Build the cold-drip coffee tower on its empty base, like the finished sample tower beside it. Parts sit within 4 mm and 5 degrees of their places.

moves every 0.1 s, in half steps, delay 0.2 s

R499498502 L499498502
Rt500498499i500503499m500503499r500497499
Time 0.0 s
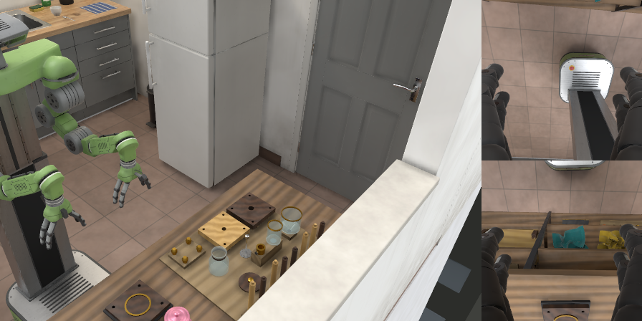C536 R348804548500600500561500579126t518426647i518574647m482574647r482426647e280768571 L400803604500600500439500421126t518574647i518426647m482426647r482574647e341768646

Rt500490495i500510495m500510495r500490495
R497500500t500481488i500520489m500520489r500480489 L497500500
Rt500477483i500524484m500524484r500476484
Rt500481485i500520486m500520486r500480486
Rt500490490
Rt500496496
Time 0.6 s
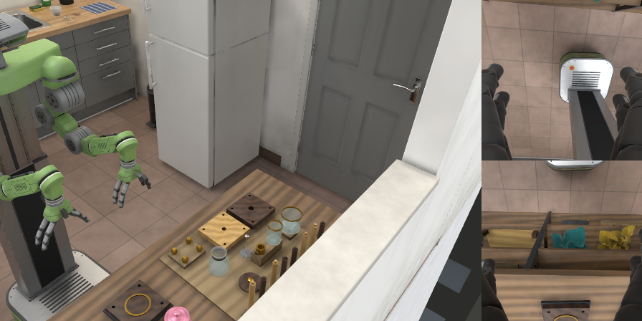C536 R348804548500600500561500579126t518403631i518597633m482597633r482403633e280768571 L400804604500600500439500421126t518574647i518426647m482426647r482574647e341768646

hold
Rt500501500
R502496494t500507506i500494504m500494504r500506504 L505498507500498500500
R511494481498500499500t500512511i500488508m500488508r500512508 L518498513500494500500
R524488463497502495500t500513511i500488508m500488508r500512508 L536498523500488500500
R531482445495504493500t500513509i500489507m500489507r500511507 L551500533500482500500
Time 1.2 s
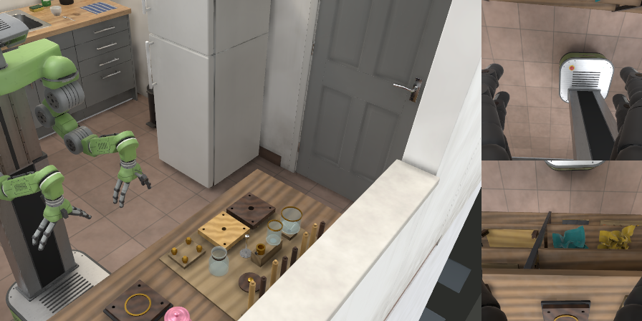C536 R349803547500600500561500579126t518403630i518599631m482599631r482401631e281768570 L401803605500600500439500420126t518574647i518426647m482426647r482574647e342768645

R534474427492506491500t500514508i500491505m500491505r500509505 L564500545500476500500
R529470414488508487500t500512507i500490506m500490506r500511506 L573498553501474498500
R520466406485510484500t500509506i500487508m500487508r500513508 L575498563500472497500
R509462404484512481500t500506503i500489506m500489506 L572498567500472497500
R501460403483512480500t500505501i500489504m500489504r500510504e511508475 L566498573501474498500
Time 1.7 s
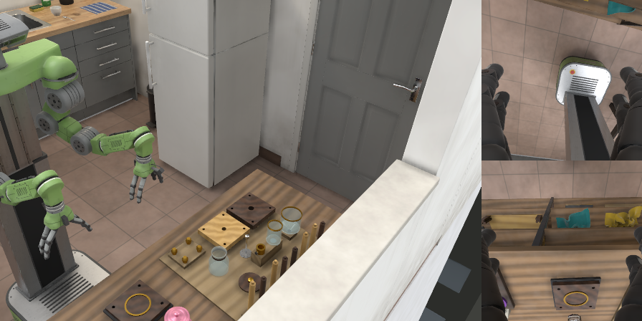C536 R357798528508599493565500576126t518423644i518583641m482583641r482417641e291769563 L418804616499600500456500410126t518574647i518426647m482426647r482574647e353767644

R496460404480512480500t500506500i500488502m500488502r500512502e503502479 L562498578501474498500e546488511
R491460403477512480500i500489501m500489501r500511501 L558498582501474498500e541482517
R487460405477514480500t500503500i500487500m500487500r500512500 L554498584501474498500
R482460405477514480500t500504500i500488500m500488500r500511500 L550498586501474498500
R479458405476514482500t500509500i500489500m500489500r500511500 L546498587501476498500e536482526
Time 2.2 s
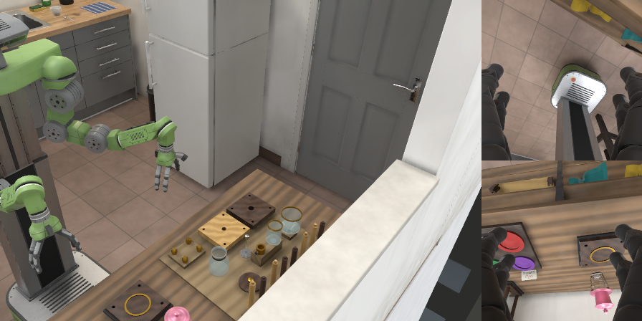C536 R357787502523594475573500568117t518432646i518565647m482565647r482435647e293772556 L436804636499600500480499402126t518574647i518426647m482426647r482574647e365764647

R476460405478512483500t500510500i500488500m500488500r500511500e502508486 L539498589501476498500e530476529
R473462406478512483500t500510500i500488500m500488500r500511500 L534496593501476496500e529480530
R470464406479512485500t500509500i500488500m500488500r500511500e499506483 L528498587500480497500e526482531
R468466406481510486500t500509500i500488500m500488500r500511500 L521500576501482498500e526486528
R468468412484508488500t500509500i500488500m500488500r500512500 L518496558501486498500
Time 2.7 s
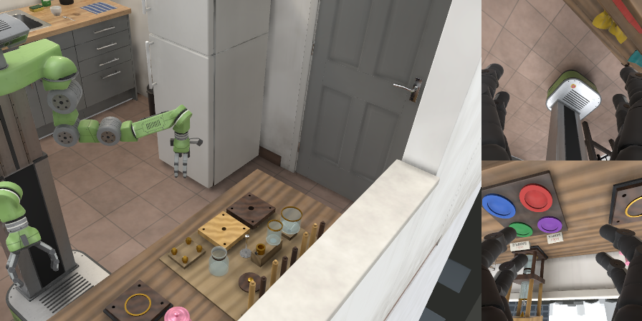C536 R352777475533583455581500559087t518444647i518547647m482547647r482451647e293774548 L448804660500600499503499400126t518574647i518426647m482426647r482574647e374759655

R470476421488508492500t500509500i500488500m500488500r500512500 L511498539501490498500
R476484437491506495500t500510500i500488500m500488500r500512500 L504496522
R481496457t500510500i500488500m500488500r500512500
R486502477t500511500i500489500m500489500r500513500
R494500492t500512500i500495500m500495500r500506500
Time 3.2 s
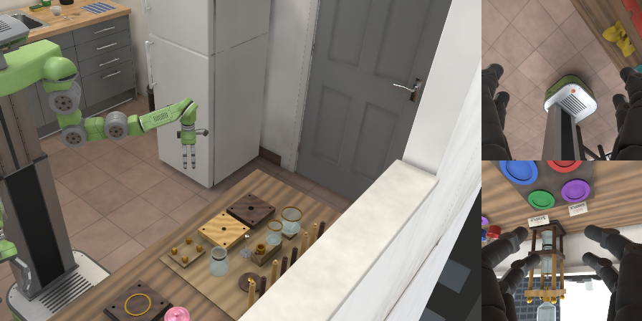C536 R345770454536575444584500554056t518458647i518530647m482530647r482468647e292773540 L452804672500600500512500401126t518574647i518426647m482426647r482574647e378757659

R497500500t500512500i500496500m500496500r500506500
Rt500512500
Rt500504499i500491498m500491498r500510498
Rt500515495i500475490m500475490r500525490
Rt500501500i500499500m500499500r500501500
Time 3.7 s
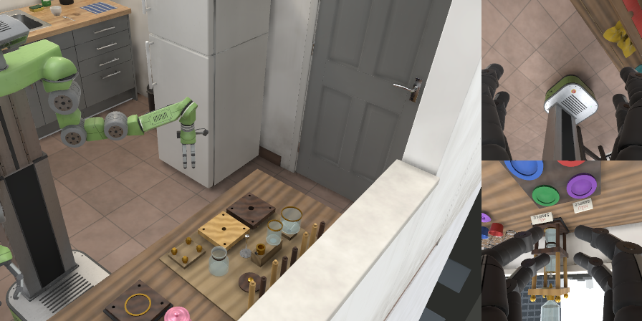C536 R344771452536574444584500554030t518476647i518522647m482522647r482478647e292773539 L452804672500600500512500401126t518574647i518426647m482426647r482574647e377757659

R494498500t500501501i500507502m500507502r500493502 L497496500
hold
hold
hold
hold
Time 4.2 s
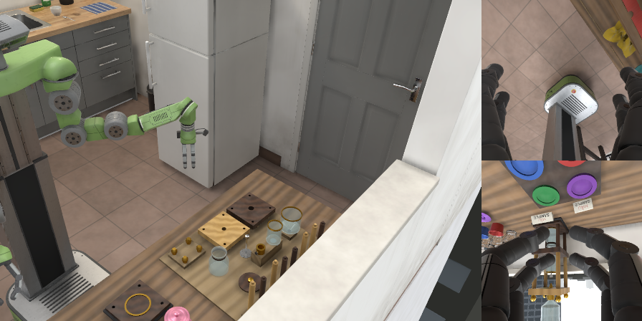C536 R344771452536574444584500554025t518479646i518519646m482519646r482481647e292773539 L452803672500600500512500401126t518574647i518426647m482426647r482574647e377757659

B501502500
B504506502
L497500500 B507512504
B511519506
B514526507
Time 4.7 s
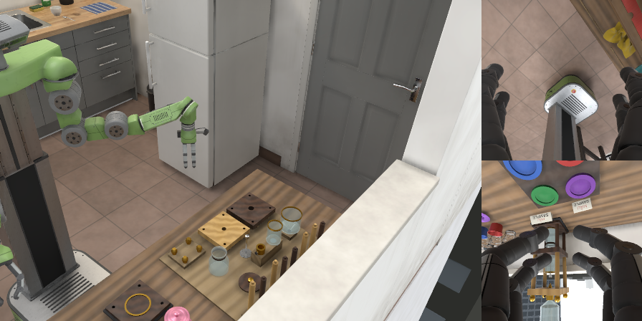C536 R347771453536574444584500554026t518479647i518521647m482521647r482479647e295773540 L453803673501600500512500401126t518574647i518426647m482426647r482574647e380757660

B518531508
B521536510
B523541512
B525546513
B528550514
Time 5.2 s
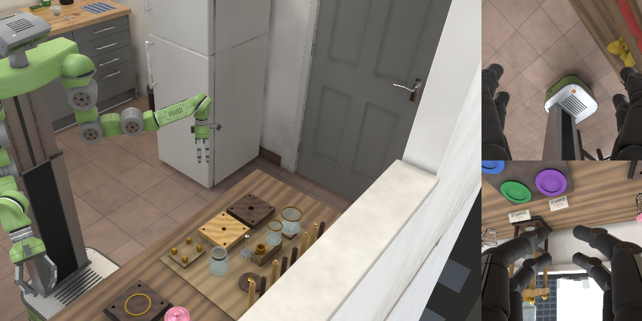C536 R372771463538575445582500557026t518479647i518521647m482521647r482479647e316773549 L471803687500600500516500401126t518574647i518426647m482426647r482574647e397757671

B530554516
B532558517
B533560517
B534561517
B535563518
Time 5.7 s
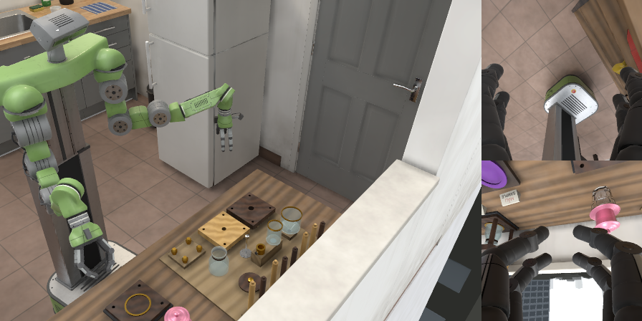C536 R412771482541575447579500562026t518479647i518521647m482521647r482479647e352773564 L498803712500600500522500402126t518574647i518426647m482426647r482574647e425757692

B536564518
B535563518
B535563518
B534562518
B534560517
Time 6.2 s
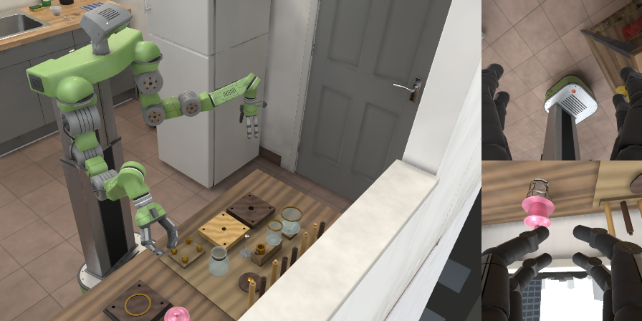C536 R457771507545575450574500567026t518479647i518521647m482521647r482479647e391773585 L527804742500600500528500404126t518574647i518426647m482426647r482574647e456757717

B532557516
R496500499 L496496499 B530554515
B528550514
B526546513
B523541512
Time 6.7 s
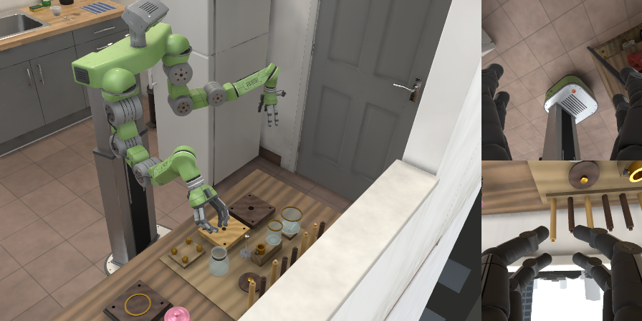C536 R496771532547574453570500571026t518479647i518521647m482521647r482479647e425773605 L552804770500600500534500406126t518574647i518426647m482426647r482574647e482757741

B520536511
B517531509
B514525507
B511519505
B508512504
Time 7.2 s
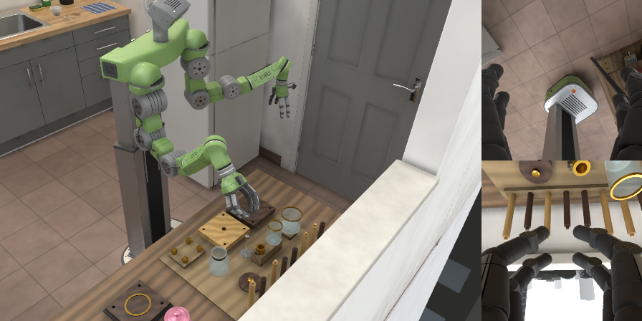C536 R519771549549574455568500574026t518479647i518521647m482521647r482479647e445773619 L566804789500600500537500407126t518574647i518426647m482426647r482574647e497757756

B504506502
hold
hold
hold
hold
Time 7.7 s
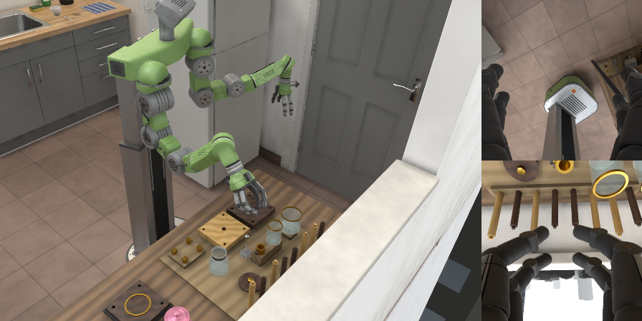C536 R523771551549574455567500574026t518479647i518521647m482521647r482479647e449773621 L568803791500600500538500408126t518574647i518426647m482426647r482574647e499757759

hold
hold
hold
hold
hold
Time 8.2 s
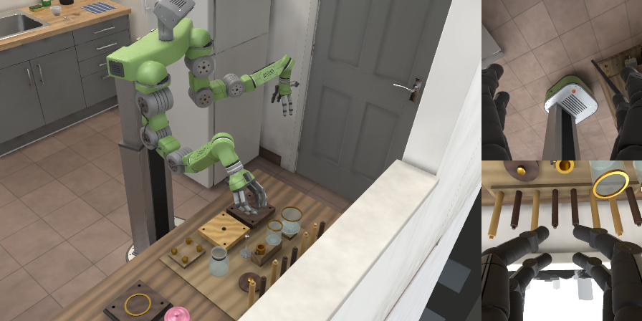C536 R523771551549574455567500574026t518479647i518521647m482521647r482479647e449773621 L568804792500600500538500408126t518574647i518426647m482426647r482574647e500757759

R497496485
R501496469
R502504449502500501500
R504516432503500503500
R504528416505500504500
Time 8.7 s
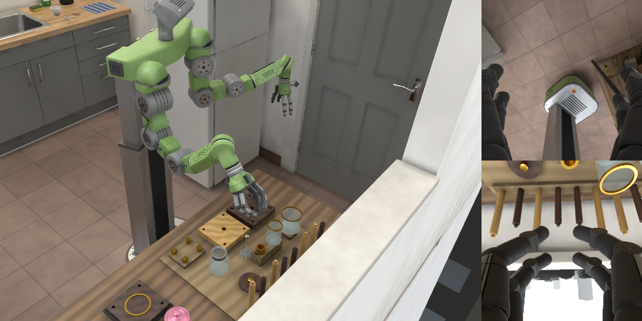C536 R523771545549575456567500574026t518479647i518521647m482521647r482479647e451771617 L568803792500600500538500408126t518574647i518426647m482426647r482574647e500757759

R504536406506500505500
R503540405505500507500
R504542406503500505500
R503546408503500505500
R502548412503500505500
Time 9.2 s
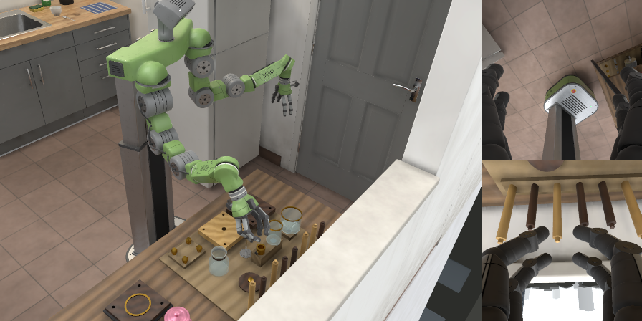C536 R525781521545580460567500574026t518479647i518521647m482521647r482479647e456764602 L568803791500600500538500408126t518574647i518426647m482426647r482574647e500757759

R503546423503500503500
R502544436503500503500
R501536459
R498526477
R497512492
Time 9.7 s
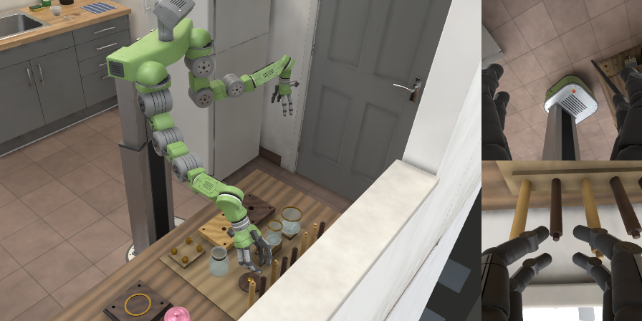C536 R526793502542583464566499575026t518479647i518521647m482521647r482479647e459756589 L568803791500600500538500408126t518574647i518426647m482426647r482574647e500757759

R498502499
hold
hold
hold
hold
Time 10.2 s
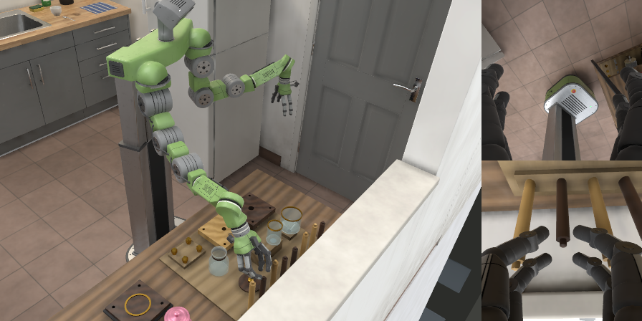C536 R526795500542583463567500575026t518479647i518521647m482521647r482479647e459756588 L568803791500600500538500408126t518574647i518426647m482426647r482574647e500757759

R497496503
R499496504
hold
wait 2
R497510500
R497522503499500502500
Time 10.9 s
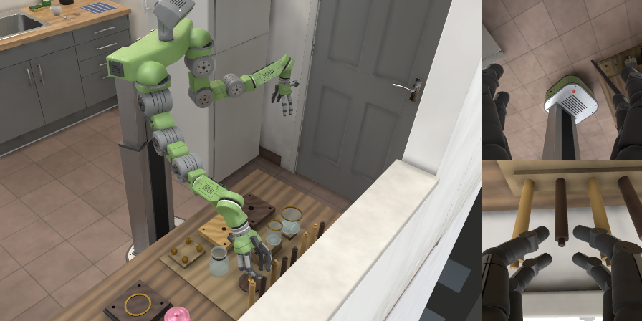C536 R526795501542583463567500575026t518479647i518521647m482521647r482479647e459756589 L568803791500600500538500408126t518574647i518426647m482426647r482574647e500757759

R497526503
R499520502
R497512500
hold
hold
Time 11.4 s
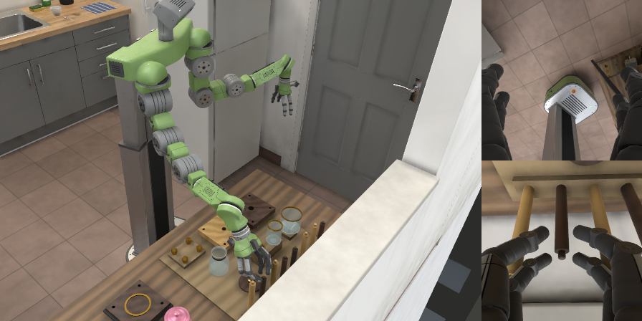C536 R526800501541583463566500575026t518479647i518521647m482521647r482479647e459758589 L568803791500600500538500408126t518574647i518426647m482426647r482574647e500757759

Rt500503500i500497500m500497500r500503500
Rt500505500i500495500m500495500r500505500
Rt500505500r500505500
Rt500505500i500495500m500495500r500506500
Rt500505500i500495500m500495500r500506500
Rt500505500i500495500m500495500r500506500
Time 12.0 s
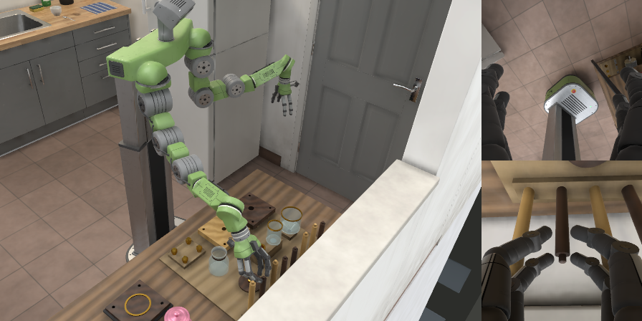C536 R526801501542583463567500575017t518483647i518517647m482517647r482484647e459758589 L568803791500600500538500408126t518574647i518426647m482426647r482574647e500757759

Rt500505500i500495500m500495500r500506500
Rt500505500i500495500m500501500r500500499
Rt500505500i500495500m500501500r500499499
R499500502t500505500i500495500
Rt500502500i500497500m500499500r500501500
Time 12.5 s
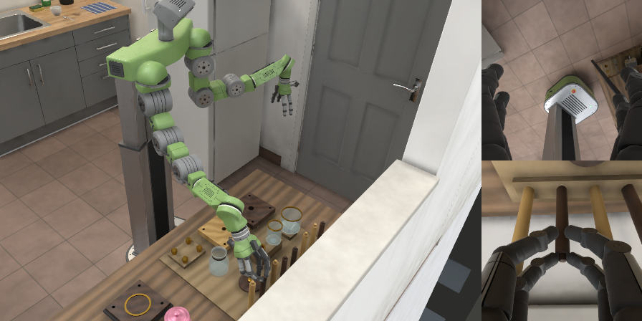C536 R526800501542583462567500575003t518491647i518510647m482513647r482488647e459758589 L568803791500600500538500408126t518574647i518426647m482426647r482574647e500757759

Rt500503498i500494497m500493497r500507498
Rt500507496i500488494m500486495r500513495
Rt500511494i500483491m500481492r500518492
Rt500505498i500493497m500491497r500509497
Rt500502499i500496498m500494498r500506498
Ri500497499
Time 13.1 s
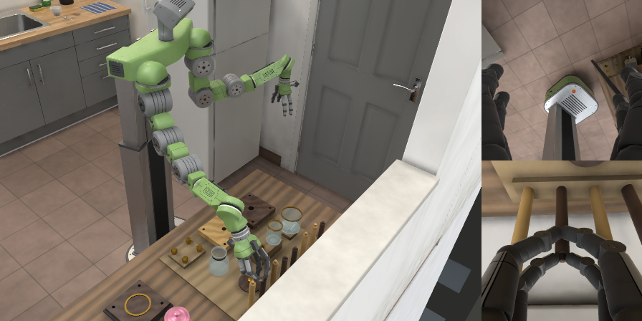C536 R526800501542583462567500575000t518494646i518506646m482512646r482489646e459758589 L568803791500600500538500408126t518574647i518426647m482426647r482574647e500757759

R499498502t500502499i500497499
R499486502t500502499
R493472502
R475468502
R451474502
R423480500500502500500
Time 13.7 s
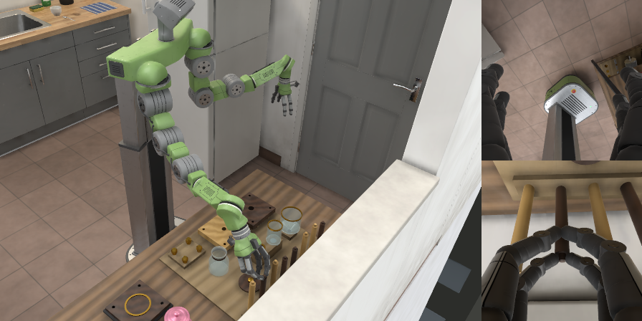C536 R525797501542583463566500575000t518493646i518506646m482512646r482489647e458758589 L568803791500600500538500408126t518574647i518426647m482426647r482574647e500757759

R406482496
R397486491
R395488484500502500500
R395490478
R396490476502502501500
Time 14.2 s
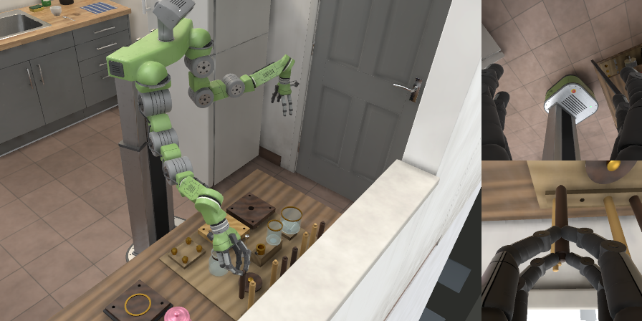C536 R503792500541583462567501574000t518493646i518506646m482512646r482489647e446763591 L568803791500600500538500408126t518574647i518426647m482426647r482574647e500757759

R395490475502504501500
R396490474500504500500
R397494472500504500500
R397494469
R398494468500504500500
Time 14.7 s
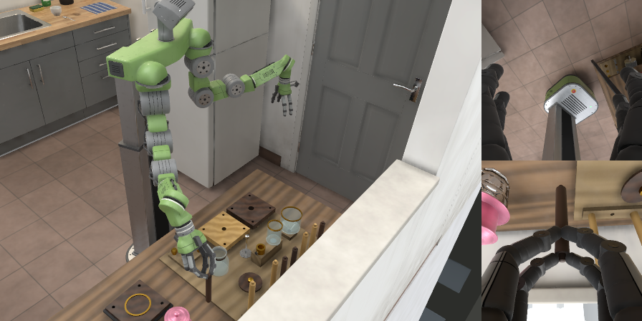C536 R475790493540583461570500572000t518493646i518506646m482512646r482489647e433763589 L568803791500600500538500408126t518574647i518426647m482426647r482574647e500757759

R398496468
R400498466500502500500
R398498465500504500500
R400498466
R403502466
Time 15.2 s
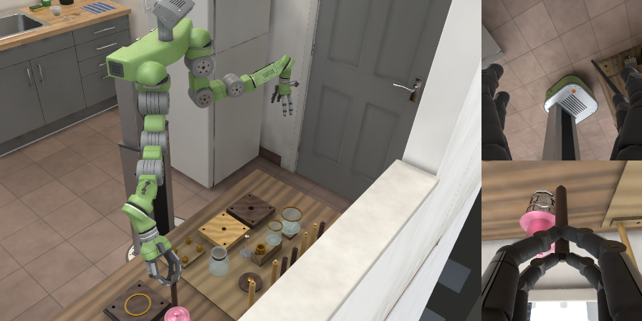C536 R448790484539583460571500570000t518493646i518506646m482512646r482489647e421758582 L568803791500600500538500408126t518574647i518426647m482426647r482574647e500757759

R412506467499502502500
R426508473
R449512482
R471516491
R489516498
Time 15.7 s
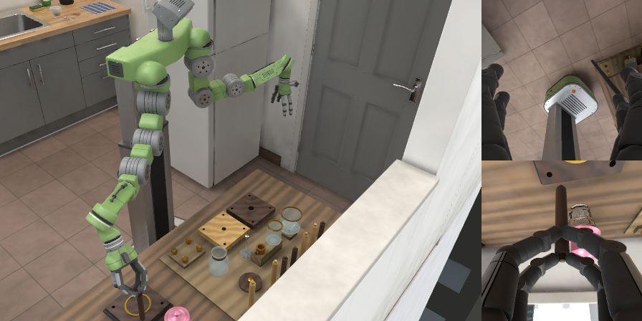C536 R424792475539583460572500569000t518493646i518506646m482512646r482489647e411751576 L568803791500600500538500408126t518574647i518426647m482426647r482574647e500757759

R496512502500502500500
R497506503
R497504503
hold
hold
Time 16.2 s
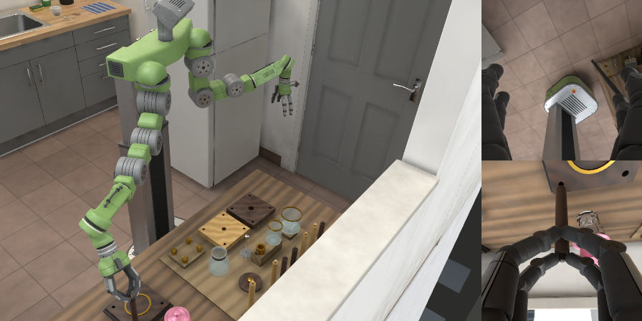C536 R422795474538583459573500569000t518493646i518506646m482512646r482489647e410751575 L568803791500600500538500408126t518574647i518426647m482426647r482574647e500757759

hold
R500498503
hold
R502496504
hold
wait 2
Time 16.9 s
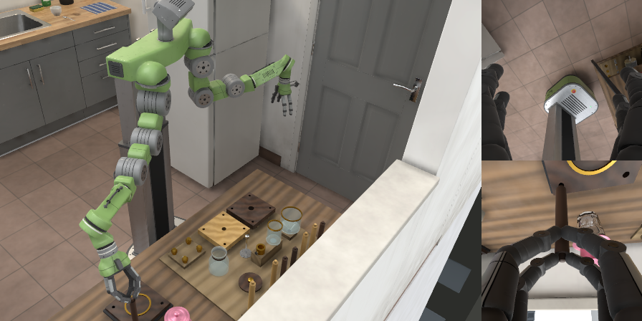C536 R422796474538583459573500568000t518493646i518506646m482512646r482489647e410751576 L568803791500600500538500408126t518574647i518426647m482426647r482574647e500757759

R497500503
R497504503
R497508503
R499512502
R499518502
R499528504
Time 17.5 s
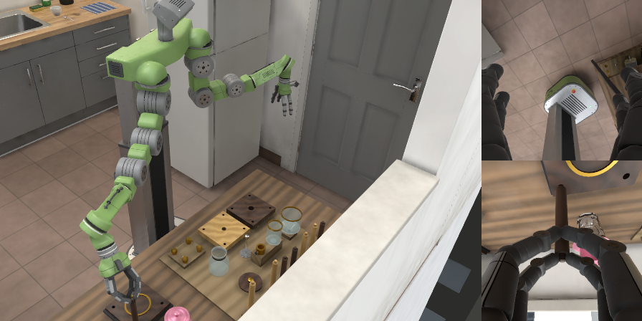C536 R422798474538583459573500568000t518493646i518506646m482512646r482489647e410752576 L568803791500600500538500408126t518574647i518426647m482426647r482574647e500757759

R498538506
R499544504
R499534504
R500516503
R499504502
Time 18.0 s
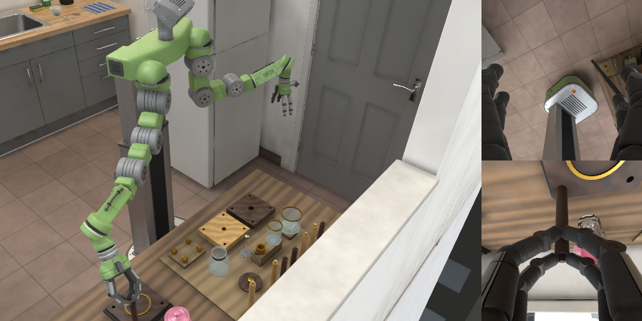C536 R422800475539582457573501568000t518493646i518506646m482512646r482488646e410754576 L568804792500600500538500408126t518574647i518426647m482426647r482574647e500757759

R499496502
R499494502
hold
hold
hold
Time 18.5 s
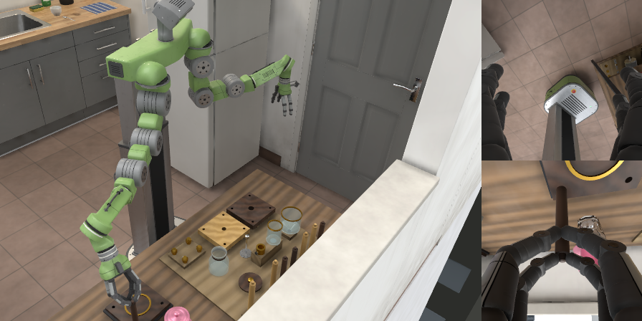C536 R422800474538583459573500568000t518493646i518506646m482512646r482489646e410753576 L568803791500600500538500408126t518574647i518426647m482426647r482574647e500757759

hold
Rt500503499
R497494503
hold
Ri500496498
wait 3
R500496503
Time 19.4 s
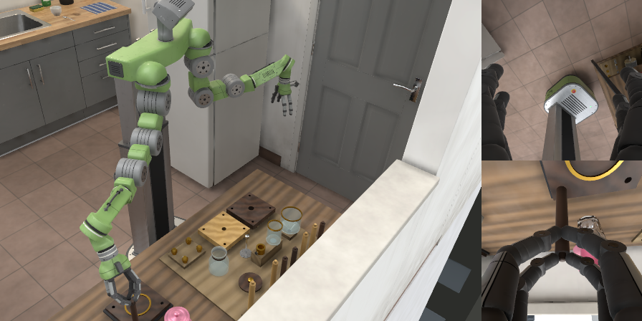C536 R422799474538583460573500568000t518494646i518506646m482512647r482489647e410753576 L568803791500600500538500408126t518574647i518426647m482426647r482574647e500757759

Rt500502499i500497499
Rt500498500i500501500m500498499r500502499
Rt500490501i500509501m500504500r500495500
Rt500486500i500514500m500509500r500491500
Rt500487500i500514500m500509500r500490500
Rt500493500i500508500r500493500
Rt500498500
Rm500501500r500499500
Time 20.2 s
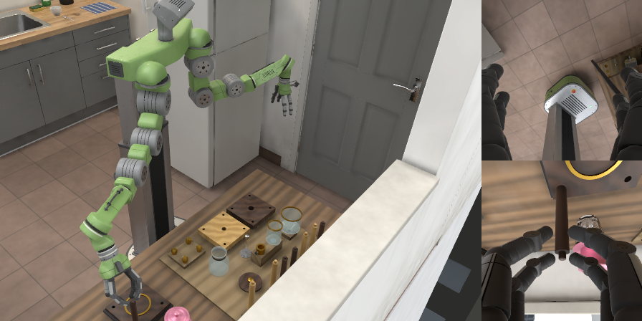C536 R422799474538583459573500568023t518480646i518519646m482519646r482481646e410753576 L568803791500600500538500408126t518574647i518426647m482426647r482574647e500757759

hold
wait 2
R505484507
R515468510
R533458520
R552452529500502500500
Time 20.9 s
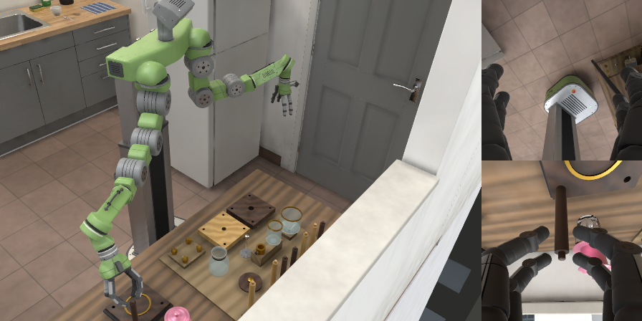C536 R423797475538583459573500568026t518479646i518520646m482521647r482479646e411753577 L568803791500600500538500408126t518574647i518426647m482426647r482574647e500757759

R574458540502502501500
R587466546502502501500e543526529
R593476549502504501500e546528532
R593482549502504501500e548524531
R594486550503504500500e547518528
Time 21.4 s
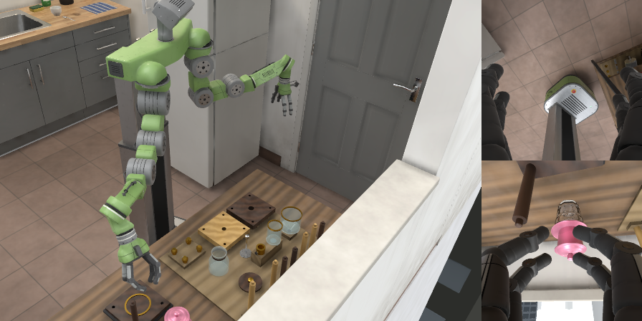C536 R441787484536583459574501567026t518479646i518520646m482521647r482479646e421759584 L568803791500600500538500408126t518574647i518426647m482426647r482574647e500757759

R594492550504504501500
R596494548
R597496547502502501500
R595498545504504501500
R594500547504506501500
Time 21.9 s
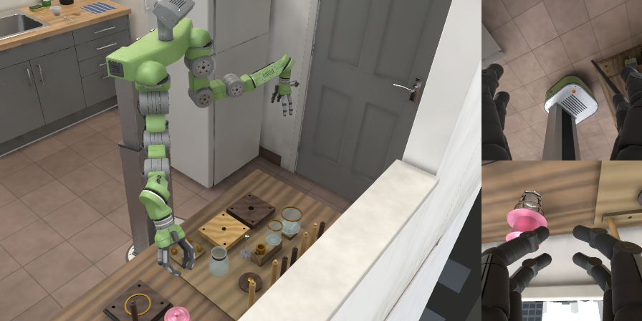C536 R467785496533585459577501564026t518479646i518520646m482521647r482479646e434763592 L568803791500600500538500408126t518574647i518426647m482426647r482574647e500757759

R595502545502506501500
R595506545502504501500
R594504544502504501500
R595504543503504500500
R597506541503504500500
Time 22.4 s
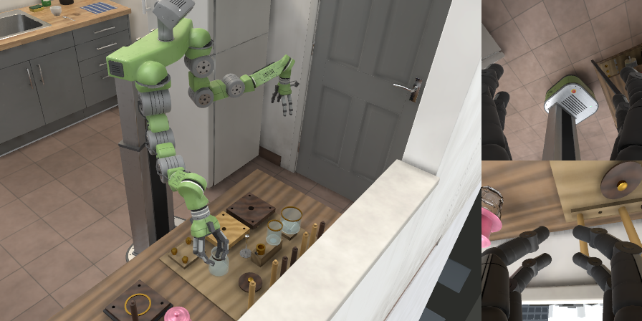C536 R493786508530586459580501560026t518479646i518520646m482521647r482479646e446764598 L568803791500600500538500408126t518574647i518426647m482426647r482574647e500757759

R597508541503504503500
R597512541
R598510540503504500500
R596514538
R596514533500502500500
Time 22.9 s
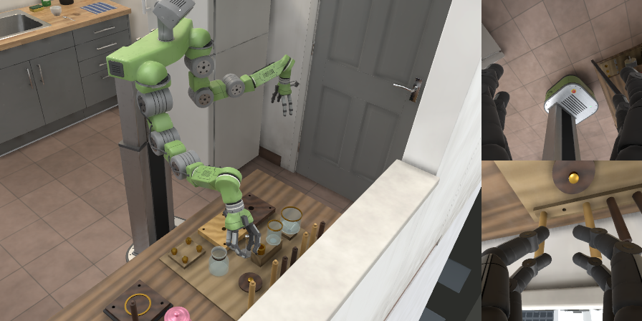C536 R520789519527588460582501557026t518479646i518520646m482521647r482479646e460760601 L568803791500600500538500408126t518574647i518426647m482426647r482574647e500757759

R587516525500502500500
R575516514
R553514503
R534510498
R514504496
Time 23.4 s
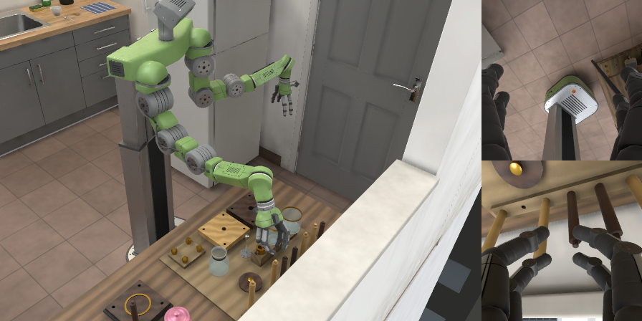C536 R544793525525588461584501555026t518479646i518521646m482521647r482479646e473753601 L568803791500600500538500408126t518574647i518426647m482426647r482574647e500757759

hold
hold
hold
hold
R497500500
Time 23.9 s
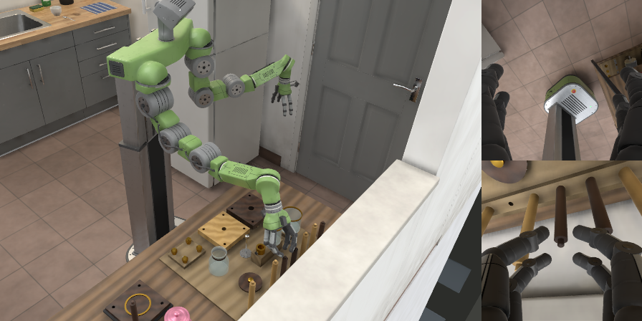C536 R547794524526588460584500555026t518479646i518521646m482521647r482479646e475752600 L568803791500600500538500408126t518574647i518426647m482426647r482574647e499757759

R496502499
hold
hold
hold
R496510502
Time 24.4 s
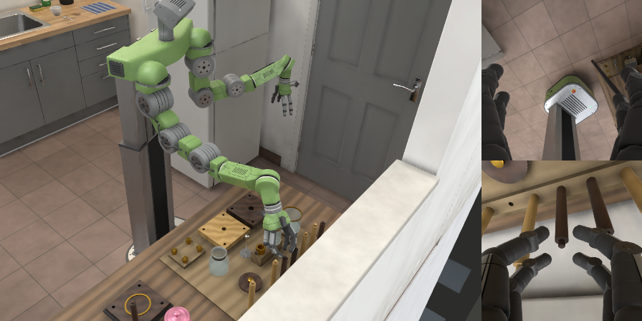C536 R547795524526588460584500555026t518479646i518520646m482521647r482479646e474752600 L568803791500600500538500408126t518574647i518426647m482426647r482574647e500757759

R496520502
R497524500
R499520502
R496514502
hold
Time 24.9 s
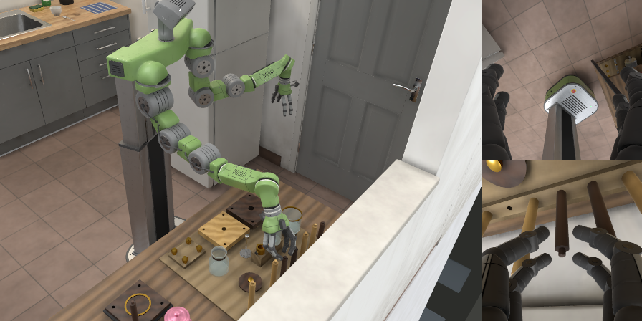C536 R547799524526588460584500555026t518479646i518521646m482521647r482479646e474754601 L568803791500600500538500408126t518574647i518426647m482426647r482574647e500757759

R497498500
Rt500503500i500498500m500497500r500502500
Rt500505500i500495500m500495500r500505500
hold
Rt500505500i500495500m500495500r500505500
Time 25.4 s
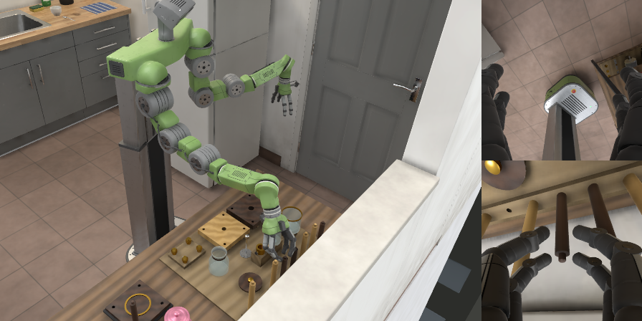C536 R547800524526588460583500555022t518481646i518519647m482519647r482480646e474755601 L568803791500600500538500408126t518574647i518426647m482426647r482574647e500757759

Rt500505500i500495500m500495500r500505500
Rt500505500i500495500m500495500r500505500
Rt500505500i500495500m500495500r500505500
Rt500505500i500495500m500495500r500505500
Rt500505500i500495500m500495500r500505500
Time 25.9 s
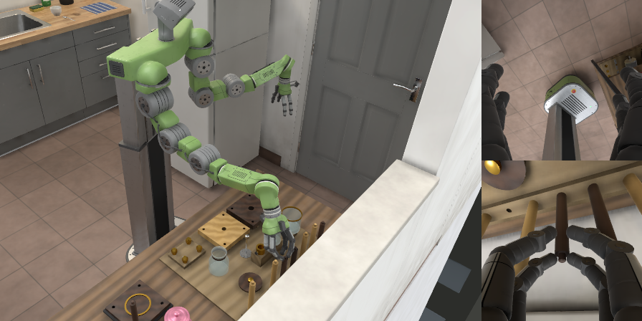C536 R547800524526588460583500555007t518489646i518512647m482512647r482487647e474755601 L568803791500600500538500408126t518574647i518426647m482426647r482574647e500757759

Rt500505500i500495500m500499500r500500499
Rt500504500i500495500r500500499
Rt500502499i500496498m500493497r500507497
Rt500505497i500490495m500487495r500514495
Rt500502498i500496497m500493497r500508498
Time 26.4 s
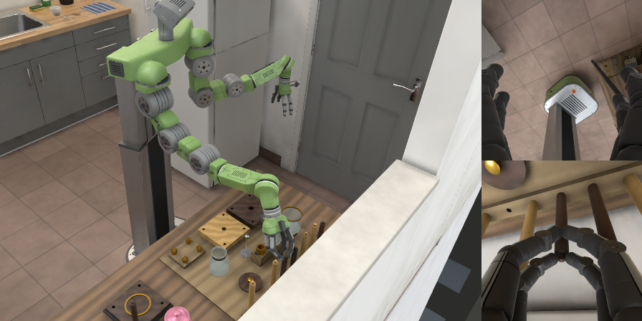C536 R547800524526588460583500555000t518494647i518507647m482511647r482487647e474755601 L568803791500600500538500408126t518574647i518426647m482426647r482574647e500757759

Ri500497498
R497498500
R497486500t500502499
R494472500
R475464502
R451466502
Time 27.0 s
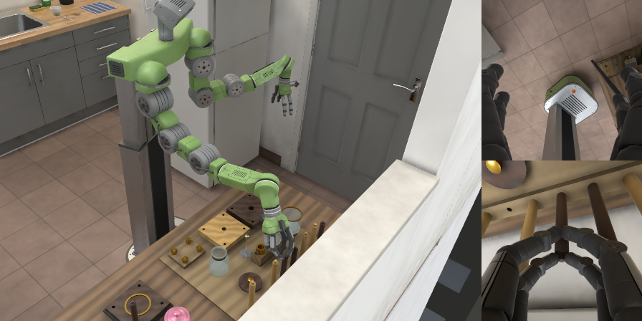C536 R547797524526588460583500555000t518494646i518507646m482511647r482488647e474754601 L568803791500600500538500408126t518574647i518426647m482426647r482574647e500757759

R423466497
R406468493
R395472486e448526502
R391478482502502501500e448524500
R391484477e449520495
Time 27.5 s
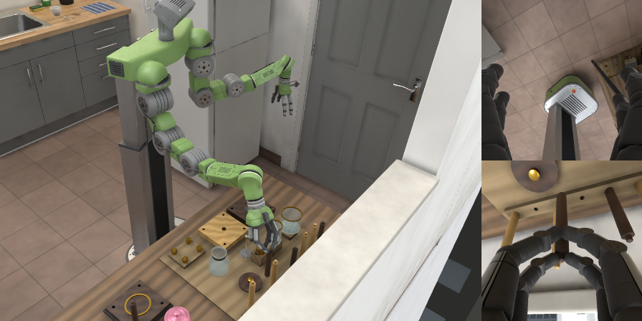C536 R527789523526588460583500555000t518494646i518507646m482511647r482489647e462760603 L568803792500600500538500408126t518574647i518426647m482426647r482574647e500757759

R393486474
R392490472
R391494470
R393498468
R394500467
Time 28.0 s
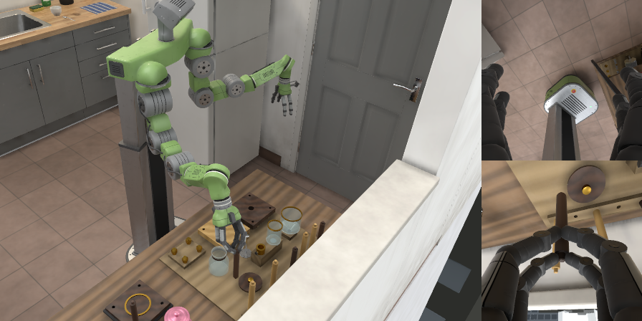C536 R498786517526588460584500554000t518494646i518507646m482511647r482489647e448764602 L568803791500600500538500408126t518574647i518426647m482426647r482574647e500757759

R395502465
R395506465
R395508465
R397510464
R398512465
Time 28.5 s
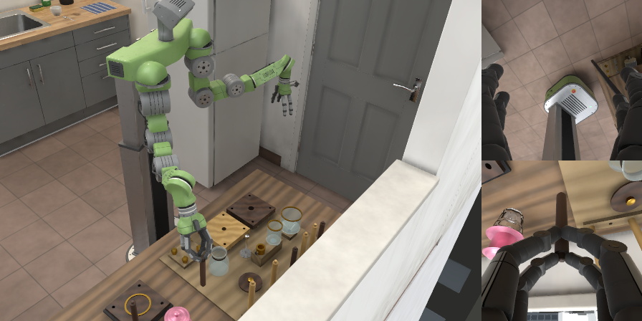C536 R470787507526588461584500555000t518494646i518507646m482511647r482489647e435766599 L568803791500600500538500408126t518574647i518426647m482426647r482574647e500757759

R400514466
R410514473
R425514477
R446514485
R465512491
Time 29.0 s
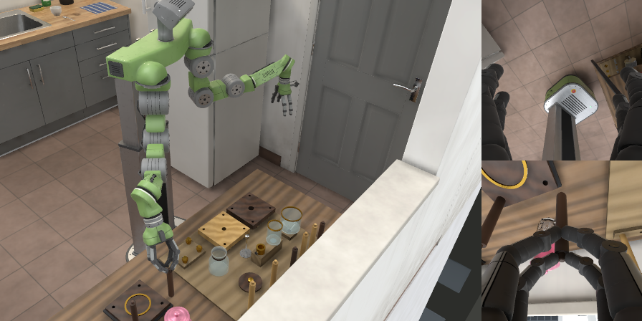C536 R445791499526588461584500555000t518494646i518507646m482511647r482489647e425766595 L568803791500600500538500408126t518574647i518426647m482426647r482574647e500757759

R481512497
R493512499
R499508502
R500506503
hold
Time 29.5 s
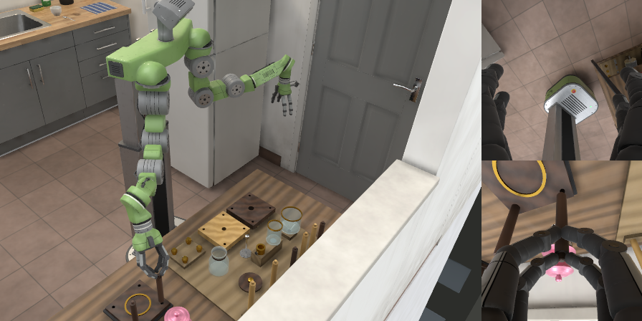C536 R441795498525588461584500554000t518494646i518507646m482511647r482489647e423767594 L568803791500600500538500408126t518574647i518426647m482426647r482574647e500757759

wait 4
R500498503
hold
hold
hold
R497500503
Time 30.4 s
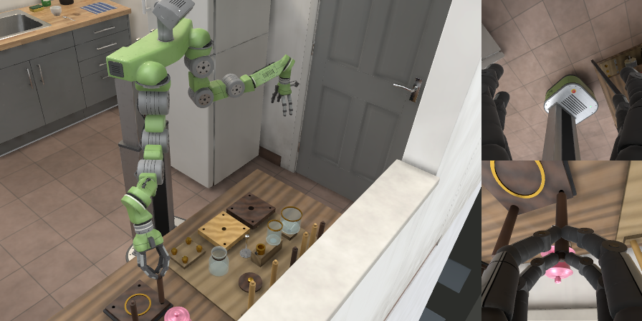C536 R441795498525588461584500554000t518494646i518507646m482511647r482489647e423767595 L568803791500600500538500408126t518574647i518426647m482426647r482574647e500757759

R497504503
R499508502
R499512502
R499518502
R497528503
R497538503
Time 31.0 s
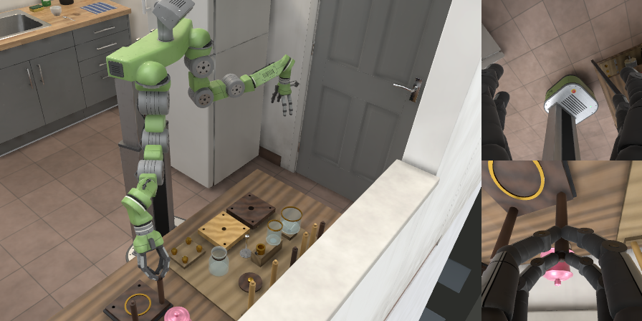C536 R441798498525588460584500554000t518494646i518507646m482511647r482489647e423768595 L568803791500600500538500408126t518574647i518426647m482426647r482574647e500757759

R499542502m500493498
R497528500
R497514500
R497504500
R498496499
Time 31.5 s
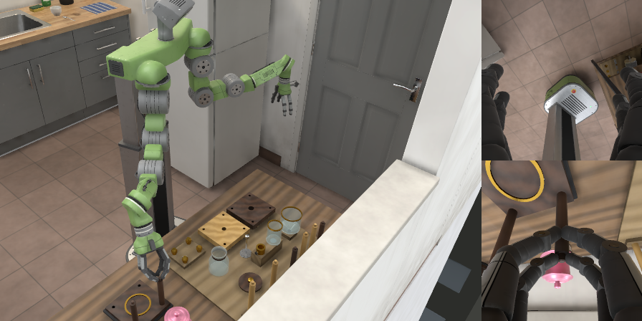C536 R441799498526587459584501554000t518494646i518507646m482511647r482488647e423770596 L568804792500600500538500408126t518574647i518426647m482426647r482574647e500757759

R499496502
R499496502
hold
hold
hold
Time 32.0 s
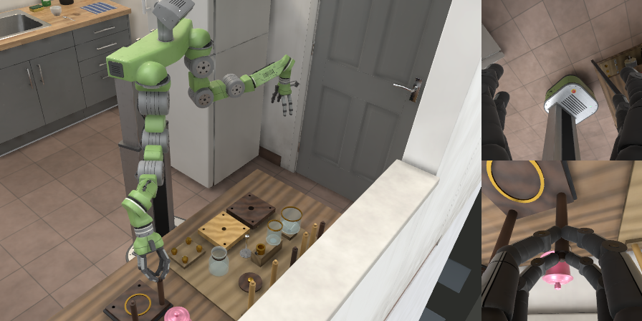C536 R441799498525588461584500554000t518494646i518507646m482511647r482489647e423769595 L568803791500600500538500408126t518574647i518426647m482426647r482574647e500757759

Rt500498500i500501500m500497498r500503498
Rt500491500i500509500m500504499r500496499
Rt500486501i500514501m500509500r500491500
Rm500510500r500490500
hold
Rm500503500r500497500
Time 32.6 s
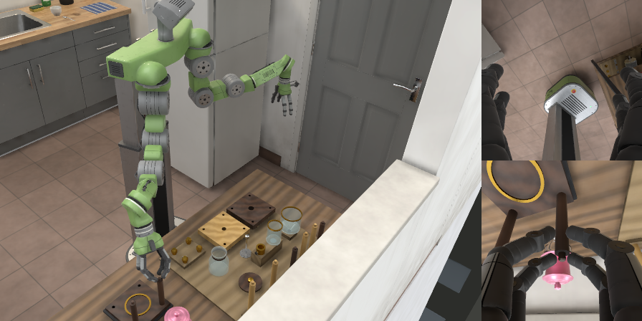C536 R441799498525588461584500554020t518481647i518518647m482518647r482482647e423769595 L568803791500600500538500408126t518574647i518426647m482426647r482574647e500757759

Rm500501500
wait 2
R505484504
R512470508500498500500
R531458513500496500500
R551454518500494500500
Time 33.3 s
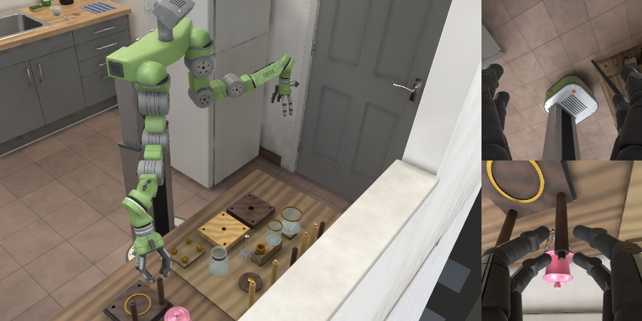C536 R442797498525588460584500554025t518479647i518521647m482521647r482479647e424767595 L568803791500600500538500408126t518574647i518426647m482426647r482574647e500757759

R573458526500492500500
R587468530500490500500
R594476531500488500500
R596482533501486498500
R596488533501486498500e539500504 Le500498500
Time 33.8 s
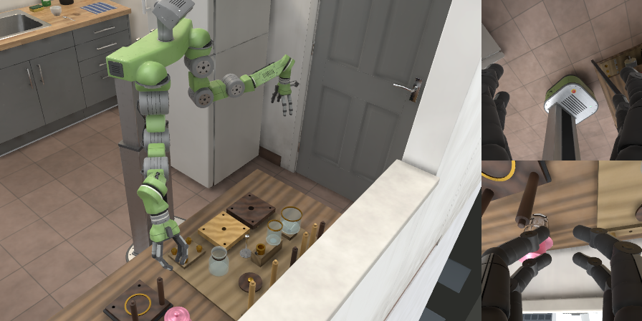C536 R460787504528588462580501560025t518479647i518521647m482521647r482479647e432764597 L568803791500600500538500408126t518574647i518426647m482426647r482574647e500757759

R596492533500484500500
R596496533500484500500
R596498533500484497500
R596500533500482497500
R596502533500482500500
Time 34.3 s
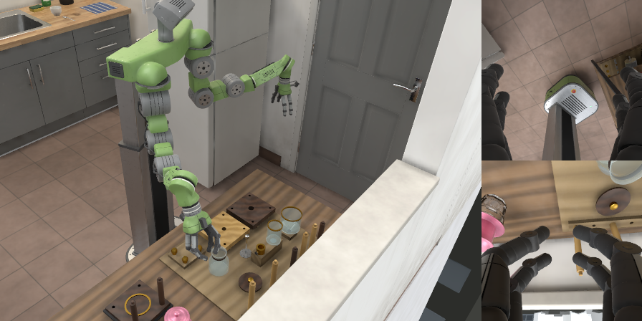C536 R487785512532588467571501571025t518479647i518521647m482521647r482479647e442763598 L568803791500600500538500408126t518574647i518426647m482426647r482574647e500757759

R596504533500484500500
R596504533501484498500
R597506531500484497500
R594508531498484499500
R594510531500486500500
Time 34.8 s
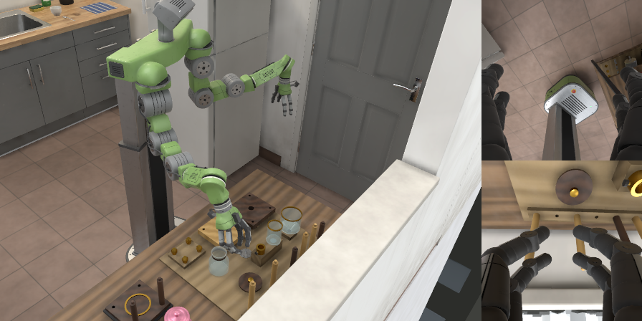C536 R514786521537589472559500581025t518479647i518521647m482521647r482479647e454761598 L568803791500600500538500408126t518574647i518426647m482426647r482574647e500757759

R594510531501488498500
R596512533500488497500
R592516532498488499500
R581518528498492499500
R568516525498494499500
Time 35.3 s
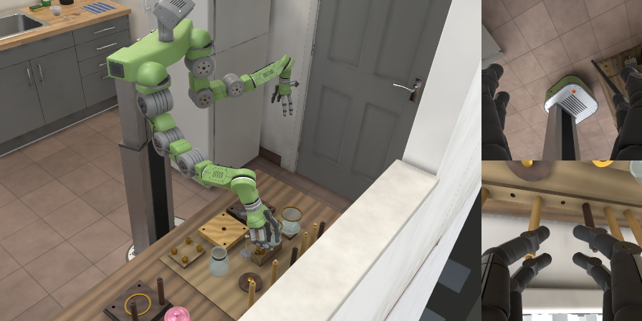C536 R541790529541589478548500588025t518479647i518521647m482521647r482479647e467756599 L568803791500600500538500408126t518574647i518426647m482426647r482574647e500757759

R548516518
R529514509
R512508505
hold
hold
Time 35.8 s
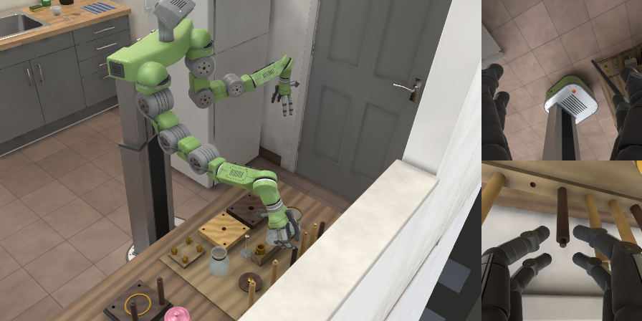C536 R556794534542588479545500589025t518479647i518521647m482521647r482479647e474753599 L568803791500600500538500408126t518574647i518426647m482426647r482574647e499757759

hold
hold
R496498499
hold
R496498499
hold
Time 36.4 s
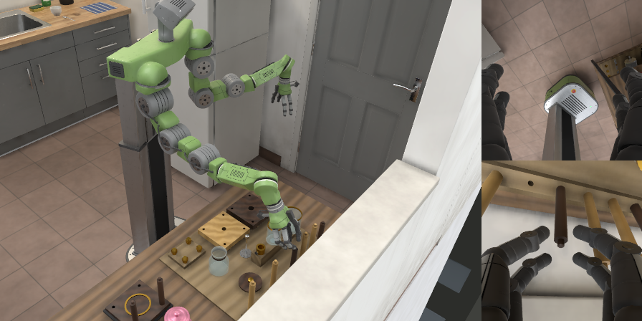C536 R555794534542588478545500589025t518479647i518521647m482521647r482479647e474753599 L568803791500600500538500408126t518574647i518426647m482426647r482574647e499757759

hold
hold
R496510502
R496522502
R497526500
R497522500
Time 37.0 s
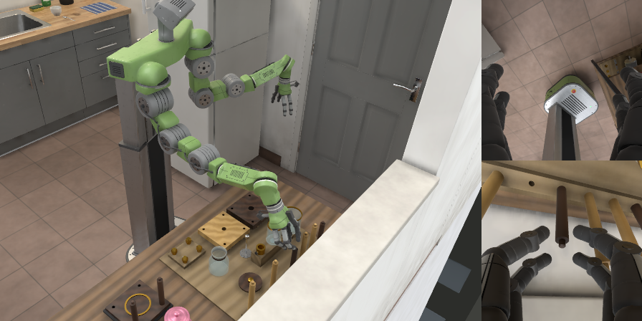C536 R555796534542588479545500589025t518479647i518521647m482521647r482479647e473754599 L568803791500600500538500408126t518574647i518426647m482426647r482574647e499757759

hold
R499502502
hold
Rt500504500i500496500m500497500r500503500
Rt500506500i500494500m500495500r500505500
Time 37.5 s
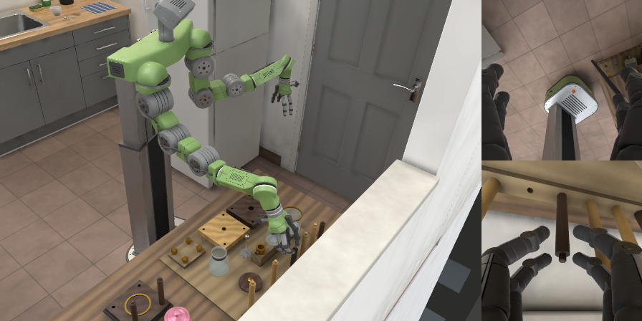C536 R555800534542588478545500589025t518479647i518521647m482521647r482479647e473755600 L568803791500600500538500408126t518574647i518426647m482426647r482574647e499757759

Rt500506500m500495500r500505500
Rt500506500i500494500m500494500r500505500
Rt500506500i500494500m500494500r500505500
Rt500506500i500494500m500494500r500505500
Rt500506500i500494500m500494500r500505500
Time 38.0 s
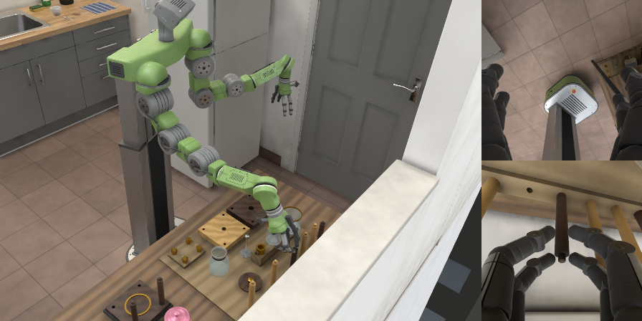C536 R555800534542588478545500589010t518488647i518513647m482514647r482485647e473755600 L568803791500600500538500408126t518574647i518426647m482426647r482574647e500757759

Rt500506500i500494500m500494500r500506500
Ri500494499m500494499r500501499
Rt500503498i500495497m500494497r500506497
Rt500506496i500490494m500489494r500512494
Rt500502497i500496497m500495497r500507497
Rt500502499
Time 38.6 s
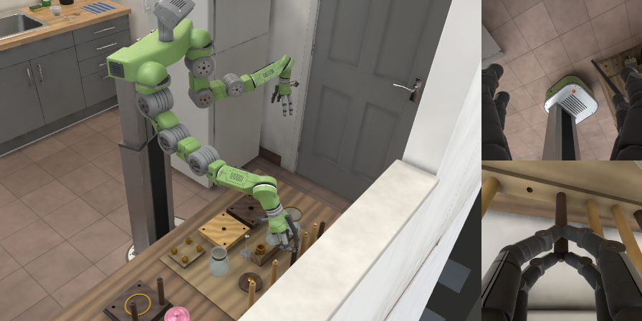C536 R555800534542588478545500589000t518494646i518507646m482510647r482487647e473755600 L568803791500600500538500408126t518574647i518426647m482426647r482574647e500757759

R497498500t500502499i500497499
R497486500r500506498
R493472499
R477464496
R456470493
R428476488
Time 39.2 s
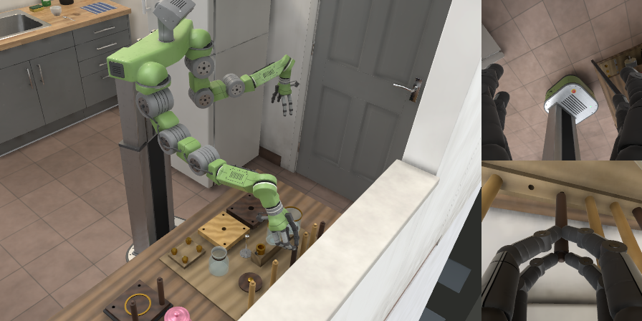C536 R552795533542588478545501589000t518494646i518507646m482511647r482488647e472755600 L568803791500600500538500408126t518574647i518426647m482426647r482574647e500757759

R408482484
R398486481
R395490478502502501500
R395492478
R395494478
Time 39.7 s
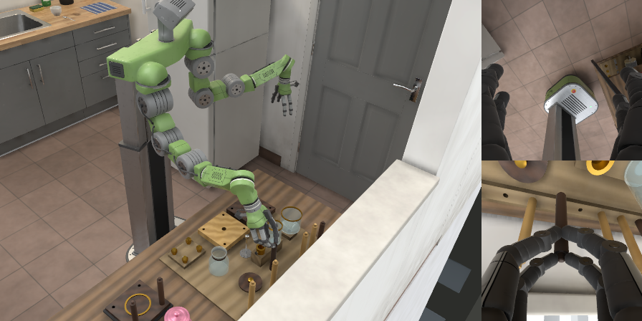C536 R530791529542588478546500589000t518494646i518507646m482511647r482488647e459761600 L568803791500600500538500408126t518574647i518426647m482426647r482574647e500757759

R395494478500502500500
R393494477
R393494477
R393496477502502501500
R396498476
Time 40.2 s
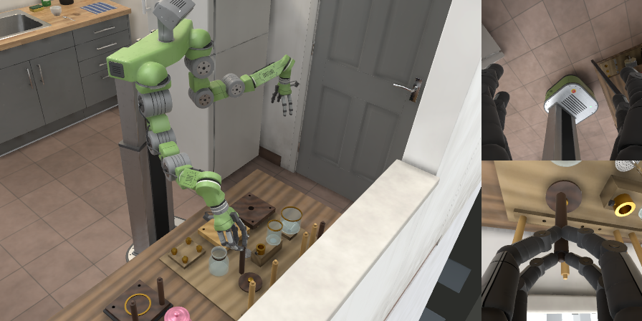C536 R502789523542588477547500588000t518494646i518507646m482511647r482488647e445765601 L568803791500600500538500408126t518574647i518426647m482426647r482574647e500757759

R396498476500502500500
R395496475500502500500
R395498475
R396498474502502501500
R396498474500504500500
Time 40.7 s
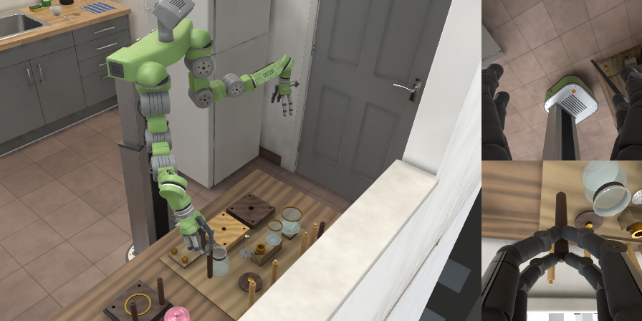C536 R474789517542588477548500588000t518494646i518507646m482511647r482488647e433765600 L568803791500600500538500408126t518574647i518426647m482426647r482574647e500757759

R396498474
R397500475500502500500
R399500473
R397500472500502503500
R397502469499504502500
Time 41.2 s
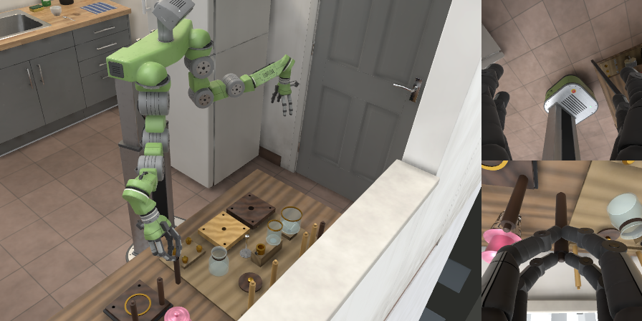C536 R446789510541588477550499587000t518494646i518507646m482511647r482488647e421763595 L568803791500600500538500408126t518574647i518426647m482426647r482574647e500757759

R398502468
R398504468500502500500
R400504466
R402504463499502502500
R408504463499502502500
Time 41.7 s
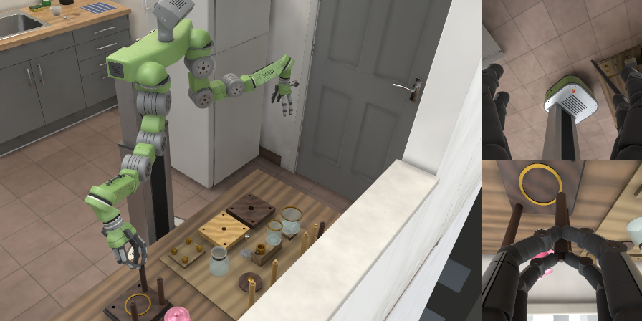C536 R419790501541588476551499586000t518494646i518507646m482511647r482488647e409757587 L568803791500600500538500408126t518574647i518426647m482426647r482574647e500757759

R422506467
R438506473499502502500
R459506480
R474506488
R487510497
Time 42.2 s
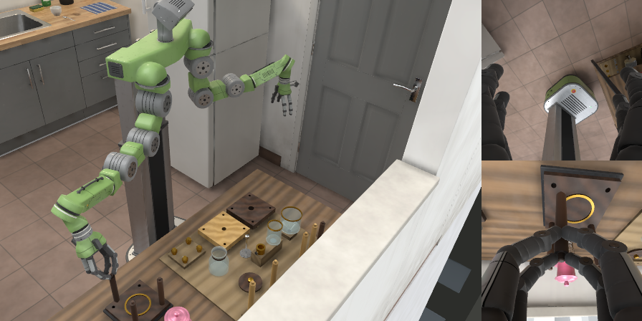C536 R400792492541588476552499585000t518494646i518507646m482511647r482488647e399749579 L568803791500600500538500408126t518574647i518426647m482426647r482574647e500757759

R496510502
R500508503
R500504503
R500502503
hold
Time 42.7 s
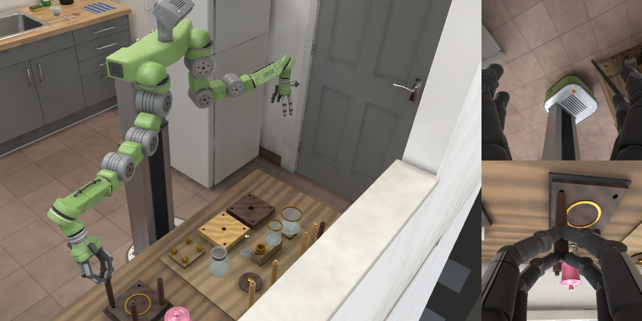C536 R398795491540588476552500585000t518494646i518507646m482511647r482488647e398750579 L568803791500600500538500408126t518574647i518426647m482426647r482574647e500757759

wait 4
R499496504
hold
R499498504
hold
hold
R499498502
R499502502
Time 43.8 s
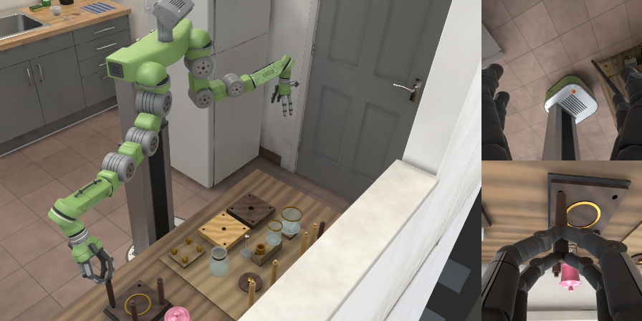C536 R399795492540588476552500585000t518494646i518507646m482511647r482488647e398750579 L568803791500600500538500408126t518574647i518426647m482426647r482574647e500757759

R499506502
R499510502
R500518503
R499526504
R499538504
R499544504
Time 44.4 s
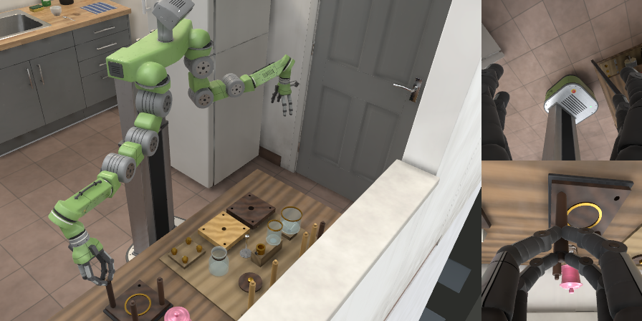C536 R399798491540588475552501585000t518494646i518507646m482511646r482488646e398752579 L568803791500600500538500408126t518574647i518426647m482426647r482574647e500757759

R500530503
R499514502
R499502502
R499494502
R500494503
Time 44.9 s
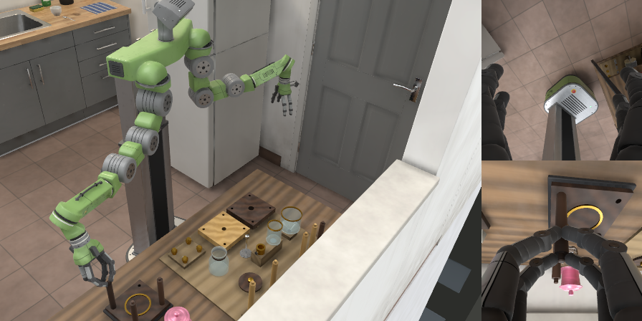C536 R399799492541588474552501585000t518494646i518507646m482511646r482488646e398752580 L568804792500600500538500408126t518574647i518426647m482426647r482574647e500757759

hold
R499494504
hold
hold
Rt500498500i500501500m500498499r500503499
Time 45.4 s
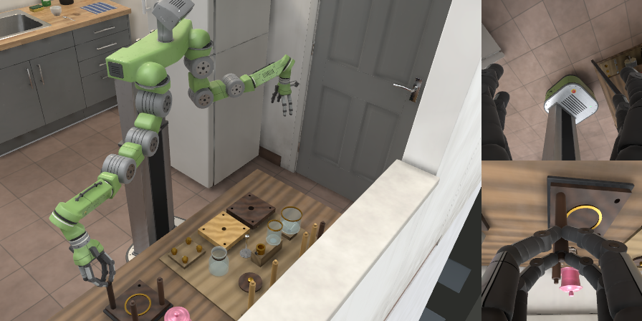C536 R399799492540588476552500585000t518494646i518507646m482511646r482488647e398752579 L568803791500600500538500408126t518574647i518426647m482426647r482574647e500757759

Rt500491500i500508500m500505499r500496499
Rt500486501i500513501m500510500r500492500
Ri500513500m500510500r500491500
Ri500509501
Ri500504500r500497500
Rm500501500
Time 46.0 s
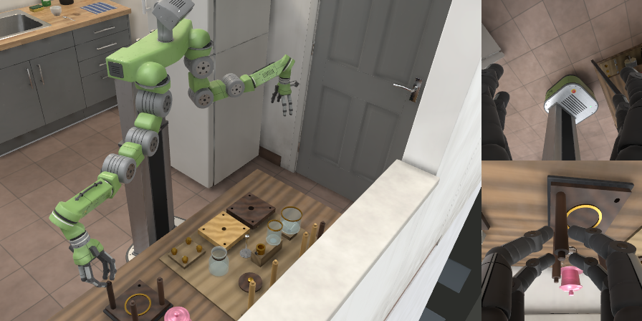C536 R399799492540588476552500585022t518481647i518518646m482519646r482481647e398752579 L568803791500600500538500408126t518574647i518426647m482426647r482574647e500757759

hold
hold
R505484507
R512468510
R527452518e515508510 Le500498500
R545442528
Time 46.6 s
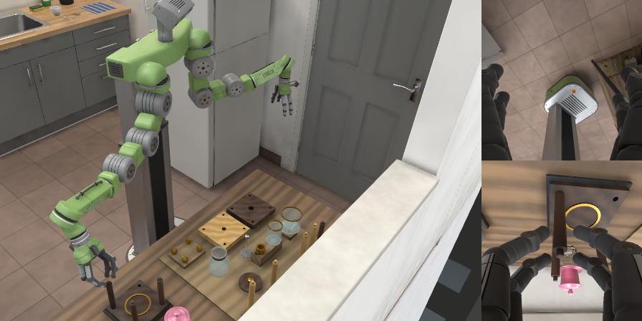C536 R400796492540588475553500585025t518480647i518521647m482521646r482479646e399752580 L568803791500600500538500408126t518574647i518426647m482426647r482574647e500757759

R564444539500502500500
R579452547500504497500
R589466550
R593474551501502498500
R595480553501502498500
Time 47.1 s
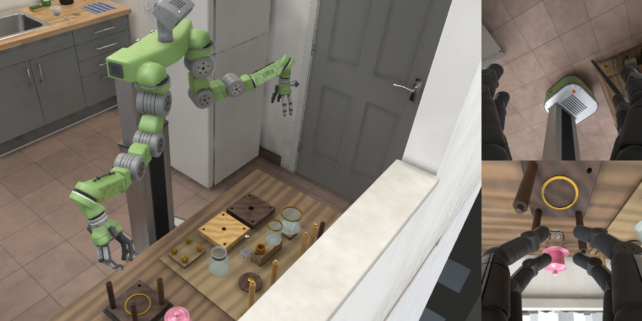C536 R418783502540588474555501584025t518479647i518521647m482521646r482479646e409756588 L568803791500600500538500408126t518574647i518426647m482426647r482574647e500757759

R595486553501502498500
R595490553501504498500
R595492553
R595494553500504497500
R596498551
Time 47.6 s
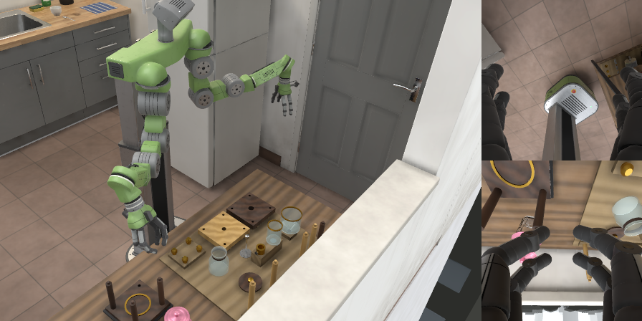C536 R444780515538588472557501582025t518479647i518521647m482521646r482479646e421762600 L568803791500600500538500408126t518574647i518426647m482426647r482574647e500757759

R596500551501504498500
R594500550501504498500
R594502550500504497500
R596504548500504497500
R594504547501504498500
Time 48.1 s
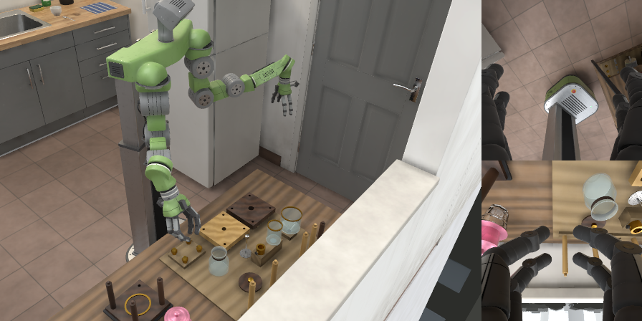C536 R470779528538587470561501579025t518479647i518521647m482521646r482479646e431766610 L568803791500600500538500408126t518574647i518426647m482426647r482574647e500757759

R594504547501504498500
R594506547500504497500
R594508547500504497500
R594508547500504497500
R595508545498504499500
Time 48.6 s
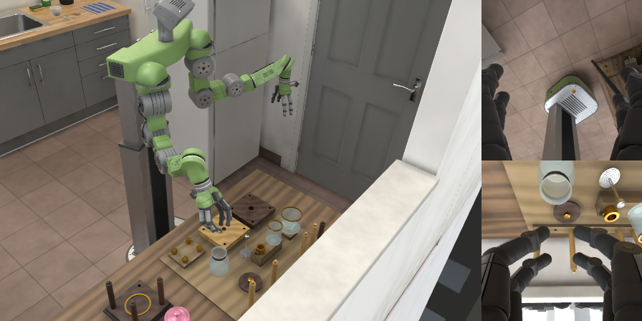C536 R497781541538587468565500576025t518479647i518521647m482521646r482479646e440768617 L568803791500600500538500408126t518574647i518426647m482426647r482574647e500757759

R595508545498504499500
R594510544500504497500
R595510543500504497500
R597510541498504499500
R597510541498504499500
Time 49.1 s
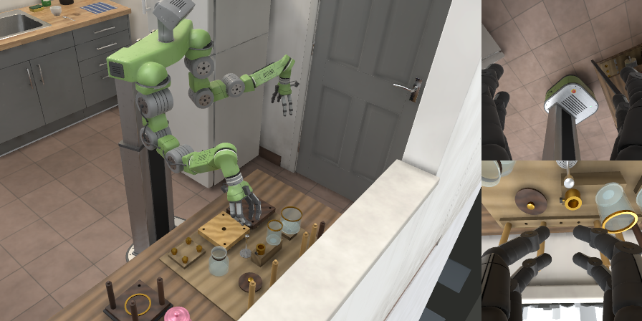C536 R523784552537587466568500574025t518479647i518521647m482521646r482479646e452768620 L568803791500600500538500408126t518574647i518426647m482426647r482574647e500757759

R595512540500504497500
R596514538500504497500
R596514536500504497500
R597514534
R599514532498502499500
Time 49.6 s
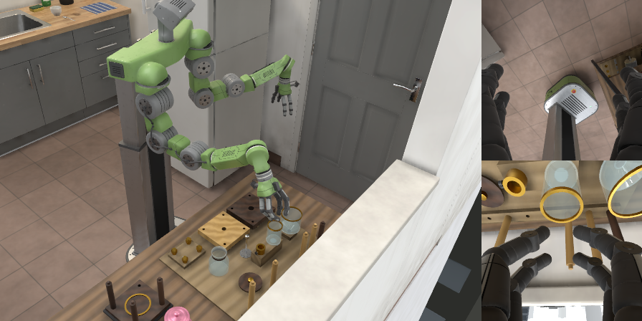C536 R550788563536586464571500571025t518479647i518521647m482521646r482479646e467764622 L568803792500600500538500408126t518574647i518426647m482426647r482574647e500757759

R598516527498504499500
R598516521
R590516512
R577514503500500497500
R554510496
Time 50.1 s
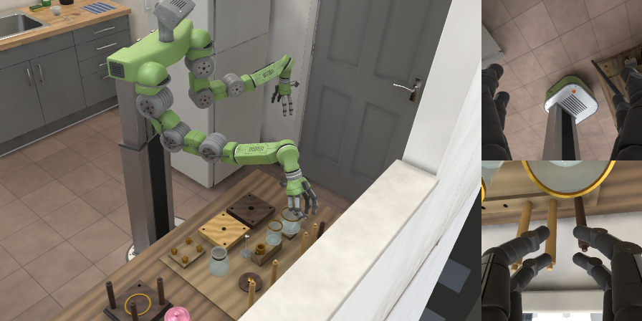C536 R578793569535586463572501569025t518479647i518521647m482521646r482479646e485753622 L568803792500600500538500408126t518574647i518426647m482426647r482574647e499757759

R532504493
R512502495
hold
hold
hold
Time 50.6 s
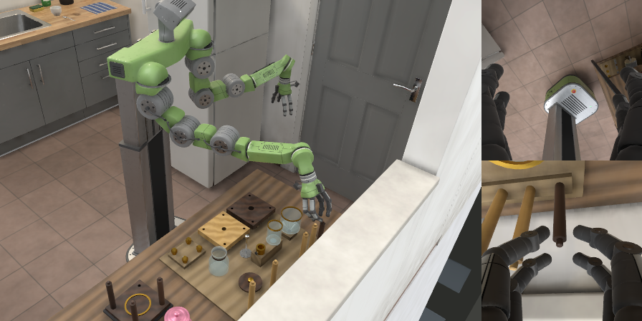C536 R587795569535586463573500569025t518479647i518521647m482521646r482479646e492746621 L568803792500600500538500408126t518574647i518426647m482426647r482574647e499757759

hold
hold
R495500496
R494500495
R494500495
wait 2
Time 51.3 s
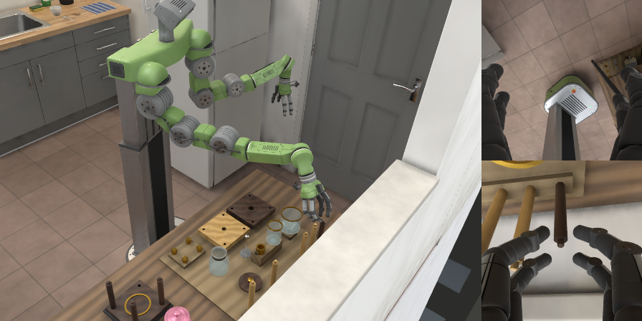C536 R586795568536586463572500569025t518479647i518521647m482521646r482479646e492746620 L568803792500600500538500408126t518574647i518426647m482426647r482574647e499757759

hold
R496508502
R496520502
R494524500
R494522500
hold
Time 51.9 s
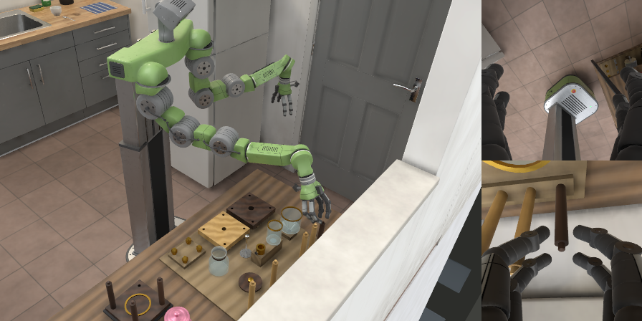C536 R586798568535586463572500569025t518479647i518521647m482521646r482479646e492748620 L568803792500600500538500408126t518574647i518426647m482426647r482574647e499757759

R496504499
hold
Rt500504499i500497500m500498500r500503500
Rt500506499i500495500m500495500r500505500
hold
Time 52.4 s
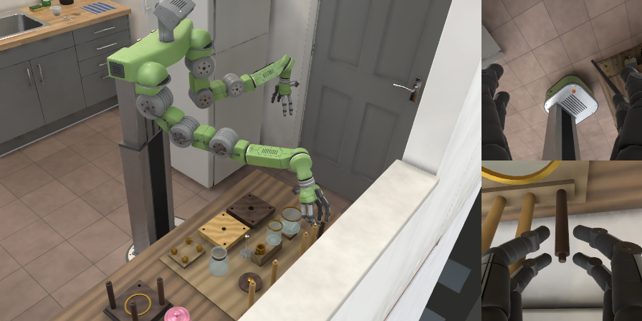C536 R586800568535586463572500569025t518480647i518521647m482521646r482479646e492749620 L568803792500600500538500408126t518574647i518426647m482426647r482574647e499757759

Rt500505500i500495500m500495500r500505500
Rt500504500i500495500m500495500r500505500
Rt500504500i500495500m500495500r500505500
Rt500504500i500495500m500495500r500505500
Rt500504500i500495500m500495500r500505500
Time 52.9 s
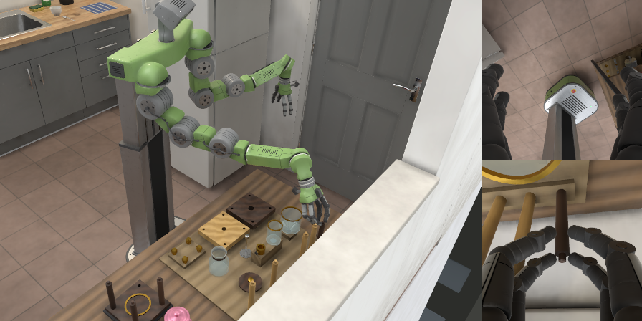C536 R586800568536586463572500569009t518488646i518513647m482514647r482487647e492748620 L568803792500600500538500408126t518574647i518426647m482426647r482574647e499757759

Rt500504500i500495500m500495500r500505500
Rt500504500i500495500m500499500r500501500
Rt500504500i500495500m500500499
Rt500502499i500496498m500493497r500507497
Rt500505497i500490495m500487495r500513495
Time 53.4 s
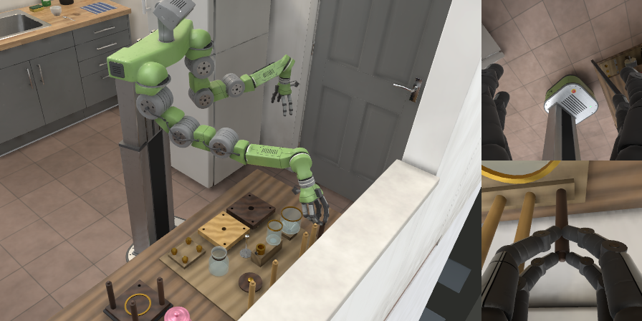C536 R586800568536586462572500569000t518494647i518507647m482512647r482489647e492748620 L568803792500600500538500408126t518574647i518426647m482426647r482574647e499757759

Ri500491495m500488495r500512495
Rt500501499i500497498m500493498r500507498
R497498500
R497484500
R493470499r500507497
R480454496
R464446493
R448432492
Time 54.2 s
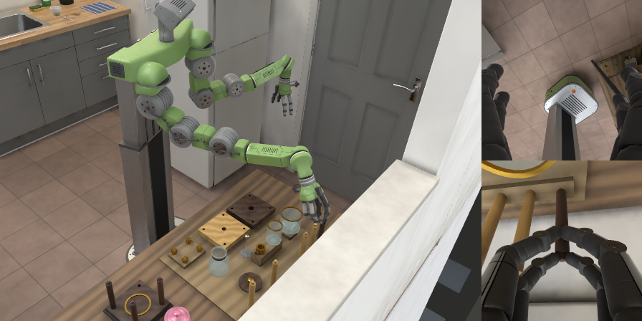C536 R586796568535586463572500569000t518493646i518506646m482512647r482489647e491748621 L568803792500600500538500408126t518574647i518426647m482426647r482574647e499757759

R435424489
R424422484
R415426479
R410434478
R407440476
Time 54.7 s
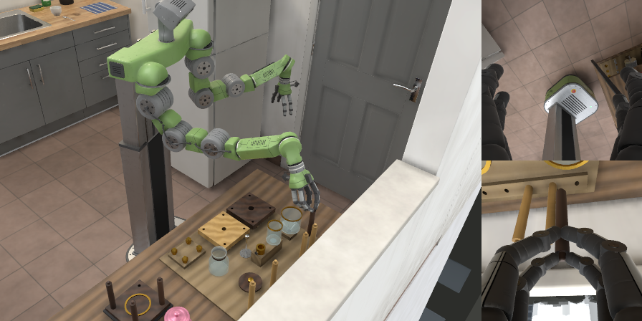C536 R570778566536585462572500569000t518493646i518506646m482512647r482489647e480750620 L568803792500600500538500408126t518574647i518426647m482426647r482574647e499757759

R403448472
R399456471
R397466469
R394472467
R393482465
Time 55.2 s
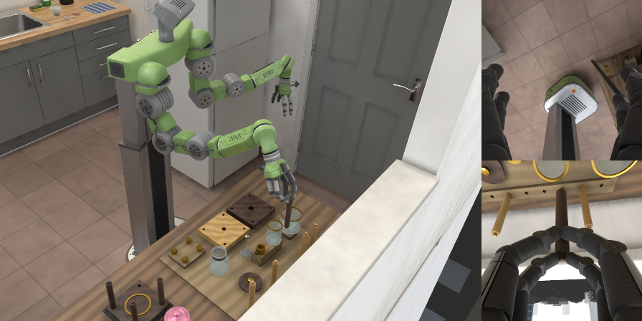C536 R545764559536585462572500569000t518493646i518506646m482512647r482489647e466751618 L568803792500600500538500408126t518574647i518426647m482426647r482574647e500757759

R392490463
R392496463
R392500463
R394506464
R394510464
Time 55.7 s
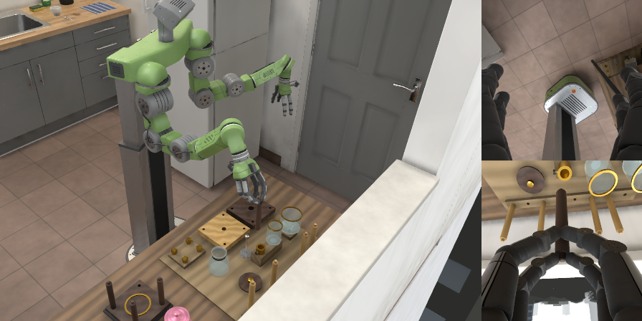C536 R517760550536585462572500569000t518493646i518506646m482512647r482489647e450755617 L568803791500600500538500408126t518574647i518426647m482426647r482574647e500757759

R395516462
R395520462
R397524464
R398526462
R398530462
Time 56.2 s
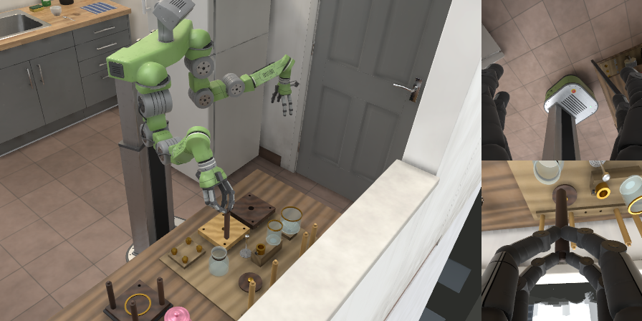C536 R489764541536585463572500569000t518493646i518506646m482512647r482489647e437759618 L568803791500600500538500408126t518574647i518426647m482426647r482574647e500757759

R399532463
R401532465
R401536465
R402538463
R402540463
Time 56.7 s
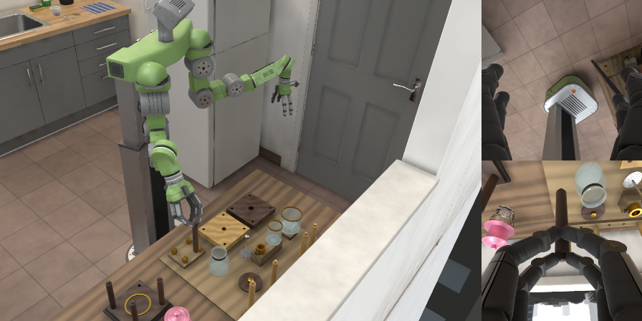C536 R462773531536586463572500569000t518493646i518506646m482512647r482489647e427763616 L568803791500600500538500408126t518574647i518426647m482426647r482574647e500757759

R404540464
R404542464
R404542467
R406542469
R419536472499502502500
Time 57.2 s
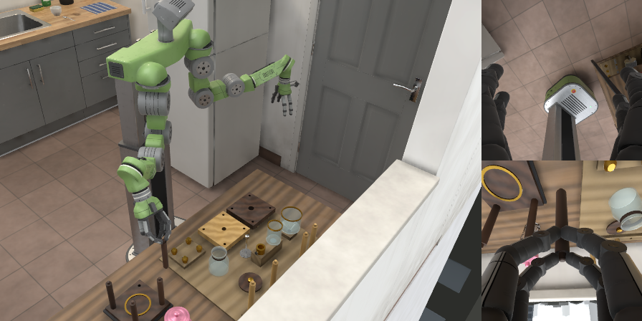C536 R436784521536586463572499569000t518493646i518506646m482512647r482489647e418767612 L568803791500600500538500408126t518574647i518426647m482426647r482574647e500757759

R435528478
R456520486
R474516493
R486514498
R494512500
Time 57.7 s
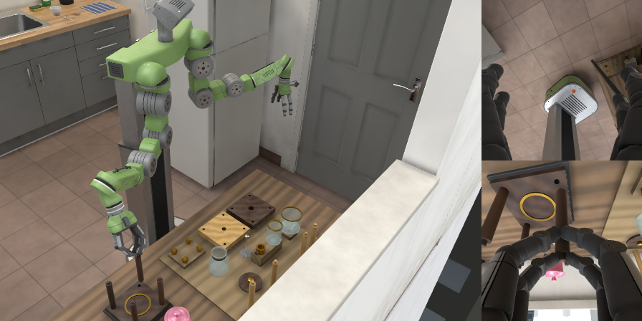C536 R418793515536586463573500569000t518493646i518506646m482512647r482489647e412768608 L568803791500600500538500408126t518574647i518426647m482426647r482574647e500757759

R497510500
R499508502
hold
hold
hold
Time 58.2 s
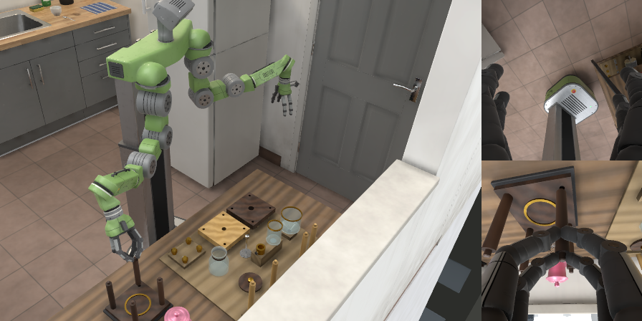C536 R417796515535586462573500569000t518493646i518506646m482512647r482489647e412769608 L568803791500600500538500408126t518574647i518426647m482426647r482574647e500757759

hold
hold
R500498503
hold
R499498504
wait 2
R499500502
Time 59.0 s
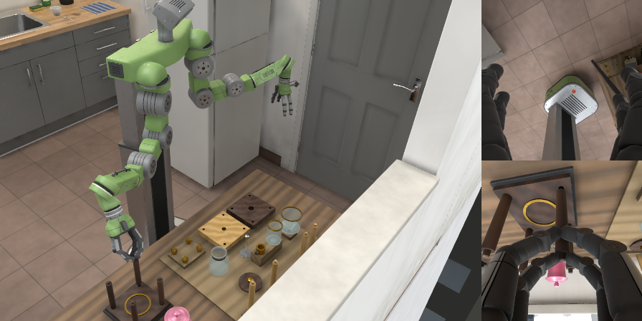C536 R418796515535586462573500569000t518493646i518506646m482512647r482489647e412770609 L568803791500600500538500408126t518574647i518426647m482426647r482574647e500757759

R500504500
R500508500
R497512500
R497520500
R497528500
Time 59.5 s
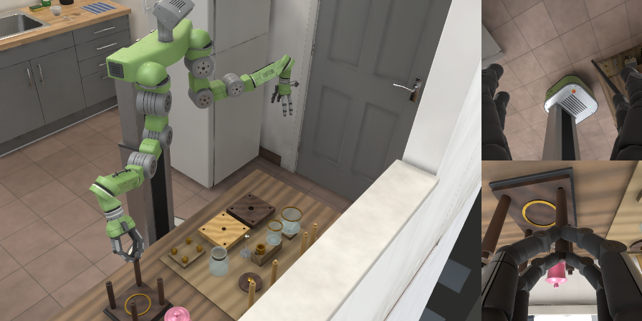C536 R418797515535586462573500569000t518493646i518506646m482512647r482489647e412770609 L568803791500600500538500408126t518574647i518426647m482426647r482574647e500757759

R496538502
R496546502
R497532500
R498514499
R498504499
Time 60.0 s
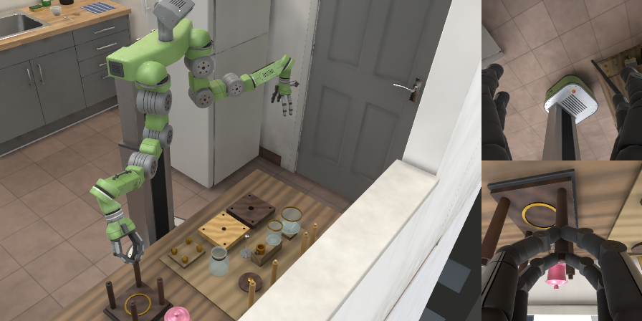C536 R417800515536584460573501569000t518493646i518506646m482511646r482488647e412772610 L568804792500600499538499408126t518574647i518426647m482426647r482574647e500757759

R498496499
R498494499
R499496502
hold
hold
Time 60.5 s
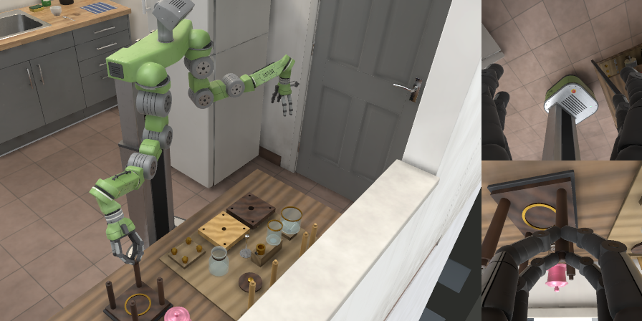C536 R418799515535586462573500569000t518493646i518506646m482511647r482489647e412771609 L568803791500600500538500408126t518574647i518426647m482426647r482574647e500757759

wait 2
Rt500500499i500499499m500495498r500506498
Rt500495500i500505500m500501499r500499499
Rt500489501i500512501m500507500r500493500
Rt500487501i500514501m500509500r500490500
Rm500509500r500491500
Rm500505500r500495500
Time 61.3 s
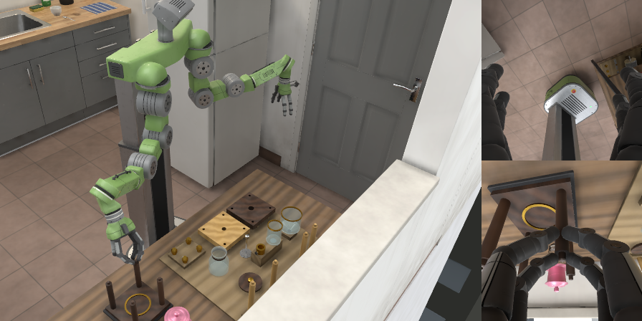C536 R418799515535586462573500569011t518486646i518513646m482514647r482486647e412771609 L568803791500600500538500408126t518574647i518426647m482426647r482574647e500757759

hold
hold
hold
hold
R502486510
R508470518502500501500t500497500i500503500m500503500r500497500
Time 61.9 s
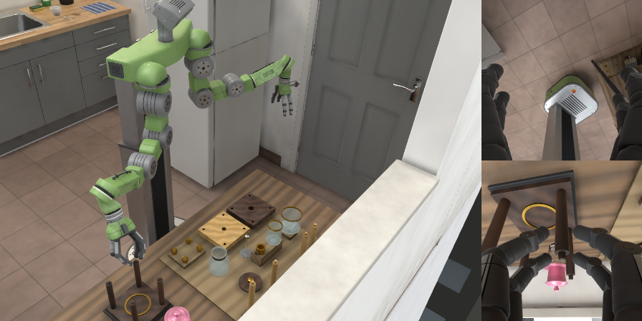C536 R418799515535586462573500569026t518479647i518521647m482521647r482479647e412771609 L568803791500600500538500408126t518574647i518426647m482426647r482574647e500757759

R526456528505500504500t500492500i500508500m500508500r500492500
R548454536508498507500t500487500i500514500m500514500r500486500
R574462540509496508500t500484500i500517500m500517500r500483500
R591476539512496510500t500487500i500514500m500514500r500486500
R603490534515496513500
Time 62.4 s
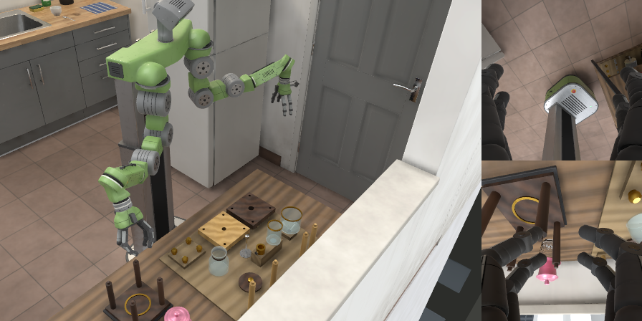C536 R428790523532589466572501569050t518467647i518532647m482532647r482468647e417767612 L568803791500600500538500408126t518574647i518426647m482426647r482574647e500757759

R606500528517496514500
R604510524517496514500
R602516522515494513500
R604522521514494515500
R603524518514496515500
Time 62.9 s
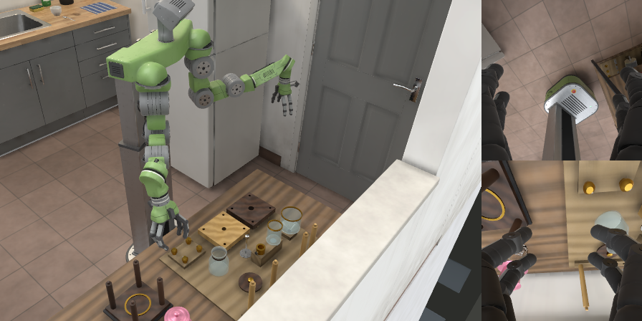C536 R456791530520596481569500572066t518459647i518541647m482541647r482459647e429762611 L568803791500600500538500408126t518574647i518426647m482426647r482574647e500757759

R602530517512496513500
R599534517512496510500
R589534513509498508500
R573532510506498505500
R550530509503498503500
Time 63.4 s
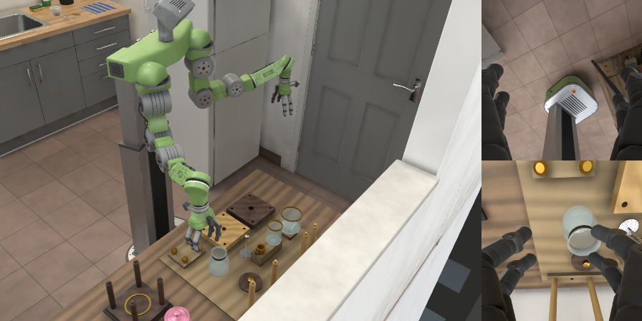C536 R483799535508599493567500574066t518459647i518541647m482541647r482459647e444758605 L568803791500600500538500408126t518574647i518426647m482426647r482574647e500757759

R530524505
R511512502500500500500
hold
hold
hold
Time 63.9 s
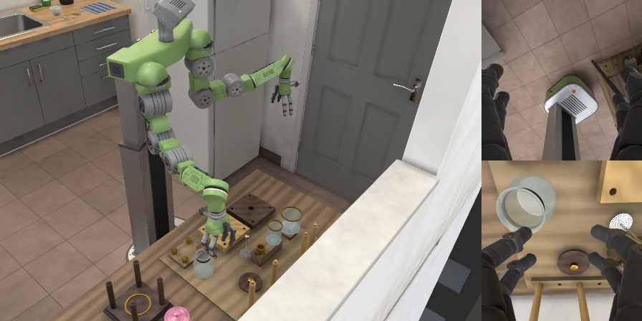C536 R491804536506600494567500575066t518459647i518541647m482541647r482459647e448759604 L568803791500600500538500408126t518574647i518426647m482426647r482574647e500757759

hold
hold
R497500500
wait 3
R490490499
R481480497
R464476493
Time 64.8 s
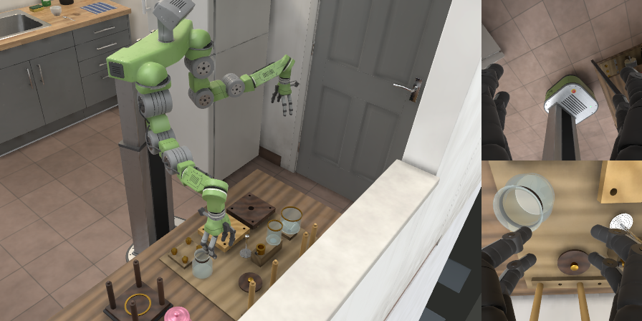C536 R491804536506600494566500575066t518459647i518541647m482541647r482459647e448758604 L568803791500600500538500408126t518574647i518426647m482426647r482574647e500757759

R448480490
R444496489
R448514490
R461520493
R477518496
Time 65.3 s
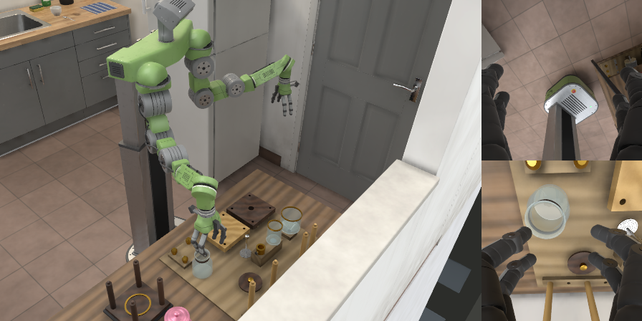C536 R480801533507600494567500575066t518459647i518541647m482541647r482459647e443759604 L568803791500600500538500408126t518574647i518426647m482426647r482574647e500757759

R490512499
hold
hold
hold
R497510500
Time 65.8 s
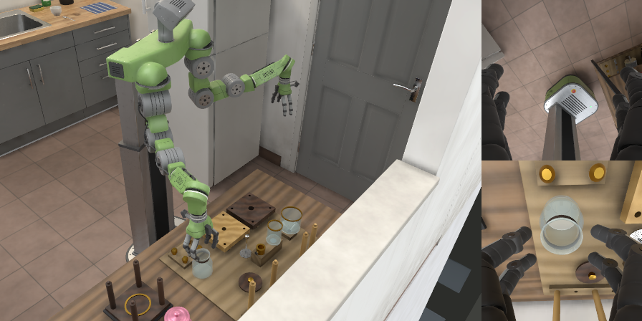C536 R476805532506600494566500575066t518459647i518541647m482541647r482459647e441760604 L568803791500600500538500408126t518574647i518426647m482426647r482574647e500757759

R497522500
R500528500
R500528500e502524501 Le503498500
R497524500
R497520500
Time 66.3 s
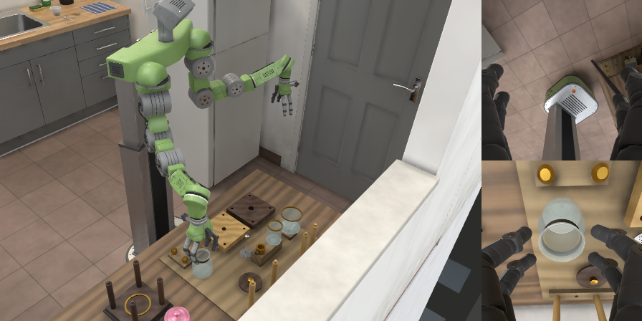C536 R476810532506600494566500575066t518459647i518541647m482541647r482459647e441764605 L568803791500600500538500408126t518574647i518426647m482426647r482574647e500757759

R499510502
hold
hold
Rt500503500i500497500m500497500r500503500
Rt500505500i500495500m500495500r500505500
Rt500505500
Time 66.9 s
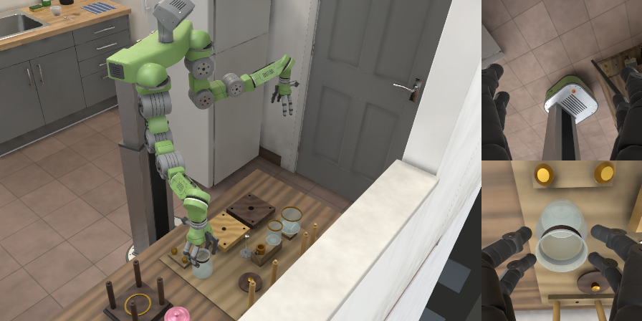C536 R476813532507600494567500575066t518459647i518541647m482541647r482459647e441766605 L568803791500600500538500408126t518574647i518426647m482426647r482574647e500756759

Rt500505500i500495500m500495500r500505500
Rt500505500i500495500m500495500r500505500
Rt500505500i500495500m500494500r500505500
Rt500505500i500495500m500494500r500505500
Rt500505500i500495500m500494500r500505500
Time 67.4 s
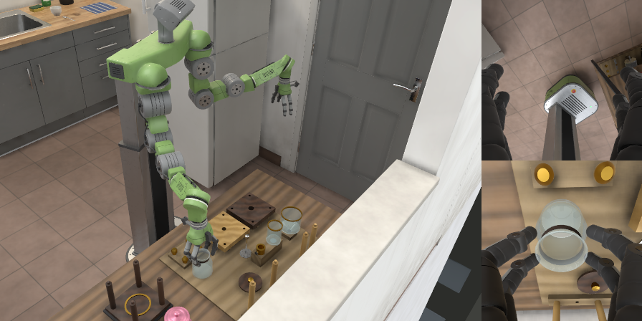C536 R476813532506600494566500575052t518466647i518534647m482534647r482466647e441766605 L568803791500600500538500408126t518574647i518426647m482426647r482574647e500756759

Rt500505500i500495500m500494500r500506500
Rt500505500i500495500m500494500r500506500
Rt500505500i500495500m500498500r500506500
Rt500501499i500499499m500498499r500502499
Rt500506498i500491498m500490497r500509497
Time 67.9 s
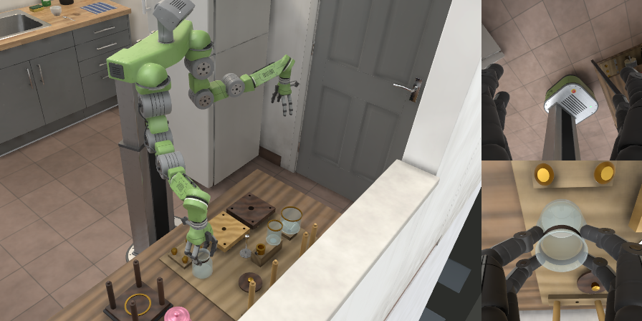C536 R476813532506600494567500575039t518473647i518528647m482529647r482472647e441766605 L568803791500600500538500408126t518574647i518426647m482426647r482574647e500756759

Rt500511496i500484495m500481494r500516495
Rt500515495i500478493m500477492r500522493
Rt500514496i500480494m500478493
hold
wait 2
R494484498
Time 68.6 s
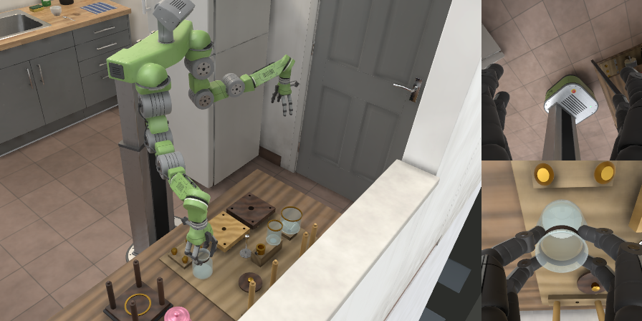C536 R476813532506600494566500575035t519475646i518526646m482526646r482473646e441766605 L568803791500600500538500408126t518574647i518426647m482426647r482574647e500756759

R490468494
R481450486
R469436478
R458424469
R449420464
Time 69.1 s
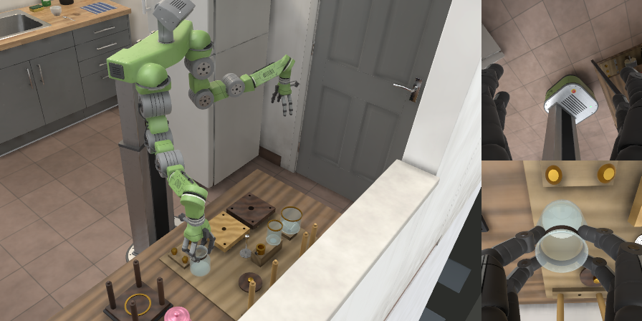C536 R472804529507600494566500575035t519475646i518526646m482526646r482473646e440760602 L568803791500600500538500408126t518574647i518426647m482426647r482574647e500756759

R445420460
R442424457
R439426455
R437430454
R434436451
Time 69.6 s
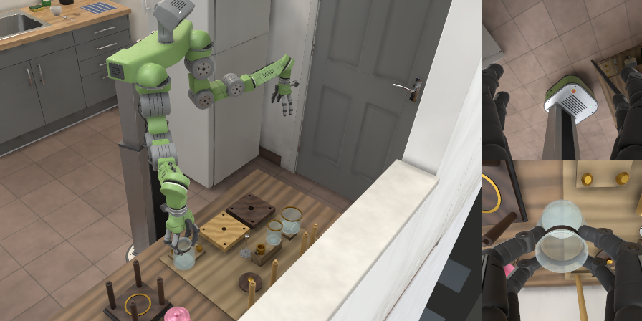C536 R457783518507600495566500575035t519475646i518526646m482526646r482473646e436745592 L568803791500600500538500408126t518574647i518426647m482426647r482574647e500756759

R429444447
R425456443
R422472443
R424502445
R428530446
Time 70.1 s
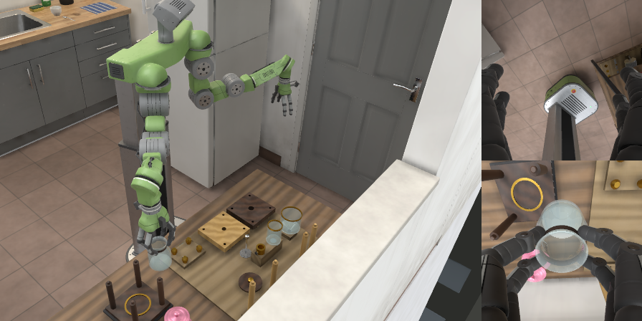C536 R438771503507600495566499575035t519475646i518526646m482526646r482473646e428732579 L568803791500600500538500408126t518574647i518426647m482426647r482574647e500756759

R442560457
R458582469
R474596481
R484598488
R490590496
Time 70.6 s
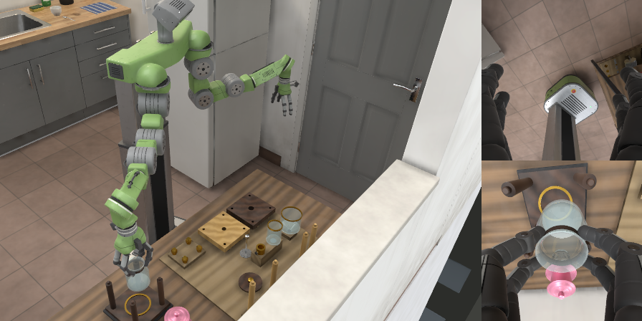C536 R424787492507600495566499575035t519475646i518526646m482526646r482473646e421739571 L568803791500600500538500408126t518574647i518426647m482426647r482574647e500756759

R496576499
R497554500
R499536502
R499516504
R500504503
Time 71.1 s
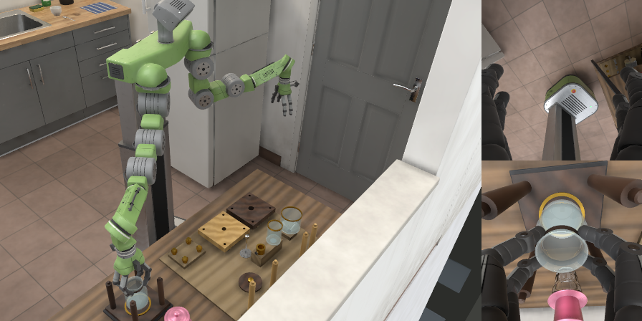C536 R423806491507600495566500575035t519475646i518526646m482526646r482473646e420748572 L568803791500600500538500408126t518574647i518426647m482426647r482574647e500756759

hold
hold
R499496504
hold
R499500504
R499504502
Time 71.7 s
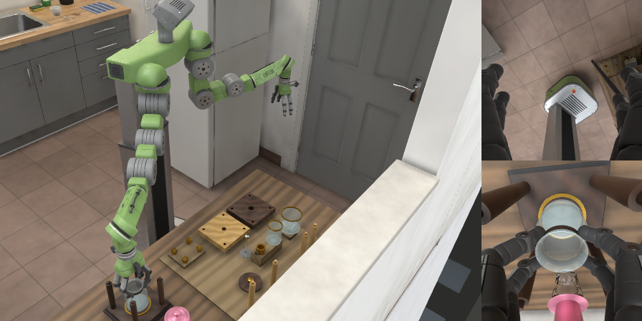C536 R423806491506600494566500575035t519475646i518526646m482526646r482473646e420749572 L568803791500600500538500408126t518574647i518426647m482426647r482574647e500756759

R499506502
R499506504
R499508504
R499506502
R499504502
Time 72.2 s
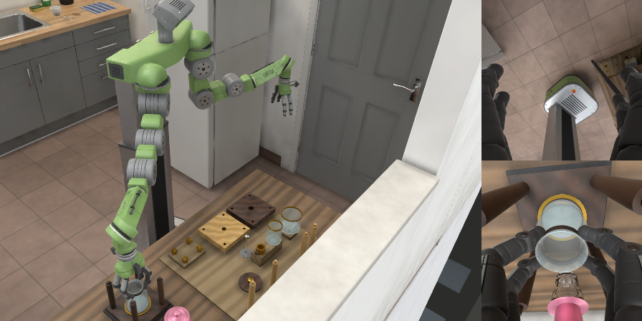C536 R423809491507600495566500575035t519475646i518526646m482526646r482473646e420750572 L568803791500600500538500408126t518574647i518426647m482426647r482574647e500756759

hold
hold
R499496504
R500494506
R502496504
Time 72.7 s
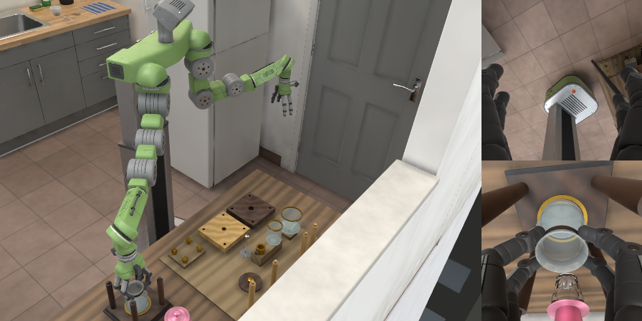C536 R423809491506600494566500575035t519475646i518526646m482526646r482473646e420750572 L568803791500600500538500408126t518574647i518426647m482426647r482574647e500756759

R500500503
hold
R497500503
hold
hold
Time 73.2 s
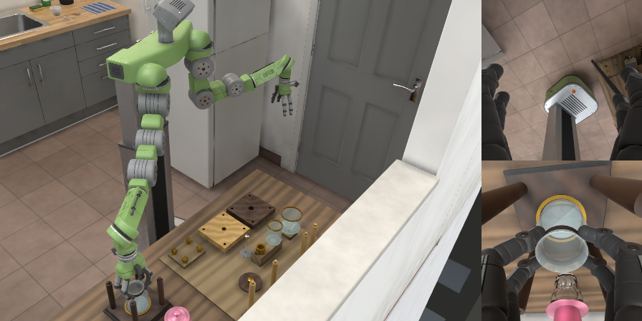C536 R423809492506600494566500575035t519475646i518526646m482526646r482473646e420750572 L568803791500600500538500408126t518574647i518426647m482426647r482574647e500756759

Rt500507498i500490497m500489497r500511497
Rt500499500i500499500m500499500r500501500
Ri500501500m500501500r500499500
Rt500498500i500501500m500501500r500498500
Rt500498500i500502500m500502500r500498500
R499500502t500497500i500502500m500502500r500498500
Rt500492500i500508500m500509500r500492500
Rt500490500i500510500m500510500r500491500
hold
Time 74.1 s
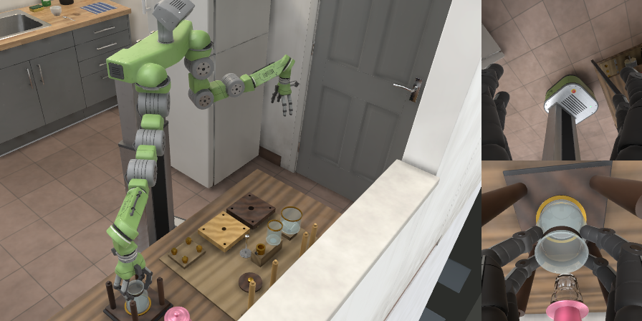C536 R423810492506600495567500575043t519471646i518529646m482529647r482470647e420750572 L568803791500600500538500408126t518574647i518426647m482426647r482574647e500756759

hold
R500498503
hold
hold
hold
hold
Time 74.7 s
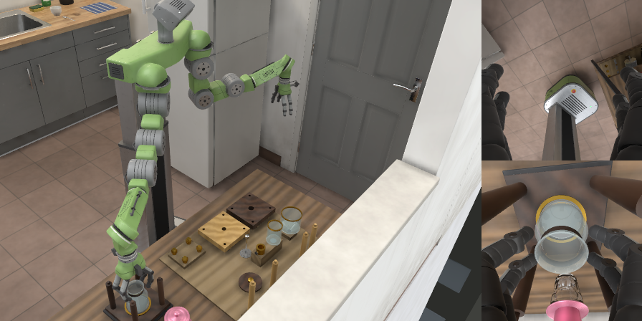C536 R423810492507600494567500575061t519461646i518538646m482539647r482462647e420750572 L568803791500600500538500408126t518574647i518426647m482426647r482574647e500756759

hold
R499496504
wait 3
R502484504500502500500
R503466503500504500500
R509442502500506500500
R515424505500508500500t500497500i500503500m500503500r500497500
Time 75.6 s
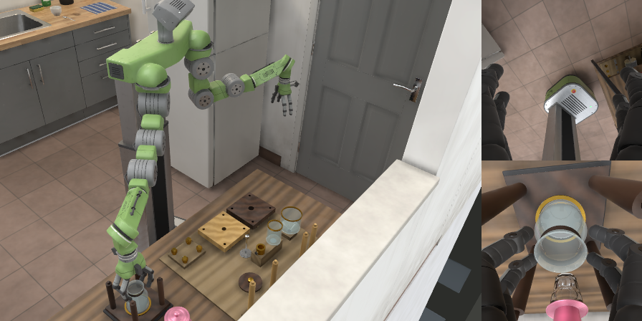C536 R424808492506600494567500574061t519461646i518538646m482539647r482462647e421749573 L568803791500600500538500408126t518574647i518426647m482426647r482574647e500756759

R527414515500512500500t500492500i500509500m500508500r500491500e513472506
R539416531500516500500t500486500i500514500m500514500r500486500e522478514 Le500500500
R552426547502520501500t500483500i500517500m500517500r500483500
R562442559503524500500t500482500i500518500m500519500r500482500
R567462569503526500500t500483500i500519500m500519500r500481500
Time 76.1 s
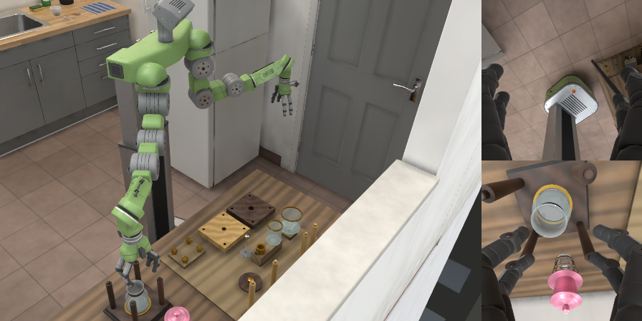C536 R431787496505600493575501566081t519451646i518548647m482548647r482452647e425743576 L568803791500600500538500408126t518574647i518426647m482426647r482574647e500756759

R571474574503526500500t500484500i500519499m500519499r500481499
R571486577504528501500t500485498i500519496m500518496r500481496
R571494580504530501500t499482493i500518492m500517492r500482492
R571502580503532500500t499482490i500518489m500517489r500482489
R570508581504532498500t500480486i500519488m500519488r500481488
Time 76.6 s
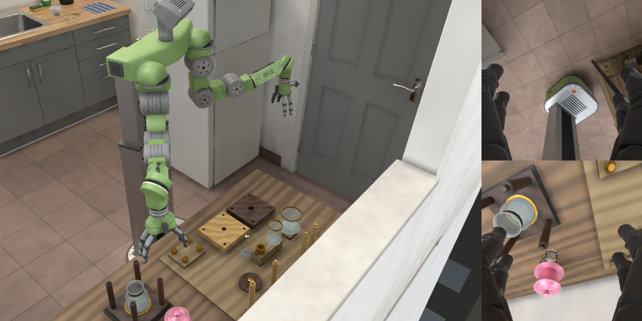C536 R450780514503600493589501545126t519425646i518576645m482576645r482423645e434743591 L568803791500600500538500408126t518574647i518426647m482426647r482574647e500756759

R568512580506532500500t500486489e524512552
R568516580506532500500e523518549
R567520579503534500500t500498498e523524547 Le502500501
R567522579503534500500m500501499r500499499
R565524580504534498500
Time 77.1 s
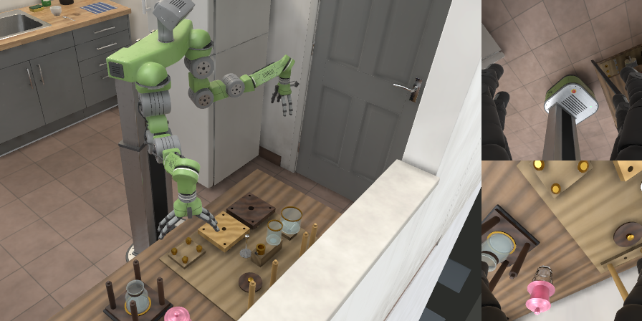C536 R469782535501600494599500517126t518402630i518597632m482597632r482403632e440747607 L568803791500600500538500408126t518574647i518426647m482426647r482574647e500757759

R565526580504534498500
R564528579504534498500
R562530578504534498500
R562532578504532498500
R560534578504530498500
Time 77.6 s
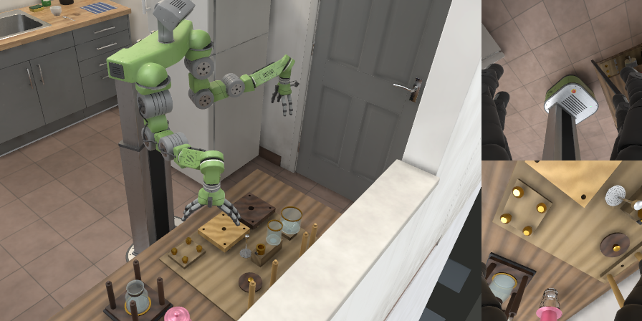C536 R487789556499600495599500485126t518403631i518598632m482598632r482402632e445753618 L568803791500600500538500408126t518574647i518426647m482426647r482574647e500757759

R558534579504530498500
R557536578503530500500
R557536578501528498500
R555538577503526497500
R554538575503526497500
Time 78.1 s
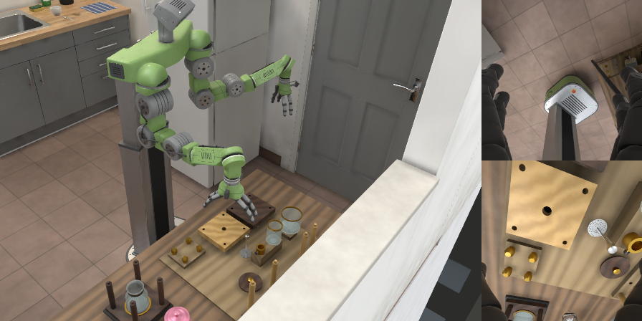C536 R504798577498600498590500457126t518403631i518598632m482598632r482402632e448758627 L568803792500600500538500408126t518574647i518426647m482426647r482574647e500757759

R552540577503524497500
R550542580501520498500
R544544578501518498500
R535542570501514498500
R524538561503510497500
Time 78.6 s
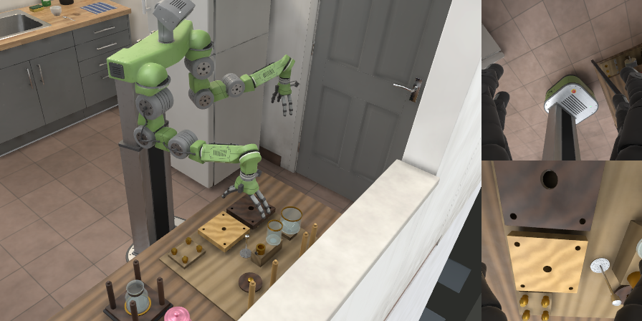C536 R519810598499600499579500439126t518403631i518598632m482598632r482402632e452761634 L568803792500600500538500408126t518574647i518426647m482426647r482574647e500757759

R510530546503506497500
R499522528
R497510513
hold
R496500499
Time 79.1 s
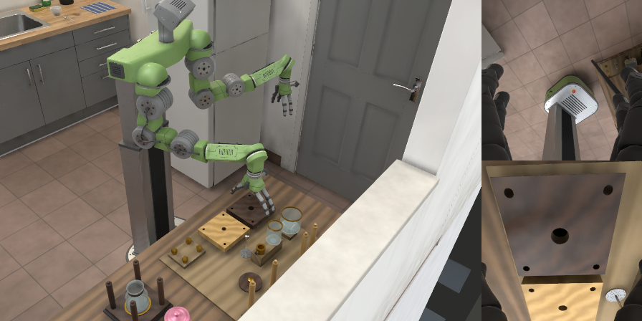C536 R524818611500600500574500433126t518403631i518598632m482598632r482402632e451764638 L568803792500600500538500408126t518574647i518426647m482426647r482574647e500757759

hold
hold
hold
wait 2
R495500496
hold
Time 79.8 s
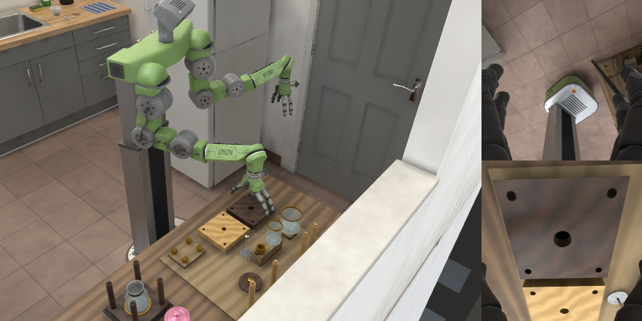C536 R523818611500600500575500433126t518403631i518598632m482598632r482402632e451764638 L568803792500600500538500408126t518574647i518426647m482426647r482574647e500757759

R497500497
hold
hold
R498510499
R497522497e504518498 Le502498501
R497528497
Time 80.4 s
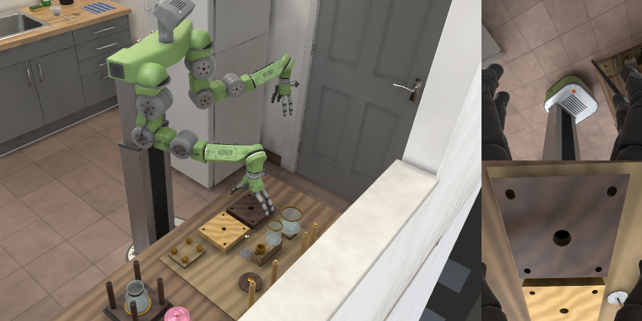C536 R523819611500600500575500433126t518403631i518598632m482598632r482402632e451764638 L568803792500600500538500408126t518574647i518426647m482426647r482574647e500757759

R498528499500500500500
R498526499
R497522500
R498512499
hold
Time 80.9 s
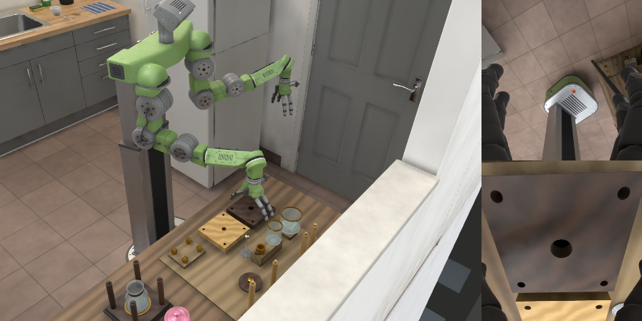C536 R523826611500600500574500433126t518403631i518598632m482598632r482402632e451768638 L568803792500600500538500408126t518574647i518426647m482426647r482574647e500756759

hold
Rt500505504i500498501m500497502r500502501
Rt500510508i500492505m500491506r500508505
Rt500514510i500488507m500488508r500512507
Rt500513509i500489507m500489507r500511507
Rt500512508i500490507m500491506r500510507
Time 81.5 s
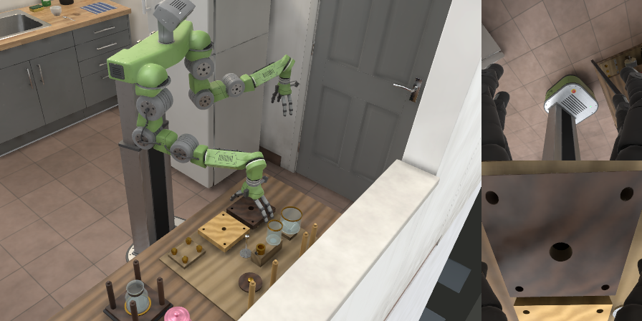C536 R523827611500600500575500433126t518409636i518594634m482593635r482406634e451768638 L568803792500600500538500408126t518574647i518426647m482426647r482574647e500756759

Rt500506504i500489508m500489507r500512508
Rt500500499i500496502m500495503r500504502
Rt500514504i500475508m500473509r500524507
R496502499t500531507i500452509m500450509r500547508
Rt500541508i500440506m500437506r500562506
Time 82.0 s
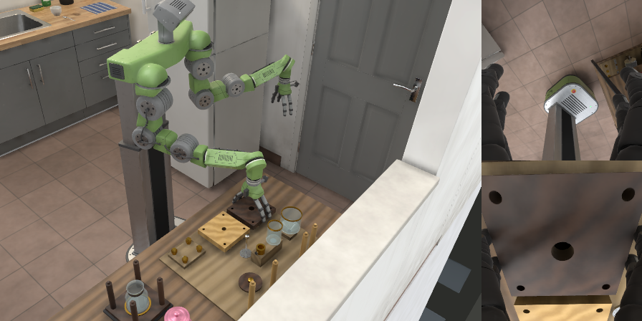C536 R523827611500600500575500433126t518418642i518584641m482583642r482417642e451768638 L568803792500600500538500408126t518574647i518426647m482426647r482574647e500756759

hold
hold
R495486496t500540507m500440505
R492470491
R481450476
R467436458
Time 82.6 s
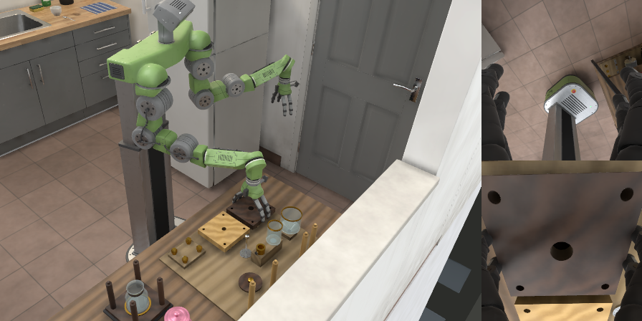C536 R523825610500600500575500433126t518420642i518580642m482580642r482420642e451767637 L568804792500600500538500408126t518574647i518426647m482426647r482574647e500756759

R452436440
R442444426t500536508i500449507m500447507r500554507
R437454420500498500500t500533508i500454508m500452508r500550508
R437458417t500531508i500457508m500455508r500547508
R437464417t500530507i500460508m500457508r500544508
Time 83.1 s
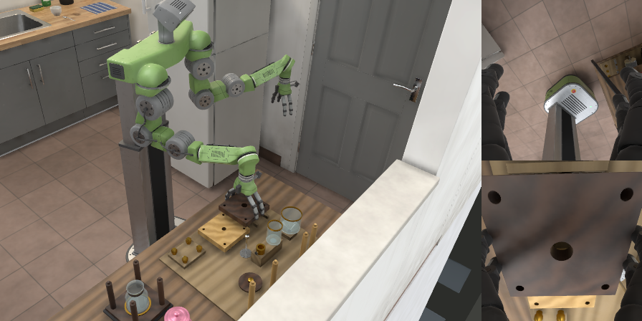C536 R512811596500600500575500433126t518420642i518580642m482580642r482420642e446763634 L568803792500600500538500408126t518574647i518426647m482426647r482574647e500756759

R436466415t500529507i500461508m500459508r500543508
R434470417499498502500t500528507i500462508m500460508r500542508
R433472416t500534507i500453508m500451508r500550507
R433472416t500540508i500444507m500442507r500558506
R433472416t500541507i500443506m500440506r500560505
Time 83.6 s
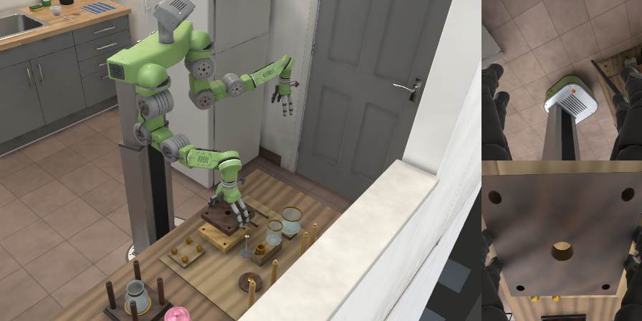C536 R495802574500600500576500435126t518421642i518581641m482581642r482420642e443761626 L568803791500600500538500408126t518574647i518426647m482426647r482574647e500756759

R434476417499498502500
R434476417i500443506
R432478417
R432478417t500538507i500446507m500444507r500556506
R432478417498498499500t500537508i500449508m500446508r500553507
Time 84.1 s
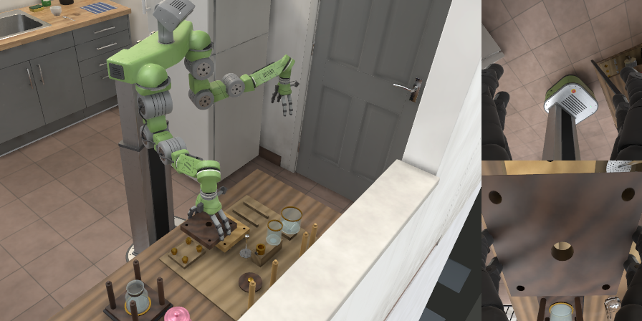C536 R477796551500600500577500436126t518421642i518581641m482581642r482421642e440756613 L568803791500600500538500408126t518574647i518426647m482426647r482574647e500756759

R433480416t500535507i500451508m500449508r500551507
R434482417t500534507i500453508m500450508r500550507e487474439
R433482418499498502500i500454508m500451508r500549507e484472439
R432482417t500533507i500455508m500452508r500548507e481474439
R430484419e480480435 Le501500498
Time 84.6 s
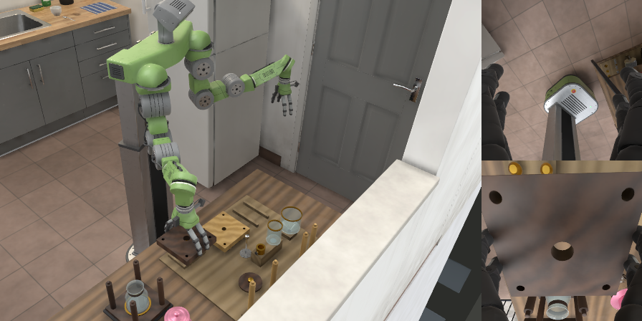C536 R459792528500600501577500437126t518421642i518581641m482581642r482421642e436750597 L568803791500600500538500408126t518574647i518426647m482426647r482574647e500756759

R430482419
R430484419497500500500
R430486419
R429488423496498499500
R434490433t500534507i500454508r500548507
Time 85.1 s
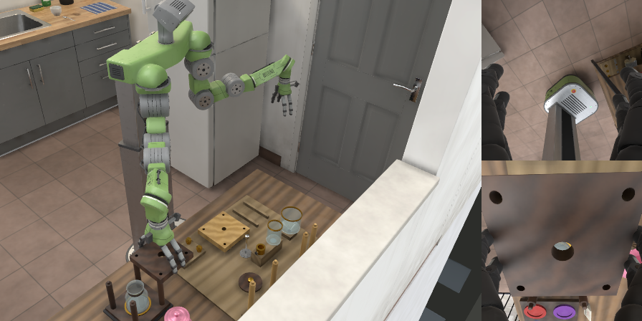C536 R440789506500600502578501438126t518421643i518581641m482581641r482421642e429742578 L568803791500600500538500408126t518574647i518426647m482426647r482574647e499756759

R441494443
R455500466
R471506485
R487512497
R496510502
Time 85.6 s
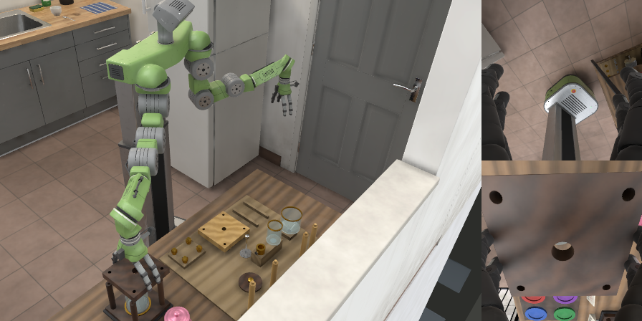C536 R424789492501600501579500438126t518421643i518582641m482581641r482421642e422734568 L568803791500600500538500408126t518574647i518426647m482426647r482574647e500756759

R500508503499500502500
R500502503
hold
hold
hold
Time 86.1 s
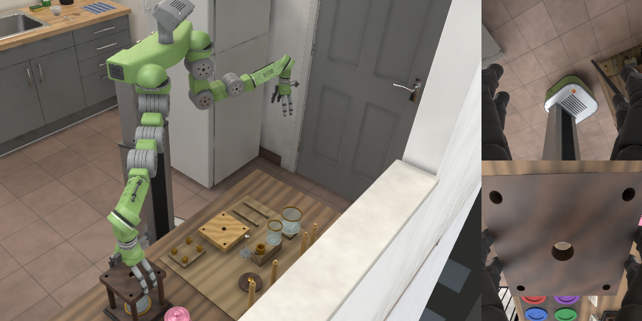C536 R423792491500600500579500438126t518421643i518582641m482581641r482421642e422736568 L568803791500600500538500408126t518574647i518426647m482426647r482574647e500756759

hold
hold
R500494506
R502494507t500535507m500451508
hold
hold
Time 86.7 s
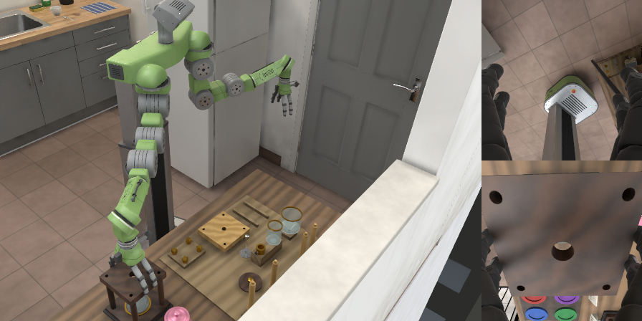C536 R423792491500600500578500438126t518421643i518582641m482581641r482421642e422737568 L568803791500600500538500408126t518574647i518426647m482426647r482574647e500756759

hold
R498500506t500536507i500453508r500549507
R498504506
R497506503
R499504502
R499500504
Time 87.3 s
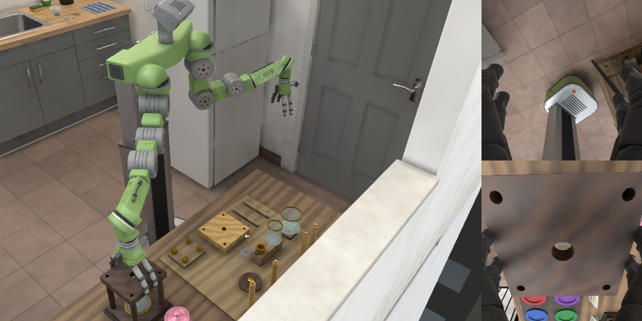C536 R423793492500600500579500438126t518421643i518582641m482582641r482421642e422738569 L568803791500600500538500408126t518574647i518426647m482426647r482574647e500756759

R499498504
hold
hold
R499498504
R499504504
R499506504
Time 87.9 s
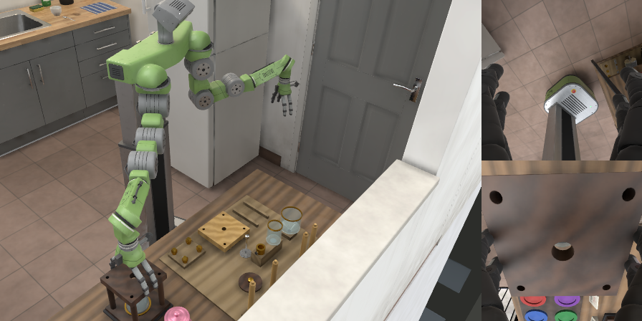C536 R423794492500600500579500438126t518421643i518582641m482582641r482421642e422738569 L568803791500600500538500408126t518574647i518426647m482426647r482574647e500756759

R499504504
R499500504
hold
hold
R499500502t500518506i500476508m500475508r500524507
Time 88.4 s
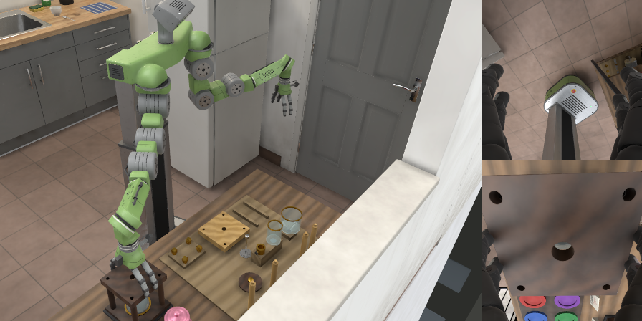C536 R423796492500600500579500438126t518421643i518582641m482582641r482421642e422739569 L568803791500600500538500408126t518574647i518426647m482426647r482574647e500756759

Rt501500500i500500501m500500501r500500501
Rt500499500i500501499m500501499r500499499
Rt500499500i500501499m500501499r500499499
Rt500499500i500501499m500501499r500499499
Rt500498499i500502498m500502498r500498498
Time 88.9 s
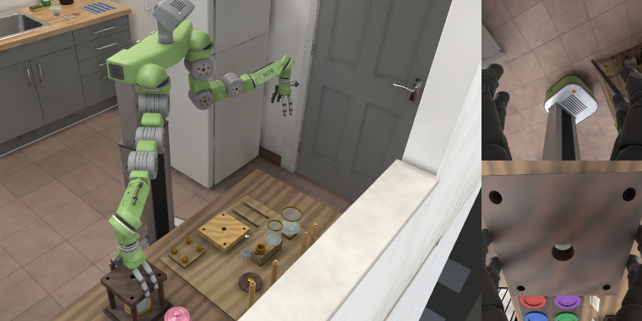C536 R423796492500600500579500438126t519418642i518584639m482584640r482418641e422739569 L568803791500600500538500408126t518574647i518426647m482426647r482574647e500756759

Rt500491493i500511493m500510493r500489493
R499498504t500488491i500514492m500513492r500485491
Rt500492494i500511494m500510494r500488493
Rt500498498i500503498m500503498r500496497
Rt500501501i500497501m500498501r500502501
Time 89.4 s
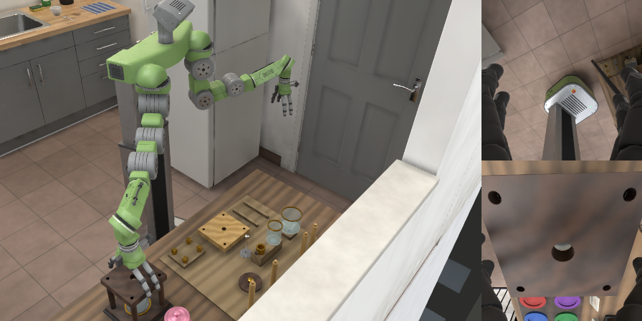C536 R423796492500600500579500438126t519408634i518597632m482596633r482405633e422740569 L568803791500600500538500408126t518574647i518426647m482426647r482574647e500756759

Ri500496502m500496502r500503502
Ri500496502m500496502r500503502
Ri500497502m500497502
hold
R503490505500498500500
R509480511
R524470521500496500500
R544466535500490500500
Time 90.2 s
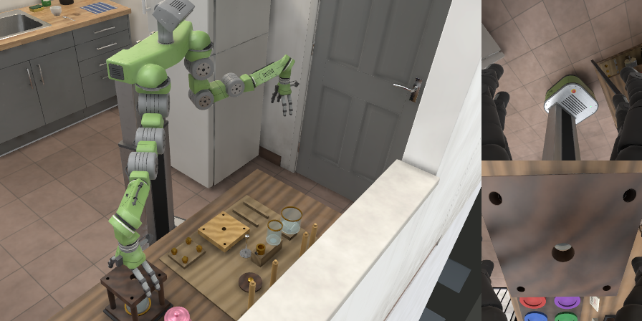C536 R424795492500600500579500439126t519408635i518591635m482591636r482409636e423739569 L568803791500600500538500408126t518574647i518426647m482426647r482574647e500756759

R562468551499484502500t500505504i500494504m500495504r500506504e531520537
R575472560499478502500t500511508i500489508m500489508r500511508e537526543
R583478563500474500500t500512508i500488508m500488508r500512508 Le503506500
R583484563500470500500t500512507i500488507m500487507r500511507
R583488563500466500500t500510505i500487505m500487505r500512505e538502548 Le502506501
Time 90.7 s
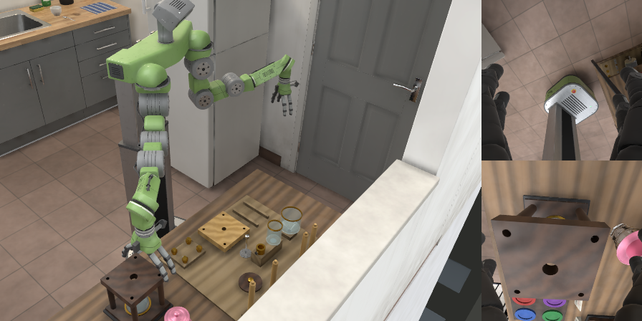C536 R439787503499600498587500450126t519415640i518585640m482585640r482415640e431744580 L568803791500600500538500408126t518574647i518426647m482426647r482574647e500756759

R584490562500464500500t500508503i500489503m500489503r500512503
R585494560500464500500t500506502i500491502m500491502r500510502
R582496561500464500500t500505501i500489501m500489501r500511501
R579496558500464500500t500505500i500487500m500487500r500512500
R578498554500462500500t500506500i500488500m500488500r500512500
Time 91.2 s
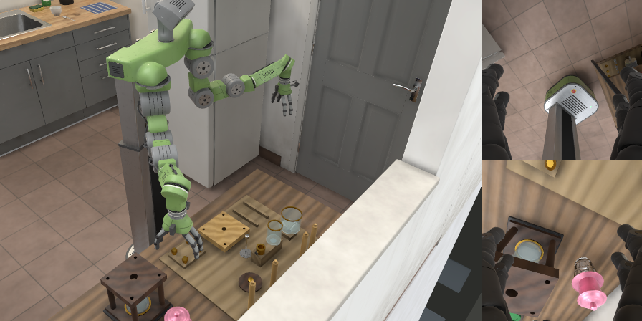C536 R462785519499600496598500480124t519429647i518569646m482568647r482432647e441747592 L568803791500600500538500408126t518574647i518426647m482426647r482574647e500757759

R576500553498464499500t500510500i500488500m500489500r500511500
R575502551498464499500t500510500i500488500m500488500r500512500
R575502551498464499500t500509500i500488500m500489500r500512500
R576502550498464499500t500508500i500495500m500495500r500505500
R579504550498464499500t500509500i500496500m500496500r500504500
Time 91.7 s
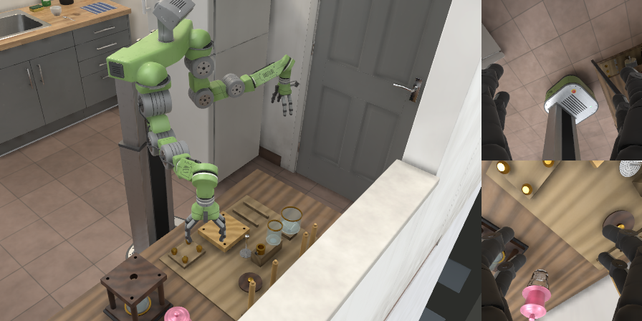C536 R483785533501600494599500514092t519442647i518550647m482550647r482450647e449750601 L568803791500600500538500408126t518574647i518426647m482426647r482574647e500757759

R580508551498462499500t500509500r500502500
R583508551498464499500t500501500i500494500m500494500r500506500
R583510551498464499500t500513499i500475496m500475496r500525496
R586512550497466497500t500502500i500500501m500499500r500501500
R589514550498468496500t500510499i500493499m500492499r500507499
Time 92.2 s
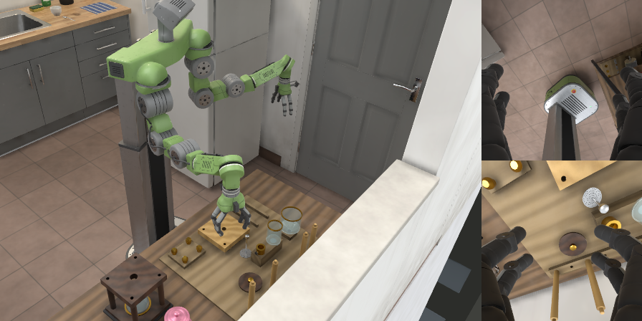C536 R506787546503600493589501546075t519451647i518543646m482543647r482457647e459752606 L568803791500600500538500408126t518574647i518426647m482426647r482574647e500757759

R590516546500470497500t500498500i500513501m500513501r500487501
R590518543498472499500i500508500
R585522539500476497500
R576522531500484497500
R561518521500490497500
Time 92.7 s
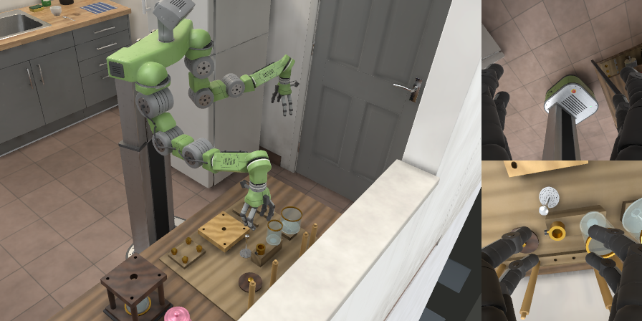C536 R531791559506600493572501570068t519457647i518542646m482542646r482458646e471753609 L568803791500600500538500408126t518574647i518426647m482426647r482574647e500757759

R541514514500494497500
R520508507
R506502502
R498498499498500499500
hold
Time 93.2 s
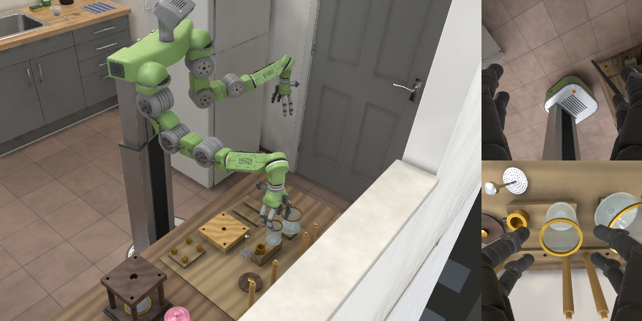C536 R544796563507600494567500575071t519457647i518544647m482544646r482456646e477752610 L568803792500600500538500408126t518574647i518426647m482426647r482574647e499757759

hold
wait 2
R496500499
R494500498
R494500498
hold
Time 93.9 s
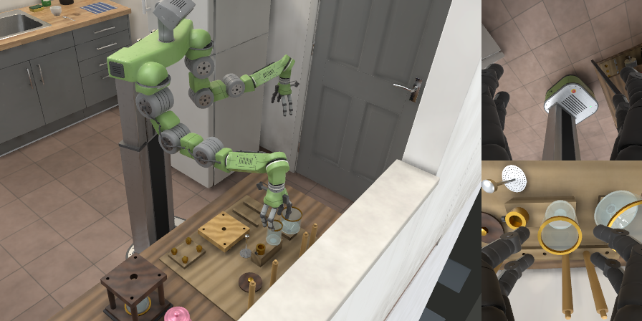C536 R544796563508599493567500575071t519457647i518544647m482544646r482456646e477753610 L568803792500600500538500408126t518574647i518426647m482426647r482574647e500757759

hold
R497510500
R497522500
R497528500
R498528499
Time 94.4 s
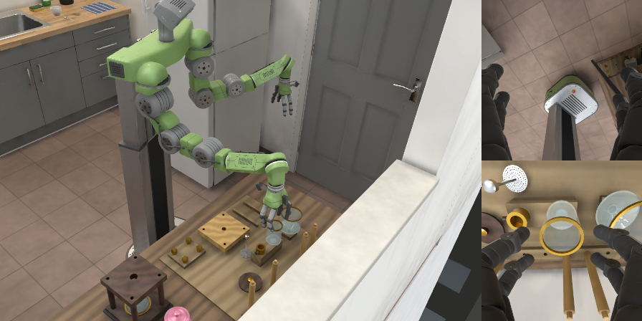C536 R544798563508599493567500575071t519457647i518544647m482544646r482456646e477754610 L568803792500600500538500408126t518574647i518426647m482426647r482574647e500757759

R497526500
R497520500
R497512500
hold
hold
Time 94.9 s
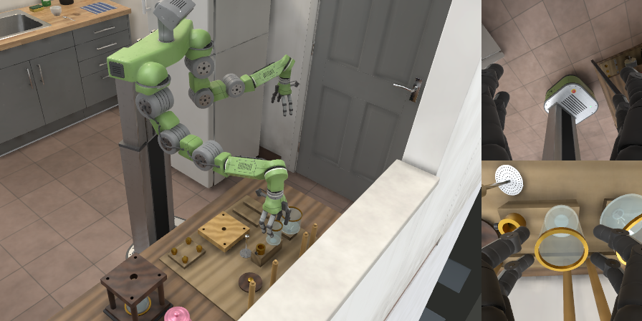C536 R544804562508599493567500575071t519457647i518544647m482544646r482456646e476757610 L568803791500600500538500408126t518574647i518426647m482426647r482574647e500757759

Rt500503500i500497500m500497500r500503500
Rt500505500i500495500m500495500r500505500
Rt500505500
Rt500505500i500495500m500495500r500505500
Rt500505500i500495500m500495500r500505500
Rt500505500i500495500m500495500r500505500
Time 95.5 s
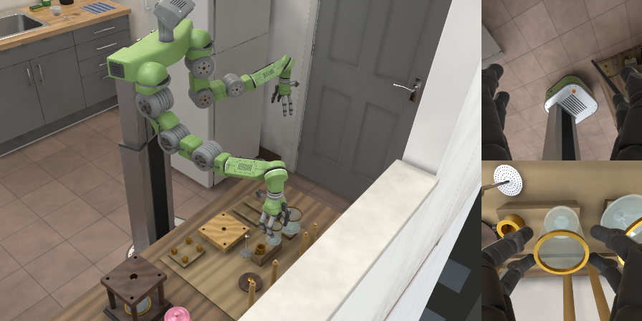C536 R544805562508599493567500575061t519462647i518539647m482539646r482461646e476757610 L568803791500600500538500408126t518574647i518426647m482426647r482574647e500757759

Rt500505500i500495500m500495500r500505500
Rt500505500i500495500m500495500r500505500
Rt500505500i500495500m500495500r500505500
Rt500505500i500495500m500495500r500505500
Rt500505500i500495500m500495500r500505500
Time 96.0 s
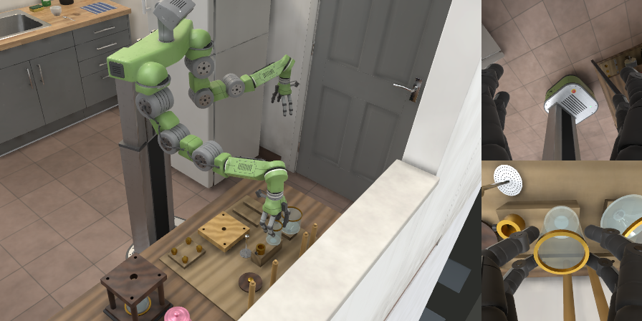C536 R544805562508599493567500575047t519469647i518532647m482532646r482468646e476757610 L568803791500600500538500408126t518574647i518426647m482426647r482574647e500757759

Rt500500499i500499500m500500501r500505500
Rt500504499i500495499m500496499r500504499
Rt500509497i500487497m500488497r500511497
Rt500515496i500480494m500480494r500518495
Rt500515496i500479494m500479494r500519495
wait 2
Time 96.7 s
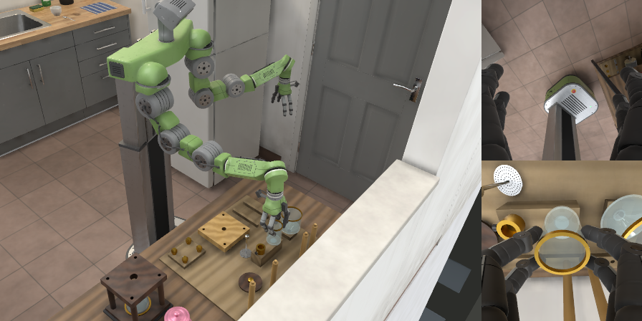C536 R544805562508599493567500575040t519473646i518529646m482529646r482472646e476757610 L568803791500600500538500408126t518574647i518426647m482426647r482574647e500757759

R497484500r500518495
R497468500
R497456500
R496452499
R487452494
R473452485
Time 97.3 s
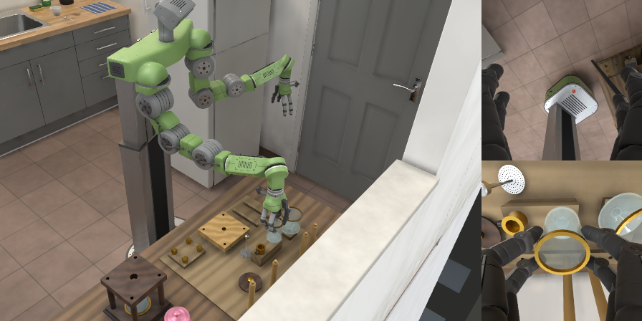C536 R544798562508599493567500575040t519473646i518529646m482529646r482472646e477753610 L568803791500600500538500408126t518574647i518426647m482426647r482574647e499757759

R451452474
R432450462
R419452453
R413454448502502501500
R410458446
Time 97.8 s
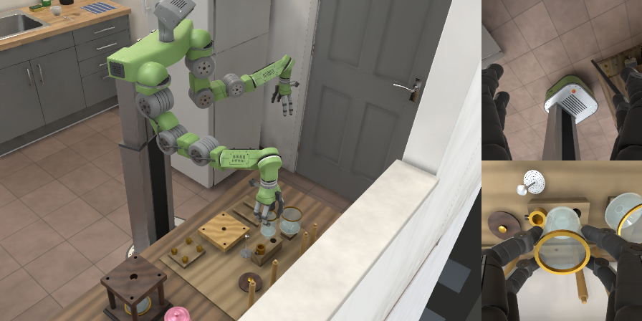C536 R532786556508599493567500575040t519473646i518529646m482529646r482472646e470748607 L568803791500600500538500408126t518574647i518426647m482426647r482574647e499757759

R408462447500502500500
R407466446500504500500
R407468446
R407470446
R407472446499502502500
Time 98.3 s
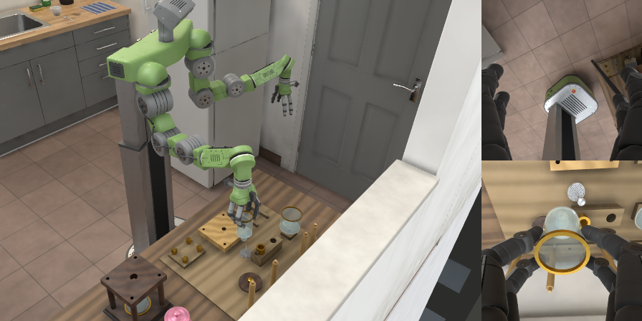C536 R508775541508599493568499573040t519473646i518529646m482529646r482472646e458743601 L568803791500600500538500408126t518574647i518426647m482426647r482574647e500757759

R407474446499504502500
R405474445
R404476446500502500500
R405478447500502500500
R407480446500504500500
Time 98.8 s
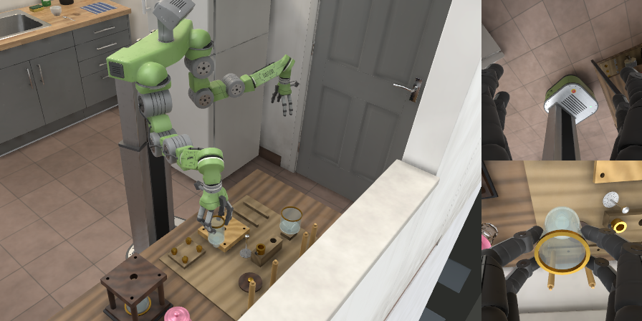C536 R483769527508599493570500572040t519473646i518529646m482529646r482472646e446738594 L568803791500600500538500408126t518574647i518426647m482426647r482574647e500757759

R405480445
R404484446499502502500
R405484447499502502500
R405484447
R404486446
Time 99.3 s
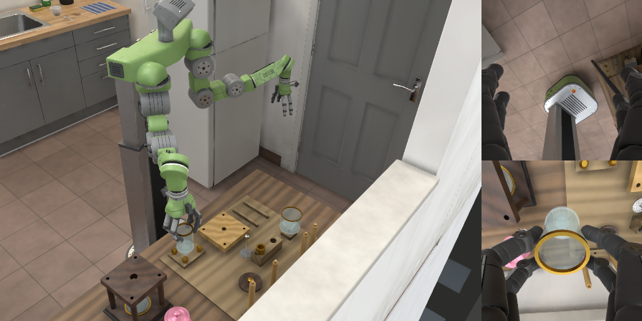C536 R458764512508599493571499570040t519473646i518529646m482529646r482472646e435733584 L568803791500600500538500408126t518574647i518426647m482426647r482574647e500757759

R404490446497502500500
R407492446497504500500
R414496452
R426500460
R450508472
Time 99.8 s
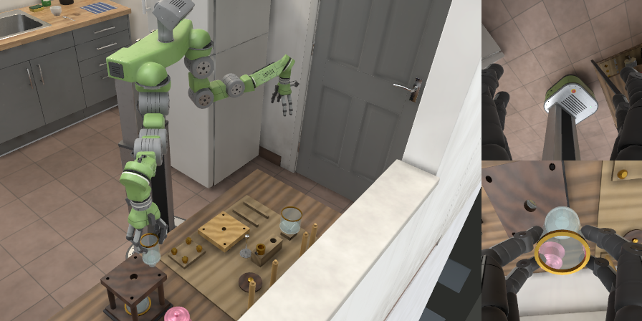C536 R432762497508599493573499569040t519473646i518529646m482529646r482472646e423727572 L568803791500600500538500408126t518574647i518426647m482426647r482574647e500757759

R475514486
R493510496
hold
hold
hold
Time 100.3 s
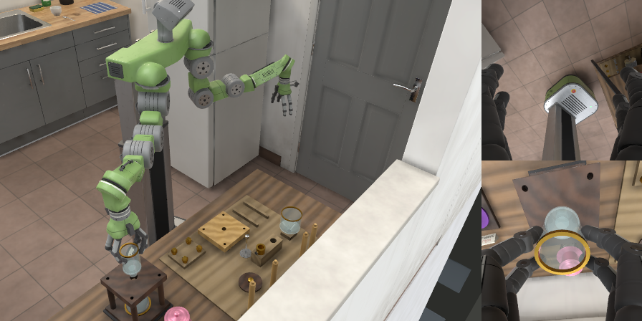C536 R423765491508599492573500569040t519473646i518529646m482529646r482472646e420728569 L568803791500600500538500408126t518574647i518426647m482426647r482574647e500757759

hold
R497498503
R499498504
R499496507
hold
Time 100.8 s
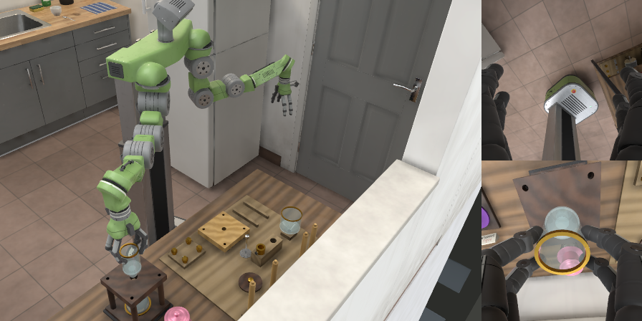C536 R423765491507599492573500569040t519473646i518529646m482529646r482472646e420728569 L568803791500600500538500408126t518574647i518426647m482426647r482574647e500757759

hold
Ri501480494m501480494r501519494
hold
R499500502
R499504502i501480494m501480494r501518494
R497508503i501480494m501480494r501518494
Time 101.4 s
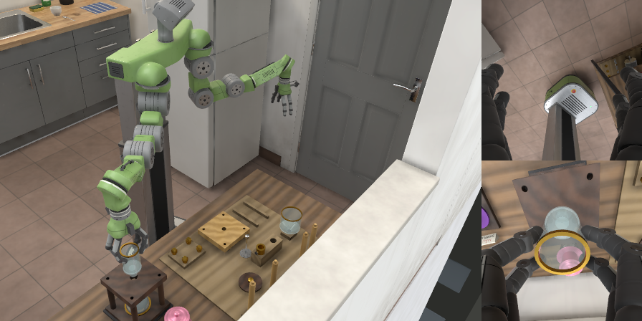C536 R423765492507599492573500569040t519473646i518529646m482529646r482472646e420728569 L568803791500600500538500408126t518574647i518426647m482426647r482574647e500757759

R497510503i501480494m501480494r501518494
R497512503i501480494m501480494r501518494
R499518504i501480494m501480494r501518494
R499526504i501480494m501480494r501518494
R500530503t499513497i501480494m501480495r501518495
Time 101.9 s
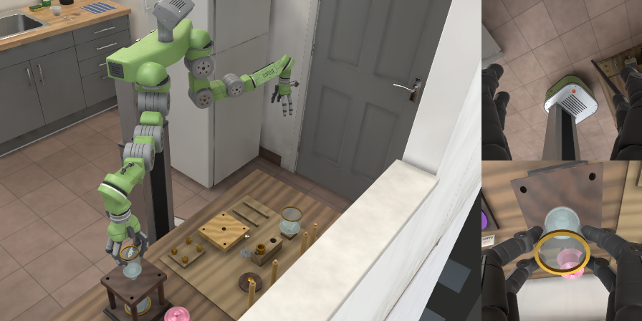C536 R423769491507599492573500569040t519473646i518529646m482529646r482472646e420731570 L568803791500600500538500408126t518574647i518426647m482426647r482574647e500757759

R499526502i501480494m501480494r501518495
R497518503500500500500i501480494m501480494r501518495
R499510504i501480494m501480494r501518494
R499502504i501480494m501481494r501518494
Ri501480494m501480494r501518494
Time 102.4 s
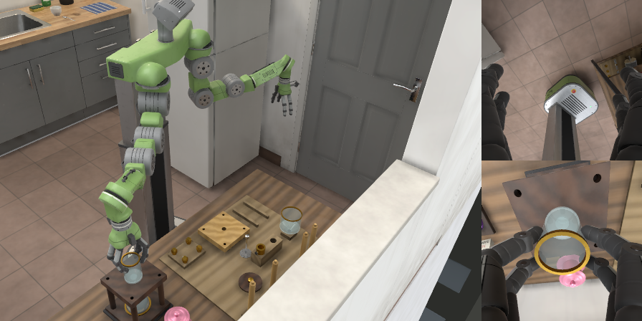C536 R423776491507599492573500569040t519472647i518529646m482529646r482472646e420736570 L568803791500600500538500408126t518574647i518426647m482426647r482574647e500757759

Ri501480494m501481494r501518495
Ri501480494m501481494r501518495
Rt500507498i501490498m501490498r501509498
Rt500501500i500500501m500500501r500501500
R497500503t500499500i500501500m500501500r500499500
Rt500498500i500501500m500501500r500499500
Rt500498500i500502500m500501500r500498500
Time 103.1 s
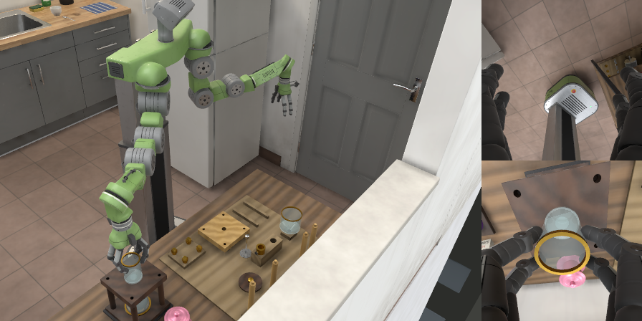C536 R423776491507599492573500569043t519471647i518530647m482530647r482471646e420736570 L568803791500600500538500408126t518574647i518426647m482426647r482574647e500757759

Rt500497500i500502500m500502500r500498500
Rt500491500i500509500m500509500r500491500
Rt500491500i500509500m500512500r500490500
Ri500507500m500508500r500492500
Rm500503500
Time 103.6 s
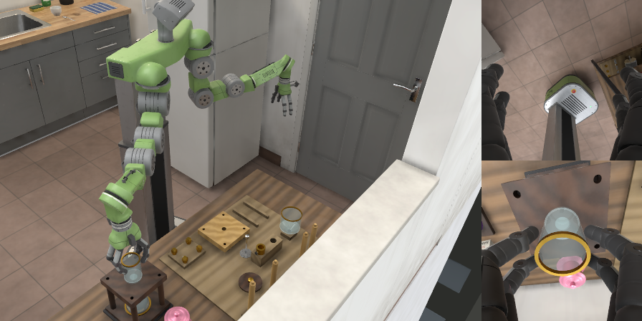C536 R423776491507599492573500569058t519463647i518537647m482537647r482464646e420736570 L568803791500600500538500408126t518574647i518426647m482426647r482574647e500757759

Rm500499500
hold
R500498503
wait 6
R500496503
hold
hold
hold
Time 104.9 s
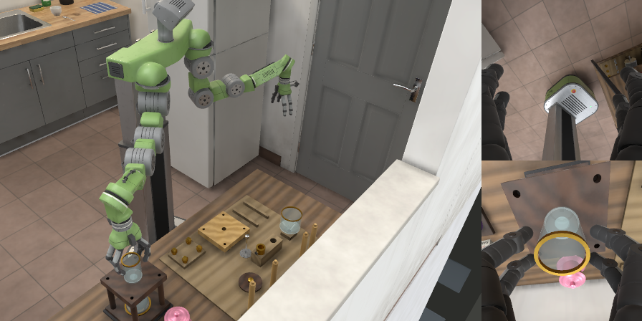C536 R423776491507599492573500569063t519460647i518540647m482540647r482460646e420736570 L568803791500600500538500408126t518574647i518426647m482426647r482574647e500757759

R499482504
R500464503
R503438505498502499500
R506420508497502497500
R513404509497502497500
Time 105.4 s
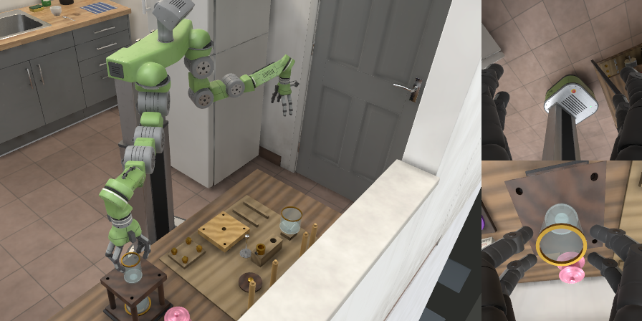C536 R423769492508599492573500568063t519460647i518540647m482540647r482460646e420731570 L568803791500600500538500408126t518574647i518426647m482426647r482574647e500757759

R521398510497502497500t500503500i500497500m500497500r500503501
R531396513495502496500t500508500i500492500m500492500r500508501
R542402518494502495500t500512500i500488500m500488500r500512500
R555410521495504493500t500512500i500488500m500488500r500512500
R568420525495504493500t500512500i500488500m500488500r500512500e531456516
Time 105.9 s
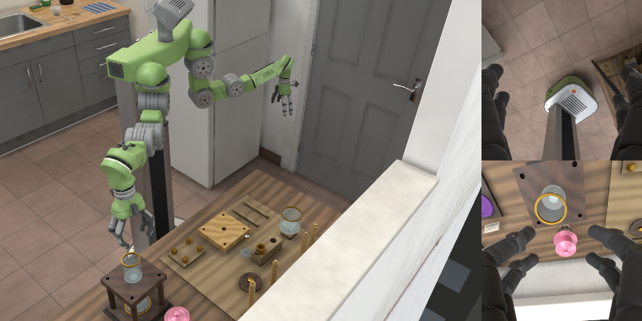C536 R432741494511599487575500566047t519469647i518532647m482532647r482468647e423713572 L568803791500600500538500408126t518574647i518426647m482426647r482574647e500757759

R581440525494504495500t500503499i500496499m500496499r500504499e539480516
R593460524492504493500t500507498i500489497m500489497r500511497e545496515
R599482522492504493500t500502500i500496500m500497500r500504500
R602502519492504493500t500504499i500495499m500495499r500505499
R600520515492504493500t500507499i500491498m500491498r500510498
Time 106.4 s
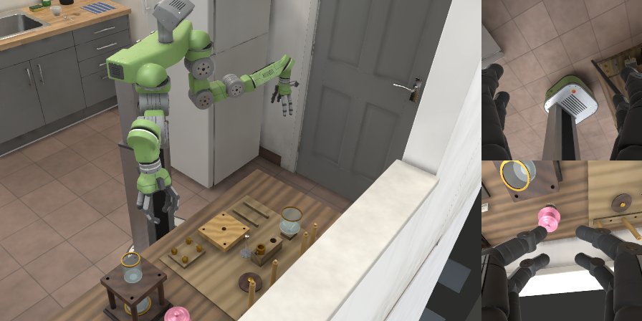C536 R454729499515597481577500563025t519479645i518520645m482520645r482480645e433708577 L568803791500600500538500408126t518574647i518426647m482426647r482574647e500758759

R597536513494504492500t499500500i500499500m500500501r500501500
R593546509494504492500t500504500i500493499m500494499r500506499
R587556504492504493500t500496501i500506502m500505502r500494502
R582564500492504493500t500497501
R579570497492504493500
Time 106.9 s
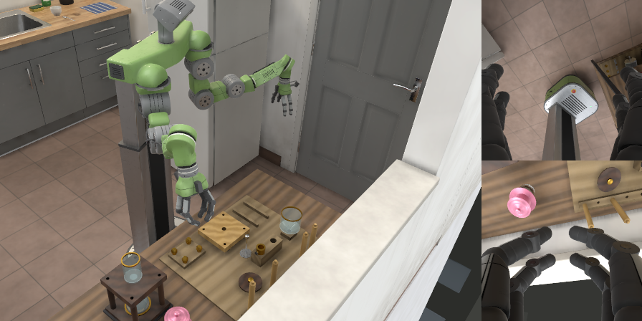C536 R481740501520594474580500560016t518483646i518515645m482516645r482485645e446721579 L568803791500600500538500408126t518574647i518426647m482426647r482574647e500758759

R573574495492504493500i500503501
R569576491492504493500
R564580487494504495500
R561584484493504496500
R557586480493504496500
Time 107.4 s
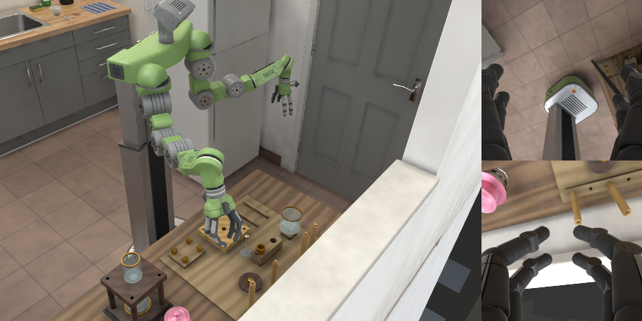C536 R501760498523592468582500557026t518479646i518521647m482520646r482480646e455736581 L568803791500600500538500408126t518574647i518426647m482426647r482574647e500758759

R551586478494502495500
R544578480495502496500
R535568480
R526550485496500499500
R515530492
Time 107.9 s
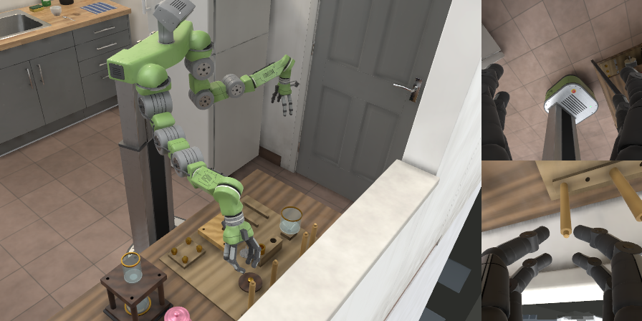C536 R515782492524590464583500555026t518479646i518521647m482520646r482480646e461742580 L568803791500600500538500408126t518574647i518426647m482426647r482574647e500758759

R505514497
hold
hold
hold
R496498502
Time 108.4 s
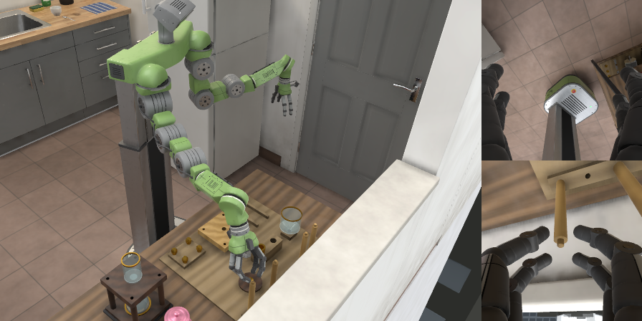C536 R517787491525589462583500555026t518479646i518521647m482520646r482480646e463743580 L568803791500600500538500408126t518574647i518426647m482426647r482574647e500758759

hold
R496498502
R496498502
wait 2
R496508502
R497520503
R497524503
R497520503
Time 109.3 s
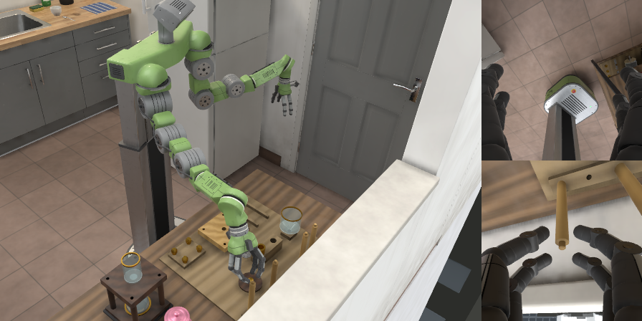C536 R517789491524589462583501555026t518479646i518521647m482520646r482480646e462744580 L568803791500600500538500408126t518574647i518426647m482426647r482574647e500758759

R497514503
hold
hold
Rt500502500i500497500m500498500r500502500
Rt500505500i500495500m500496500r500504500
Ri500495500
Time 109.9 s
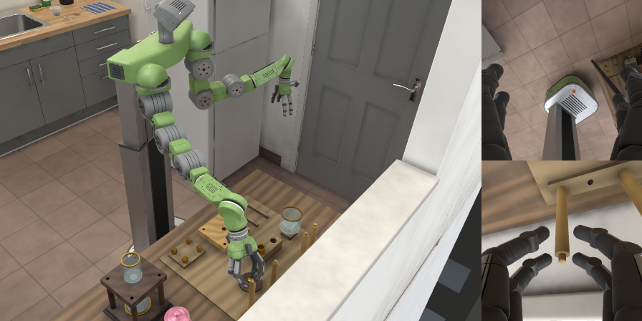C536 R517792491525589462583501555026t518479646i518521647m482520646r482480646e462746580 L568803791500600500538500408126t518574647i518426647m482426647r482574647e500758759

Rt500505500i500495500m500496500r500504500
Rt500504500i500495500m500496500r500504500
Rt500504500i500495500m500496500r500504500
Rt500504500i500495500m500496500r500504500
Rt500504500i500495500m500496500r500504500
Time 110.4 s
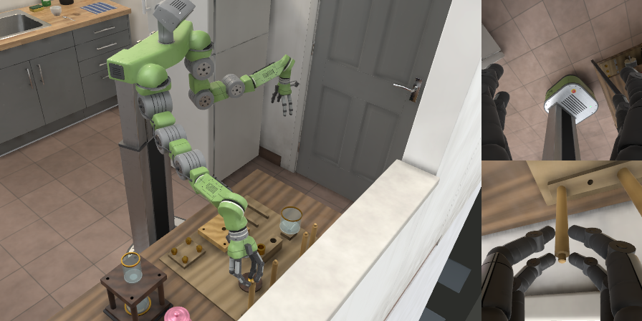C536 R517792491525589462583501555011t518487646i518514647m482515646r482485646e462746580 L568803791500600500538500408126t518574647i518426647m482426647r482574647e500758759

Rt500504500i500494500m500495500r500504500
Rt500504500i500494500m500495500r500505500
Rt500504500i500495500m500498500r500501500
Rt500504500m500500499r500500499
Rt500502498i500495497m500494497r500506497
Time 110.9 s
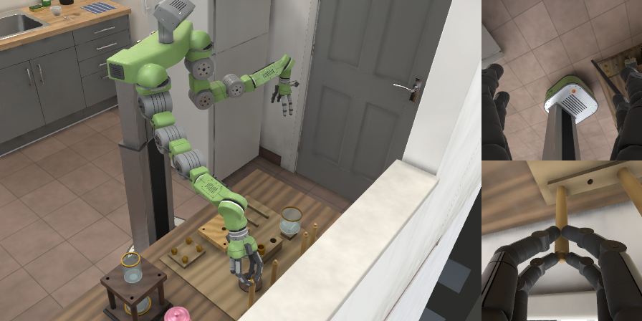C536 R517792491525589462583501555000t518493647i518507647m482511647r482488647e462746580 L568803791500600500538500408126t518574647i518426647m482426647r482574647e500758759

Rt500506497i500489494m500488495r500512495
Rt500502498i500495497m500493498r500507498
Rt500502499m500494498
hold
R497496500
R497484500
R496470502
R480460501
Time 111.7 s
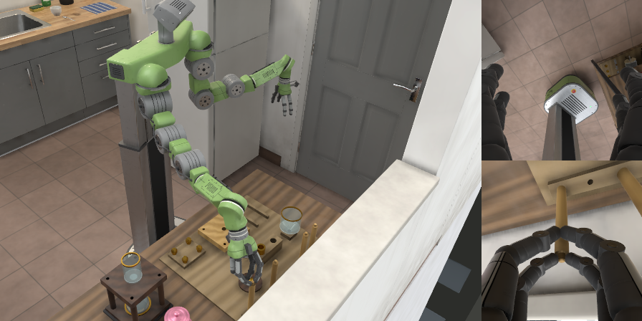C536 R517791491524589462583501555000t518493646i518505646m482511647r482488647e462745580 L568803791500600500538500408126t518574647i518426647m482426647r482574647e500758759

R462458499t500502499
R440450496
R423444494
R412444495
R408444497501502498500t500502499
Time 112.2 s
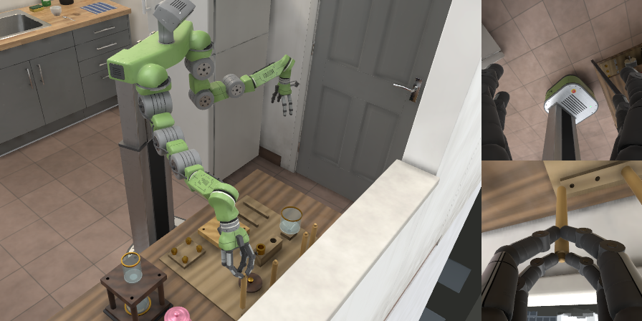C536 R505779490525589462583501555000t518492646i518505646m482511647r482488647e456745580 L568803791500600500538500408126t518574647i518426647m482426647r482574647e500758759

R406444496
R406446496
R406448496i500497498
R403450496
R405450494
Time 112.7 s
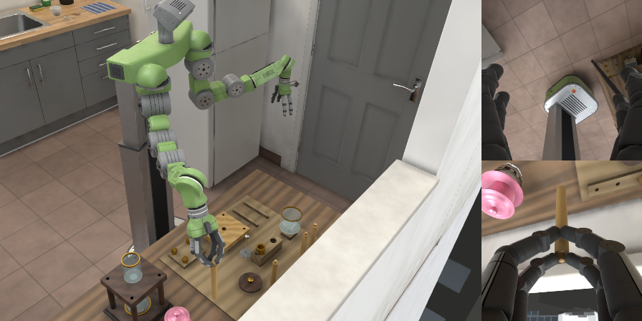C536 R481765488525589462584500555000t518492646i518505646m482511647r482488647e444743578 L568803791500600500538500408126t518574647i518426647m482426647r482574647e500758759

R403452493
R403454490
R401458489
R401464486
R402464482i500496499
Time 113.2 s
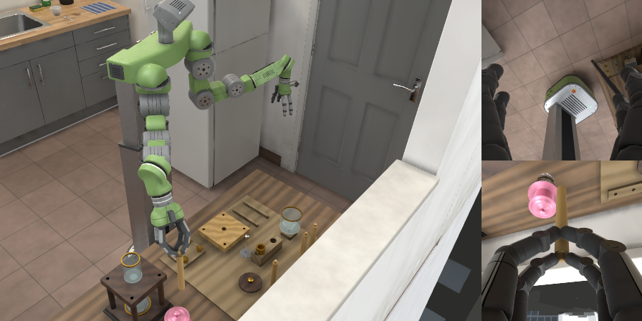C536 R455753486525589462584500555000t518492646i518506646m482511647r482488647e431736576 L568803791500600500538500408126t518574647i518426647m482426647r482574647e500758759

R401472478
R404478473e453476475 Le500498500
R419488472
R434496472
R456502478
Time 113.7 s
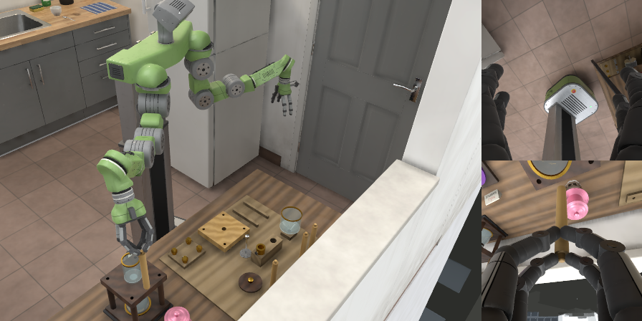C536 R430747479525589463584499555000t518492646i518505646m482511647r482488647e417728570 L568803791500600500538500408126t518574647i518426647m482426647r482574647e500757759

R472506486
R485508495
R494510500
R500508503
R500506503
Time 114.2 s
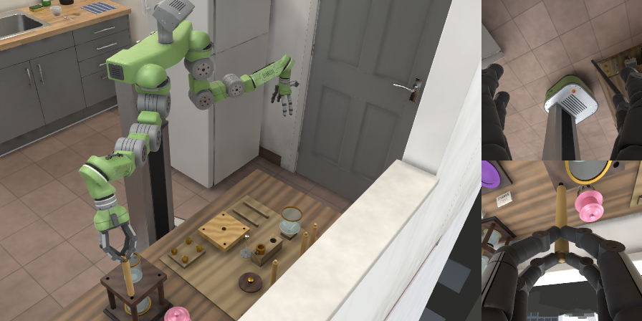C536 R423750475525589462584500555000t518492646i518505646m482511647r482488647e414725568 L568803791500600500538500408126t518574647i518426647m482426647r482574647e500757759

hold
hold
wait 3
R500496506
hold
hold
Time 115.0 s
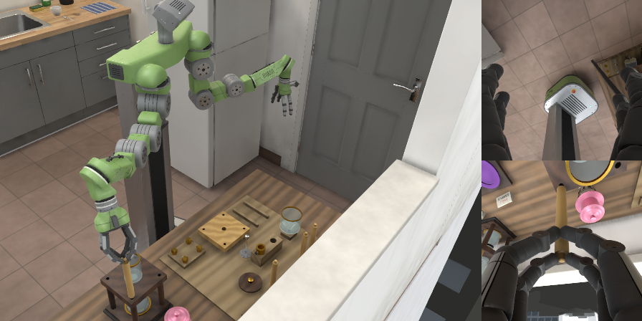C536 R423750475525589462584500555000t518492646i518505646m482511647r482488647e414727569 L568803791500600500538500408126t518574647i518426647m482426647r482574647e500757759

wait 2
R497500503
R496502505
R496506505
R497510503
R500520503
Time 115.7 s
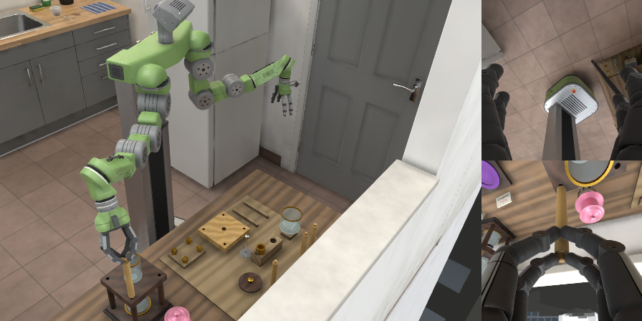C536 R423751475525589462584500555000t518492646i518505646m482511647r482488647e414728569 L568803791500600500538500408126t518574647i518426647m482426647r482574647e500757759

R502526504
R500538503
R499544502r500506498
R498532499
R498518496
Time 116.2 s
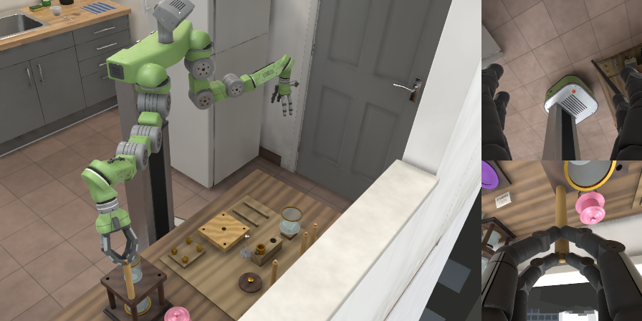C536 R423754476525588460584501554000t518492646i518505646m482512646r482489646e414732570 L568804792500600500538500408126t518574647i518426647m482426647r482574647e500757759

R500504494
R498496496
R497494500
hold
hold
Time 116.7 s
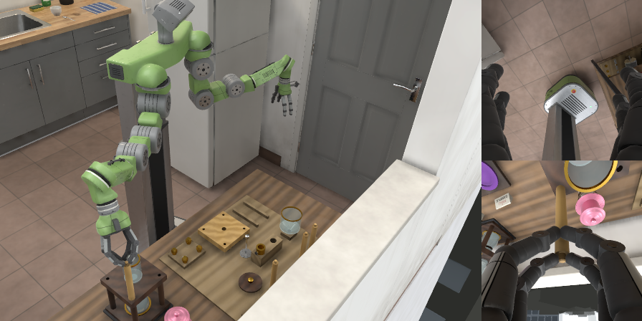C536 R423754475525589462584500555000t518492646i518505646m482512647r482489646e414730569 L568803791500600500538500407126t518574647i518426647m482426647r482574647e500757759

hold
hold
R500496503
Rt500501499i500498498m500495498r500504498
Rt500495500i500505500m500501499r500499499
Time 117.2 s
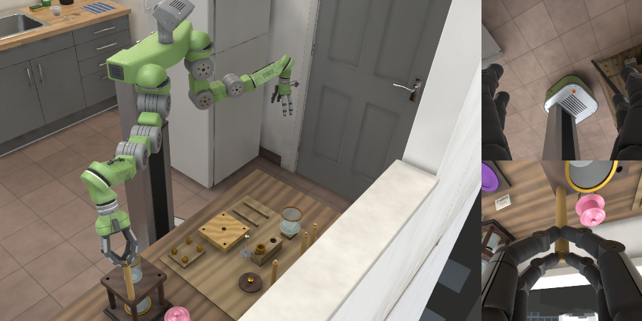C536 R423754475525589462584500555000t518492646i518505646m482511647r482489647e414730569 L568803791500600500538500408126t518574647i518426647m482426647r482574647e500757759

Rt500489501i500513501m500507500r500493500
Rt500488501i500515501m500510500r500491500
Rt500491501r500491501
Rr500495500
Rm500502500
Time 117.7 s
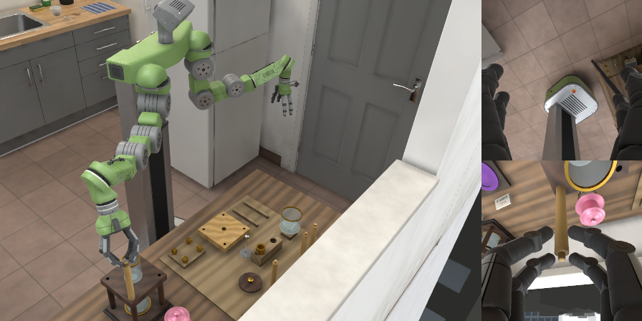C536 R423754475525589462584500555022t518481647i518518647m482519646r482481647e414729569 L568803791500600500538500408126t518574647i518426647m482426647r482574647e500757759

hold
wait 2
R506484505
R518470510
R540464518
R564470526
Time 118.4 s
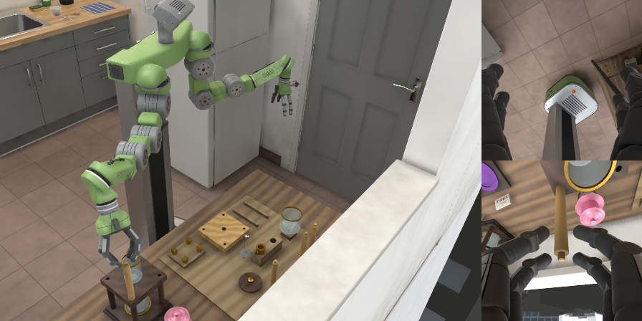C536 R424752476525589462584500554026t518479647i518521647m482521647r482479646e415728569 L568803791500600500538500408126t518574647i518426647m482426647r482574647e500757759

R586486532
R596500536502498501500
R601512537
R601516537
R598522537
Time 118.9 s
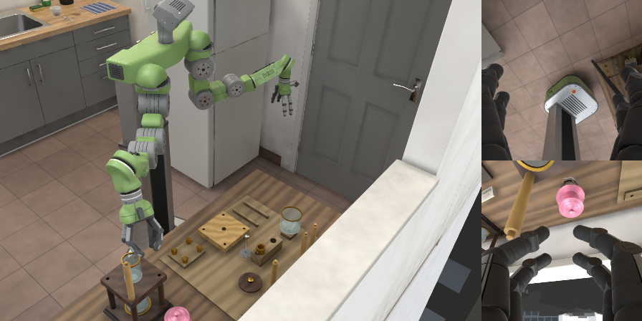C536 R445748483524589462584500555026t518479647i518521647m482521647r482479646e427732573 L568803791500600500538500408126t518574647i518426647m482426647r482574647e500757759

R595526537502500501500
R595528537
R596530536503500500500
R595532534
R595534534
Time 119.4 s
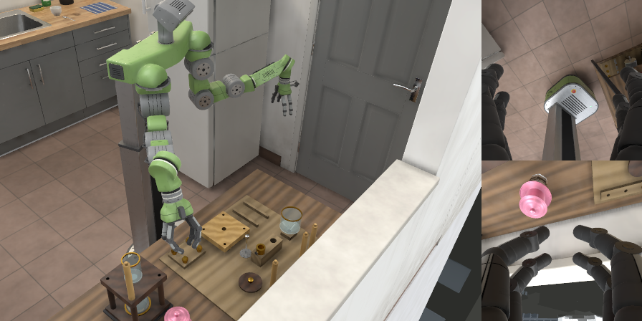C536 R472756492524590463584501555026t518479647i518521647m482521647r482479646e441740579 L568803791500600500538500408126t518574647i518426647m482426647r482574647e500757759

R595536534502500501500
R592536534
R592536534
R592538534
R592540534503498500500
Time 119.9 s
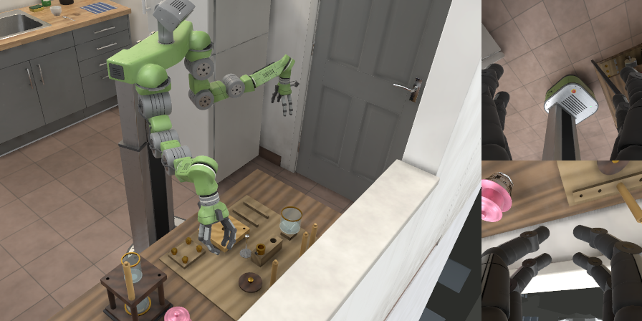C536 R498766500523591464584500555026t518479647i518521647m482521647r482479646e454745584 L568803791500600500538500408126t518574647i518426647m482426647r482574647e500757759

R590542533
R590544533500500500500
R588544533
R577542530500500500500
R566538525
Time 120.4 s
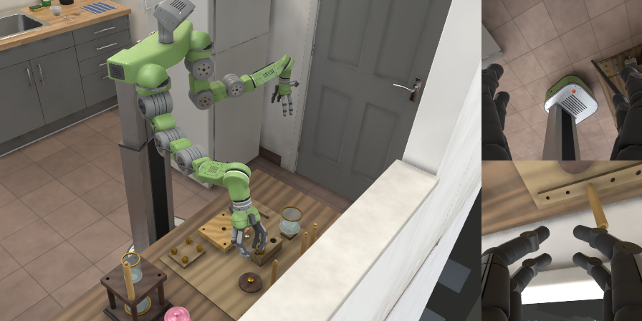C536 R523777509522591466584500555026t518479647i518521647m482521647r482479646e467746589 L568803791500600500538500408126t518574647i518426647m482426647r482574647e500757759

R547530516
R525522511
R509512505
R500504503
hold
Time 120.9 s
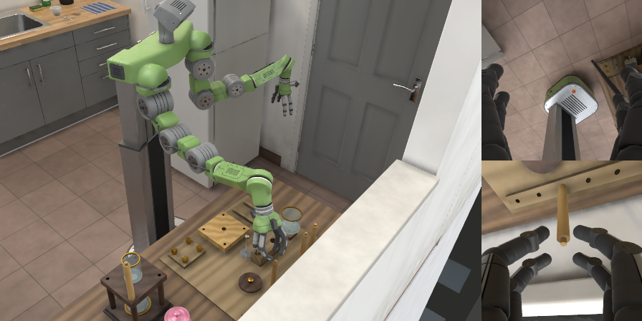C536 R537786513522591466584500555026t518479647i518521647m482521647r482479646e473745591 L568803791500600500538500408126t518574647i518426647m482426647r482574647e500757759

hold
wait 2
R496498499
R496500499
hold
hold
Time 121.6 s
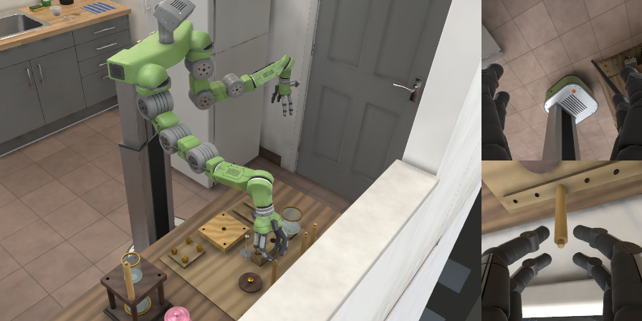C536 R537787513522591466584500555026t518479647i518521647m482521647r482479646e473746591 L568803791500600500538500408126t518574647i518426647m482426647r482574647e500757759

hold
R496508502
R496520502
R496524502
R497520503
R497512503
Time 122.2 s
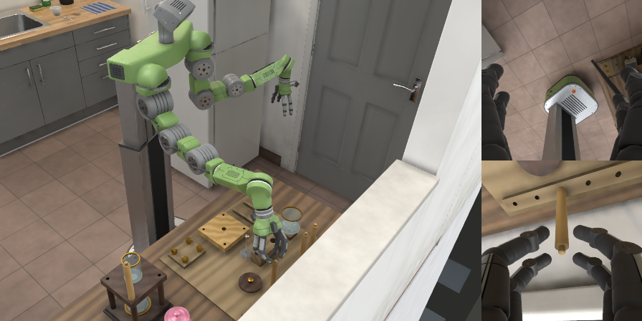C536 R537790513522591466584500555026t518479647i518521647m482521647r482479646e472748591 L568803791500600500538500408126t518574647i518426647m482426647r482574647e500757759

hold
R497498500
Rt500504500i500497500m500497500r500502500
Rt500506500i500495500m500495500r500505500
Ri500495500
Rt500506500i500495500m500495500r500505500
Rt500506500i500495500m500495500r500505500
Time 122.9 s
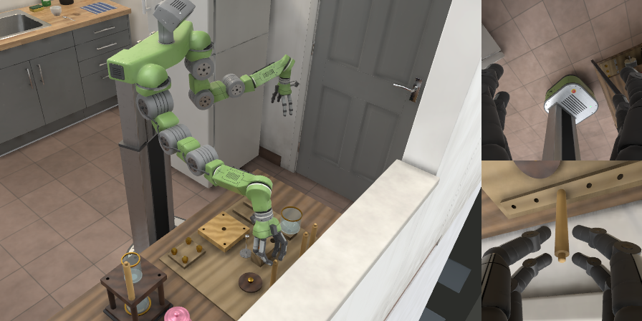C536 R537792513522591466584500555019t518483647i518518647m482518647r482481646e472749591 L568803791500600500538500408126t518574647i518426647m482426647r482574647e500757759

Rt500506500i500495500m500495500r500505500
Rt500506500i500495500m500495500r500505500
Rt500506500i500495500m500495500r500505500
Rt500505500i500495500m500495500r500505500
Ri500494500m500499500r500500499
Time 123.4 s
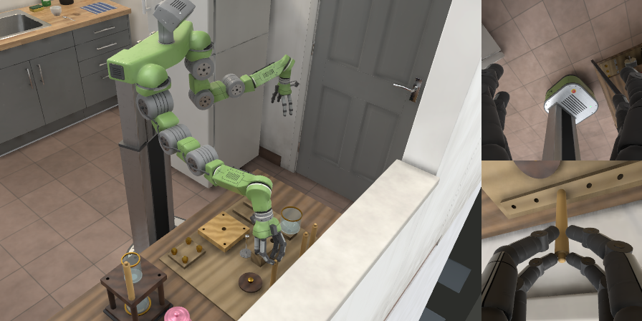C536 R537792513522591466584500555003t518492647i518511647m482512647r482488647e472749591 L568803791500600500538500408126t518574647i518426647m482426647r482574647e500757759

Rt500502499i500498499m500497499r500503499
Rt500505497i500493496m500492496r500508496
Ri500495497m500493497r500508498
Rt500504499r500507498
Rt500503499
hold
R499498502
R499486502
R494472500
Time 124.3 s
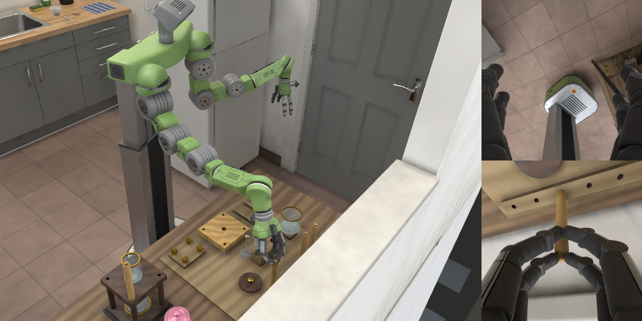C536 R537792513522591466584500555000t518496647i518508646m482511647r482488647e472748591 L568803791500600500538500408126t518574647i518426647m482426647r482574647e500757759

R476464498i500496498
R454466495
R433462489t500502498
R418458488
R408454487
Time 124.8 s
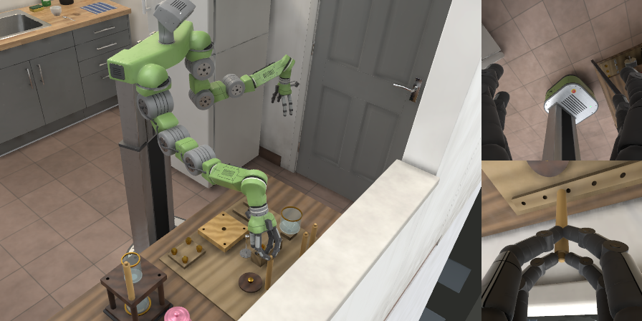C536 R529784512522591466584500555000t518496646i518508646m482511647r482488647e468749591 L568803791500600500538500408126t518574647i518426647m482426647r482574647e500757759

R405450484
R405448484
R407448486
R407450486
R405448484
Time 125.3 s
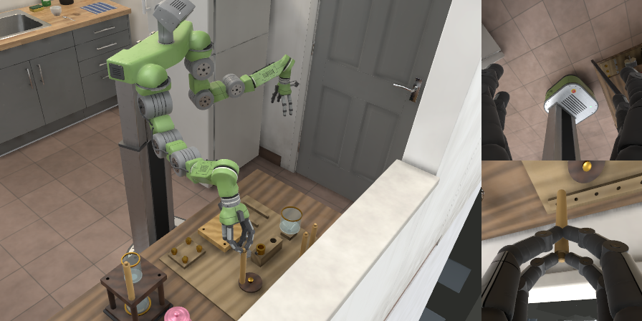C536 R504771508523591466584500555000t518495646i518508646m482511647r482488647e456749589 L568803791500600500538500408126t518574647i518426647m482426647r482574647e500757759

R405450484
R404450486
R405452487
R407454486
R404458486
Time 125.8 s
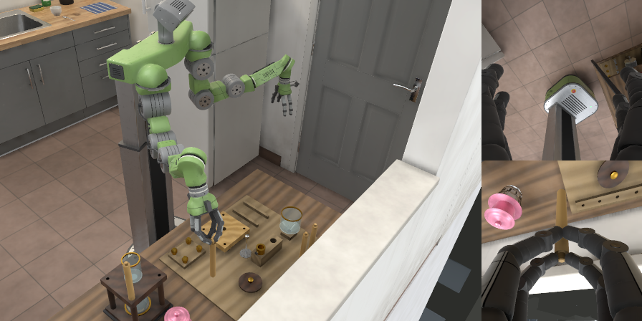C536 R479758504523591466584500555000t518495646i518508646m482511647r482488647e443743586 L568803791500600500538500408126t518574647i518426647m482426647r482574647e500757759

R402458484
R402462484
R404470486
R413480488
R427492490
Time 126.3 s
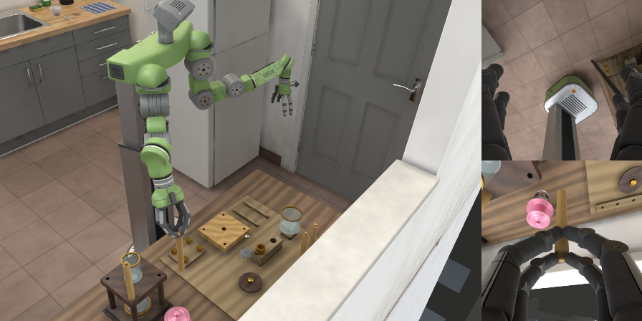C536 R453748500522591466584500555000t518495646i518508646m482511647r482488647e431735583 L568803791500600500538500408126t518574647i518426647m482426647r482574647e500757759

R447502494
R467506498i500497499
R484510500
R494510500
R499508502
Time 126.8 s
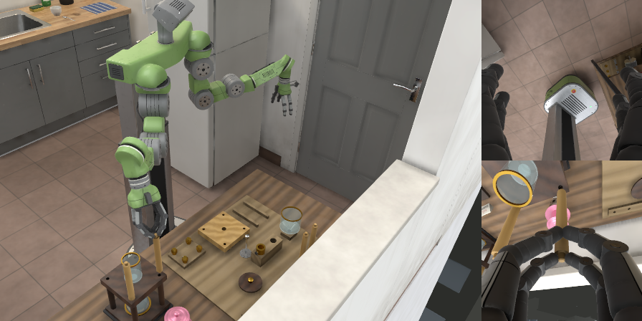C536 R441748498522591466583500555000t518495646i518508646m482511647r482488647e424735583 L568803791500600500538500408126t518574647i518426647m482426647r482574647e500757759

R499506504
hold
hold
hold
R499498502
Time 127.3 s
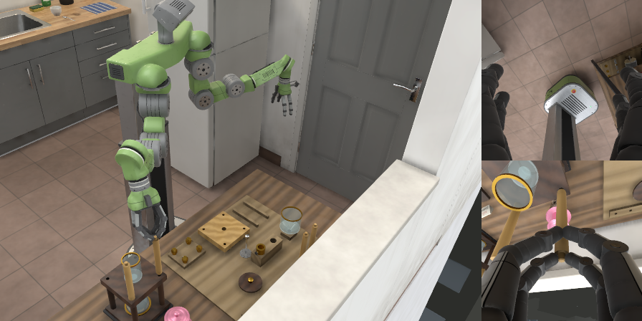C536 R441750498522591466584500555000t518495646i518508646m482511647r482488647e424736583 L568803791500600500538500408126t518574647i518426647m482426647r482574647e500757759

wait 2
R497502503
R497506503
R499512502
R499518502
R499526502
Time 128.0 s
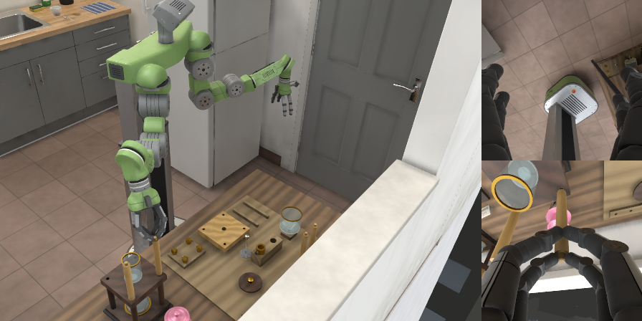C536 R441751498522591466584500555000t518495646i518508646m482511647r482488647e424738583 L568803791500600500538500408126t518574647i518426647m482426647r482574647e500757759

R499538502
R497542500
R497530497
R498512496
R500502494
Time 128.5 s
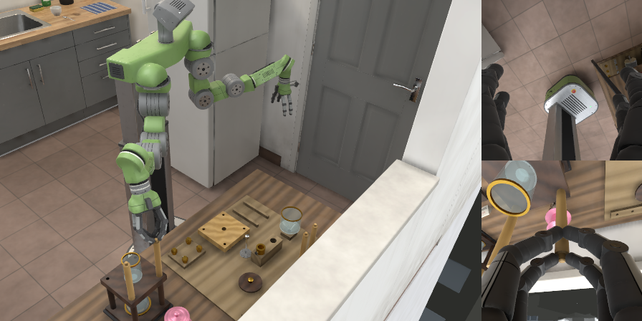C536 R441754499523590464584501555000t518495646i518508646m482511646r482488646e424741584 L568804792500600500538500408126t518574647i518426647m482426647r482574647e500757759

R498494496
R497494500m500493498
hold
hold
hold
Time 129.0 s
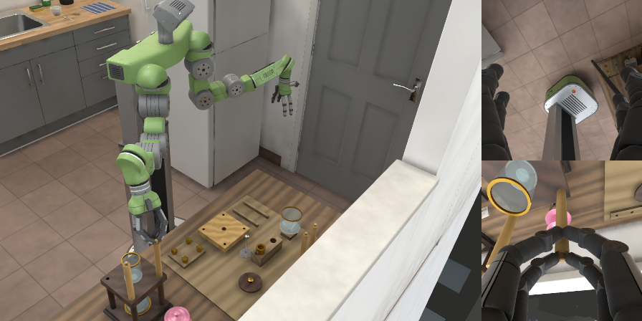C536 R441754498522591466584500555000t518495646i518508646m482511647r482489647e424739583 L568803791500600500538500407126t518574647i518426647m482426647r482574647e500757759

hold
R499496502
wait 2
R497496503t500500499i500498499m500495498r500505498
Rt500493501i500505500m500501499r500499499
Rt500486500i500512500m500508499r500493499
Rt500485501i500514501m500510500r500491500
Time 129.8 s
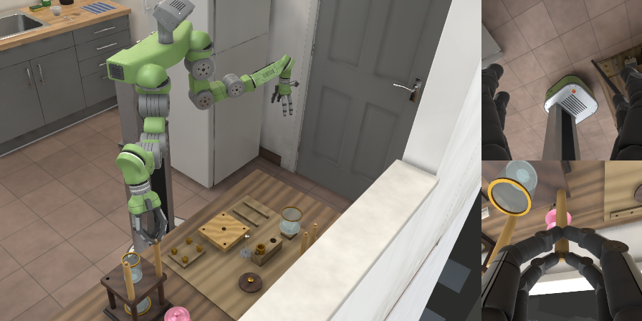C536 R441754498522591466584500555000t518494646i518508646m482511647r482489647e424739583 L568803791500600500538500408126t518574647i518426647m482426647r482574647e500757759

Ri500510501m500509500r500491500
Rm500505500r500495500
Rt500499500i500501500
hold
hold
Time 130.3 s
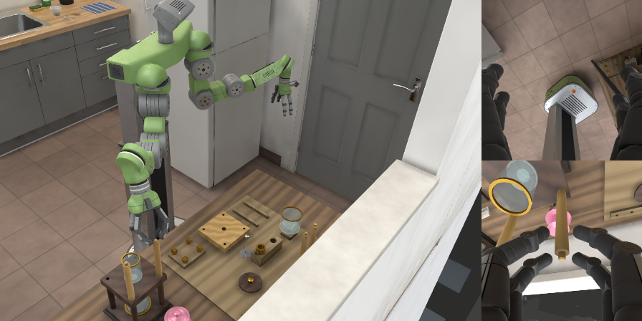C536 R441754498522591466584500555026t518479647i518521647m482521646r482479646e424739583 L568803791500600500538500408126t518574647i518426647m482426647r482574647e500757759

hold
R506484505
R518472510
R541468520
R566472528
R585484536500498500500
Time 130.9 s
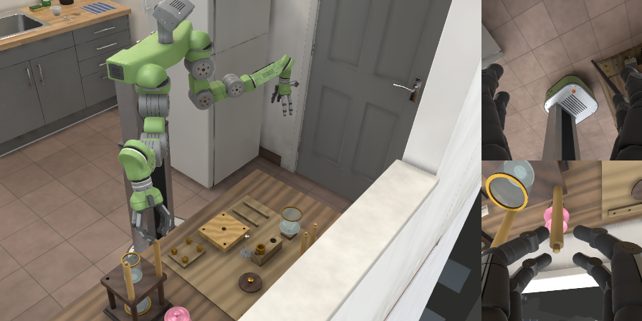C536 R445749500522591466584500555026t518479647i518521647m482521646r482479646e427736584 L568803791500600500538500408126t518574647i518426647m482426647r482574647e500757759

R595498540
R598508542500498500500
R598514542
R598520542501498498500
R597522541501496498500
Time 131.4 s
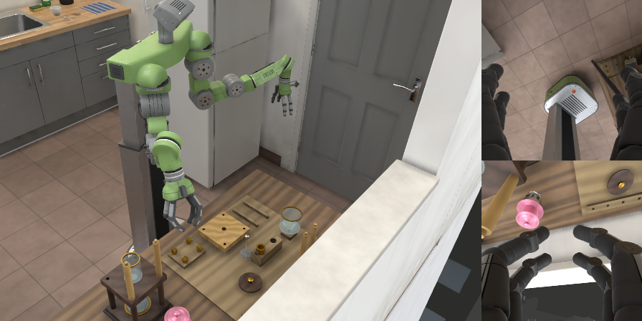C536 R471749510522591466583501556026t518479647i518521647m482521646r482479646e439738590 L568803791500600500538500408126t518574647i518426647m482426647r482574647e500757759

R595524540
R595528540500498500500e549526516 Le502498501
R595528540500496500500
R595530540
R594530539500498497500
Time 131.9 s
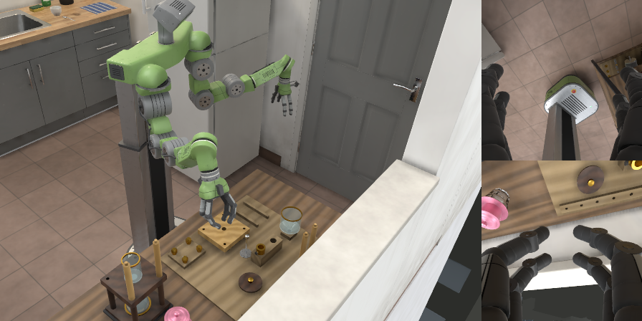C536 R498757520523592467581501558026t518479647i518521647m482521646r482479646e452743595 L568803791500600500538500408126t518574647i518426647m482426647r482574647e500757759

R594532539500498497500
R594532539500496500500
R592534540
R591536539
R592538537500498497500
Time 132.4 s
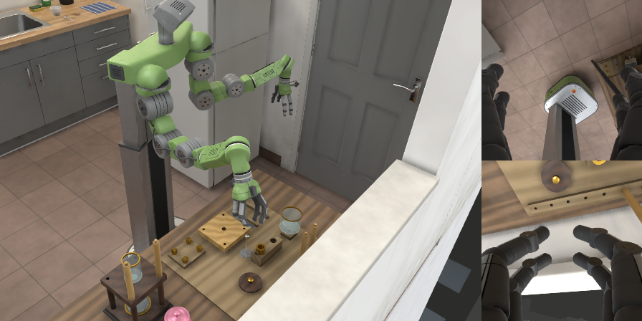C536 R524766530523592468580501560026t518479647i518521647m482521646r482479646e465746600 L568803791500600500538500408126t518574647i518426647m482426647r482574647e500757759

R592538537
R591538539498496499500
R589540537
R588542536
R579540534
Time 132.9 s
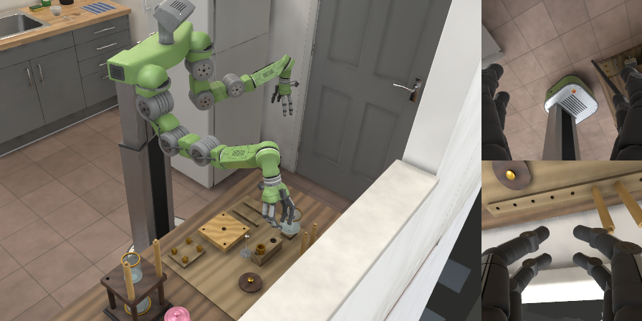C536 R550777540524592468579501561026t518479647i518521647m482521646r482479646e477746605 L568803791500600500538500408126t518574647i518426647m482426647r482574647e500757759

R567536529500498497500
R547530519
R526522509
R509510505
hold
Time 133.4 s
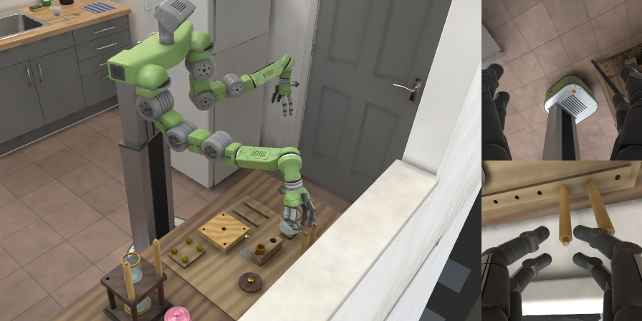C536 R566786546525591468578500562026t518479647i518521647m482521646r482479646e486743607 L568803792500600500538500408126t518574647i518426647m482426647r482574647e499757759

R496500499
hold
R496500499
R496510499
R494520500
R494524500
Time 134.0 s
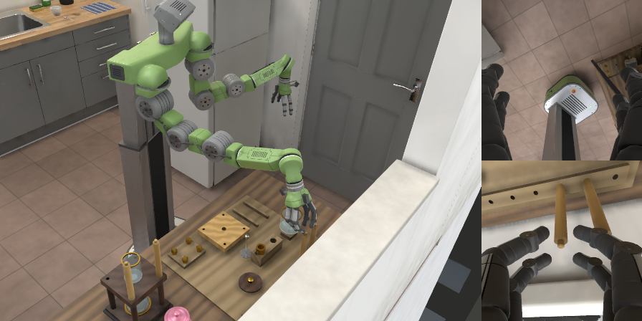C536 R567787546525591468578500562026t518479647i518521647m482521646r482479646e486744607 L568803792500600500538500408126t518574647i518426647m482426647r482574647e499757759

R497522500
R497514500
hold
hold
Rt500503500i500497500m500498500r500502500
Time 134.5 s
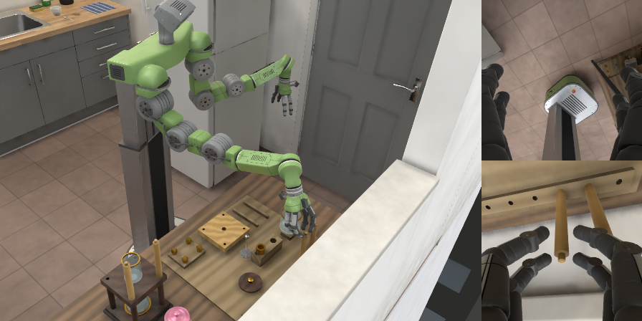C536 R567792546525591468578500562026t518479647i518521647m482521646r482479646e486746607 L568803791500600500538500408126t518574647i518426647m482426647r482574647e499757759

Rt500505500i500495500m500495500r500505500
Rt500505500i500495500
Rt500505500i500495500m500495500r500505500
Rt500505500i500495500m500495500r500505500
Rt500505500i500495500m500495500r500505500
Rt500505500i500495500m500495500r500505500
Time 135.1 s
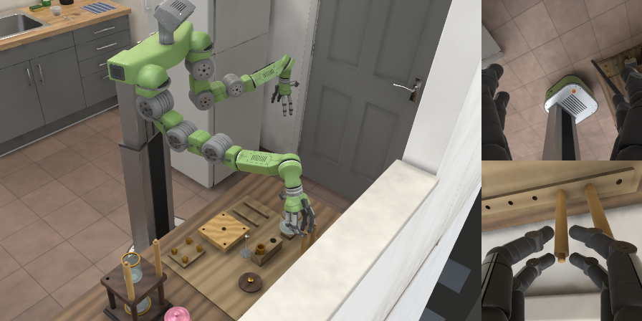C536 R567792546525591468578500562013t518486647i518515647m482515646r482485646e486746607 L568803791500600500538500408126t518574647i518426647m482426647r482574647e499757759

Rt500505500i500495500m500495500r500505500
Rt500505500i500495500m500495500r500505500
Rt500505500i500495500m500499500r500501500
Rt500502500i500497500m500498499r500502499
Rt500503498i500495497m500493497r500507497
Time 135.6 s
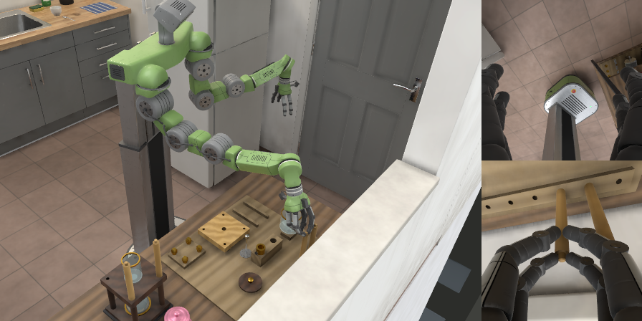C536 R567792546526591468578500562000t518493647i518508647m482512647r482488647e486746607 L568803792500600500538500408126t518574647i518426647m482426647r482574647e499757759

Rt500506496i500490494m500487494r500513494
Rt500510494i500484491m500482491r500518491
Rt500503498i500494497m500491496r500509496
R496498502t500501500i500498499m500494498r500506498
R494484500
R493470499t500501499
R474462496
R451462495
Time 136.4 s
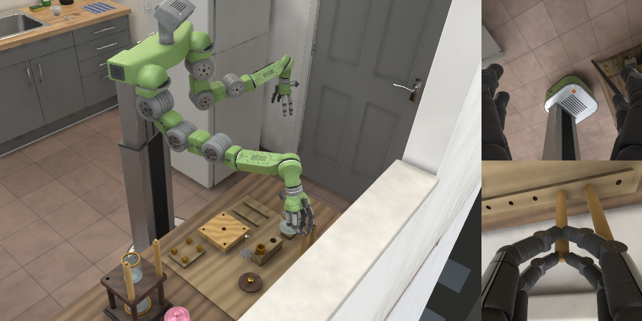C536 R566790546525591468578500562000t518494646i518507646m482511647r482489647e486745607 L568803791500600500538500408126t518574647i518426647m482426647r482574647e500757759

R426460491
R408456490t500502500i500497499
R398456486502502501500
R395458484
R395462484
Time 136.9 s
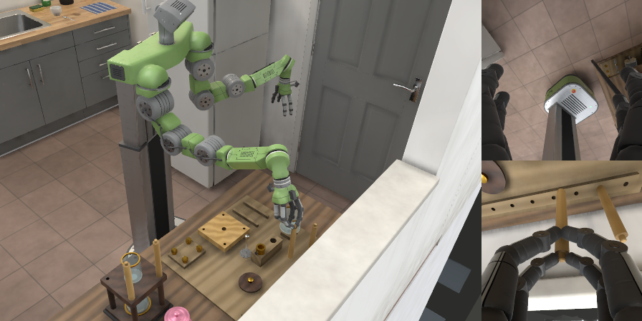C536 R550779545526591468578500562000t518493646i518507646m482511647r482489647e474751608 L568803792500600500538500408126t518574647i518426647m482426647r482574647e499757759

R395464484502502501500t500502499
R394464482
R392466481
R392468478500502503500
R392468478
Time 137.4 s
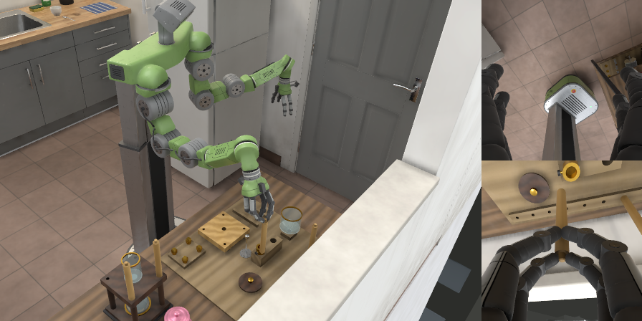C536 R522769541525591468579499561000t518494646i518507646m482511647r482489647e459753608 L568803791500600500538500408126t518574647i518426647m482426647r482574647e500757759

R392470478500504500500
R392472478
R392472475502502501500
R393472474
R393474474502502501500
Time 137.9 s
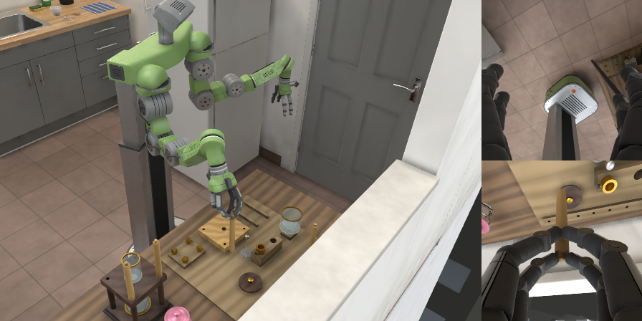C536 R494761535525591467580500559000t518494646i518507646m482511647r482489647e445751608 L568803791500600500538500408126t518574647i518426647m482426647r482574647e500757759

R393474474
R393476474500504500500
R394476472
R396478471
R396478468499502502500
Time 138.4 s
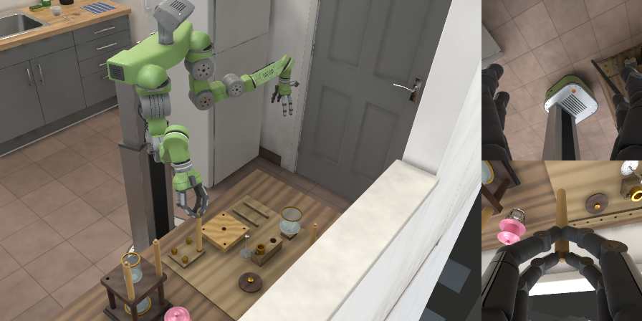C536 R465755528524591467582499558000t518494646i518507646m482511647r482489647e432746606 L568803791500600500538500408126t518574647i518426647m482426647r482574647e500757759

R394480467
R395482465
R398482462500504500500
R399482461
R399484458e456484456 Le500498500
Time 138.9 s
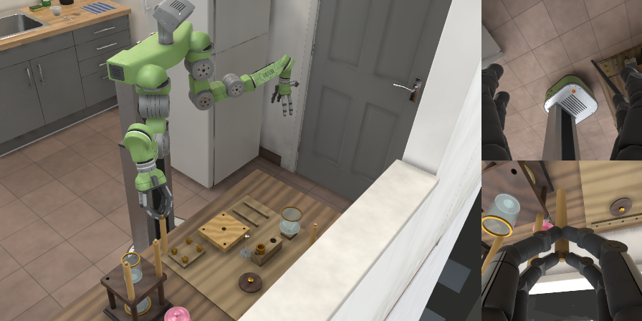C536 R437750519524591467582499557000t518494646i518507646m482511647r482489647e421739599 L568803791500600500538500408126t518574647i518426647m482426647r482574647e500757759

R400486453499502502500e453478457
R404490446e456468459 Le503506503
R411492441
R428500440
R448500441
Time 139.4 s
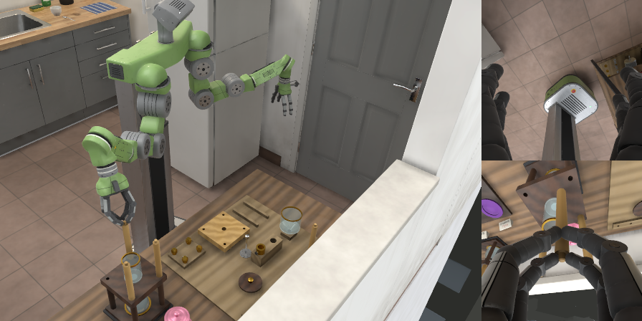C536 R411747506523592467583499556000t518494646i518507646m482511647r482489647e408731587 L568803791500600500538500408126t518574647i518426647m482426647r482574647e500758759

R468506454
R484508470
R493510486
R497510497
R500508503
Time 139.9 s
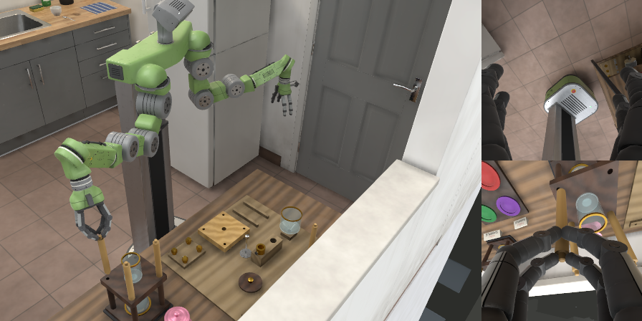C536 R400748493523592467583499556000t518494646i518507646m482511647r482489647e403728579 L568803791500600500538500408126t518574647i518426647m482426647r482574647e500758759

R500506503
hold
hold
hold
hold
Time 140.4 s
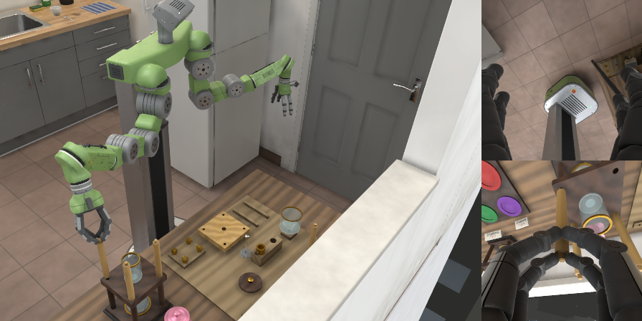C536 R400750493523591466583500555000t518494646i518507646m482511647r482489647e403730580 L568803791500600500538500408126t518574647i518426647m482426647r482574647e500758759

hold
R500498506
hold
hold
hold
R499500502
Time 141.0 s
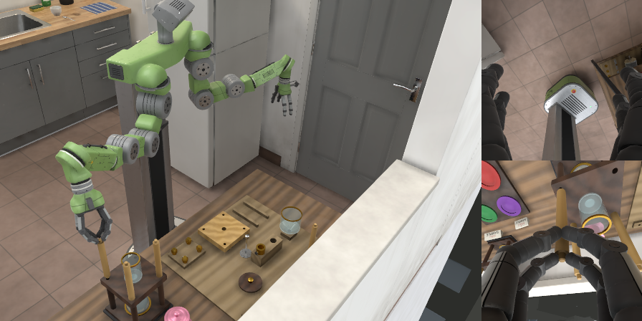C536 R400750493523591466583500555000t518494646i518507646m482511647r482489647e403730580 L568803791500600500538500408126t518574647i518426647m482426647r482574647e500758759

R497502500
R499506502
R499510502
R497518503
R497526503
R497536503
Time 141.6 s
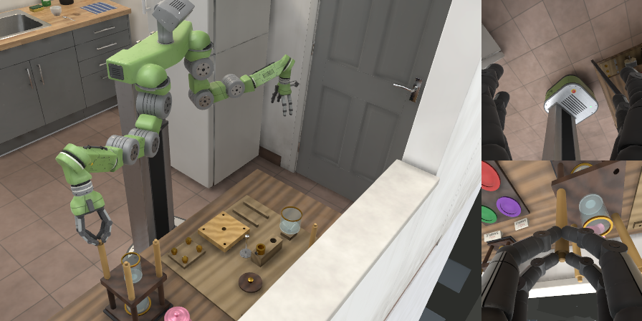C536 R400752493523591466583500555000t518494646i518507646m482511647r482489647e403732580 L568803791500600500538500408126t518574647i518426647m482426647r482574647e500758759

R499542502
R498526499
R497512497r500507498
R495502496
R497494497
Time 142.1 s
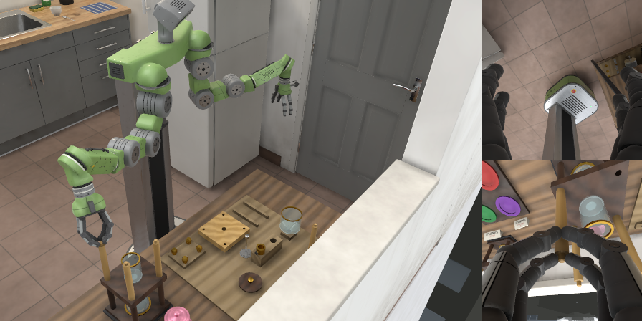C536 R400754494523590464583501555000t518494646i518507646m482511646r482488646e403735580 L568804792500600500538500408126t518574647i518426647m482426647r482574647e500758759

R497494500
hold
R499494504
hold
hold
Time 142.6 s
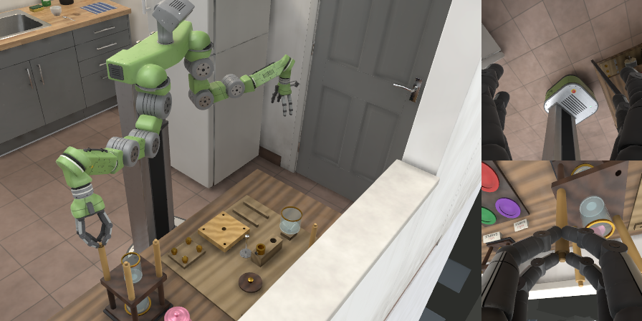C536 R400754493523591466583500555000t518494646i518507646m482512647r482489647e403733580 L568803791500600500538500408126t518574647i518426647m482426647r482574647e500758759

hold
R498496506r500506498
Rt500498500i500501500m500497499r500502499
Rt500491500i500508500m500504499r500495499
Rt500486501i500513501m500509500r500491500
Ri500513501m500510500r500490500
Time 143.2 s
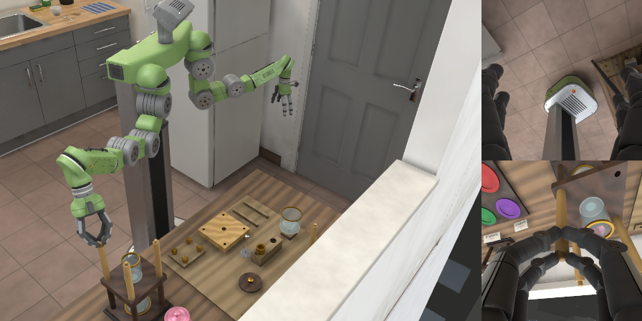C536 R400754493523591466583500555001t518491646i518508646m482512647r482488647e403733580 L568803791500600500538500408126t518574647i518426647m482426647r482574647e500758759

Rm500507500r500493500
R499500502r500497500
hold
hold
hold
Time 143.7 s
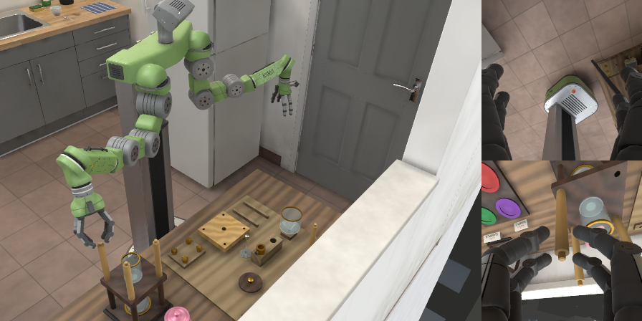C536 R400754493523591466583500555026t518479647i518521647m482521646r482479647e403733580 L568803791500600500538500408126t518574647i518426647m482426647r482574647e500758759

R497494503 L499496502
R497482503e501488498 L499486502e500482500
R497468503e501472498 L500470503e500466500
R500454503e501458498 L499456504e500456500
R500446503e501450498 L497448503e500452500
R500444503e501446498 L497446503e500450500
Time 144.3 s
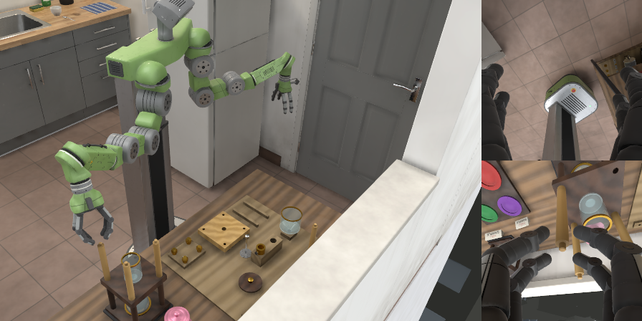C536 R400748493523591466583500555026t518479647i518521647m482521646r482479647e403727580 L568797791500600500538500407126t518574647i518426647m482426647r482574647e500751759

R497450503e500452500 L499452502e500452500
R497454503e500456500 L499456502e500456500
R499454502e500456500 L499456502e502456501
R500454503e502458501 L500456503e500456500
R499458504e502460501 L500462503e500458500
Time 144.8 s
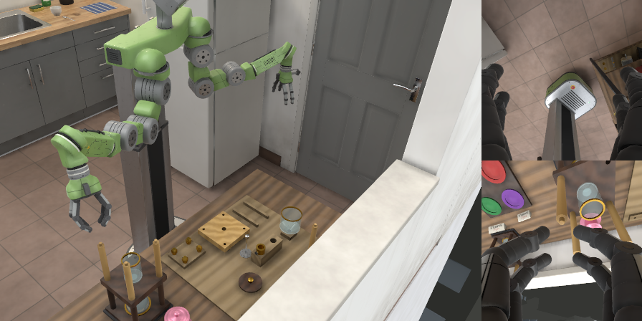C536 R400734493523591466583500555026t518479647i518521647m482521646r482479647e403714580 L568784791500600500538500408126t518574647i518426647m482426647r482574647e500738759

R497468503e502468501 L497472503e500466500
Re502484501 L497486503e497480500
Le498494499
hold
hold
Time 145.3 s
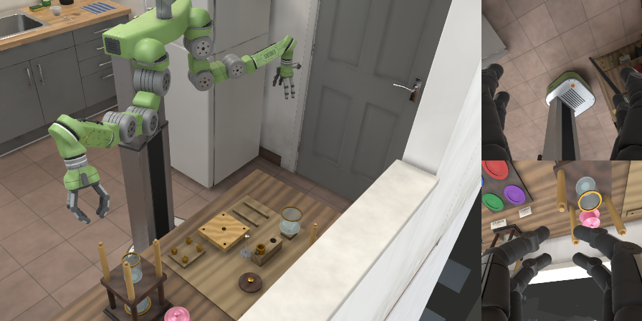C536 R400728493523591466583500555026t518479647i518521647m482521646r482479647e403707580 L568778791500600500538500408126t518574647i518426647m482426647r482574647e500731759

R499496504
R499496504
R509496508
R525496514
R545502521
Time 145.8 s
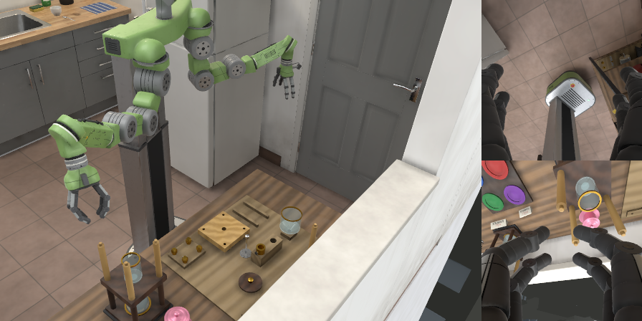C536 R401728493523591466583500555026t518479647i518521647m482521646r482479647e404707580 L568777791500600500538500408126t518574647i518426647m482426647r482574647e500731759

R564510526
R582516534
R591520539500498500500
R594524539500496500500
R592526537501496498500
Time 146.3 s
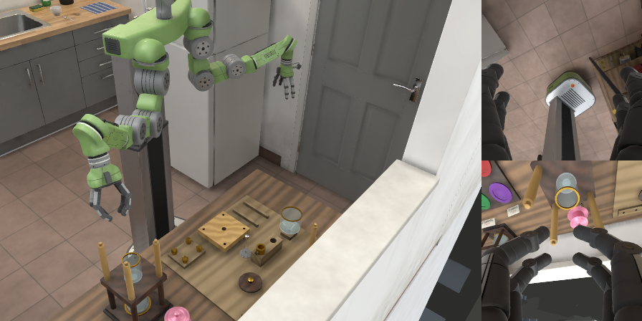C536 R420731500522591466583501556026t518479647i518521647m482521646r482479647e414715587 L568778791500600500538500408126t518574647i518426647m482426647r482574647e500731759

R592528537500496497500
R592530537500494497500
R592530537
R592528537500496500500
R594530539500494500500
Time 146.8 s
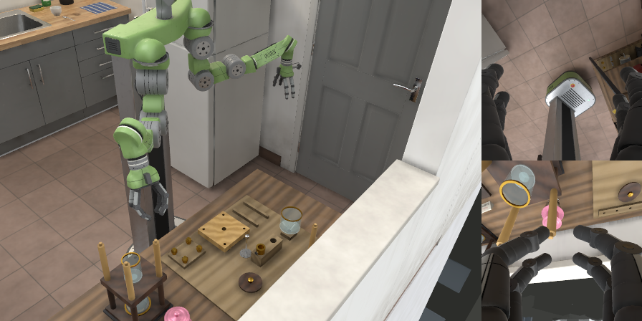C536 R445739510524591466581500559026t518479647i518521647m482521646r482479647e425725595 L568778791500600500538500408126t518574647i518426647m482426647r482574647e500731759

R592530537501494498500
R591532536500494497500
R591530536500494497500
R591530536498494499500
R592532534498494499500
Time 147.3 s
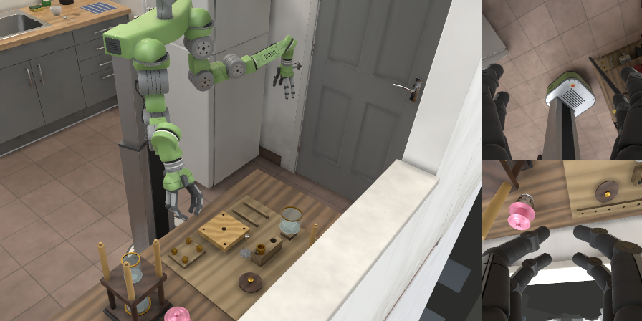C536 R471748519526591467578500563026t518479647i518521647m482521646r482479647e436732602 L568778791500600500538500408126t518574647i518426647m482426647r482574647e500731759

R592532537
R592530537501494498500
R591532536501494498500
R591532536498494499500
R591532536498494499500
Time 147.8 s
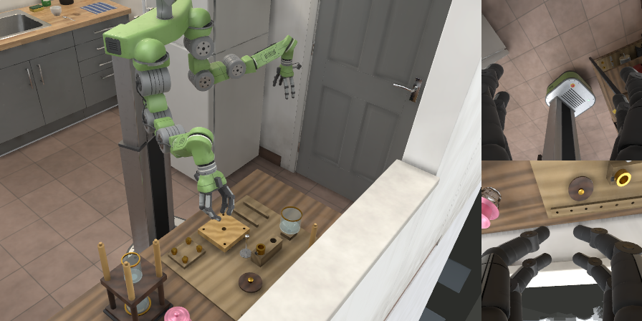C536 R497757529528590468575500566026t518479647i518521647m482521646r482479647e445737607 L568778791500600500538500408126t518574647i518426647m482426647r482574647e500731759

R591532536500494497500
R591532536500496497500
R589532535498496499500
R589532535498494499500
R591532536
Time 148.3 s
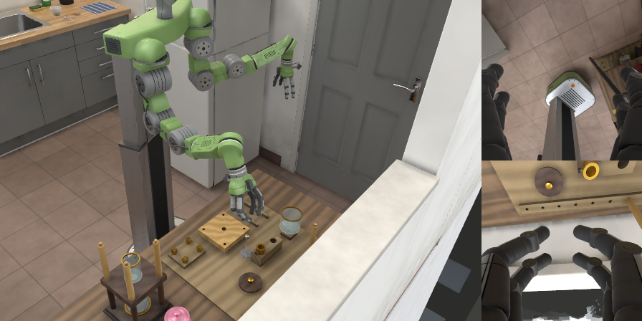C536 R522766538530590468572500569026t518479647i518521647m482521646r482479647e456739610 L568778791500600500538500408126t518574647i518426647m482426647r482574647e500731759

R591532536500496497500
R589532535500496497500
R589534535498496499500
R591534536498496499500
R589534535500496497500
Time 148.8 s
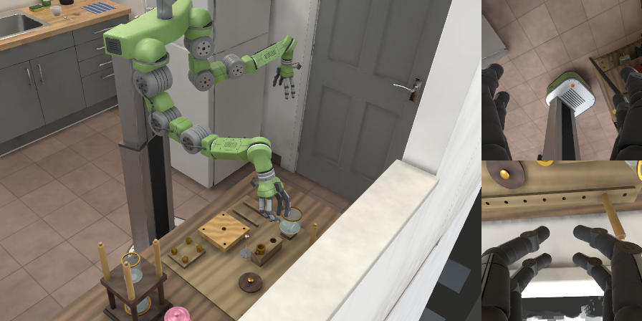C536 R548775547532590469569500572026t518479647i518521647m482521646r482479647e469738612 L568778791500600500538500408126t518574647i518426647m482426647r482574647e500731759

R589534535500496497500
R582530531
R570526526
R551520520
R534512513498498499500
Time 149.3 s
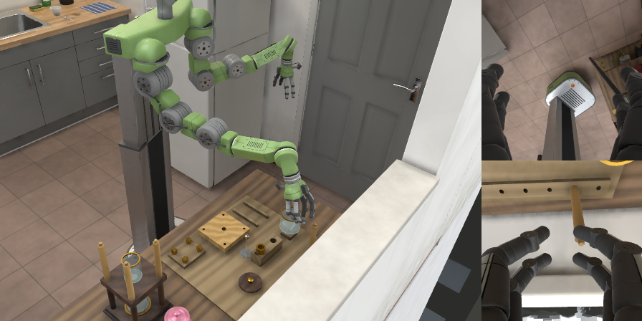C536 R571785556533590470567500574026t518479647i518521647m482521646r482479647e483731613 L568778792500600500538500408126t518574647i518426647m482426647r482574647e500731759

R515504505
R502500501500500497500
hold
hold
hold
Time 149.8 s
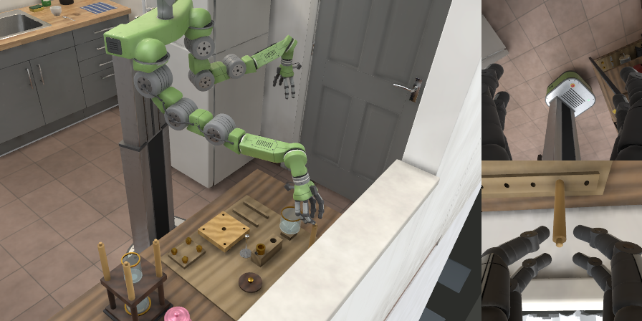C536 R576787558534589470567500574026t518479647i518521647m482521646r482479647e487728613 L568778792500600500538500408126t518574647i518426647m482426647r482574647e499731759

R496498499
R496502499
R493514499
R491522498500498500500
R493526496
R494520498
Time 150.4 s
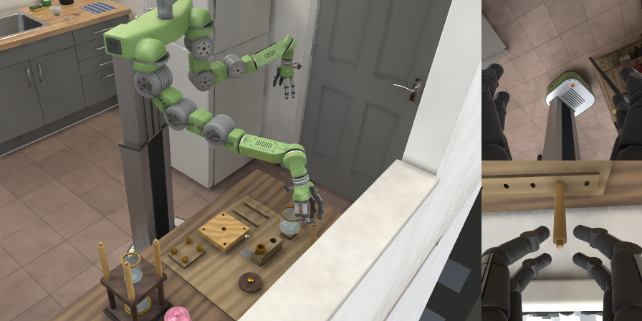C536 R576789557534589470567500574026t518479647i518521647m482521646r482479647e486730613 L568778792500600500538500408126t518574647i518426647m482426647r482574647e500731759

R497510500
hold
R496498502
Rt500506500i500495500m500496500r500504500
Rr500505500
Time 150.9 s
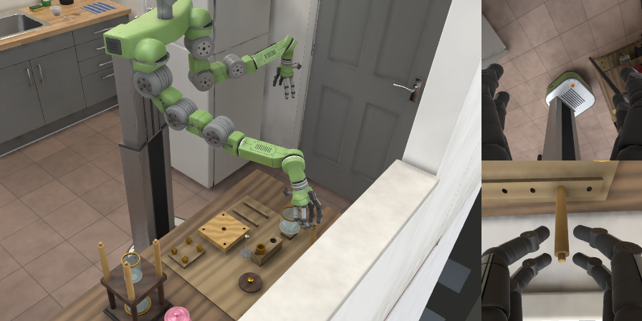C536 R576792557534589470566500575026t518479647i518521647m482521646r482479647e487730613 L568778792500600500538500408126t518574647i518426647m482426647r482574647e500731759

Rt500506500i500495500m500496500r500505500
Rt500506500i500495500m500495500r500505500
Rt500506500i500495500m500495500r500505500
Rt500506500i500495500r500505500
Rt500506500i500494500m500495500r500505500
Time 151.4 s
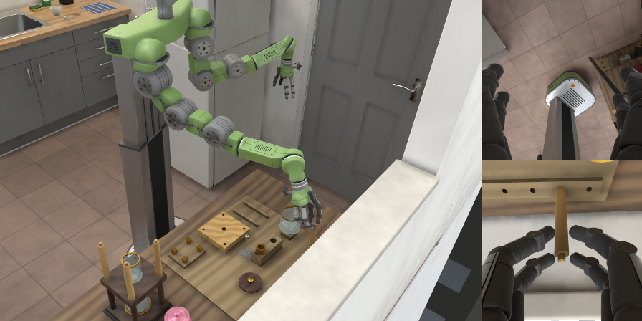C536 R576792557534589470566500575012t518487647i518515647m482516646r482485647e486730613 L568778792500600500538500408126t518574647i518426647m482426647r482574647e500731759

Rt500506500i500494500m500495500r500505500
Ri500494500m500495500r500505500
Ri500494500m500500499r500501500
Rt500504497i500495497m500494497r500506497
Rt500504497i500495497
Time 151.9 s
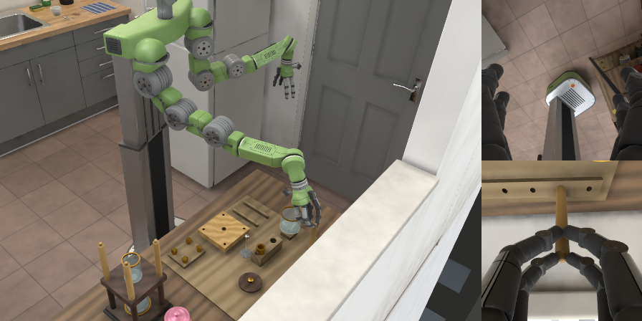C536 R576792557534589470566500575000t518495648i518508647m482512647r482489648e486730613 L568778792500600500538500408126t518574647i518426647m482426647r482574647e500731759

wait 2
Rr500506498
hold
R496500499
R494500498t500503499i500496498
R493500496
hold
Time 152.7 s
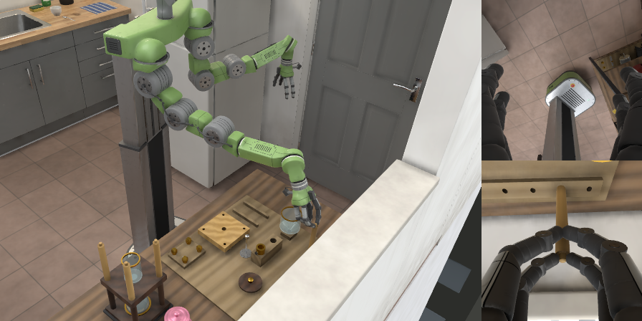C536 R576792557534589470566500575000t518495646i518508647m482512647r482489647e486730613 L568778792500600500538500408126t518574647i518426647m482426647r482574647e500731759

Rm500494498
Ri500496498
R497498500
R497484500
R491470498
R472462492e482514503
R448466487e466530502
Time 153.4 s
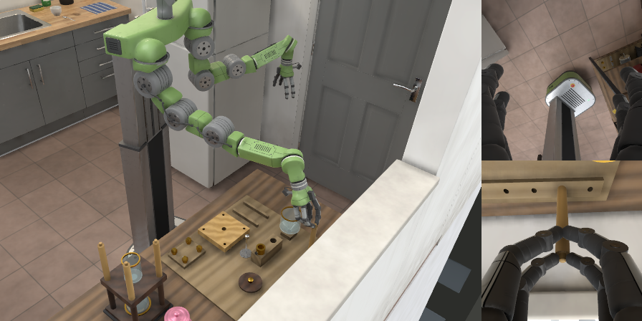C536 R575790557534589470566500575000t518495646i518508646m482512647r482489647e486730613 L568778792500600500538500408126t518574647i518426647m482426647r482574647e500731759

R426464481500502500500t500502499
R409460477
R400460475500502500500i500497499
R400460472500504500500
R399462471
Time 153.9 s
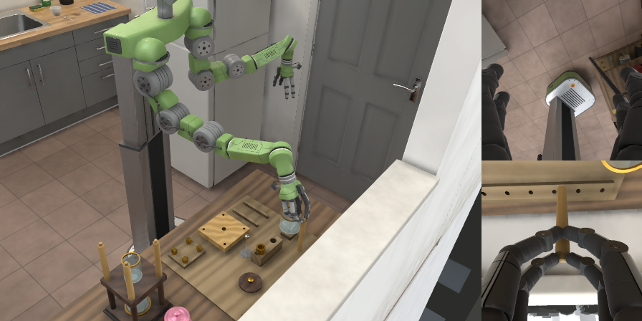C536 R558781552534589469567500574000t518495646i518508646m482512647r482489647e472740614 L568778792500600500538500408126t518574647i518426647m482426647r482574647e499731759

R399464471502504501500
R399464471502504501500i500496498
R397464472502504501500
R397466472502504501500
R397466472500504500500
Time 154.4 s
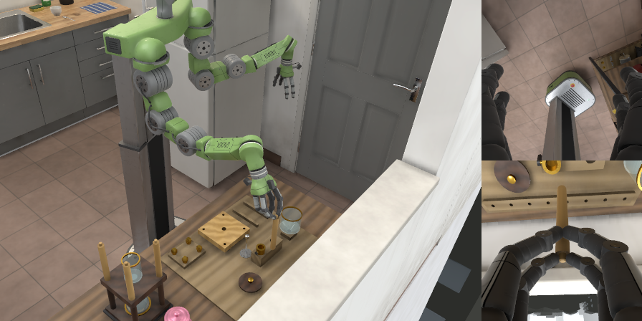C536 R532771545533589468569500572000t518495646i518508646m482512647r482489647e457743614 L568778791500600500538500408126t518574647i518426647m482426647r482574647e500731759

R396466471499504502500
R396468471500506503500
R397470472502506501500
R397470472
R396470471500504500500
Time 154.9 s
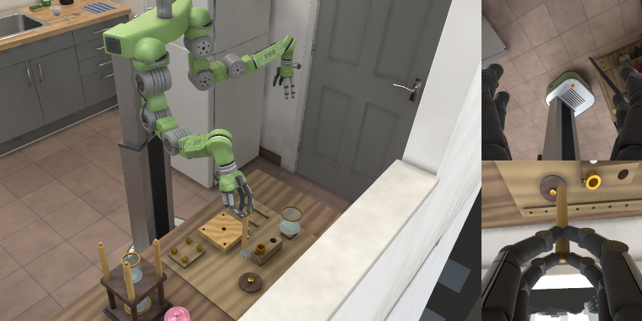C536 R504762538532589467572500569000t518495646i518508646m482512647r482489647e445743614 L568778791500600500538500408126t518574647i518426647m482426647r482574647e500731759

R396470471500506500500
R396472474i500497499
R396474474502504501500
R397476472e466488484
R397476472499504502500e468490483
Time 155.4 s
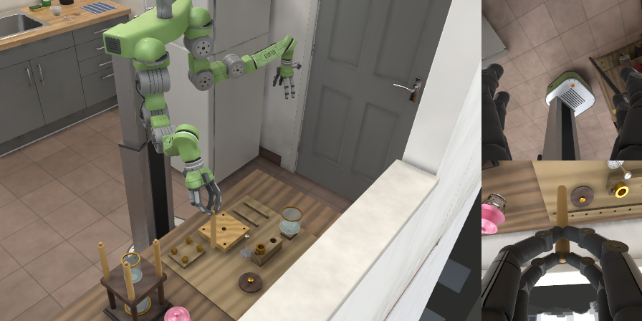C536 R477754531531589466575500567000t518495646i518508646m482512647r482489647e434740613 L568778791500600500538500408126t518574647i518426647m482426647r482574647e500731759

R394478472499506502500e466488481
R394480472
R394484472500504500500
R394484472500504500500
R396488474
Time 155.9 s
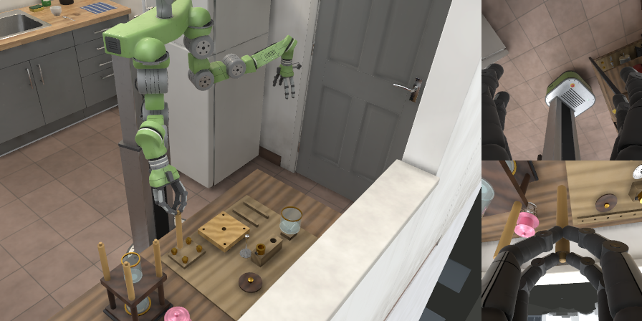C536 R449749524529589465577500564000t518495646i518508646m482512647r482489647e424737608 L568778791500600500538500408126t518574647i518426647m482426647r482574647e500731759

R400494475
R412498477500502500500
R428500483
R449504488499502502500
R468508494
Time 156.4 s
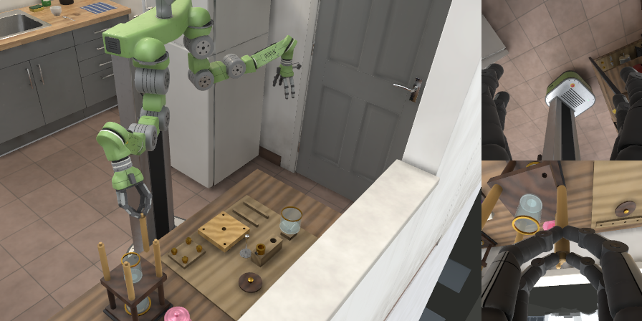C536 R423747517529589465578499563000t518495646i518508646m482512647r482489647e414732602 L568777791500600500538500408126t518574647i518426647m482426647r482574647e500731759

R484510500
R494510500
R499510502
R499506502
hold
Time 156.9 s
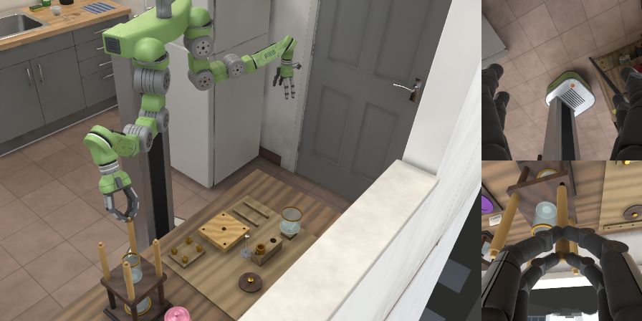C536 R417750515528589464578500562000t518495646i518508646m482512647r482489647e412734602 L568778791500600500538500408126t518574647i518426647m482426647r482574647e500731759

hold
hold
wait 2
R500498503
hold
R499498504
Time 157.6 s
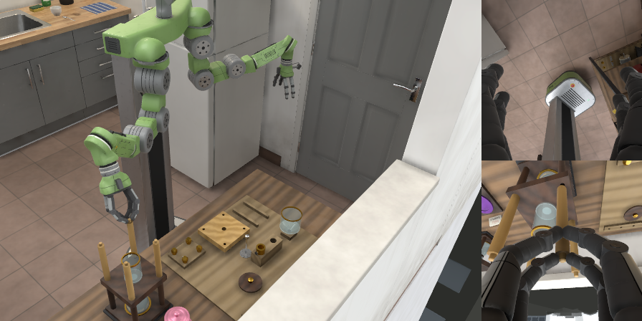C536 R418750515528589464578500562000t518495646i518508646m482512647r482489647e413734602 L568778791500600500538500408126t518574647i518426647m482426647r482574647e500731759

hold
hold
hold
R497502500
R497506500
R499510502i500496499
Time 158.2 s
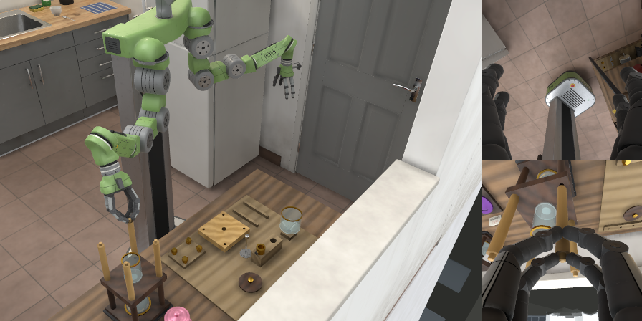C536 R418751515528589464578500562000t518495646i518508646m482512647r482489647e413734602 L568778791500600500538500408126t518574647i518426647m482426647r482574647e500731759

R497512503
R497520503
R497528503i500496498
R499538502
R498544499
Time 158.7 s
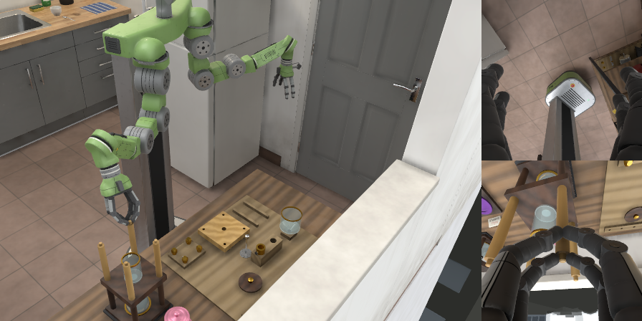C536 R418753516528588463578501562000t518495646i518508646m482512646r482489647e413737603 L568778792500600500538500408126t518574647i518426647m482426647r482574647e500731759

R497528497
R497514497
R497504495
R498496496
R498496499
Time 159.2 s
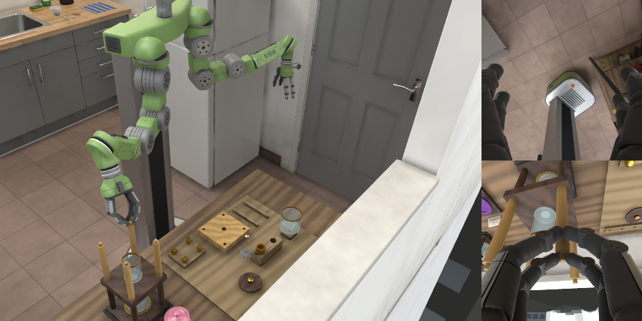C536 R417755516529588463578500562000t518495646i518508646m482512646r482489646e413738604 L568778792500600500538500408126t518574647i518426647m482426647r482574647e500731759

hold
hold
hold
hold
hold
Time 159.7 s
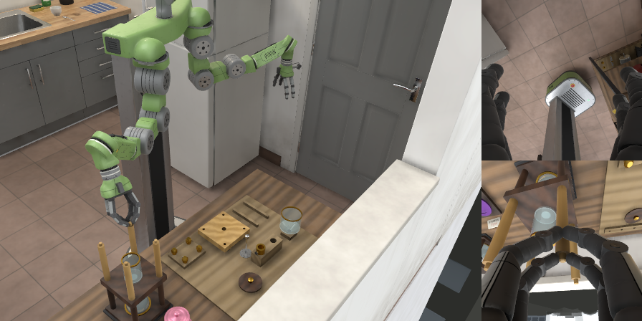C536 R417754516528589464578500562000t518495646i518508646m482512647r482489647e413737603 L568778791500600500538500408126t518574647i518426647m482426647r482574647e500731759

R499498502
Rt500498499i500501499m500497498r500502498
Rt500489500i500509500m500504499r500495499
Rt500484500i500513501m500508500r500490500
Ri500512501m500509500r500490500
Rm500507501
Rm500503500r500497500
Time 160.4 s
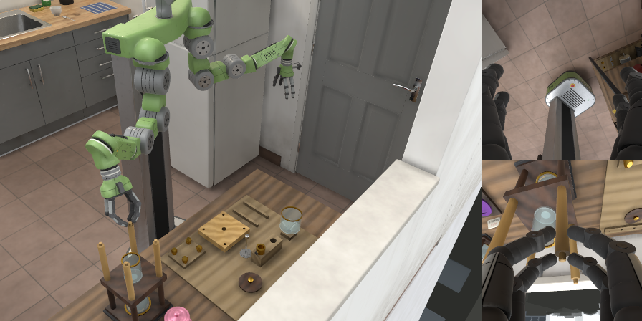C536 R418754516528589464578500562021t518481646i518518647m482518646r482482646e413737603 L568778791500600500538500408126t518574647i518426647m482426647r482574647e500731759

Ri500501500
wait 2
R502486510
R511476520t500498500i500502500m500502500r500498500
R529474533502498501500
R548478542
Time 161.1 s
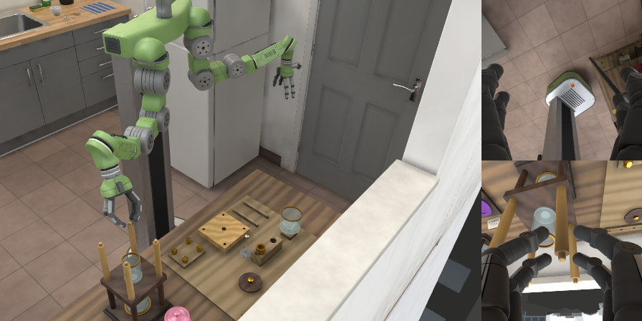C536 R418752517528589464578500562026t518479646i518521647m482521646r482479646e413736605 L568777791500600500538500408126t518574647i518426647m482426647r482574647e500731759

R569496546503498503500
R583518545504496501500
R589532540506496502500
R588538536506496502500e533530523 Le500498500
R584544531506494502500
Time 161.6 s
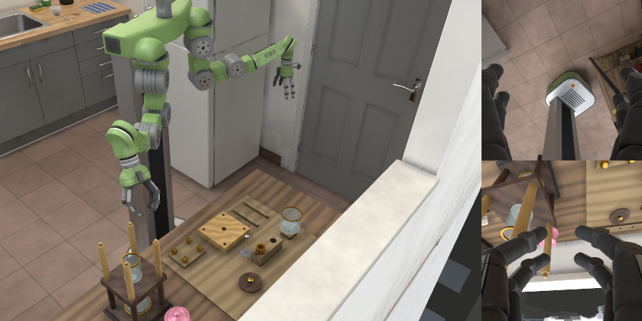C536 R436752528527590467577500564030t518477646i518523647m482523646r482477646e422738613 L568778791500600500538500408126t518574647i518426647m482426647r482574647e500731759

R584548528506494502500
R584548528505494504500
R583550527505494504500
R583552527505494504500
R584552525505494504500
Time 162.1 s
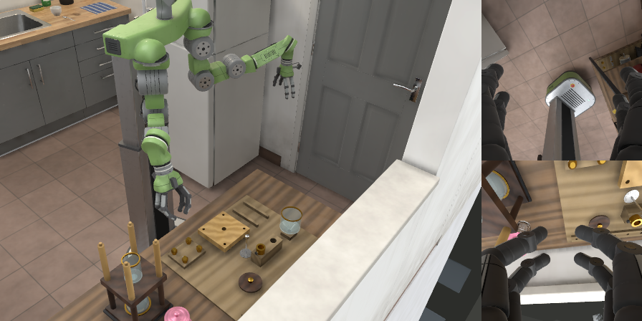C536 R459765536525593472574500567030t518477646i518523647m482523646r482477646e430746618 L568777791500600500538500408126t518574647i518426647m482426647r482574647e500731759

R584552525506494502500
R584554525506494502500
R583552524503494503500
R583554524503496503500
R583552524503496503500
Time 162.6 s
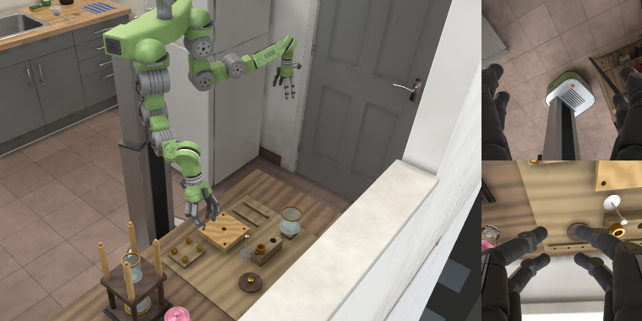C536 R483779542522595478570500571030t518477646i518523647m482523646r482477646e438750619 L568778791500600500538500408126t518574647i518426647m482426647r482574647e500731759

R583552524503496503500
R584550525503496503500
R581548525504496501500
R574542524
R564532521500498500500
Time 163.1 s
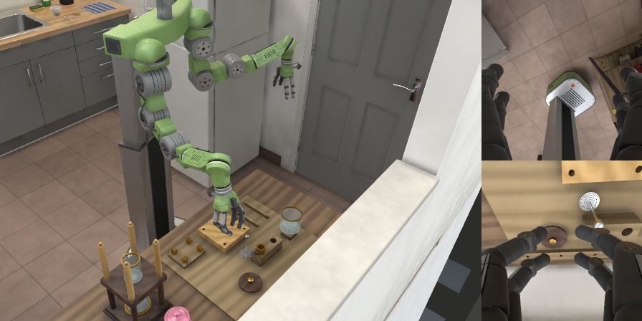C536 R506794549519596482568500574030t518477646i518523647m482523646r482477646e448752618 L568778791500600500538500408126t518574647i518426647m482426647r482574647e500731759

R547522516
R531512511
R513506506
hold
hold
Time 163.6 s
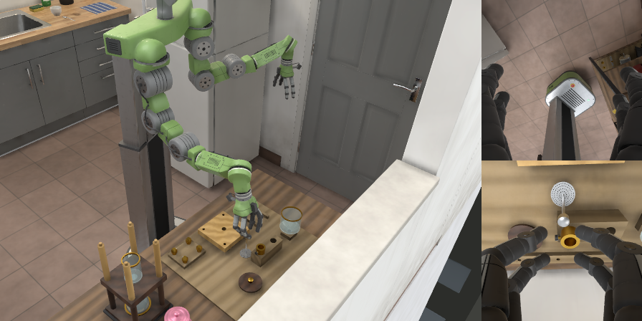C536 R520801553519597483567500574030t518477646i518523647m482523646r482477646e454752617 L568778791500600500538500408126t518574647i518426647m482426647r482574647e500731759

hold
hold
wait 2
R497498497
hold
hold
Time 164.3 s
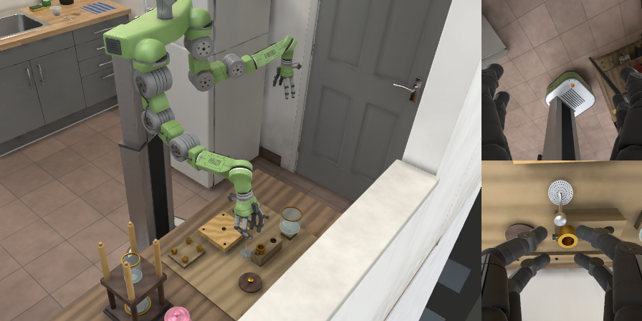C536 R520801553519597483567500574030t518477646i518523647m482523646r482477646e454752617 L568778791500600500538500408126t518574647i518426647m482426647r482574647e500731759

R497500500
hold
R497504500
R497514500
R497522500
R497524500
R497524500
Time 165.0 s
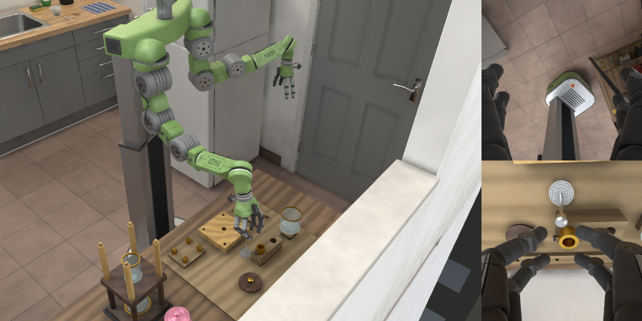C536 R520803553519597483567500574030t518477646i518523647m482523646r482477646e453753617 L568778792500600500538500408126t518574647i518426647m482426647r482574647e500731759

R497520500
R497514500
hold
hold
Rt500502500i500497500m500498500r500502500
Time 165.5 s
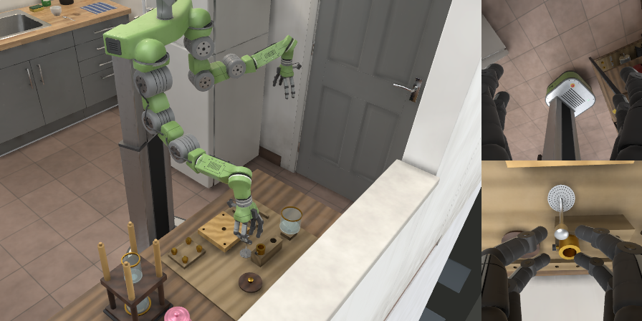C536 R520809553519597483567500574030t518477646i518523647m482523646r482477646e453755618 L568778791500600500538500408126t518574647i518426647m482426647r482574647e500731759

Rt500504500i500495500m500496500r500504500
Rt500504500i500495500
Rt500504500i500495500m500496500r500504500
Rt500504500i500495500m500496500r500504500
Rt500504500i500495500m500496500r500504500
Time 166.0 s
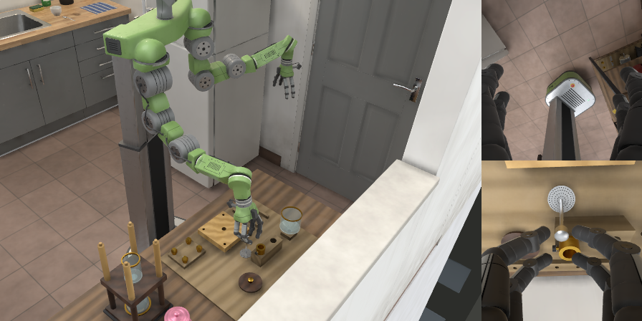C536 R520809553519597483567500574021t518481646i518518647m482519646r482481646e453755618 L568778791500600500538500408126t518574647i518426647m482426647r482574647e500731759

Rt500504500i500495500m500496500r500504500
Rt500504500i500495500m500496500r500504500
Rt500499500i500499499m500496500r500504500
Rt500499500i500500499m500496500r500504500
Rm500495500r500505500
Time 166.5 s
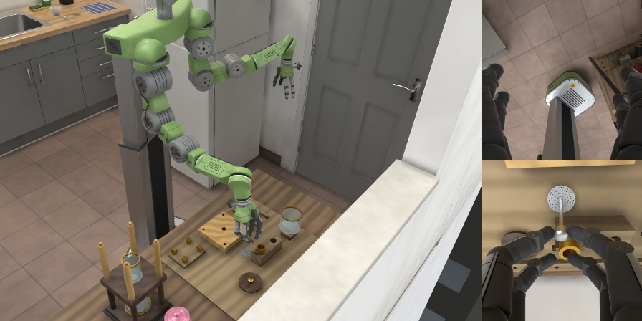C536 R520808553519597483567500574013t518485647i518514647m482514646r482486646e453755618 L568778792500600500538500408126t518574647i518426647m482426647r482574647e500731759

hold
Rm500495500r500505500
Rm500495500r500505500
Rm500495500r500505500
Rt500503499i500496499m500497499r500503499
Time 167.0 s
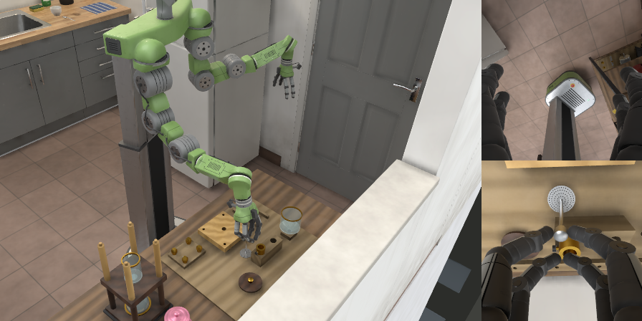C536 R520809553519597483567500574015t518484647i518515646m482508647r482492647e453755618 L568778791500600500538500408126t518574647i518426647m482426647r482574647e500731759

Rt500507498i500490497m500492496r500508496
Rt500511496i500485494m500487493r500513493
Rt500509497i500488496m500489495r500511495
hold
Rm500489495r500511495
Ri500488495
Ri500487495
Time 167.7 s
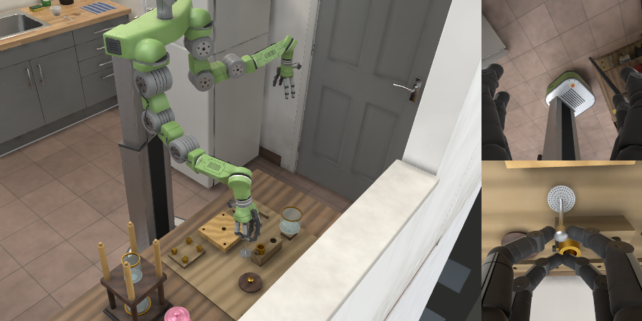C536 R520809553519597483567500574011t518486646i518513646m482506646r482494646e453755618 L568778791500600500538500408126t518574647i518426647m482426647r482574647e500731759

R498496499
R493486496t500509496m500488494r500512494
R484474491
R466464481
R450454470
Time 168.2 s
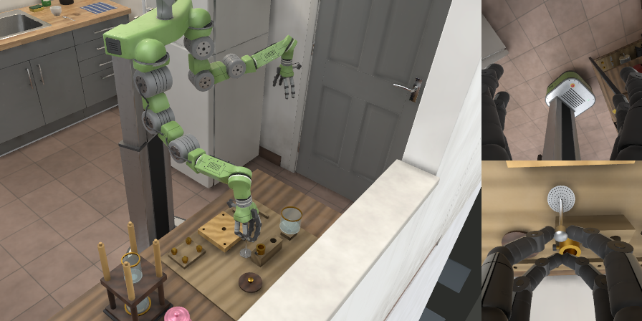C536 R519807552519597483567500574011t518486646i518513646m482506646r482494646e452754617 L568778791500600500538500408126t518574647i518426647m482426647r482574647e500731759

R436448461
R427442456
R424438456
R424440456
R424440456
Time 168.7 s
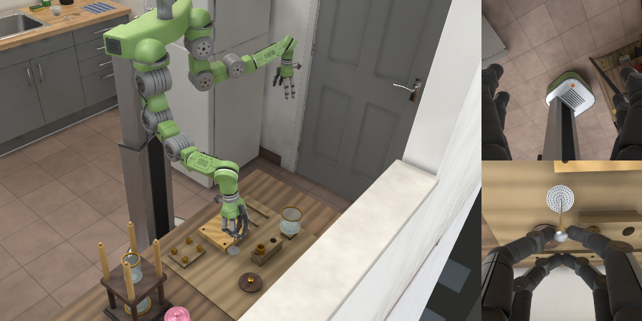C536 R504793543520596483567500574011t518486646i518513646m482506646r482494646e446750614 L568778791500600500538500408126t518574647i518426647m482426647r482574647e500731759

R426440457
R426440457
R423440457
R422440456
R423438455
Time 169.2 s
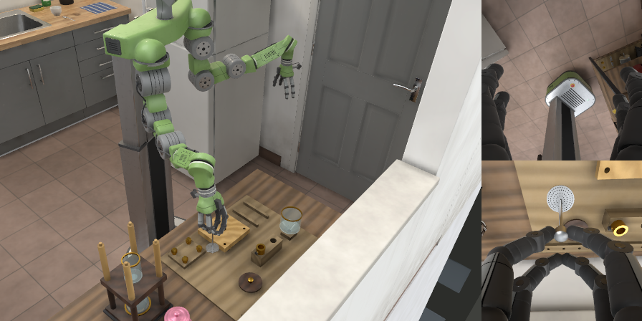C536 R484778531519597483567500574011t518486646i518513646m482506646r482494646e440742607 L568778791500600500538500408126t518574647i518426647m482426647r482574647e500731759

R424440456
R424442456
R424442453e477462456 Le501498498
R424442453
R424444453
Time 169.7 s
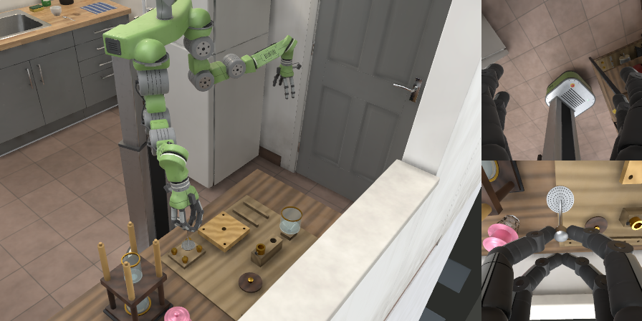C536 R464762519519597483567500575011t518486646i518513646m482506646r482494646e434732597 L568778791500600500538500408126t518574647i518426647m482426647r482574647e500731759

R424446453
R423448452
R423450449t500508497i500486494
R424454445
R426462442
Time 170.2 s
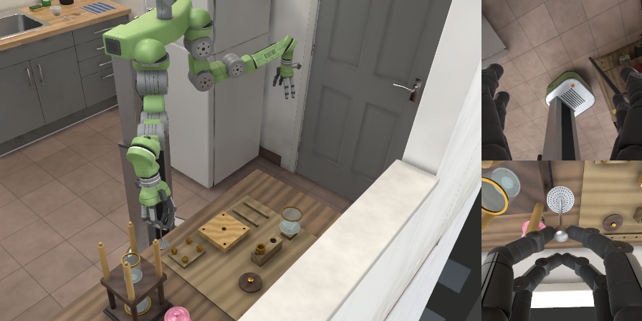C536 R441746504519597483567499575011t518486646i518513646m482506646r482494646e425718585 L568777791500600500538500408126t518574647i518426647m482426647r482574647e500730759

R436478442
R449494446
R470508461
R487516478
R498512493
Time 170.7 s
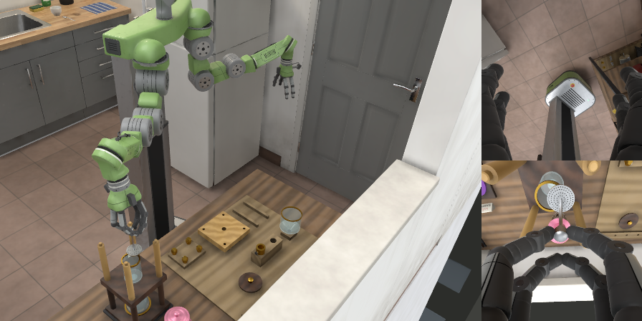C536 R426742490520597484567499575011t518486646i518513646m482506646r482494646e418707573 L568777791500600500538500408126t518574647i518426647m482426647r482574647e500730759

hold
hold
R499498504
R497500503
R497504503
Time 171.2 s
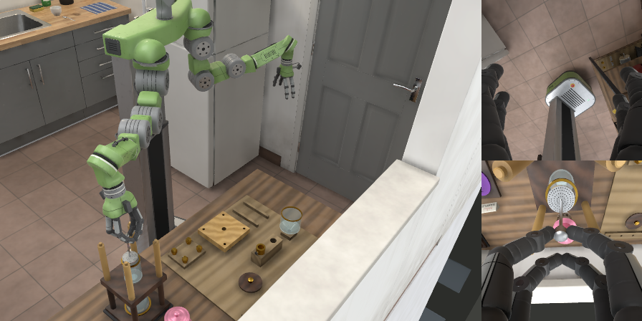C536 R426744488519597483567500574011t518486646i518513646m482506646r482494646e418708572 L568778791500600500538500408126t518574647i518426647m482426647r482574647e500730759

R499508504
R499510504
R499512504
R499518504
R499524504
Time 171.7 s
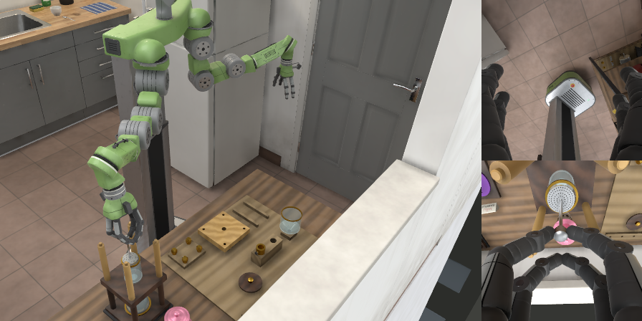C536 R426746489519597483567500574011t518486646i518513646m482506646r482494646e418710573 L568777791500600500538500408126t518574647i518426647m482426647r482574647e500730759

R500528503
R499532502
R499534502e502510501 Le503508500
R499536504
R499534504
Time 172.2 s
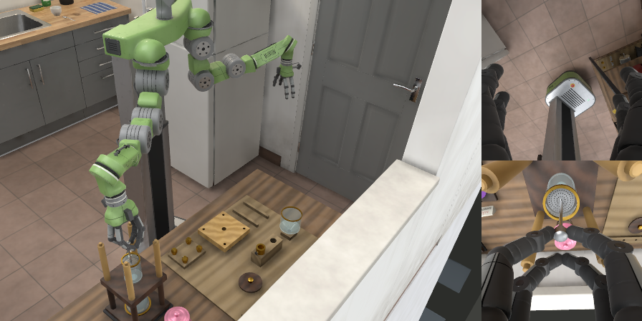C536 R426754488519597483567500574011t518486646i518513646m482506646r482494646e418715573 L568777791500600500538500408126t518574647i518426647m482426647r482574647e500731759

R499532504
R497528503
R497524503
R497514503
hold
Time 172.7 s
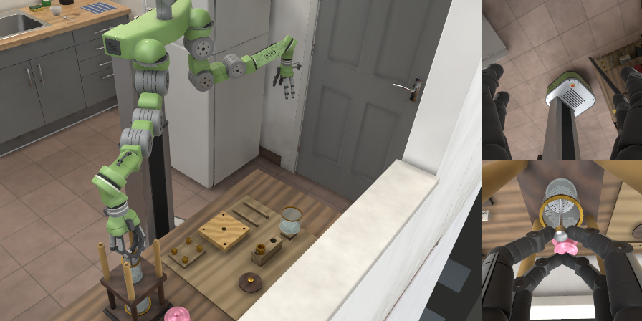C536 R426764489519597483567500574011t518486646i518513646m482506646r482494646e418721575 L568777791500600500538500408126t518574647i518426647m482426647r482574647e500731759

Re501514493
R500496503
R500496503
hold
R499502504
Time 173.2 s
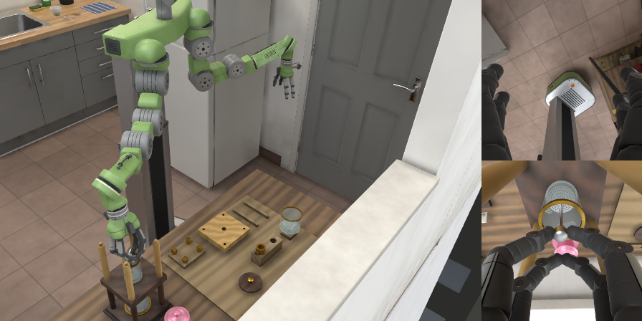C536 R426765489519597483567500574011t518486646i518513646m482506646r482494646e418722574 L568777791500600500538500408126t518574647i518426647m482426647r482574647e500731759

R499506504
R500504503
hold
hold
hold
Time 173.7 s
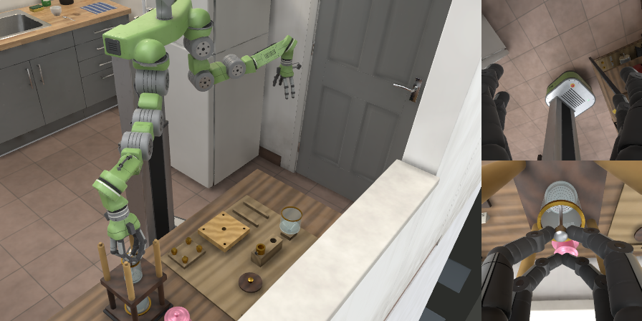C536 R426766489519597483567500574011t518486646i518513646m482506646r482494646e418723575 L568777791500600500538500408126t518574647i518426647m482426647r482574647e500731759

hold
hold
R498496506
hold
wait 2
R500498503t500504498i500493497m500494497r500506497
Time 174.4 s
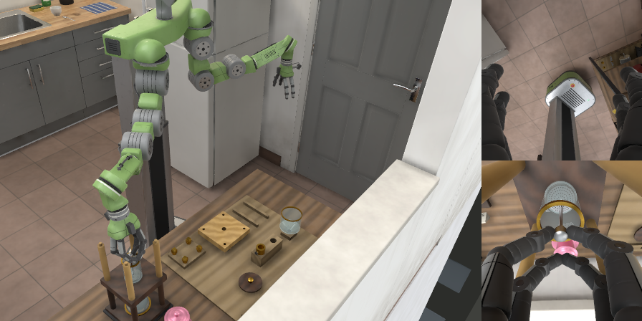C536 R426766489519597483567500574011t518486646i518513646m482506646r482494646e418723575 L568777791500600500538500408126t518574647i518426647m482426647r482574647e500731759

Rt501500500i500499500m500499500r500501500
Rt500499500i500501500m500501500r500499500
Rt500499500i500502500m500502500r500498500
Rt500498500i500502500m500502500r500498500
Rt500497500i500503500m500503500r500497500
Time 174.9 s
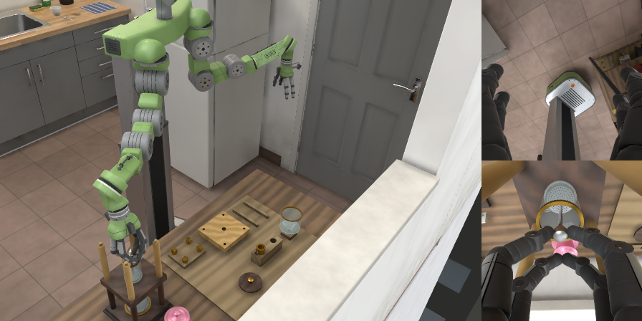C536 R426766489519597483567500574014t519484647i518514647m482507647r482493647e418723575 L568777791500600500538500408126t518574647i518426647m482426647r482574647e500731759

Rt500492500i500508500m500512500r500488500
Rt500495500i500506500m500512500r500487500
Rt500498500m500511500
hold
hold
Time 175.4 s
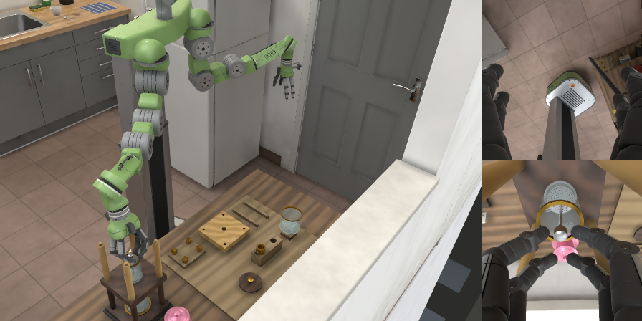C536 R426766489519597483567500574027t519477647i518521647m482517646r482482646e418723575 L568777791500600500538500408126t518574647i518426647m482426647r482574647e500731759

hold
R499484510
R501468517t500497500i500503500m500503500r500497500
R505448525t500492500i500508500m500508500r500492500e505492507 Le500498500
R511436536502500501500t500486500i500514500m500513500r500486500e508486509
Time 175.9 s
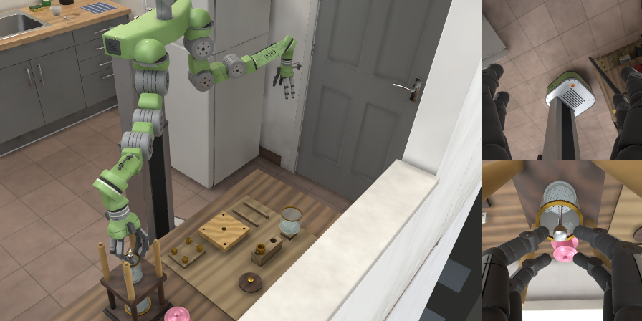C536 R426764490519597483567500574027t519479647i518521647m482522646r482479646e418722576 L568777791500600500538500408126t518574647i518426647m482426647r482574647e500731759

R524436555t500483500i500517500m500517500r500483500
R536446571503498503500t500482500i500519500m500519500r500481500
R549472582t500482500i500519500m500520500r500481500
R556494585504500501500t500482500i500519500m500519500r500481500
R559518585504500501500t500482500i500519500m500519500r500481500e528518569 Le502502501
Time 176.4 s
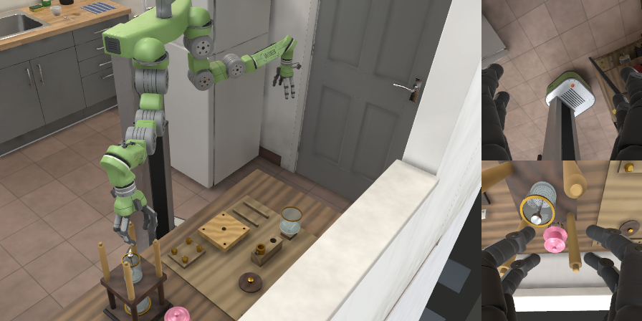C536 R433750503518597483567501575068t519457647i518541647m482541647r482459647e422722585 L568777791500600500538500408126t518574647i518426647m482426647r482574647e500731759

R557532581506500502500t500481500i500519500m500519500r500481500
R555542577506500502500t500483500i500519499m500519499r500481499
R555550574506498502500t500484497i500519496m500519496r500481496
R555554571t500486493i500518492m500518492r500482492
R553558570503500503500t500481489i500518489m500518489r500482489
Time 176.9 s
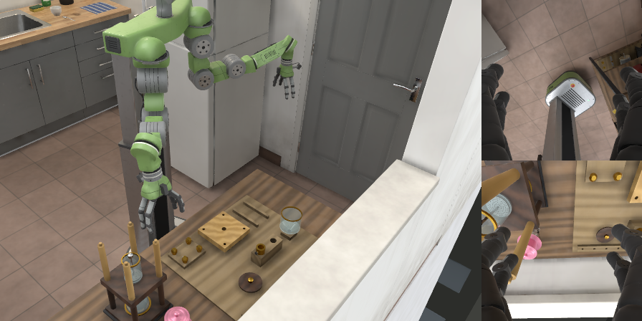C536 R449757524515598485567501574126t519429647i518571647m482571647r482429647e429730603 L568778791500600500538500408126t518574647i518426647m482426647r482574647e500731759

R552560569505500504500t500480486i500519488m500519488r500481488
R552562566506500502500t500484489i500515491m500514491
R551564563506500502500t500493493i500509494
R550566562
R548568560503500503500e505542544
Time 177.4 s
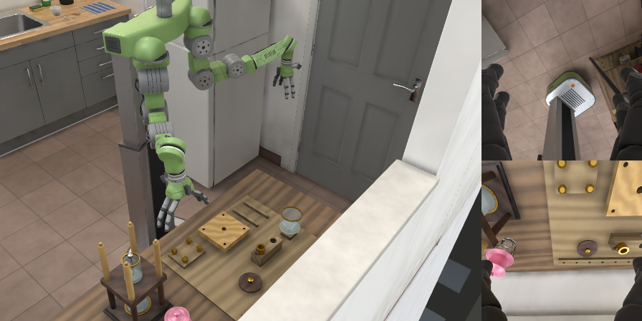C536 R464773542513599488567500574126t519403631i518596633m482596633r482404633e433741618 L568778791500600500538500408126t518574647i518426647m482426647r482574647e500731759

R547568559503500503500r500499499
R548568560503498503500
R547566559504498501500
R545570558504500501500
R545572558
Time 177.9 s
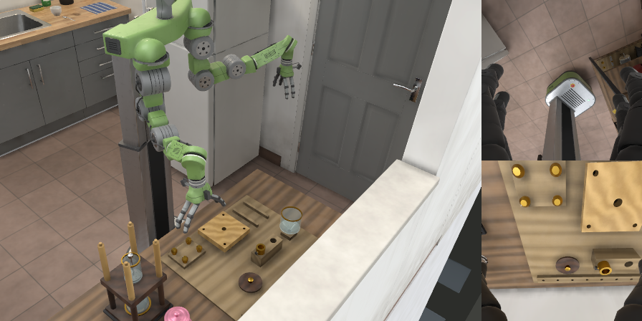C536 R478791558509599491566501575126t519403630i518598632m482597632r482402632e434751629 L568778791500600500538500407126t518574647i518426647m482426647r482574647e500732759

R544572556502500501500
R542570555
R538564548
R531554540501500498500
R522540530
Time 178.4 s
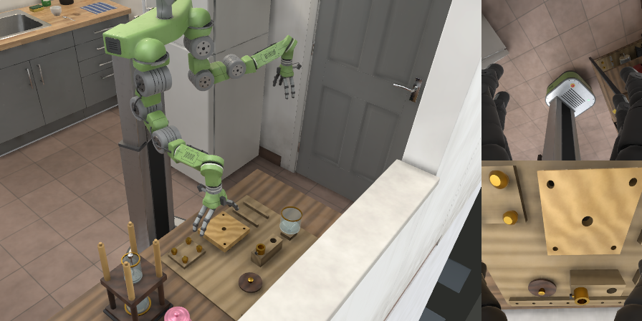C536 R490810574508599493567501575126t519403630i518598632m482597632r482402632e434757636 L568778792500600500538500408126t518574647i518426647m482426647r482574647e500732759

R514526520
R505512510
hold
R497500500
hold
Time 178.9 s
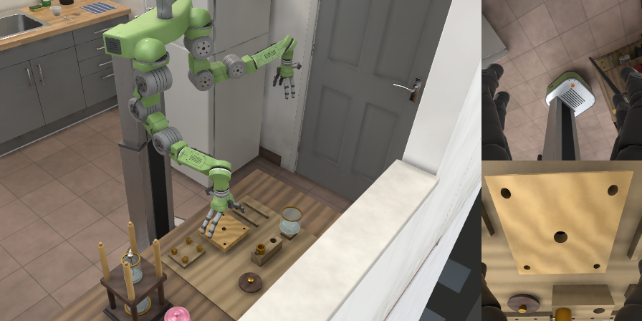C536 R495818580508599493567500574126t519403630i518598632m482597632r482402632e434759637 L568778792500600500538500408126t518574647i518426647m482426647r482574647e500732759

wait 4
R498500496
hold
R497500497
hold
hold
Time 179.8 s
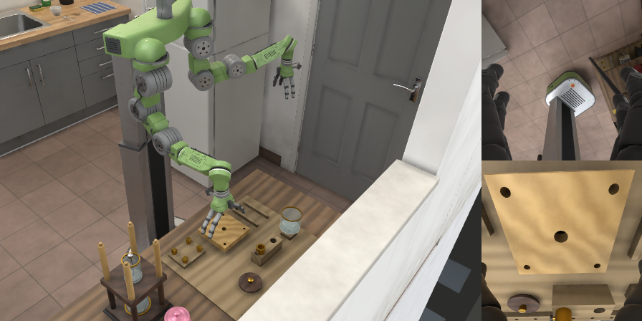C536 R495819579508599493567500574126t519403630i518598632m482597632r482402632e434759637 L568778792500600500538500408126t518574647i518426647m482426647r482574647e500732759

R497512500
R497524500
R497528500
R498528499
R498526499
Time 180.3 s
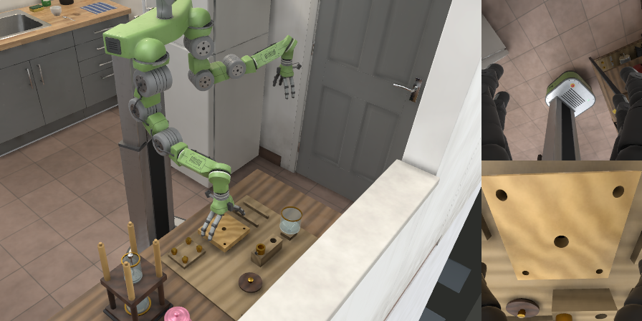C536 R495823579508599493567500574126t519403630i518598632m482597632r482402632e434761637 L568778792500600500538500408126t518574647i518426647m482426647r482574647e500732759

R498522499500500500500
R497512500
hold
hold
Rt500502502i500497502m500497501r500503502
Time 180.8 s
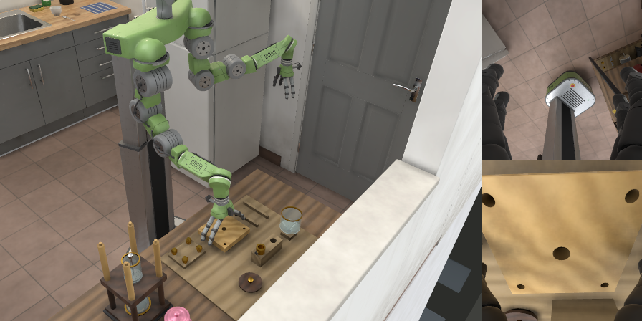C536 R495828579508599493567500574126t519403630i518598632m482597632r482402632e434762637 L568778792500600500538500408126t518574647i518426647m482426647r482574647e500732759

Rt500508507i500491506m500491506r500509506
Rt500511509i500487508m500488508r500513508
Rt500511509i500489507m500488508r500511507
Rt500511508i500491506m500489507r500510506
Rt500511507i500489507m500489507r500511507
Rt500506504i500490506m500495503
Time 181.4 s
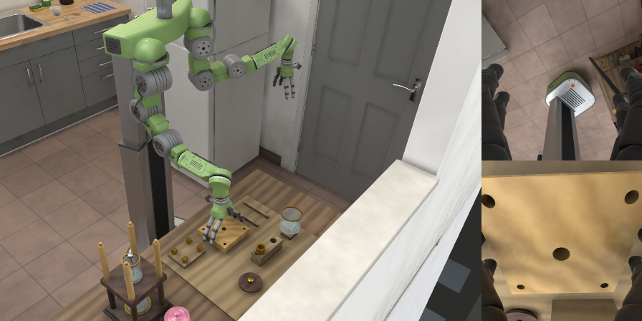C536 R495828579508599493567500574126t519414639i518586639m482585640r482414639e434762637 L568778792500600500538500408126t518574647i518426647m482426647r482574647e500732759

Rt500511503i500480507m500479507r500518506
Rt500527507i500456509m500454509r500542509
Rt500541508i500436506m500434505r500563506
Rt500541508r500563506
hold
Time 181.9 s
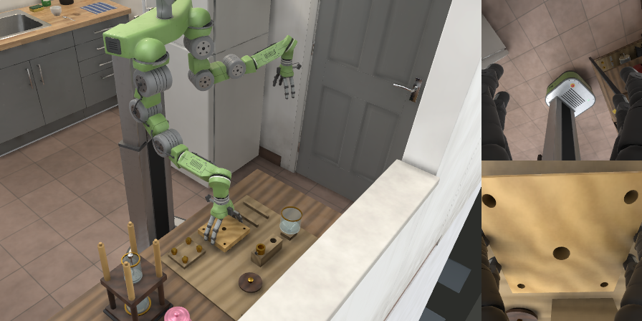C536 R495827579508599493567500574126t519419642i518580642m482580643r482418642e434762637 L568778792500600500538500408126t518574647i518426647m482426647r482574647e500732759

hold
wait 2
R494488495
R486474485
R476454469
R464438453
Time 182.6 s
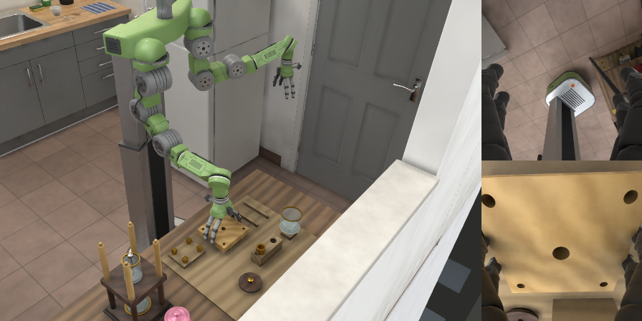C536 R494825578508599493567500575126t519419641i518580642m482579643r482419642e434761637 L568778791500600500538500408126t518574647i518426647m482426647r482574647e500732759

R455426445500498500500
R452420443
R452416443
R453416441
R453416441e507470461
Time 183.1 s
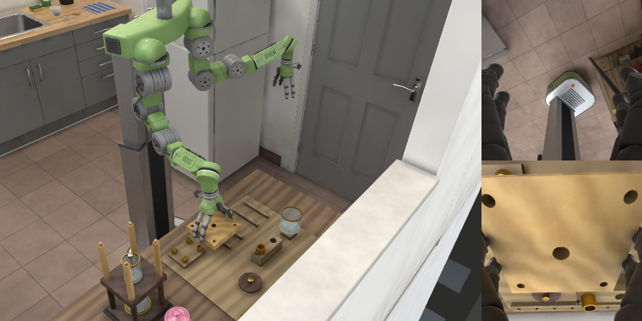C536 R482806564508599494566499575126t519419641i518580642m482579643r482419642e434755631 L568778791500600500538500408126t518574647i518426647m482426647r482574647e500732759

R453416444500498500500t500542509i500441506e507470456
R453414444e505460454 Le500500500
R452416443499498502500
R452416443
R452416443
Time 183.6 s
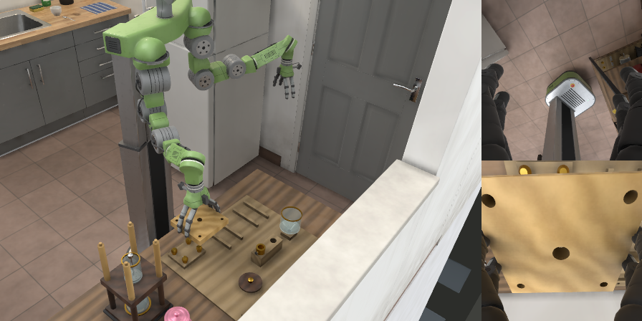C536 R470784549508599494565499576126t519419642i518580642m482579643r482419642e435745620 L568777791500600500538500408126t518574647i518426647m482426647r482574647e500731759

R452416443500498500500
R452418443
R450420441
R450420441
R449422440499498502500
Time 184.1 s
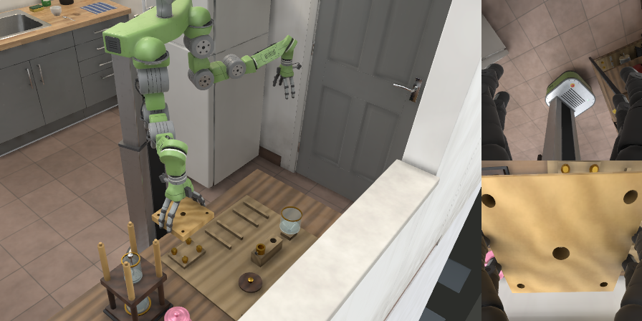C536 R457763533508599494564499577126t519419642i518580642m482579643r482419642e433729606 L568778791500600500538500408126t518574647i518426647m482426647r482574647e500731759

R446424437
R444428436
R441432433497498500500
R440440429
R438450425
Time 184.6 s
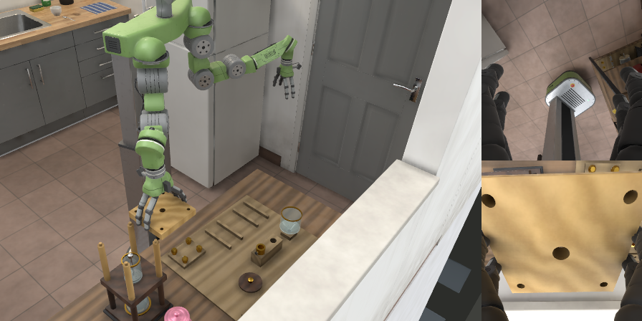C536 R443744515508600495562499578126t519419642i518580642m482579643r482419642e429711589 L568778791500600500538500408126t518574647i518426647m482426647r482574647e500731759

R436472424
R438494425497500500500
R447516439t500543508i500442506m500438505
R460530455
R475532473
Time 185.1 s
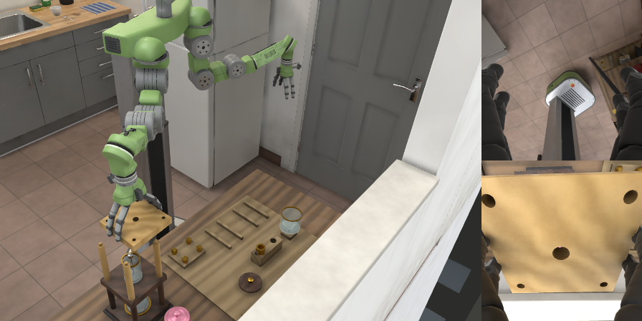C536 R427739496508600495562499579126t519419642i518580642m482579643r482419642e421702572 L568777791500600500538500408126t518574647i518426647m482426647r482574647e500731759

R488522487
R495516496497500500500
R499512502
R500508503
R499504504
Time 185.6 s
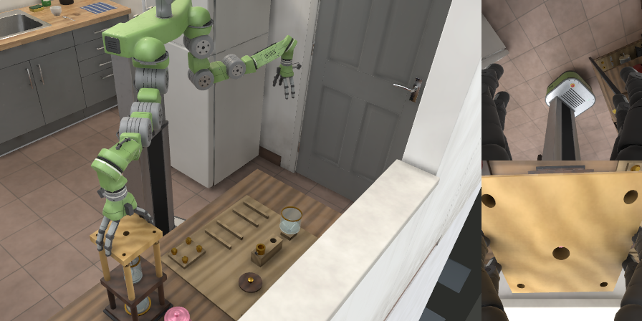C536 R423746491508600494562499579126t519419642i518580642m482579643r482419642e420705569 L568777791500600500538500408126t518574647i518426647m482426647r482574647e500731759

R499502504
hold
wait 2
R499494504
hold
R499492507
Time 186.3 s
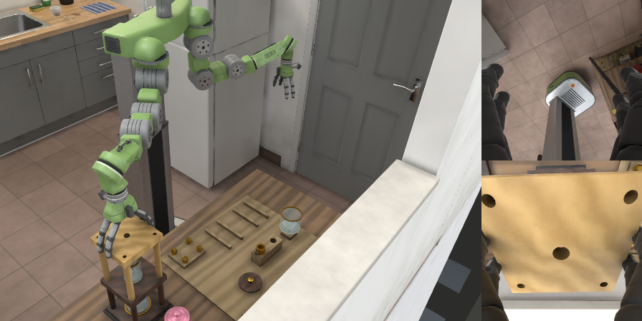C536 R423748491508599494562500579126t519419642i518580642m482579643r482419642e420706569 L568777791500600500538500408126t518574647i518426647m482426647r482574647e500731759

hold
Rt500544508i500443506
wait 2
R499500504
R499504504
R499506504
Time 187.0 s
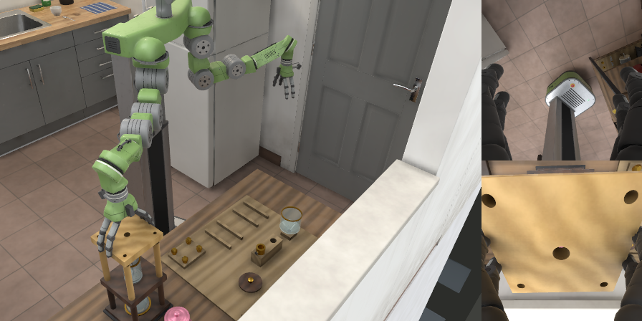C536 R423747492508599494562500579126t519419642i518580642m482580643r482419642e420706570 L568777791500600500538500408126t518574647i518426647m482426647r482574647e500731759

R499506504
hold
hold
hold
R499500504
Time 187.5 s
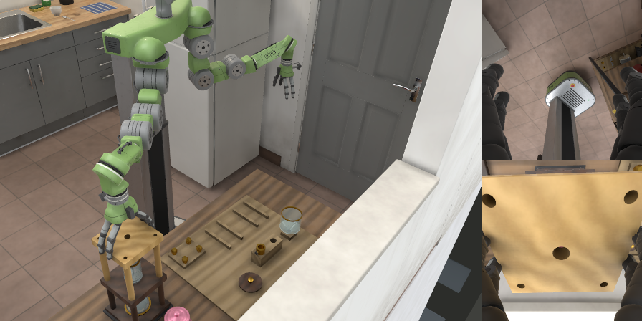C536 R423750492508600494562500579126t519419642i518580642m482580642r482419642e420708570 L568777791500600500538500408126t518574647i518426647m482426647r482574647e500731759

R499504504
R499506504
R499504504
hold
hold
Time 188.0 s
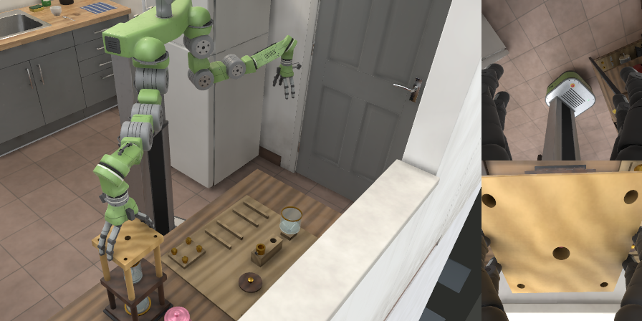C536 R423751492508599494562500579126t519419642i518580642m482580642r482419642e420709570 L568777791500600500538500408126t518574647i518426647m482426647r482574647e500731759

R499502504t500522507i500472508m500469508r500531508
Rt500501500i500500501m500500501r500500501
Rt500499500i500501500m500501500r500499500
Rt500499499i500501499m500501499r500499499
Rt500499499i500500499m500500499r500499499
Rt500498498i500501498m500501498r500499498
R497498503t500490493i500510494m500509494r500491494
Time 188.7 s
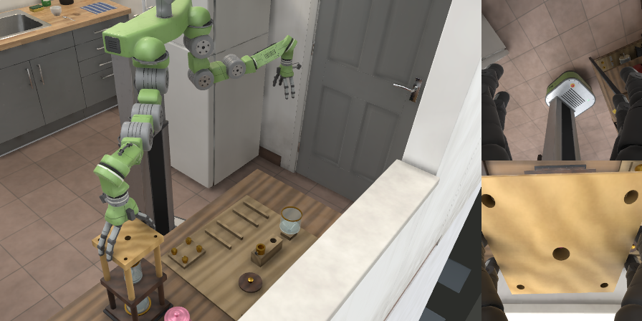C536 R423752492508599494562500579126t519416640i518583640m482583641r482416640e420710570 L568778791500600500538500408126t518574647i518426647m482426647r482574647e500732759

Ri500513492m500512492r500488492
Rt500494497i500509495m500508495r500491495
Rt499500500i500502498m500502498r500498498
Rt500502501i500497501m500498501r500503501
Rt500502501i500497502r500504502
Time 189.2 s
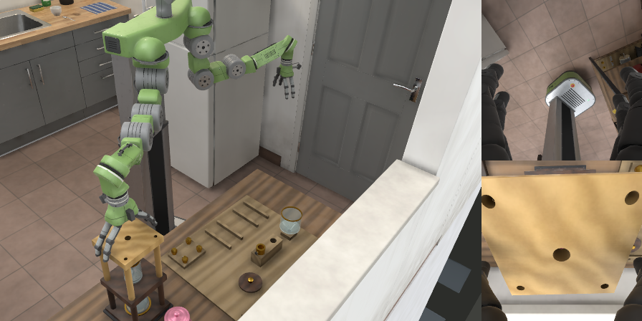C536 R423752492508599494562500579126t518408635i518593634m482591635r482407634e420710570 L568777791500600500538500408126t518574647i518426647m482426647r482574647e500731759

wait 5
R499500502
hold
hold
R499496504
R499494504
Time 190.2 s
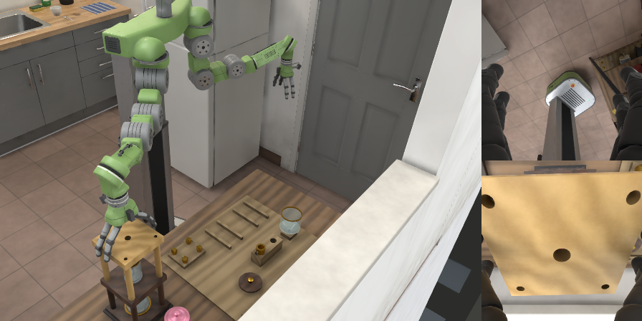C536 R423752492508599494562500579126t519409635i518591636m482591635r482409635e420710570 L568777791500600500538500408126t518574647i518426647m482426647r482574647e500731759

R507484504
R517468504500502500500
R532448506498504499500
R546434511498506499500t500501502i500496503m500499502r500502502
R564434521498510499500t500507506i500491507m500493506r500507506
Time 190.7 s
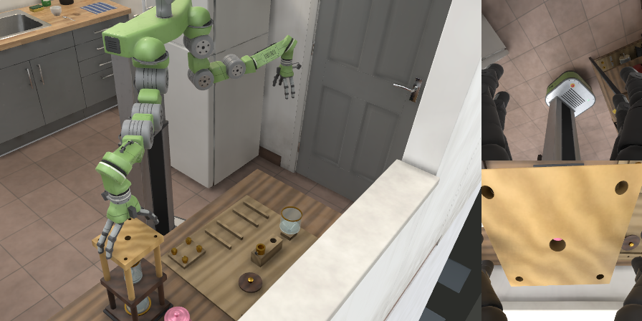C536 R427746492508599493563500578126t519409635i518591636m482591635r482409635e422705570 L568777791500600500538500408126t518574647i518426647m482426647r482574647e500731759

R583442529498514499500t500512508i500487509m500489508r500511508
R594464539498516499500t500514508i500487508m500486508r500512508
R597488544498516496500t500512506i500485506m500486507r500514507
R596512548498518496500t500509503i500486503m500488504r500513504
R593526549498518496500i500489502m500491503r500512503
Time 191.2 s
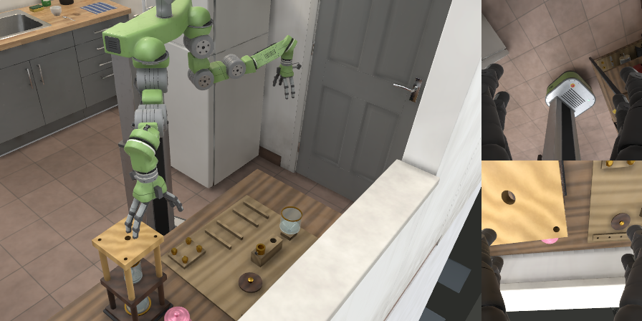C536 R450734499509599490572501569126t519424645i518576645m482578644r482421644e433700576 L568778791500600500538500408126t518574647i518426647m482426647r482574647e500732759

R587538549500518497500t500504501i500489500m500490501r500510501
R584544549498520499500t500503500i500489499m500487500r500511500e538548538
R582552549497522497500t500505500i500489499m500488500r500512500
R580556548497522497500t500509500i500489500m500489500r500511500
R577558545497522497500t500511500i500487500m500488500r500512500
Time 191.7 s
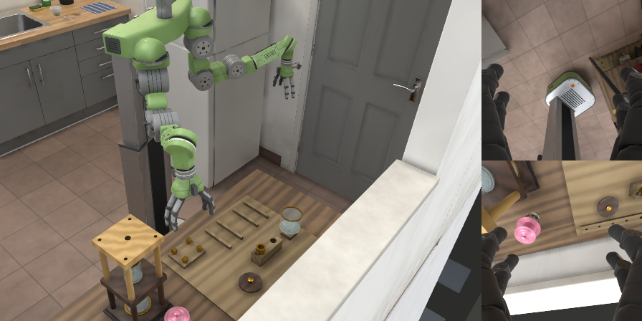C536 R474745512508599486584501554109t519432647i518557646m482560647r482440647e444712588 L568778791500600500538500408126t518574647i518426647m482426647r482574647e500732759

R573566547497522497500t500510500i500487500m500488500r500512500
R571568546497520497500t500509500i500488500m500488500r500512500
R570568545497520497500t500509500i500488500m500488500r500512500
R568572543497522497500t500509500i500489500m500488500r500512500
R566574543495520496500t500510500i500495500m500489500r500511500
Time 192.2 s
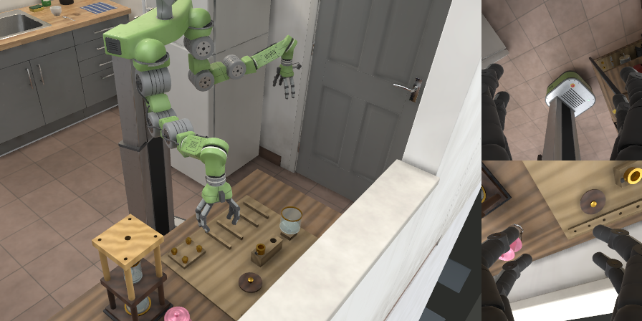C536 R495763523507598481593501536077t519447647i518540646m482543647r482457647e452725598 L568778791500600500538500408126t518574647i518426647m482426647r482574647e500732759

R564576542495518496500t500510500i500495500m500495500r500505500
R564578542496518499500t500510500m500496500r500504500
R563578541497518500500t500511500
R561580539497516497500t500504500i500493499m500491499r500509499
R559582535497516497500t500516497i500475493m500474493r500526493
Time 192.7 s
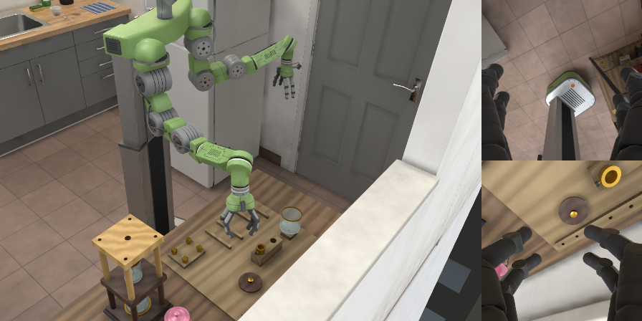C536 R513784534503597477598501518054t519462647i518532646m482534647r482467647e460735606 L568778791500600500538500408126t518574647i518426647m482426647r482574647e500732759

R556582533497514497500t500503500i500501500m500499500r500499500
R550576530498510499500m500506501r500493501
R542566525498506499500m500514503r500486503
R530548518
R516532512498502499500
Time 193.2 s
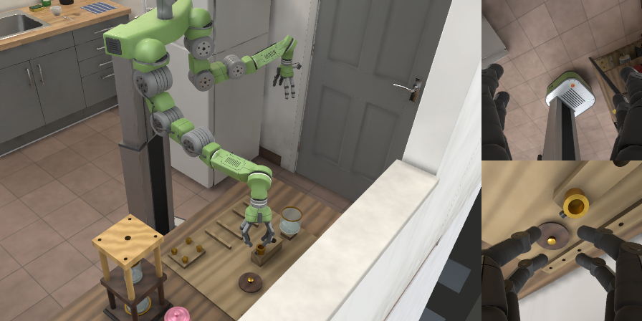C536 R528805542501597475600501507045t519468647i518530646m482529646r482470646e468740608 L568778791500600500538500408126t518574647i518426647m482426647r482574647e500732759

R508514507
hold
R497498500
hold
hold
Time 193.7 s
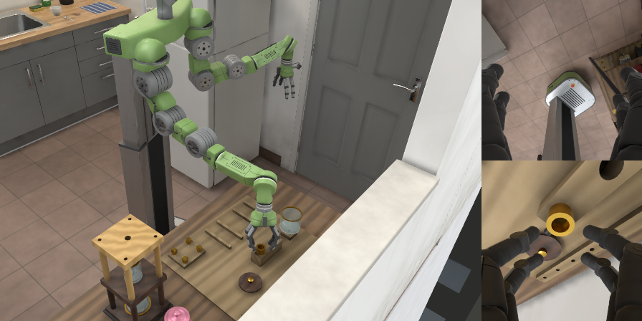C536 R531809544501597474600500506048t519468647i518532646m482532646r482468647e470740609 L568778792500600500538500408126t518574647i518426647m482426647r482574647e500732759

hold
hold
R497500497
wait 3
R496512499
R496524499
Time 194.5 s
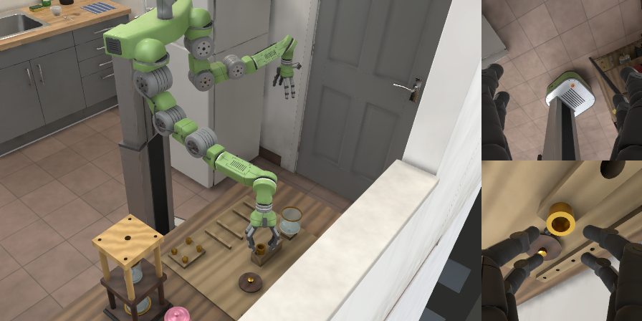C536 R531810544501597474600500506048t519468647i518532646m482532646r482468647e470740609 L568778791500600500538500408126t518574647i518426647m482426647r482574647e500732759

R497528500
R497524500
R497514500
hold
hold
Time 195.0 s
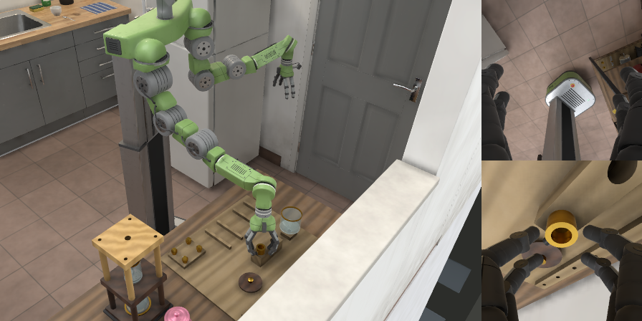C536 R531816543501597474600500506048t519468647i518532646m482532646r482468647e471742608 L568778791500600500538500408126t518574647i518426647m482426647r482574647e500732759

Rt500503500i500498500m500497500r500503500
Rt500509500i500492500m500492500r500508500
Rt500512500i500489500m500489500r500511500
Rt500503499i500496499m500496499r500504499
Rt500506498i500490498m500490498r500510498
Rt500511496i500483495m500485495r500515495
Rt500514496i500480494m500482494r500518494
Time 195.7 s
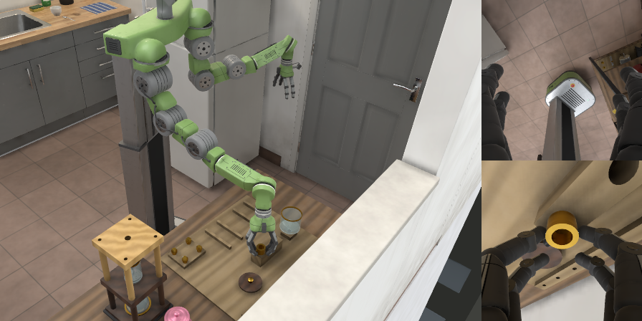C536 R530816543501597474600500506034t519476647i518526646m482523646r482477646e471742608 L568778791500600500538500408126t518574647i518426647m482426647r482574647e500732759

Ri500482494m500487495r500513495
Rt500515495i500480493m500492497r500509497
Rm500496499r500504499
hold
R497496500t500509498i500488497m500504502r500495502
R497484500t500507498i500491498m500507503r500493503
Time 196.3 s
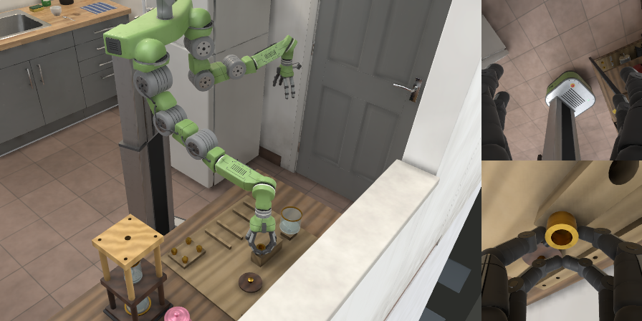C536 R530816543501597474600500506030t519477646i518524646m482507641r482494641e471742608 L568778791500600500538500408126t518574647i518426647m482426647r482574647e500732759

R499468502r500493503
R499456502t500507498
R497452500
R496452499t500509498i500487497m500499500r500502500e500492500 Le503498500
R491452498t500510497i500485496m500496499r500504498
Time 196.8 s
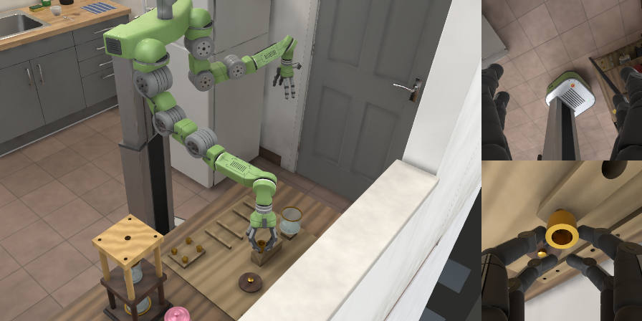C536 R531808543502597474600500506031t519477646i518524646m482513644r482487644e470740609 L568778791500600500538500408126t518574647i518426647m482426647r482574647e500732759

R478452492t500511497i500483495m500494498r500506498
R462446480t500513496i500481494m500493497r500506497
R445436471t500514495i500480493m500494497r500506497
R434428467r500504498
R428426464500498500500t500512496i500482494m500499500r500501500
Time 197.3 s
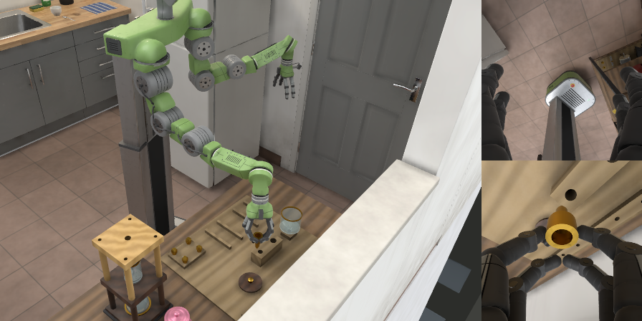C536 R523794540502597474600500506030t519478647i518524647m482507641r482493642e465738608 L568778791500600500538500408126t518574647i518426647m482426647r482574647e500732759

R426426463t500511497i500483495m500501501r500499501
R426426463i500484495m500502501
R428426461502498501500t500510497r500499501
R428428461t500509497i500486496m500503501r500497501
R426426463t500508497i500488496m500504501r500496501
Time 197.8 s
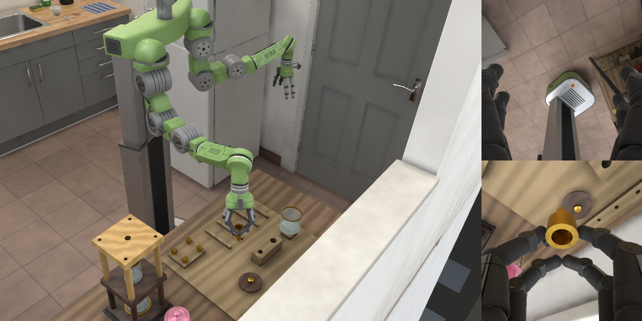C536 R504775530503597474600499508031t519477647i518524647m482508642r482492642e456733605 L568778791500600500538500408126t518574647i518426647m482426647r482574647e500732759

R424428463i500489497m500504502r500496502
R422430462i500488497m500502501r500498501
R423430460500498500500t500512496i500483494m500496498r500504498
R423432460t500514495i500480493m500493496r500507496
R422434459t500515495i500478492m500491496r500509496
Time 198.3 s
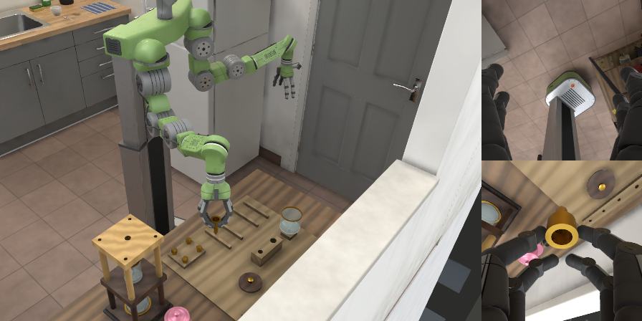C536 R484756519503597474600499509031t519477647i518524647m482511643r482489644e448724599 L568778791500600500538500408126t518574647i518426647m482426647r482574647e500732759

R421434460499498502500t500516495m500494498r500506498e475464465 Le503498500
R421436460
R419438459t500514495i500479493m500497499r500503499
R416440459500500500500t500512496i500482494m500500501r500501500
R415444458500498500500t500510497i500485495m500503501r500497501
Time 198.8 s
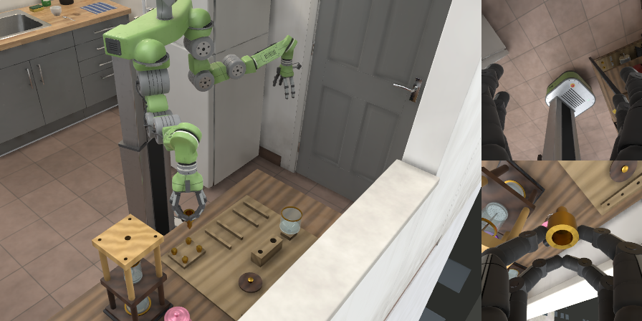C536 R463739508503597474599500510030t519478647i518524647m482506641r482494642e440713590 L568778791500600500538500408126t518574647i518426647m482426647r482574647e500732759

R413448457t499508498i500487497m500505502r500495502
R410454457t499507498i500489497m500506502r500494502
R410462457t500507498i501490498m500505502r500494502
R410472457i501491497
R418486461t500508498i500489497m500501500r500499500
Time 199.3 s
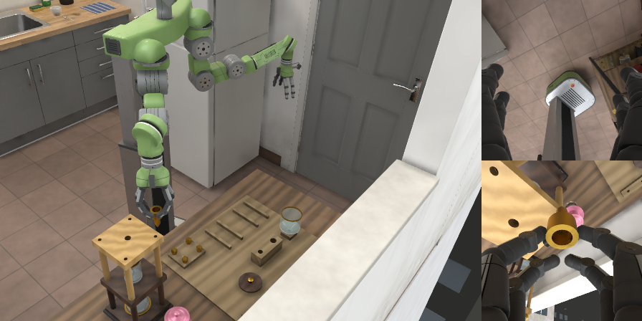C536 R440727496503597475599500511031t518477647i518524647m482512644r482488644e430701580 L568777791500600500538500408126t518574647i518426647m482426647r482574647e500732759

R431500467499498502500t500509497i500487496m500498499r500502499
R453508478t500510497i500486496m500497499r500504499
R474512488i500485496m500497499
R487512497
R496510502t500509497i500486496
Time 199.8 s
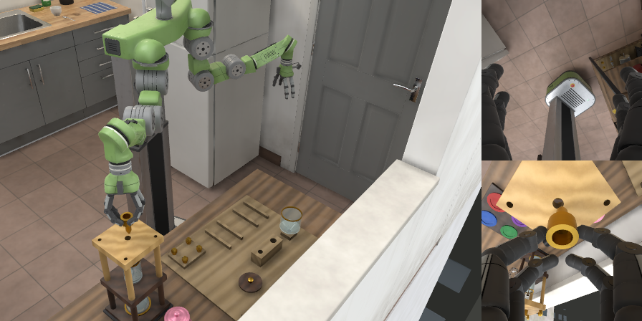C536 R424727488503597475599500512030t519478647i518524647m482511643r482489643e422698574 L568777791500600500538500408126t518574647i518426647m482426647r482574647e500732759

R499506504t500508498i500488497m500501501r500498501
R499504504t500507498i501489497m500503501r500497501
R499502504t500506498i501491497m500504501r500496501
Rt500505498i501492497m500505501r500496501
Rr500496501
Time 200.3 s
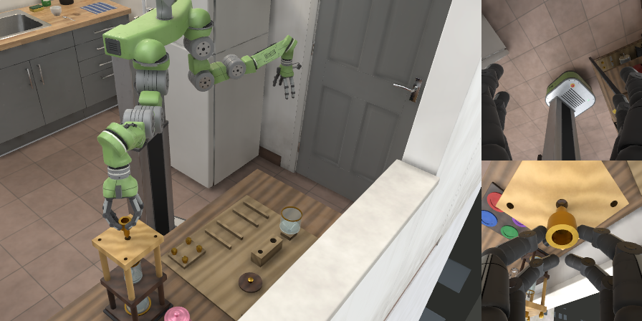C536 R424730487503597474599500512031t519477647i518524647m482512644r482488644e422700574 L568777791500600500538500408126t518574647i518426647m482426647r482574647e500732759

Rt500508498i501489497m500499500r500501500
Rt500512497i501484496m500493498r500507498
Rt500516495i501478493m500487495r500513495
R498494506i501478492
R499494507t500511497i501484495m500498500r500501500
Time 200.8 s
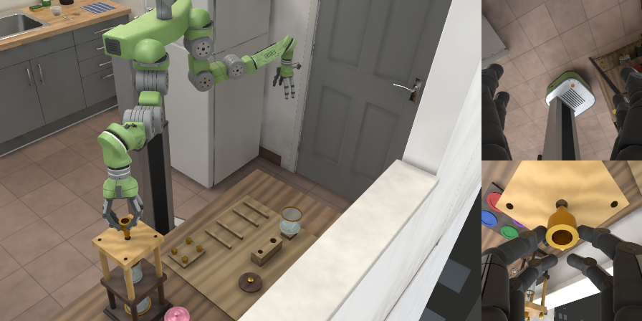C536 R424730487503597474599500512030t519478647i518524647m482510643r482491643e422700574 L568777791500600500538500408126t518574647i518426647m482426647r482574647e500732759

R499496507t499508497i501488496m500505502r500495502
Rt499506498i501490497m500507503r500493503
Rt500505498i501492497m500508502r500492502
Rt500505499i501493498m500507502r500493502
Ri501494498
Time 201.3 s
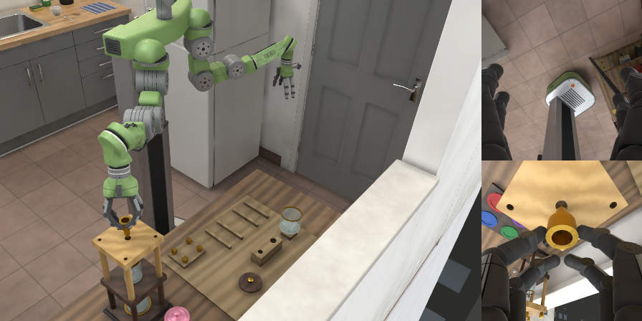C536 R424730488503597474599500512031t518477647i518524647m482513644r482488644e422700575 L568777791500600500538500408126t518574647i518426647m482426647r482574647e500732759

Rt500508498i501490497m500499500r500501500
R498500506t500512496i501485495m500492497r500507497
R498504506i501484495r500508497
R499510504m500494498
R499516502t500509497i501486496m500500501r500500501
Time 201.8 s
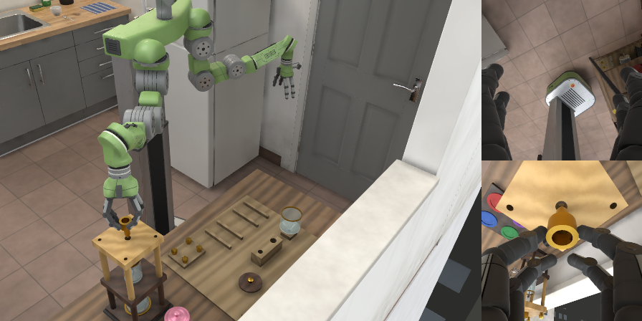C536 R424730488503597474599500512030t518478647i518524647m482511643r482489643e422701575 L568777791500600500538500408126t518574647i518426647m482426647r482574647e500732759

R497526503t500496501i500504502m500511504r500489504
R497532503
R499532502
R500522503t500498501
hold
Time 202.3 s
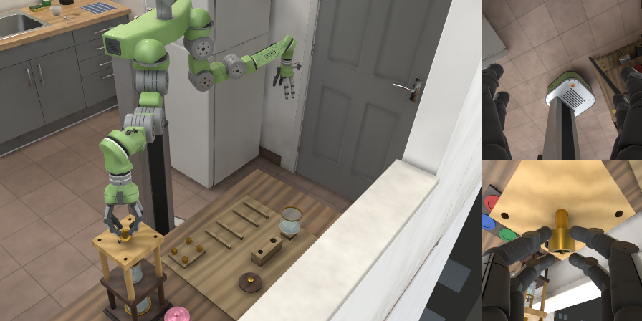C536 R424737488503596474599500512022t518481646i518519646m482517645r482481646e422706575 L568777791500600500538500408126t518574647i518426647m482426647r482574647e500732759

R497496503500500500500m500505502
Rm500502501
hold
hold
Rm500499500
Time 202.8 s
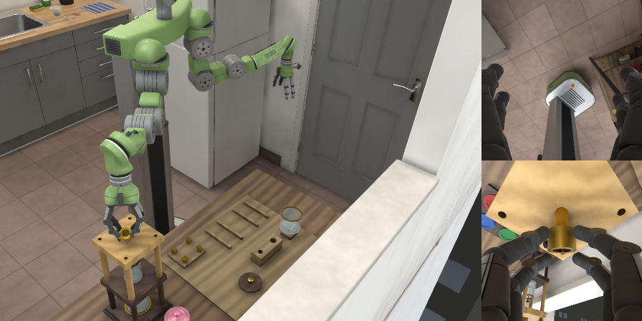C536 R424737488503596474599500512024t518480647i518520647m482521647r482480646e422706576 L568777791500600500538500408126t518574647i518426647m482426647r482574647e500732759

R499494502
R499488502
R497484503
R499484504
R499488504t500494500i500506500m500506500r500495500
Rt500489500i500511500m500511500r500489500
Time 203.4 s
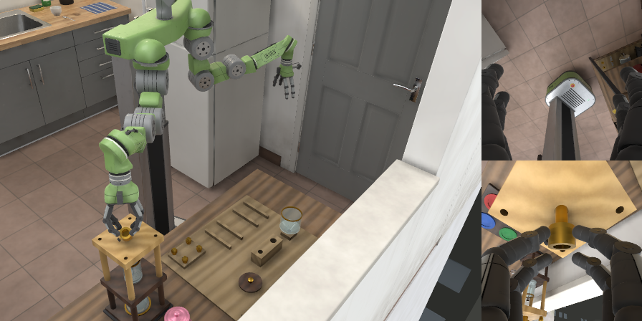C536 R424735488503596474599500512024t518480647i518520647m482520647r482480646e422704575 L568777791500600500538500408126t518574647i518426647m482426647r482574647e500732759

R497496503t500489500i500511500m500511500r500489500
hold
hold
hold
hold
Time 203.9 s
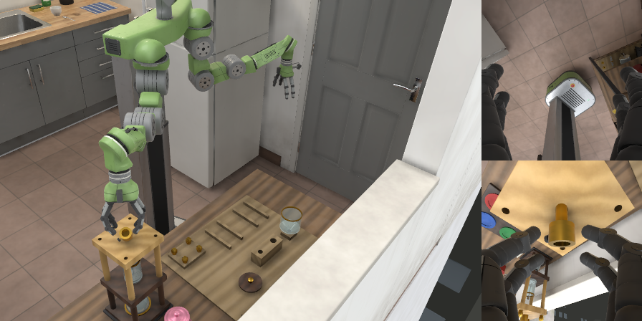C536 R424734488503596474599500512047t518468647i518532647m482532647r482468647e422704575 L568777791500600500538500408126t518574647i518426647m482426647r482574647e500732759

hold
R501502496
R502506489
R503506484
R502508486
R499508489
R498508493
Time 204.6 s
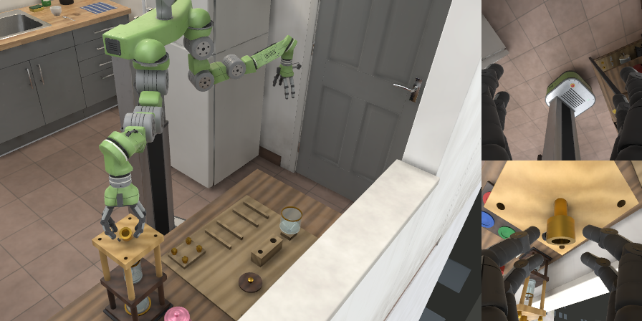C536 R424736484503596474599500512047t518468647i518532647m482532647r482468647e422703573 L568777791500600500538500408126t518574647i518426647m482426647r482574647e500732759

hold
R499500502
hold
Rt500503500i500497500m500497500r500503500
Rt500508500i500492500m500491500r500508500
Rt500503500i500498500m500498500r500502500
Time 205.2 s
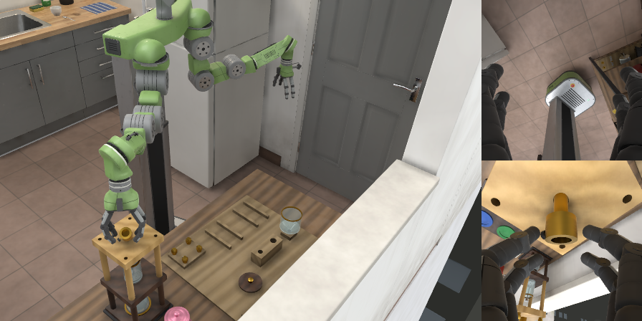C536 R424737483503596474599500512047t518468647i518532647m482532647r482468647e422703572 L568777791500600500538500408126t518574647i518426647m482426647r482574647e500732759

Rt500505499i500492498m500492498r500508498
Rt500502500i500498500m500497500r500502500
Rt500505500i500495500m500495500r500504500
Ri500500501m500496501r500503501
Rt500499500i500501500r500504500
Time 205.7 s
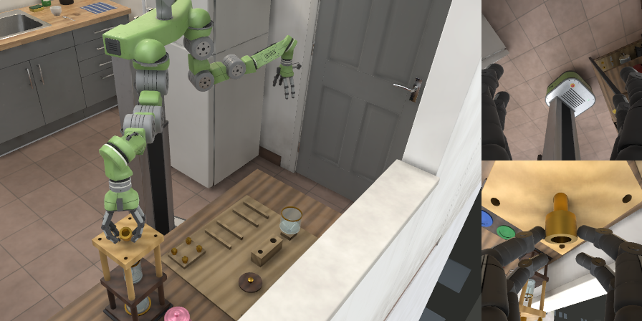C536 R424737483503596474599500512034t518475646i518525646m482524646r482476646e422703572 L568777791500600500538500408126t518574647i518426647m482426647r482574647e500732759

Rt500503499i500495499m500496499r500503499
Rt500509497i500486496m500488496r500511496
Rt500510497i500486496r500511496
Rt500509498i500487496m500489496r500511497
Rt500507498i500491497m500492497r500508498
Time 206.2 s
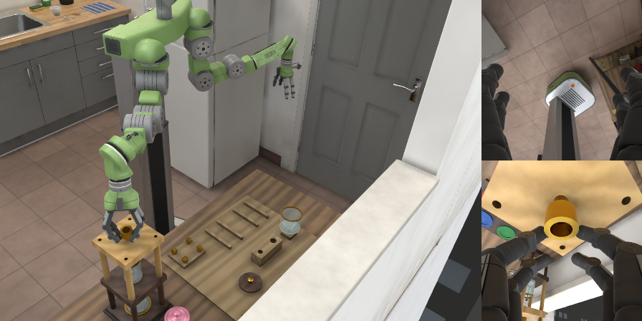C536 R425737483503596474599500512021t518481645i518518645m482515645r482483644e422703572 L568777791500600500538500408126t518574647i518426647m482426647r482574647e500732759

Rt500494503i500508504m500510504r500492504
Rm500512504
Rm500512504
hold
hold
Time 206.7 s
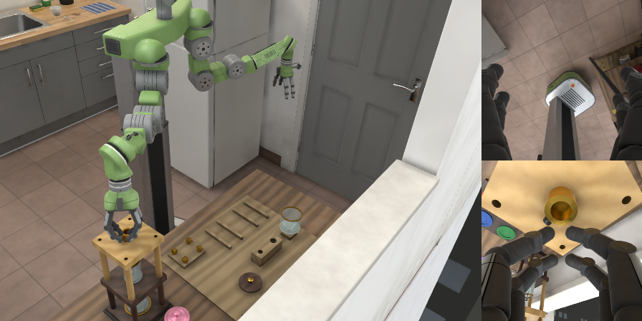C536 R424737483503596474599500512020t518481646i518517646m482517646r482483646e422703572 L568777791500600500538500408126t518574647i518426647m482426647r482574647e500732759

Ri500501500
R498498506t500495500i500506500m500505500r500494500
R498498511t500490500i500511500m500511500r500489500
R498498514t500489500i500511500m500512500r500488500
R497498513i500508500
R497498513
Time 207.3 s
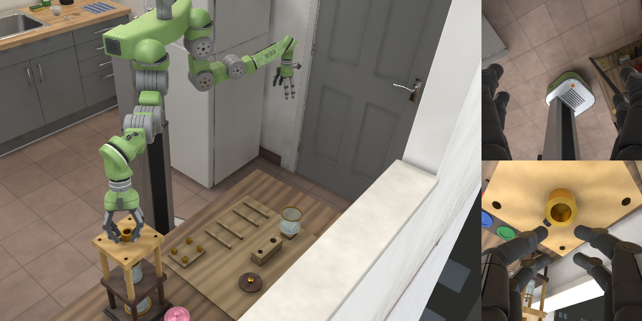C536 R424737484503596474599500512037t518473647i518526647m482526647r482474647e422704573 L568777791500600500538500408126t518574647i518426647m482426647r482574647e500732759

R497498513
R498500514
R500502513
R498506511
R498512509
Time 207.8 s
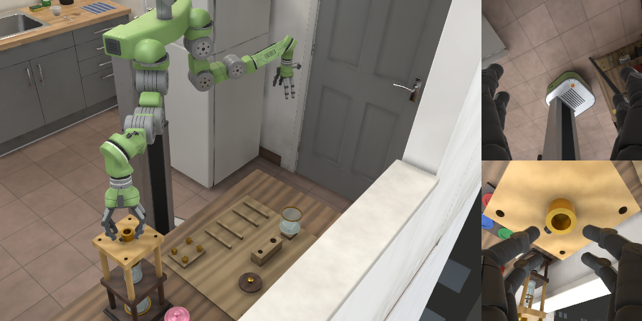C536 R424738487503596473599500512047t518468647i518532647m482532647r482468647e422706575 L568777791500600500538500408126t518574647i518426647m482426647r482574647e500732759

R498516506
R497516503
R497514503
hold
hold
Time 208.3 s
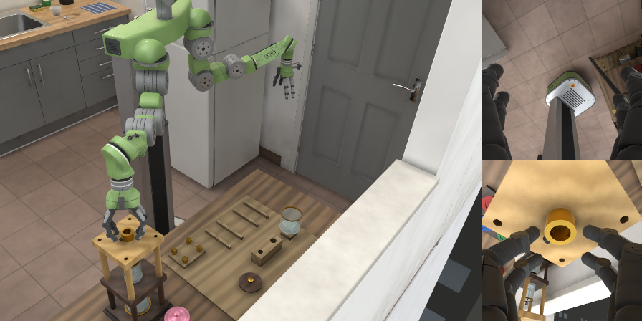C536 R424742488503596474599500512048t518468647i518532647m482532647r482468647e422710576 L568777791500600500538500408126t518574647i518426647m482426647r482574647e500732759

Rt500503500i500497500m500497500r500503500
Rt500509500i500491500m500492500r500509500
Rt500506500i500495500m500494500r500506500
Rt500505498i500492498m500493498r500508498
R499498502t500510497i500486496m500486496r500514496
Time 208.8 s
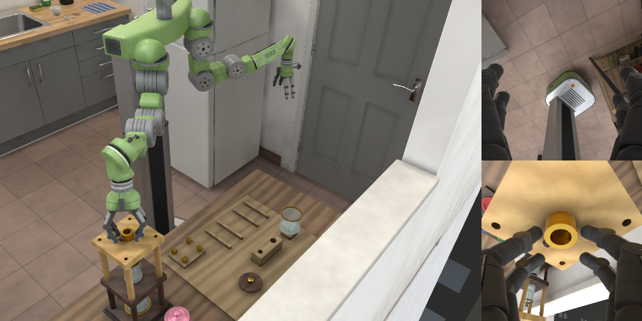C536 R424742488503596474599500512036t518474647i518526647m482527647r482474647e422710576 L568777791500600500538500408126t518574647i518426647m482426647r482574647e500732759

Rt500515495i500479493m500480493r500520493
Rm500483495
Rt500514496i500480494m500489497r500511497
Rt500514496
Ri500480493r500502500
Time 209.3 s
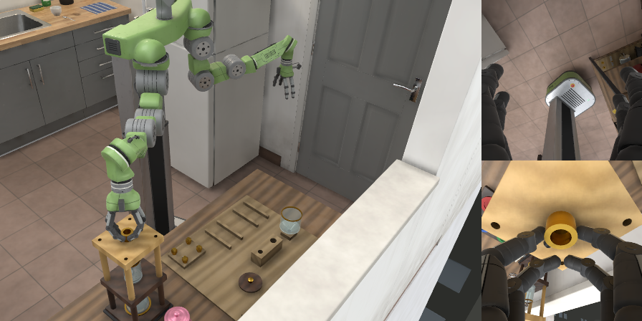C536 R424742488503596474599500512030t518477646i518523646m482507641r482493640e422710576 L568777791500600500538500408126t518574647i518426647m482426647r482574647e500732759

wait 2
R497498503500504500500
R497498503500506500500
R497498503500508500500
R497498503500506500500t500511496i500485495
R499498504500504500500t500504499i500495499m500499500r500501500
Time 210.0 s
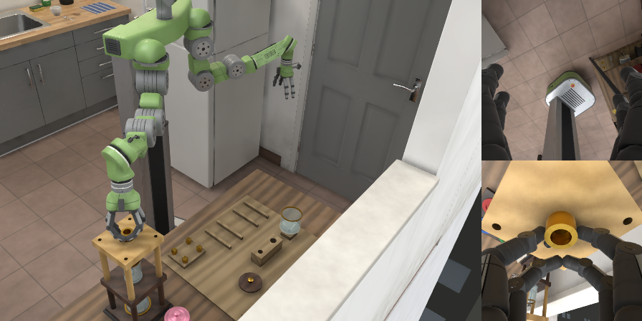C536 R424742488502596474600500508030t518477646i518523646m482507641r482494641e422710576 L568777791500600500538500408126t518574647i518426647m482426647r482574647e500732759

Rt500499500i500501500m500501500r500499500
R499498502t500499500i500501500r500498500
Rt500498500i500502500m500502500r500498500
Rt500498500i500502500m500503500r500497500
Rt500494500i500506500m500509502r500491502
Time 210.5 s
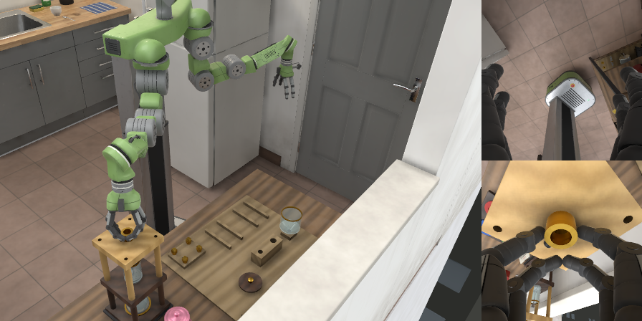C536 R424742488501596474600500506034t518475646i518525646m482508641r482492641e422710576 L568777791500600500538500408126t518574647i518426647m482426647r482574647e500732759

Rt500493500i500507500m500517504r500483504
Rt500495500i500504500m500517504r500482504
Rt500499500m500514503r500486503
Rm500508502r500491502
Rm500505501
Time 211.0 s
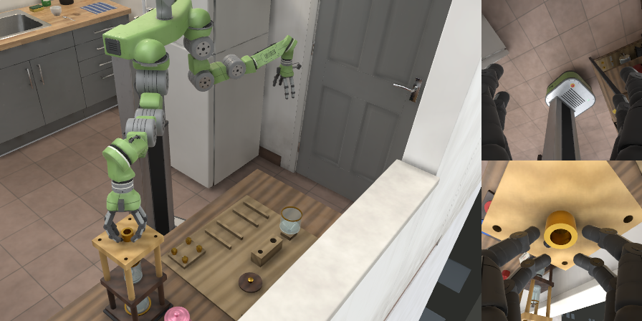C536 R424742488501596474600500506047t518468647i518531647m482526645r482474645e422710576 L568777791500600500538500408126t518574647i518426647m482426647r482574647e500732759

hold
hold
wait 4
R498486514
R501474527
R505460549498498499500
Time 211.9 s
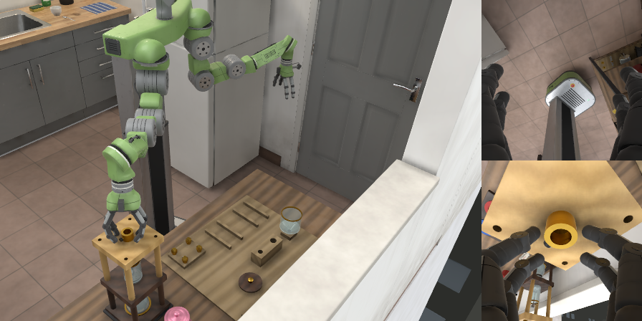C536 R424741489501596474600500506046t518469647i518531647m482531646r482470647e422710577 L568777791500600500538500408126t518574647i518426647m482426647r482574647e500732759

R512454569498496499500t500503500i500497500m500498500r500503500
R525470585497494500500t500505500i500495500m500495500r500504500
R537496595497492500500t500501500i500498500m500499500r500502500
R546530590498490499500t500505499i500493499m500492499r500508499
R548556579498490499500t500502500i500499500m500498500r500501500
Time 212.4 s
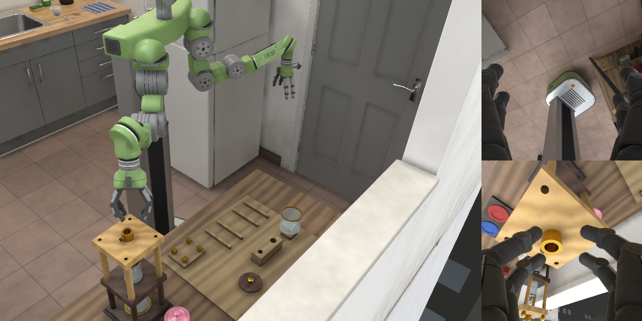C536 R431735509503595470599500511040t518472647i518528647m482528646r482473647e424714591 L568778791500600500538500408126t518574647i518426647m482426647r482574647e500732759

R549576566498488499500t500505499i500493499m500494499r500506499
R547584556498488499500t500500501i500501501m500501501r500498501
R543592551496488499500
R540594545496488499500
R537596540497488497500t500499500r500499500
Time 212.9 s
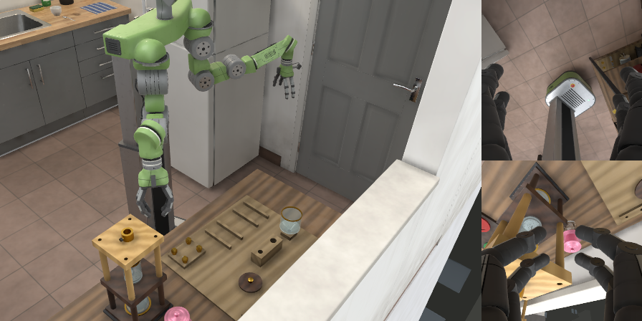C536 R443754523506594467598501520034t518475647i518525647m482525647r482475647e428733610 L568778791500600500538500408126t518574647i518426647m482426647r482574647e500732759

R535598536497488497500i500501500m500501500
R534602532496488499500
R532602527494488498500
R529602525495490496500
R526604522497490497500
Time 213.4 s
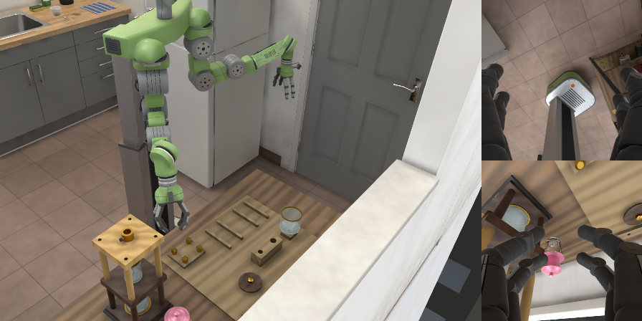C536 R453780532511592464595501531036t518474647i518526647m482526647r482474647e428750625 L568778791500600500538500408126t518574647i518426647m482426647r482574647e500732759

R523606520496492499500
R520606517496492499500
R514596512497494497500
R509586508497496497500
R503564505
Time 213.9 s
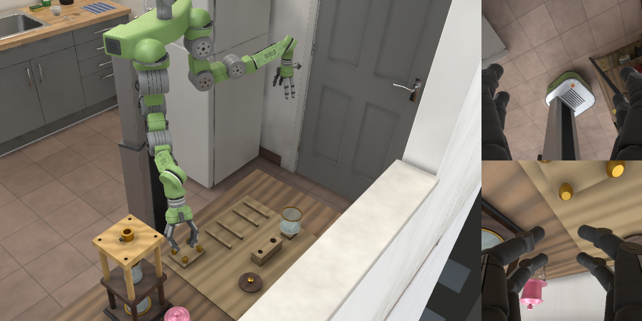C536 R460808537515591462592500538036t518474647i518526647m482526647r482474647e427761634 L568778791500600500538500408126t518574647i518426647m482426647r482574647e500732759

R500540503498498499500
R500518500
hold
R497500500
hold
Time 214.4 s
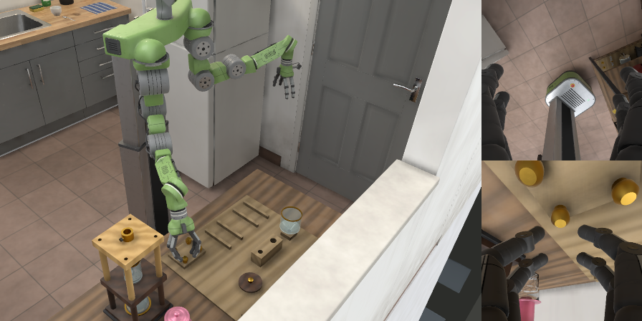C536 R460818538517591461592500540036t518474647i518526647m482526647r482474647e426764635 L568778791500600500538500408126t518574647i518426647m482426647r482574647e500732759

hold
hold
hold
R497500497
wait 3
R497512500
R499524502
R499530502
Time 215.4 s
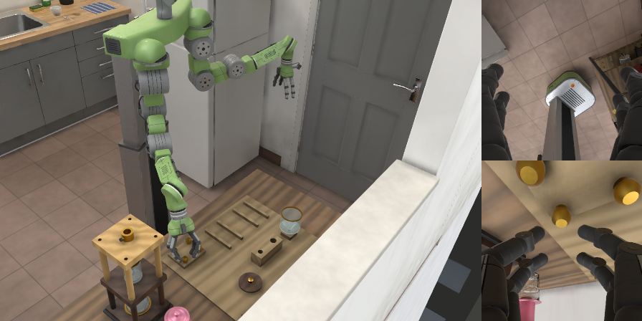C536 R460819537517591461592500540036t518474647i518526647m482526647r482474647e426764635 L568778791500600500538500408126t518574647i518426647m482426647r482574647e500732759

R498524499
R498514499
hold
hold
Rt500503500i500496500m500497500r500503500
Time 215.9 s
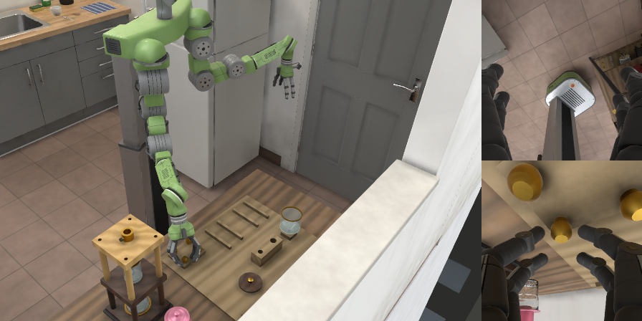C536 R460825537517591461592500540036t518474647i518526647m482526647r482474647e426765635 L568778791500600500538500408126t518574647i518426647m482426647r482574647e500732759

Rt500509500i500491500m500491500r500509500
Rt500502499i500497499m500497499r500503499
R497500500t500506498i500490497m500490497r500510497
Rt500503500i500496500m500496500r500503500
Rt500503501r500503501
Rt500497501i500502501m500498502r500502502
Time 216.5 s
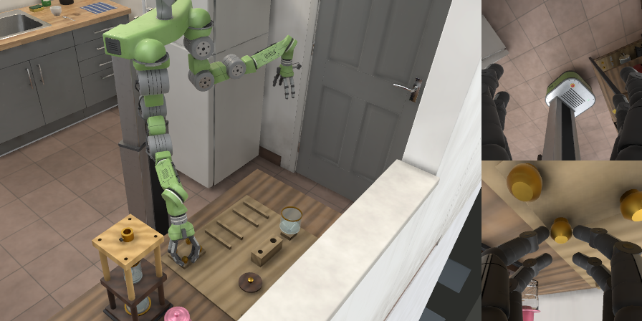C536 R460825538517591461592500540023t518480646i518519646m482518645r482482645e426765635 L568778791500600500538500408126t518574647i518426647m482426647r482574647e500732759

Rt500502499i500496498m500497499r500503499
Rt500508497i500488495m500490496r500510496
Rt500515495i500479492m500482492r500518492
Rt500515495i500480492m500483493
Ri500480492m500489495
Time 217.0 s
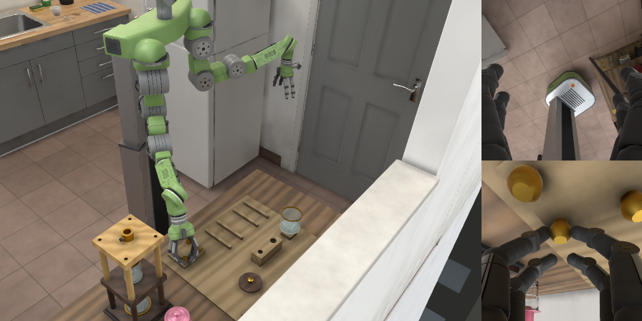C536 R460825538517591461592500540019t518482646i518517646m482508643r482492643e426765635 L568778791500600500538500408126t518574647i518426647m482426647r482574647e500732759

hold
hold
R499484502
R498468499
R498452493
R496442489
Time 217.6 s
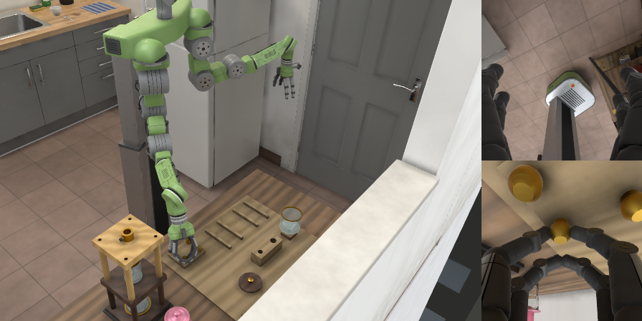C536 R460823538517591461592500540018t518482646i518516646m482506642r482494642e426765635 L568778791500600500538500408126t518574647i518426647m482426647r482574647e500732759

R494422482500502500500
R494406476
R494398471
R492396469
R491396468500502500500
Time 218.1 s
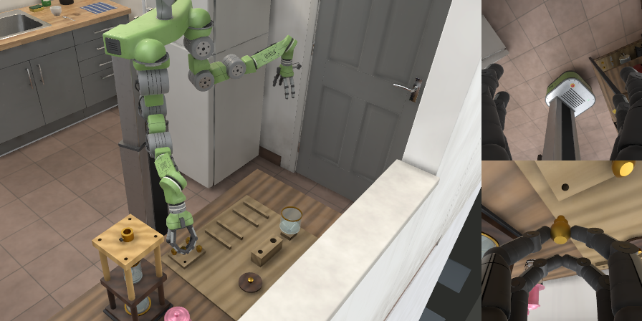C536 R459800532516590461592500539018t518482646i518516646m482506642r482494642e428758629 L568778791500600500538500408126t518574647i518426647m482426647r482574647e500732759

R488396465500504500500
R487398463
R486398461
R483400459500502500500
R481402455500504500500
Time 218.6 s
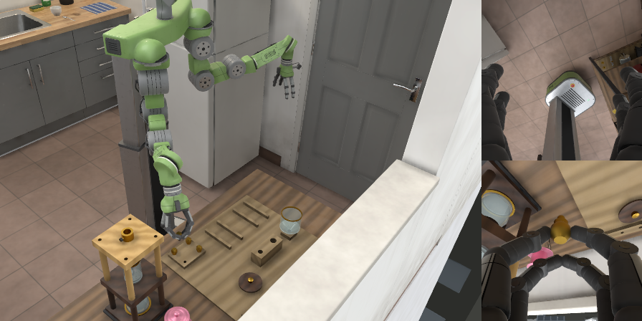C536 R457775524516590460593500537018t518482646i518516646m482506642r482494642e430746616 L568778791500600500538500408126t518574647i518426647m482426647r482574647e500732759

R478404449
R475406447500502500500
R470412443500504500500
R467418437
R464422432
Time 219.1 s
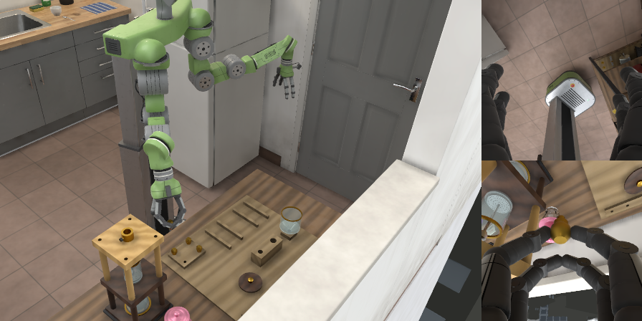C536 R452750510515591461594500535018t518482646i518516646m482506642r482494642e430728599 L568778791500600500538500408126t518574647i518426647m482426647r482574647e500732759

R461428426498502499500
R455442421498504499500
R451454416497504500500
R445472413
R444490412497502500500
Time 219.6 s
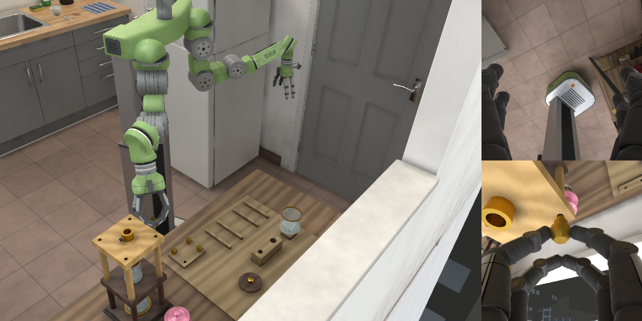C536 R441732490514591461594499533018t518482646i518516646m482506642r482494642e426708581 L568778791500600500538500408126t518574647i518426647m482426647r482574647e500732759

R447510420
R456522435
R470528458
R484526478
R495522493
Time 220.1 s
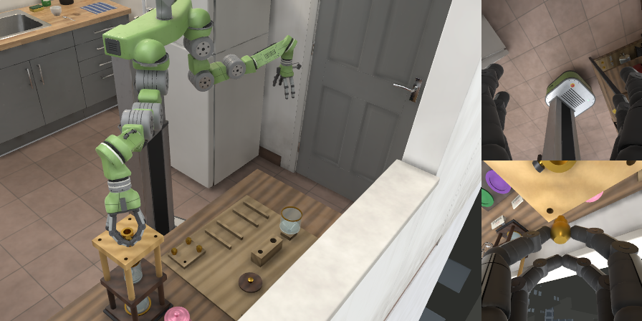C536 R428733470514591461595499532018t518482646i518516646m482506642r482494642e420696568 L568777791500600500538500408126t518574647i518426647m482426647r482574647e500732759

R497514500
R499510502
R499506502
hold
hold
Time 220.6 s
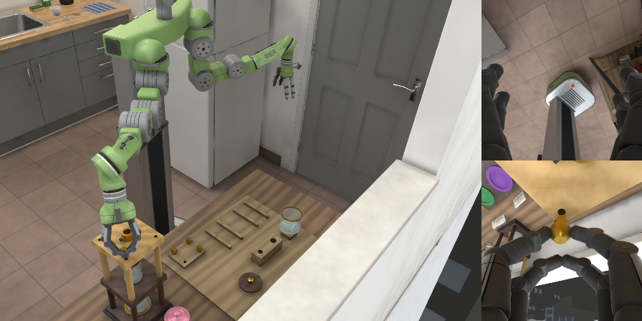C536 R427738468513591460595500532018t518482646i518516646m482506642r482494642e420699568 L568778791500600500538500408126t518574647i518426647m482426647r482574647e500732759

R499498504
hold
Rt500515494i500481493
hold
R499498504
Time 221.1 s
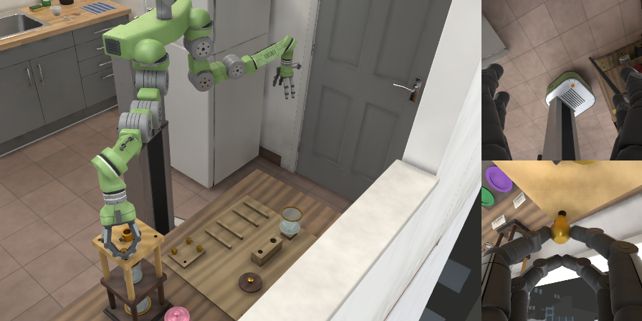C536 R427738467513591460595500532018t518482646i518516646m482506642r482494642e420699568 L568777791500600500538500408126t518574647i518426647m482426647r482574647e500732759

hold
R499498504
R499498504
hold
R499498504
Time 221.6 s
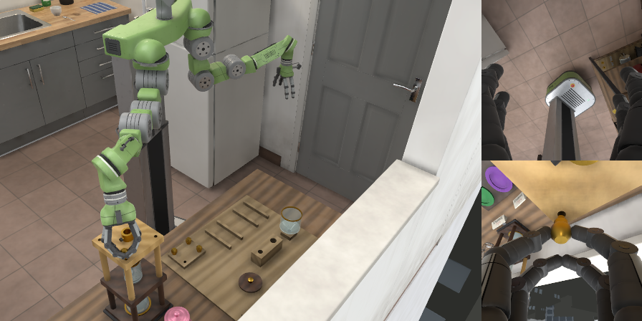C536 R427739468513591460595500532018t518483646i518517646m482506642r482494642e420700568 L568777791500600500538500408126t518574647i518426647m482426647r482574647e500732759

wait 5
R499494507
hold
hold
hold
R497500503
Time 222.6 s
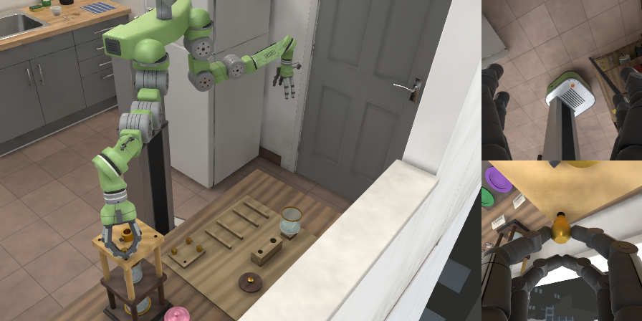C536 R427738468513591460595500532018t518483646i518517646m482506642r482494642e420700568 L568777791500600500538500408126t518574647i518426647m482426647r482574647e500732759

R497502503
R497504503
R499506504
R499508504
R499508504
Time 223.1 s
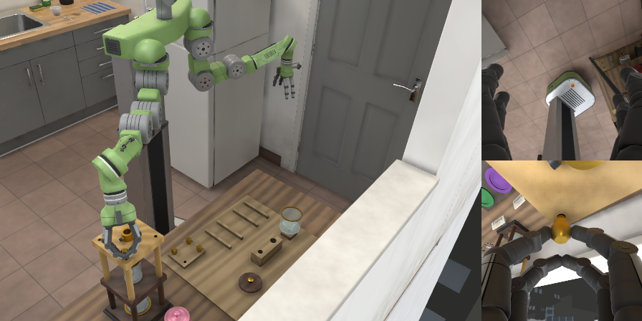C536 R427740468513591460595500532018t518483646i518517646m482506642r482494642e420701568 L568777791500600500538500408126t518574647i518426647m482426647r482574647e500732759

R499508504
R497508503
R497506503
hold
hold
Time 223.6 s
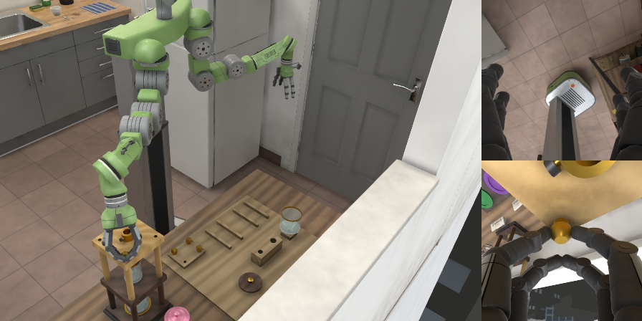C536 R427742468513591460595500532018t518483646i518517646m482506642r482494642e420703569 L568777791500600500538500408126t518574647i518426647m482426647r482574647e500732759

Rt500510496i500485494m500494497r500506497
Rt500504499i500495499m500498499r500502499
Rt500499500i500501500m500501500r500499500
Rt500499500i500501500m500501500r500499500
Rt500498500i500502500m500502500r500498500
Rt500498500i500502500m500502500r500498500
Rt500494500i500505500m500508501r500492501
Rt500494500i500506500m500513503r500487503
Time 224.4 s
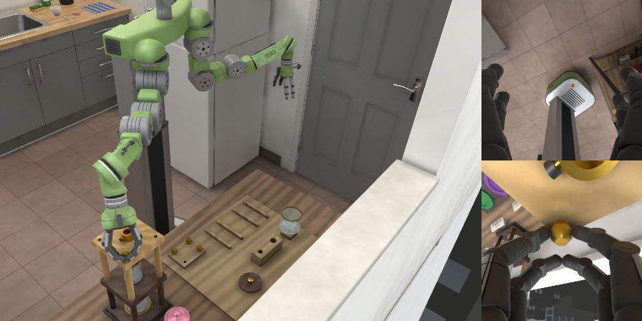C536 R427743468513591460595500532024t518480647i518520647m482508643r482492643e420703569 L568777791500600500538500408126t518574647i518426647m482426647r482574647e500732759

Rt500496500i500504500m500513503r500487503
Rm500510503r500490503
Rm500506501r500494501
Rm500504501
Rr500498500
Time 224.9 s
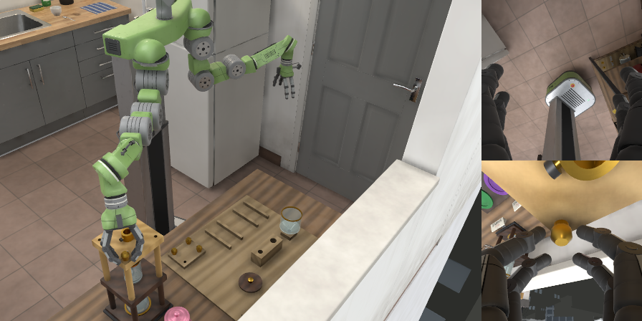C536 R427743468513591460595500532034t518475647i518525647m482522646r482477646e420703569 L568777791500600500538500408126t518574647i518426647m482426647r482574647e500732759

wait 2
R501488514
R505476528
R509460545500498500500
R513450559500496500500t500499500i500501500m500502500r500498500
R518448574502494501500e508518536 Le500498500
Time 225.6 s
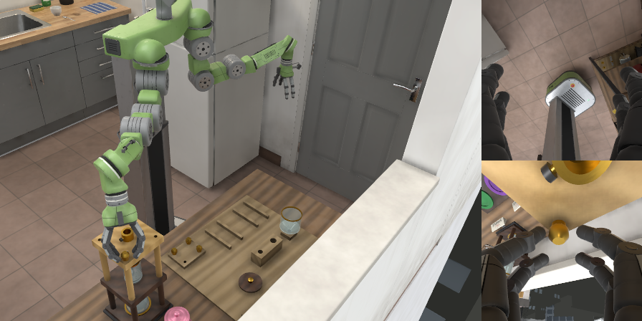C536 R428740472513591460595500532034t518475647i518525647m482524647r482476646e421705572 L568777791500600500538500408126t518574647i518426647m482426647r482574647e500732759

R525456588503492500500m500501500
R530476594503490500500i500501500
R534498595504488501500
R538524591504488501500
R539542586504488501500
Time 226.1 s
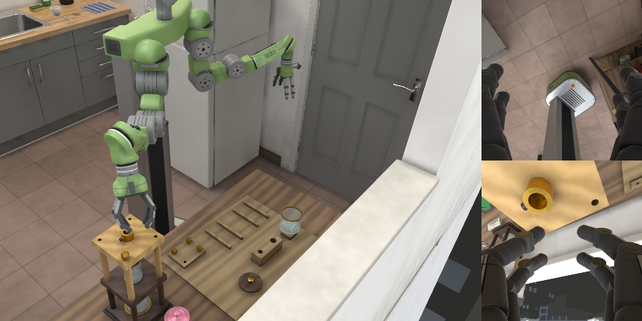C536 R435730492516591461593501538036t518474647i518526647m482526647r482474646e424713586 L568777791500600500538500408126t518574647i518426647m482426647r482574647e500731759

R538558578506486500500
R536568568506486500500
R536576563504486501500
R535580557504486501500
R534584553504484501500
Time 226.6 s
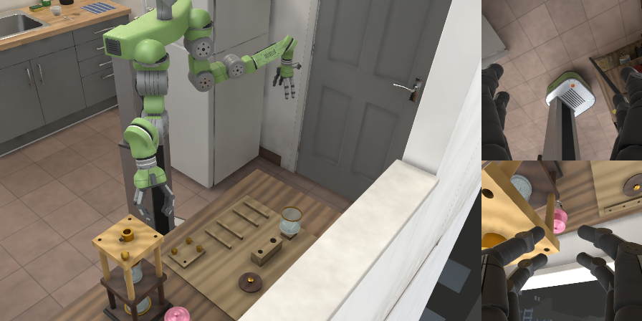C536 R445744513519592465588500548036t518474647i518526647m482526647r482474646e427728602 L568778791500600500538500408126t518574647i518426647m482426647r482574647e500731759

R531584550504484501500
R530586547503486500500
R530586545503486500500
R532590543502486501500
R528590540502486501500
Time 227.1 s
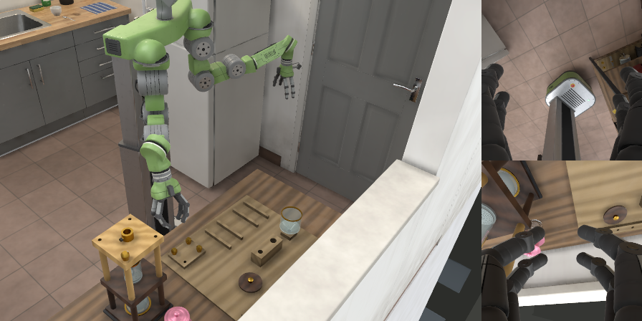C536 R455767527522593469580500559036t518474647i518526647m482526647r482474646e428743615 L568778791500600500538500408126t518574647i518426647m482426647r482574647e500731759

R528590540503488500500
R528588540503488500500
R528590540502488501500
R528588540502490501500
R530588542502492501500
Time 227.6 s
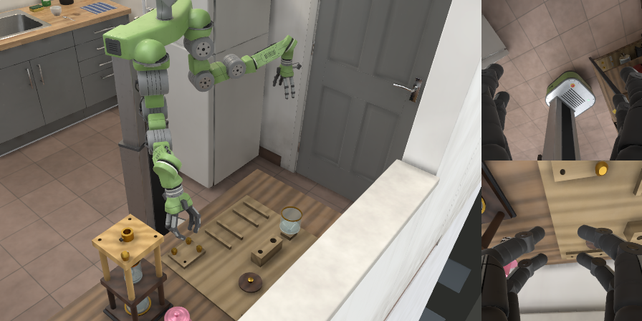C536 R464794539525593474572500570036t518474647i518526647m482526647r482474646e428754627 L568778791500600500538500408126t518574647i518426647m482426647r482574647e500731759

R529584543502492501500
R527574542500494500500
R523562538500496500500
R518542528
R511526520501498498500
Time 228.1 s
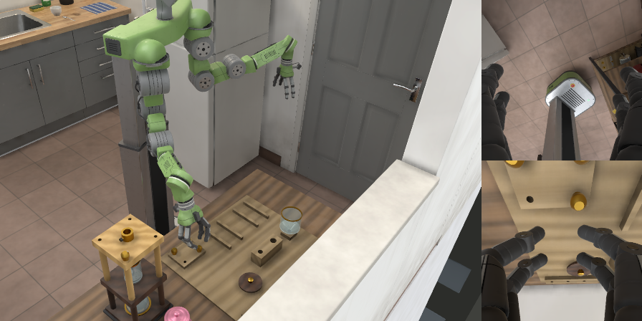C536 R472813549525594477568500574036t518474647i518526647m482526647r482474646e427762635 L568778791500600500538500408126t518574647i518426647m482426647r482574647e500731759

R504514511
hold
hold
hold
hold
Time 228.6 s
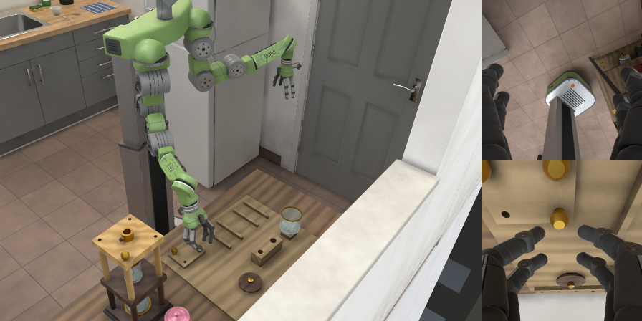C536 R474819553526594478567500574036t518474647i518526647m482526647r482474646e427763637 L568778791500600500538500408126t518574647i518426647m482426647r482574647e500731759

hold
R498500496
hold
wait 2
R497512500
R497526500
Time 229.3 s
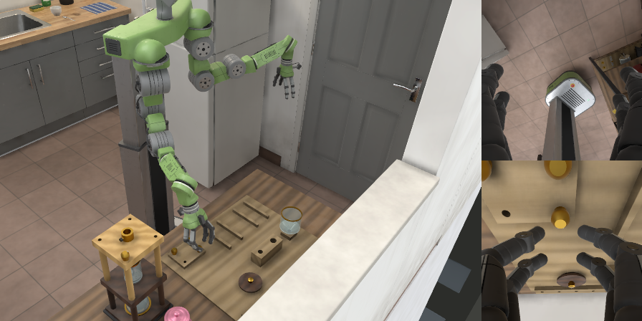C536 R474819552526594478567500574036t518474647i518526647m482526647r482474646e427763637 L568778791500600500538500408126t518574647i518426647m482426647r482574647e500731759

R497530500
R498524499497500500500
R497516500
R497504500
hold
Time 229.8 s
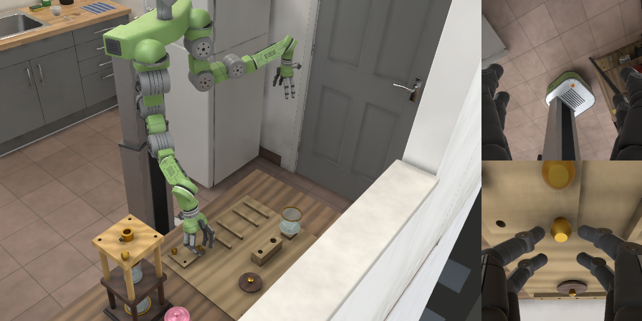C536 R474825552525594477567500574036t518474647i518526647m482526647r482474646e427765637 L568778791500600500538500408126t518574647i518426647m482426647r482574647e500731759

Rt500503500i500497500m500497500r500502500
Rt500508500i500491500m500491500r500508500
Rt500511500i500489500m500489500r500511500
Rt500502500i500496499m500496499r500503500
Rt500506498i500490497m500490497r500509498
Rt500511495i500483493m500485493r500514494
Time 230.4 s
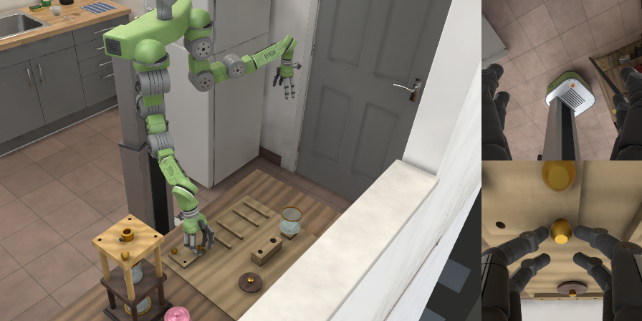C536 R474825552525594477567501574021t518481647i518519647m482517647r482482646e427765637 L568778791500600500538500408126t518574647i518426647m482426647r482574647e500731759

Rt500514494i500480492m500482492r500518492
Ri500482493m500487495r500513495
Rt500514495i500481493
Ri500481492r500507498
hold
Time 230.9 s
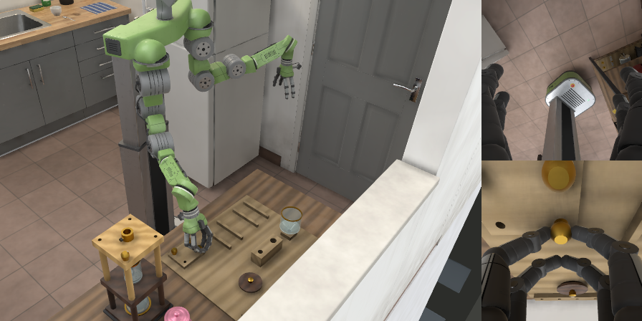C536 R474825552525594477567501574018t518482646i518517646m482505642r482493642e427765637 L568778791500600500538500408126t518574647i518426647m482426647r482574647e500731759

R497496500
R497484500
R498470499
R497454492
R490442484
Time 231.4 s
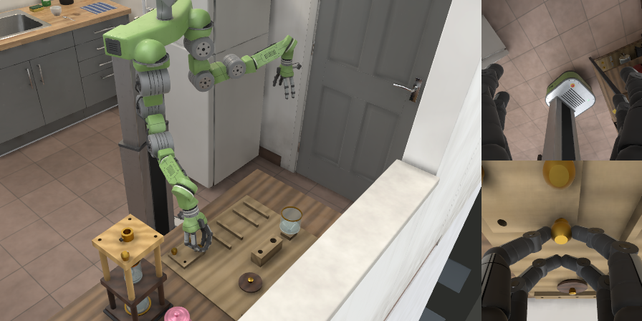C536 R474822552525594476567501574018t518483646i518517646m482505642r482493642e427764637 L568778791500600500538500408126t518574647i518426647m482426647r482574647e500731759

R485426471
R482412463
R480404459
R478404455
R477404453
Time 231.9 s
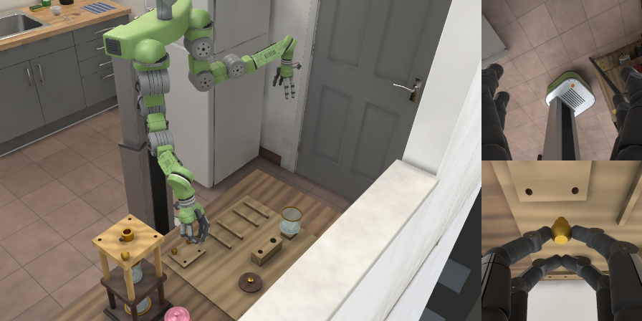C536 R471801544526594476567501574018t518483646i518517646m482505642r482493642e429757630 L568778791500600500538500408126t518574647i518426647m482426647r482574647e500731759

R477404451
R475406449
R475408447
R473408445
R472408444
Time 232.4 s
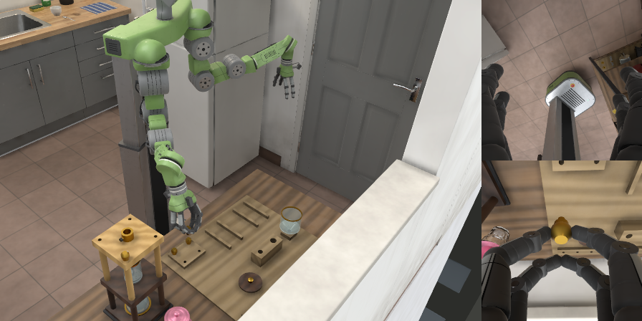C536 R465776531526594477567500575018t518483646i518517646m482505642r482493642e430745615 L568778791500600500538500408126t518574647i518426647m482426647r482574647e500731759

R470410443
R470414440
R471416438
R468418436e496434431
R467420432e495434427
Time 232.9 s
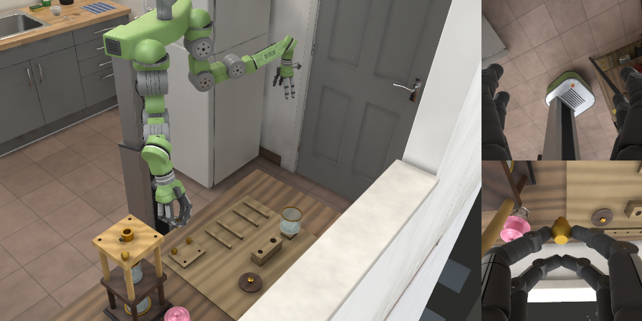C536 R457753515526594477567500575018t518483646i518517646m482505642r482493642e430727598 L568778791500600500538500408126t518574647i518426647m482426647r482574647e500731759

R466426429
R465442430
R468458436
R477478451
R483496467
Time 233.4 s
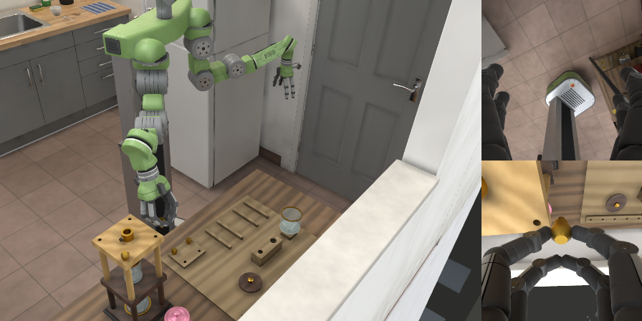C536 R449736496526594478567499575018t518483646i518517646m482505642r482493642e427709580 L568777791500600500538500408126t518574647i518426647m482426647r482574647e500731759

R492508485
R497510497
R500510503
R500506503
R497502503
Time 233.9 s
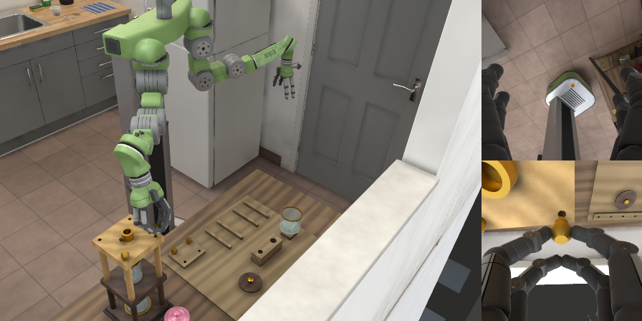C536 R447738491525594477567500575018t518483646i518517646m482505642r482493642e426708577 L568777791500600500538500408126t518574647i518426647m482426647r482574647e500731759

hold
hold
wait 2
R499496504
R500496506
R500496506
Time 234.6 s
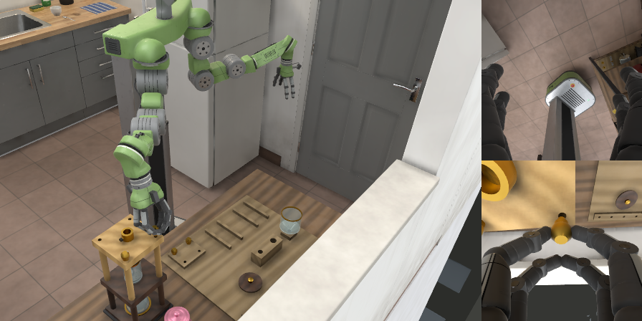C536 R446739491525594477567500574018t518483646i518517646m482505642r482493642e426709577 L568777791500600500538500408126t518574647i518426647m482426647r482574647e500731759

R499496504
hold
hold
R497502503
R497506503
R497508503
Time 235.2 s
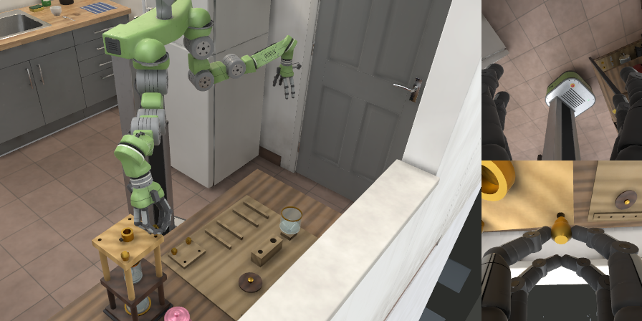C536 R447739492525594477567500574018t518483646i518517646m482505642r482493642e426709577 L568777791500600500538500408126t518574647i518426647m482426647r482574647e500731759

R497508503
R497508503
R497510503
R497510503
R497508503
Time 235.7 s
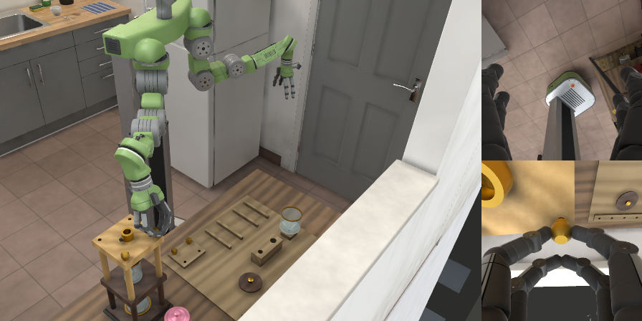C536 R446742492525594477567500574018t518483646i518517646m482505642r482493642e426711578 L568777791500600500538500408126t518574647i518426647m482426647r482574647e500731759

hold
R499502504
hold
hold
Rt500510496i500485495m500495498r500505498
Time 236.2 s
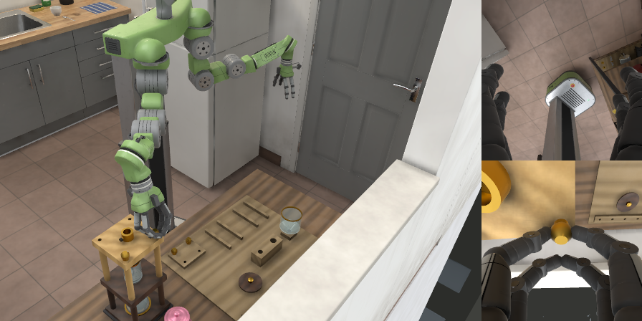C536 R446743492525594476567501574019t518482646i518517646m482505642r482493643e426712578 L568778791500600500538500408126t518574647i518426647m482426647r482574647e500731759

Rt500504499i500495499m500498499r500502499
Rt500499500i500501500m500501500r500499500
Rt500499500i500501500r500499500
R499502502t500498500i500502500m500502500r500498500
Rt500498500i500502500m500502500r500498500
Rt500494500i500506500m500509501r500492501
Ri500506500m500514503r500488503
Rt500497500i500504500m500514503r500488503
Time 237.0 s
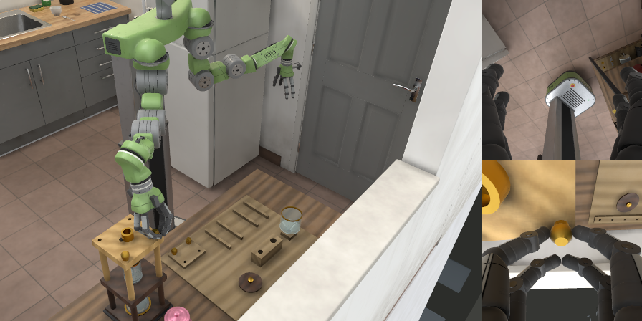C536 R446743492525594477567500574026t518479646i518521647m482509642r482490643e426713578 L568777791500600500538500408126t518574647i518426647m482426647r482574647e500731759

Rm500510503r500491502
Rm500506502r500494501
hold
Rm500502501
hold
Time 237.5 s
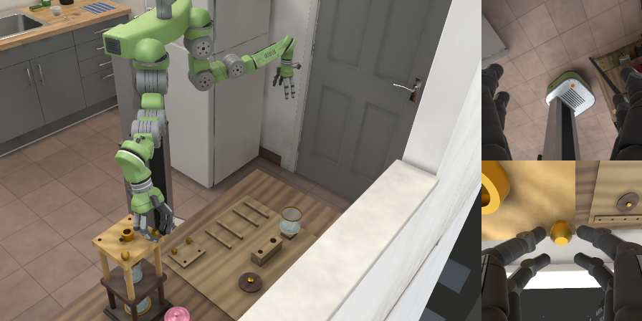C536 R446743492525594477567500574033t518475646i518525647m482524646r482476646e426712578 L568777791500600500538500408126t518574647i518426647m482426647r482574647e500731759

Rm500501500
R497494503
R498482506
R500470513t500499500i500501500m500502500r500498501
R501462533
R501462554m500501500
R503490576i500501500
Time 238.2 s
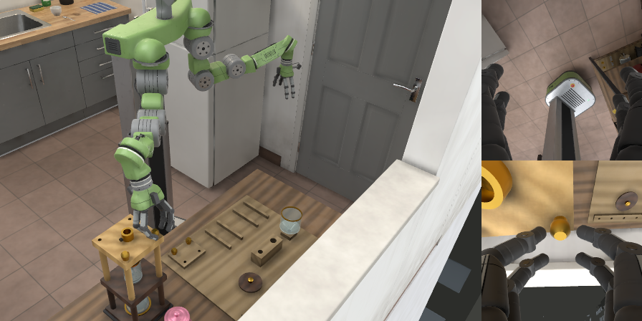C536 R447738495525594476567501574034t518475646i518525647m482526647r482475647e426710580 L568777791500600500538500408126t518574647i518426647m482426647r482574647e500731759

R504526590
R505552589
R505566583
R504576575
R502582568
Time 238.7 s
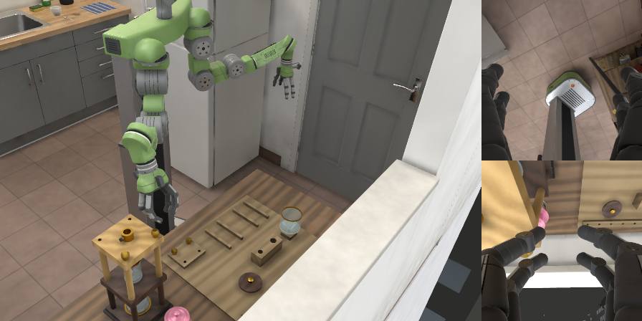C536 R448743514525594475567501574035t518475646i518526647m482526647r482474647e426723598 L568778791500600500538500408126t518574647i518426647m482426647r482574647e500731759

R502586562
R503590558
R501590554
R501592551
R500594545
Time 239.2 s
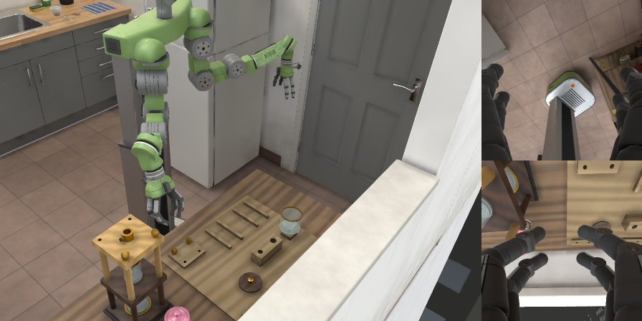C536 R449766531525594476567501574036t518475646i518526647m482526647r482474647e425741617 L568778791500600500538500408126t518574647i518426647m482426647r482574647e500731759

R502596541503500500500
R500598537
R498598533
R498600530
R501598527
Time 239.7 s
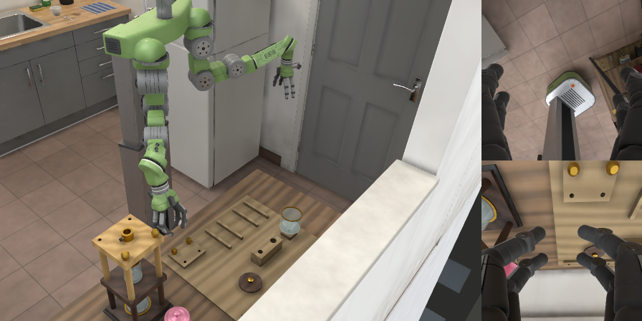C536 R450792542525594477567500574036t518475646i518526647m482526647r482474647e424754631 L568778791500600500538500408126t518574647i518426647m482426647r482574647e500731759

R500588521
R498576517
R498556514
R498536509
R499516504
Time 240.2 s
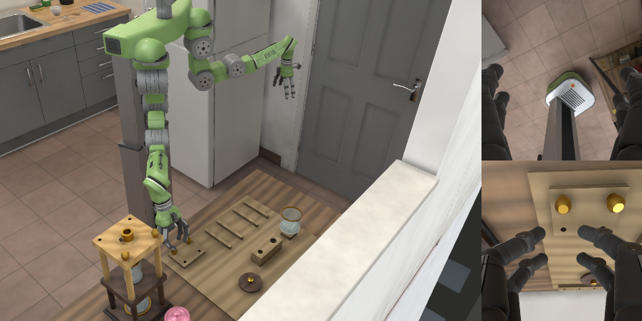C536 R451815548525594478567500574036t518475646i518526647m482526647r482474647e423762638 L568778791500600500538500408126t518574647i518426647m482426647r482574647e500731759

hold
hold
hold
R498500499
R498502499
R498514499
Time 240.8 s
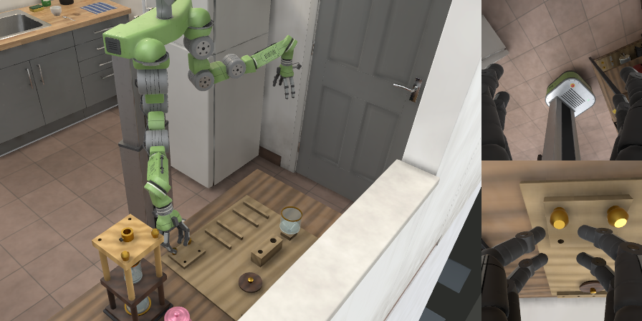C536 R451819549525594477567500574036t518475646i518526647m482526647r482474647e423762639 L568778791500600500538500408126t518574647i518426647m482426647r482574647e500731759

R497524497
R496528499
R497526500
R497516500
hold
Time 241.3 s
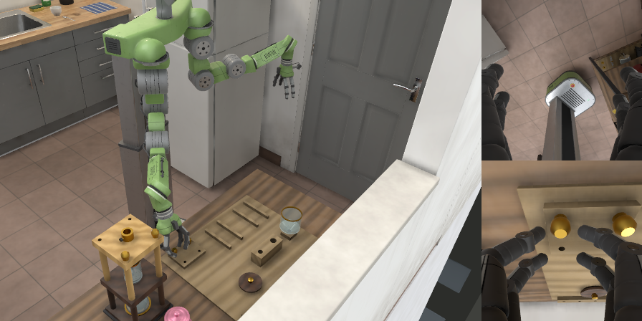C536 R451824548525594477567500574036t518475646i518526647m482526647r482474647e423764639 L568778791500600500538500408126t518574647i518426647m482426647r482574647e500731759

hold
R499500502t500502500i500497500m500497500r500504500
Rt500508500i500491500m500491500r500509500
Rt500501500i500498499m500498499r500503499
Rt500506498i500491497m500491497r500509497
Rt500503500i500497500m500497500r500504500
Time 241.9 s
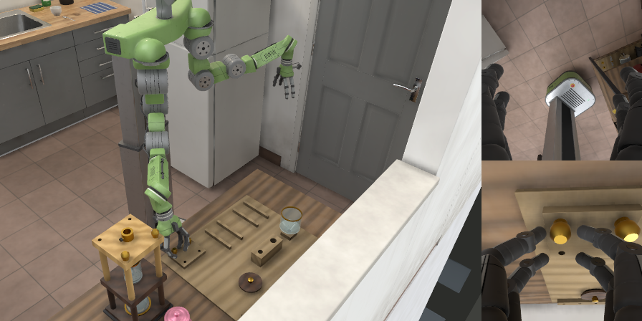C536 R451825548525594477567500574027t518479646i518522647m482522647r482479647e423764639 L568778791500600500538500408126t518574647i518426647m482426647r482574647e500731759

Ri500497501m500497501
Rt500497501i500503501m500499501r500502501
Rt501500500i500500501r500500501
Rt500505498i500492497m500493497r500507497
Rt500512496i500485495m500487495r500513494
Rt500515494i500480491m500482492r500519491
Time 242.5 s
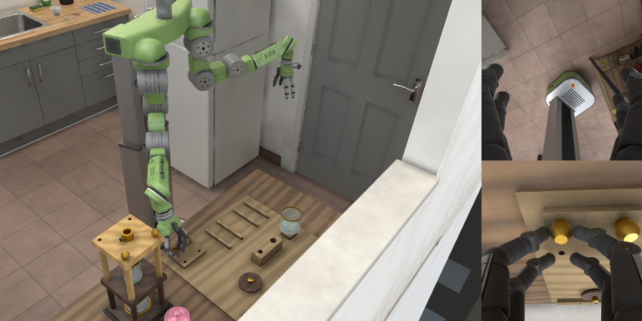C536 R451825548525594477567500574024t518480647i518520647m482517646r482484647e423764639 L568778791500600500538500408126t518574647i518426647m482426647r482574647e500731759

Rt500514495i500481493m500486495r500514494
hold
Ri500481493
Ri500481492
hold
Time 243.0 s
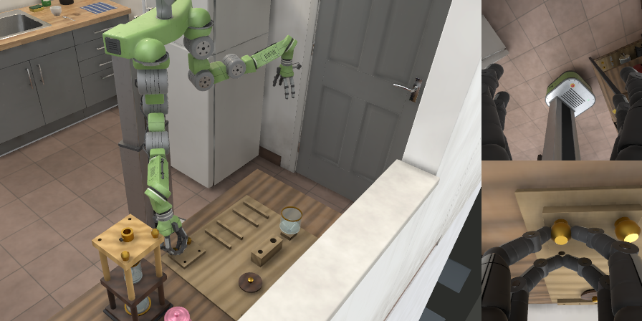C536 R451825548525594477567500574018t518483646i518517646m482506643r482495642e423764639 L568778791500600500538500408126t518574647i518426647m482426647r482574647e500731759

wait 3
R497500497
R498500496
hold
hold
R498486499
R497470500
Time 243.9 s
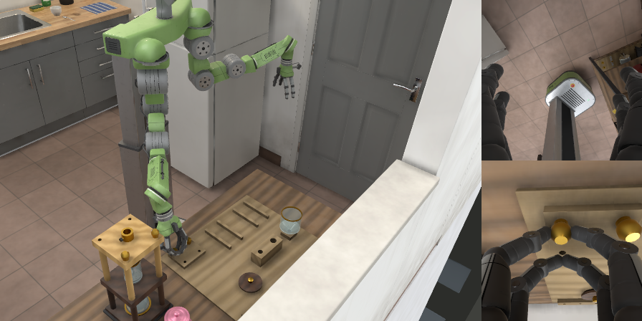C536 R451825548525594477567500574018t518483646i518517646m482506643r482495642e423764638 L568778792500600500538500408126t518574647i518426647m482426647r482574647e500731759

R493454499
R486440498
R480422496
R474408493
R471400491
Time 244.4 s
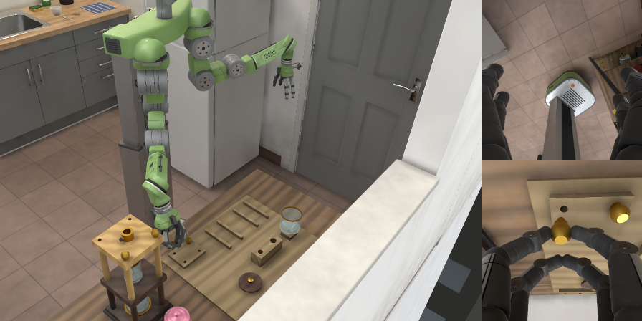C536 R448811548525594477567500574018t518483646i518517646m482506643r482495642e423760638 L568778791500600500538500408126t518574647i518426647m482426647r482574647e500731759

R468398488e499488467 Le500498500
R468398483
R466396478
R464396474
R463400473e491448450
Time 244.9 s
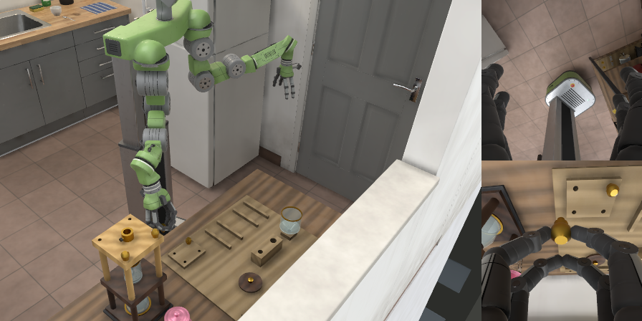C536 R441784544525594477567500574018t518483646i518517646m482506643r482495642e422753630 L568778791500600500538500408126t518574647i518426647m482426647r482574647e500731759

R462402470e490450444 Le502506501
R460404463e490452436
R459408456
R458412451
R458416448
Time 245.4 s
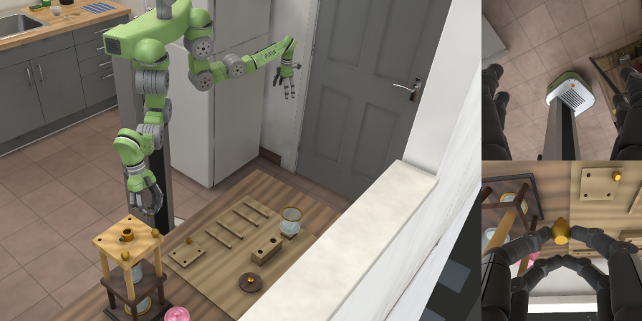C536 R430758535526594477567500574018t518483646i518517646m482506643r482495642e419739615 L568778792500600500538500408126t518574647i518426647m482426647r482574647e500731759

R456420441
R454428434
R453436425
R454450418
R455464411497500500500
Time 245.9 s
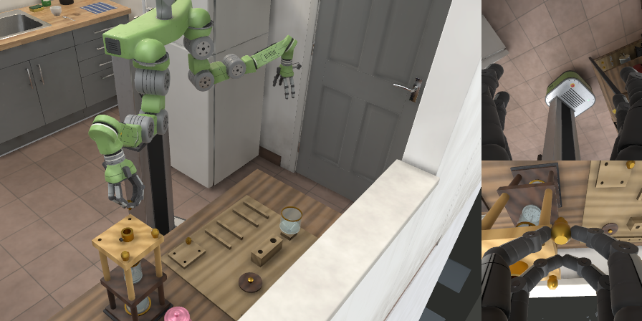C536 R419738518526594478567499575018t518483646i518517646m482506643r482495642e413718597 L568778791500600500538500408126t518574647i518426647m482426647r482574647e500731759

R458480405e476452424 Le500502500
R460492405
R467504419
R477512435
R484514457
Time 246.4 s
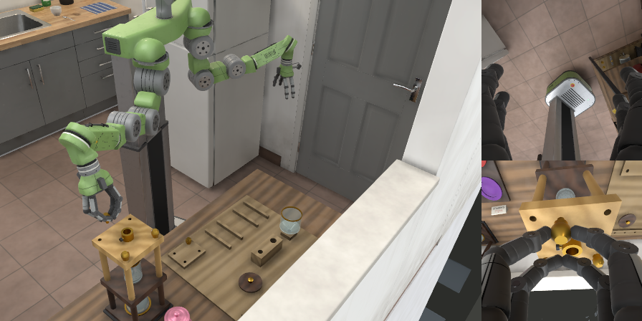C536 R408733494526594479566498575018t518483646i518517646m482506643r482495642e406704576 L568777791500600500538500408126t518574647i518426647m482426647r482574647e500731759

R490512475
R495514488
R498514496
R499512502
R499506502
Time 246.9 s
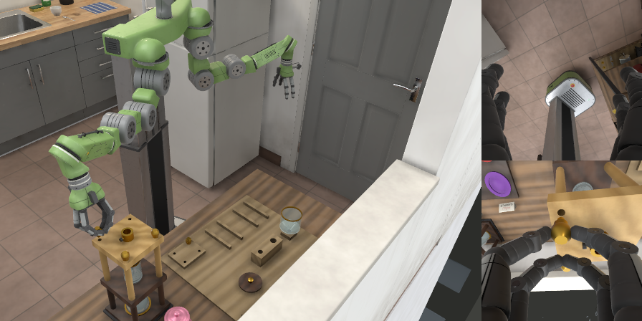C536 R406737486526594478566499575018t518483646i518517646m482506643r482495642e405703572 L568777791500600500538500408126t518574647i518426647m482426647r482574647e500731759

hold
hold
R499498504
hold
hold
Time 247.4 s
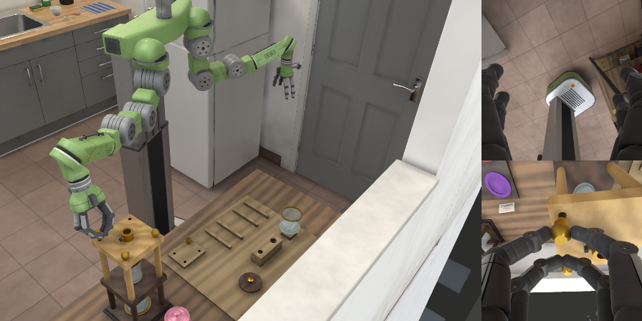C536 R406739486526594477567500575018t518483646i518517646m482506643r482495642e405705572 L568777791500600500538500408126t518574647i518426647m482426647r482574647e500731759

hold
R499498504
R498500506
hold
hold
R499498504
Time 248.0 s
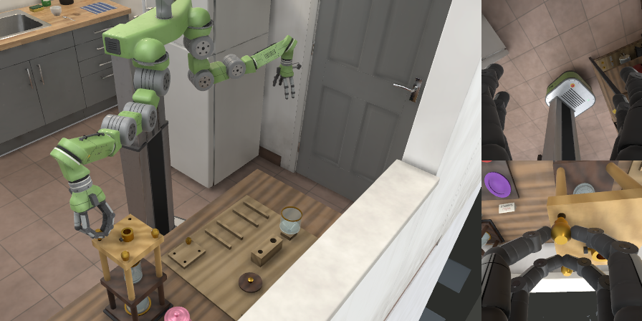C536 R406739487526594477567500575018t518483646i518517646m482506643r482495642e405705572 L568777791500600500538500408126t518574647i518426647m482426647r482574647e500731759

hold
hold
R497498503
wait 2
R499498504
R499500504i499482492
R499502504i499482492
R497504503i499482492
R499504502i499482493
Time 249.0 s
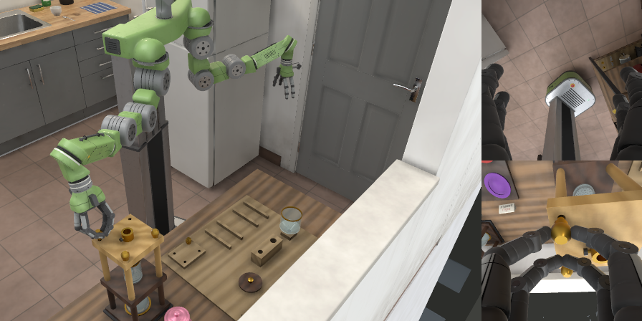C536 R406740487526594477567500575018t518483646i518517646m482506643r482495642e405706572 L568777791500600500538500408126t518574647i518426647m482426647r482574647e500731759

R497502503
R499500504
hold
Ri499482492
Ri499482492
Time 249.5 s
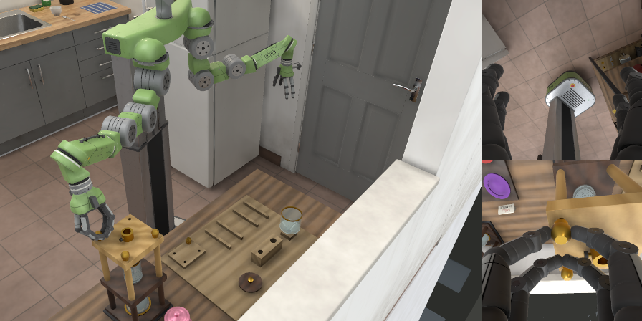C536 R406741487526594477567500575018t518483646i518517646m482506643r482495642e405707572 L568777791500600500538500408126t518574647i518426647m482426647r482574647e500731759

Ri499482492
Ri499482493
R499496504i499482493
R499496507i499482493
Ri499482492
Ri499482492
Ri499482492
Ri499482493
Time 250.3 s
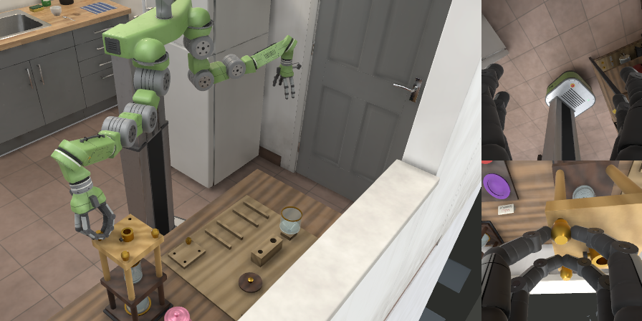C536 R406741487526594477567500575018t518483646i518517646m482506643r482495642e405707573 L568777791500600500538500408126t518574647i518426647m482426647r482574647e500731759

R497500503t500514495i499482493
R497504503i499482493
R499506504i499482492
R499508504i499481492
Ri498481492
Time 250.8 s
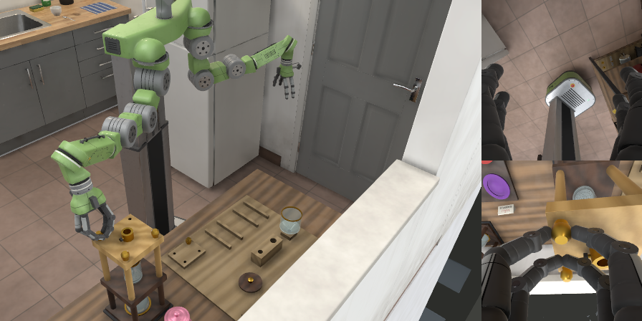C536 R406742487526594477567500575018t518483646i518517646m482506643r482495642e405708573 L568777791500600500538500408126t518574647i518426647m482426647r482574647e500731759

Ri498481492
R500500503i498481492
Ri498481492
Ri498481492
Rt500507497i499490497m500496498r500504498
Rt500501500i500499500m500499500r500501500
Rt500499500i500501500m500501500r500499500
Rt500499500i500502500m500502500r500498500
Rt500498500i500502500m500502500r500498500
Rt500498500i500503500m500503500r500497500
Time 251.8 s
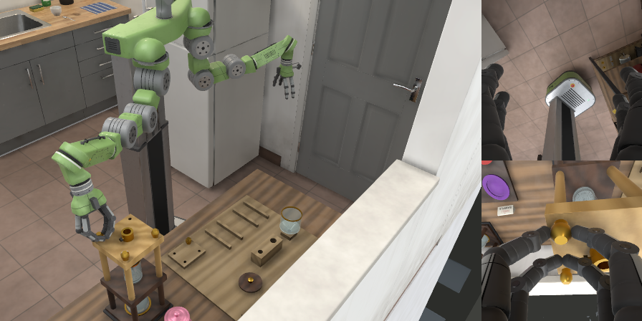C536 R406743487525594477567500575022t518481647i518519646m482508643r482493643e405708573 L568777791500600500538500408126t518574647i518426647m482426647r482574647e500731759

R497498503t500493500i500506500m500512502r500488502
Rt500494500m500513503r500486503
Rt500497500m500512503r500487503
Rm500508502r500492502
Rr500495501
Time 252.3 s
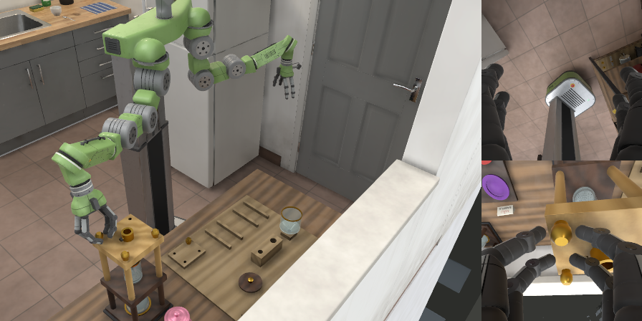C536 R406743487526594477567500575034t518474647i518524646m482520646r482480645e405709573 L568777791500600500538500408126t518574647i518426647m482426647r482574647e500731759

hold
hold
R506484500m500501500
R514470499t500499500i500501500m500502500r500498500
R530454508500498500500
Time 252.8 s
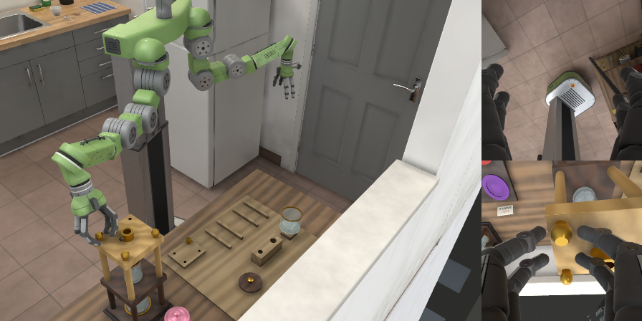C536 R406742487526594477567500575034t518475647i518525646m482524646r482476646e405708573 L568777791500600500538500408126t518574647i518426647m482426647r482574647e500731759

R547448522500496500500
R559458545500494500500
R565476569500492500500
R566496583500492500500
R562510588501492498500
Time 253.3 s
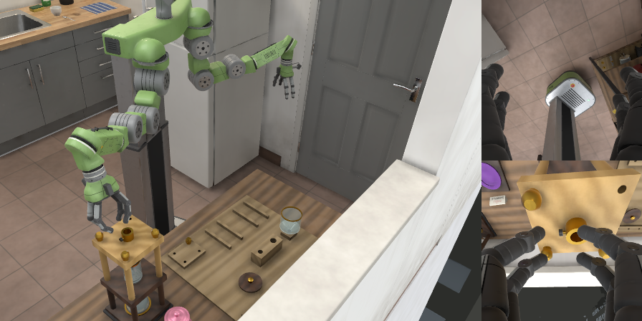C536 R419732495526594478564501577036t518474647i518526647m482526647r482474646e412706578 L568777791500600500538500408126t518574647i518426647m482426647r482574647e500732759

R556526588503490500500
R552536587503488500500
R550544583504488498500
R547550580504488498500
R544558578503488500500
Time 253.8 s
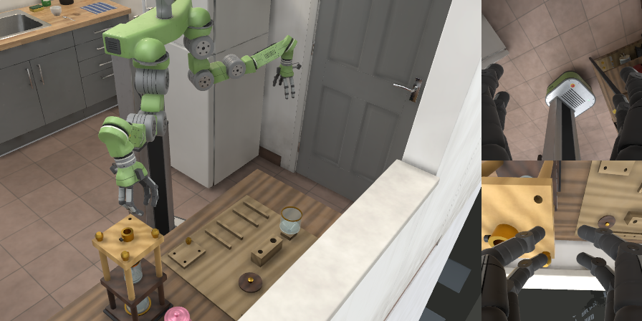C536 R435739517528594480557501582036t518474647i518526647m482526647r482474646e420718597 L568778791500600500538500408126t518574647i518426647m482426647r482574647e500732759

R541564575501488498500
R541568572501488498500
R538572570503486500500
R534578564503486500500
R533582560503488500500
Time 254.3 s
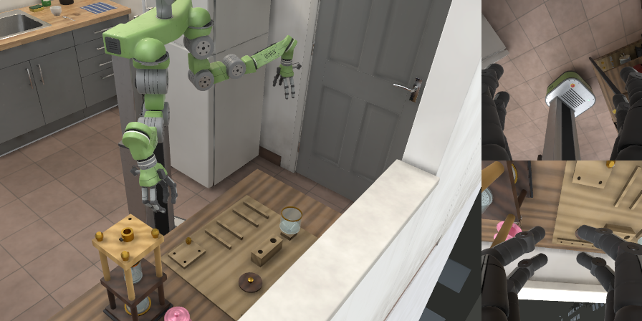C536 R447756537530594483548501588036t518474647i518526647m482526647r482474646e424733615 L568778791500600500538500408126t518574647i518426647m482426647r482574647e500732759

R531586556501488498500
R529586552501488498500
R526590549501490498500
R523592544500490500500
R521594540500490500500
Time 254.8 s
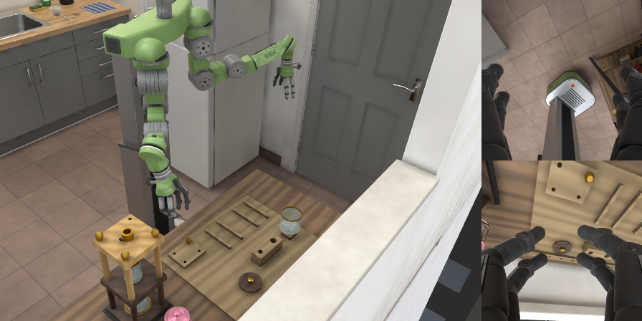C536 R456779551532594487538500592036t518474647i518526647m482526647r482474646e425749630 L568778791500600500538500408126t518574647i518426647m482426647r482574647e500731759

R521596537501492498500
R518598531501494498500
R515596529500494500500
R512588523500494500500
R510576519
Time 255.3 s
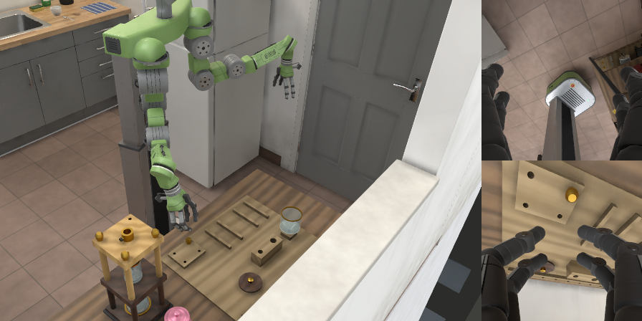C536 R462805561532594489531500595036t518474647i518526647m482526647r482474646e424760641 L568778791500600500538500408126t518574647i518426647m482426647r482574647e500731759

R507556514500498500500
R503536508
R502516504
R499504502
R497500500
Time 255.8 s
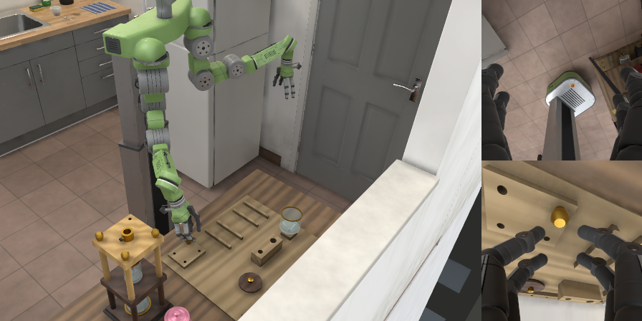C536 R464819564532594490529500596036t518474647i518526647m482526647r482474646e423764644 L568778791500600500538500408126t518574647i518426647m482426647r482574647e500731759

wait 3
R497500497
R498500496
hold
hold
R497500500
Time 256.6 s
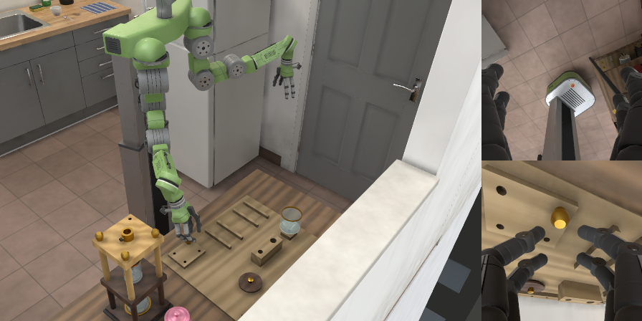C536 R464819564532594490529500596036t518474647i518526647m482526647r482474646e423764644 L568778792500600500538500408126t518574647i518426647m482426647r482574647e500731759

hold
R497506500
R496518499
R496526499
R497528500
R497522500
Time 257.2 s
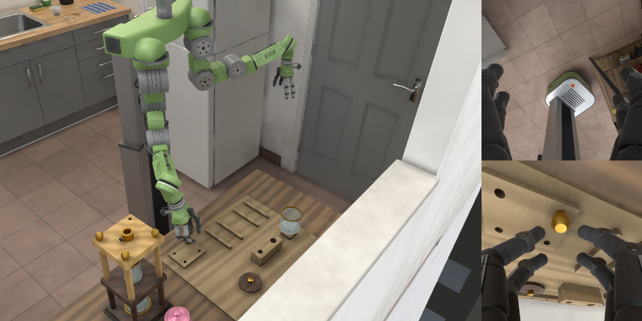C536 R464822564532594490529500596036t518474647i518526647m482526647r482474646e423765644 L568778792500600500538500408126t518574647i518426647m482426647r482574647e500731759

R498510499
hold
hold
Rt500505500i500495500m500495500r500504500
Rt500511500i500489500m500489500r500510500
Ri500489500m500489500r500511500
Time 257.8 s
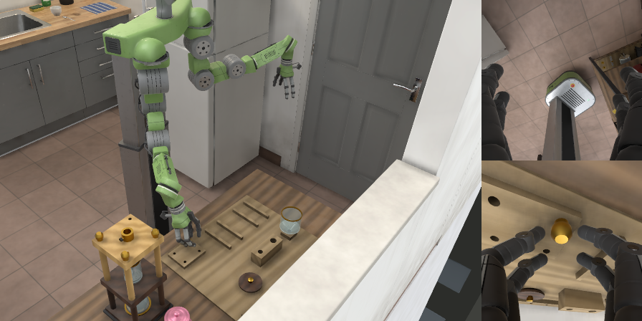C536 R464825564532594490529500596036t518474647i518526647m482526647r482474646e423766644 L568778792500600500538500408126t518574647i518426647m482426647r482574647e500731759

Rt500504499i500494499m500494499r500506499
Rt500507497i500489496m500490496r500510497
Rt500512494i500482491m500485492r500515493
Rt500513494i500482492m500485493
Rt500515494i500480492m500488495r500512495
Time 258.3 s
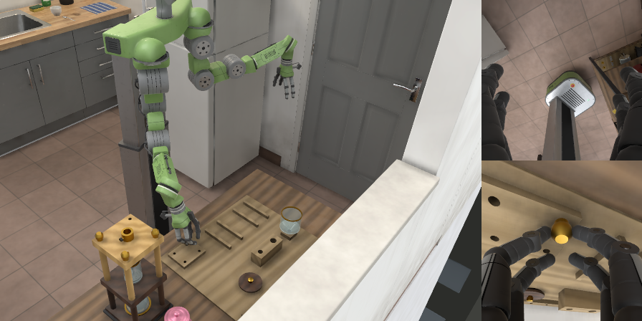C536 R464825564532594490529500596020t518482646i518518646m482513645r482486645e423766644 L568778791500600500538500408126t518574647i518426647m482426647r482574647e500731759

Rt500514495i500481493m500493498r500507498
hold
hold
R497484500
R496468499
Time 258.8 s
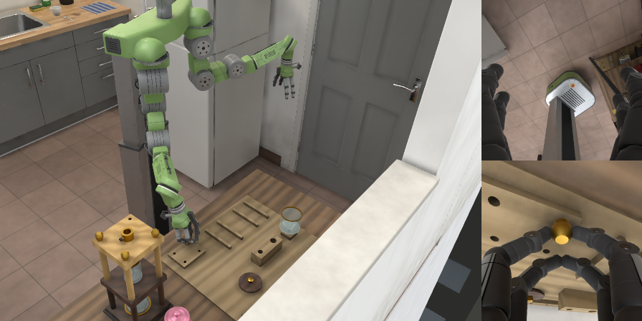C536 R464825564532594490529500596018t518483646i518518646m482505642r482493642e423766644 L568778791500600500538500408126t518574647i518426647m482426647r482574647e500731759

R492456491
R486446483
R477430472500504500500
R470418464500506500500
R467410456500508500500
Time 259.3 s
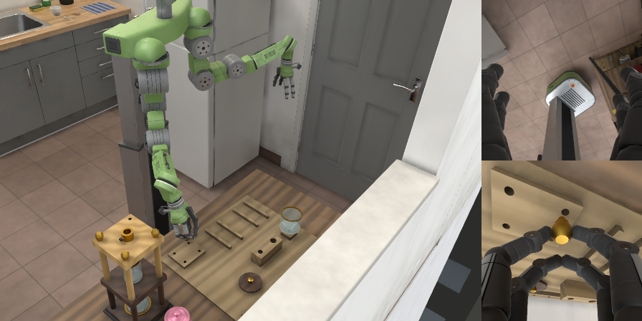C536 R462814561532594490530500596018t518483646i518518646m482505642r482493643e424763641 L568778792500600500538500408126t518574647i518426647m482426647r482574647e500731759

R465408454500508500500
R465406454500510500500
R465408454501512498500
R465408454500512500500
R464408453500512500500
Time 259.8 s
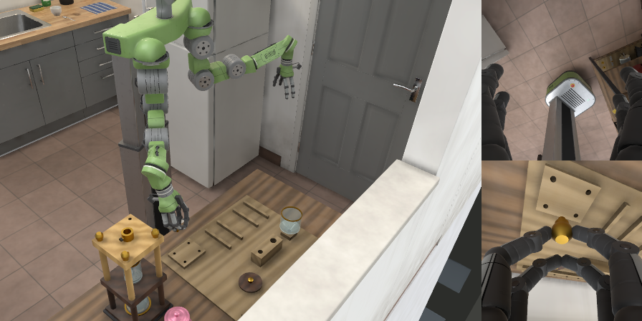C536 R453790549532594487538500593018t518483646i518518646m482505642r482493643e424753629 L568778791500600500538500408126t518574647i518426647m482426647r482574647e500731759

R462410452500512500500
R462410452500512500500e496452441
R462410452500512500500e494452439 Le500502500
R461412448500514500500
R459414446499512502500e489442440 Le500502500
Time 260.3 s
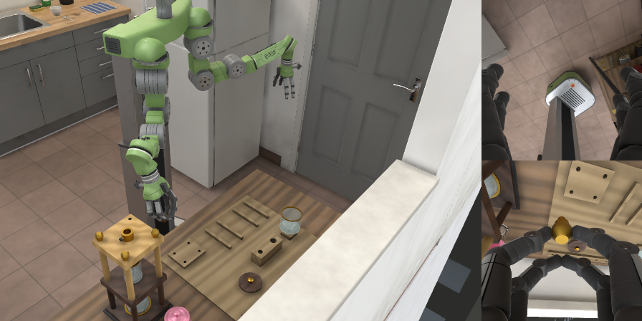C536 R444766536531594484548500588018t518483646i518518646m482505642r482493643e422739614 L568778791500600500538500408126t518574647i518426647m482426647r482574647e500732759

R458416448499512502500
R458418445500510500500
R455424442500510500500
R455438442499508502500
R459454446497506500500
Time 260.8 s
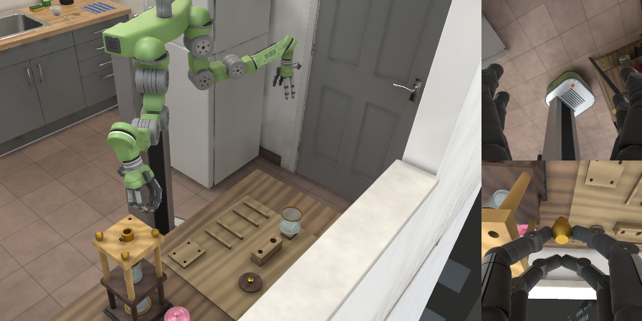C536 R433743521528594481557499582018t518483646i518518646m482505642r482493643e418721598 L568778791500600500538500408126t518574647i518426647m482426647r482574647e500732759

R467478458
R477496472
R488508487
R496510499
R499510504
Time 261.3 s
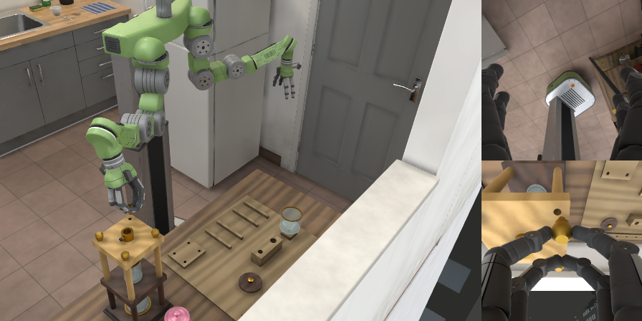C536 R424736510528594480560499580018t518483646i518518646m482505642r482493643e415714589 L568777791500600500538500408126t518574647i518426647m482426647r482574647e500732759

R499506504
R499502502
hold
hold
hold
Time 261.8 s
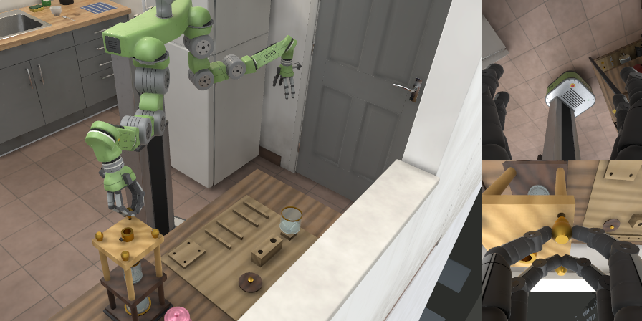C536 R424739510527594480560500580018t518483646i518518646m482505642r482493643e415716590 L568777791500600500538500408126t518574647i518426647m482426647r482574647e500732759

hold
R499498504
R498498506
R498496506
hold
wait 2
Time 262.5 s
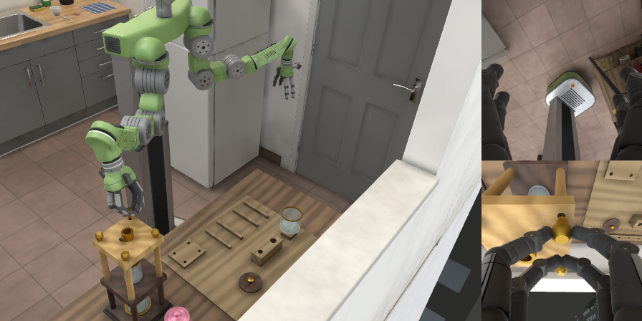C536 R424738510527594479560500580018t518483646i518518646m482505642r482493643e415716590 L568778791500600500538500408126t518574647i518426647m482426647r482574647e500732759

R499504502
R499508502
R499510502
R499508502
R497508503
R497510503
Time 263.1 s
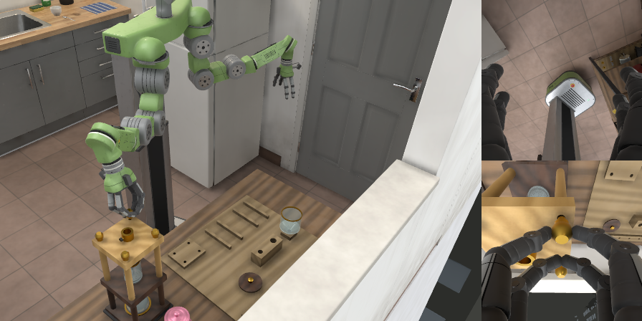C536 R424740510527594479560500580018t518483646i518518646m482505642r482493643e415718590 L568777791500600500538500408126t518574647i518426647m482426647r482574647e500732759

R497510503
R499510502
hold
hold
hold
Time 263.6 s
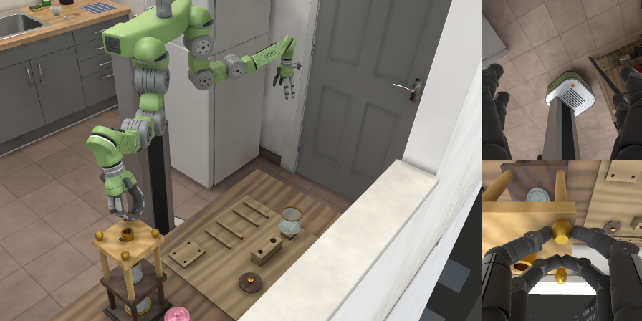C536 R424743510527594479560500580018t518484646i518518646m482505642r482493643e415720590 L568777791500600500538500408126t518574647i518426647m482426647r482574647e500732759

hold
Rt500507498i500489497m500497499r500504499
Rt500499500i500499500m500499500r500501500
Ri500501500m500501500r500499500
Rt500498500i500502500m500502500r500498500
Rt500498500i500502500m500502500r500498500
Rt500498500i500503500m500503500r500497500
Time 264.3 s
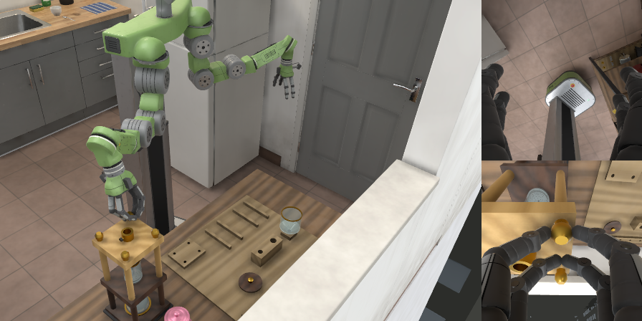C536 R424743510527594479560500580022t518481646i518519647m482507643r482492643e415720590 L568778791500600500538500408126t518574647i518426647m482426647r482574647e500732759

Rt500494500i500506500m500512502r500489502
R497498503t500495500m500514503r500487503
Ri500503500m500513503r500488503
Rm500508502r500492502
Rm500505501
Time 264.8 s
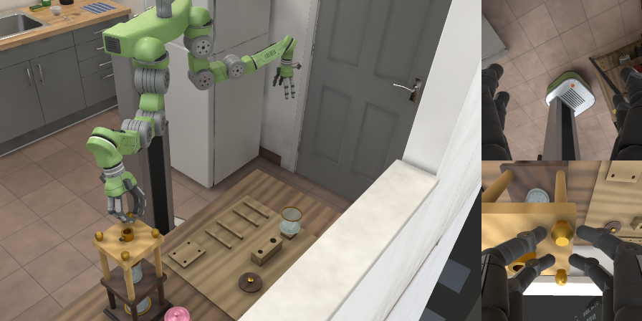C536 R424743510527594479560500580034t518475647i518525647m482520645r482480646e415720590 L568777791500600500538500408126t518574647i518426647m482426647r482574647e500732759

Rm500503501r500497500
hold
Rr500499500
hold
R502490504
R506478508
R521466515t500494500i500505500m500506500r500494500
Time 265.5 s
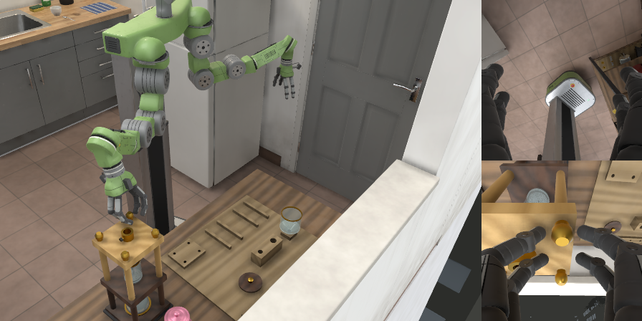C536 R424743510527594479560500580034t518475647i518525647m482525647r482475646e415720590 L568777791500600500538500408126t518574647i518426647m482426647r482574647e500732759

R542458525t500489500i500511500m500512500r500489500
R561464537500502500500t500484500i500516500m500516500r500484500
R579480547t500482500i500519500m500518500r500482500
R590500552501502498500t500482500i500519500m500519500r500481500
R592512553501502498500t500482500i500519500m500519500r500481500
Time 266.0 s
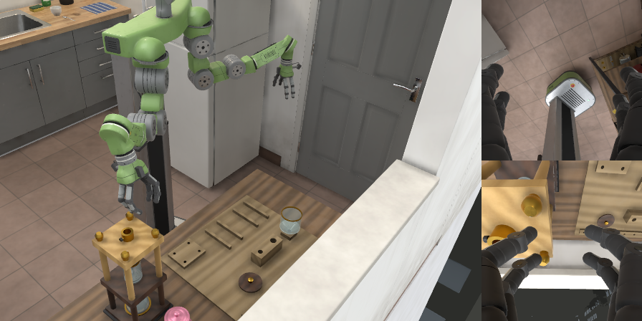C536 R437735517527594479561501580064t518460647i518539647m482539647r482461647e421716596 L568777791500600500538500408126t518574647i518426647m482426647r482574647e500732759

R590522552501502498500t500488500e539538534 Le500498500
R586526550502504501500
R586530550
R587532549501502498500
R584538549501504498500
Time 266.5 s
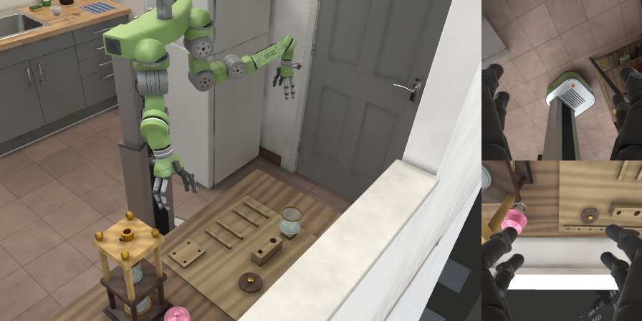C536 R462741530526594478563501578100t518442647i518558647m482558647r482442647e432725606 L568777791500600500538500408126t518574647i518426647m482426647r482574647e500732759

R584538549
R584538549501502498500
R583540548501504498500
R583542548
R583542545500504500500
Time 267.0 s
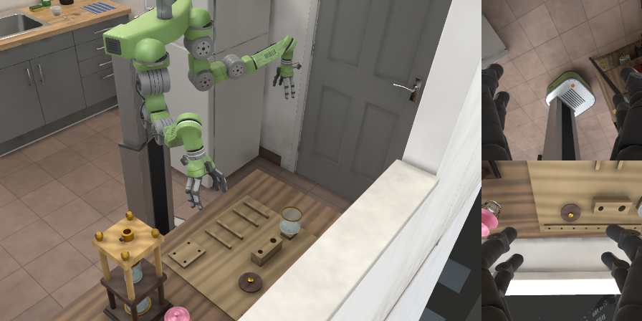C536 R486751543525594478566500575100t518442647i518558647m482558647r482442647e440733615 L568778791500600500538500408126t518574647i518426647m482426647r482574647e500732759

R583544545
R581544547500504497500
R581546547500504497500
R581546547
R580546545501502498500
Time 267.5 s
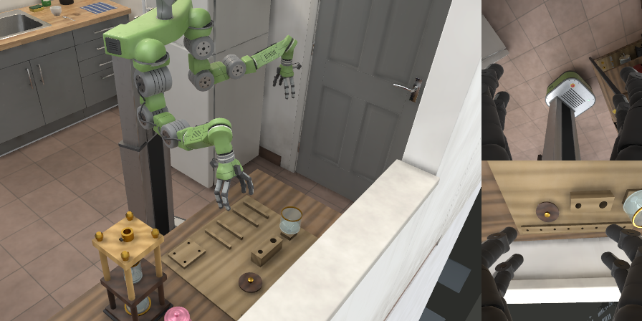C536 R509764556524594476569500573100t518442647i518558647m482558647r482442647e447740621 L568778791500600500538500408126t518574647i518426647m482426647r482574647e500732759

R580548545501504498500
R580550545
R580548545498504499500
R579550547
R577550545500502497500
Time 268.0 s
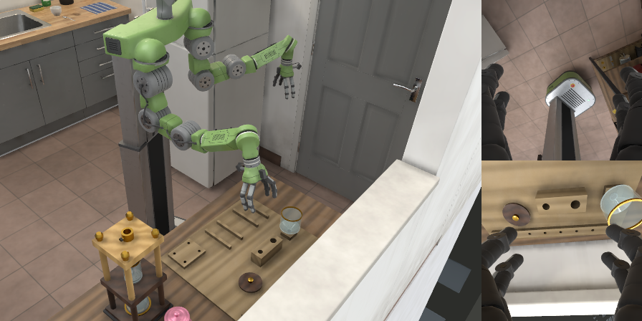C536 R532777568523594476571500570100t518442647i518558647m482558647r482442647e457743624 L568778791500600500538500408126t518574647i518426647m482426647r482574647e500732759

R577552543500502497500
R577552543
R571552540501502498500
R562548535
R547540525
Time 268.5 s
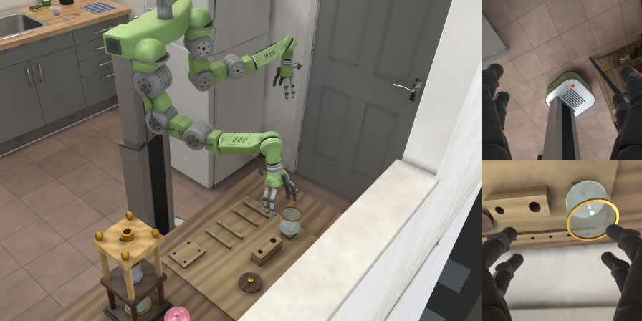C536 R554791579523594475573500569100t518442647i518558647m482558647r482442647e469744627 L568778792500600500538500408126t518574647i518426647m482426647r482574647e500732759

R531528516
R513516509500500497500
R502506501
hold
hold
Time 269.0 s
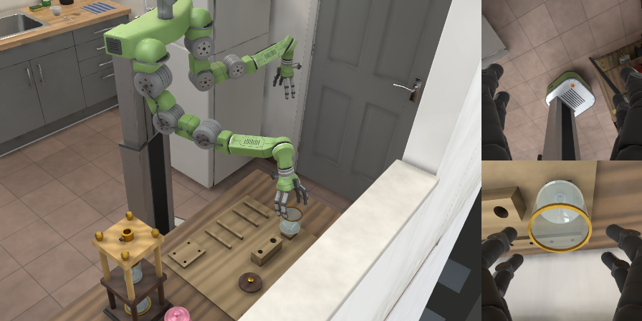C536 R562799584523594475573500569100t518442647i518558647m482558647r482442647e475743628 L568778792500600500538500408126t518574647i518426647m482426647r482574647e500732759

hold
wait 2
R495500496
R495500496
hold
hold
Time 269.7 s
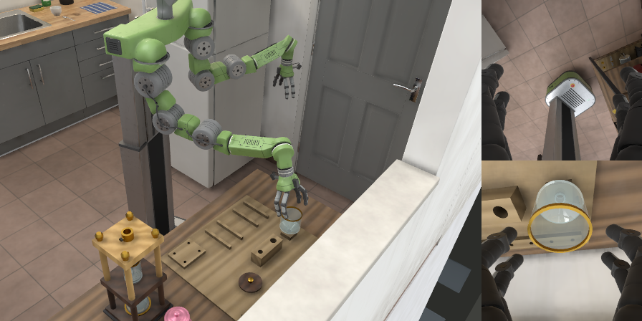C536 R562799583524594475573500569100t518442647i518558647m482558647r482442647e475743627 L568778792500600500538500408126t518574647i518426647m482426647r482574647e500732759

R498512499
R498528499
R496534499
R496532499
R496530499
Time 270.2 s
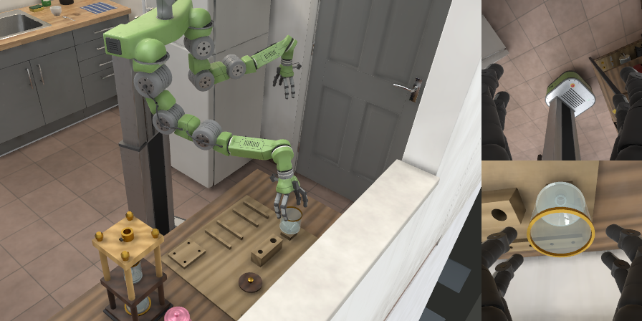C536 R562803583523594475573500569100t518442647i518558647m482558647r482442647e475745627 L568778792500600500538500408126t518574647i518426647m482426647r482574647e500732759

R497524500
R498514499
R496504499
hold
Rt500505500i500498500m500498500r500502500
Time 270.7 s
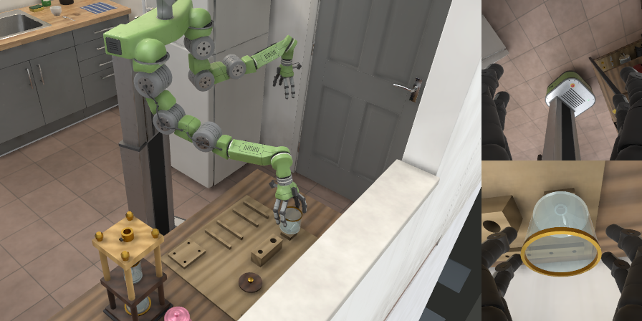C536 R562809583524594475573500569100t518442647i518558647m482558647r482442647e475746627 L568778792500600500538500408126t518574647i518426647m482426647r482574647e500732759

Rt500507500i500496500m500496500r500505500
hold
Rt500502500i500496500m500495500r500505500
Ri500496500m500495500r500505500
Rt500501500i500496500r500505500
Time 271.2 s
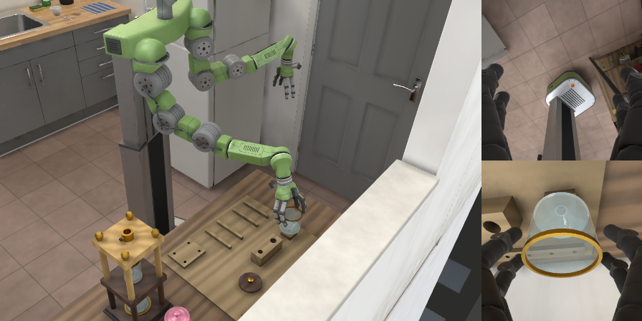C536 R562809583524594475573500569090t518448647i518554647m482554647r482447647e475747627 L568778792500600500538500408126t518574647i518426647m482426647r482574647e500732759

Ri500496500m500495500r500505500
Rt500503500i500496500m500495500r500505500
Rt500503500i500496500m500495500r500505500
Rt500503500i500496500m500495500r500505500
Rt500503500i500495500m500495500r500505500
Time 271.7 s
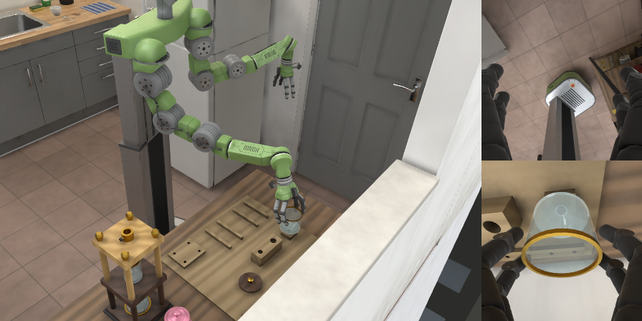C536 R562809583524594475573500569082t518450647i518549647m482547647r482454647e475747627 L568778792500600500538500408126t518574647i518426647m482426647r482574647e500732759

Rt500503500i500495500m500499500r500501500
Rt500504500i500495500m500501500r500499500
Ri500500499
Rt500504500i500501500
Rt500505500i500491500m500490500r500510500
Rt500512499i500479498m500479498r500520498
Rt500517498i500469495m500471496r500528496
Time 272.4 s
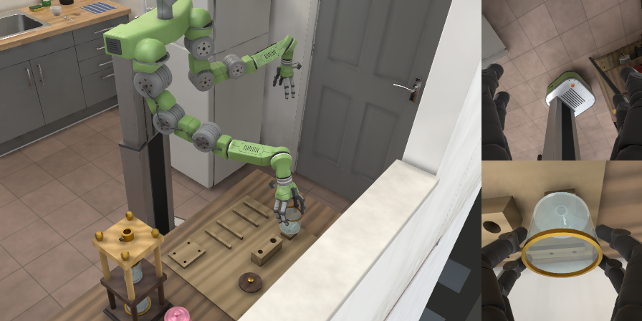C536 R562809583524594475573500569075t518455647i518546646m482547647r482454647e475747627 L568778792500600500538500408126t518574647i518426647m482426647r482574647e500732759

Rt500518498i500472495
Rm500475495r500527495
hold
hold
R498484499m500476496
R497468497
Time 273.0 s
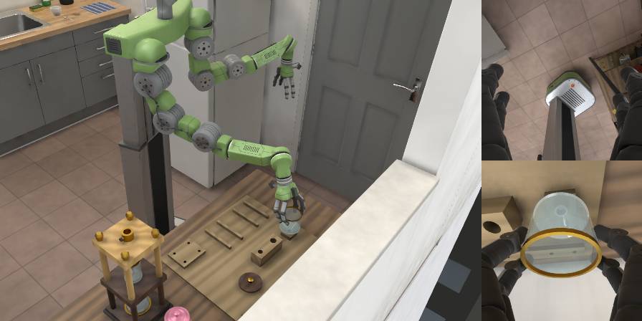C536 R562809583524594475573500569070t519456647i518542647m482542647r482456647e475747627 L568778792500600500538500408126t518574647i518426647m482426647r482574647e500732759

R488456492
R476452485
R457444473
R442434463
R433430455
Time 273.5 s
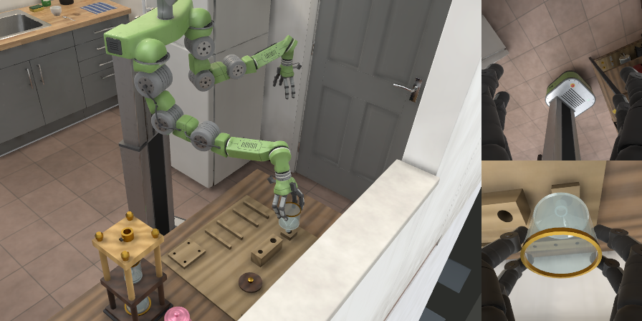C536 R557798580524594475573500569070t519456647i518542647m482543647r482456647e471745627 L568778792500600500538500408126t518574647i518426647m482426647r482574647e500732759

R427432453
R426434452
R424436450
R425436449
R423438449
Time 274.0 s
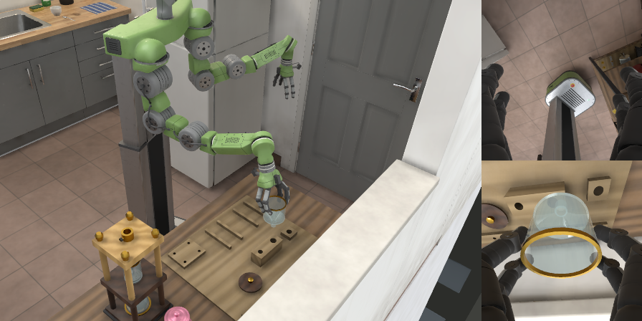C536 R538781568524594475573499569070t519456647i518542647m482543647r482456647e460743624 L568778792500600500538500408126t518574647i518426647m482426647r482574647e500732759

R421440448
R420442446
R420440446
R418442448
R421444448
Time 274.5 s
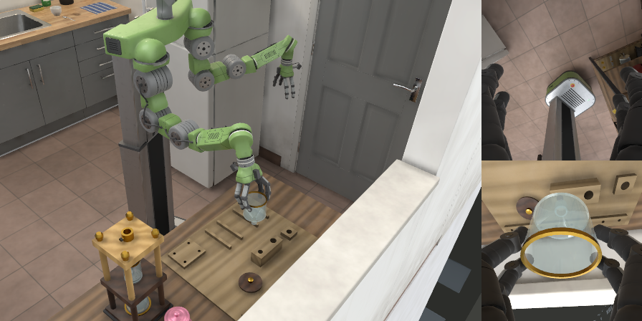C536 R518765554524594475573499569070t519456647i518542647m482543647r482456647e452738619 L568778791500600500538500408126t518574647i518426647m482426647r482574647e500732759

R421446448
R420444449
R418446448
R418448448
R418448448
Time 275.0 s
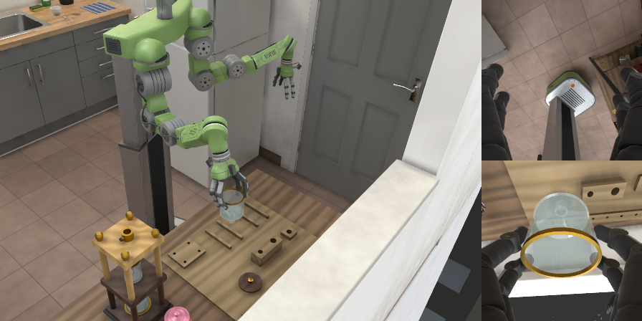C536 R497751540524594476573499569070t519456647i518542647m482543647r482456647e445730612 L568778791500600500538500408126t518574647i518426647m482426647r482574647e500732759

R418448448
R418448448
R418448448
R418450448
R417450447
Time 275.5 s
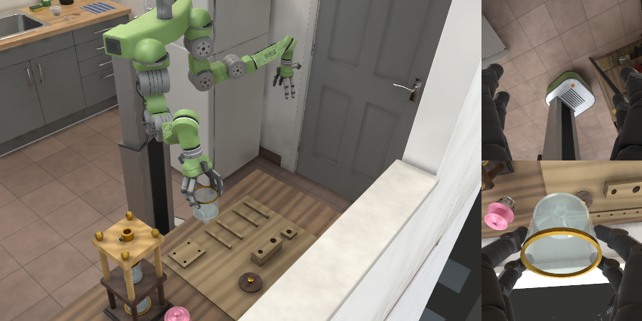C536 R475737526524594476573499569070t519456647i518542647m482543647r482456647e438719603 L568778791500600500538500408126t518574647i518426647m482426647r482574647e500732759

R417450447e472468450 Le501498498
R418452448e472468450
R417454447
R415452448
R415456448
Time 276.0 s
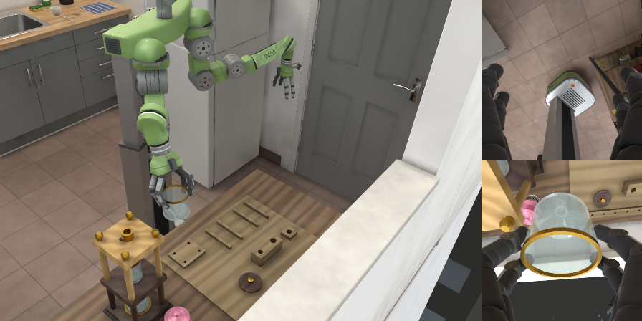C536 R453724511524594476573499569070t519456647i518542647m482543647r482456647e429708590 L568777791500600500538500408126t518574647i518426647m482426647r482574647e500731759

R417454449
R417458449
R423462452
R433472458
R451484471
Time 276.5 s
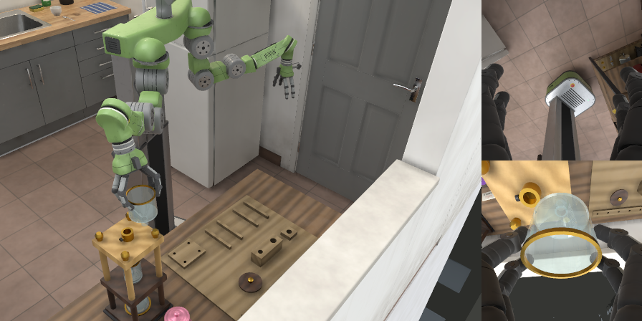C536 R431714497524594476572499569070t519456647i518542647m482543647r482456647e418694578 L568777791500600500538500408126t518574647i518426647m482426647r482574647e500731759

R468498483
R485506493
R494508500
R499508504
R499504504
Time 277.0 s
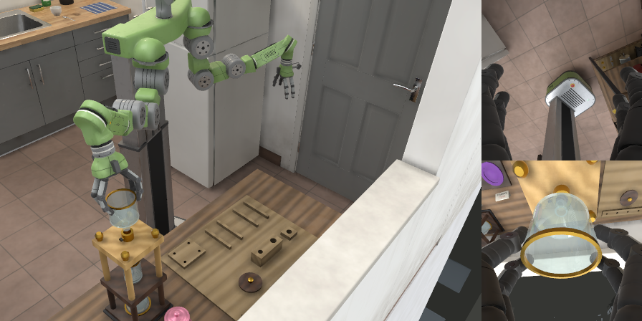C536 R423714492524594476573499569070t519456647i518542647m482543647r482456647e414692574 L568777791500600500538500408126t518574647i518426647m482426647r482574647e500731759

R499500504
hold
hold
hold
hold
hold
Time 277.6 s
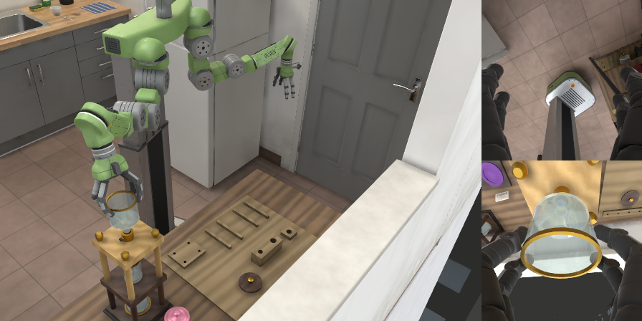C536 R423715492524594475573500569070t519456647i518542647m482543647r482456647e414693575 L568777791500600500538500408126t518574647i518426647m482426647r482574647e500731759

R499496507
R501496508
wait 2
R499494504
hold
R496498505
R495502506
R495504506
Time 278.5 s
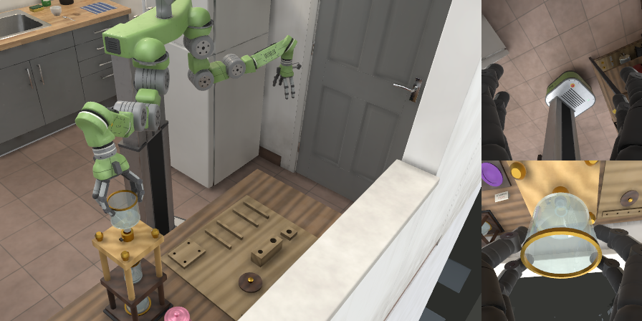C536 R423715492524594475573500569070t519456647i518542647m482543647r482456647e415693575 L568777791500600500538500408126t518574647i518426647m482426647r482574647e500731759

R496508505
R499514504
R499518504
R499518504
R499516504
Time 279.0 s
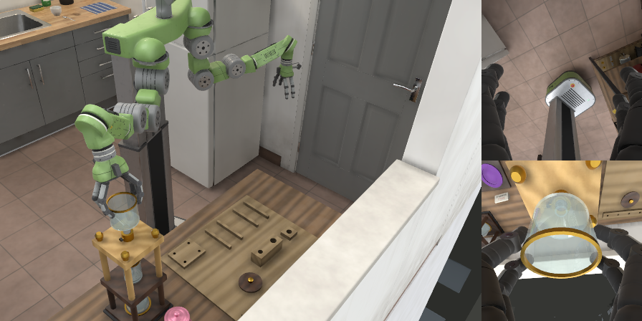C536 R423718493524594475573500569070t519456647i518542647m482543647r482456647e414697576 L568777791500600500538500408126t518574647i518426647m482426647r482574647e500731759

R499510504
hold
hold
R497500503t500509499i501486499m501488499r501514499
Rt500501500i500500501m500500501r500500501
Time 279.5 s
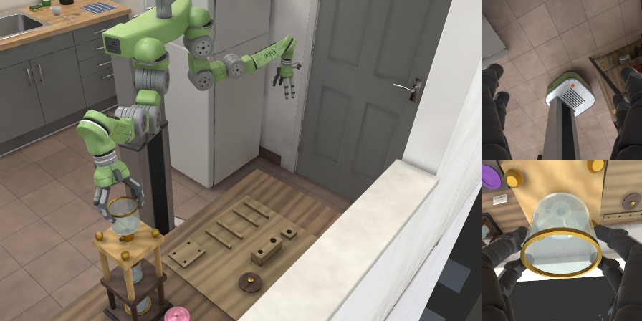C536 R423722493524594475573500569071t519456647i518543647m482543647r482456647e414699576 L568777791500600500538500408126t518574647i518426647m482426647r482574647e500731759

Rt500499500i500501500m500501500r500499500
Rt500498500i500501500m500501500r500498500
Rt500498500i500501500m500501500r500498500
Rt500497500i500502500m500502500r500498500
Rt500492500i500510500m500509500r500492500
Rt500491500i500511500m500511500r500490500
Rr500492500
Rm500504500
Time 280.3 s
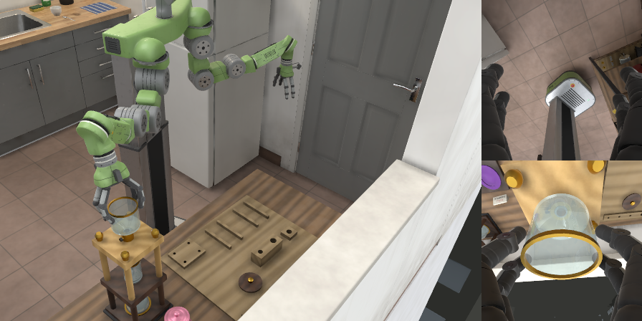C536 R423722493524594475573499569084t519449647i518550647m482550647r482450647e414699576 L568777791500600500538500408126t518574647i518426647m482426647r482574647e500731759

hold
hold
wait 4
R502482504
R503464505
R508440509
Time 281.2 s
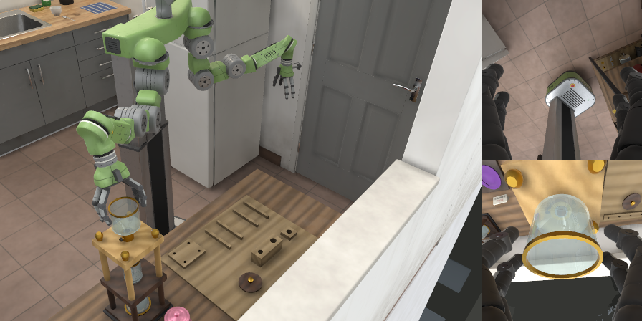C536 R423722493524594476573499569096t519444647i518556647m482556647r482444647e415698576 L568777791500600500538500408126t518574647i518426647m482426647r482574647e500731759

R514424515t500506500i500499500m500498500r500502500
R532416525498502499500t500511500i500493500m500493500r500507500
R551420536498504499500t500514500i500490500m500489500r500511500e528458516
R571444546498504499500t500508500i500490500m500489500r500511500e539486523 Le500498500
R584474549497502497500t500504500i500489500m500489500r500511500
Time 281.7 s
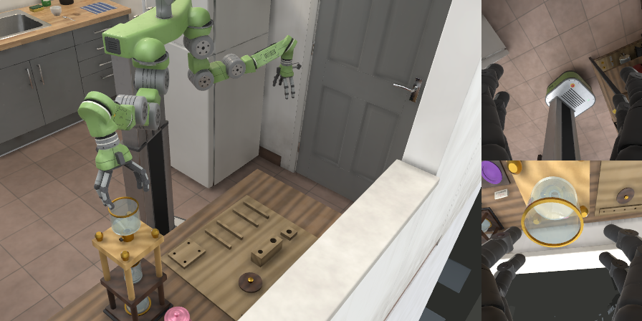C536 R428704496524594475573500568085t519452647i518553647m482552647r482448647e418685578 L568777791500600500538500408126t518574647i518426647m482426647r482574647e500731759

R590506549t500501500i500489500m500489500r500511500
R589526547498502499500t500503500i500489500m500488500r500512500
R586546545500504497500t500505500i500488500m500488500r500512500
R582556539498504496500t500510500i500488500m500488500r500512500
R576564534t500512500i500493500m500494500r500506500
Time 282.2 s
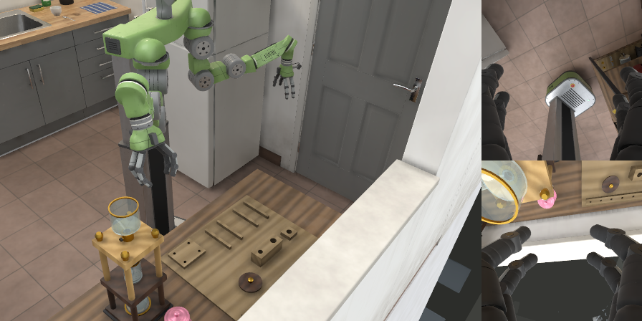C536 R452703508524593471575501566062t519459647i518537647m482536647r482464647e430693588 L568778791500600500538500408126t518574647i518426647m482426647r482574647e500731759

R573570532500502497500t500512500i500494500m500495500r500506500
R571576527498504496500t500503500i500494499m500494499r500506499
R567578523497504497500t500507498i500485496m500485496r500514496
R564580521497502497500t500503499i500496499m500496499r500503499
R562584520497502497500t500503500i500502501m500503501r500497501
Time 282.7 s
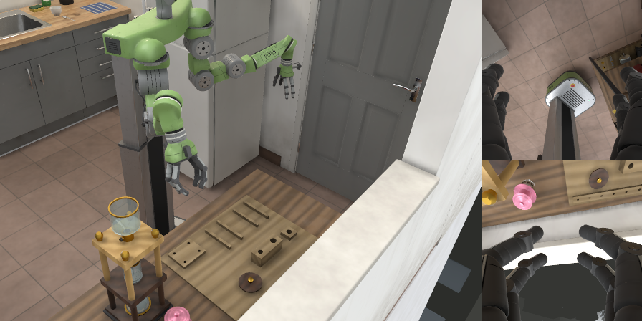C536 R473721516526591468578500563037t519472647i518525647m482525647r482476647e439713595 L568778791500600500538500408126t518574647i518426647m482426647r482574647e500731759

R558586516497504497500i500506502m500507502r500493502
R556588514
R553590512498504496500
R553592509
R550592506497504497500
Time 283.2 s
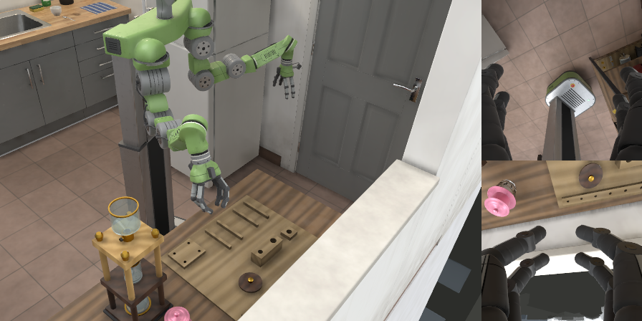C536 R490745520526590465579500561033t519475647i518524647m482524647r482475647e445731601 L568778791500600500538500408126t518574647i518426647m482426647r482574647e500731759

R549592505495504496500
R544594504
R544594501497502497500
R543596500497504497500
R539598497497504497500
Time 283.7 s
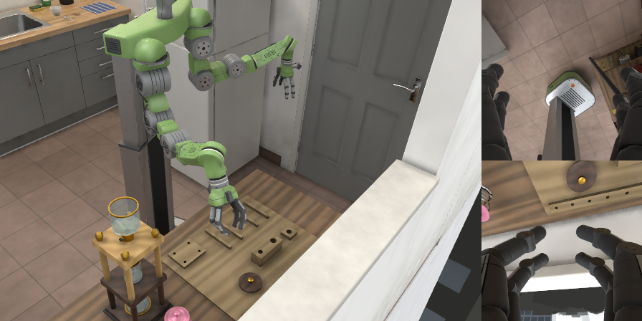C536 R503770521527589463581500558033t519475647i518524647m482524647r482475647e449743606 L568778791500600500538500408126t518574647i518426647m482426647r482574647e500731759

R539598494497502497500
R538598493497502497500
R536598492497502497500
R533596492497502497500
R529586491
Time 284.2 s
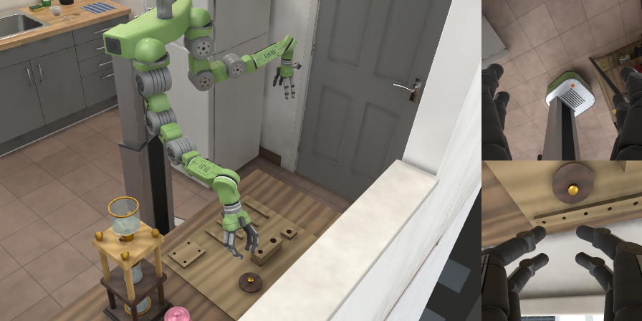C536 R515797519527588460583500556033t519475647i518524647m482525647r482475647e453751606 L568778791500600500538500408126t518574647i518426647m482426647r482574647e500731759

R525574493498502499500
R518554494
R511536496
R504514498
R500502500498500499500
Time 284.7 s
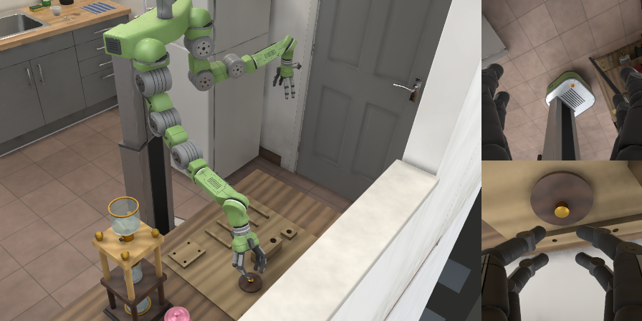C536 R522817517527587459584500555033t519475647i518524647m482525647r482475647e458751603 L568778791500600500538500408126t518574647i518426647m482426647r482574647e499731759

R497498500
hold
hold
hold
R497498497
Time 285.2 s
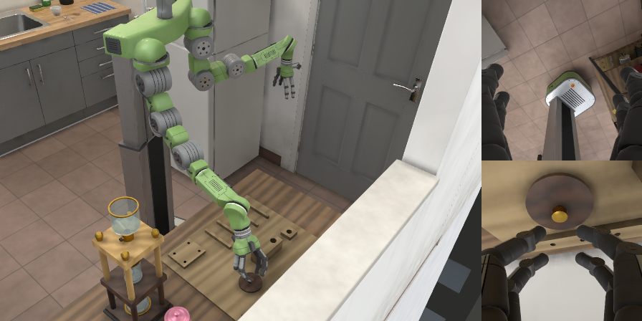C536 R523819517527587458584500555033t519475647i518524647m482525647r482475647e458751603 L568778791500600500538500408126t518574647i518426647m482426647r482574647e499731759

R497498497
R497498497
hold
hold
hold
R499508502
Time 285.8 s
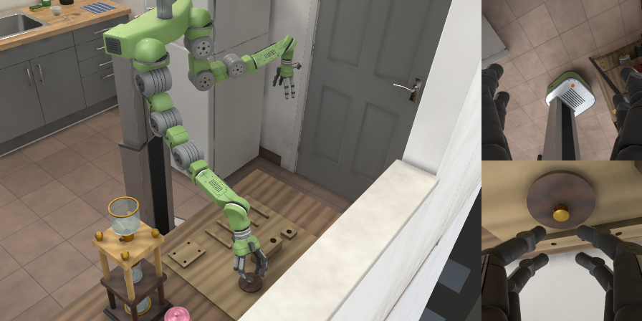C536 R522819516527587458584500555033t519475647i518524647m482525647r482475647e458751602 L568778791500600500538500408126t518574647i518426647m482426647r482574647e499731759

R499518502
R499526502
R499526502
R496524502
R497516500
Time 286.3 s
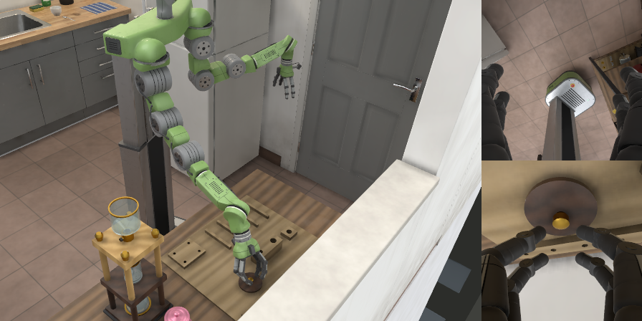C536 R523824516527587458584500555033t519475647i518524647m482525647r482475647e459751602 L568778791500600500538500408126t518574647i518426647m482426647r482574647e500731759

R497508500
hold
Ri500501500
Rt500503500i500497500m500497500r500503500
Rt500505500i500495500m500495500r500505500
Rt500505500m500495500r500505500
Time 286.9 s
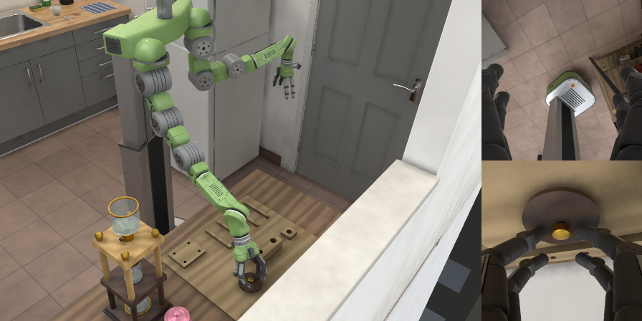C536 R523826516527587458584500555033t519475647i518524647m482524647r482475647e459751601 L568778792500600500538500408126t518574647i518426647m482426647r482574647e500731759

Rt500505500i500495500m500495500r500505500
Rt500505500i500495500m500495500r500505500
Rt500505500i500495500m500495500r500505500
Rt500501500i500495500m500495500r500505500
Ri500494500m500495500r500505500
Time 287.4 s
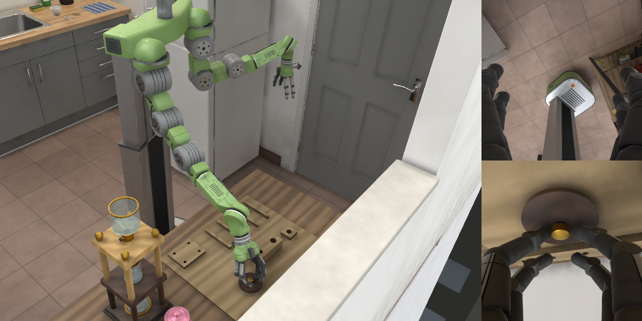C536 R523826516527587458584500555021t519482647i518519647m482518647r482482647e459751601 L568778792500600500538500408126t518574647i518426647m482426647r482574647e500731759

Rt500499500i500494500m500495500r500505500
Ri500499500m500495500r500505500
Rm500495500r500505500
Rm500494500r500505500
Rm500494500r500505500
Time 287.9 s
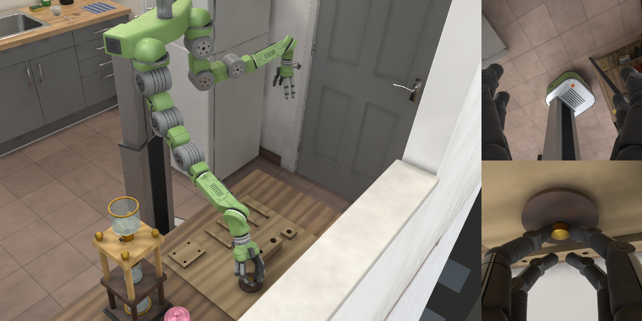C536 R523826516527587458584500555018t519482647i518516647m482511647r482489647e459751601 L568778792500600500538500408126t518574647i518426647m482426647r482574647e500731759

Rt500502499i500497499m500498499r500502499
Rt500506498i500491497m500494497r500507497
Rt500511496i500485494m500488493r500513493
Rt500512495i500482493m500485492r500515492
hold
Rt500511496r500514493
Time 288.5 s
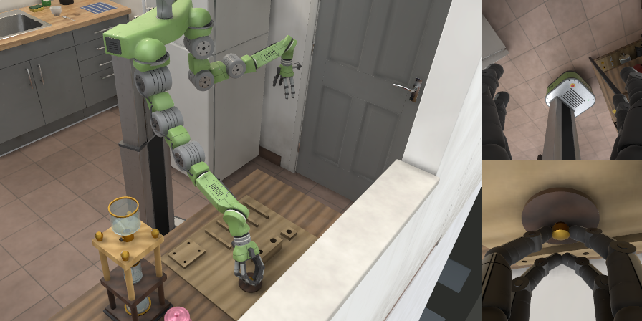C536 R523826516527587458584500555014t519484646i518515646m482505646r482494645e459751601 L568778791500600500538500408126t518574647i518426647m482426647r482574647e500731759

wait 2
R494486500
R486470498
R472448492t500508497i500488496m500491496r500509496
R459434489t500505499i500492498m500495498r500505498
R451420487t500506498i500490497m500493497r500507497
R446410485t500508497i500488495m500491496r500509496
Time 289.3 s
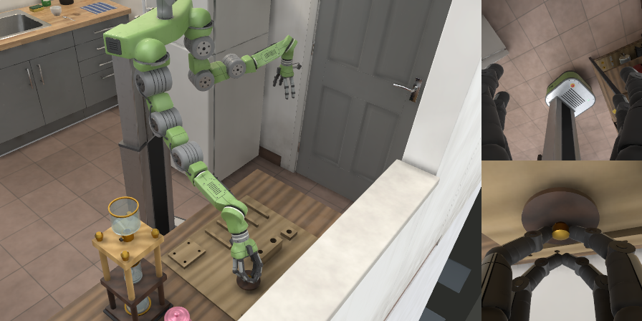C536 R518819515527587458584500555015t519484646i518515647m482505646r482494646e455753603 L568778791500600500538500408126t518574647i518426647m482426647r482574647e499731759

R448408484t500509496i500486494m500489495r500511495
R448408484t500510496i500485494m500488494r500512494
R448406484t500511495i500484493m500486493r500514493
R449406485t500512496i500483493
R448406484t500512495m500486493
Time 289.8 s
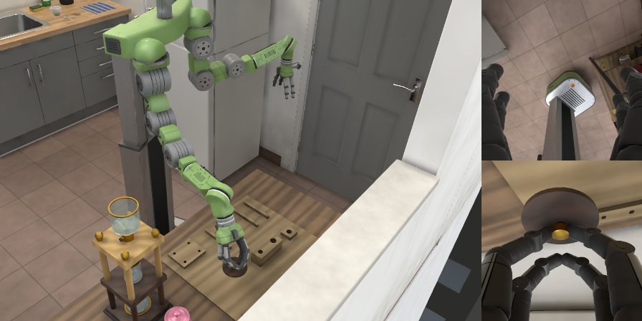C536 R505796512527586458584500555015t519484646i518514647m482505646r482494646e448749604 L568778791500600500538500408126t518574647i518426647m482426647r482574647e500731759

R446406485
R446404485
R448406484
R448406484
R446406485e487458473
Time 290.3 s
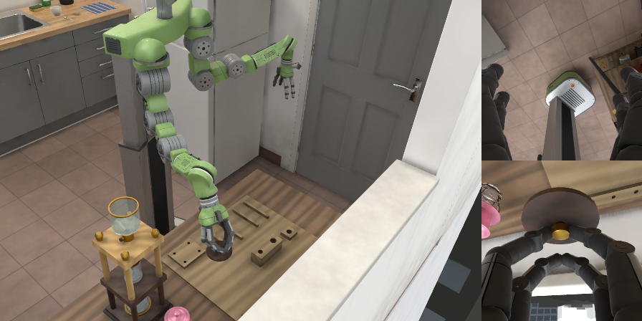C536 R491771508527586458584500555014t519484646i518514647m482505646r482494645e443741600 L568778791500600500538500408126t518574647i518426647m482426647r482574647e500731759

R446408485e486458470
R445406484 Le503508500
R444410486
R444410486
R444410486
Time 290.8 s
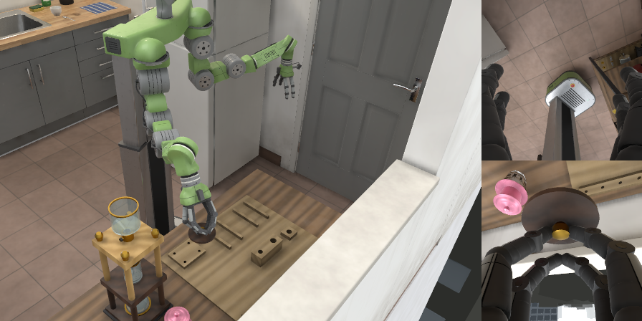C536 R477746504527586458584500555014t519484646i518514647m482505646r482494645e439729593 L568778791500600500538500407126t518574647i518426647m482426647r482574647e500732759

R441410486
R439412485
R438414483
R435416483
R432418484
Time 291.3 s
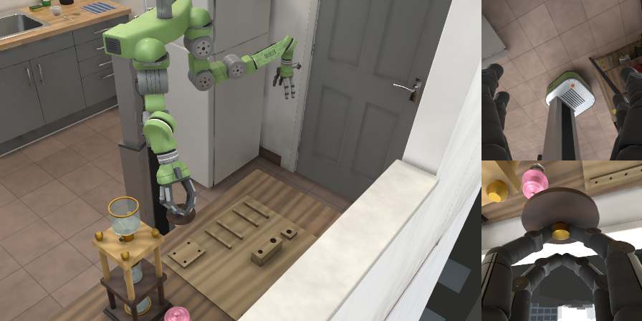C536 R462723499527587458584500555014t519484646i518514647m482505646r482494645e432712586 L568778791500600500538500408126t518574647i518426647m482426647r482574647e500732759

R428422483
R423430481
R418444479
R412462477
R419496480
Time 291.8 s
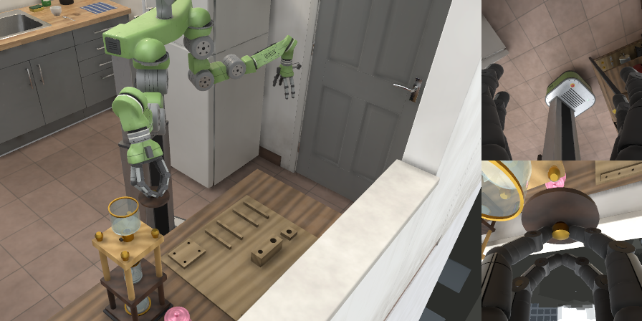C536 R443703494527587458583500555014t519484646i518514647m482505646r482494645e422694581 L568778791500600500538500408126t518574647i518426647m482426647r482574647e500732759

R434524485
R458534490
R480526496
R492514501t500508497i500488495m500491496r500509496
Rt500505499i500492497m500495498r500505498
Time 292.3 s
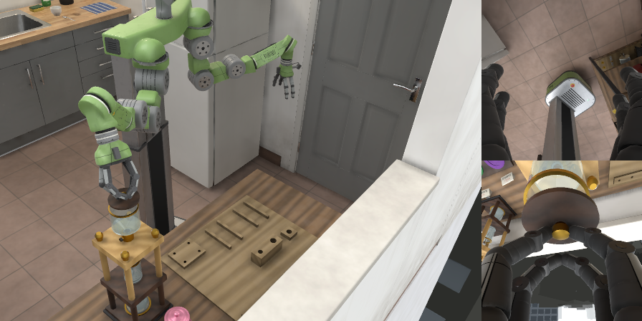C536 R426705489528587458583500555014t519484646i518514647m482505646r482494645e415695579 L568777791500600500538500408126t518574647i518426647m482426647r482574647e500732759

hold
hold
hold
hold
R499498504
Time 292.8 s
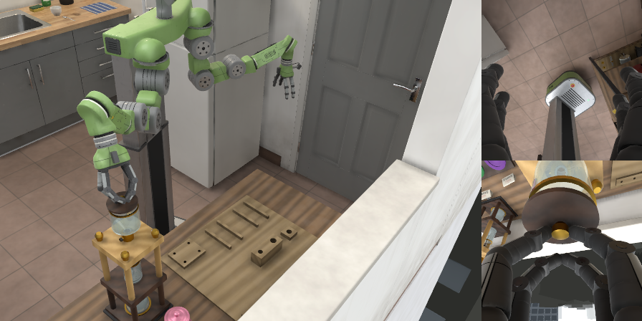C536 R425707489527587458584500555015t519483647i518515647m482506646r482494646e414695579 L568778791500600500538500408126t518574647i518426647m482426647r482574647e500732759

R499498507
hold
hold
hold
R499500502
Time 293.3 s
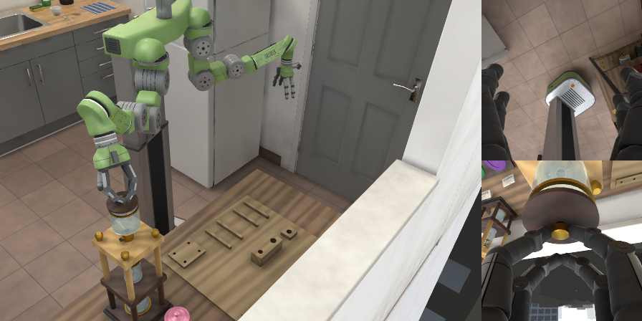C536 R425707489527587458584500555015t519483647i518515647m482506646r482494646e414696579 L568777791500600500538500408126t518574647i518426647m482426647r482574647e500732759

R499504502
R499508502
R500510503
R499512504
R497512503
R497506503
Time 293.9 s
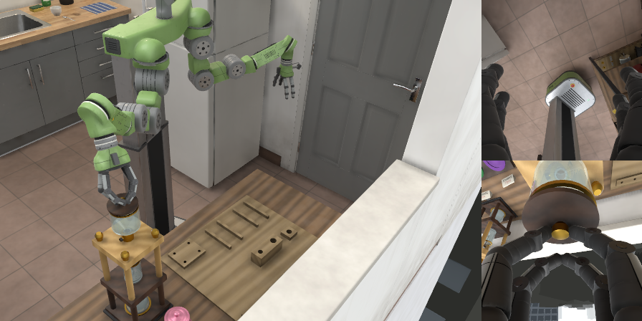C536 R426709489527587458584500555015t519483647i518515647m482506646r482494646e415698579 L568777791500600500538500408126t518574647i518426647m482426647r482574647e500732759

hold
Rt500507497m500493497r500507497
Rt500506497m500494497r500506497
Rt500505498i500494498m500496498r500504498
Rt500501500i500498500m500499500r500501500
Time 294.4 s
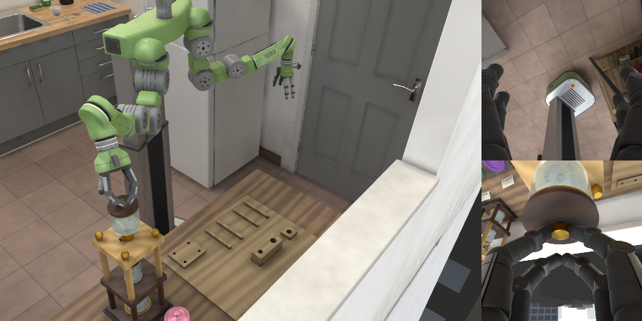C536 R425710489527587458584500555015t519484647i518515647m482506646r482494646e415699579 L568778791500600500538500408126t518574647i518426647m482426647r482574647e500732759

Rt500499501i500501500m500501500r500499500
Rt500498500m500501500r500499500
Rt500498500i500502500m500502500r500498500
Rt500497500i500502500m500503500r500497500
Rt500494500i500506500m500507500r500493500
Rt500490500i500511500m500514500r500487500
Rt500490500i500512500r500488501
Rt500492500i500510500
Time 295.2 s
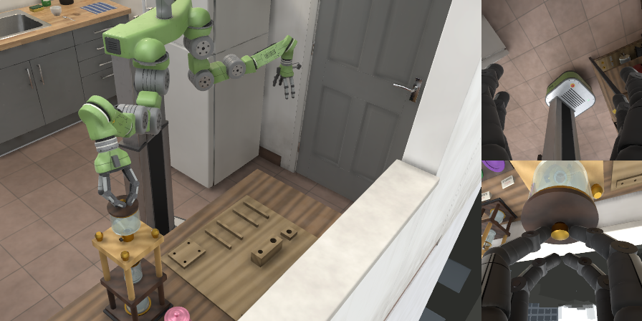C536 R425710489527587458584500555023t518479647i518518646m482511646r482488646e415699579 L568778791500600500538500408126t518574647i518426647m482426647r482574647e500732759

Ri500507500m500505500r500495500
Rt500501500i500502500m500502500r500498500
Rt500505499i500494499m500495499r500505498
Rt500507499i500490499m500492498r500508498
Rt500507498i500489498m500491497r500509497
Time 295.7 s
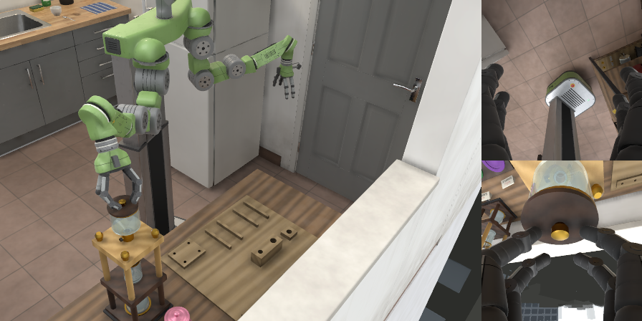C536 R425710489527587458584500555041t518471647i518528646m482523646r482478647e415699579 L568778791500600500538500408126t518574647i518426647m482426647r482574647e500732759

Rt500504499i500494499m500496499r500504499
Rt500500501i500502502m500507502r500493502
hold
hold
Ri500503501
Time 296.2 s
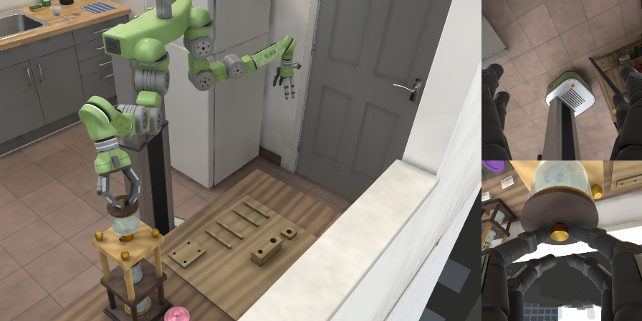C536 R425710489527587458584500555026t518478646i518520646m482518645r482482645e415699579 L568777791500600500538500408126t518574647i518426647m482426647r482574647e500732759

Ri500503500
hold
Rt500500501i500503501
Ri500503501
hold
Rt500499500
hold
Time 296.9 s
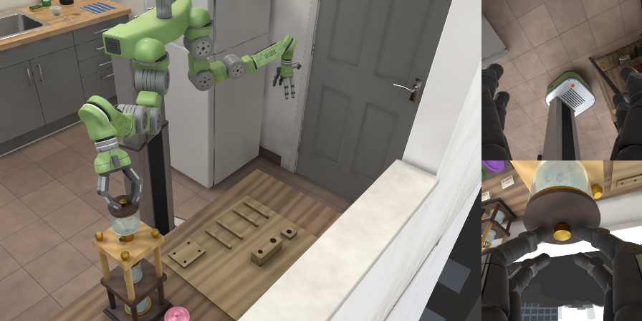C536 R425710489527587458584500555030t518478647i518523647m482523647r482477647e415699579 L568778791500600500538500408126t518574647i518426647m482426647r482574647e500732759

R500502503t500505500i500496500m500496500r500505500
Ri500495500m500495500
Rr500505500
Rt500506500i500495500m500495500r500505500
Rt500501500i500495500m500495500r500505500
Ri500495500m500495500r500505500
Ri500499500m500495500r500505500
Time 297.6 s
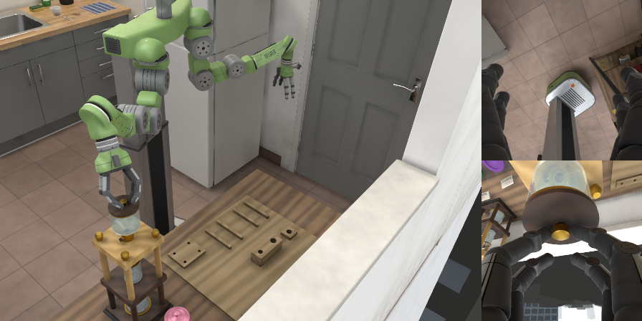C536 R426710490527587458584500555019t518484647i518519647m482517647r482483647e415699579 L568778791500600500538500408126t518574647i518426647m482426647r482574647e500732759

Ri500501500m500495500r500505500
Rm500495500r500505500
Rm500495500r500505500
Rm500495500r500506500
Rm500495500
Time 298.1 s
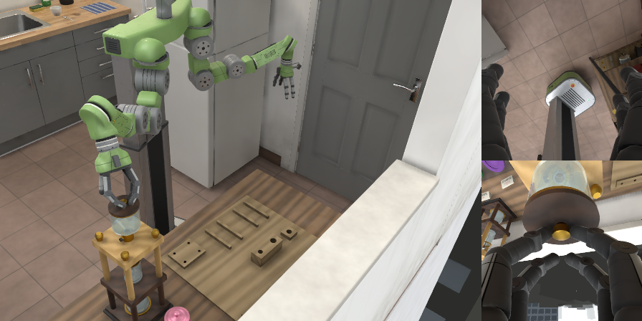C536 R426710490527587458584500555018t518483647i518517647m482510647r482490647e415699579 L568778791500600500538500408126t518574647i518426647m482426647r482574647e500732759

Rt500504499i500495499m500496498r500504498
Rt500509497i500489496m500490495r500510494
Rt500513495i500483493m500485491r500515491
Rr500515492
Ri500483494m500485493
Rr500515493
hold
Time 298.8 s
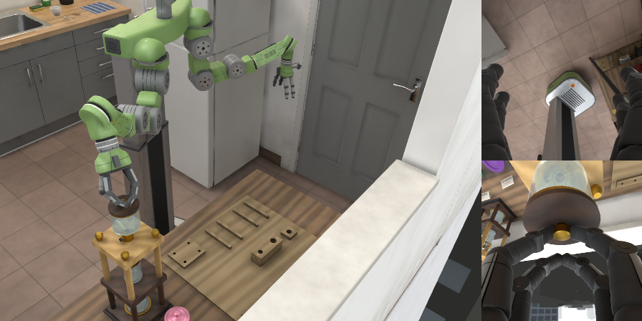C536 R426710490527587458584500555014t518485646i518515646m482506646r482495646e415699579 L568778791500600500538500408126t518574647i518426647m482426647r482574647e500732759

hold
R496498502
R496496502
R497496500t500510496i500486495m500488494r500512494
R497498500t500506498i500491497m500493497r500508497
R497500503t500505499i500493498m500494498r500506498
R497502503t500505498
Rt500506498m500493497r500507497
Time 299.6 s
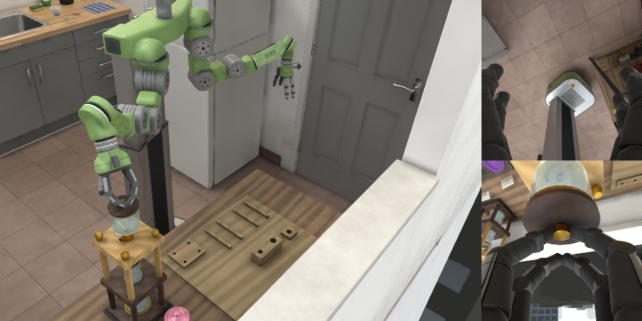C536 R425710489527587458584500555015t518485646i518515646m482506646r482495646e415699579 L568777791500600500538500408126t518574647i518426647m482426647r482574647e500732759

Rt500508497i500490497m500491496r500509496
Rt500509497i500489496m500490495r500511495
Rt500510496i500487495m500488494r500512494
Rt500512496i500484494m500486493r500515493
R497498503t501512495i500484493m500485492r500515492
R499496502
R497494500t500510496i500486495m500488494r500512494
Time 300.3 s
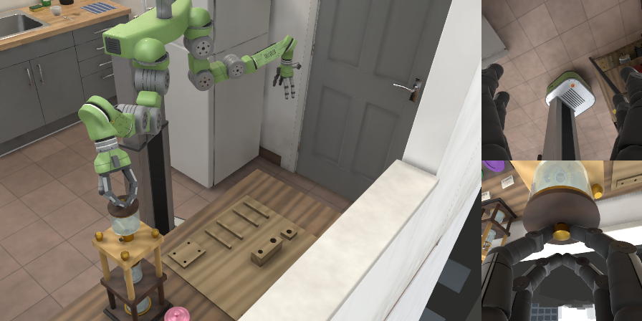C536 R425710489527587458584500555014t518485647i518516646m482506646r482495646e415699579 L568778791500600500538500408126t518574647i518426647m482426647r482574647e500732759

R496496502t500506498i500491497m500493497r500507497
R496500502t500505498i500493497m500494497r500506497
R497502503
hold
hold
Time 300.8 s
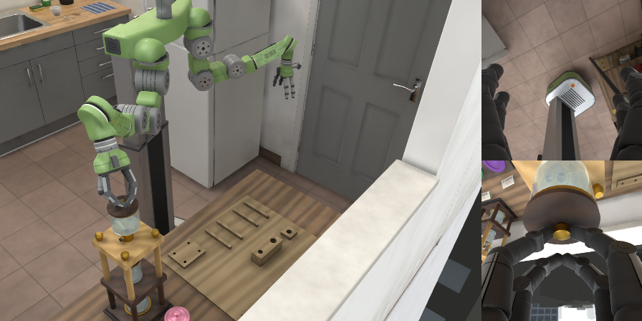C536 R425710489527587458584500555015t518485647i518516646m482506646r482494646e414699579 L568777791500600500538500408126t518574647i518426647m482426647r482574647e500732759

hold
Rt500504499i500494498m500495498r500505498
Rt500501499i500498499m500498499r500502499
Rt500499500i500501500m500501500r500499500
Rt500498500i500501500m500501500r500499500
Rt500498500i500502500m500502500r500498500
Rt500497500i500503500m500502500r500497500
Rt500494500i500507500m500507500r500493500
Rt500490500i500511500m500514500r500486500
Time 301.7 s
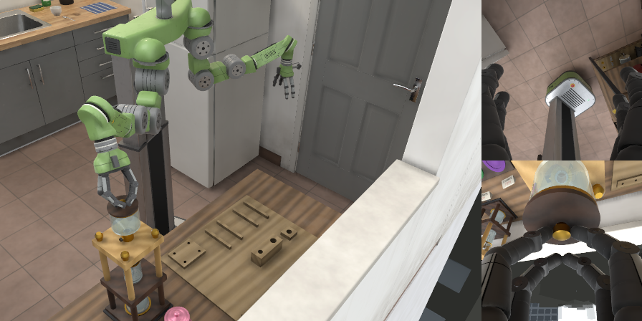C536 R425710489527587458584500555019t518483646i518518646m482509646r482492646e414699579 L568778791500600500538500408126t518574647i518426647m482426647r482574647e500732759

Rt500489500i500512500r500487500
Ri500510501
Rt500495500i500508501
Rt500502501i500499501
Ri500496501
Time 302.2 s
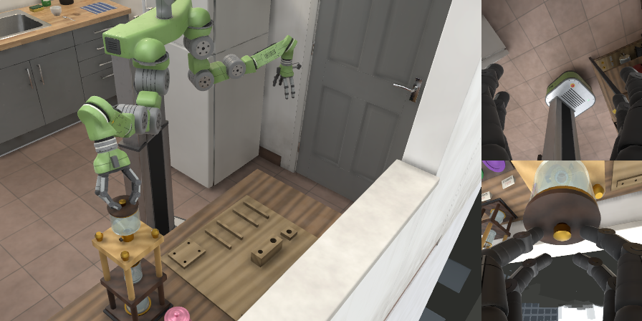C536 R425710489527587458584500555042t518472646i518530646m482522646r482478646e414699579 L568777791500600500538500408126t518574647i518426647m482426647r482574647e500732759

hold
Rt500504500i500495500
Ri500497499m500498500r500502500
R499498502t500507498i500491498m500491498r500509498
R503488505t500501500i500497500m500501500r500499500
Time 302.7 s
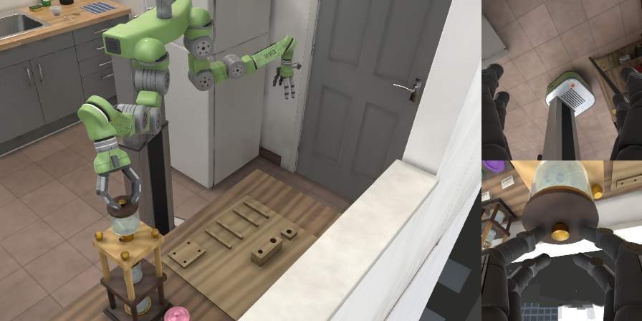C536 R425710489527587458584500555034t518476647i518526647m482522646r482478646e414698579 L568778791500600500538500408126t518574647i518426647m482426647r482574647e500732759

R512472513497500497500t500496500i500501501m500506501r500494501
R529456528493500496500t500489501i500510501m500514501r500486501
R546446542490500494500t500485501i500515501m500516501r500483501
R562442554487500491500t500483500i500518500m500518500r500482500
R570444560485500490500
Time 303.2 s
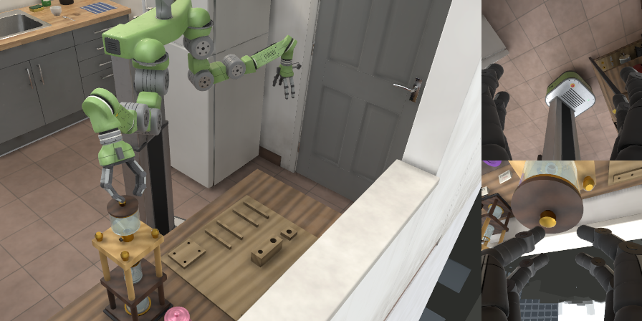C536 R431702494530584454584500555044t518470647i518529647m482530647r482470647e417697583 L568777791500600500538500408126t518574647i518426647m482426647r482574647e500732759

R575450563485500487500
R577458564485498487500
R571472559488498490500
R562484551491500492500
R547496538494500495500
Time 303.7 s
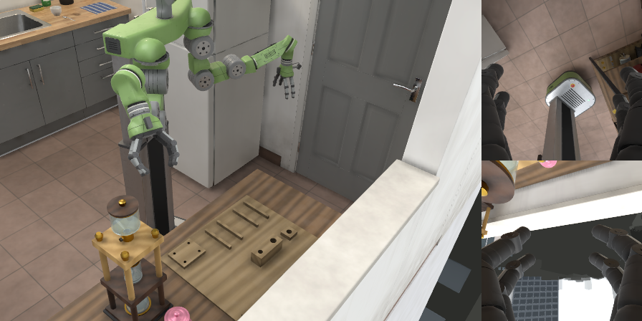C536 R452690509537573443584500554069t518457647i518542647m482542646r482458647e425703594 L568778791500600500538500408126t518574647i518426647m482426647r482574647e500732759

R530506526
R515506513
hold
hold
hold
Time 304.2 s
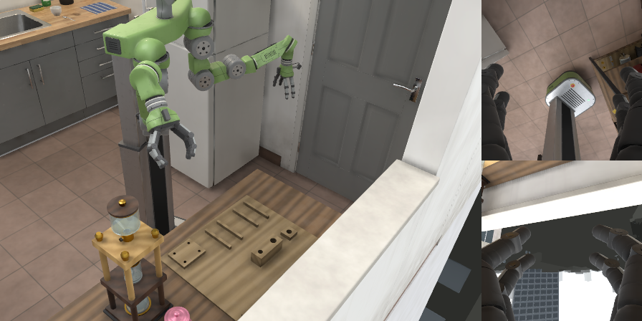C536 R460690515538571441584500554069t518457647i518543647m482543646r482458647e429707598 L568778791500600500538500408126t518574647i518426647m482426647r482574647e500732759

hold
hold
hold
R497500500
hold
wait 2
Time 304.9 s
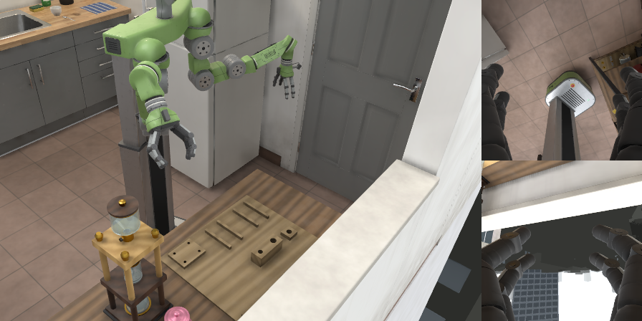C536 R460691514539571441584500555069t518457647i518543647m482543646r482458647e429707598 L568778791500600500538500408126t518574647i518426647m482426647r482574647e500732759

hold
R497498503
hold
hold
hold
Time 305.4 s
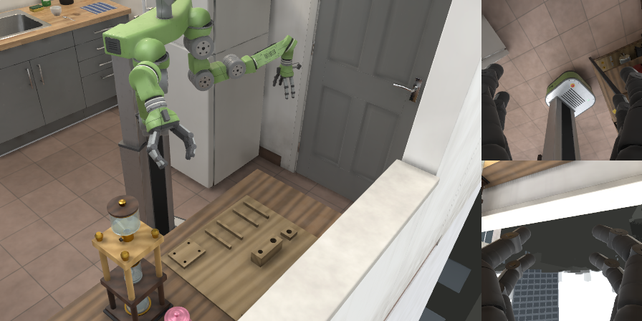C536 R460691515539571441584500554069t518457647i518543647m482543646r482458647e429707598 L568778791500600500538500408126t518574647i518426647m482426647r482574647e500732759

hold
hold
hold
hold
hold
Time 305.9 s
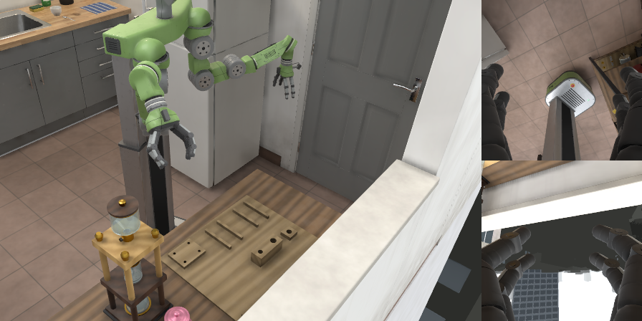C536 R460691515539571441584500554069t518457647i518543647m482543646r482458647e429707598 L568778791500600500538500408126t518574647i518426647m482426647r482574647e500732759

done
